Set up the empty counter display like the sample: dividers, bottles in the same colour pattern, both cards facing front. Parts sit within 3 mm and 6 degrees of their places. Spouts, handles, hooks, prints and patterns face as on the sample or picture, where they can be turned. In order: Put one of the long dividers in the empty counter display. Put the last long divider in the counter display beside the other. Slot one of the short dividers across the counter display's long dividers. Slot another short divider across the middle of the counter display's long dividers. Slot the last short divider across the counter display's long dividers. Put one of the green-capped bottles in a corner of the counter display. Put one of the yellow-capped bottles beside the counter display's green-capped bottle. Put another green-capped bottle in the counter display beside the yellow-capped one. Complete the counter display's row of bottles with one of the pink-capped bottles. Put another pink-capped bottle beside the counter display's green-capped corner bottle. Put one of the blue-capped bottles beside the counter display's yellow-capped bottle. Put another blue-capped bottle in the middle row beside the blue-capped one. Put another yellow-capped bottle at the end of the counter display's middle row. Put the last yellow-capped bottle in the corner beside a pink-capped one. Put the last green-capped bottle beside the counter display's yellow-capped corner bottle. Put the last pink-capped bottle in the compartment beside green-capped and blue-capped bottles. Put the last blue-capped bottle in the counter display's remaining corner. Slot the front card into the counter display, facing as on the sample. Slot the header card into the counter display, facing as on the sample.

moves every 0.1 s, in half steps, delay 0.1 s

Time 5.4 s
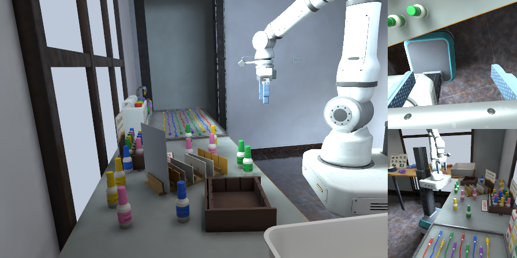C513 R570541521500600500513500599110e623442455

hold
B502500506
B506500521
R498500500 B511500541
B514500557
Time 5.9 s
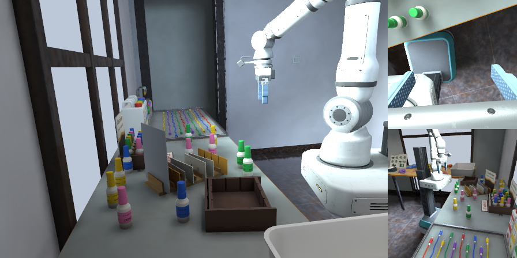C513 R564541518500600500509500600110e621442454

R498500498 B514500563
B511500557
B505500540
hold
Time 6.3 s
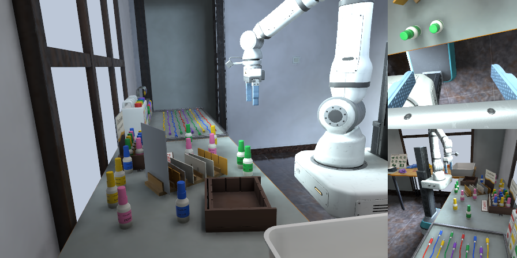C513 R554541512500600500499500600110e617442454

R504500502
hold
hold
hold
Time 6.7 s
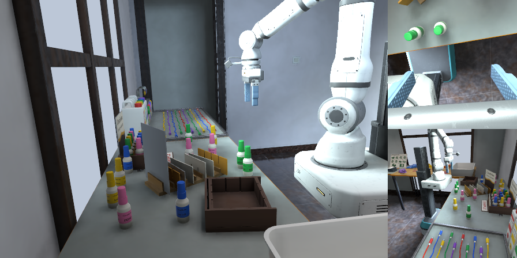C513 R554541511500600500498500600110e617442453

hold
hold
R500488500500500500460 B500500500
R496478498500500500460
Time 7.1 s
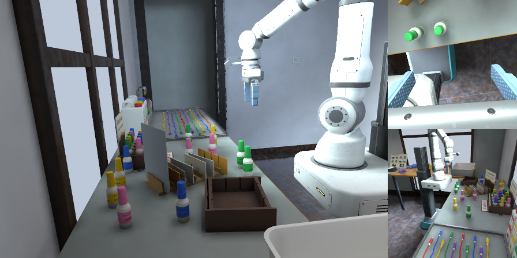C513 R554539511500600500498500600107e617443453

R483484490500504500460
R466502480500510500460
R445524470500526498460
R434540463500542498460
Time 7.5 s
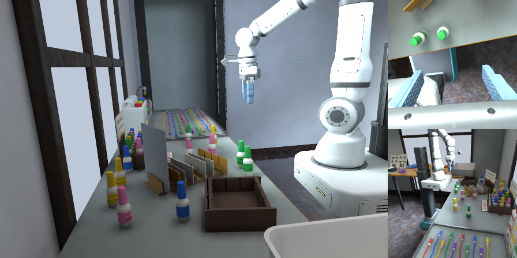C513 R546541507501600500510500599071e615442455

R424550458500552500460
R420554455500558500460
R420558455498562500461
R422564457498562500500
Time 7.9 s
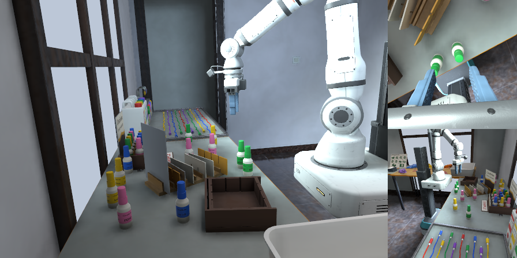C513 R533551499502600500544500590039e603443462

R430574462498562500500
R439582465500560500500
R452586475500554500500
R468582482498544502500
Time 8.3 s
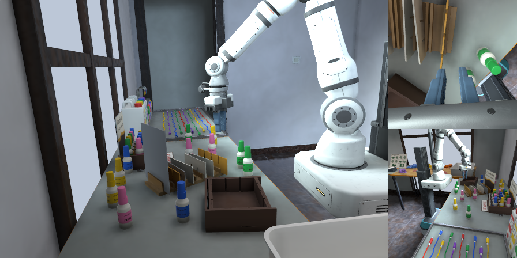C513 R520567492502600499576499565018e585447467

R483566492498528502500
R494546497
R500522500
R500508500500500500500
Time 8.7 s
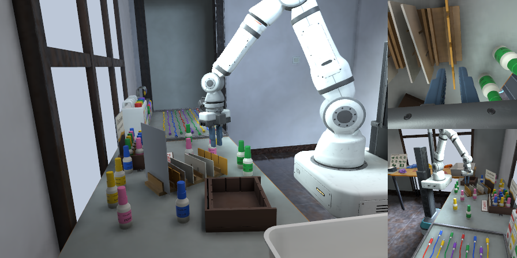C513 R518577491501600498584500555018e577450469

R500500500
hold
hold
R495510508502500502500
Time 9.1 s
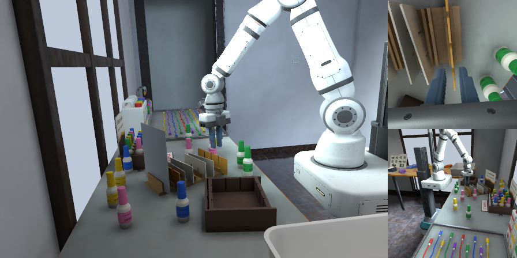C513 R518577491502600498584500554018e577450469

R488522517506502505500
R483534524
R483540524
R485544523
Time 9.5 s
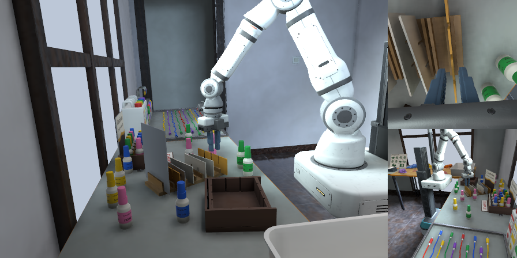C513 R515584495500600500584500554018e572453472

R488542517
R493534511
R495524508
R498512504
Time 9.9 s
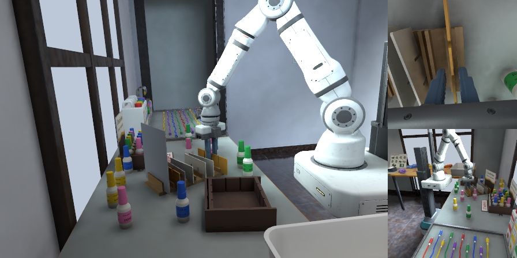C513 R513591498500600500584500554018e566457475

hold
hold
R500500500500500500482
hold
hold
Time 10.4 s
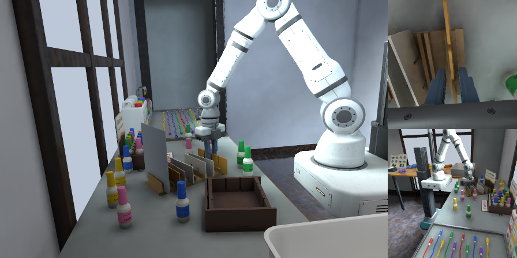C513 R513591498500600500584500554009e565457476

hold
hold
hold
R500490500
R500474500
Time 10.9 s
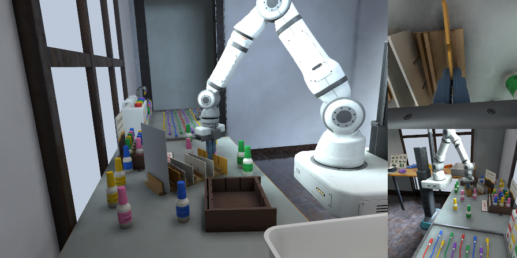C513 R513591498500600500584500554002e565457476

R503454492
R505436476
R505432450500506500500
R509440420500516500500
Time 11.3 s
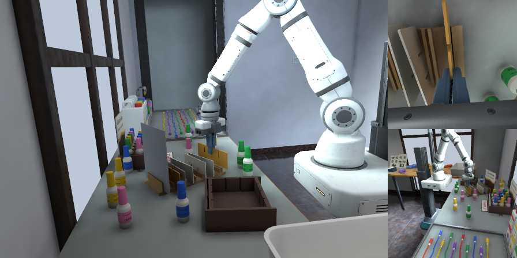C513 R514581495500600500585500553002e574452470

R509456398498524500500
R510470386498528500500
R513482385498530498500
R511486382498532500500
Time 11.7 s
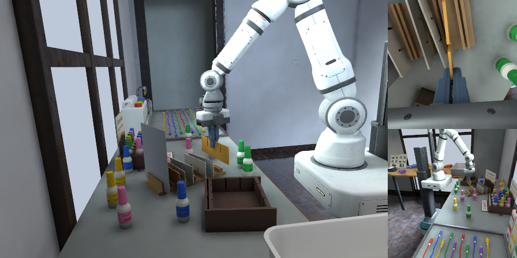C513 R515573474500600500592500539002e582448461

R511488382496532500500
R511488380496532500500
R511490380496532500500
R511490380498534500500
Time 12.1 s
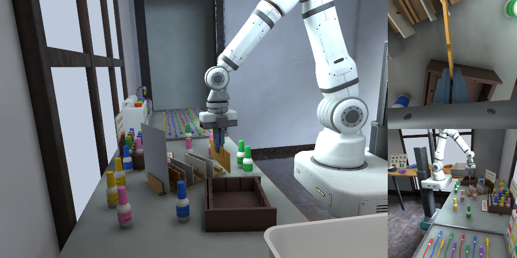C513 R517570451500600499599500517002e585447454

R510494386498532500500
R510502392498528500500
R507516414498520500500
R504528444
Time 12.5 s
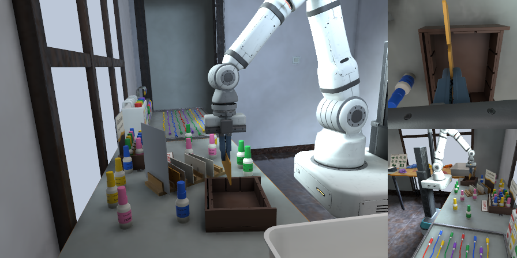C513 R519570426500600499600500495002e585447447

R501528474
hold
hold
hold
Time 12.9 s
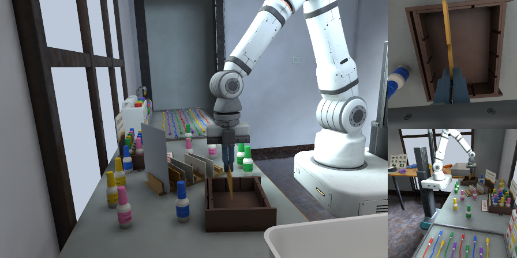C513 R520574423500600498600500494002e582448445

R500500500
hold
R498504498
R498508498502500500500
R496512498
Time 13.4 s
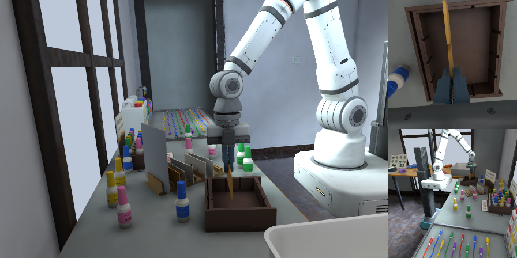C513 R519574423500600498600500494002e581449445

R496510496502500500500
R496510496502500500500
R496510498
R498512500502500500500
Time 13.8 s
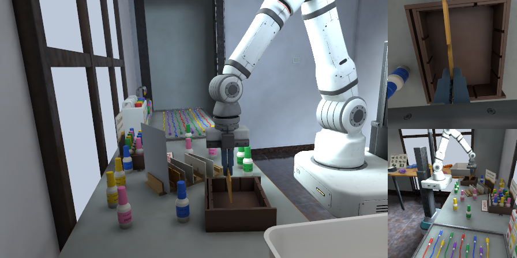C513 R519576422500600500600500494002e579449443

R500512502
R502512500
R500512500
R500512500
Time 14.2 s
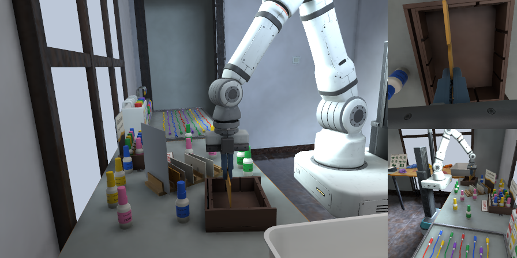C513 R519579422500600500600500494002e577450443

R500512500
R500512500
R500512500
R500512500
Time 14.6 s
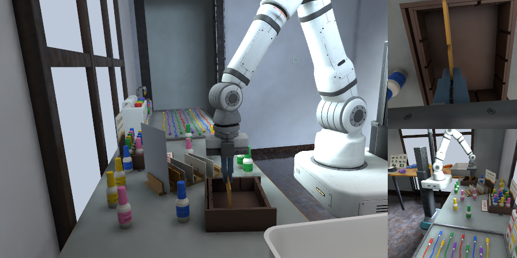C513 R519582422500600500600500494002e575451442

R500510500
R500510500
R500512500
R500512500
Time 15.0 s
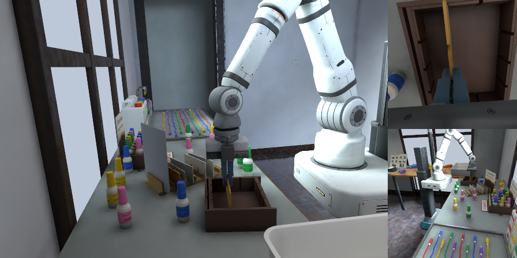C513 R519584422500600500600500494002e574452441

R500512500
R500512500
R500512500
R500512500
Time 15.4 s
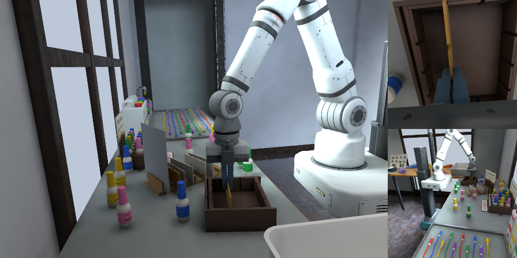C513 R519587422500600500600500494002e572453440

R500512500
R500512500
R500510500
R500510500
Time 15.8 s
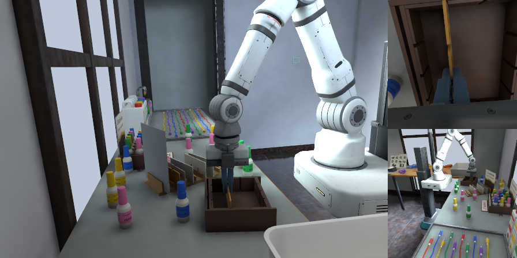C513 R519589422500600500600500494002e570454440

R500512500
R500512500
R500500500
hold
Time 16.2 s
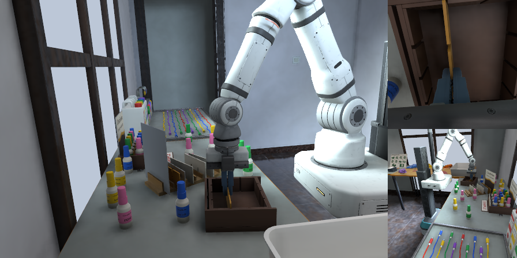C513 R519590422500600500600500494002e569455440

hold
hold
hold
hold
R500500500500500500510
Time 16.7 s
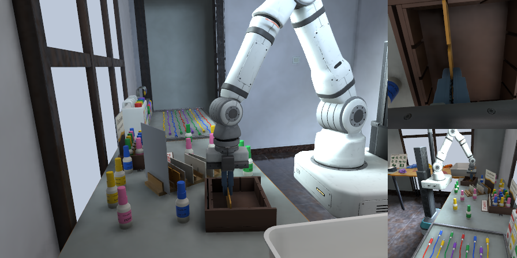C513 R519590422500600500600500494002e569455440

hold
hold
hold
R500498500
R500484500
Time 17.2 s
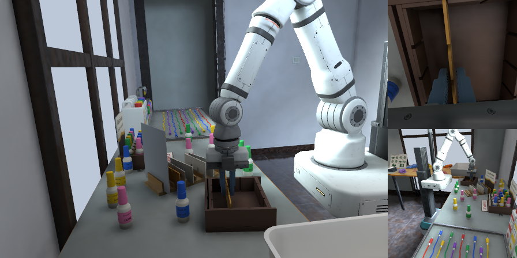C513 R519590422500600500600500494012e569455440

R500468502
R493454509
R484450518
R464454538494494499500
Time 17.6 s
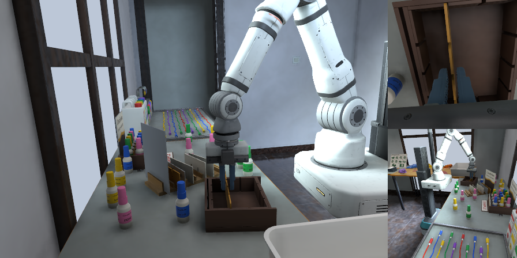C513 R518584423500600500600500494012e574452442

R448462557488486501500
R434470571482480500500
R430472573478476498500
R428474573476474497500
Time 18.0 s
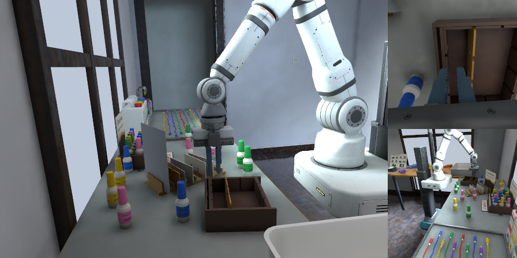C513 R505575437501599489600500506012e571452451

R428472575474474497500
R431472575474474495500
R431472575476474495500
R431474575477474493500
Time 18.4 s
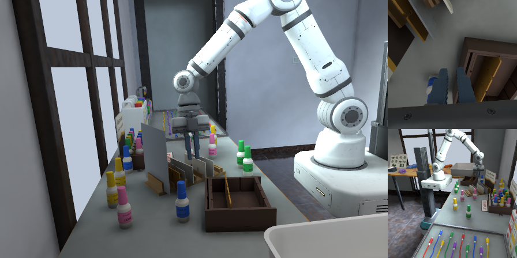C513 R491570452507596472597500524012e561457461

R431472575477474493500
R431472575477474491500
R433472575479474490500
R433478577479474490500
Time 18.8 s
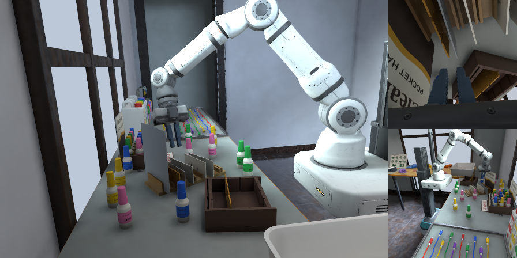C513 R479565466517590460592500539012e547470472

R431484577481476490500
R438502572485482490500
R447522561491490493500
R465548540496496498500
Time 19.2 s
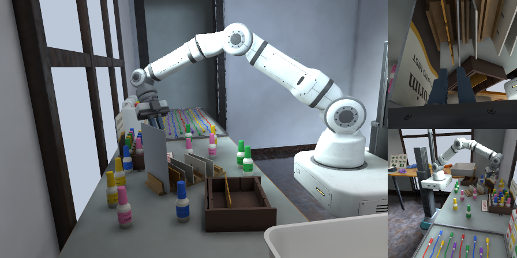C513 R464564483530583452585500553012e532490482

R482566520
R493566505
R498552500
R500530500
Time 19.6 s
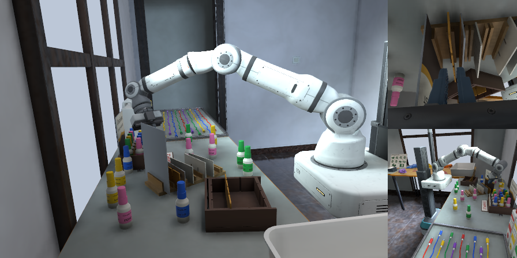C513 R462575485530582452584500554012e528498484

R500512498
hold
hold
hold
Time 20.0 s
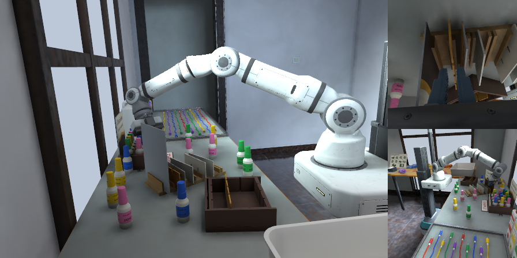C513 R462578485530582452584500554012e528499484

R500512502498500498500
R500528502494500497500
R500544504
R500544502
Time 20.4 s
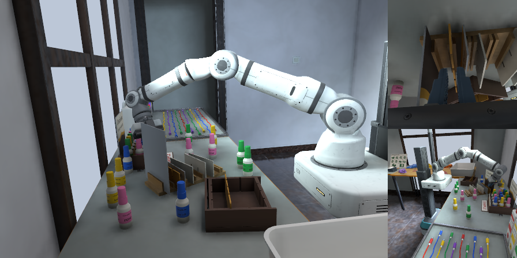C513 R462584486531581450584500553012e526503485

R500536500
R500528500
hold
R500504500
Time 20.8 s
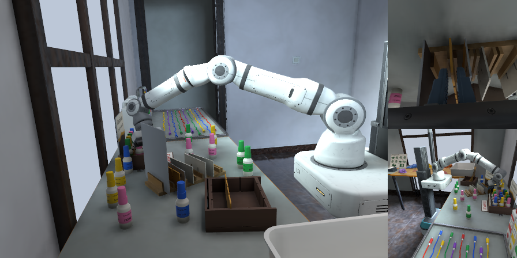C513 R462589486531581450584500554012e525506486

hold
R500500500500500500488
hold
hold
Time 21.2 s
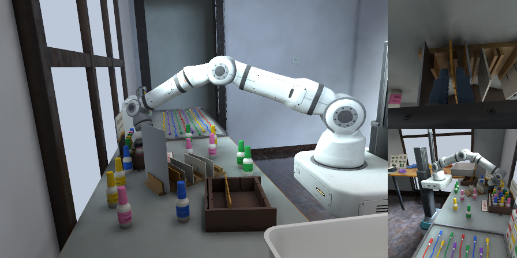C513 R462589486531581450584500554003e525506486

hold
R500490500
R500474500
R500448500
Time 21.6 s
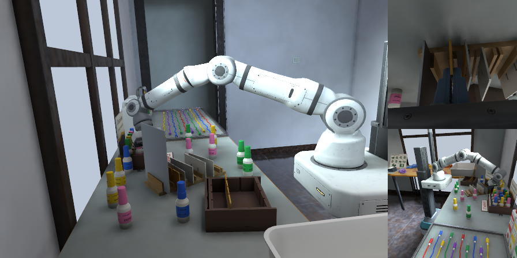C513 R462586486531581450584500554002e525505486

R502422500
R506406497
R515402492
R535412478500502498500
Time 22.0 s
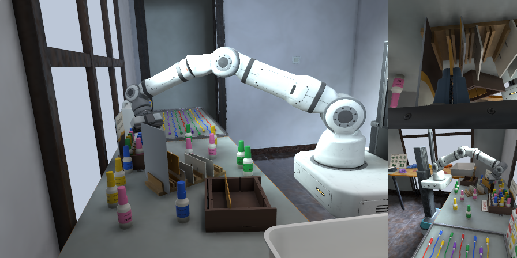C513 R463567485531581450585501553002e529496484

R558432464500508498500
R578454450498514500500
R591476441498522500500
R595494438498526498500
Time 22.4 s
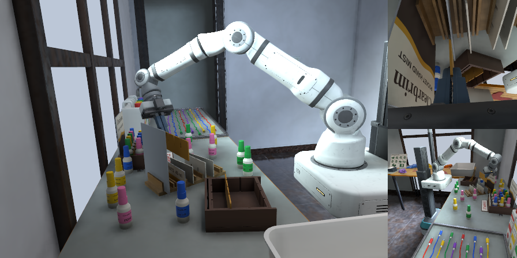C513 R479559474525581446590500543002e543475479

R597506438498528498500
R595514438498528500500
R593520438498528500500
R593522438498528498500
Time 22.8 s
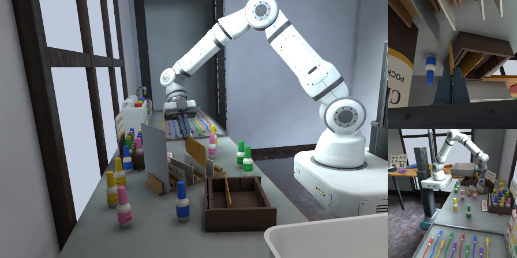C513 R498562461514580442597501524002e559460473

R593524438498528498500
R595524440498528500500
R595524440498528500500
R591522441498526500500
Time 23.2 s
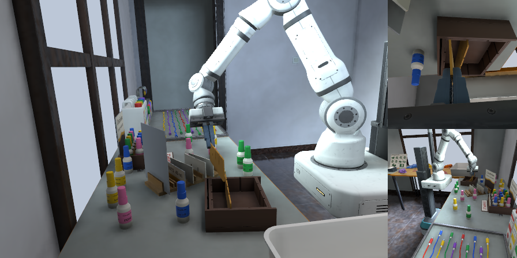C513 R515567450503579439600500506002e574451467

R587522443498522500500
R571524453500516500500
R550526469
R526522485500502498500
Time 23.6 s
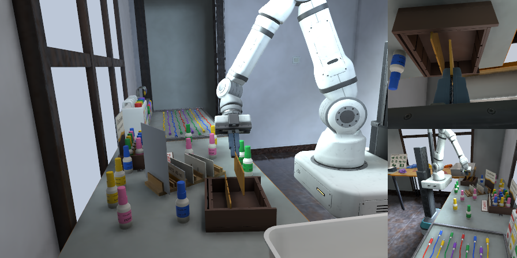C513 R530572441496580440600501494002e583448463

R509512493
hold
hold
hold
R500502500
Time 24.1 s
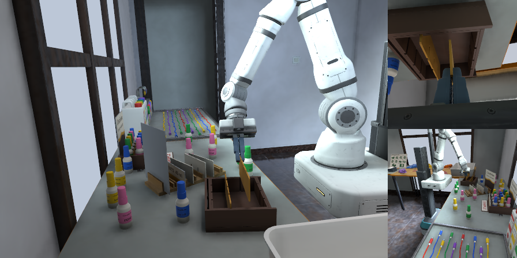C513 R531573440497580440600500494002e582448463

R502506500504502500500
R502508500
R500510500
R500512500
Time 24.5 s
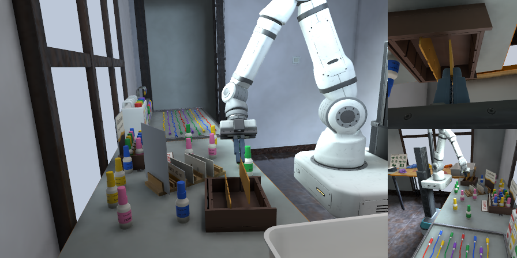C513 R531575440496581441600500493002e582448463

R500512500
R500512500502500500500
R500512500
R500512500
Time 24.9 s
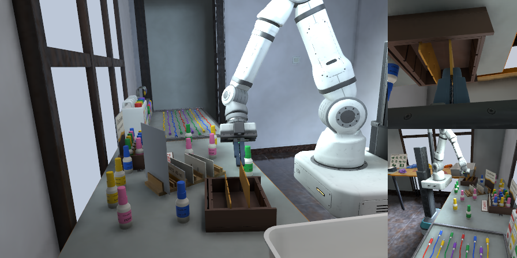C513 R531578440496581442600500494002e579449463

R500510500
R500512500
R500512500
R500512500
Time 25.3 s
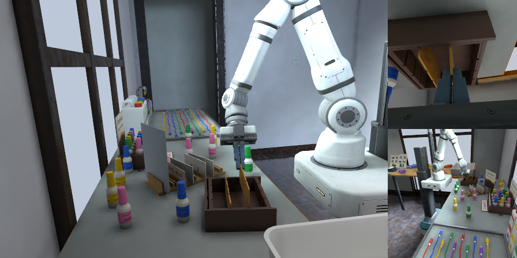C513 R531580440496581442600500494002e577450464

R500510500
R500512500
R500512500
R500512500
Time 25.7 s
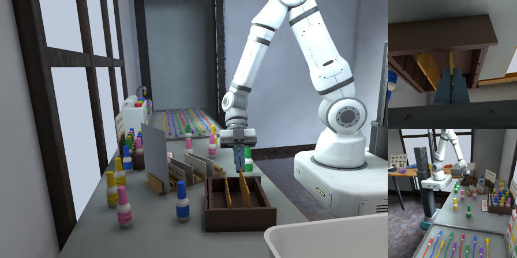C513 R531582440496581442600500494002e574451464

R500512500
R500512500
R500512500
R500510500
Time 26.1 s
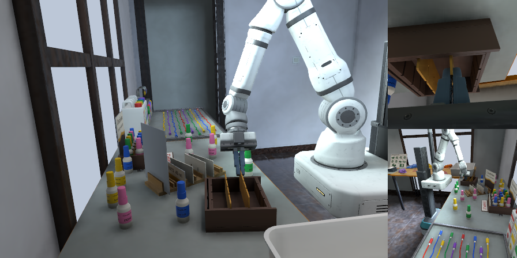C513 R531585440496581442600500494002e571452465

R500510500
R500512500
R500512500
R500512500
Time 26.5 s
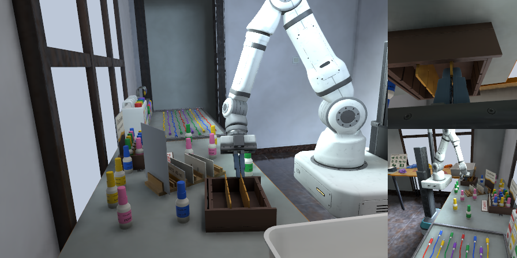C513 R531587440496581442600500494002e569453465

R500512500
hold
R500500500
hold
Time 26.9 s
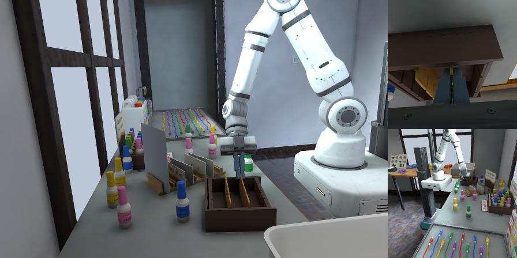C513 R531588440496581442600500494002e568454466

hold
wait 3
R498500500498500500510
hold
hold
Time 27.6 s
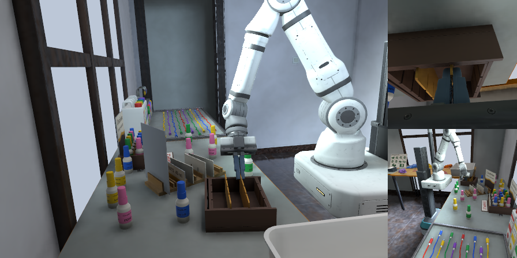C513 R531588440497581441600500494011e568454466

hold
R502492500
R502476500
R496464504502500500500
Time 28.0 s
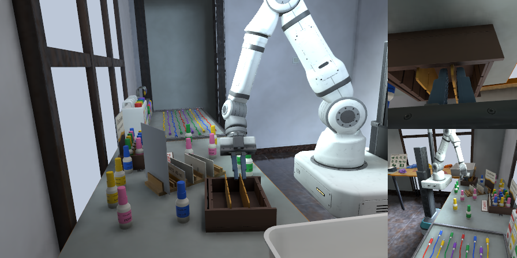C513 R531586440497581441600500494012e570453466

R485458510502498500500
R471464523506492501506
R456476535514484500500
R449488541522476500500
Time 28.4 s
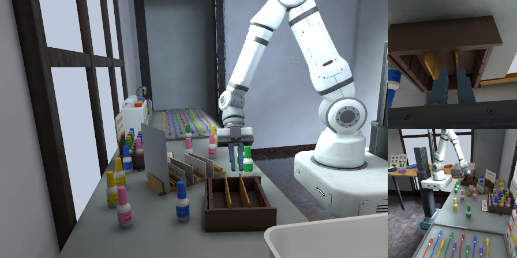C513 R526579444499584445600500499018e574451465

R447494543524472501500
R447496543524472503500
R447496543524472505500
R447496543524472505500
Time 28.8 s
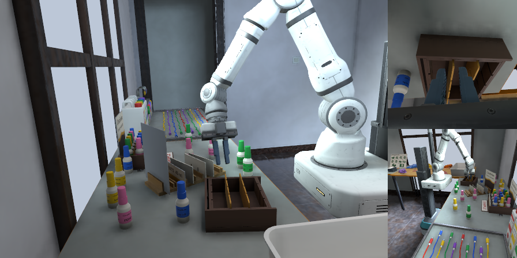C513 R516578452507591458599500516018e570453464

R447496543523472507500
R447496543523474509500
R447496543523472509500
R445494542523472511500
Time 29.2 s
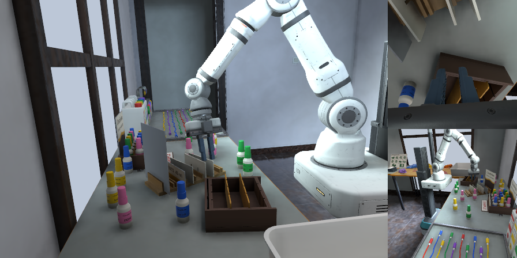C513 R504577461509597477593500538018e565455464

R443494542523472511500
R443496542523472513500
R441496544521472514500
R448500539517478512500
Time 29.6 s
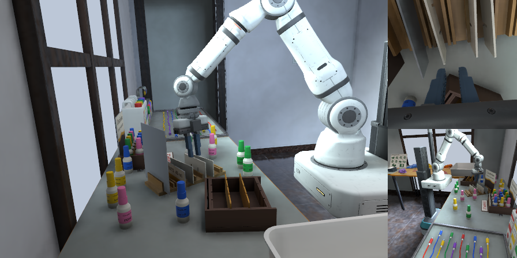C513 R492576470504600493583500555018e561458463

R463508528
R476512516
hold
hold
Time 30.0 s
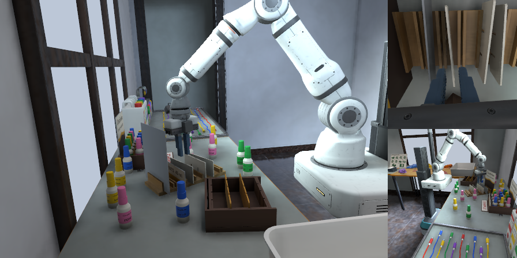C513 R487578474502600497580500559018e557460464

hold
hold
R495516508502500502500
R490534515506498505500
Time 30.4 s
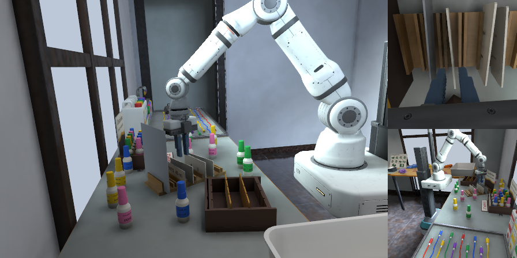C513 R487578474502600498580500559018e557460464

R488550517
R489554513
R493546509
R495534508
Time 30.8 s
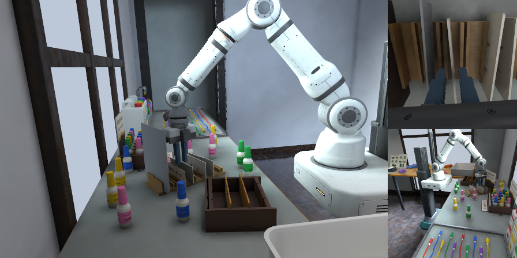C513 R484589477500600500580500560018e551465466

R500516504
hold
hold
R500500500500500500482
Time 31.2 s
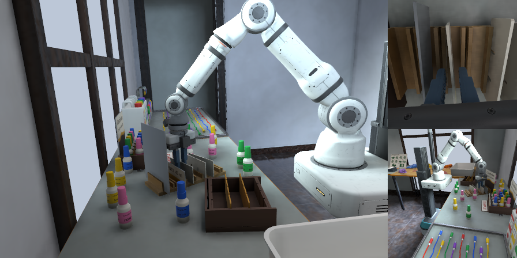C513 R484591478500600500580500560018e550466466

hold
hold
hold
hold
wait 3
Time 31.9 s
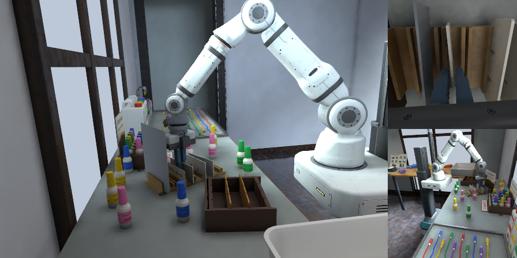C513 R484591478500600500580500560002e550466466

R500496500
R500484500
R502468498
R507450489
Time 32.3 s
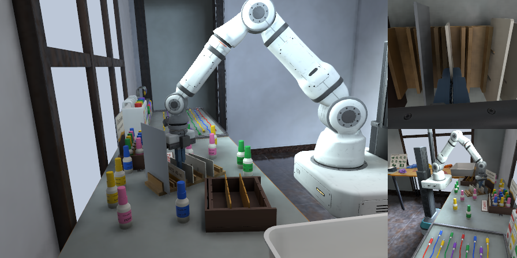C513 R484588478500600500580500560002e551465466

R515436475500498500500
R529438453500488500500
R544448430500478498500
R551466417498470498500
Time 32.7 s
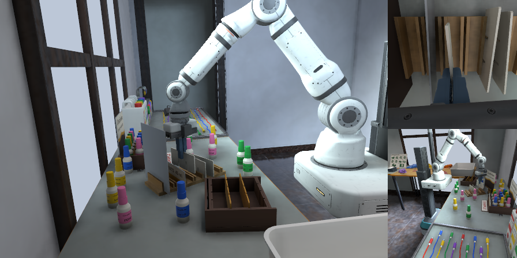C513 R489577469500600500575500566002e561458461

R552476413498464498500
R554486413498462498500
R554490411498462498500
R554492411498462498500
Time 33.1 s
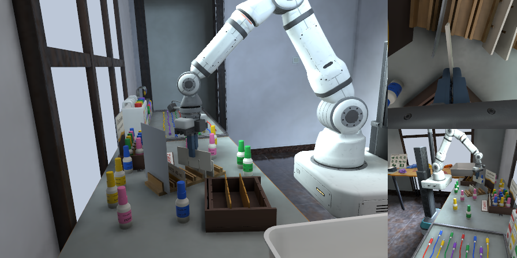C513 R499573453501600500559500581002e570453454

R554492411498462498500
R554490411498462498500
R554490411498462500500
R552492413498462500500
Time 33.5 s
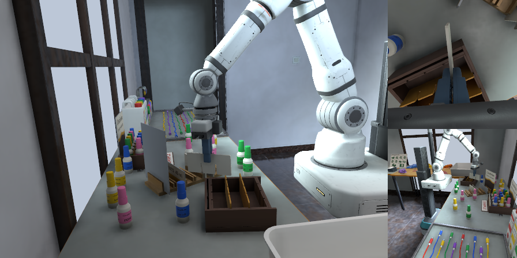C513 R511571433502600500532500595002e578450448

R554492413498462498500
R549492417500466498500
R546496425500472498500
R534504443498484498500
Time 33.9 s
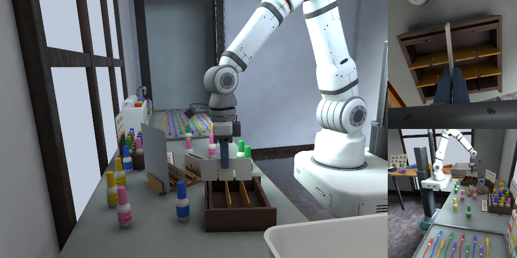C513 R519570418502600500510499599002e583448443

R520512464
R508512485
hold
hold
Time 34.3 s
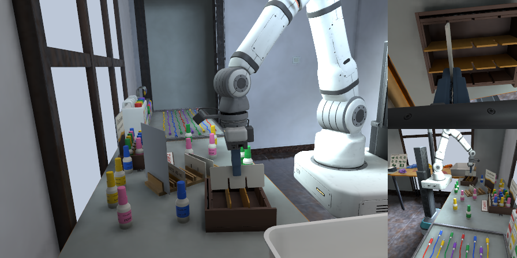C513 R523572411503600500506500600002e583449441

R500498500
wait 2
R500500500500500502500
R500504498502500504500
R502508496501500506500
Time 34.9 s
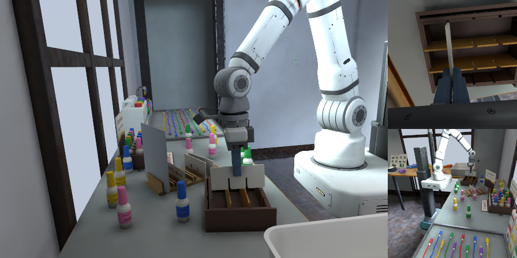C513 R523572411502600499506500600002e583448441

R500510496
R500512498
R500512500
R500512500
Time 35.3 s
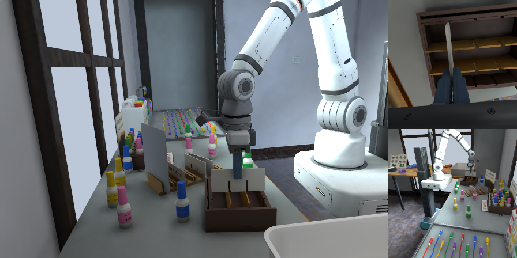C513 R523574411500600500506500600002e582449440

R500512502
R500512502
R500512500500500502500
R500512500
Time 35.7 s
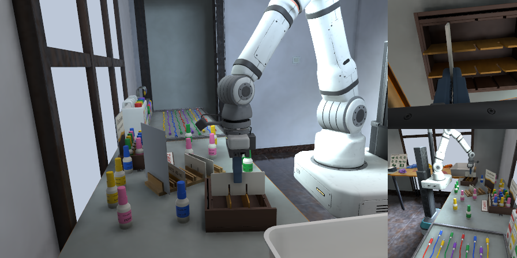C513 R523576411500600500506500600002e581450439

R500512500
R500512500
R500512500
R500512500
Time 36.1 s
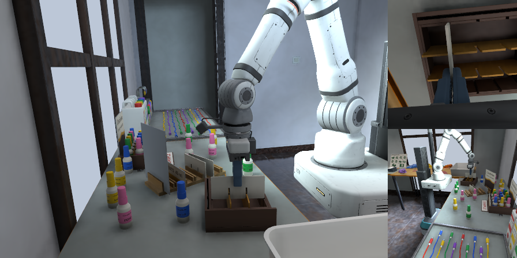C513 R523579411499600500506500600002e579450438

R500512500
R500512500
R500510500
R500510500
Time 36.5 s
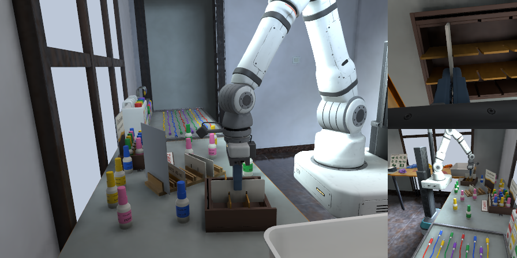C513 R523582411499600500506500600002e578451437

R500512500
R500512500
R500512500
R500512500
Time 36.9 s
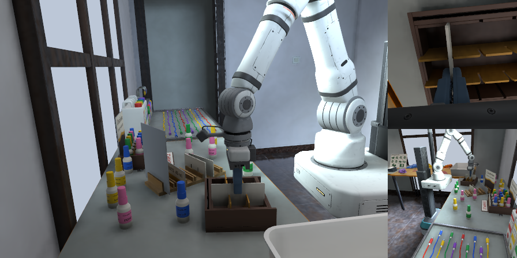C513 R523584411499600500506500600002e576452436

R500512500
R500512500
R500512500
R500512500
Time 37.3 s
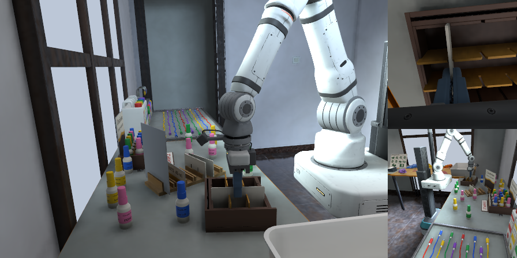C513 R523586411499600500506500600002e574453435

R500512500
R500512500
R500512500
R500512500
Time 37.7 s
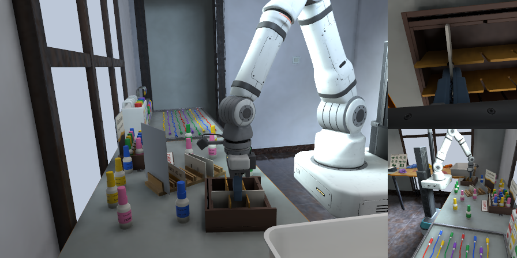C513 R523589411499600500506500600002e572454435

R500512500
R500510500
R500500500
hold
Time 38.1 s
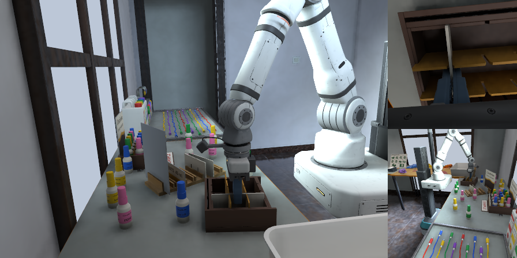C513 R523590411500600500506500600002e571455434

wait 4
R500500500500500500510
hold
hold
hold
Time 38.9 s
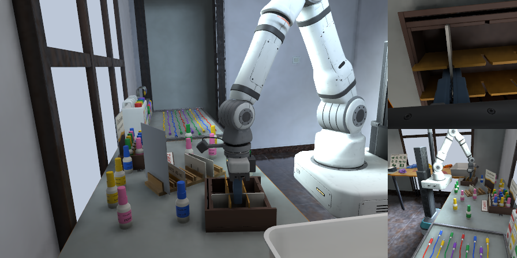C513 R523590411500600500506500600012e571455434

R500498500
R500486500
R500468500
R499456508
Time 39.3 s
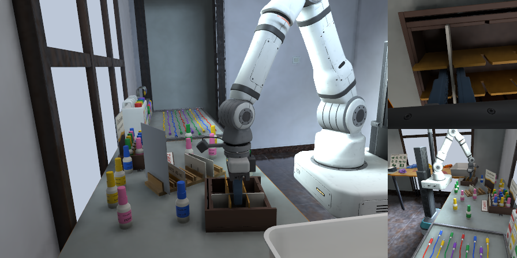C513 R523589411500600500506500600012e573453435

R496454520500502500500
R489464547500508500500
R482476574500516498500
R478488594500526498500
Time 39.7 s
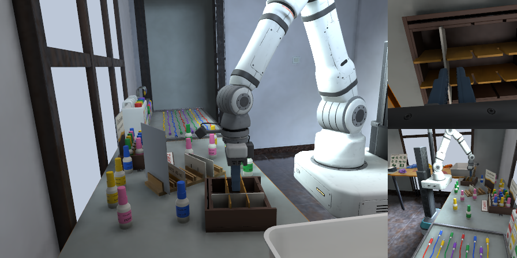C513 R522581417499600500509500600012e578450441

R473492600500534498500
R475494602500538498500
R475492602500538500500
R475492602502538500500
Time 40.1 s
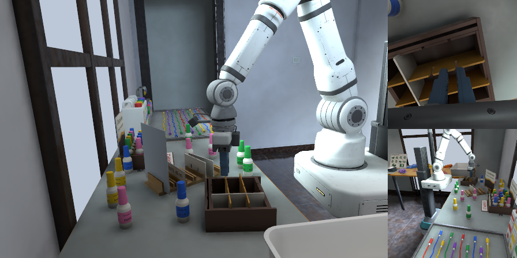C513 R517579437501600499532501595012e577450450

R473492602502538500500
R473494604500538498500
R473494604500538498500
R475494602500538498500
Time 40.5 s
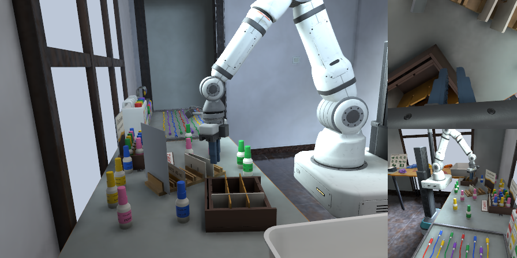C513 R512577458502600498556500583012e574450458

R475492600500536500500
R475494596500532500500
R476496590502528500500
R482504569502518500500
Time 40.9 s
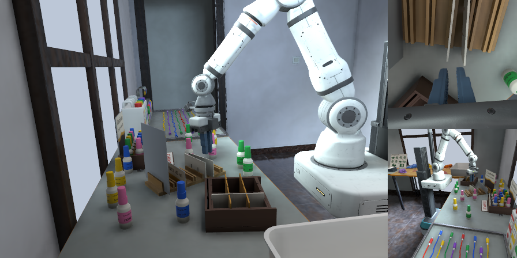C513 R506576480502600497576500565012e571452466

R487512543
R494512519
hold
hold
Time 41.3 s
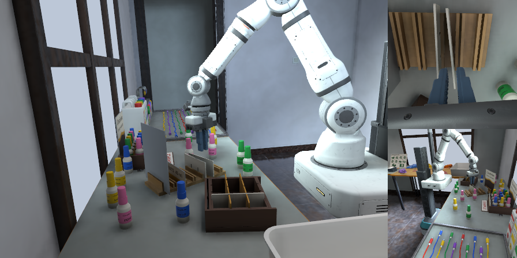C513 R505578486501600498578500563012e569454469

R502500500
hold
R498506504
R493520507504500500500
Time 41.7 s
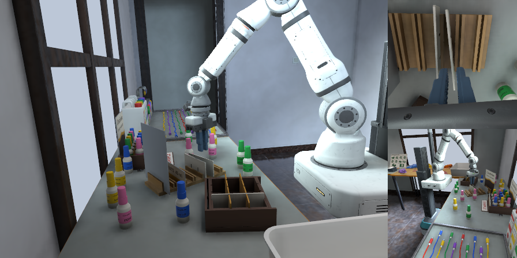C513 R505578486501600498578500563012e568454469

R489538513504500502500
R487552513
R491554513
R493542509
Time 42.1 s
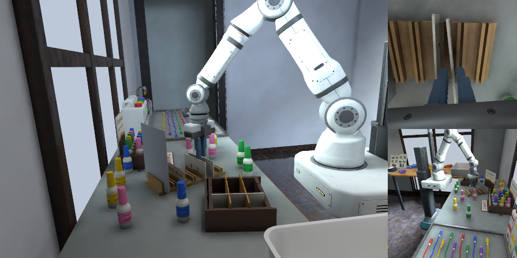C513 R503588489500600500578500563012e561458471

R495526506
R498512502
hold
hold
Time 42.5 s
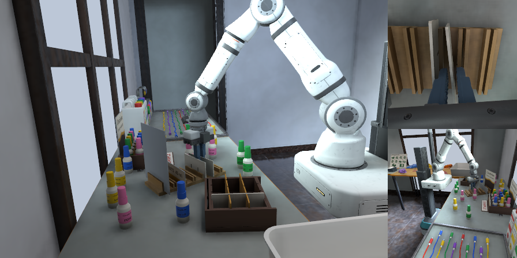C513 R502591490500600500578500563012e559460472

R502500500500500500488
hold
hold
hold
R500494500
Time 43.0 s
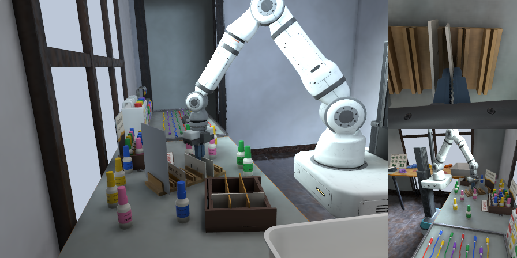C513 R502591490500600500578500563003e559460472

R500480500
R502462498
R507446493
R520442480500496500500
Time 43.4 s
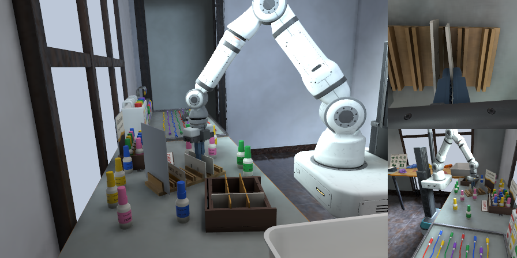C513 R502586489500600500578500563002e563457471

R541448460500488500500
R559458442500480500500
R570472429500470498500
R571482425498464498500
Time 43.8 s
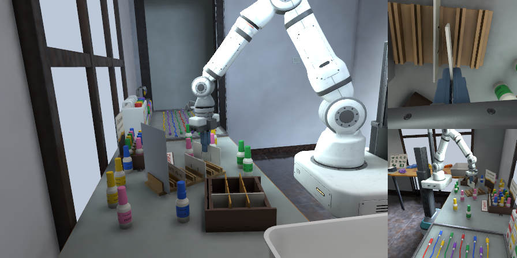C513 R513576479500600500569500572002e576450464

R567488421498462498500
R560488414498462498500
R548488407498462498500
R533488403498462498500
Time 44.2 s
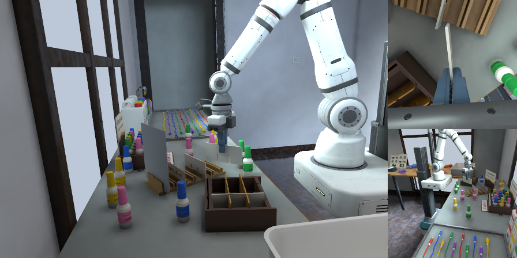C513 R524574464501600500550500586002e587446457

R519488399498462498500
R507488396498462498500
R495488395498462498500
R487488398498464498500
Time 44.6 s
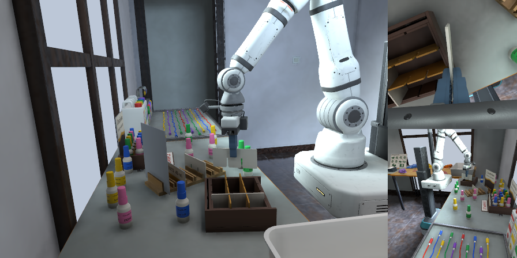C513 R527571441502600500522499598002e590445452

R485490402498470500500
R487496416498478500500
R490506441498488500500
R494512467
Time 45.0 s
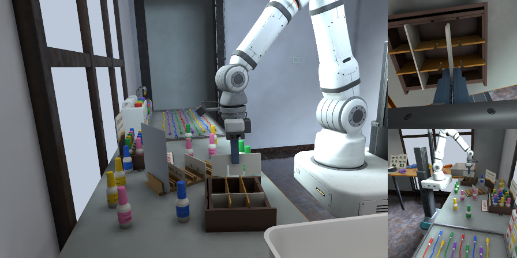C513 R524570424503600500506500600002e587447446

R498508486
R498502496
hold
hold
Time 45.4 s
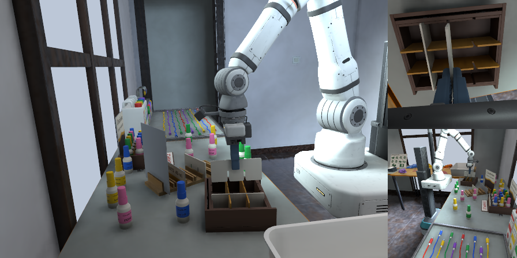C513 R524571422503600500506500600002e585447445

R500502500
R500506498502500504500
R500510498
R500510498500500504500
R500512500
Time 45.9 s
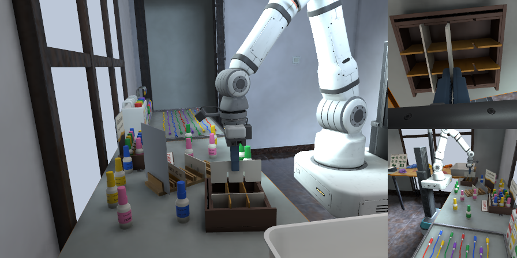C513 R524573422501600500506500600002e585447445

R500512500
R500512500
R500512500
R500512500
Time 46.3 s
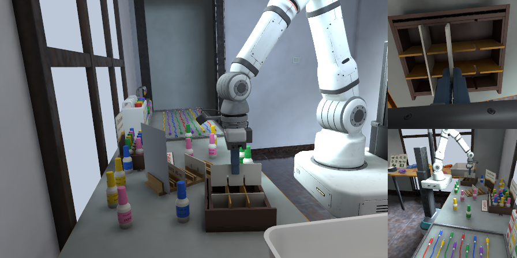C513 R524576422500600500506500600002e583448444

R500512500
R500512500
R500512500
R500512500
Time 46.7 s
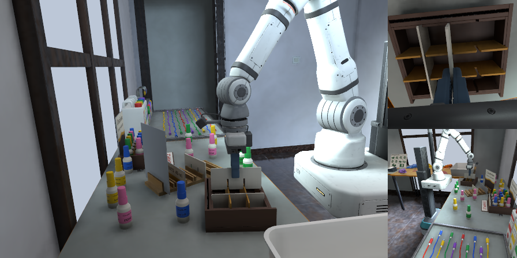C513 R524578422500600500506500600002e581449443

R500512500
R500512500
R500512500
R500512500
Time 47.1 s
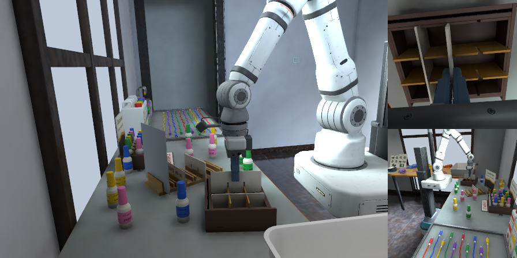C513 R524581422500600500506500600002e579450443

R500510500
R500510500
R500512500
R500512500
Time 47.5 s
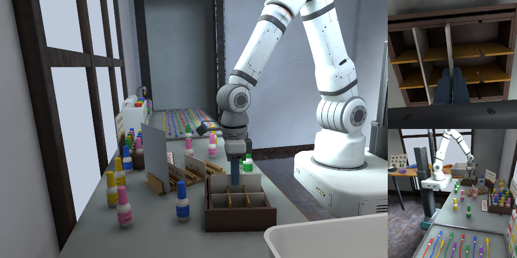C513 R524583422500600500506500600002e577450442

R500512500
R502512500
R500512500
R500512500
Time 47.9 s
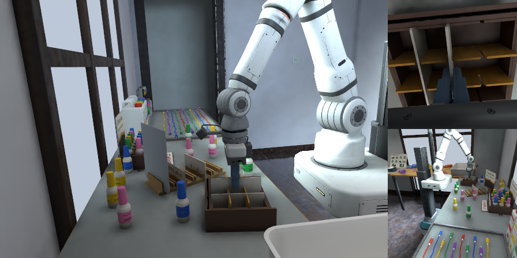C513 R524586422500600500506500600002e575451441

R500512500
R500512500
R500510500
R500510500
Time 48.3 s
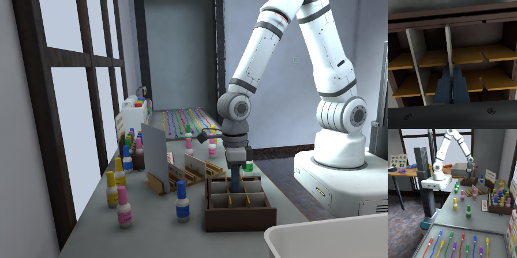C513 R524588422500600500506500600002e573452440

R500512500
R500512500
R500512500
R500512500
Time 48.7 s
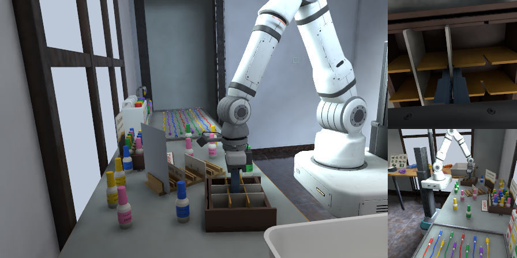C513 R524591422500600500506500600002e571453440

R500508500
R500500500
hold
hold
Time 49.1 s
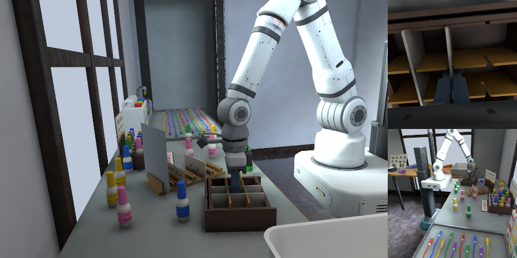C513 R524591422500600500506500600002e571453440

hold
hold
hold
R500500500500500500510
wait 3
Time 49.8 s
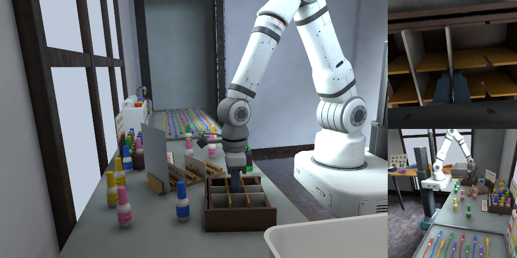C513 R524591422500600500506500600012e571453440

R500492500
R500476500
R498460504
R496452516
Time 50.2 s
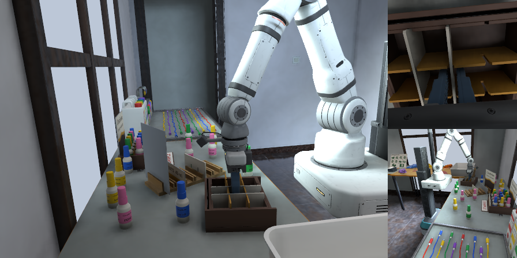C513 R524587422500600500506500600012e575452441

R488456533500506500506
R478470556500518500500
R468482573500528498500
R465490581500536498500
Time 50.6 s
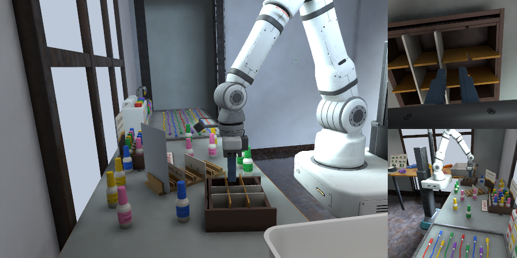C513 R520580432500600500517500599018e578449447

R467492579500538500500
R469492577502540500500
R469492577502540498500
R467494577500540498500
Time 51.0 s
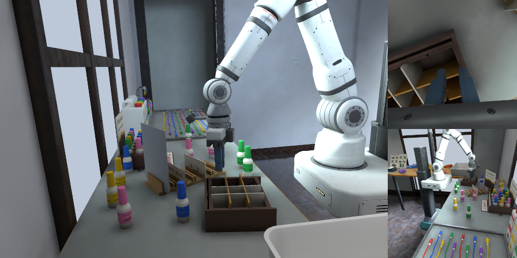C513 R513578448501600499543500590018e575450453

R467494577500538498500
R467492577500538500500
R467492577500540500500
R467494577500540500500
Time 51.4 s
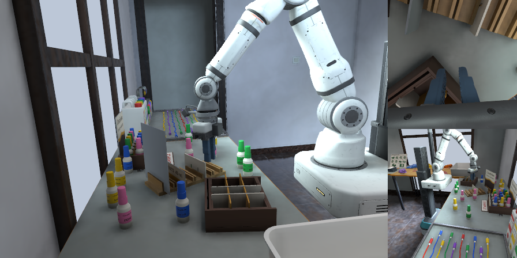C513 R507577464502600498566500575018e572452459

R467494577500538500500
R467494577500536500500
R470498571500530500500
R478508552502518500500
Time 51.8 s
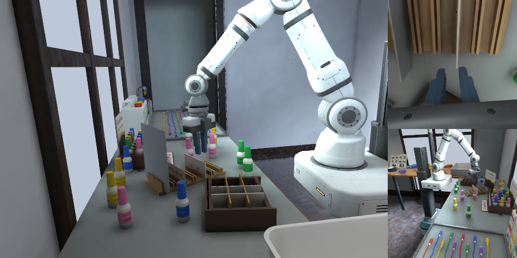C513 R501576478501600497581500558018e567454466

R487514531
R495508513
hold
hold
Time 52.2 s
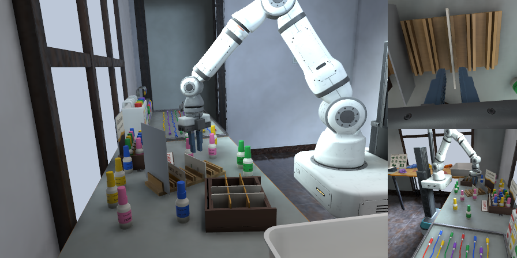C513 R499578484501600498584500554018e565456468

hold
R495516508502500500500
R491534513504500502500
R488552517
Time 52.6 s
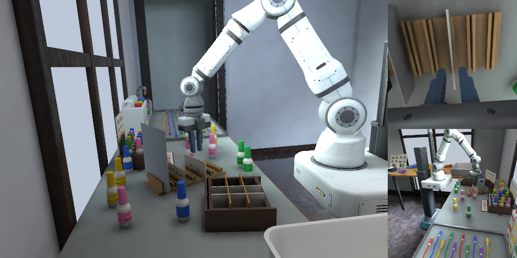C513 R498580484501600499584500554018e563457468

R491556513
R493548511
R495532508
R500516504
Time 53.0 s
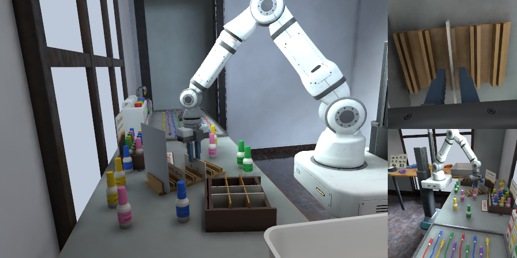C513 R497591487501600500584500554018e556462471

hold
hold
R500498500500500500482
hold
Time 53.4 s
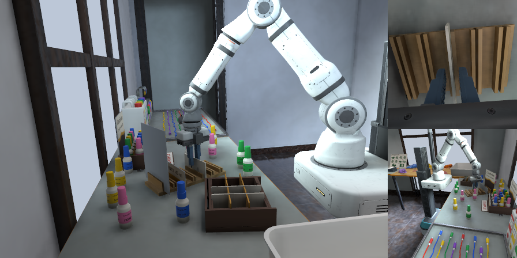C513 R497591487500600500584500554016e556462471

hold
hold
R500498498
R500486498
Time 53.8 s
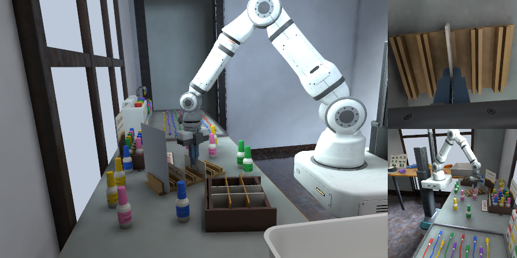C513 R497591487500600500584500554002e556462471

R502468498
R507450489500498500500
R515442473500494500500
R525450454500482500500
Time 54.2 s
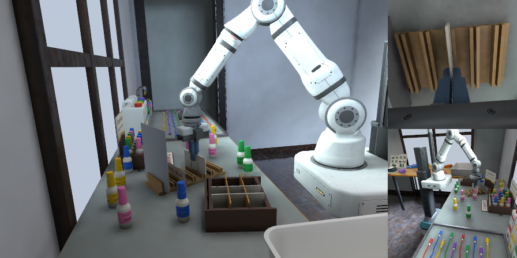C513 R498583485500600500583500555002e562458468

R533462439500472500500
R535474433498464498500
R536480431498462498500
R537486434498462498500
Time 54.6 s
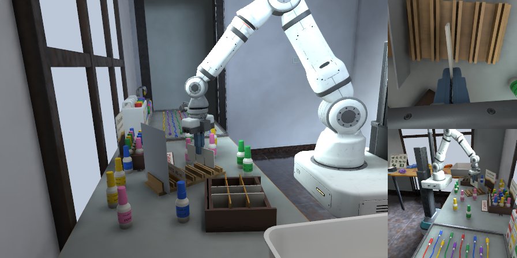C513 R504577474501600500571500570002e570452462

R537486434498462498500
R535486433498462498500
R535488433498462500500
R535488433500462500500
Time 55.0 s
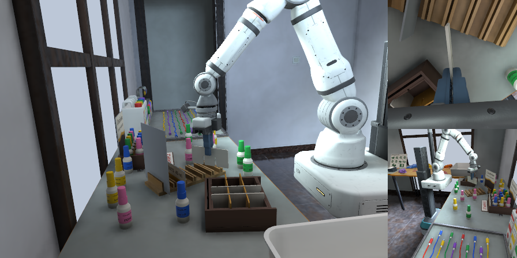C513 R511574460502600500550500587002e577449457

R535486435500462498500
R535486435498462498500
R535488433498462498500
R537490434498464498500
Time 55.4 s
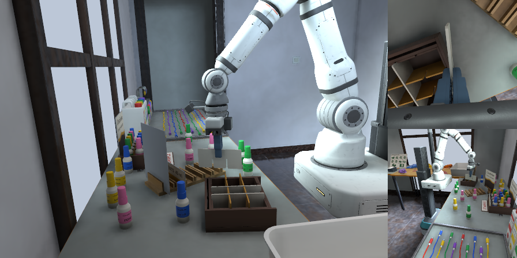C513 R519571445502600500521500598002e584447452

R535492435500466498500
R528500449498478500500
R518508466498492500500
R508508485
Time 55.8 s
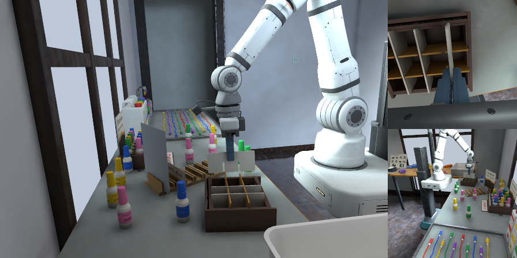C513 R524571435503600500505500600002e587446449

R503504494
hold
hold
hold
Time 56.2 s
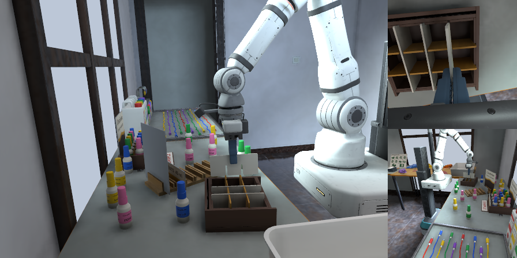C513 R525571433503600500506500600002e587446449

R500502500500500502500
R502506500502500504500
R502510500501500506500
R500512500
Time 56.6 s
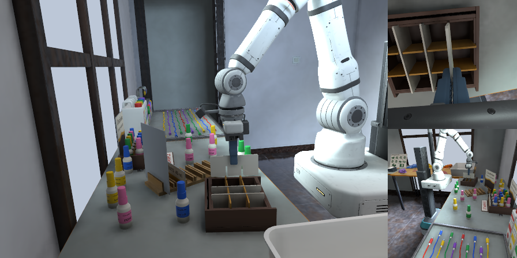C513 R525573433501600500506500600002e587446449

R500512500
R500512500
R500512500
R500512500
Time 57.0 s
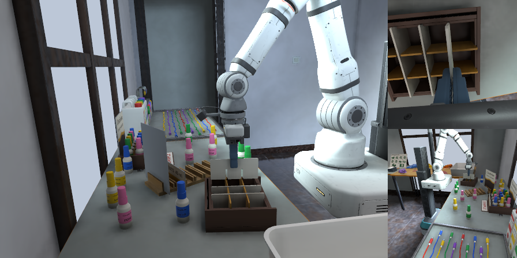C513 R525575433500600500506500600002e585447449

R500512500
R500512500
R500512500
R500512500
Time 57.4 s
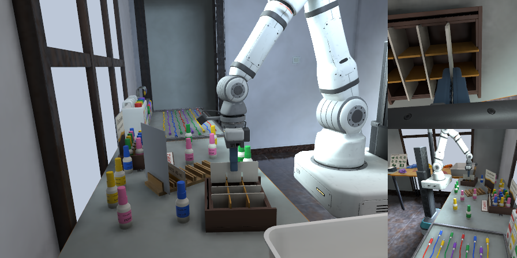C513 R525578433500600500506500600002e583447448

R500512500
R500512500
R500512500
R500512500
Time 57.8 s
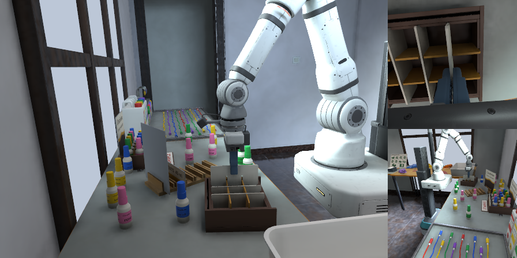C513 R525580433500600500506500600002e581448447

R500510500
R500510500
R500512500
R500512500
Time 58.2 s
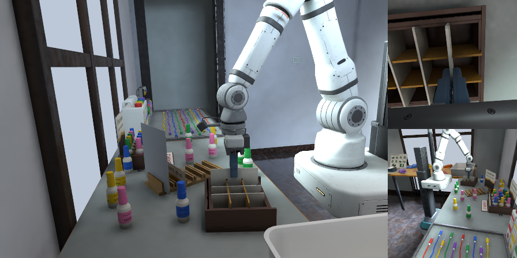C513 R525583433500600500506500600002e579449447

R500512500
R500512500
R500512500
R500512500
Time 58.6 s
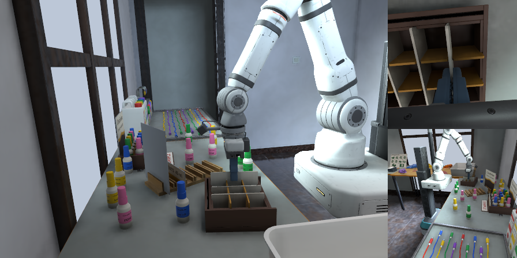C513 R525585433500600500506500600002e577450446

R500512500
R500512500
R500512500
R502512500
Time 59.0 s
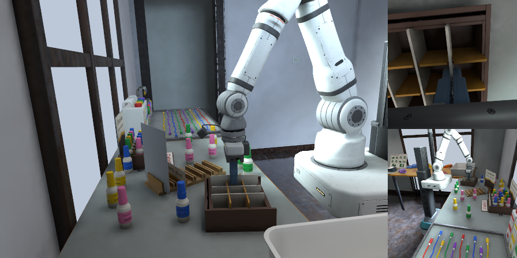C513 R525588433500600500506500600002e575451446

R502512500
R500512500
R498512500
R500510500
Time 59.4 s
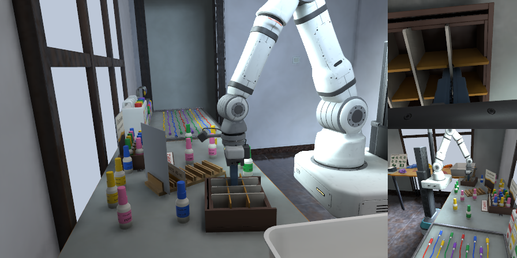C513 R525590433500600500506500600002e572452445

R500508500
R500500500
hold
hold
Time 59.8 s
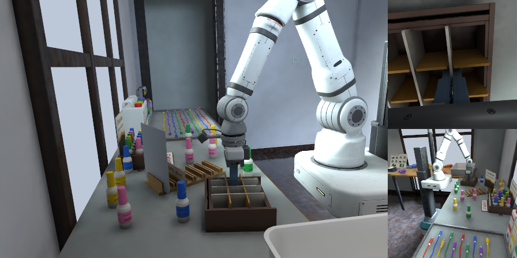C513 R525590433500600500506500600002e572452445

hold
hold
hold
R500500500500500500510
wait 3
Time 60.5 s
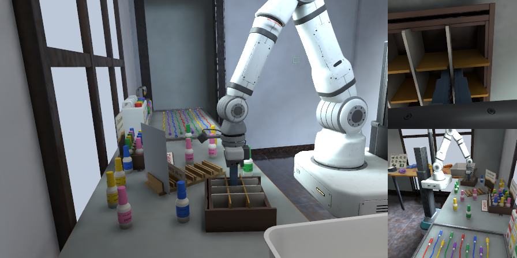C513 R525590433500600500506500600012e572452445

hold
hold
R500490500
R500474500
R503458506
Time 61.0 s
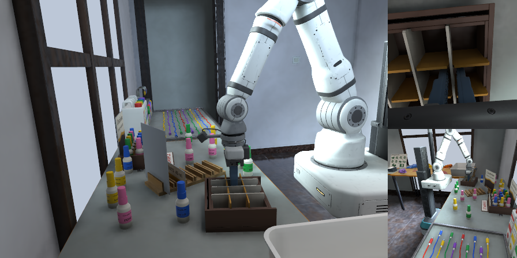C513 R525588433500600500506500600012e574451445

R506450519
R512454541500506500525
R518462570500514500500
R524470595500522498500
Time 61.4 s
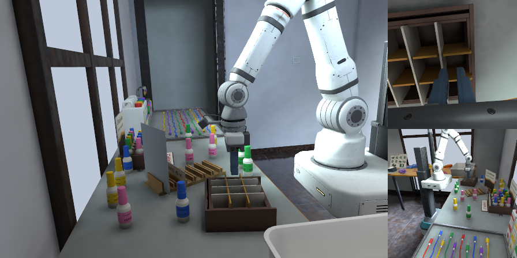C513 R527579441500600500510500599020e584447451

R527474608500528498500
R528478610500530498500
R529478608500532498500
R528478610500532498500
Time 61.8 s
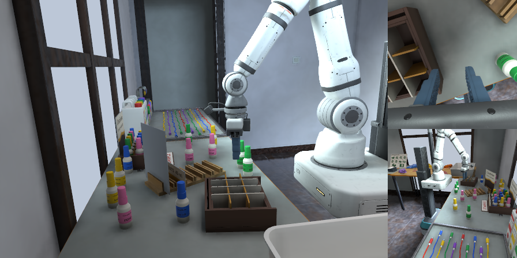C513 R533574463501600499530501595037e593445458

R528476610502532498500
R528478610502530498500
R528476610502530498500
R527478608500530498500
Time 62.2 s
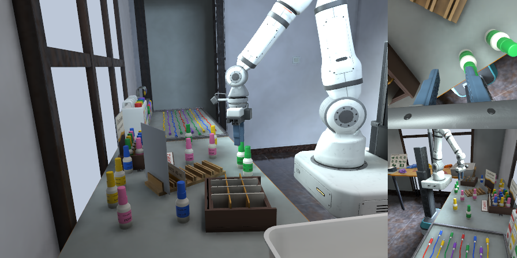C513 R539570485502600499549500587037e598444462

R525480601500526498500
R521490585500520498500
R514502560
R506510533
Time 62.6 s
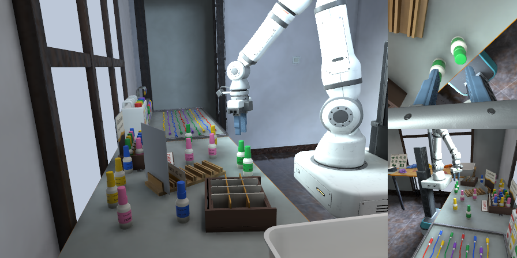C513 R543567501502600497561501579037e598444466

R502506514
R500502504502500500500
hold
hold
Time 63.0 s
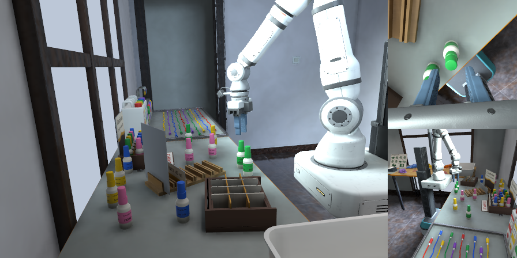C513 R543568503502600498561500579037e598444467

R498516500502500502500
R498532498504500504500
R498548498
R500552498502500502500
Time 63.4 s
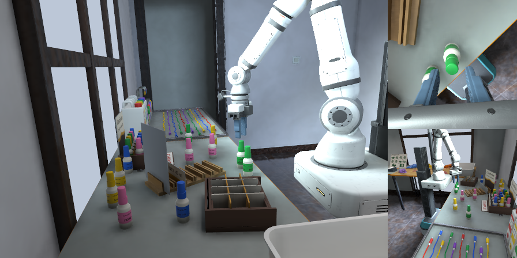C513 R543575503500600500561500579037e594445469

R500544500
R500530500
R500514500
hold
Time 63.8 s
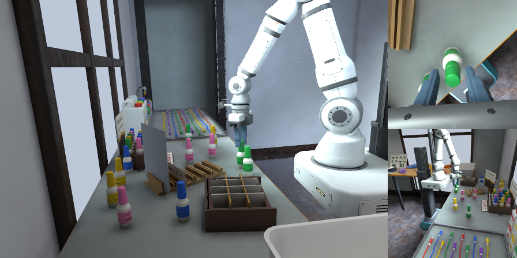C513 R543581503500600500561500579037e589447472

R500500500
R500500500500500500480
hold
hold
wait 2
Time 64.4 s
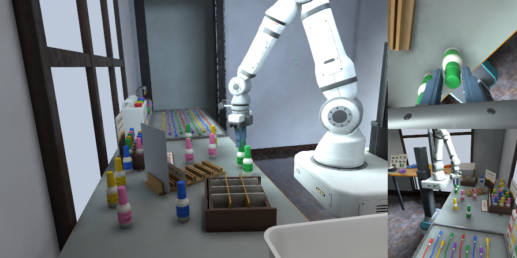C513 R543581503500600500561500579021e589447472

hold
R500492500
R498478498500500500494
R490468485
R476466465
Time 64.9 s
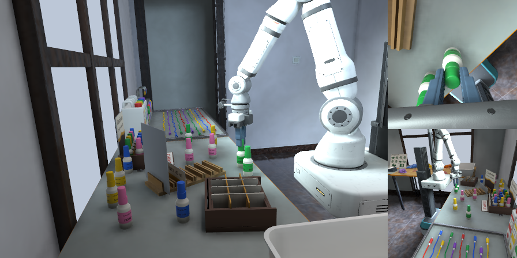C513 R542577502500600500561500579021e592446470

R458470443
R446472426
R439474415500502500500
R437476411498504500500
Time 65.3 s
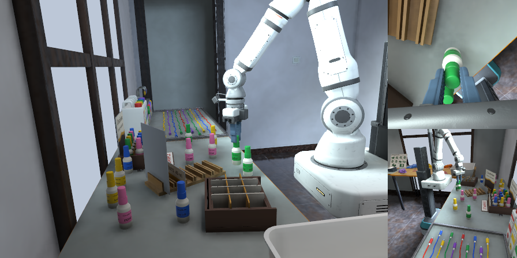C513 R534572491500600501561499579021e592445464

R437476411498504500500
R441476409
R448476406
R452474402
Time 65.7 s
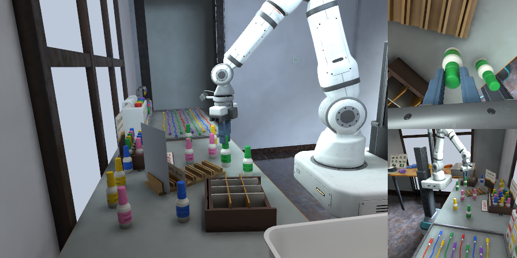C513 R521567473501600501563499578021e589446459

R461474399
R467474398
R475476395
R483476394
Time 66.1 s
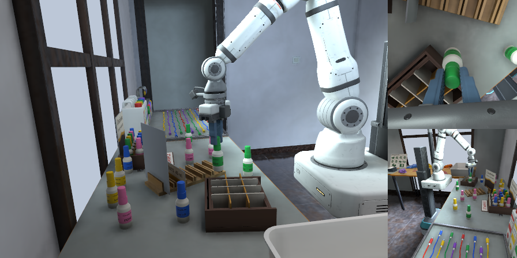C513 R513561450501600501563499578021e587446454

R490476392
R496474393
R502476392
R504476392
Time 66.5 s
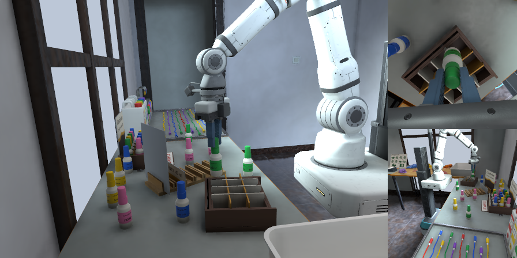C513 R512557428501600501563499578021e587446448

R503482396500500502500
R502494406
R502508426
R501520456
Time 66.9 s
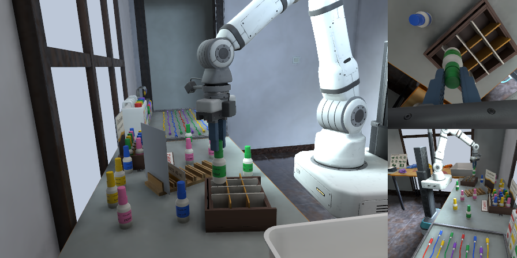C513 R512555409500600501563499578021e585448442

R500522480
hold
hold
hold
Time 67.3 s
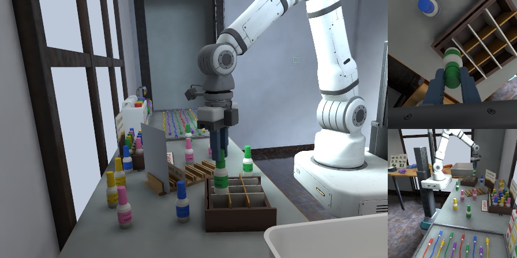C513 R512558406500600500563500578021e583449440

hold
R500500500
R500510500
R498528498
R496548498
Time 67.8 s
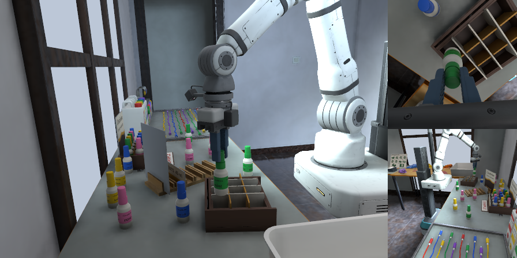C513 R512560406500600500563500578021e582449440

R496564500
R498568500498500500500
R500562500
R500548500
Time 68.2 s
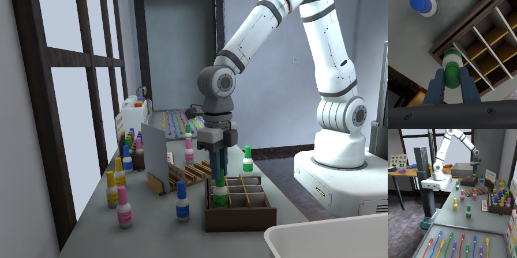C513 R511573406500600500563500578021e575452436

R500532500
R500518500
hold
hold
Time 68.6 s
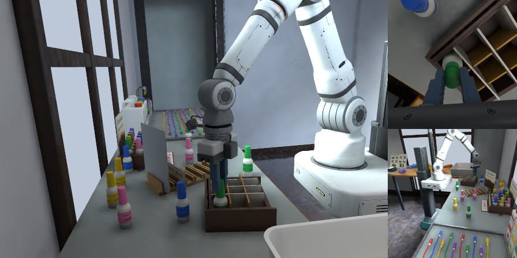C513 R511577406500600500563500578021e572454435

R502504500500500498510
R502504500500500498507
hold
hold
R500496500
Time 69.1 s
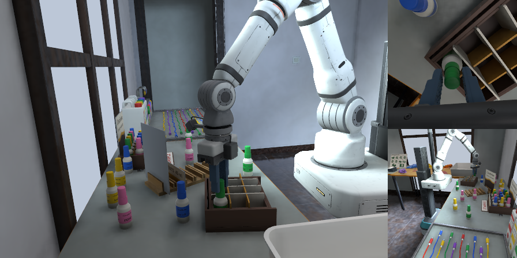C513 R512578406501600500563500578028e572454435

R500480500
R498464500
R487456505
R470458513500498500510
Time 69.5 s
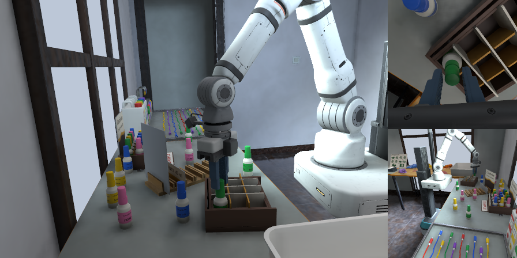C513 R511573406501600500563500578028e574453437

R441472524500492500500
R416484533500484500500
R399494539500476500500
R395496541500472500500
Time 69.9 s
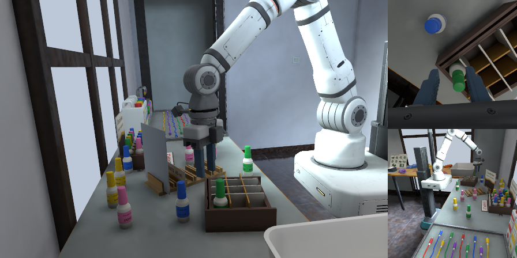C513 R498568411501600500557500582038e567456438

R395496543500470500500
R395496543500470500500
R395496543500470500500
R395496541500470500500
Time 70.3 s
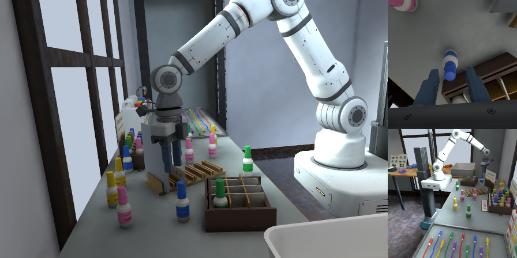C513 R477568420502600499538500592038e553464440

R395496541500470500500
R395498543500470500500
R395498543500470500500
R397498541500472500500
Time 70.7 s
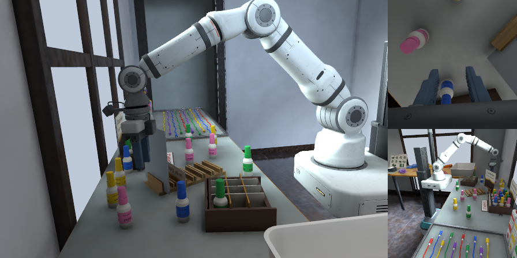C513 R453567430503600500515500599038e539477443

R401498538500476500500
R410500536500480500500
R433506527500488500500
R458514516
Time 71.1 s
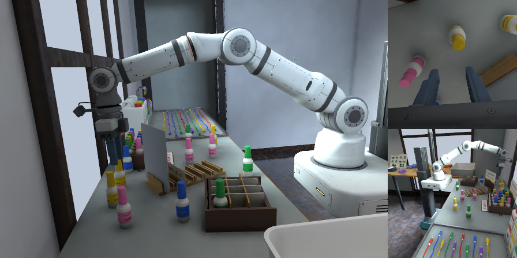C513 R435568437504600500501500600038e525497446

R481510506
hold
hold
hold
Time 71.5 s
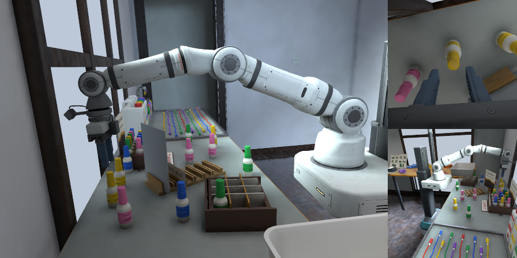C513 R433569438503600500501500600038e523501446

hold
R500516500500500504500
R500532502501498506500
R500546502
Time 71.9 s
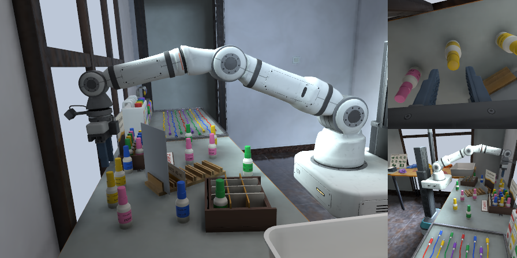C513 R433571438502600500501500600038e524499446

R498550502500500502500
R500546502
R500530502
R502514500
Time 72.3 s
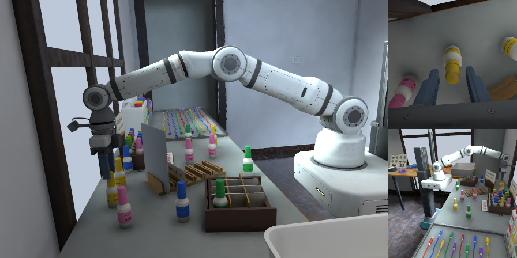C513 R432581439500600500500500600038e523501446

hold
hold
R500498500500500500479
hold
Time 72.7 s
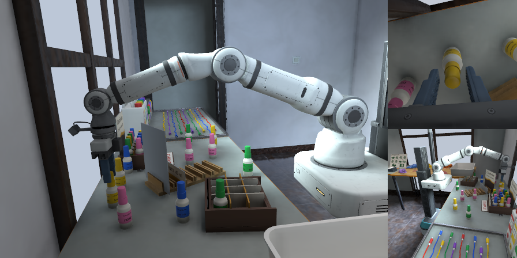C513 R432582439500600500500500600037e523501446

hold
hold
R500498500500500500492
hold
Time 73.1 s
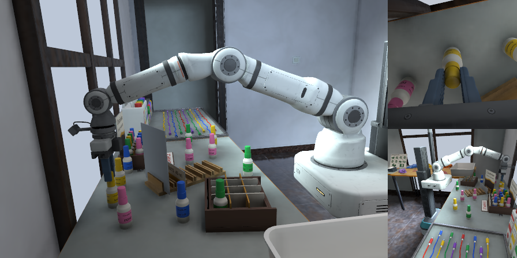C513 R432582439500600500500500600021e523501446

R500496500
R502484500500500500504
R504468498
R521446494
R543432489500498500500
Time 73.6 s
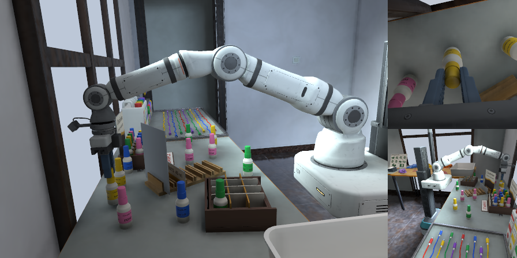C513 R435574438500600500500500600021e525498446

R570430483500492500500
R589440477500488500500
R599452475500484500500
R606460473500484500500
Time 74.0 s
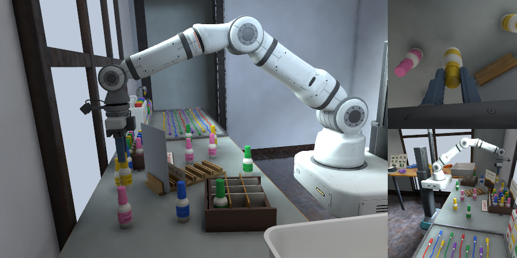C513 R452563433499600500492500600021e539477445

R608464473500484498500
R608466473500484498500
R606466473500482498500
R606466473500482498500
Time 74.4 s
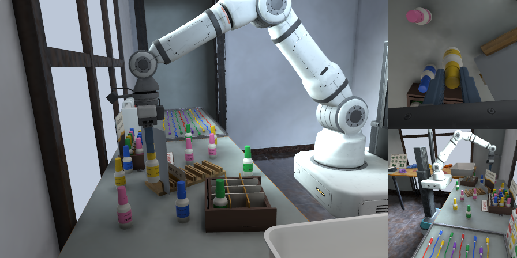C513 R474556428500600500480500598021e556461444

R606466473500484498500
R606466473500484500500
R606464473500484500500
R605466475500484498500
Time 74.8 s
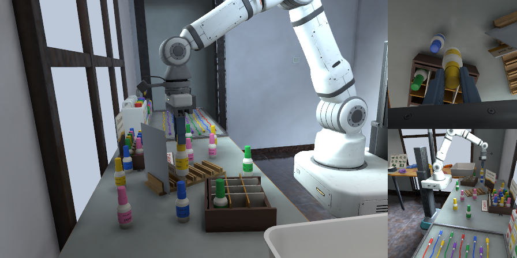C513 R495549422499600500469499595021e575451445

R599470477500486498500
R589476477500490498500
R564488483500494498500
R539502490
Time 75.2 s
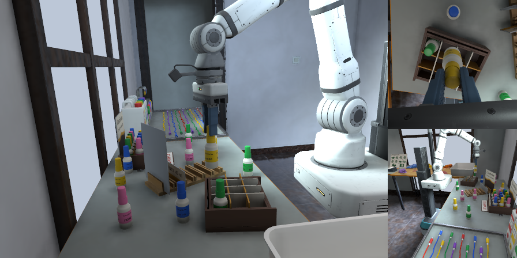C513 R511545418499600501463499593021e590446447

R517506496
hold
hold
hold
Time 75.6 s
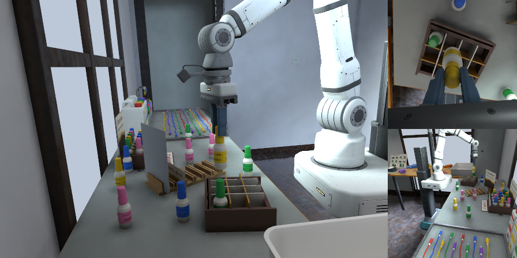C513 R513546417500600501463500593021e591445447

hold
R498516498
R496534498
R494554497
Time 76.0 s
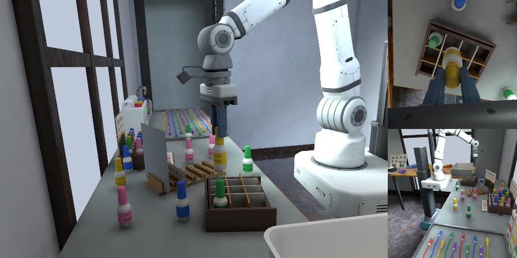C513 R512549417500600501463500593021e589446446

R496564500
R500570500
R500572500
R500570500
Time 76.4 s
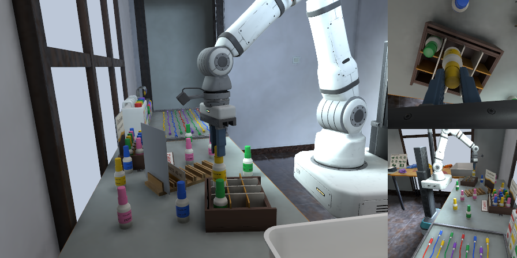C513 R512563417500600501463500593021e582448444

R500568500
R500558500498500500500
R500546500
R500532500
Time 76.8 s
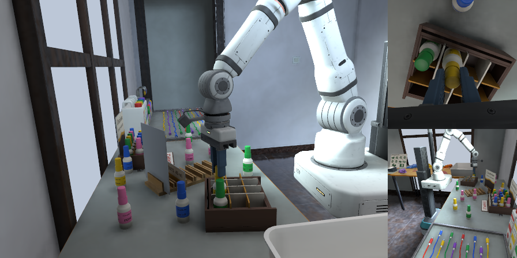C513 R512576417501600500463500593021e575451441

R500522500
R500512500
R500504500
hold
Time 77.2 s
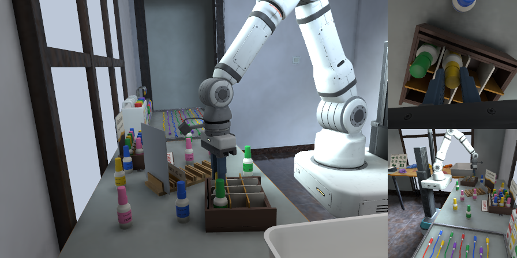C513 R512577417500600500463500593021e574452440

hold
R500500500
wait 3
R500500500500500500510
R500500500500500500507
hold
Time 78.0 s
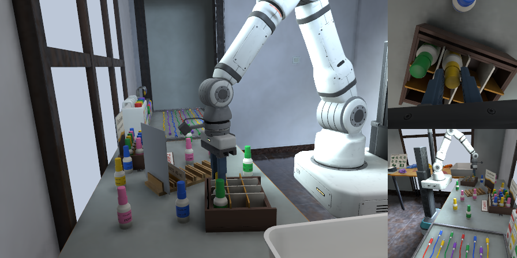C513 R512577417501600500463500593030e574452440

hold
R500494500
R500478500
R504462504
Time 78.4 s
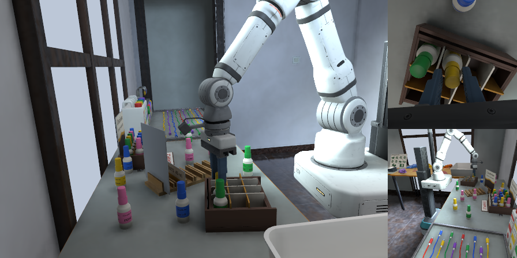C513 R512575417500600500463500593028e575452441

R508454515
R518460536500506500510
R531474566500516500500
R543486589500526498500
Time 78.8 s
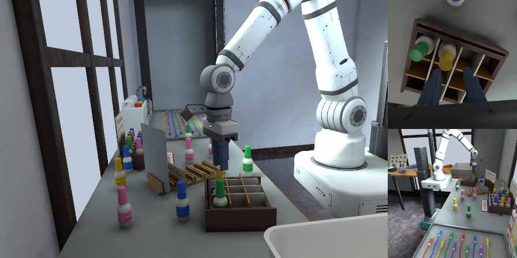C513 R517568426500600500469500595038e583448446

R549494600502534498500
R551496604502538498500
R553498604502540498500
R551496606500540498500
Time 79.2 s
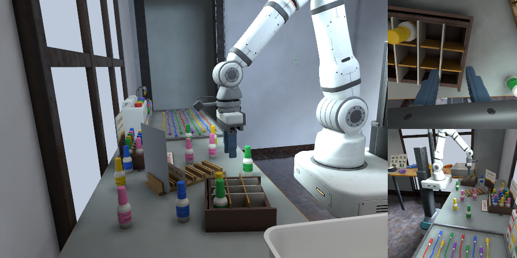C513 R527567447501600500496500600038e593445453

R551498604500540498500
R551496604502540498500
R553496606502542498500
R549498604502540498500
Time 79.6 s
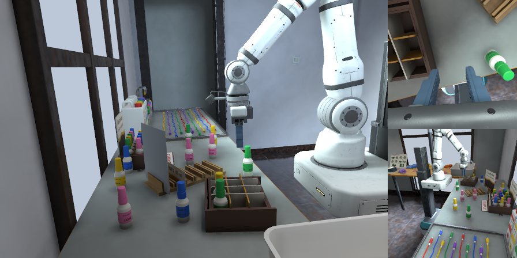C513 R538566468502600499524501597038e602443457

R547500600500536498500
R541502585502526498500
R530510560502514500500
R516514534
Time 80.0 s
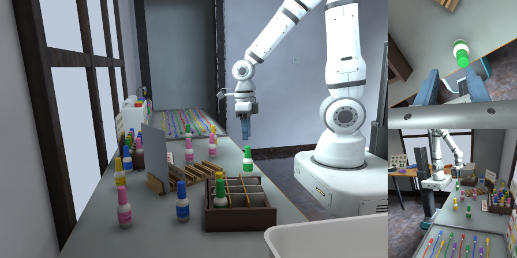C513 R545567482502600498539501592038e606443459

R504512515
R501504506
hold
R500498500
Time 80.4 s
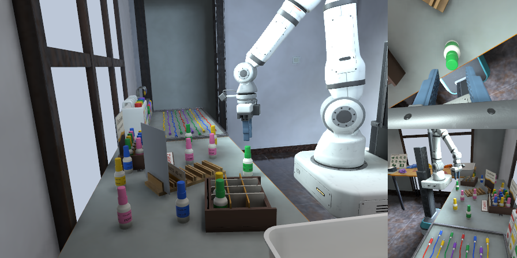C513 R546568484502600499539500592038e605443460

hold
hold
R498516500502500502500
R496534500502500504500
R498548500
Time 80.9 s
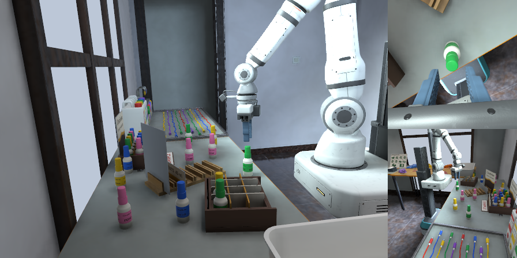C513 R545573484501600500539500592038e603443461

R500552500
R500544500
R498530500
R500514500
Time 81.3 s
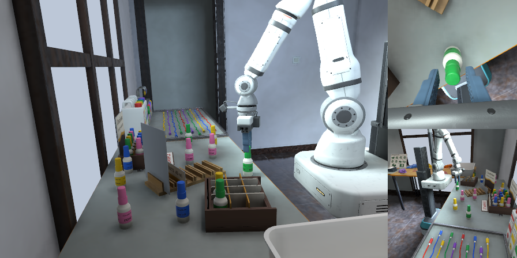C513 R545581484501600500539500592038e594445464

hold
R500500500
R500500500500500502478
hold
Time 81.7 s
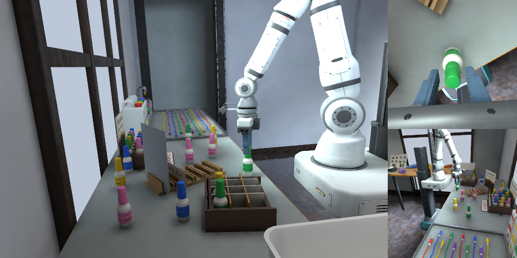C513 R545581484500600500539500592035e594445464

R500498500500500500500
hold
R500500500
hold
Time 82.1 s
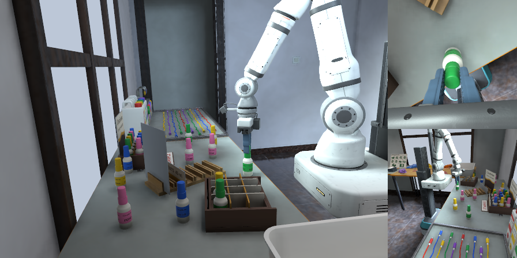C513 R545581484500600500539500592021e594445464

R500498500500500500492
R498484498
R497470494
R488460477500496500500
R475454455500490500500
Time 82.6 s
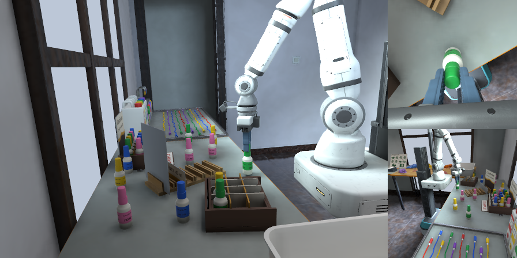C513 R545576482500600500538500593021e599444462

R463452434500478500500
R458452423500468500500
R454452421500462500500
R454452421498462500500
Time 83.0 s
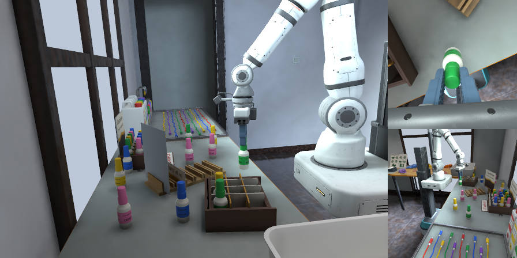C513 R536566468500600501519499598021e603443458

R455454419498462500500
R455454419498460500500
R455454419500460500500
R454452421498462500500
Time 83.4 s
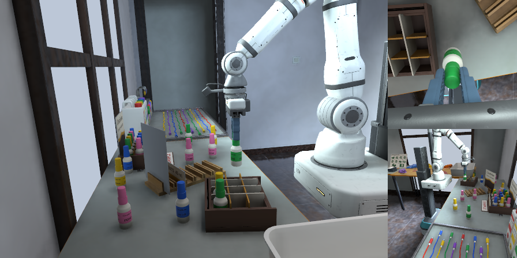C513 R528558453500600500495500600021e602443455

R456452421498462500500
R456454423498462500500
R458458427500468500500
R463466434500476500500
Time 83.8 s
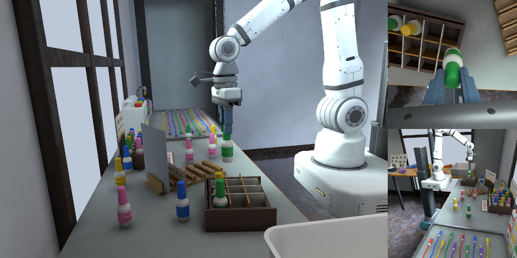C513 R518548436500600500467500594021e598444453

R473482451500486502500
R483498470
R491504487
R496502496498500500500
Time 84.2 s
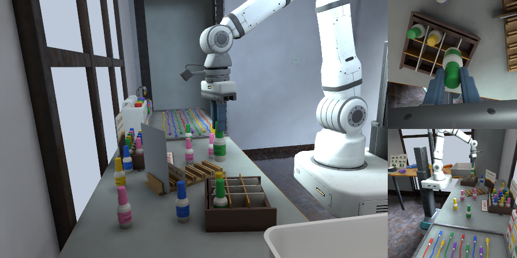C513 R514546429500600501461499592021e594445450

hold
hold
hold
R500516498
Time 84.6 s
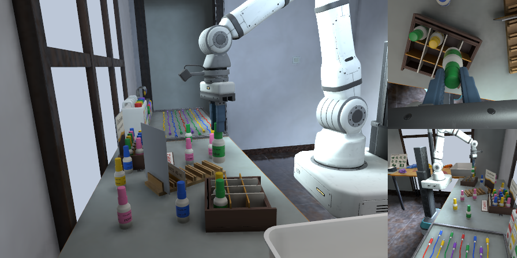C513 R513546428500600500461500592021e594445451

R498534498
R498554498
R498562498
R500570498
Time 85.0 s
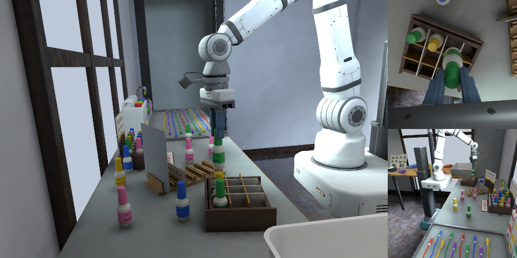C513 R513555428500600500461500592021e589446449

R498570500500500500500
R500572500
R500568500
R500558500
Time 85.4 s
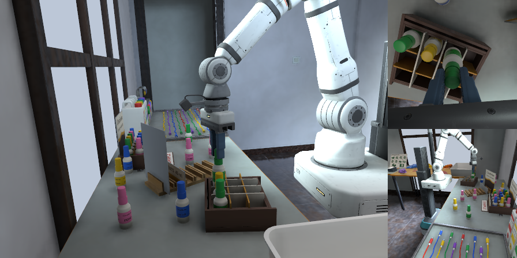C513 R513568428500600500461500592021e580449446

R498544500
R500532500
R500522500
R500512500
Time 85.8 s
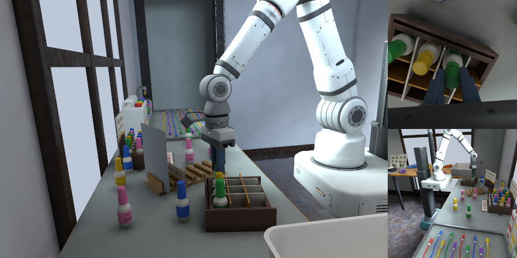C513 R513577428500600500461500592021e575451445

hold
hold
R500500500
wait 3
R500500500500500500510
R500500500500500500507
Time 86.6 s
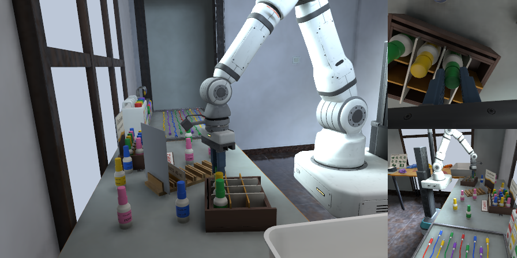C513 R513578428500600500461500592021e575451445

hold
hold
R500492500
R500478500
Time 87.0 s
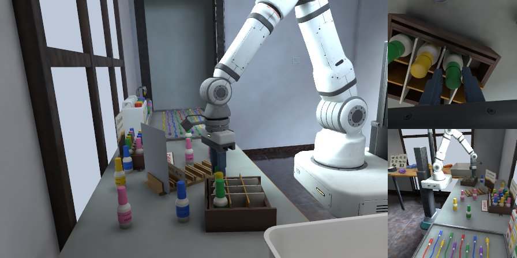C513 R513578428500600500461500592028e575451445

R501462506
R502456518
R502462540500504500510
R502476571500510498500
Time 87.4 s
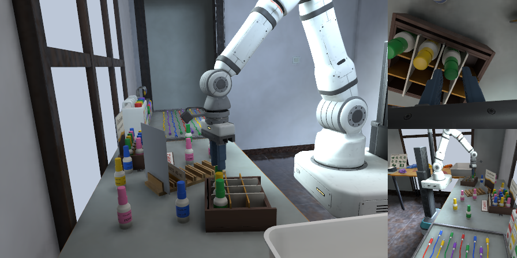C513 R513570430500600500461500592028e581448448

R504488597500518498500
R502494609502524498500
R502496613502530500500
R504498613502532500500
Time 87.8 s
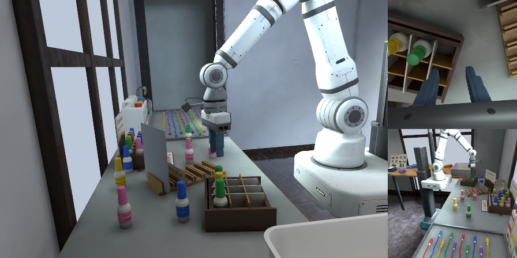C513 R514568452501600500477500597038e584447455

R504498615500534498500
R504498615500532498500
R502498615502532498500
R504498615502534500500
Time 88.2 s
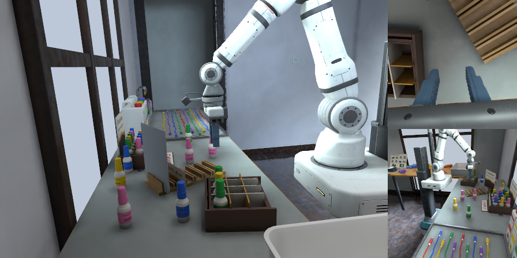C513 R515567473501600499496501600038e583447462

R504496615502534500500
R504498615502534498500
R502498615502532498500
R502498615500532498500
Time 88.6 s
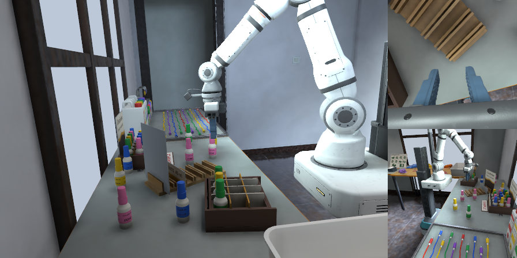C513 R516567499502600499523500597038e581449470

R502496615500532500500
R502498615502534500500
R502498611502530498500
R503500605502524498500
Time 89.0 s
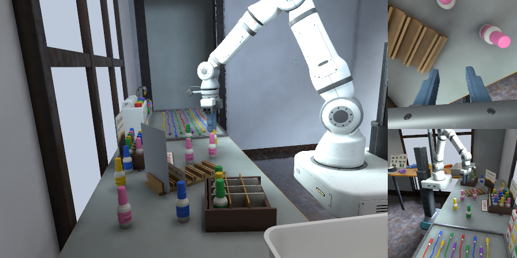C513 R516566522502600498544500590038e578452480

R502504591500516500500
R501512563500508500500
R500514536
hold
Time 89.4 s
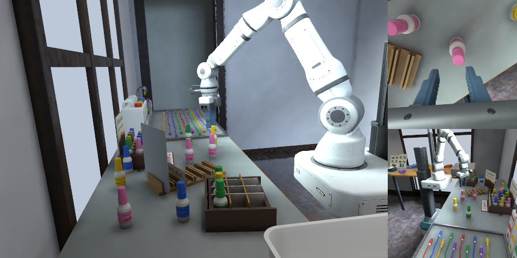C513 R517568535503600498550501586038e575456488

R500502504502500500500
hold
hold
R500516500502500502500
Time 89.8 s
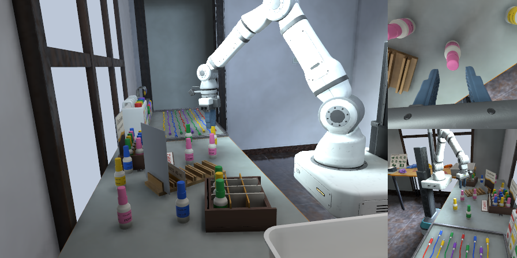C513 R517568536503600499550500586038e574456488

R502532500504500504500
R502548500502500504500
R500552500
R500544502
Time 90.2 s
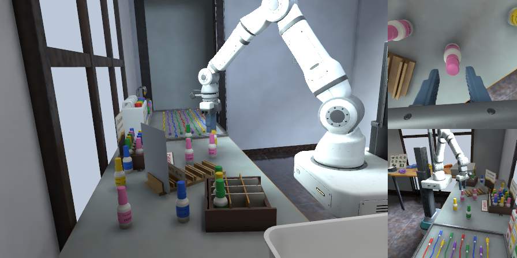C513 R517575536500600500550500586038e572458490

R500530500
R502514500
R500506500
hold
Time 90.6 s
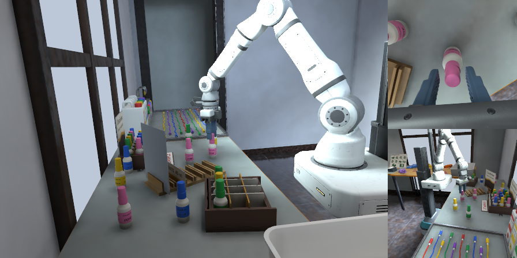C513 R517581536500600500550500586038e570460492

R500498500500500500478
hold
hold
R500500500
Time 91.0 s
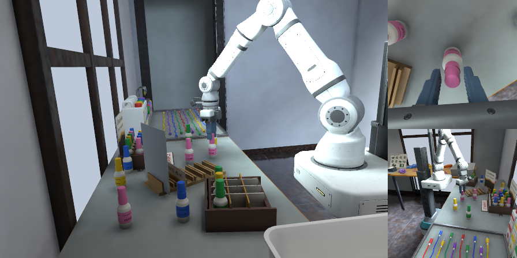C513 R517581536500600500550500586021e570459491

hold
hold
R500498498
R500486498500500500492
R501472492
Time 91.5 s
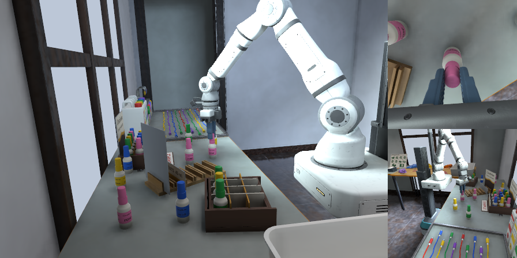C513 R517579536500600500550500586021e571459491

R499462468
R499460439500502500500
R497460413500506500500
R499462399500508500500
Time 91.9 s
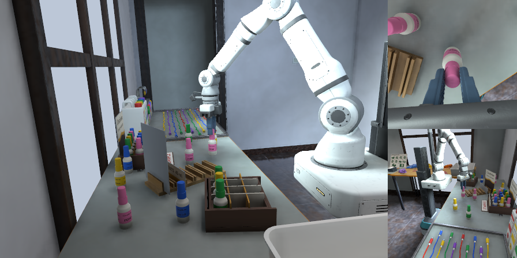C513 R517572526500600500552500585021e575454483

R500464393500508500500
R500464391500508500500
R498464393498510500500
R498464393498510500500
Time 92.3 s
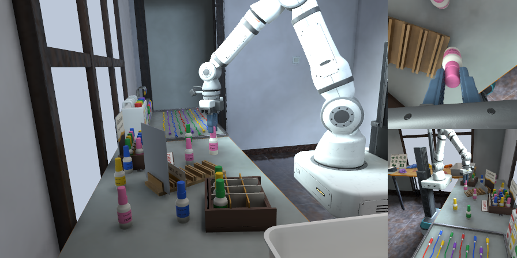C513 R516564501500600500558500581021e582449471

R498464393498510500500
R500464391500510500500
R498462391500510500500
R498462393498510500500
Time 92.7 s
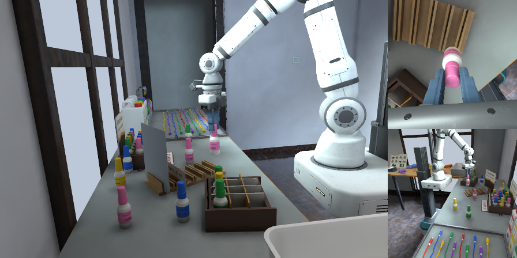C513 R515558482500600501563499578021e590445462

R498462393498510500500
R498464393498510500500
R498464391498512500500
R498464393498512500500
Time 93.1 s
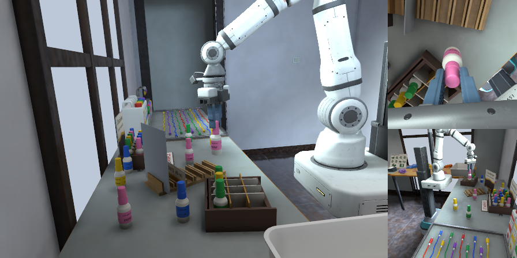C513 R515550460500600500569499573021e595444457

R497466399
R498472411
R497488435
R496502459
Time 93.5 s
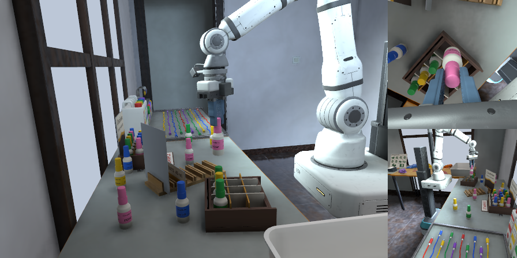C513 R514545442500600500571500571021e597444454

R498506480
hold
hold
hold
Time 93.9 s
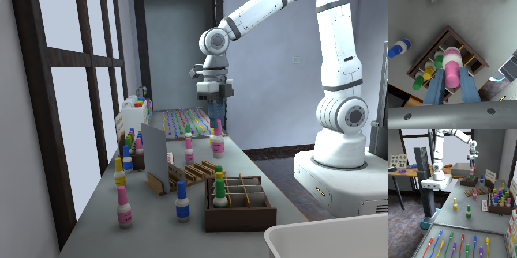C513 R514546440500600500571500571021e596444453

hold
R498516500
R498534500
R498554500502500500500
R498564500
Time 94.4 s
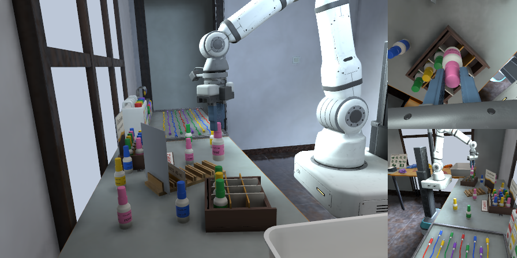C513 R514550440500600500571500571021e593445453

R498570500
R498570500
R500570500
R500568500
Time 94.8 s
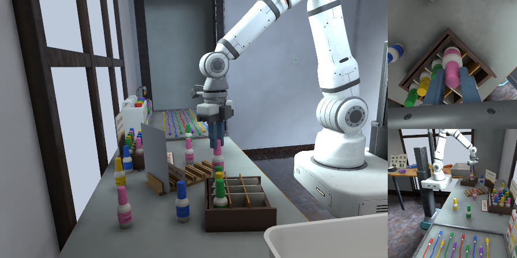C513 R514564440500600501571499571021e584447451

R500558500500500502500
R500546500
R502532500
R500522500
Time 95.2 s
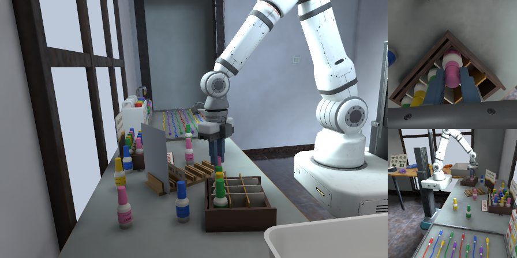C513 R514576440500600500571500571021e577449450

R500512500
hold
hold
hold
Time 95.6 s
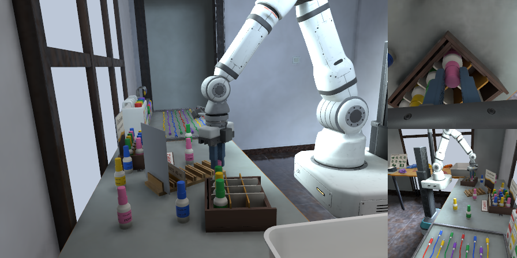C513 R514577440499600500571500571021e577450450

R500500500
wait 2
R500500500
R500500500500500500510
R500500500500500500507
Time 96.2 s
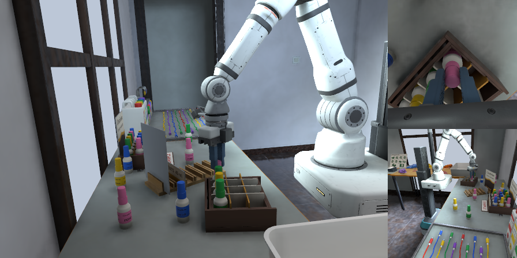C513 R514577440500600500571500571022e577450450

hold
hold
R500494500
R500480500
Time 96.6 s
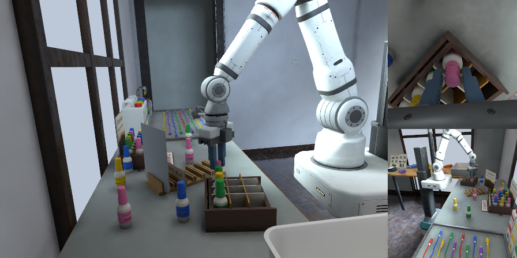C513 R514577440500600500571500571028e577450450

R496468498
R485460492
R466464484500496500510
R439474471500490498500
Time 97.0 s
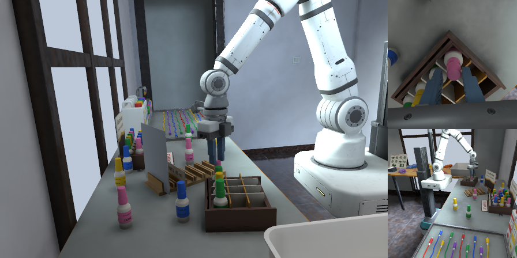C513 R512571439499600500571500571028e580449450

R416486461498484498500
R402494455498478498500
R398496455498474500500
R399496453500472500500
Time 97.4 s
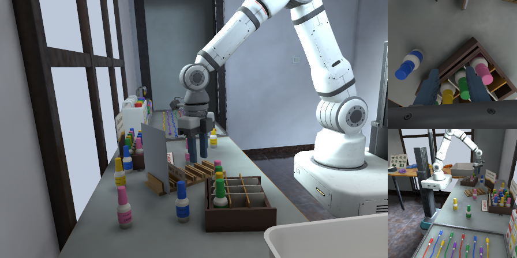C513 R494568431501600500561500579038e566455446

R399496453500474500500
R400498455498474500500
R400498455498474500500
R400496455498472500500
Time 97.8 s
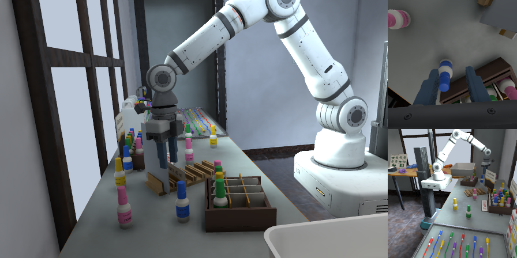C513 R471567421502600499543500590038e551466440

R401496453500474500500
R406498458500478500500
R420502463500482500500
R444510476
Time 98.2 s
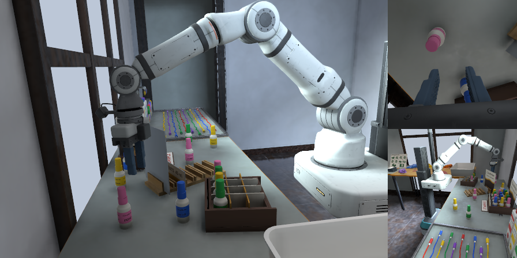C513 R454567413503600500529499596038e537481435

R469514487
R489508495
hold
hold
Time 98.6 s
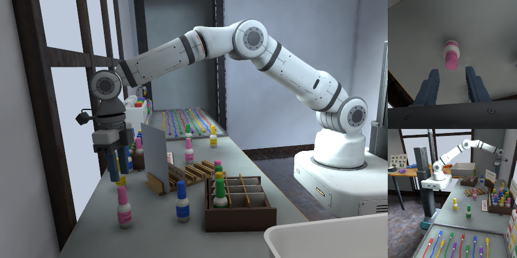C513 R448569411503600500527500596038e534486434

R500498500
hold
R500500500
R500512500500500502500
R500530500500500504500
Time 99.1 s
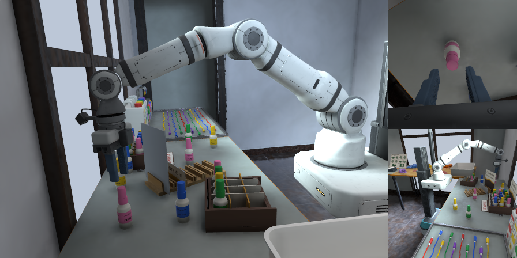C513 R448570411502600500527500596038e534486434

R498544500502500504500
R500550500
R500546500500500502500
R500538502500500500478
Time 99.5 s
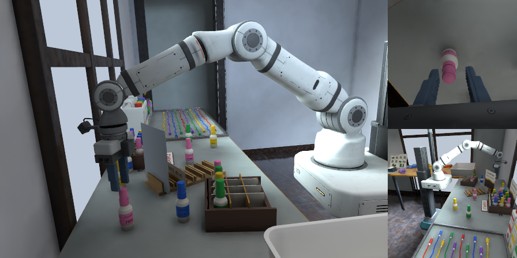C513 R448578411500600500527500596038e533488433

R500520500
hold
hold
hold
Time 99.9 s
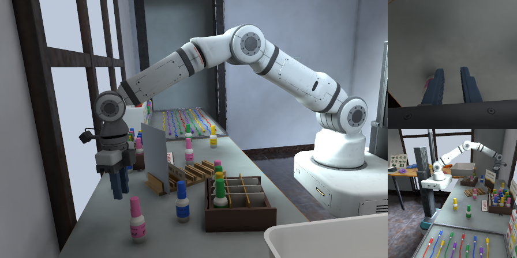C513 R448582411500600500527500596016e532489433

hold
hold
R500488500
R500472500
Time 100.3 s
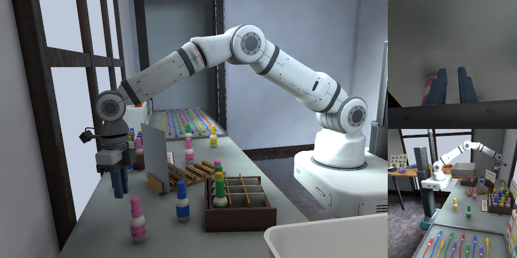C513 R448581411500600500527500596016e532489433

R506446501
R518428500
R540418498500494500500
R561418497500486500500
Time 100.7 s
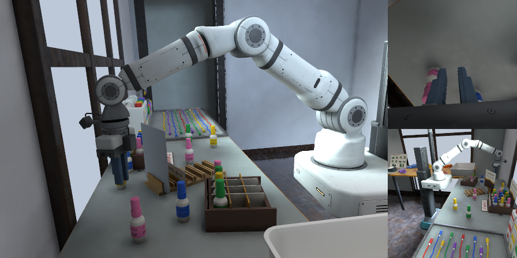C513 R451568410500600500526500597016e538481434

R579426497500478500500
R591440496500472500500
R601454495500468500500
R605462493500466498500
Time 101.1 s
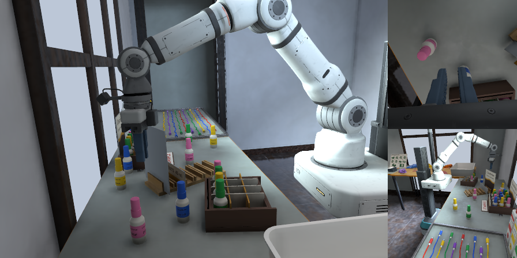C513 R469555409499600500507500600016e554465436

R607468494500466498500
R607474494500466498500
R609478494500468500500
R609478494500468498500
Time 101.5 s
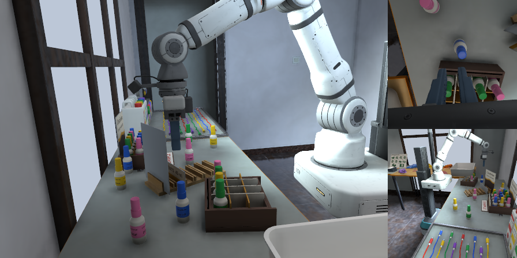C513 R491550408499600500484500599016e571453439

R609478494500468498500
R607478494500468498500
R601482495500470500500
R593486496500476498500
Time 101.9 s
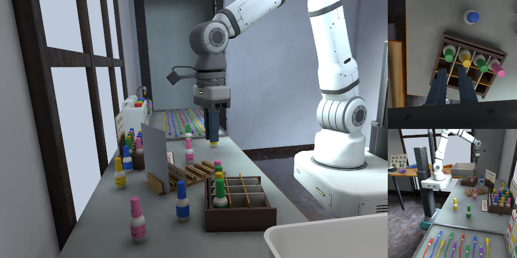C513 R515545406499600500460500592016e589446444

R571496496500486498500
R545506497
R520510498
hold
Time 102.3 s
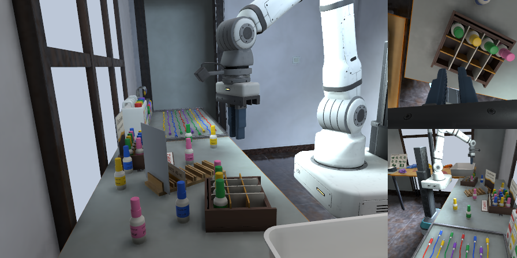C513 R523546406500600500457500590016e596444446

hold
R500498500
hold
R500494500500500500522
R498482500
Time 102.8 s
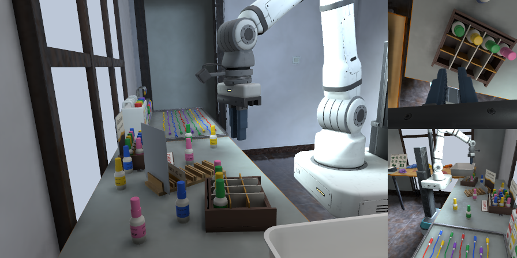C513 R523545406500600500457500590016e596444446

R486478498
R464490494
R437510487
R413530483500502498500
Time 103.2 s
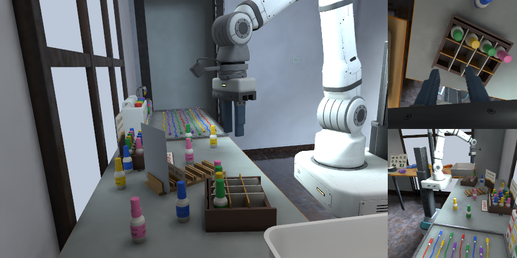C513 R517544404500600500457500590038e592446444

R399538481500504498500
R393542480
R392542480500504500500
R393544480500504500500
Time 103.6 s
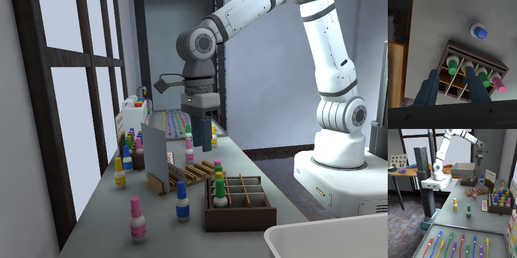C513 R496552401502600500459500591038e572454436

R392544480500504500500
R392544480500506500500
R393542480
R397542481500504500500
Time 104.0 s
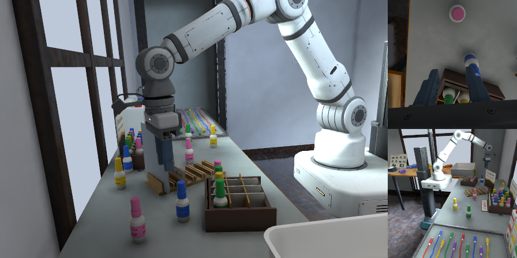C513 R474561397503600501462501592038e553468430

R411540484
R439536487
R467528492
hold
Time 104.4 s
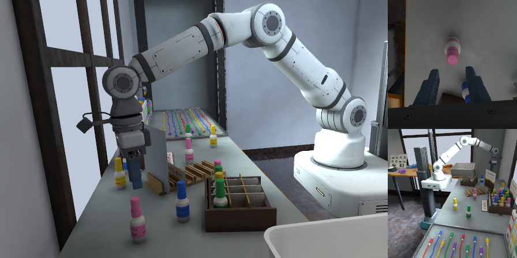C513 R460569395503600501463501593038e541480426

hold
hold
hold
R498516500500498504500
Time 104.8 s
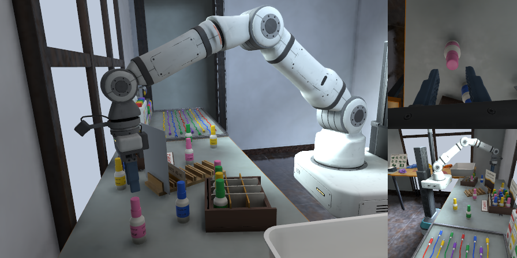C513 R460569395502600500463501593038e541480426

R498534500499498506500
R500548500
R500550500
R500544500
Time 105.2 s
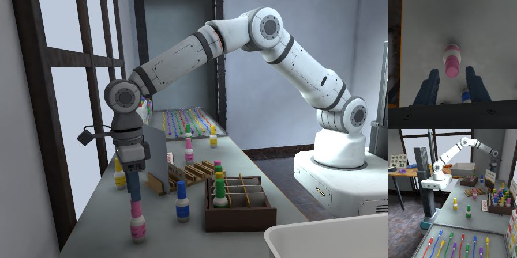C513 R460578395500600500462500592038e540482426

R500530500
R500516500
hold
hold
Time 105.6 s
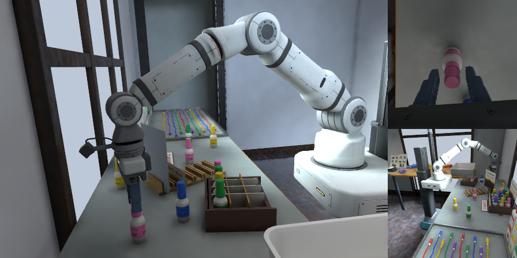C513 R460582395500600500462500592038e539484425

R500498500500500500478
hold
hold
hold
hold
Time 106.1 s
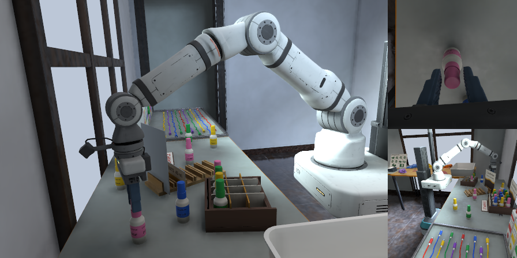C513 R460582395500600500462500592021e539484425

hold
R500496500
R500484500500500500492
R504466500
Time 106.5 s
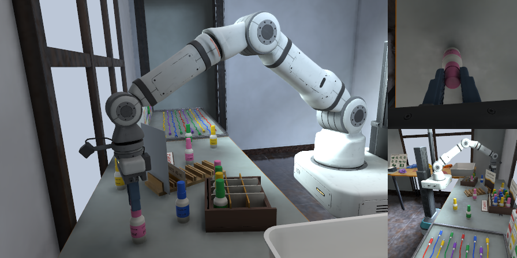C513 R460580395500600500462500592021e539483425

R516444502
R532428505
R555420510
R575424514500502500500
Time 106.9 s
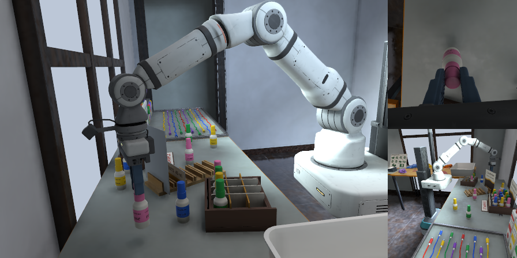C513 R467566396500600500462500592021e546474428

R589434516
R597444519
R601452519
R603454519
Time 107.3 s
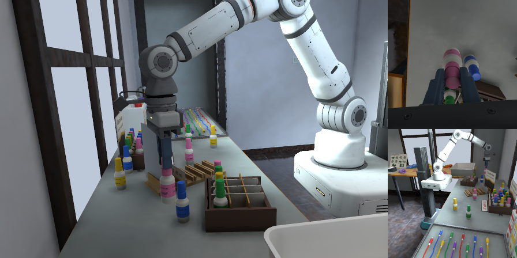C513 R487554399499600500463500593021e563459433

R603456519
R603458519500502498500
R603460519
R603462519
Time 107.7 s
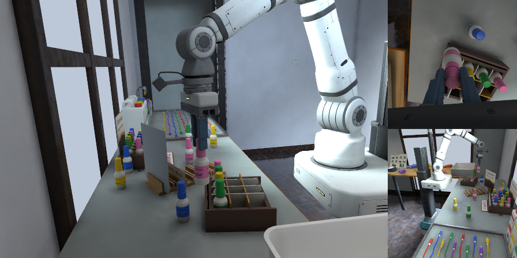C513 R508546403500600500463500593021e582449440

R595472518
R583486517
R555506510
R532518505
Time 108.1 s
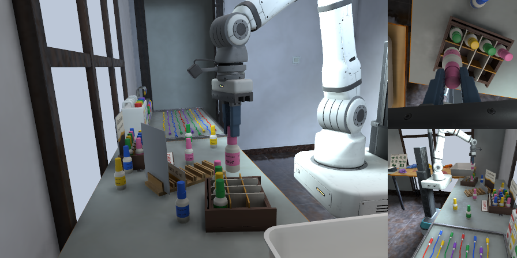C513 R522544405500600500463500593021e596445446

R512516501
hold
hold
hold
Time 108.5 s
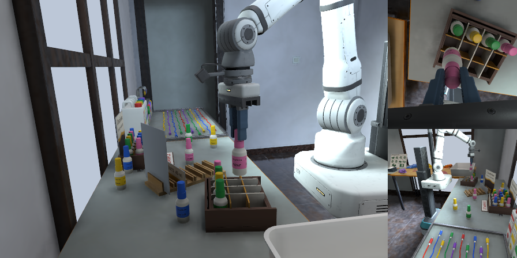C513 R523546405500600500463500593021e596444446

hold
R496516498
R494534497
R494554497500502498500
R496564498
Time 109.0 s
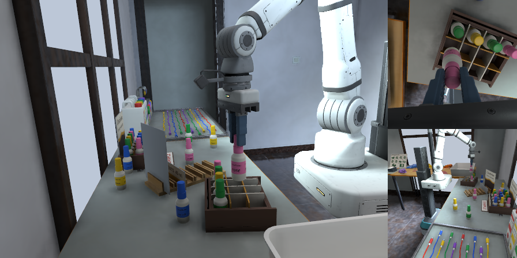C513 R522552405501600500464500593021e593445444

R500570500
R500570500
R500570500
R500570500
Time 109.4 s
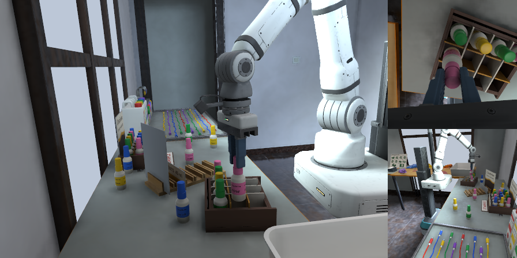C513 R522566405501600500464500593021e585448440

R500560500
R500544500
R500530500
R500522500
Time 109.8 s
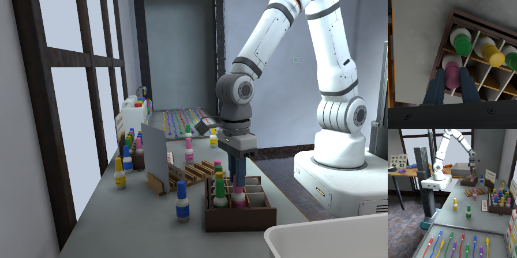C513 R523576405501600500464500593021e579451436

R500512500
hold
hold
R500500500
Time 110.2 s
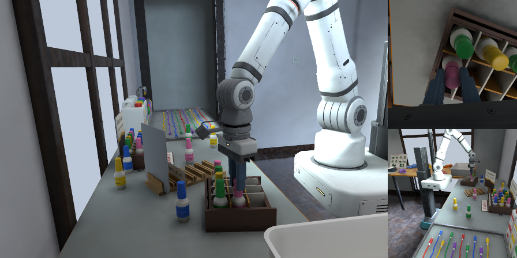C513 R522577405501600500464500593021e579451436

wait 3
R500500500500500500510
R500500500500500500507
hold
hold
R500494500
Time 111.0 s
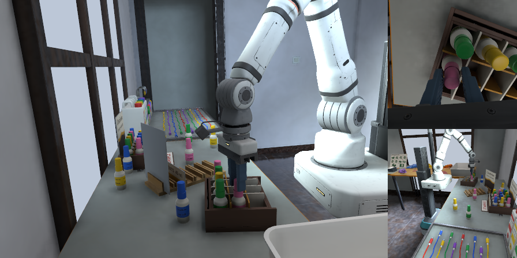C513 R522578405501600500464500593028e579451436

R500478500
R496464502
R487458505
R467462508500502500510
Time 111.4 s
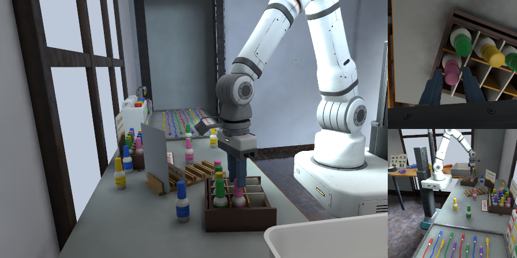C513 R522573405501600500464500593028e581449438

R436472515500504498500
R411482521502508498500
R397490525502510498500
R397494525500510500500
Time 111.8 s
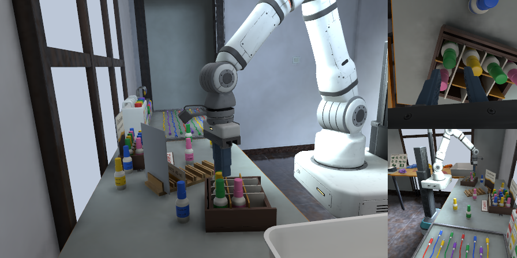C513 R505567409502600501469500595038e573453438

R401496523500510500500
R415500519500510500500
R440508514
R465514508
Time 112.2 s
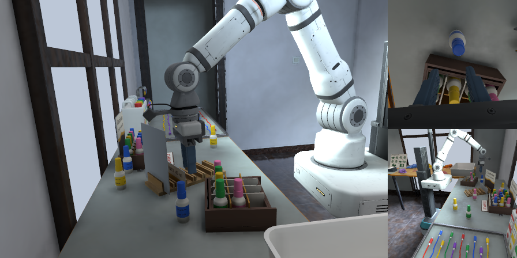C513 R489567413503600500475500597038e562459438

hold
hold
hold
hold
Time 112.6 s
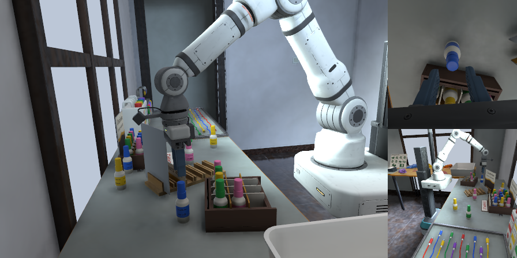C513 R487569414502600500475500597038e560460438

R500516500500500502500
R498534500500500504500
R500548500500500504500
R500550500
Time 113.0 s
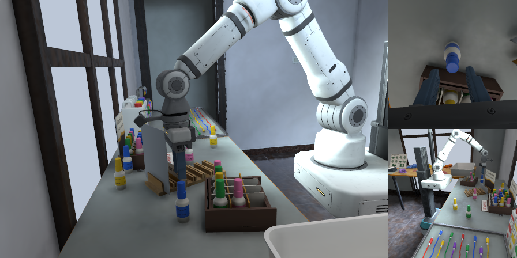C513 R486573414501600500475500597038e559461437

R500544500
R500530500
R500516500
hold
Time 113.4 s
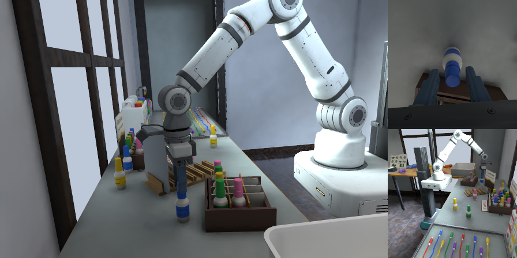C513 R486581414500600500475500597038e556463436

hold
R500498500500500500478
hold
hold
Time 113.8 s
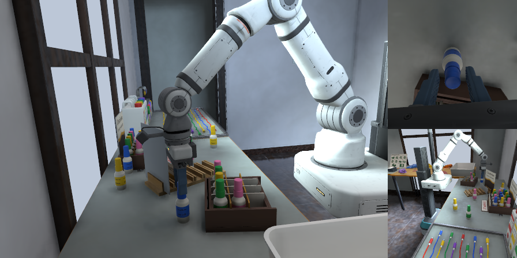C513 R486581414500600500475500597025e556464436

hold
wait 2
R500498500500500500492
R500486500
R500470500
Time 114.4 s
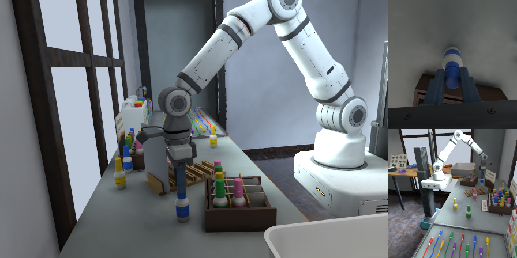C513 R486581414500600500475500597021e556463436

R502448500
R506430501
R514414502500504500500
R526406503500510500500
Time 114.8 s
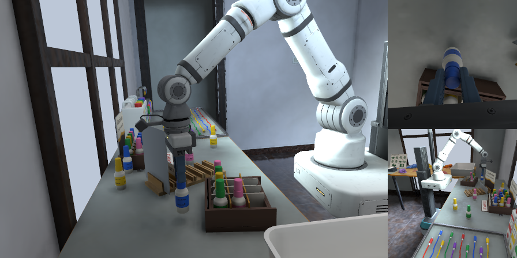C513 R487567414500600500475500597021e563458438

R544408505500518500500
R560416506500526500500
R576432506500532500500
R586444507500534500500
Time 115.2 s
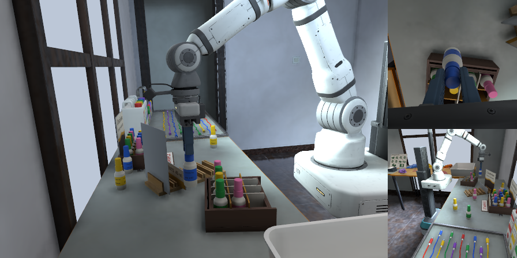C513 R496552415499600500489500599021e578450443

R594456508500534498500
R596464508500532498500
R588480508500528498500
R574494508500524500500
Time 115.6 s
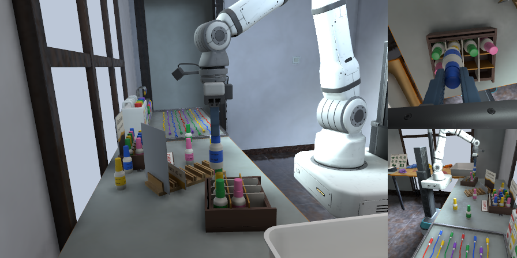C513 R515543416500600500512500599021e595444448

R548510505
R526518503
R508516499
hold
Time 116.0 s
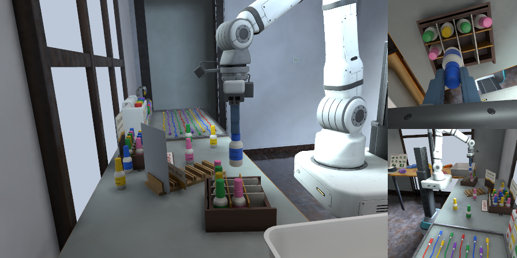C513 R524546417500600500520500598021e600444450

R500500500
hold
hold
R498516500
R498534498
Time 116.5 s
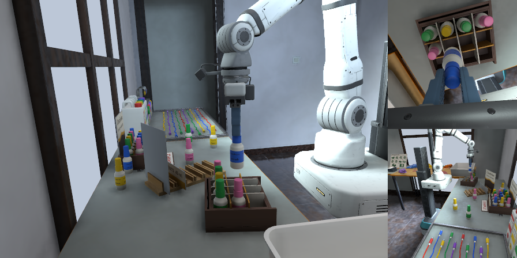C513 R524547417500600500520500598021e600444450

R496554498
R498564498
R500570500
R500570500
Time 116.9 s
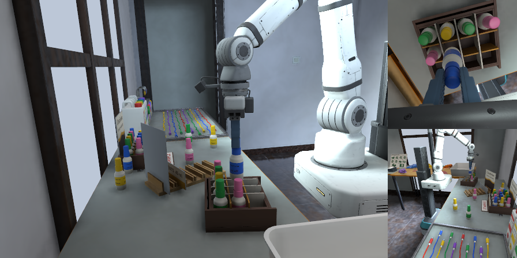C513 R524559416500600500520500598021e593445447

R500570500
R500568500
R500558500
R500544500
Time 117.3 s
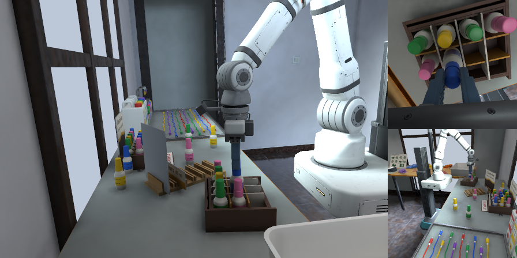C513 R524573416500600500520500598021e584448443

R500532500
R500522500
R500512500
hold
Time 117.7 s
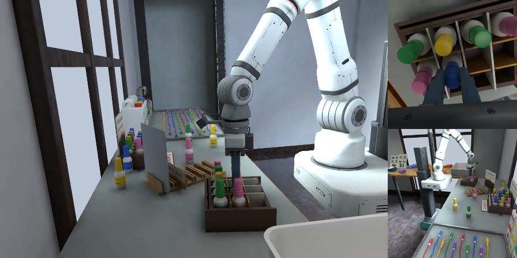C513 R524577416500600500520500598021e581449441

R500502500500500498500
hold
hold
hold
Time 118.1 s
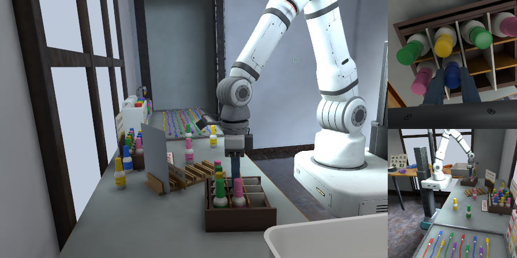C513 R523577416500600500520500598021e581449441

R502502500500500500510
R500502500500500500507
hold
R500500500
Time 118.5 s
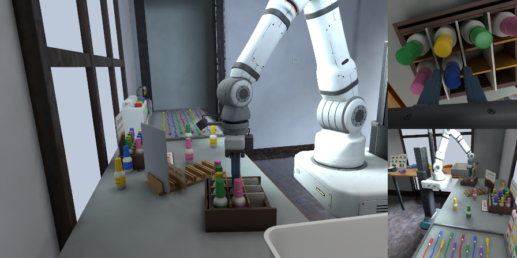C513 R523578416500600500520500598028e581449441

R502490500
R502470500
R497456508
R493456525
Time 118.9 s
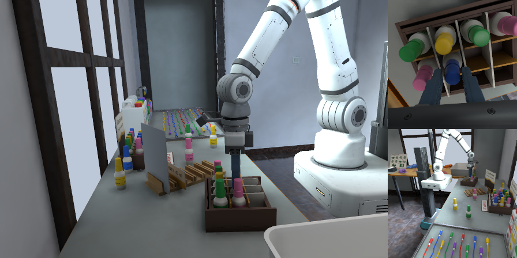C513 R523572417500600500520500598028e584448443

R484466553500502500510
R475480584
R467492603502504502500
R464498611502504504500
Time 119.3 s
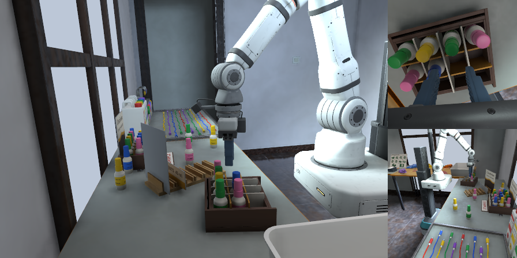C513 R518568434499600500522500598038e586447449

R464498613501506506500
R463498615503506508500
R459500614503506506500
R456500610503506506500
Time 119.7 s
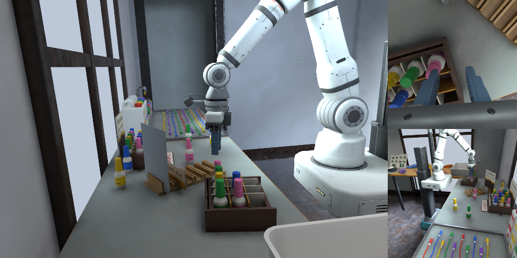C513 R511568457495600501526500597038e584447455

R446498607503506506500
R437498602503504506500
R427498595503504506500
R418498588503506506500
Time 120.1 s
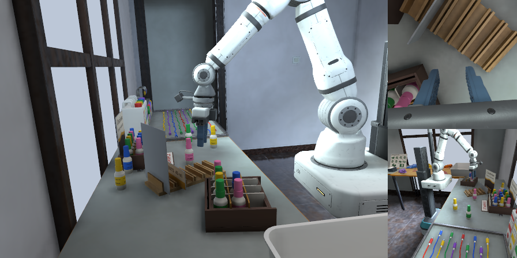C513 R498567477491600502529500596038e576450462

R409498579503506508500
R402498570503506508500
R395498559503506506500
R390498550503506506500
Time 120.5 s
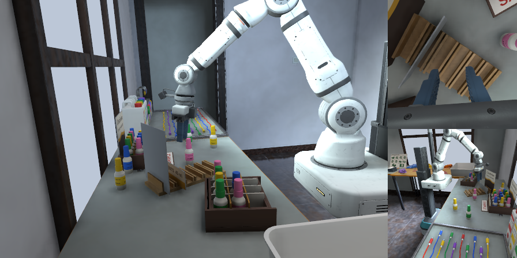C513 R478567491487599505533500594038e564457468

R387498540503506506500
R386498534503506506500
R384496532503506508500
R384498530503506508500
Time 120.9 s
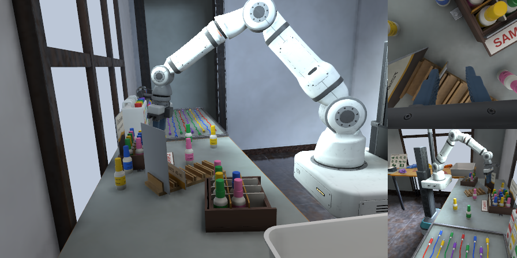C513 R458567498484598507537500593038e549468472

R388498530503506508500
R394500527
R413504521
R440512514
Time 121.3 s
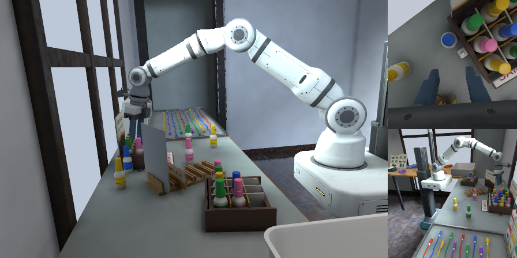C513 R437567504481598508539500592038e535484475

R469514509
hold
R498502502
hold
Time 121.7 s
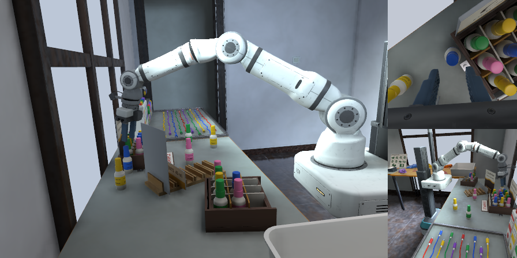C513 R433569505480598509539500592038e532489476

hold
R492514503502500502500
R485528508501500506500
R481546508
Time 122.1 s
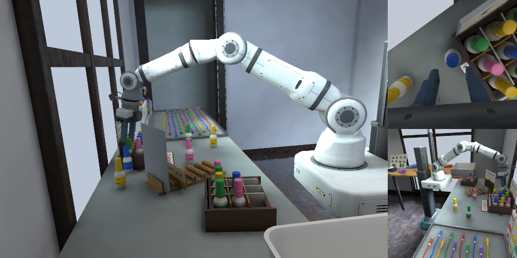C513 R431572505479597509539500592038e531490477

R485552508
R487546505
R492532503
R496514502
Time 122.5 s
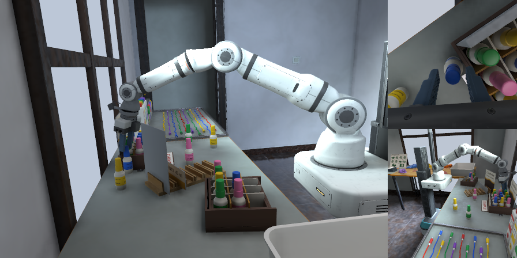C513 R428581507478597509539500592038e528496478

hold
hold
R502498500500500500478
hold
hold
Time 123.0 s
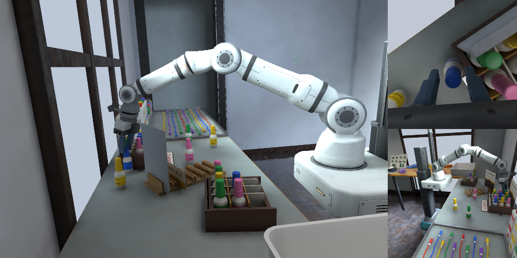C513 R428581507478597509539500592038e527496478

hold
R500500500
hold
R500498500
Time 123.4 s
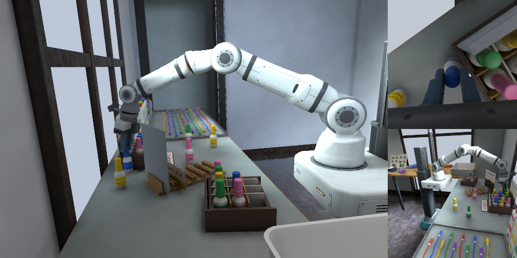C513 R428581507478597509539500592021e527496478

R500484500500500500492
R500466500
R502436500
R502418500
R502410500
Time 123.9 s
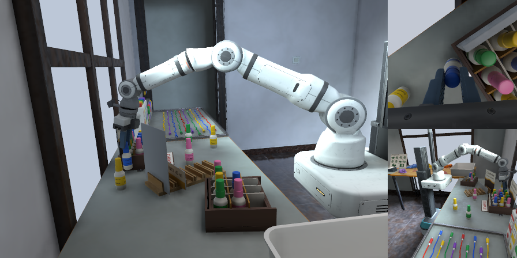C513 R428573507478597509539500592021e529493477

R508418497
R530438487500498500500
R557456474500496500500
R584472465500490500500
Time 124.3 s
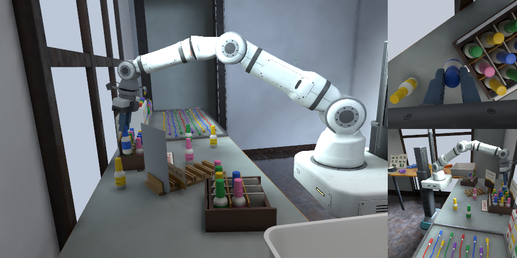C513 R434557504477597509538500593021e536482475

R599482458500482500500
R605488455500476498500
R608488451500474498500
R606488451500474498500
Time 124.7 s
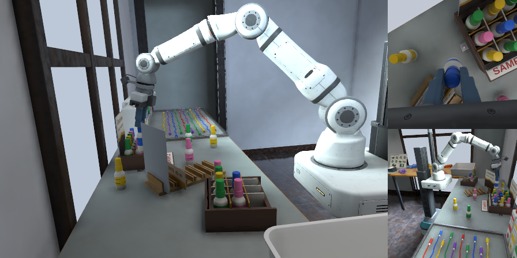C513 R454554495476597506524500597021e553464470

R606488449498474498500
R603488445498472498500
R599488440500472498500
R595486436500472500500
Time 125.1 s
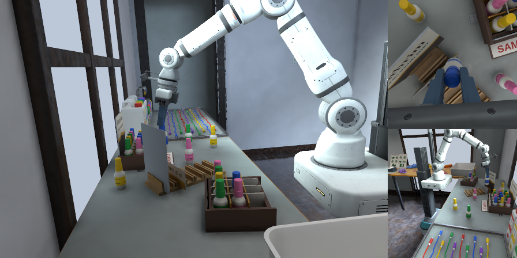C513 R472552486476597502507500600021e571452465

R594486430500472500500
R589488425498474498500
R585488421498474498500
R580488416498472498500
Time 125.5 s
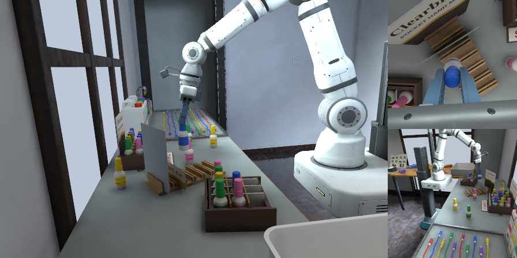C513 R491549471476597497489500599021e588446459

R578486412500472500500
R572486409500472500500
R568486407500472500500
R567488405498474498500
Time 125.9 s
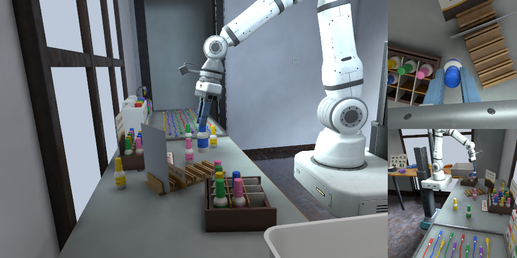C513 R508546451476597493467499594021e603443456

R567488405498476498500
R562488410498480498500
R555492419498486500500
R541502440498492500500
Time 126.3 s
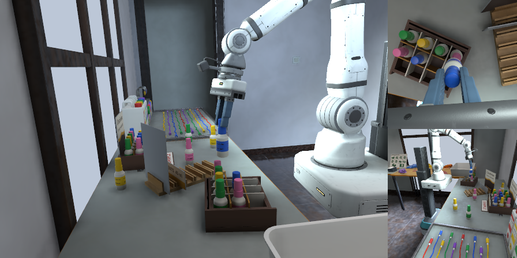C513 R521544433478597489454500589021e614442456

R524510462
R510510483
hold
hold
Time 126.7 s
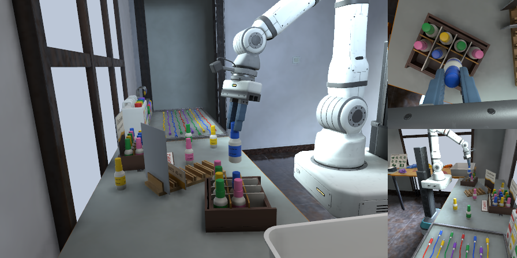C513 R524546427479597488453500588021e615442457

R500498500
hold
R498508500
R496524500
R496544498
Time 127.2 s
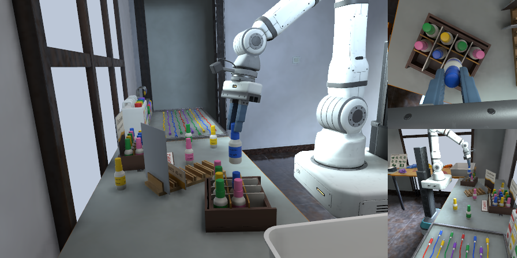C513 R524548427479597488453500588021e613442456

R498558498
R500566498
R498570500
R498570500
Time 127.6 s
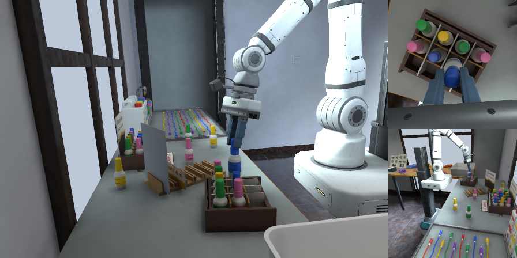C513 R524560427479597488453500588021e605443453

R500570500
R500564500
R500552500
R500538500
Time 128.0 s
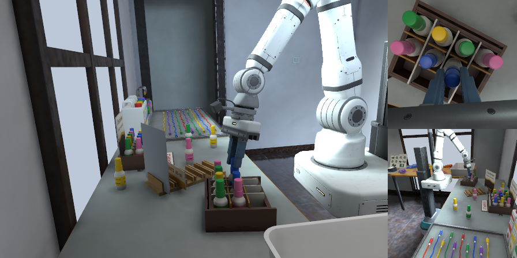C513 R523574427479597488453500588021e594445450

R502528500
R500516500
R500508500
hold
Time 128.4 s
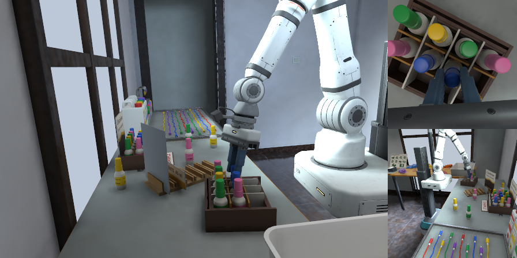C513 R524577427478597488453500588021e590445449

hold
R500500500500500500500
hold
hold
hold
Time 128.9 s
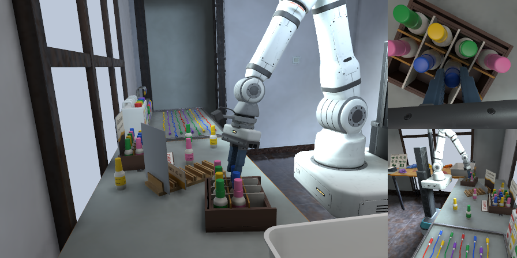C513 R524577427478597488453500588021e591445449

R500500500500500500510
R500500500500500500507
hold
hold
hold
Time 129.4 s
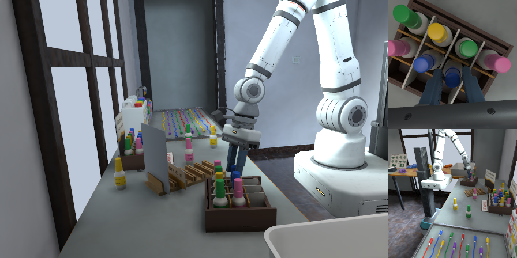C513 R524577427478597488453500588028e591445449

R500488500
R500472500502500498500
R490458499
R476456495500502500510
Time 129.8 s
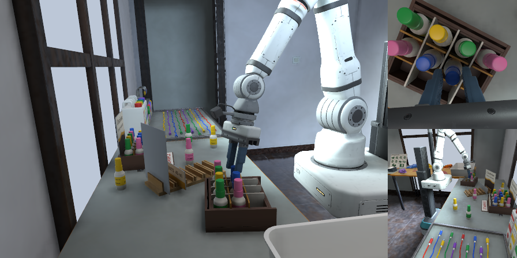C513 R522571427479597489453500588028e594444450

R449468490500504500500
R421482485502508498500
R399492481503516494500
R392496480503524492500
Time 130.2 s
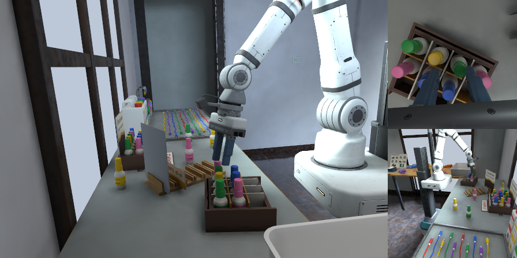C513 R509568424480597491458500591038e587446448

R391498482503528492500
R391498484503528492500
R390498490503528492500
R390498498503528494500
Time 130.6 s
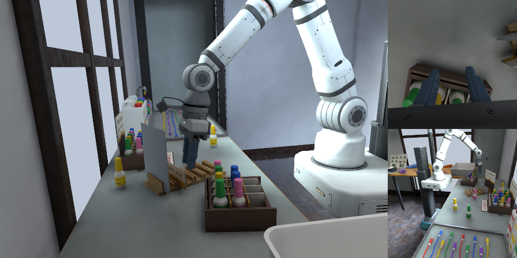C513 R484567422485599497479500598038e568454443

R392498510503528494500
R395498523501530492500
R399498539501530492500
R404498552499528492500
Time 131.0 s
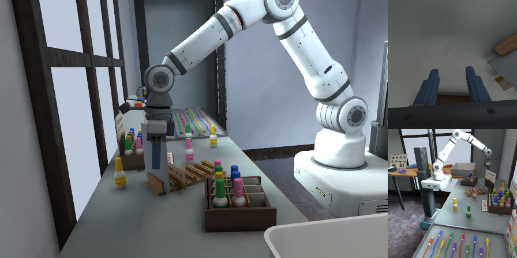C513 R462567427491600500500500600038e552465442

R412496567499528494500
R421496576499528494500
R430498585501528492500
R436498590499528492500
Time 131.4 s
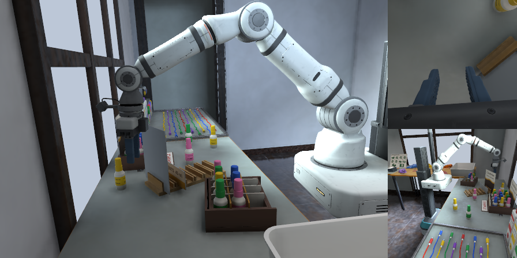C513 R447567443497600501519500598038e539477448

R439498594499528492500
R443498594499526494500
R446500589499522494500
R449502581498518496500
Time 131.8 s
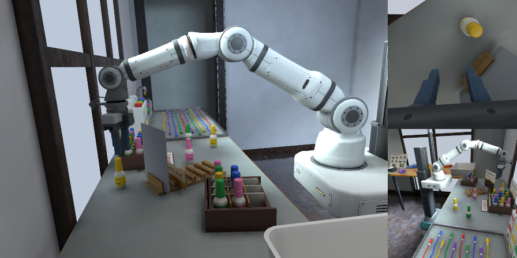C513 R437567460502600499535500594038e528491457

R459508562
R474514539
R488512519
hold
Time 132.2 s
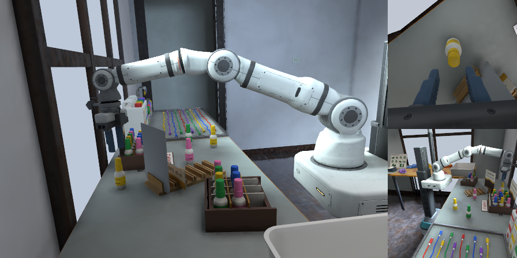C513 R431569469503600499539500592038e522503462

hold
hold
hold
R498516500502500502500
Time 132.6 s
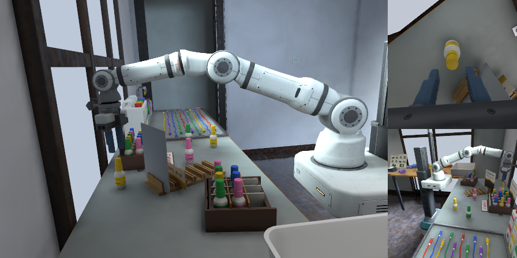C513 R431569470503600499538500592038e522503462

R498532500501502506500
R498548500
R500548500502500502500
R500544500
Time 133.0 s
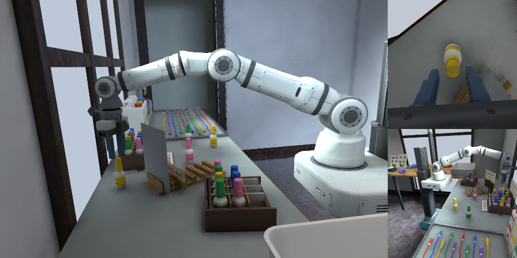C513 R430579470500600500539500592038e522502462

R500532498
R500514500
hold
hold
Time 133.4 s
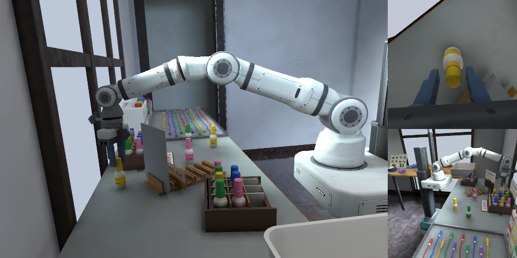C513 R430581469500600500539499592038e521504462

R502500500500500500478
hold
hold
hold
R500498500
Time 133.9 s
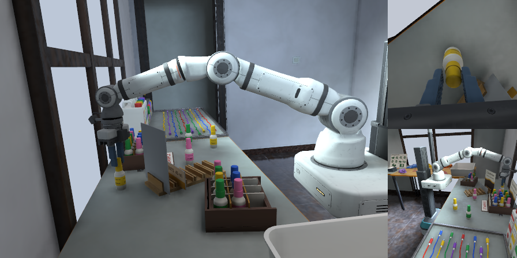C513 R430582469500600500539499592021e522503462

hold
R500496500
R500486500500500500493
R502470498
R514450485
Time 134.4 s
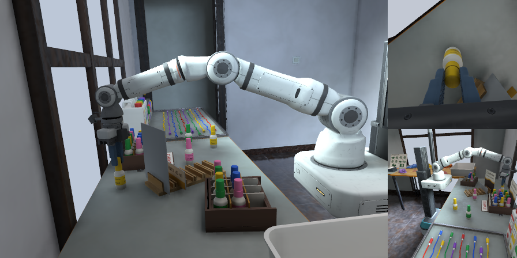C513 R430580469500600500539499592020e522503462

R526438469500500500504
R542438446500502500500
R554448429
R563460418500504500500
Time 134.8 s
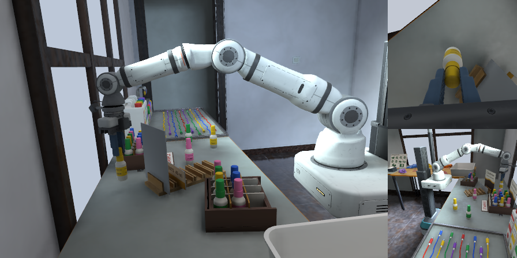C513 R436569462500600500540500592020e529489457

R567470417500504500500
R567474417498506500500
R569476417498506498500
R575474422500506498500
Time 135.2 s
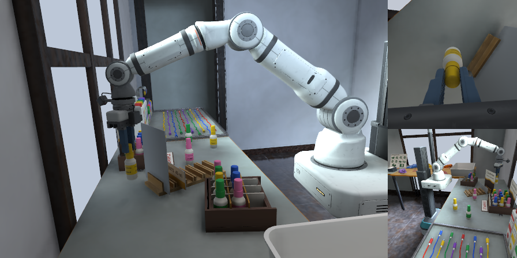C513 R451562443500600500543500590020e540475449

R582474430500504500500
R589472443500504500500
R596472454498504500500
R600472469498506498500
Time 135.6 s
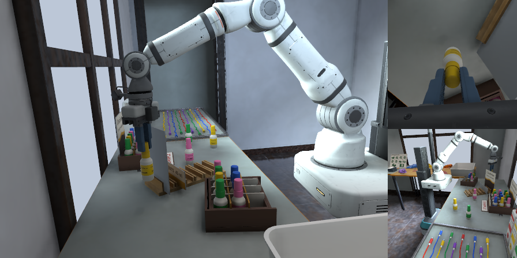C513 R466557431500600501546500589020e554463445

R604472483500506498500
R607474500500506500500
R607474512500504500500
R606474524500504498500
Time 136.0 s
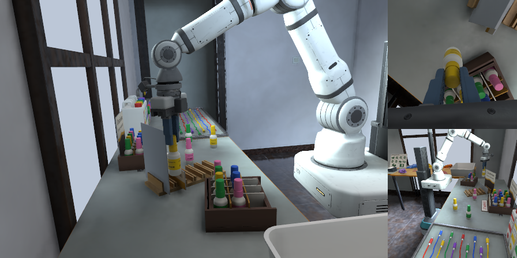C513 R487552428499600500549500587020e573452447

R603476529500506498500
R603478533500506498500
R601478533500506500500
R595480532
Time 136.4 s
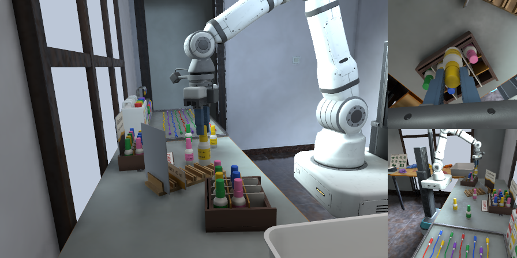C513 R511546435499600500553500585020e593445452

R586484527500502498500
R562496521
R537506512
R515508506
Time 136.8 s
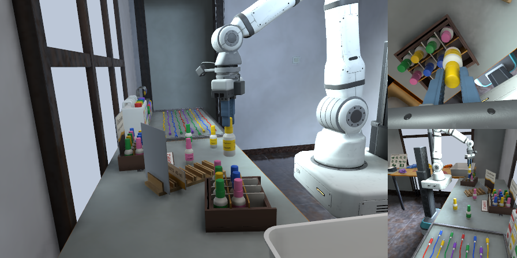C513 R525545439500600500553500584020e606443455

hold
hold
hold
R500516498
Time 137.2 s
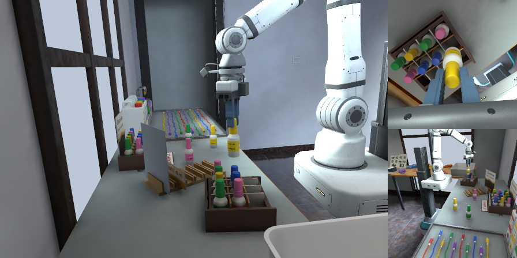C513 R525546439500600500553500585020e606443455

R500534496
R498554496500498502500
R496564498
R500570500
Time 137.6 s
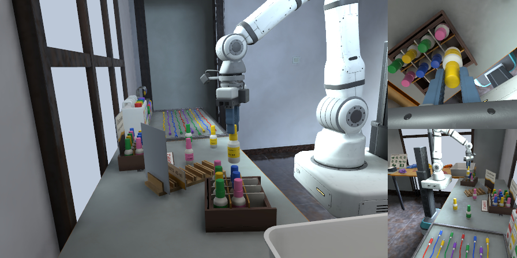C513 R525553438500600500553500585020e601443453

R500570500
R500570500
R500568500
R498556500
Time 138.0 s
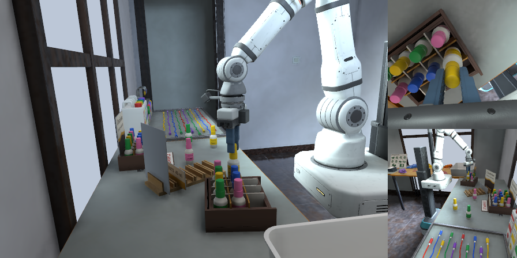C513 R525570438500600500553500585020e591445451

R500544500
R500532500
R500524500
R500512500
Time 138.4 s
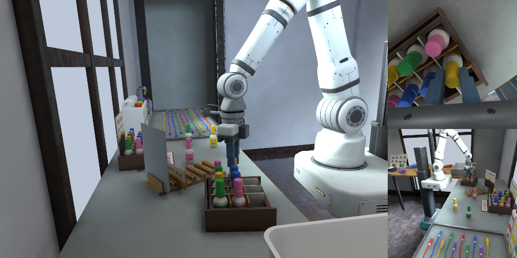C513 R525577438499600500553500585020e585447450

hold
hold
R500502500502500500510
R500502500502500500507
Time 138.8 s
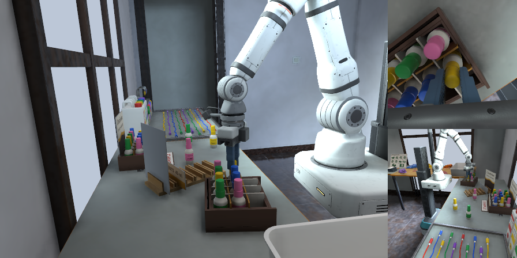C513 R525577438499600500553500585021e585447450

hold
hold
R502488500
R502470500
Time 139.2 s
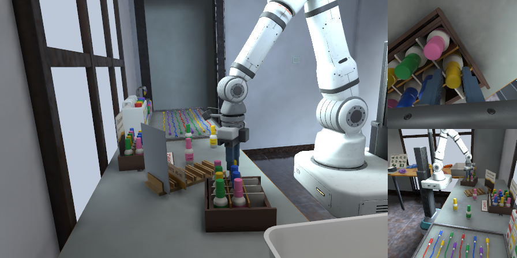C513 R525577438499600501553500585027e585447450

R501458508
R499456526
R496464554500502500510
R495478584500504500500
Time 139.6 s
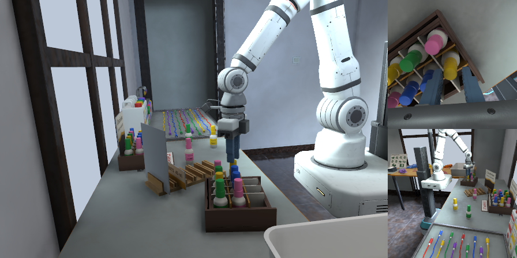C513 R525570442499600501553500585027e592445453

R496490606500506500500
R495496616500508498500
R495498618500510498500
R495500618500510498500
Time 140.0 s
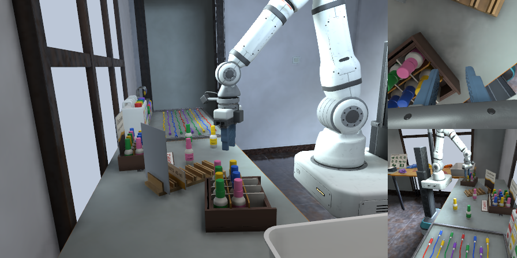C513 R524567463500600500557500582037e592445458

R497500618500510500500
R497498618500510500500
R495498618500510498500
R495498618502512498500
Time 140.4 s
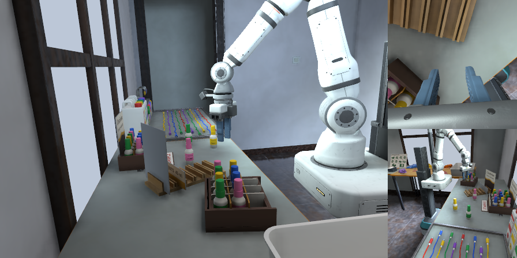C513 R524567487500600499562501578037e589446465

R495498618502512498500
R495498618500510500500
R495498618500510498500
R495500620500510498500
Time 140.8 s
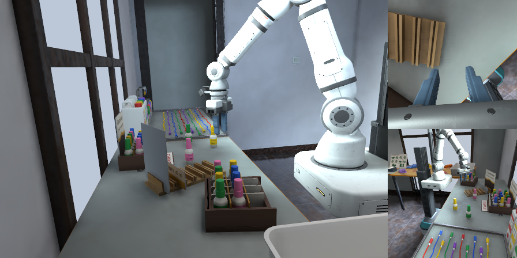C513 R523567513501600498569501573037e584449475

R495498618502510498500
R495498618502512500500
R495498616500512500500
R495498616500510500500
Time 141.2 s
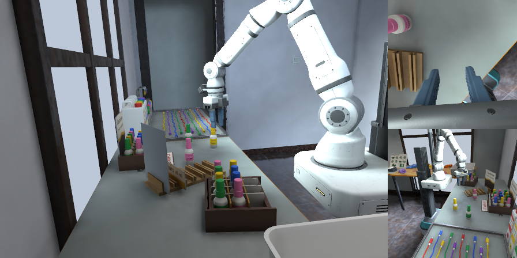C513 R523566534501600499574500568037e579454487

R495498618500510498500
R495496618500512498500
R496498614500512500500
R496500608
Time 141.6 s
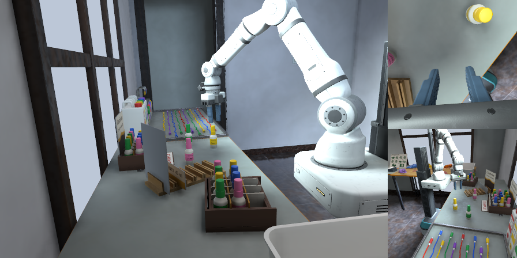C513 R522566558502600497579500562037e574462501

R496506588
R497512560
R499514532
hold
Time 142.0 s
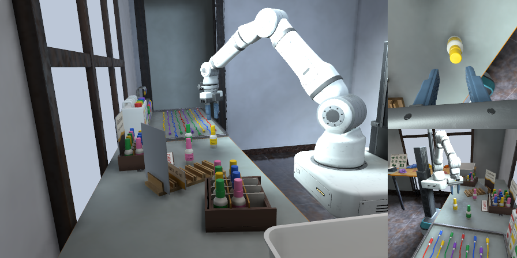C513 R522568574502600497580500560037e572469509

R500502502
hold
hold
R500516500504500500500
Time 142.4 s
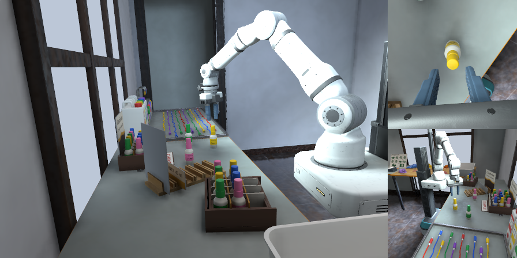C513 R522568575501600498580500560037e572469509

R500532500506500503500
R500548500
R500552500
R500544500
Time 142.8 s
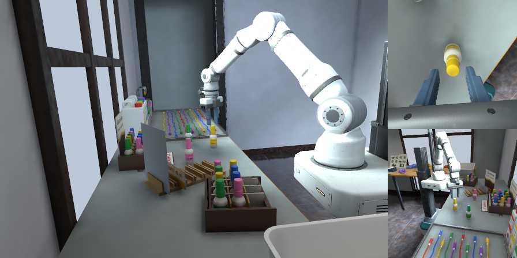C513 R522577575500600500580500560037e570471511

R500530500
R500514500
hold
R500500500
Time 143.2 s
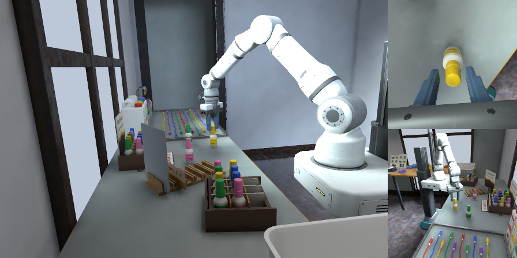C513 R522581575500600500580500560037e569472512

R500500500500500500478
hold
hold
hold
hold
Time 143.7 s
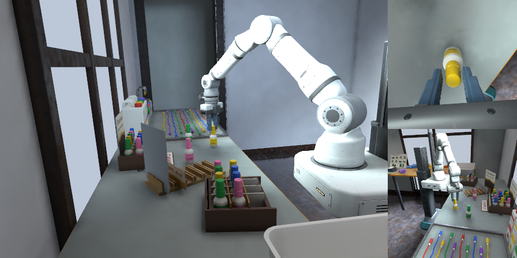C513 R522581575500600500580500560021e569472512

hold
R500496500
R500482498500500500492
R501466492
R503454468
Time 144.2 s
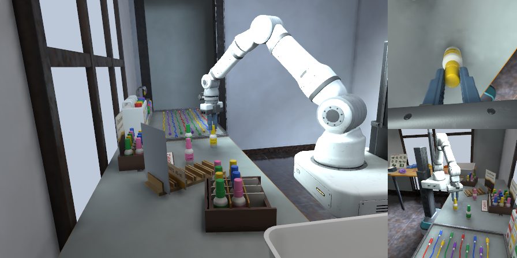C513 R522578575500600500580500560021e570471511

R506450440500502500500
R508456412
R509466394500504500500
R510474386498506500500
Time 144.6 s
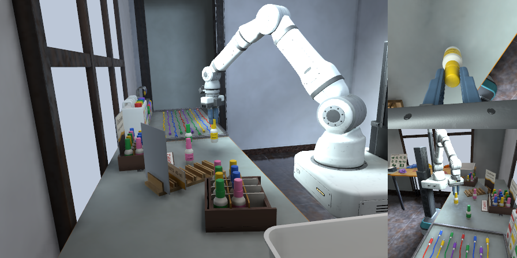C513 R523569559500600501581499559021e575461499

R510476386498508500500
R510478386498510500500
R510478386500510500500
R511478384500510500500
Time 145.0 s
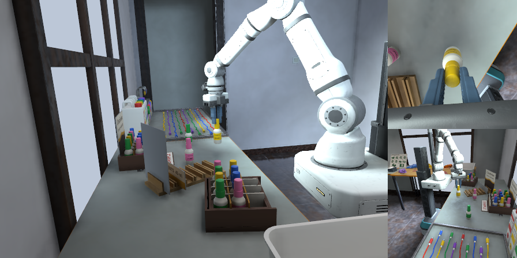C513 R524565539500600500584500554021e582452484

R511478384498510500500
R510478386498510500500
R510478386498510500500
R510478386500510500500
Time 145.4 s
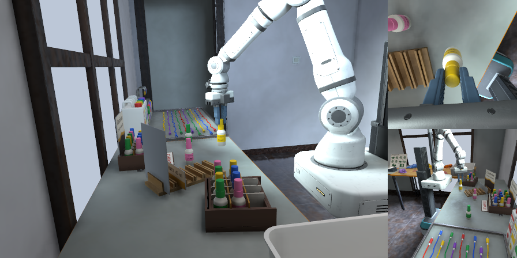C513 R526560512500600501588500548021e590446471

R510478386498510500500
R508478386498508500500
R508478386498508500500
R508478386500510500500
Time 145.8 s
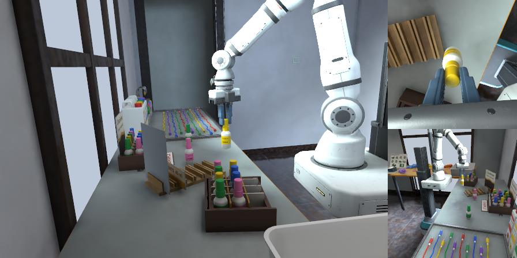C513 R528556492500600501590500543021e600444461

R510478386498510500500
R510478386498510500500
R508476386498510500500
R509476384498510500500
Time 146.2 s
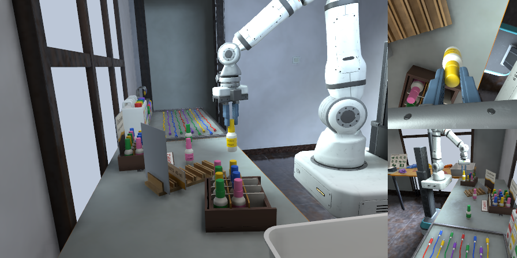C513 R530551466500600501594499535021e608443457

R509476384498510500500
R509478384498510500500
R508478386498510500500
R508478386498510500500
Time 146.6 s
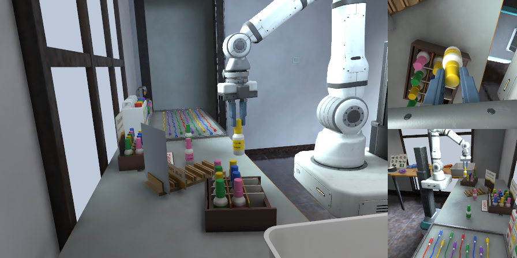C513 R532547446500600501596500530021e612442456

R509476384498510500500
R507476384500510500500
R507480384500508500500
R506488392498506500500
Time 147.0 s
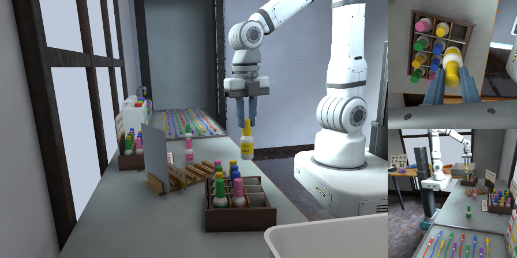C513 R534542420500600501597500522021e610442454

R506500404
R503514432
R500524460
R500518484
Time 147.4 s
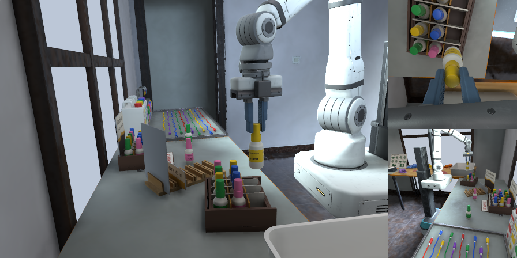C513 R535544406500600500598500521021e605443450

hold
hold
hold
R498500500
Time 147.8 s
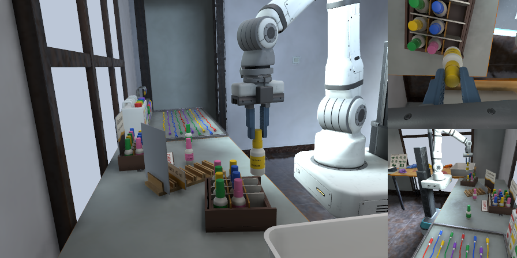C513 R535546405500600500598500521021e604443450

hold
R500502500
R500516498
R498534496
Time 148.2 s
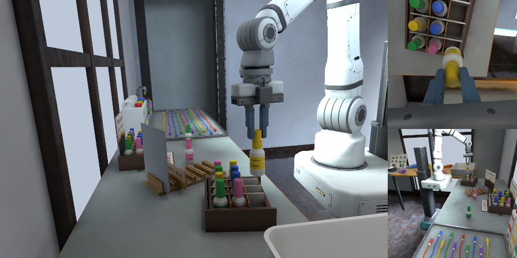C513 R535547405500600500598500521021e603443449

R498552496
R500564498
R500570500
R500570500
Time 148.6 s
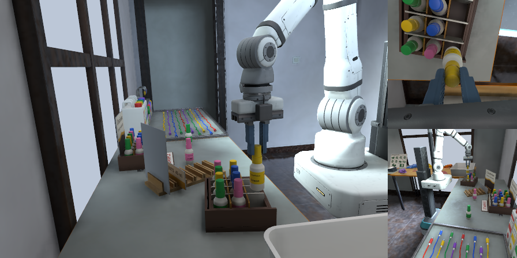C513 R534561404500600500598500521021e597444445

R498570500500498502500
R500568500
R500558498
R500546500
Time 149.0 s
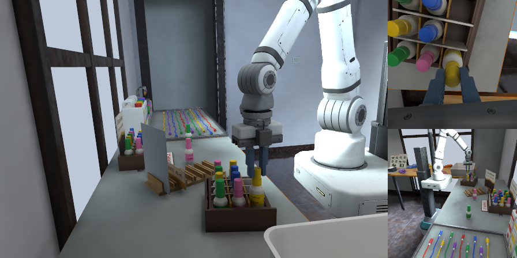C513 R534574404500600500598500522021e589447440

R500532500
R500522500
R500512500
hold
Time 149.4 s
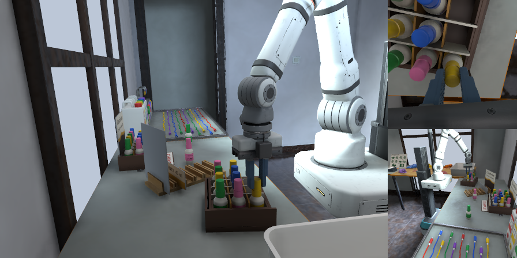C513 R534577404499600500598501522021e586448438

hold
R498500500
hold
hold
hold
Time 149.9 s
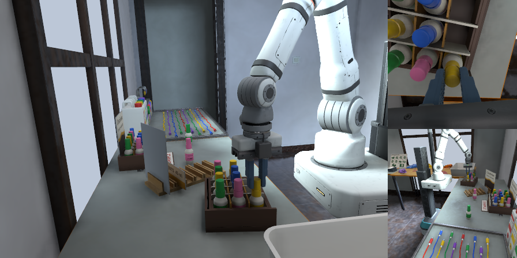C513 R534577404500600500598500522021e586448438

R502500500500500500510
R500500500500500500507
hold
R500500500
hold
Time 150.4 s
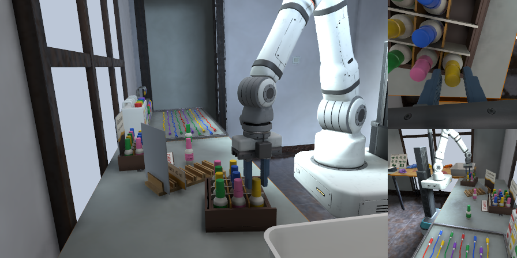C513 R534577404500600500598500522028e586448438

R502486500
R502472502
R498460514
R493458529500502500510
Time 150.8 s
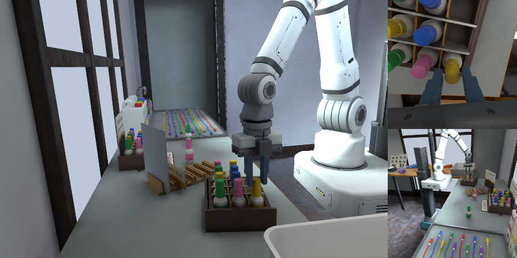C513 R534573405500600500598500522028e590447440

R486468559500504498500
R479482586500508498500
R474494606502512500500
R472498612502518500500
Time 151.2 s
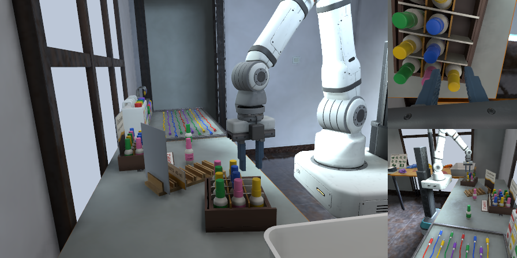C513 R530568421500600500599500517038e593445447

R472500612500522500500
R472500614500526500500
R474498614500528500500
R474498614502528500500
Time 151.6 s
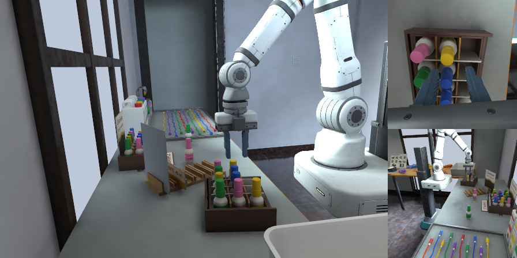C513 R525568443500600499600500500038e593445453

R472500612502528500500
R470500613502528500500
R472498614502528502500
R472498614502528500500
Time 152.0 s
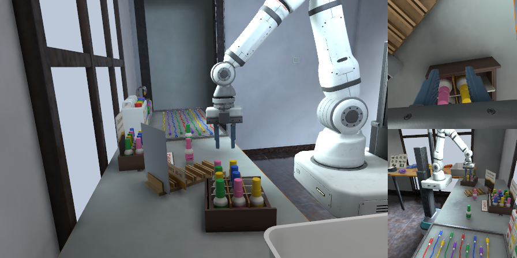C513 R520567463500600499598499483038e589446459

R472498614502530500500
R472500614500530500500
R472500614500528502500
R472498614502528500500
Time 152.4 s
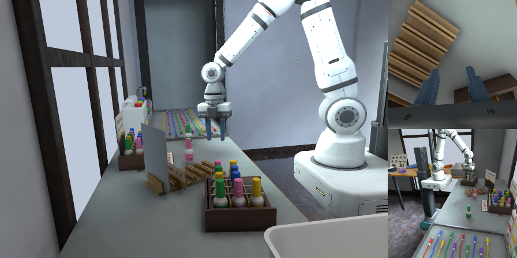C513 R515567486500600498593499463038e583448466

R470498613502528500500
R470498613502528500500
R472500612500528500500
R472498612500528500500
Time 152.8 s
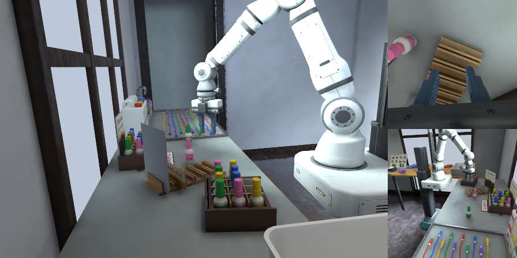C513 R510567509499600498584500446038e575452476

R472498612502528500500
R472498612502528502500
R472498612502528502500
R472498612500528500500
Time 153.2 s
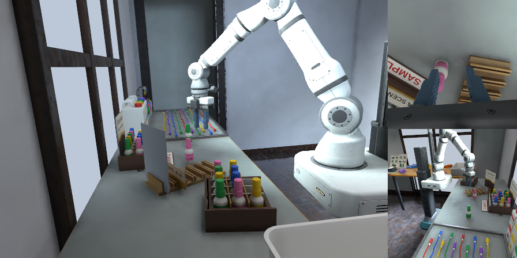C513 R504567532499600498572500430038e569459488

R472498612500528500500
R474500612500528500500
R474498612502528502500
R472498612502528502500
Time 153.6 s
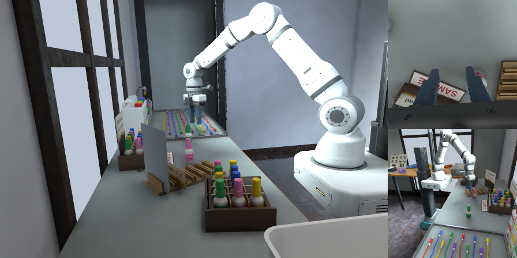C513 R498566557498600498554499416038e562469501

R472498610502526500500
R472500610500522500500
R474500606500516500500
R477500600502512502500
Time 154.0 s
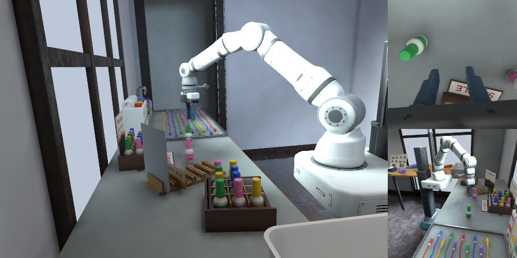C513 R493566580498600498540499409038e556485515

R482506574
R487514549
R493512523
hold
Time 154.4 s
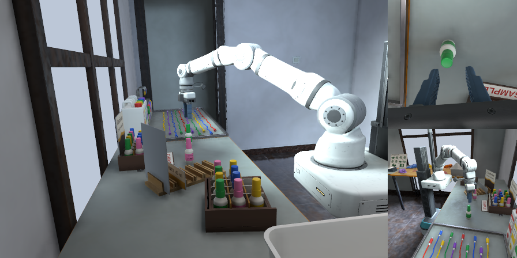C513 R490569591497600499538500407038e553498522

R500498500500500500500
hold
hold
R500516502502500496500
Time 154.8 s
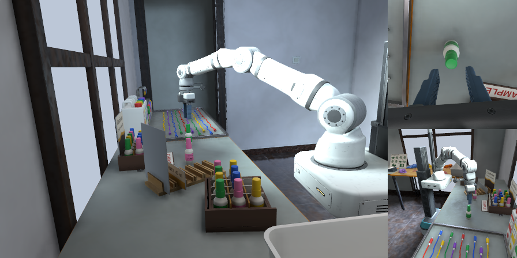C513 R490569591497600499538500407038e553498522

R500532504503500494500
R498550504
R498552502
R500542500
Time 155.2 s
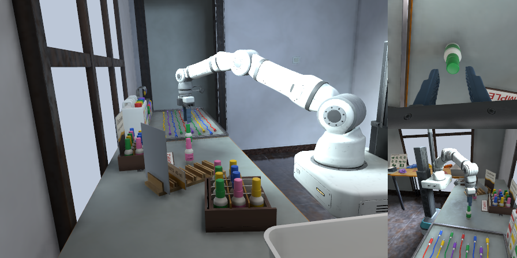C513 R490576592500600500538500407038e551502523

R500530500
R500516500
hold
hold
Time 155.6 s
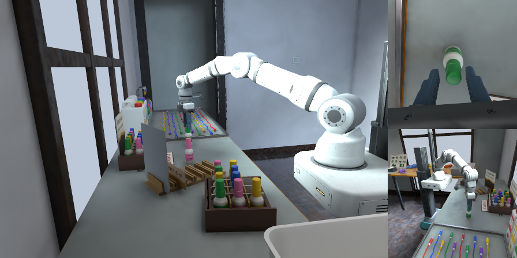C513 R490581592500600500538500407038e551503524

R500498500500500500478
hold
hold
hold
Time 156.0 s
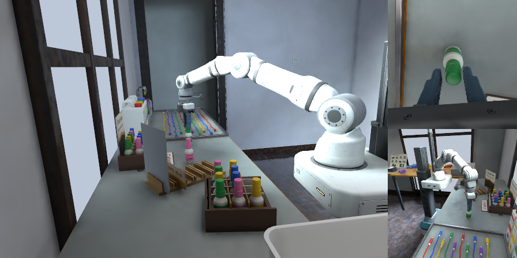C513 R490581592500600500538500407021e551503524

hold
hold
R500500500500500500492
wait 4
R502484498
R503470490
R510462465502494500500
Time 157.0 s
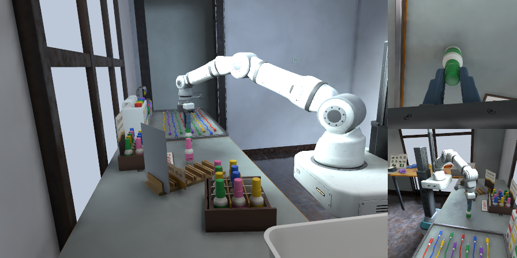C513 R490578591500600500538500407020e551501523

R517468435500484500500
R526472412500466500500
R529476403500448500500
R526480406500436500500
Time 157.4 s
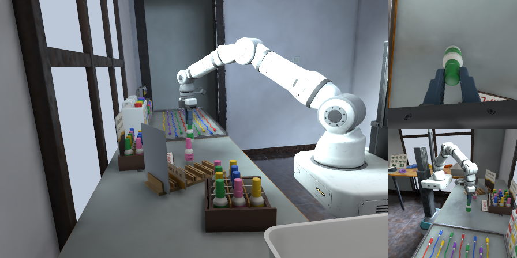C513 R495573576500600501557501418020e556482512

R521482418498430498500
R518486430498428498500
R517486433498428500500
R519486434498428500500
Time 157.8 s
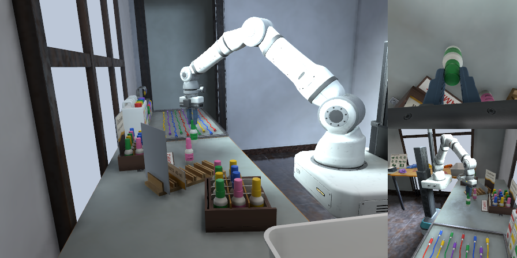C513 R498570560500600500589500455020e561471502

R519486434500426500500
R517486433500426500500
R517484433500428500500
R517486435498428498500
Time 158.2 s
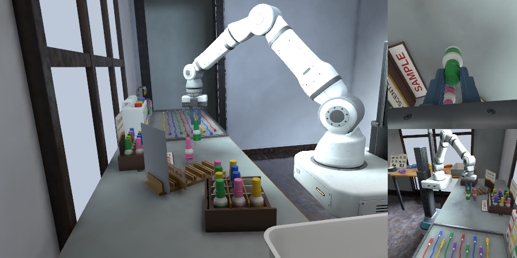C513 R502567546499600501600501505020e566463494

R517486435498428498500
R517486433498426500500
R519486434500426500500
R519486434500428500500
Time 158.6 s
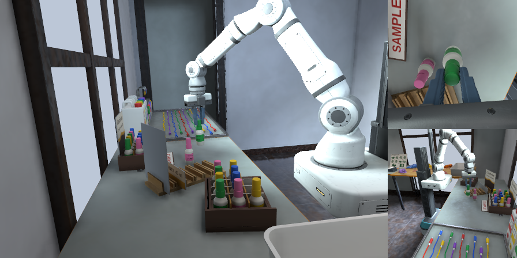C513 R505564535500600500587500548020e571457486

R517486433498428500500
R517486433498428500500
R517486435500426500500
R517486435500426500500
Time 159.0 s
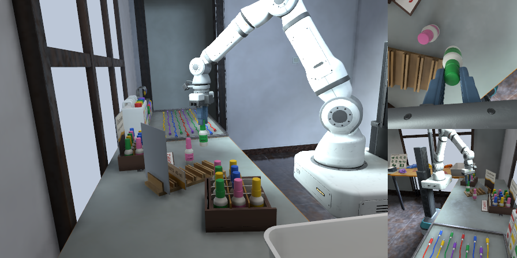C513 R509561519499600500547500588020e577452478

R517486433500428498500
R519486434498428498500
R519486434498428500500
R519486434498428500500
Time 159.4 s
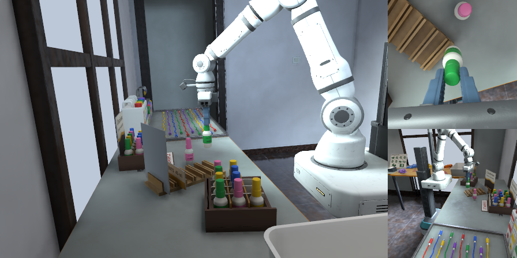C513 R512559508500600500504500600020e583449471

R517486433500428500500
R517486435500426500500
R517486435500426500500
R517486433498428500500
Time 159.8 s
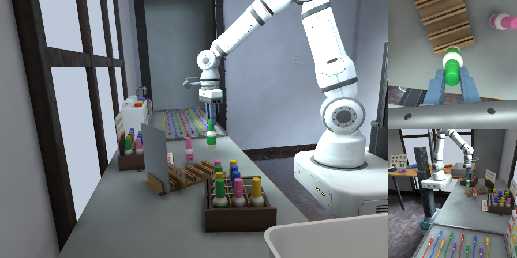C513 R516555493500600500448500586020e589446465

R517486433498428500500
R517486433500428500500
R519486436500426500500
R519486434500426500500
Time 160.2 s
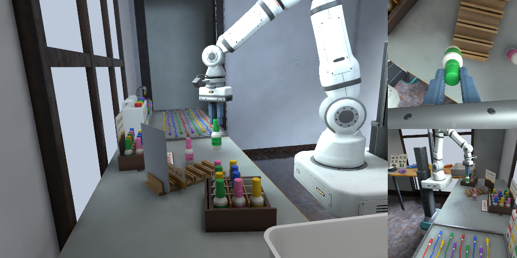C513 R519553479500600500413500549020e596444460

R517486435498428498500
R517486433498428498500
R517486433498428500500
R519486434500428500500
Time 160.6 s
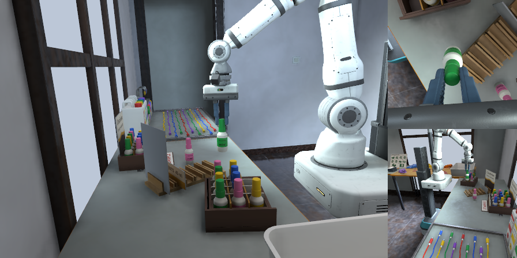C513 R522550465500600500400500500020e602443457

R517484435500428500500
R515486435498428500500
R517486435498428500500
R519486434498428500500
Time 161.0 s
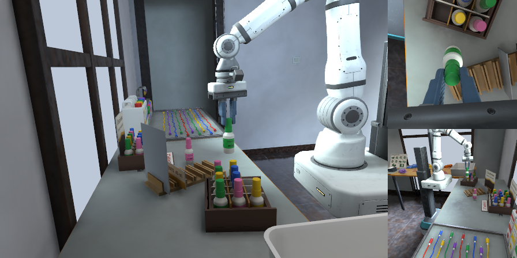C513 R525547454500600500410500457020e607443456

R519486434500426500500
R517486433500426500500
R518486431498428500500
R521482422498430498500
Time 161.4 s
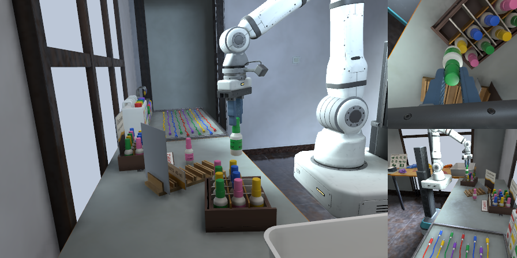C513 R529545440500600501443500418020e611442456

R523482418498434498500
R516488443500458500500
R507496477
R500498498498498500500
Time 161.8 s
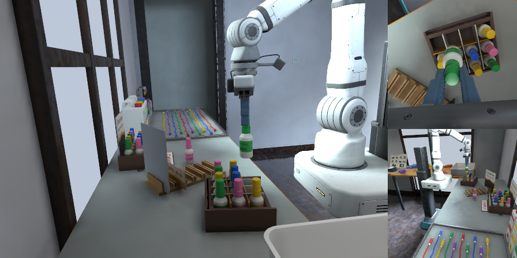C513 R532542427500600501477501403020e612442455

hold
hold
hold
R508502467500488500500
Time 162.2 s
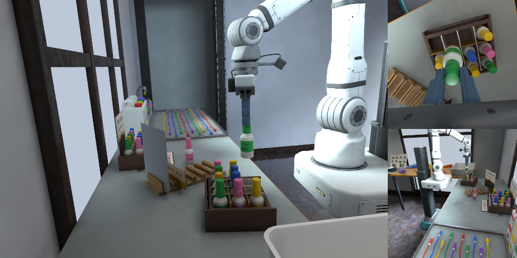C513 R532542427500600500478500403020e612442455

R517506437500476500500
R517516437500480500500
R510524465500492500500
R504520486
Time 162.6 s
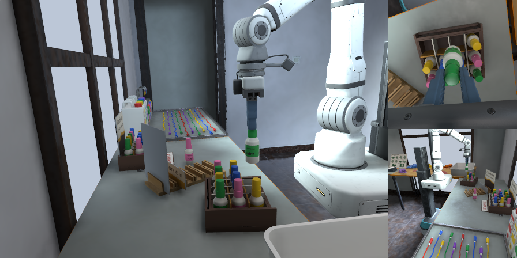C513 R535544417500600500489500401020e609443454

hold
hold
hold
hold
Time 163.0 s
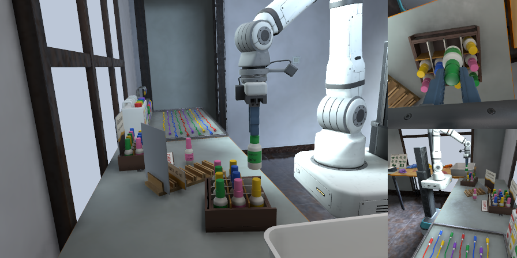C513 R535546416500600500489500401020e608443453

R498516500
R498534500
R496554500
R498564500
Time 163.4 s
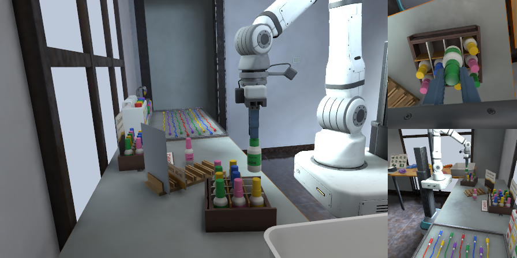C513 R535552416500600500489500401020e605443452

R498568500
R500570500
R500570500
R500568500
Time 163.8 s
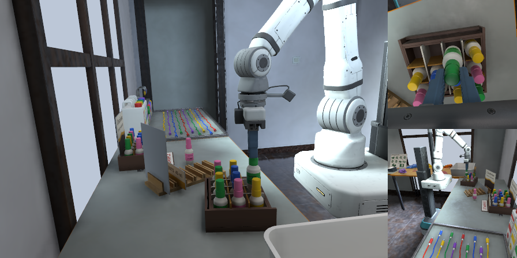C513 R535564416500600500489500401020e596444447

R500556500
R500544500
R500532500
R500522500
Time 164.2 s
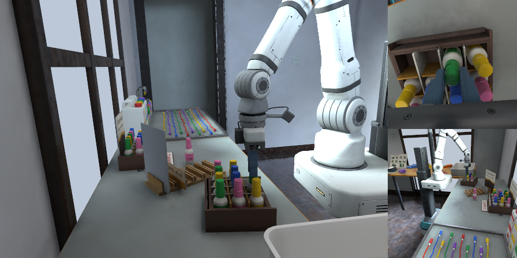C513 R535575416500600500489500401020e589446443

R500512500
hold
hold
R498500500
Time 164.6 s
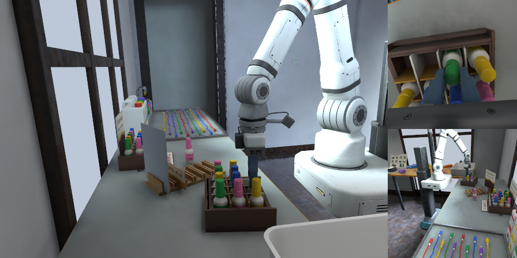C513 R535577416500600501489501401020e588447443

hold
hold
hold
R502500500500500500510
R500500500500500500507
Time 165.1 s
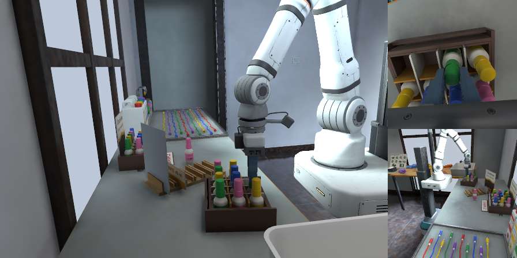C513 R534577416500600500489500401020e588447443

hold
R500500500
hold
R502488500
R500474502
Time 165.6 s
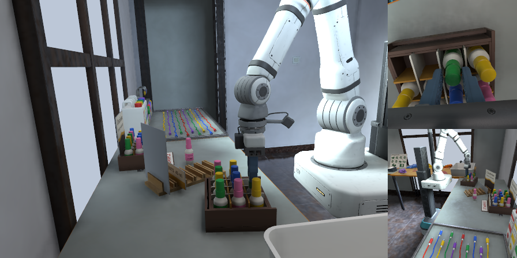C513 R535577416500600500489500401027e589446443

R497462512
R491460523500502500510
R481468548500510500500
R470482573500520500500
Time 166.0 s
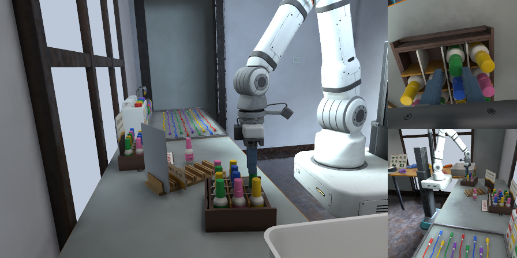C513 R533569421500600500486500401035e594445447

R460492592500534500500
R457496600500548500500
R457498602502556502500
R457498602502560502500
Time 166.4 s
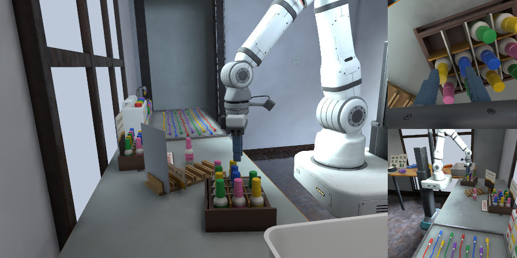C513 R526568438500600499462500407037e592445452

R457498602502560500500
R457498602502562500500
R457498602502560500500
R457498602502560502500
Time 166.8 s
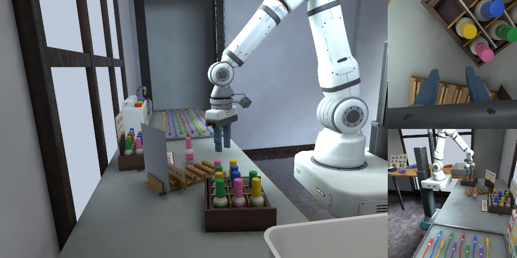C513 R516567461500600500424500435037e586446457

R457498604502560500500
R457498604504562500500
R457498602504562500500
R457500602504560500500
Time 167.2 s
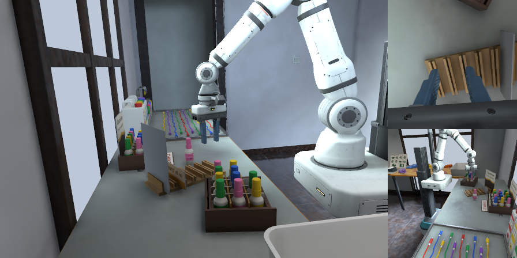C513 R508567482500600501404500472037e579449464

R457498602502560500500
R457498602502560500500
R457498600502558500500
R457498600502556500500
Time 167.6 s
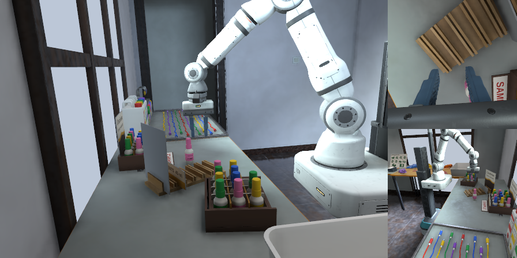C513 R500566500501600502400500508037e570454473

R459498596502546500500
R464500587502534500500
R473508563502520500500
R482514540
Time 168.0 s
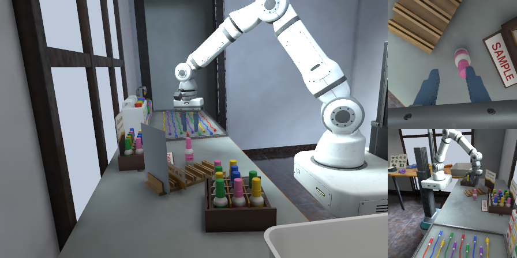C513 R493567519502600502407501537037e563460481

R492512519
hold
R500500502
hold
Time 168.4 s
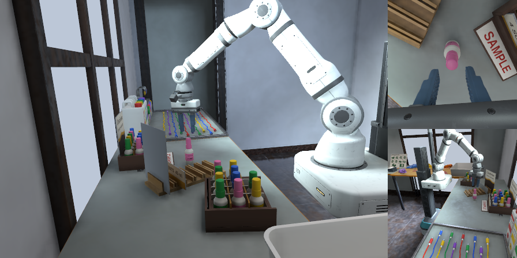C513 R491569522501600502408500539037e561462483

R500500500
R502506498
R500520498496500502500
R500538498494500503500
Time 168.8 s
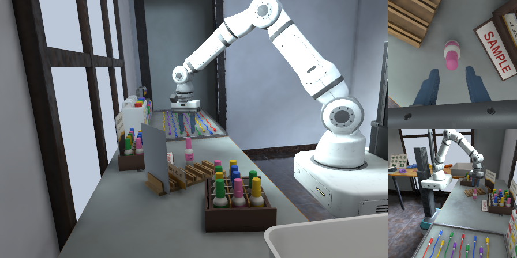C513 R491570522501600502408500539037e561462483

R500550500
R500550500
R498538500
R500526500
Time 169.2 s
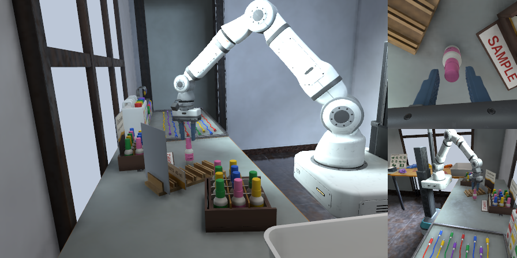C513 R491580522500600500408500539037e557465486

hold
hold
R500500500500500500478
hold
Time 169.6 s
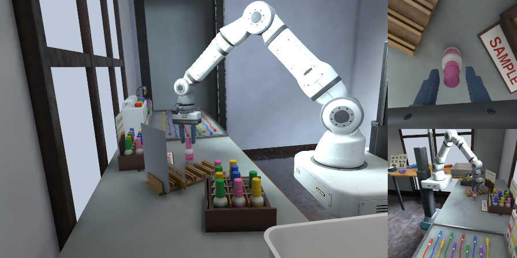C513 R491581522500600500408500539036e557466486

hold
hold
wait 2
R500498500500500500492
R502488498
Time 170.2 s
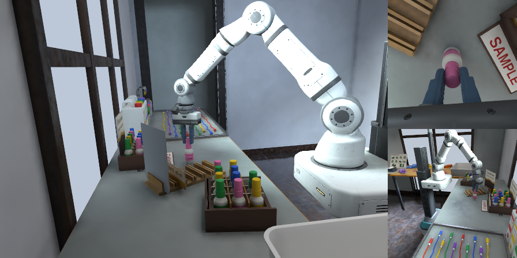C513 R491581522500600500408500539021e557466486

R503472494
R513462475
R523460452500504500500
R536462427500510500500
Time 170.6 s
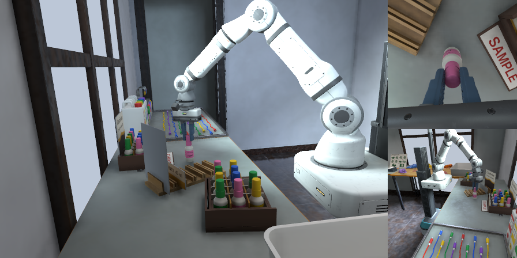C513 R493575517500600500408500540021e561461482

R544462412500518500500
R547462404500524500500
R547462404500526500500
R547462404500526498500
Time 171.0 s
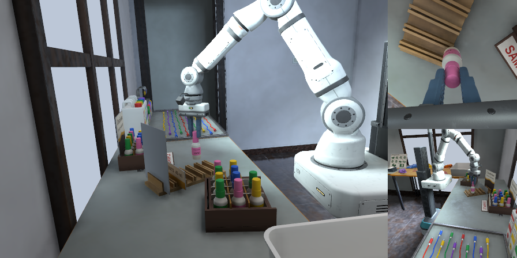C513 R501568501499600501414499551021e573453471

R547462404498526498500
R547462404498528500500
R549464405498528500500
R549464405500528500500
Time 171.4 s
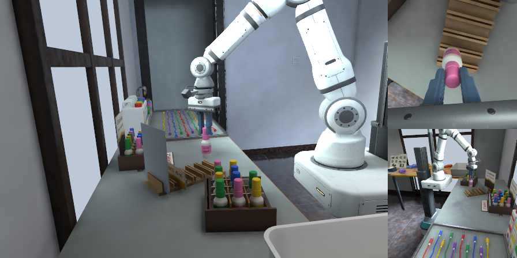C513 R511560479500600500427499568021e586447462

R547464404500526500500
R547462404498526500500
R547462404498528500500
R545462404498528500500
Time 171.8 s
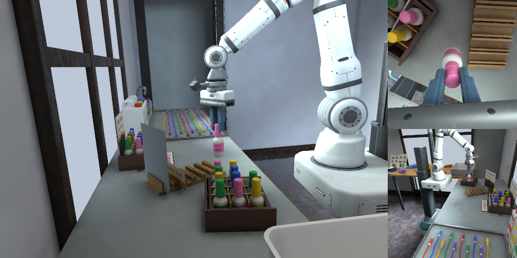C513 R519553462499600501439499579021e600443457

R547462402498526498500
R547462402498526498500
R547464404500526500500
R542472410500522500500
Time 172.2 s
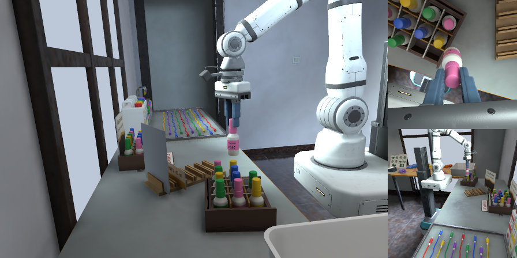C513 R530545440500600501457499590021e611442456

R537484420498516500500
R527504441
R514518465
R506518485
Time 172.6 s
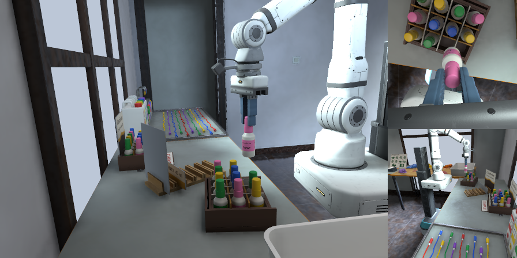C513 R536545428500600500464500593021e614442456

hold
hold
hold
R498500500
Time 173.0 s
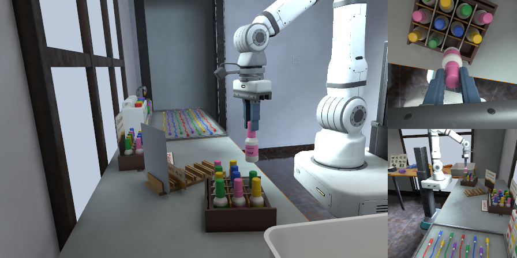C513 R536546427500600500464500593021e613442456

hold
R500502500
R500512500
R498528500
R498548500
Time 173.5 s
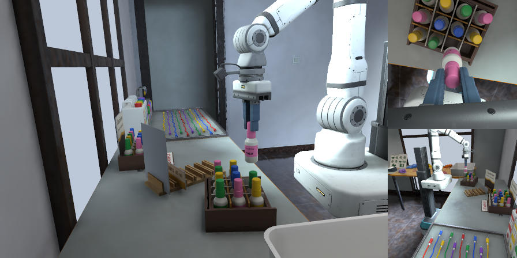C513 R536547427500600500463500593021e612442455

R498562500500500498500
R498570500
R498570498
R500570498
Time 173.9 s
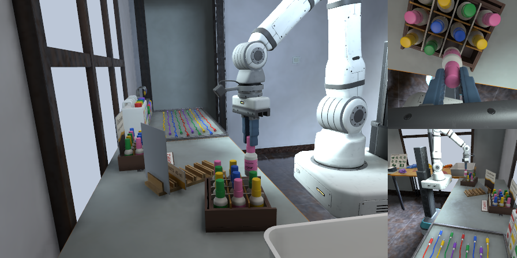C513 R535560427501600500464500593021e602443452

R502570500
R500560500
R500548500
R500534500
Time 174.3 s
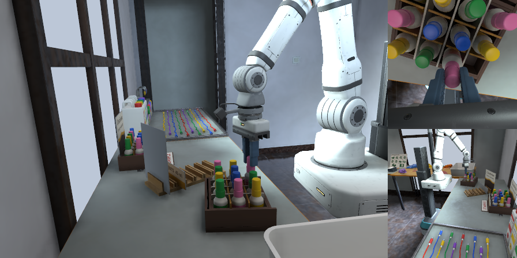C513 R535573427501600500464500593021e593445448

R500524500
R500514500
hold
hold
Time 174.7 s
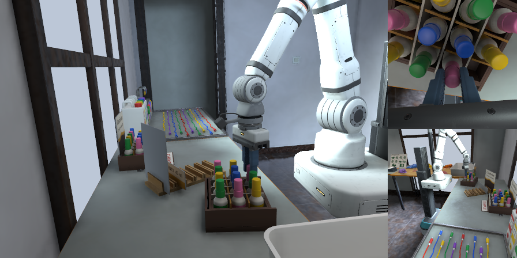C513 R536577427501600500464500593021e590446447

R500500500
hold
hold
hold
R500500500500500500510
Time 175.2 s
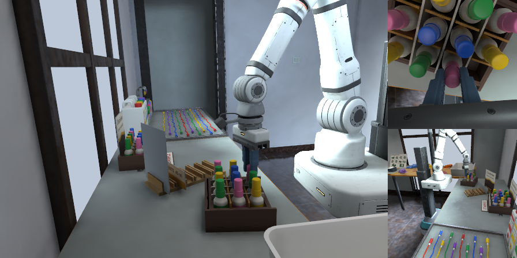C513 R536577427501600500464500593021e590446447

R500500500500500500507
hold
hold
R500496500
R500486500
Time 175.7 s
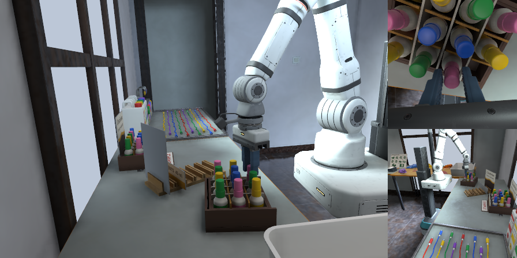C513 R536577427501600500464500593028e590446447

R500474500
R500458500
R502448502
R500450502
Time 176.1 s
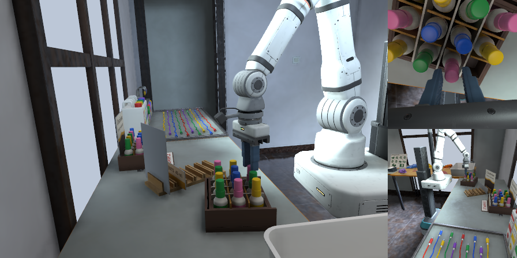C513 R535571427501600500464500593028e597444450

R500464500
R500484500
hold
hold
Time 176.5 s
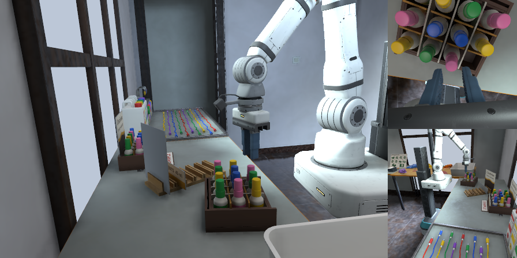C513 R536565427501600500464500593028e600443451

R500500500
hold
B497500499
B488500498
B475500495
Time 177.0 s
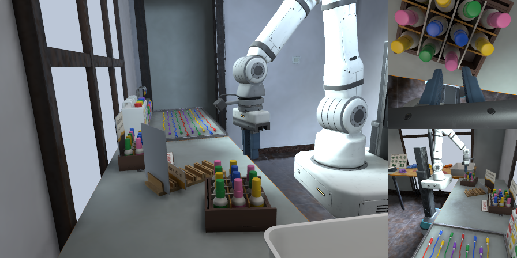C513 R538565427501600500464500593028e602443451

B464500492
B456501488
B452501485
B450501485
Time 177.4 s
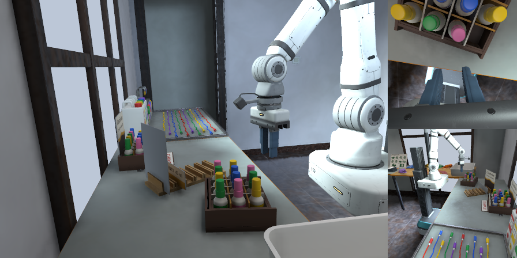C513 R554565429501600500465500594028e619443452

B452501485
B458501486
B468501489
B481501492
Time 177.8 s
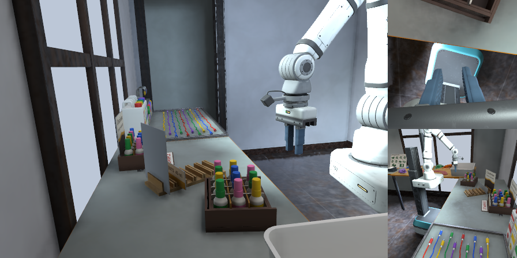C513 R570565432500600500467500595028e635443453

B493501493
B503502485
B510501469
B516501448
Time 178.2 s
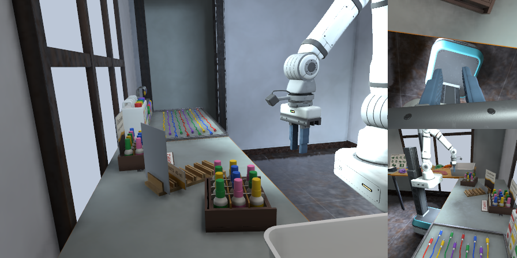C513 R568565435501600500471500596028e635443454

R498500502500502500500 B521501429
B525500413
B527499400
R500500502 B526499394
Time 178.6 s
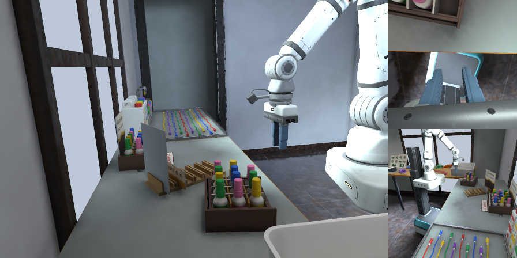C513 R558565448501600500484500599028e626443459

B523498397
B519497408
B514496427
R502500498 B508494453
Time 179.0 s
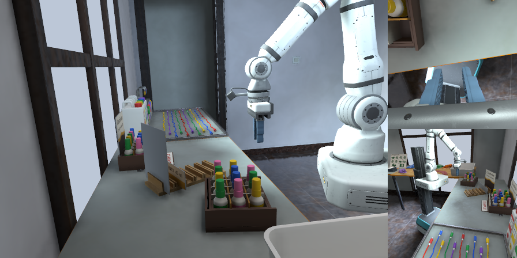C513 R549565468501600500503500600028e618443465

B503493474
R502500496 B501492485
B502491488
R498500500 B502491490
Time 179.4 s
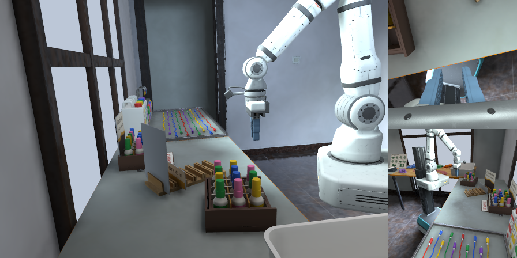C513 R549565472501600500507500600028e618443466

B503492490
B504491488
R500500500 B505491486
B505491485
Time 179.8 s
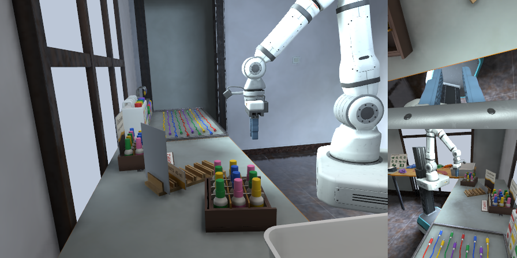C513 R548565474501600500509500600028e617443467

B506491483
B507491483
B508491482
B508491482
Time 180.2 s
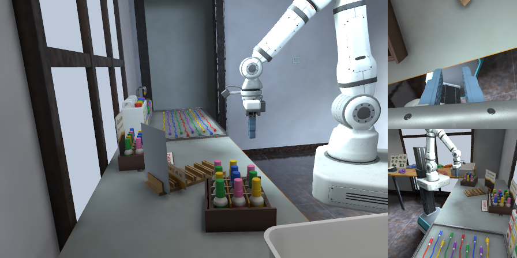C513 R547565478501600500513500599028e616443469

B508491481
B508491481
R500500502 B508491480
B508491480
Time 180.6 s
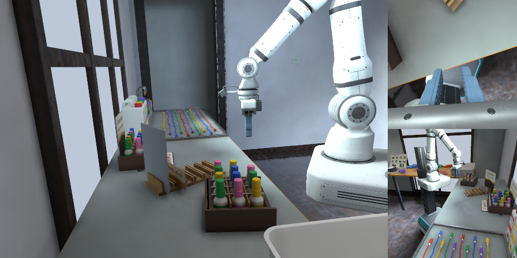C513 R545565485501600500518500598028e614443471

B508490479
B508490478
B508490478
B508490479
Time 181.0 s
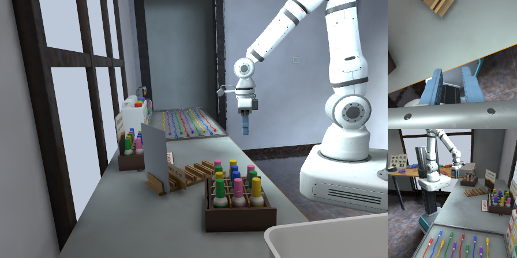C513 R544565491500600500523500597028e612443474

B508490479
B508490480
B507490480
B507490482
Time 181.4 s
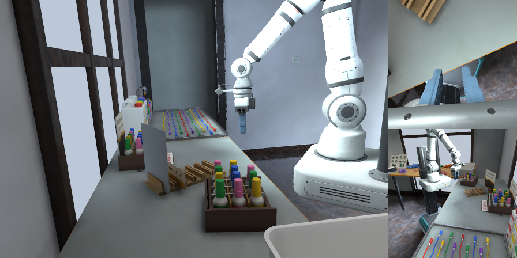C513 R543565498500600500529500596028e610443477

R500500498 B507490483
B507489483
B506489485
B505489486
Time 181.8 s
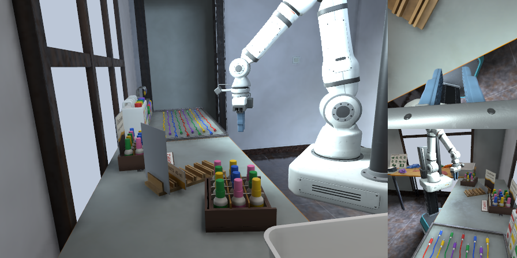C513 R543565503500600500533500595028e608443480

B504489486
B504489487
B503489488
B500500500
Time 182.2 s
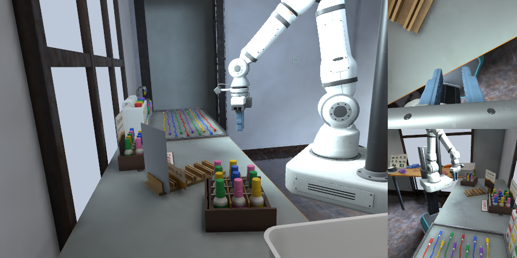C513 R543565505500600500534500594028e608443481

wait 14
B500500499
B500500494
B499500485
B498500472
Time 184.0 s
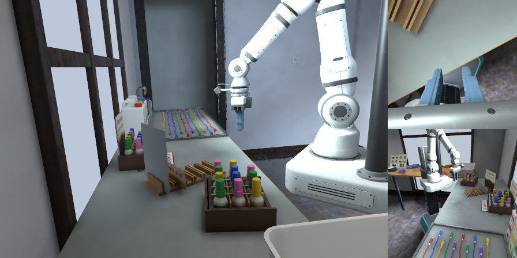C513 R543565506500600500535500594028e608443481

B497500458
R502500502 B496500445
B495500430
B495500418
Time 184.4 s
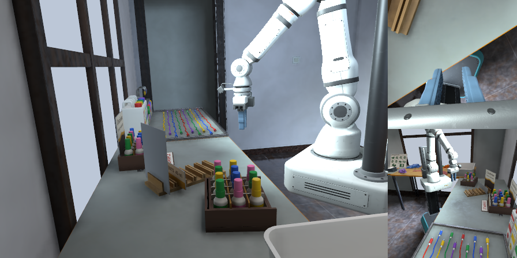C513 R549565514500600500545500589028e610443482

B495500405
R500500502 B494500395
B493500388
R500500500500502500500 B493499382
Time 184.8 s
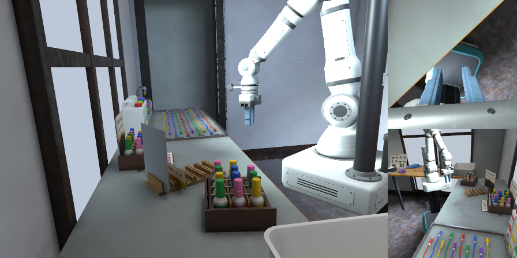C513 R561565528500600500561500579028e614443484

R502500500 B493498376
R502500502 B493498372
B491500373
B492498374
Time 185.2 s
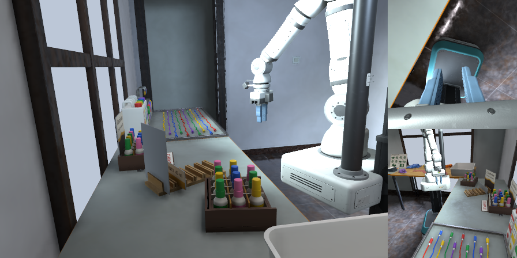C513 R577565539500600500577500564028e620443486

B494496380
B492499387
B493496396
B495494408
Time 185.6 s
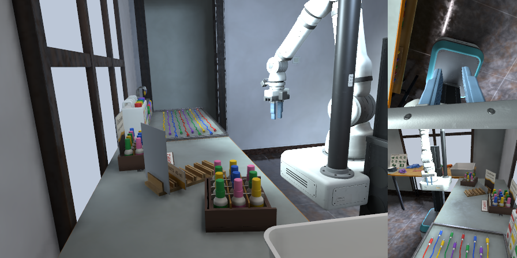C513 R598565550500600499590500543028e627443487

R502502504 B493496416
B495495428
B497493444
B498494456
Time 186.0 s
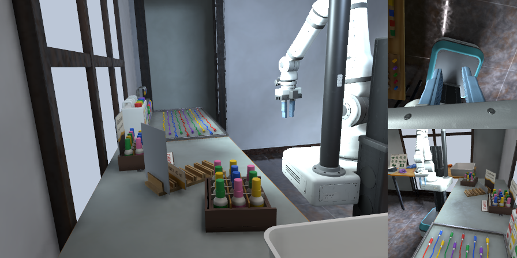C513 R609565552500600499595500532028e630443486

R496500498500498500500
R498498498 B504493481
B511493488
R496500502 B520493493
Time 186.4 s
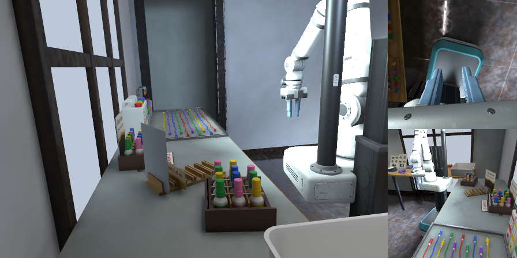C513 R614565555500600500596500527028e632443488

R498502502 B529494502
R500502502 B538495509
B544496514
B549496514
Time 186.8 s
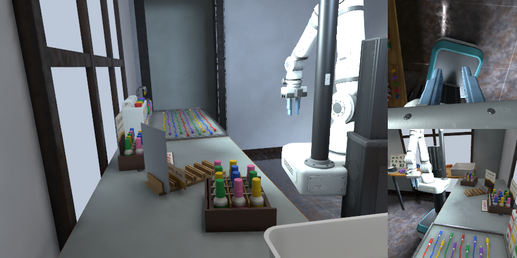C513 R617565572500600499597500525028e634443502

B552497514
B555497514
B555498514
B553498514
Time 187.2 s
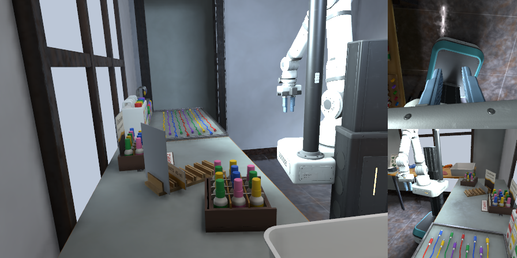C513 R619565591500600499597500525028e636443523

B550499514
B545499514
B539500514
B532500514
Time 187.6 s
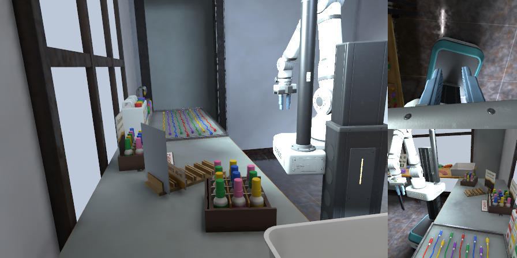C513 R621565609500600499597500525028e637443542

B524500514
B514500514
B505500514
B501501514
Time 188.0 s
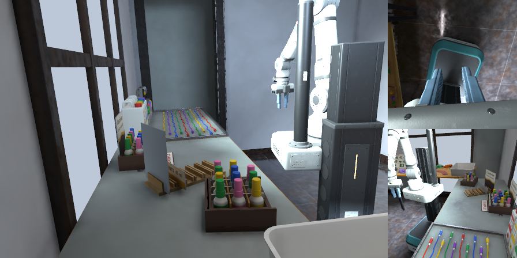C513 R620565615500600499596500526028e638443548

B501501518
B502501524
B503501532
B503501541
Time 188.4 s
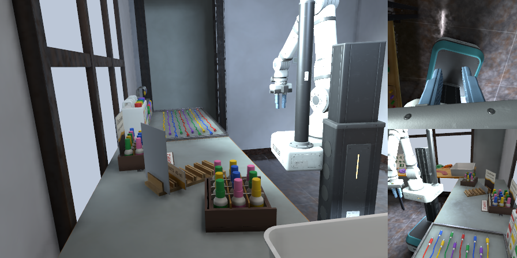C513 R616565615500600499595500531028e637443549

R498500500 B504502551
B505502560
B506502568
R498500500 B507503576
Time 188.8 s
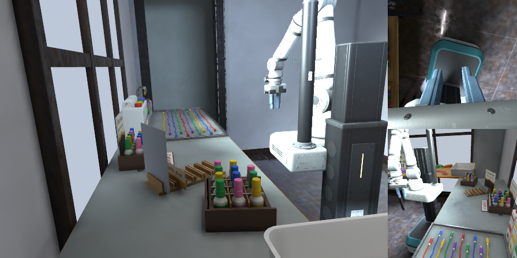C513 R605565613500600499591500541028e634443550

B507503584
B508504590
B508504596
B509505601
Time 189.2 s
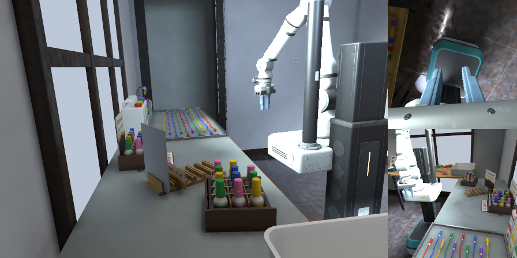C513 R591565609500600499583500555028e629443551

R500500500 B509505607
B510507609
B509506607
R502498498500498500500 B509507611
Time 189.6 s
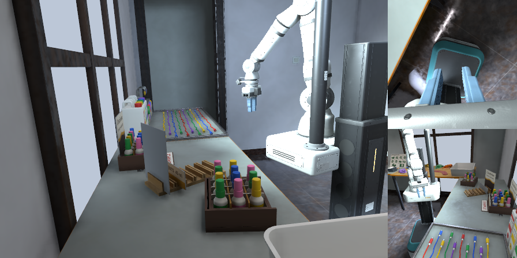C513 R570565596500600499565500576028e623443551

B512511610
R490504501 B512510606
B509506603
B511511603
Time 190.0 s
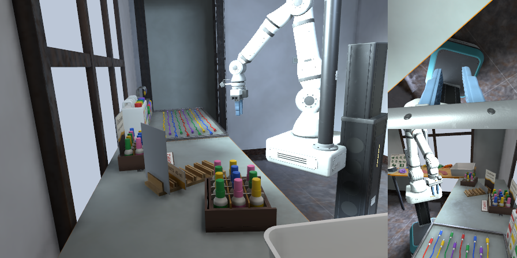C513 R554564581500600499544500590028e615443549

B512513597
B509507594
B512511596
B513514588
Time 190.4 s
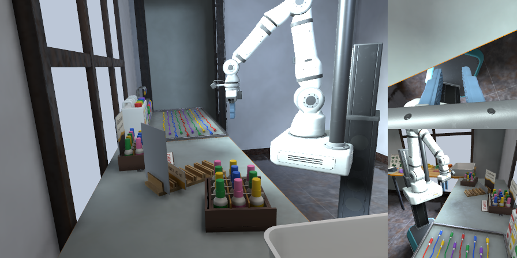C513 R540564558500600499518501598028e607443545

B509508578
B509509583
B510513578
B507509570
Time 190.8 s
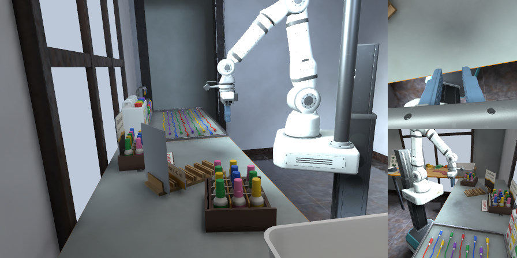C513 R531566536502600500494500600028e601443541

B505508573
R504496502 B507513565
B504511557
B503510556
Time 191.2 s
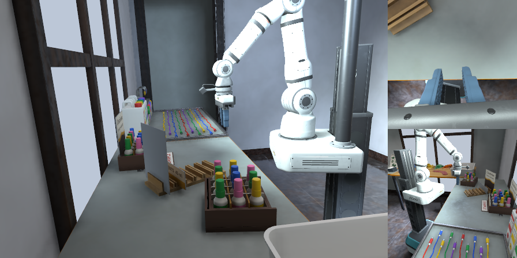C513 R531565522501600500476500597028e598444537

R506496505500502502500 B504513548
B502512539
B500511536
R506496505 B500513530
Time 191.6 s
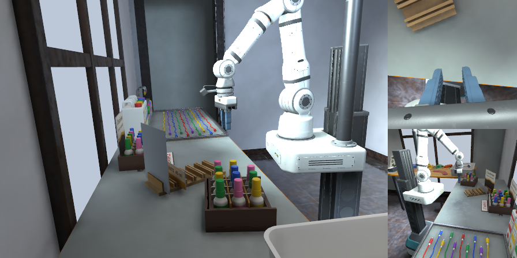C513 R530565513500600500468500595028e596443534

B499513524
B498513520
hold
R498502500
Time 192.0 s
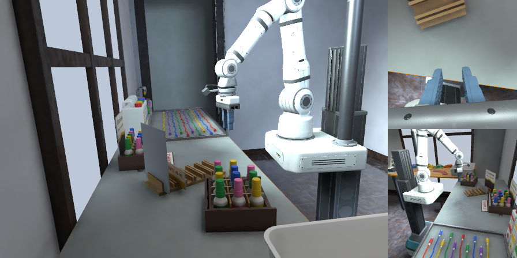C513 R531565509500600500465500594028e596443533

hold
hold
hold
hold
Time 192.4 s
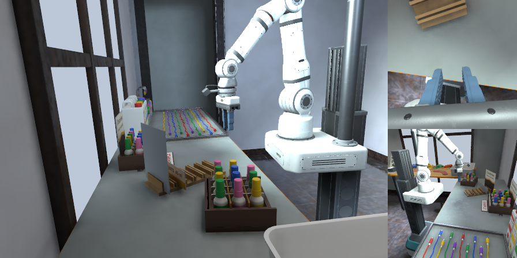C513 R531565509500600500465500594028e596443533

hold
R498486502500500500510 B500500500
R493472505
R474472517
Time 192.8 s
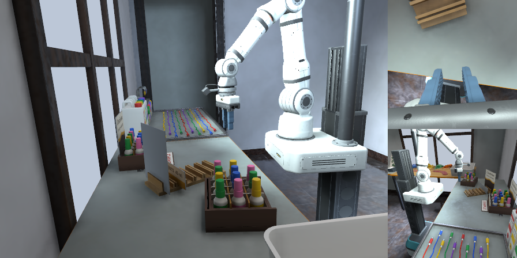C513 R530562510500600500465500594036e597443534

R452484531500502502500
R427496546500506502500
R414502555500510502500
R407504560500512504500
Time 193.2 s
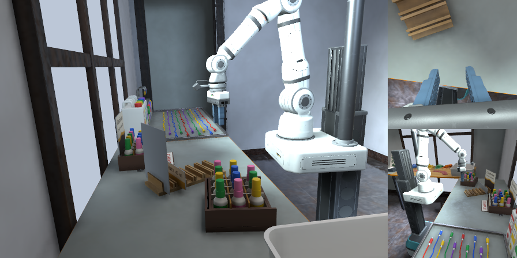C513 R515561520499600500469500595038e590444534

R407506560497512506500
R407506560497514508500
R407504562499514508500
R405504560501514508500
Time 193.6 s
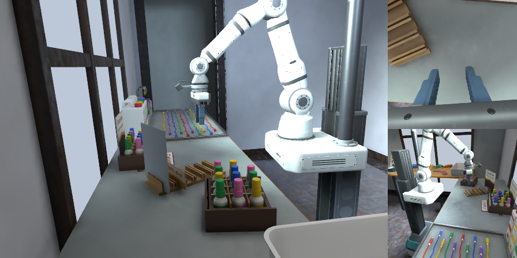C513 R499562531495600498477501597038e577448536

R405504560499514508500
R405504560499514506500
R407504562499514506500
R407504560501514508500
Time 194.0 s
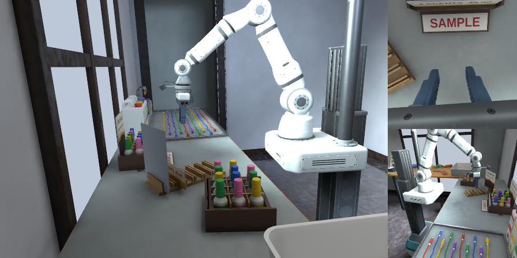C513 R480563543491600498487500599038e564453540

R407504560501514508500
R407504560499514508500
R407504560499514506500
R407504560501514506500
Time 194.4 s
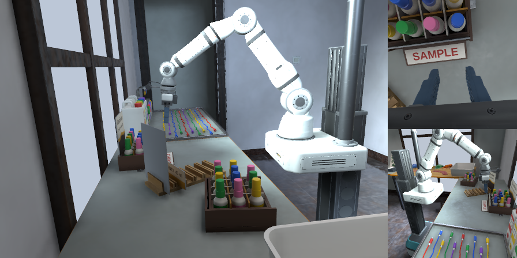C513 R461564556487599499497500600038e551462545

R405504560501514508500
R407504560501514508500
R407504562501514508500
R407504560501514506500
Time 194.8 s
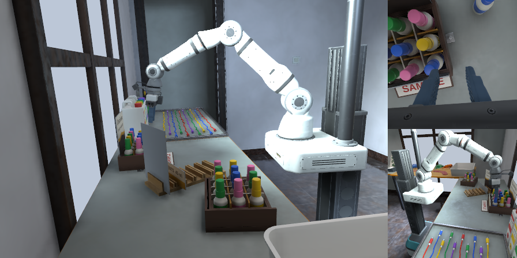C513 R440565570482598502508500600038e538473551

R407504560499512506500
R413506559499510506500
R422508552
R444512536502504504500
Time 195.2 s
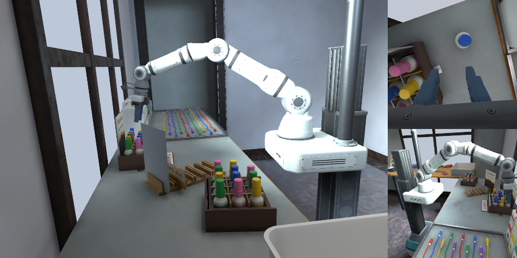C513 R423566582480598502513501599038e525491557

R465516522
R485510510
hold
hold
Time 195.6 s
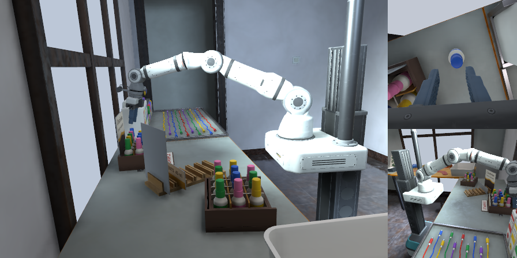C513 R420569584479598503514500599038e522498559

hold
hold
hold
R495514506500500502500
R491530513502500504500
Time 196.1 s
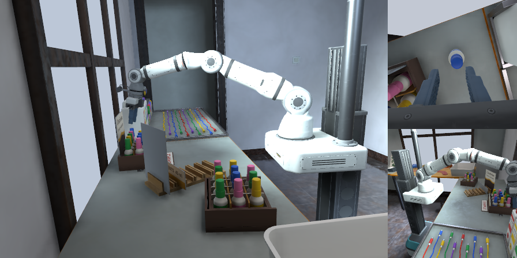C513 R419570584478597503514500599038e522498559

R488548515502500504500
R489552509
R492544503
R496532502
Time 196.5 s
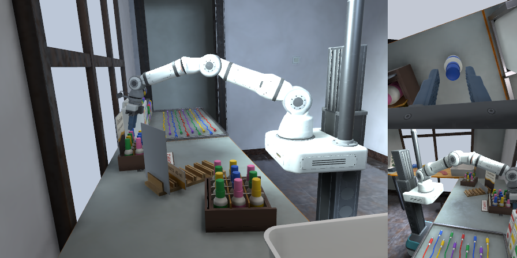C513 R417580586476597504514500599038e520503560

R498516500
hold
hold
R502498500500500500478
hold
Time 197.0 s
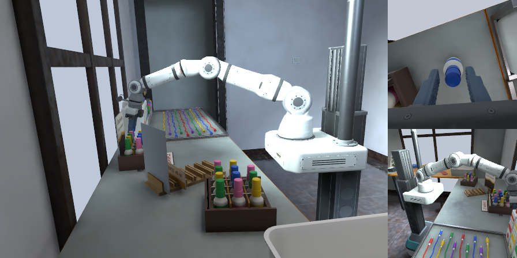C513 R417581586476597504514500599038e519504560

hold
R500500500
hold
hold
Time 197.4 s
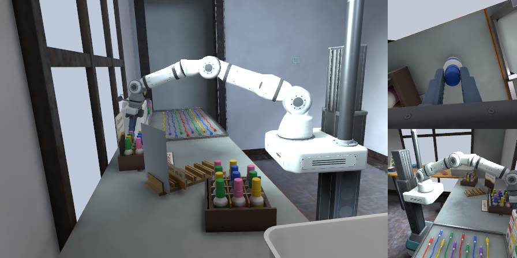C513 R417581586476597504514500599021e519504560

R500498500
R500484500500500500492
R500466500
R500440500
R502418498
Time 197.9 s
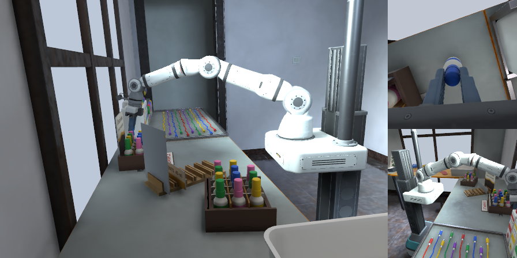C513 R417575586476597504514500599020e520502560

R509400491
R518396480
R535406460500498500500
R551426439
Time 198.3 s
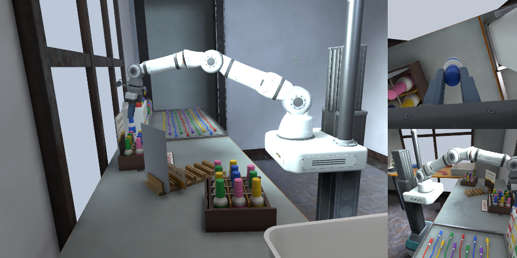C513 R420555582476597504514500599020e525492557

R565446423500496500500
R571462417500494500500
R572476413498494500500
R572484411498492498500
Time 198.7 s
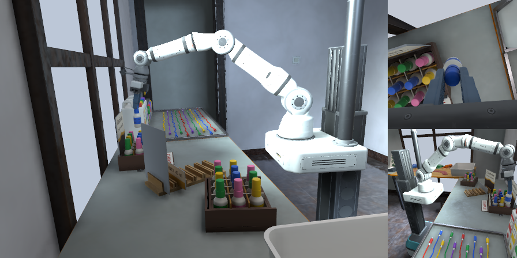C513 R434547565475597503510500599020e539472549

R574490411500492498500
R574494411500492498500
R574496411500492500500
R574498411498492500500
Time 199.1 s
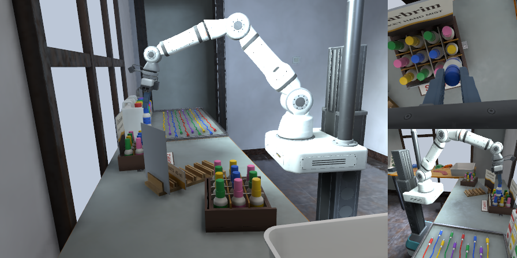C513 R448545547476597502505499600020e552460541

R574498411498492500500
R574498411500492498500
R572498411500490498500
R572498411500490498500
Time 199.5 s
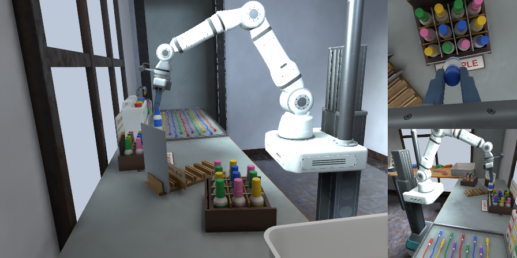C513 R461545531476597501500499600020e564453534

R574498411498492500500
R574498411498492500500
R574498411500492500500
R572498411500492500500
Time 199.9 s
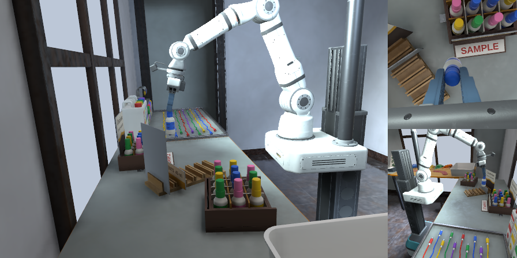C513 R478545511476597499493500600020e575449530

R574498410500492500500
R574498411498492498500
R574498411498492498500
R572498411498492500500
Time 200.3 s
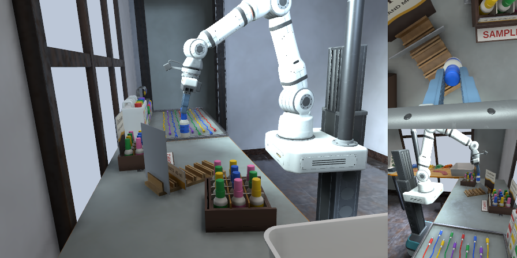C513 R491544495476597497488500599020e584446527

R572498411500490500500
R574498411500490500500
R572498411500492500500
R572496411498492500500
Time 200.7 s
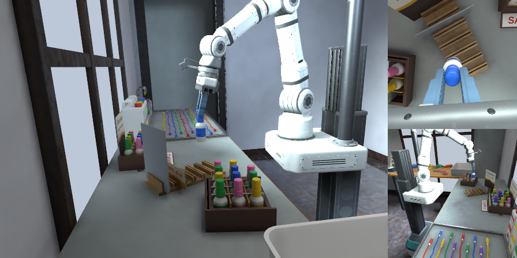C513 R507544474476597496481499598020e590445525

R574498410498492498500
R574498411500492498500
R574498411500492498500
R572498411498492500500
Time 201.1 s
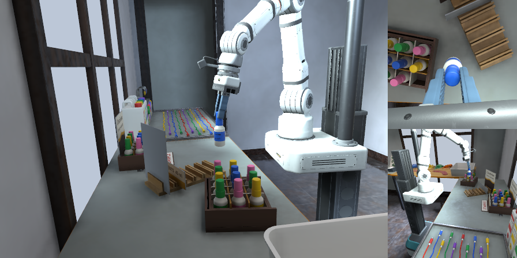C513 R520543458476597495477499597020e593445520

R568500415498494500500
R561502424
R544508444
R528514465
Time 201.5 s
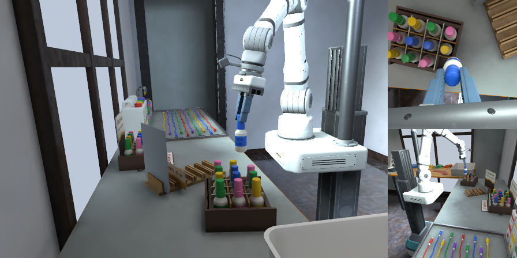C513 R534544441476597494473500596020e594446515

R514512485
hold
R500500500
hold
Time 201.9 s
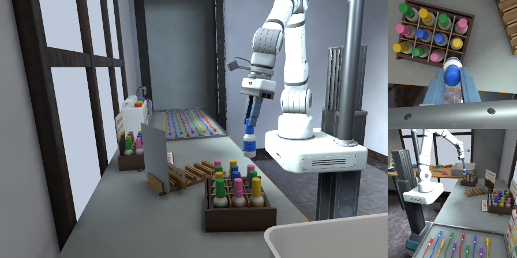C513 R536546438477597493473500596020e594447513

hold
R498516498
R496534498
R496554498
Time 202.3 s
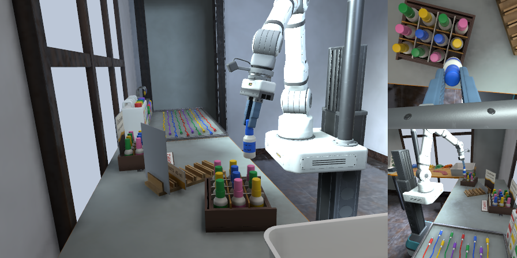C513 R536550438477597494473500596020e593447512

R496564498
R498570500
R500572498
R500570500
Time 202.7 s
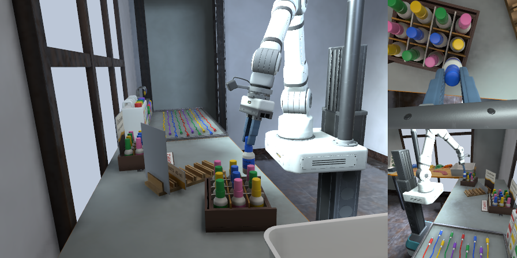C513 R535564438477597494474500596020e589450505

R500568500
R500558500
R500546500
R500532500
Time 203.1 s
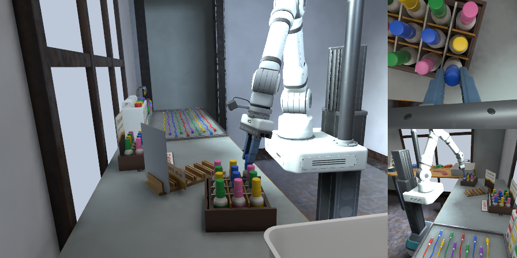C513 R535576438477597494474500596020e585453499

R500522500
R500512500
hold
hold
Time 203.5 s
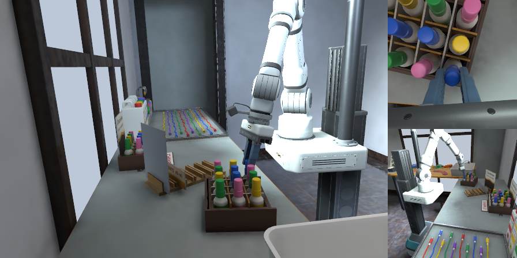C513 R535577438477597493474500596020e585454498

R500500500
hold
hold
hold
R500500500500500500510
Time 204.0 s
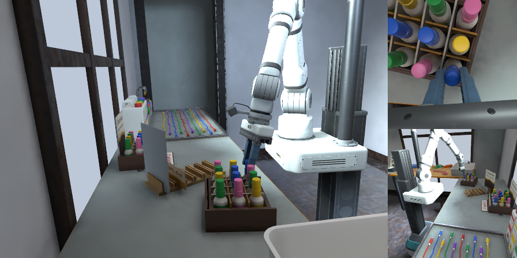C513 R535577438477597493474500596020e585454498

R500500500500500500507
hold
hold
hold
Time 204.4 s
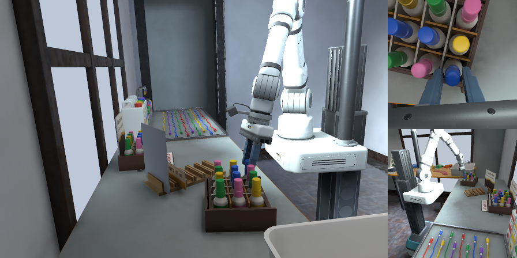C513 R535577438477597493474500596027e585454498

hold
R500494500
R500480500
R498466504
R489456511
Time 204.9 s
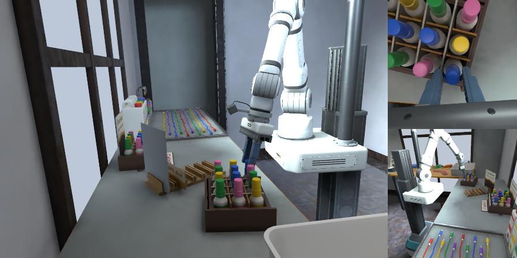C513 R535572438477597493473500596027e586453500

R472460521500506498491
R450474539503514494500
R434490551503524490500
R432498553501532488500
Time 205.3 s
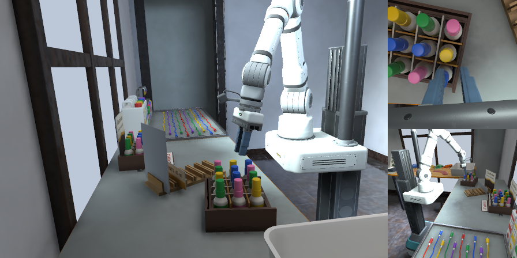C513 R526568445480598496482500598018e584452504

R436500549501538488500
R438500548501540488500
R438502548501538488500
R439500546499538490500
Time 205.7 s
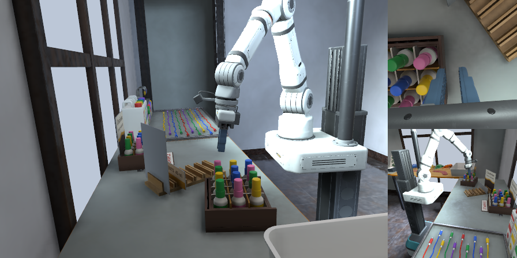C513 R514568455488599501509500600018e576454506

R441500546499538490500
R441500546497538490500
R441502546497538488500
R441502546495538487500
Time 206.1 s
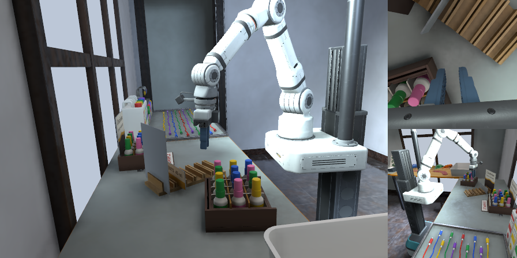C513 R501568464497600501535500594018e567457508

R439500544495538489500
R439500544495538491500
R439500544493538491500
R439500544493538491500
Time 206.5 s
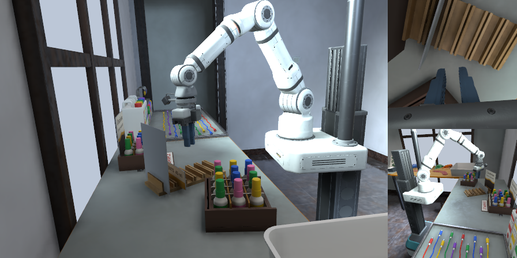C513 R489568473504600497559500581018e558461511

R439500544493538491500
R439500542493538491500
R437500543491536491500
R431502547491534493500
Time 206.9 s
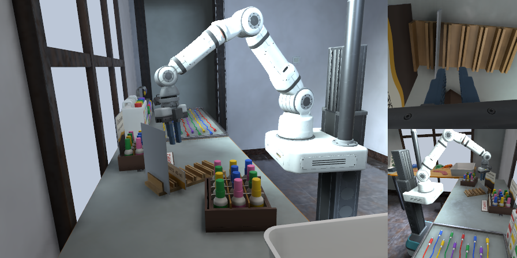C513 R476568482509599489578500562018e549466516

R433510547492530495500
R448524537
R465534522
R485540510
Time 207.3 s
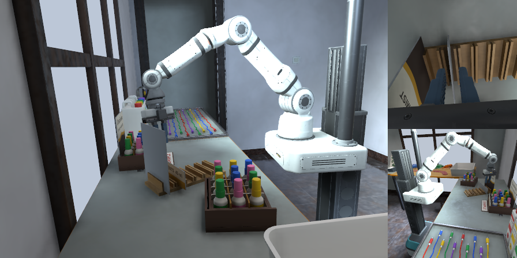C513 R466573490510598485586499551018e541472519

R496536504
R502522500
hold
hold
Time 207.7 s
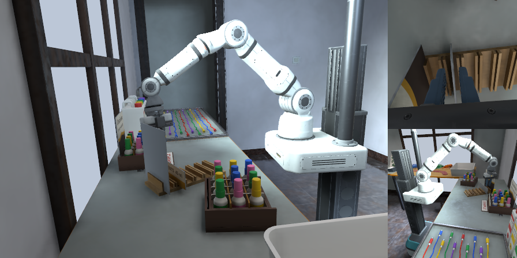C513 R465578491509598485586500551018e539474519

R500498500
hold
R500510500496502500500
R500524500494502497500
R500538500
R498544500498500498500
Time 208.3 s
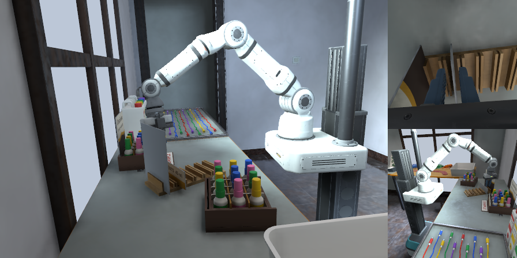C513 R465582491510598482586500551018e537476519

R500540500
R498528502500500500482
R500516502
hold
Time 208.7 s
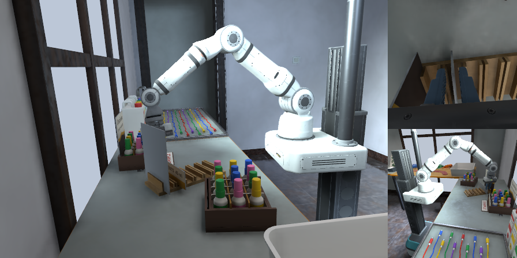C513 R465588491511598482586500551018e534479519

hold
hold
hold
R500498500
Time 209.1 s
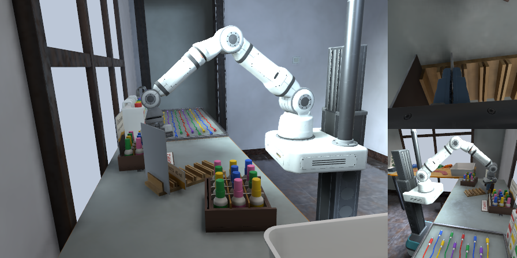C513 R465588491511598482586500551002e534479519

R500488500
R500472500
R500448500
R502428500
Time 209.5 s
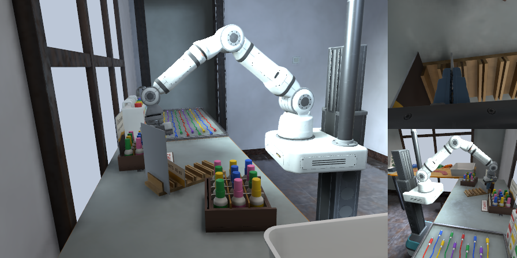C513 R465583491511598482586500551002e536477519

R506418497
R511418489
R528430467500490500500
R548444445500478500500
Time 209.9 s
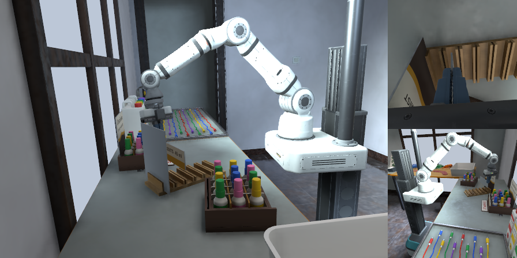C513 R467567488511598482585500553002e543470520

R564462429500460498500
R569474425498444498500
R569482425498434498500
R569484425498432498500
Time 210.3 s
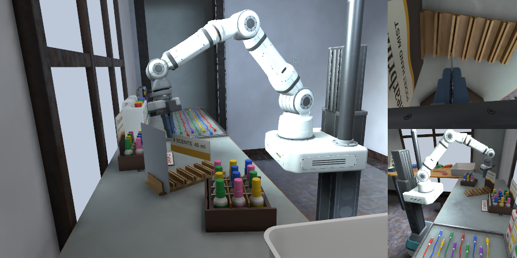C513 R482561471518598488557500583002e550466513

R568482427500432498500
R564482429500432500500
R564482429498430500500
R566484429498430498500
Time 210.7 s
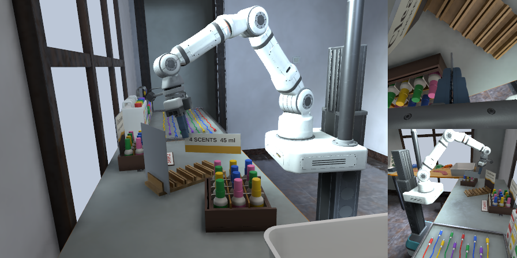C513 R495557456521598497511500599002e555465505

R564484429500432498500
R564484429500432498500
R562484428500432498500
R562484428500430498500
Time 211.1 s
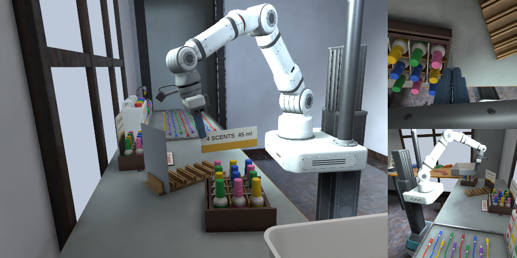C513 R508554441521597508463500593002e561466496

R562484428500430498500
R564484429500432500500
R562486428500432500500
R562486426500432498500
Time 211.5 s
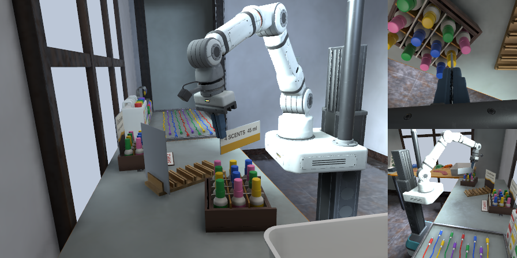C513 R520551427514597518423500564002e568467487

R560490426500432498500
R560496426500432500500
R563506424500436500500
R563516422500442500500
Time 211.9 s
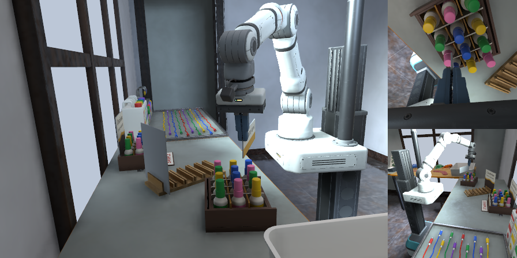C513 R531550413506597522404500528002e574471478

R558534428500456498500
R551552437500474500500
R535574456500490500500
R519586476
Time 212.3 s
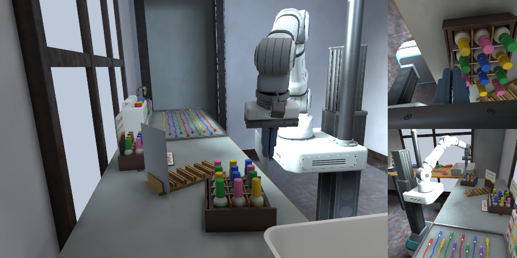C513 R542563400501597524400500506002e578478468

R507576493
R502554498
R500528500
hold
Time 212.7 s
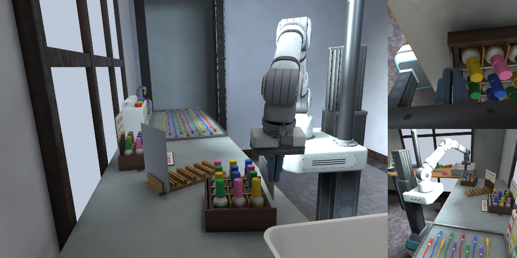C513 R542573399502597523400500506002e578482465

hold
hold
hold
R500502502500498500500
R500506502498498500500
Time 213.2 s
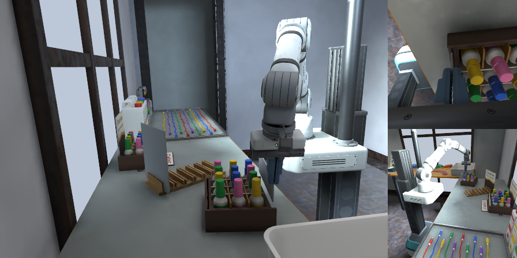C513 R542573399502597523400500506002e578482465

R500510504496500500500
R498510502496500502500
R498510502
R500512500
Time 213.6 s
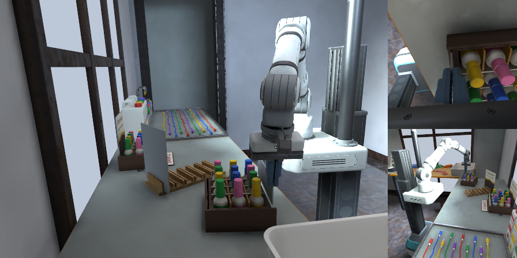C513 R542575400501598521400500506002e578481466

R502512500
R500512500
R500512500
R500512500
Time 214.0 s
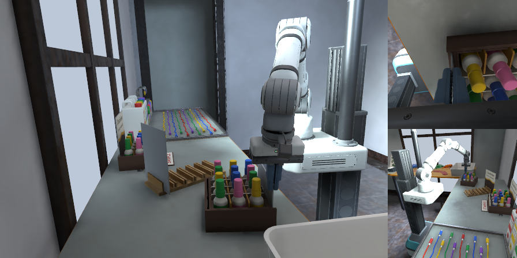C513 R542578400501598521400500506002e577482465

R500512500
R500512500
R500512500
R500510500
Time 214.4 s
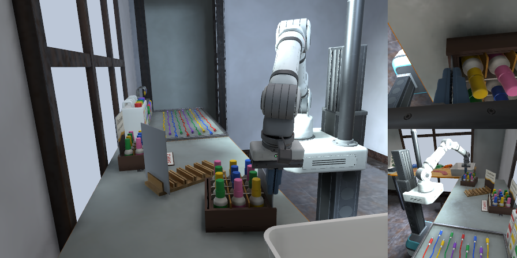C513 R542580400501598521400500506002e577483464

R500510500
R500512500
R500512500
R500512500
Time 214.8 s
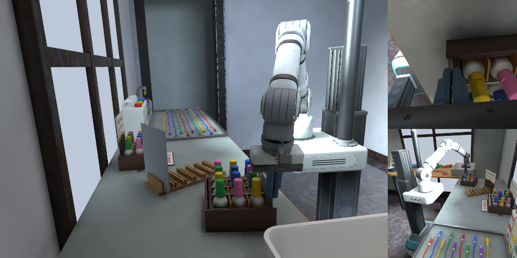C513 R542583400501598521400500506002e577484464

R500512500
R500512500
R500512500
R500512500
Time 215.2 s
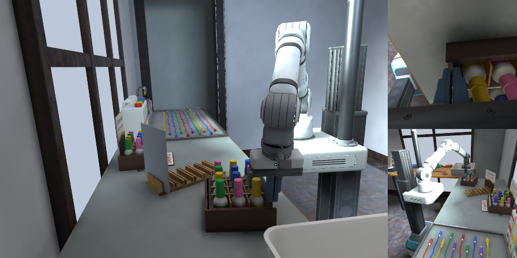C513 R542585400501598521400500506002e576485463

R500512500
R500512500
R500512500
R500510500
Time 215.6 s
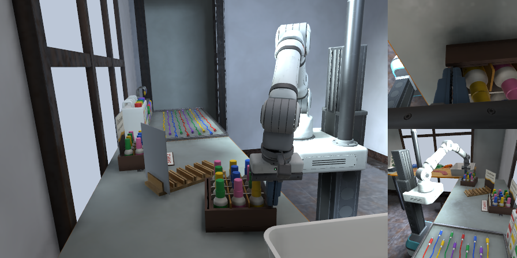C513 R542588400501598521400500506002e576486462

R500510500
hold
R500500500
hold
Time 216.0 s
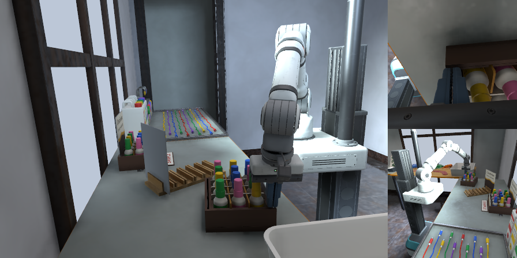C513 R542588400501598521400500506002e576487462

hold
hold
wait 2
R500500500500500500510
R500500500500500500508
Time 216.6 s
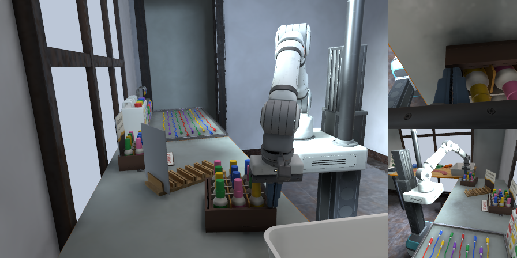C513 R542588400501598521400500506003e576487462

hold
hold
R502496500
R502480500
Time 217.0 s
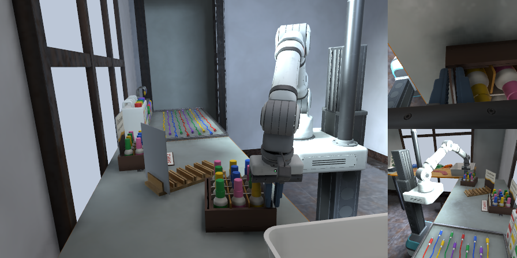C513 R542588400501598521400500506010e576487462

R500460502
R500434502
R498422504
R491424507500502500500
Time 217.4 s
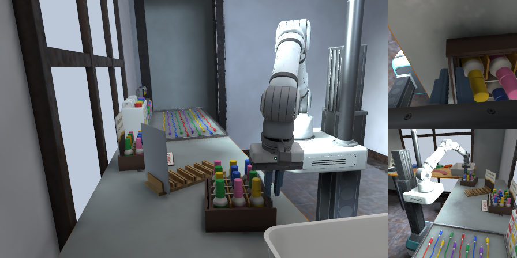C513 R542574400501598521400500506010e577482465

R478438518500508500508
R456452535498524500500
R438460548496540500500
R434468553496556500500
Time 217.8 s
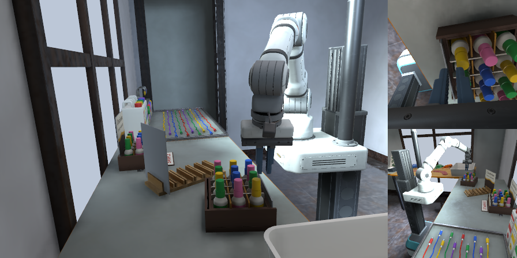C513 R532565407505598518403500525018e574476472

R438474548496564502500
R441476546496568502500
R441476546496568504500
R441476546498570504500
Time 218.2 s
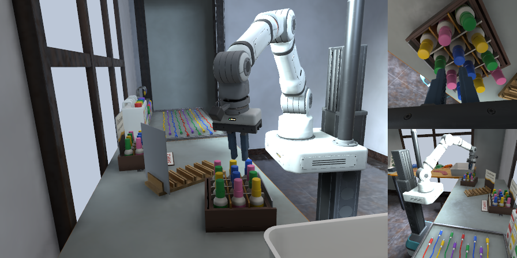C513 R521560416510599513422500563018e568472480

R441476544498570504500
R441476544498568504500
R439476546497568506500
R439476546499568506500
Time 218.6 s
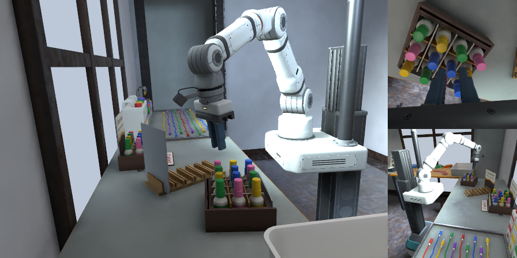C513 R508555426512599504466500594018e563470487

R439474546499568506500
R439474546499568506500
R438476548499568506500
R438476548499568506500
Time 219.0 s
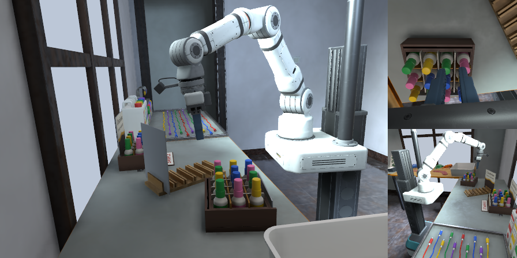C513 R495550436509600499514500599018e560468494

R436476547502570504500
R437474545502570504500
R437476545502568504500
R438476550503568506500
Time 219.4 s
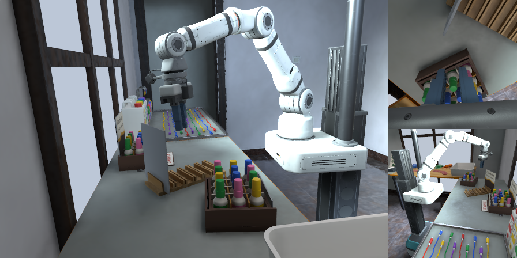C513 R482545445505600496559500581018e556468499

R436474549504566504500
R436476549504556504500
R441482546504542502500
R456494535502522502500
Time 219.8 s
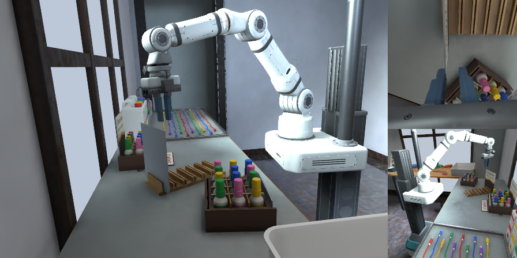C513 R471541454502600497582500557018e550470502

R474504521
R489506511500500500500
hold
R500500500
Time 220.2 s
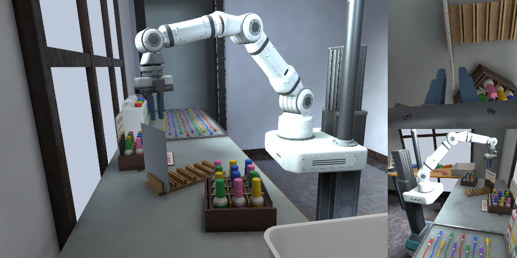C513 R468542457502600497584500554018e548471503

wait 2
R498510500502500502500
R496528500504500502500
R496546500506500503500
R496556500
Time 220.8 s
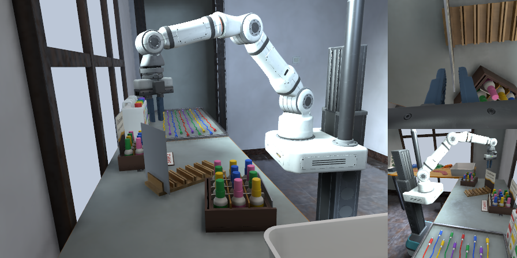C513 R467545457501600499584500554018e547472502

R498550500
R500538502
R500522502
hold
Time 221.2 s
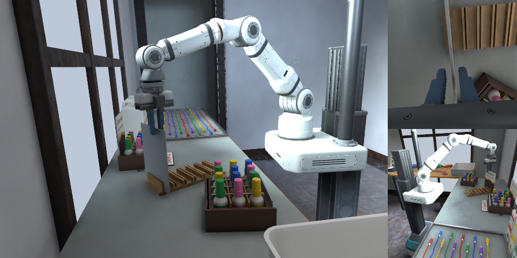C513 R467555457500600500584500554018e546474501

hold
R500498500500500500482
hold
hold
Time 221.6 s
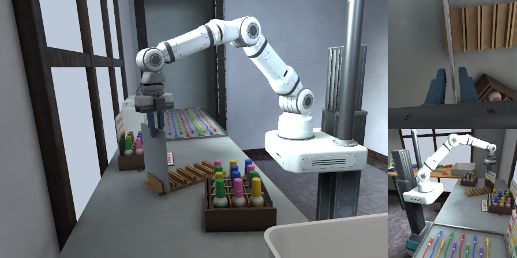C513 R467555457500600500584500554016e546474501

hold
hold
hold
hold
R500490500
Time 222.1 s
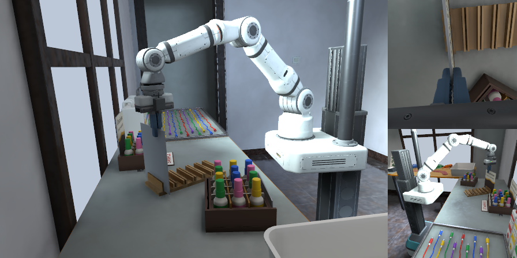C513 R467555457500600500584500554003e546474501

R500476500
R502458498
R504446496
R516446484500502502500
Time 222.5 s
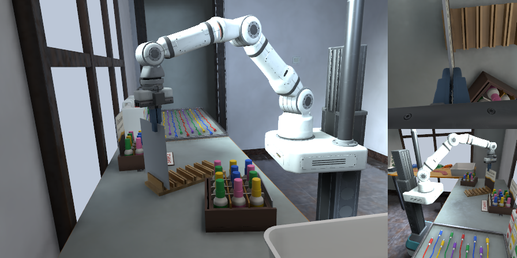C513 R467548457500600500584500554003e547473502

R532458463500508500500
R549468441500520500500
R558478428502530500500
R563482422502536502500
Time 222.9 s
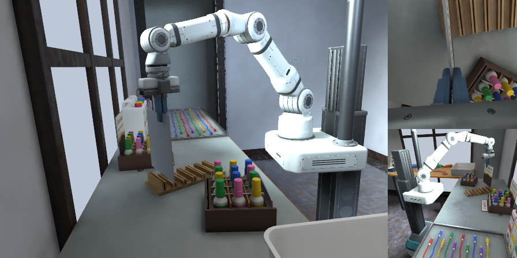C513 R477541445500600501591500540003e552471498

R565484421502538502500
R567484421502538502500
R567484421502538500500
R565484421502536500500
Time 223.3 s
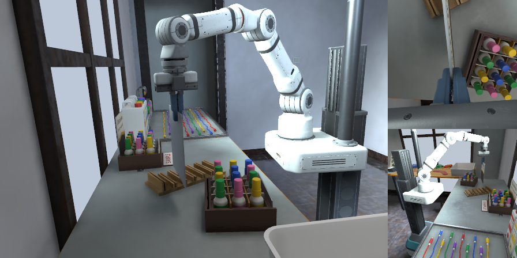C513 R489538430499600502598500518003e558470491

R565484421502536500500
R560490426500532500500
R553498435500522500500
R537510456500512500500
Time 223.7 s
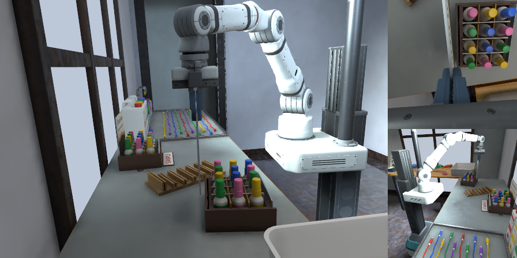C513 R501536415500600503600500496003e563473483

R521522476
R507520493
R500510498
R500502500
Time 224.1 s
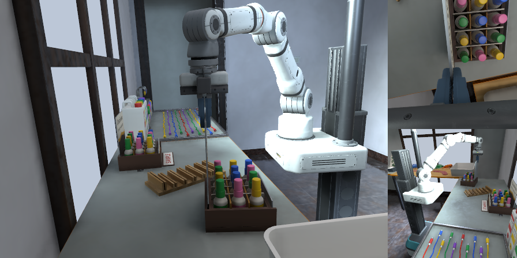C513 R503540412500600503600500494003e563474481

hold
hold
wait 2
R500502500
R498506500
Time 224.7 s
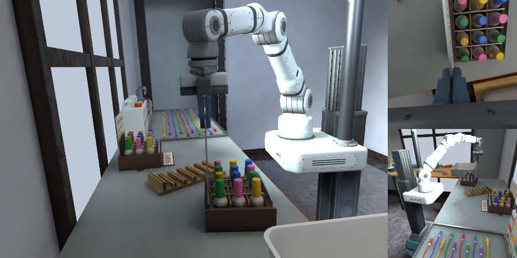C513 R503540412500600503600500495003e563474481

R498510500
R500512500
R500512500
R500512500
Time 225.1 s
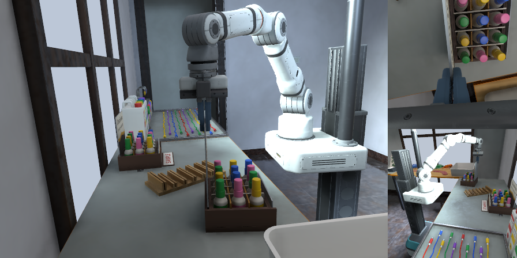C513 R503543412500600503600500495003e563475481

R500510500
R500510500
R502510500
R500512500
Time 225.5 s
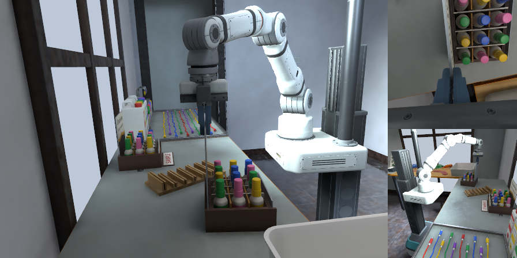C513 R503545412500600503600500495003e563475481

R500512502
R500512502498500500500
R500510504
R500510504498500500500
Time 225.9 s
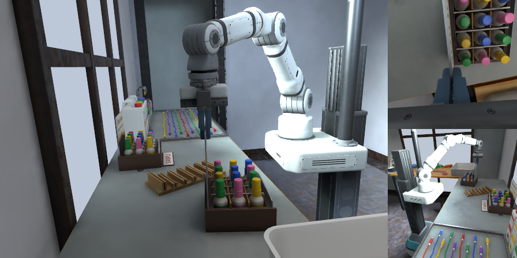C513 R503547412500600502600500495003e563475481

R500510504498500500500
R500510502
R500510502498500500500
R500512502
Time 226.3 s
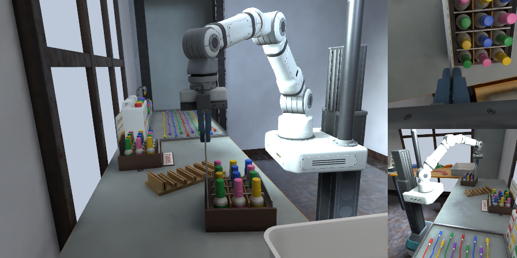C513 R503550413500600501600500495003e563474482

R500512502
R500510500
R500510500
R500510500
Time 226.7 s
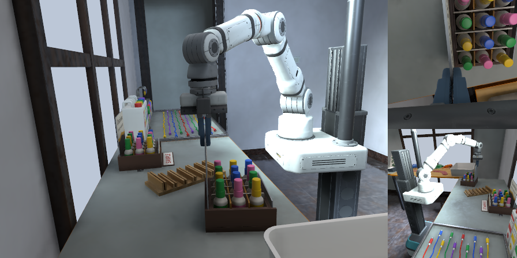C513 R503552413500600501600500495003e562474482

R502512500
R502512500
R500512500
R500510500
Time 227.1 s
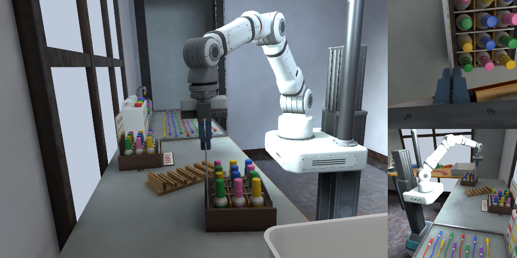C513 R503554413500600501600500495003e562475481

R500508500
R500506500
R500500498
hold
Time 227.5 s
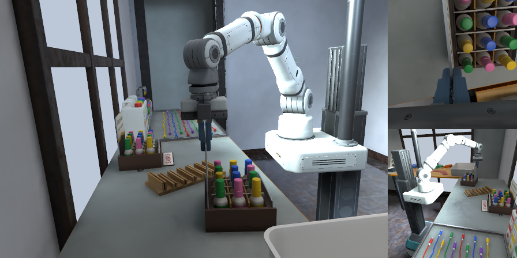C513 R503555413500600501600500495003e562475481

R500500500
hold
hold
hold
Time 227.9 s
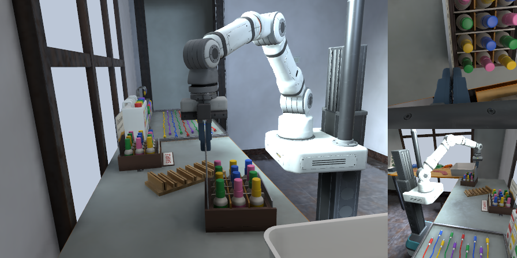C513 R503555413500600501600500495003e562475481

R500500500500500500510
hold
hold
hold
R500494500
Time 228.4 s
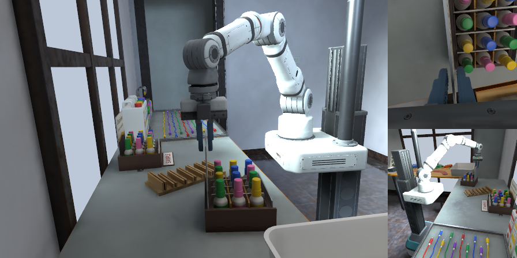C513 R503555413500600501600500495013e562475481

R500480500
R500464500
R502448500
R504442504500500500528
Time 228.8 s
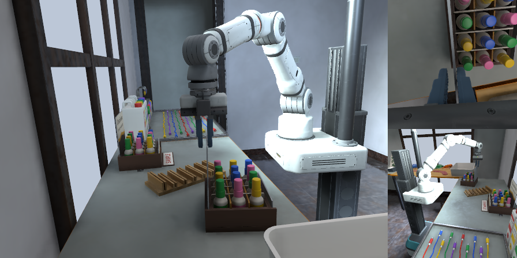C513 R503549413500600501600500495013e563474482

R509440511
R521446524
R536454542
R548464558
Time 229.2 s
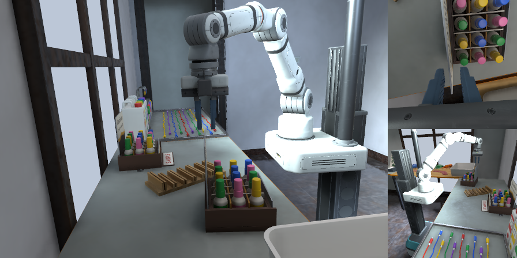C513 R506539416500600501600500495031e567467487

R553476564
R548484558
R536490542
R521494526
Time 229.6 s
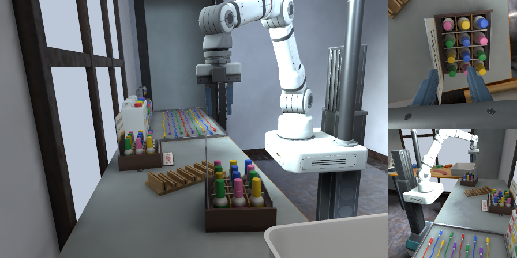C513 R516534428500600500600500495041e576457498

hold
hold
R500500500
hold
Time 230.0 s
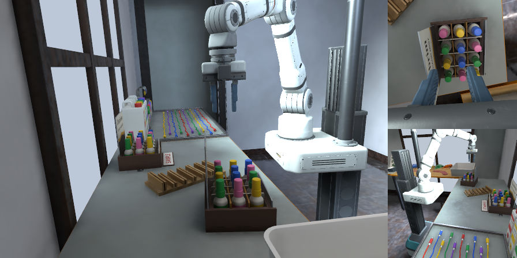C513 R517533430500600501600500495041e577456499

hold
hold
hold
hold
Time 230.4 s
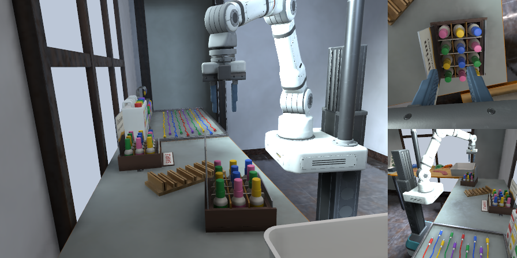C513 R517534430500600501600500495041e577456499

hold
hold
hold
hold
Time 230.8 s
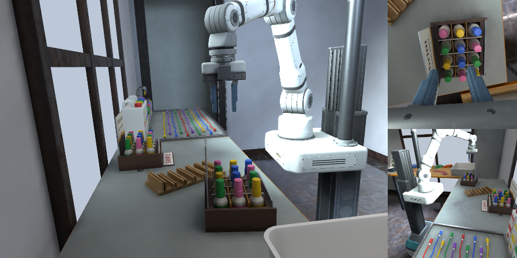C513 R517534430500600501600500495041e577456499

hold
hold
hold
hold
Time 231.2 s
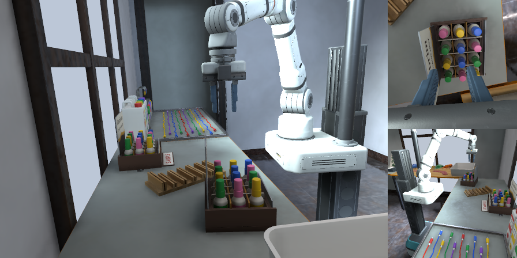C513 R517534430500600501600500495041e577456499

done
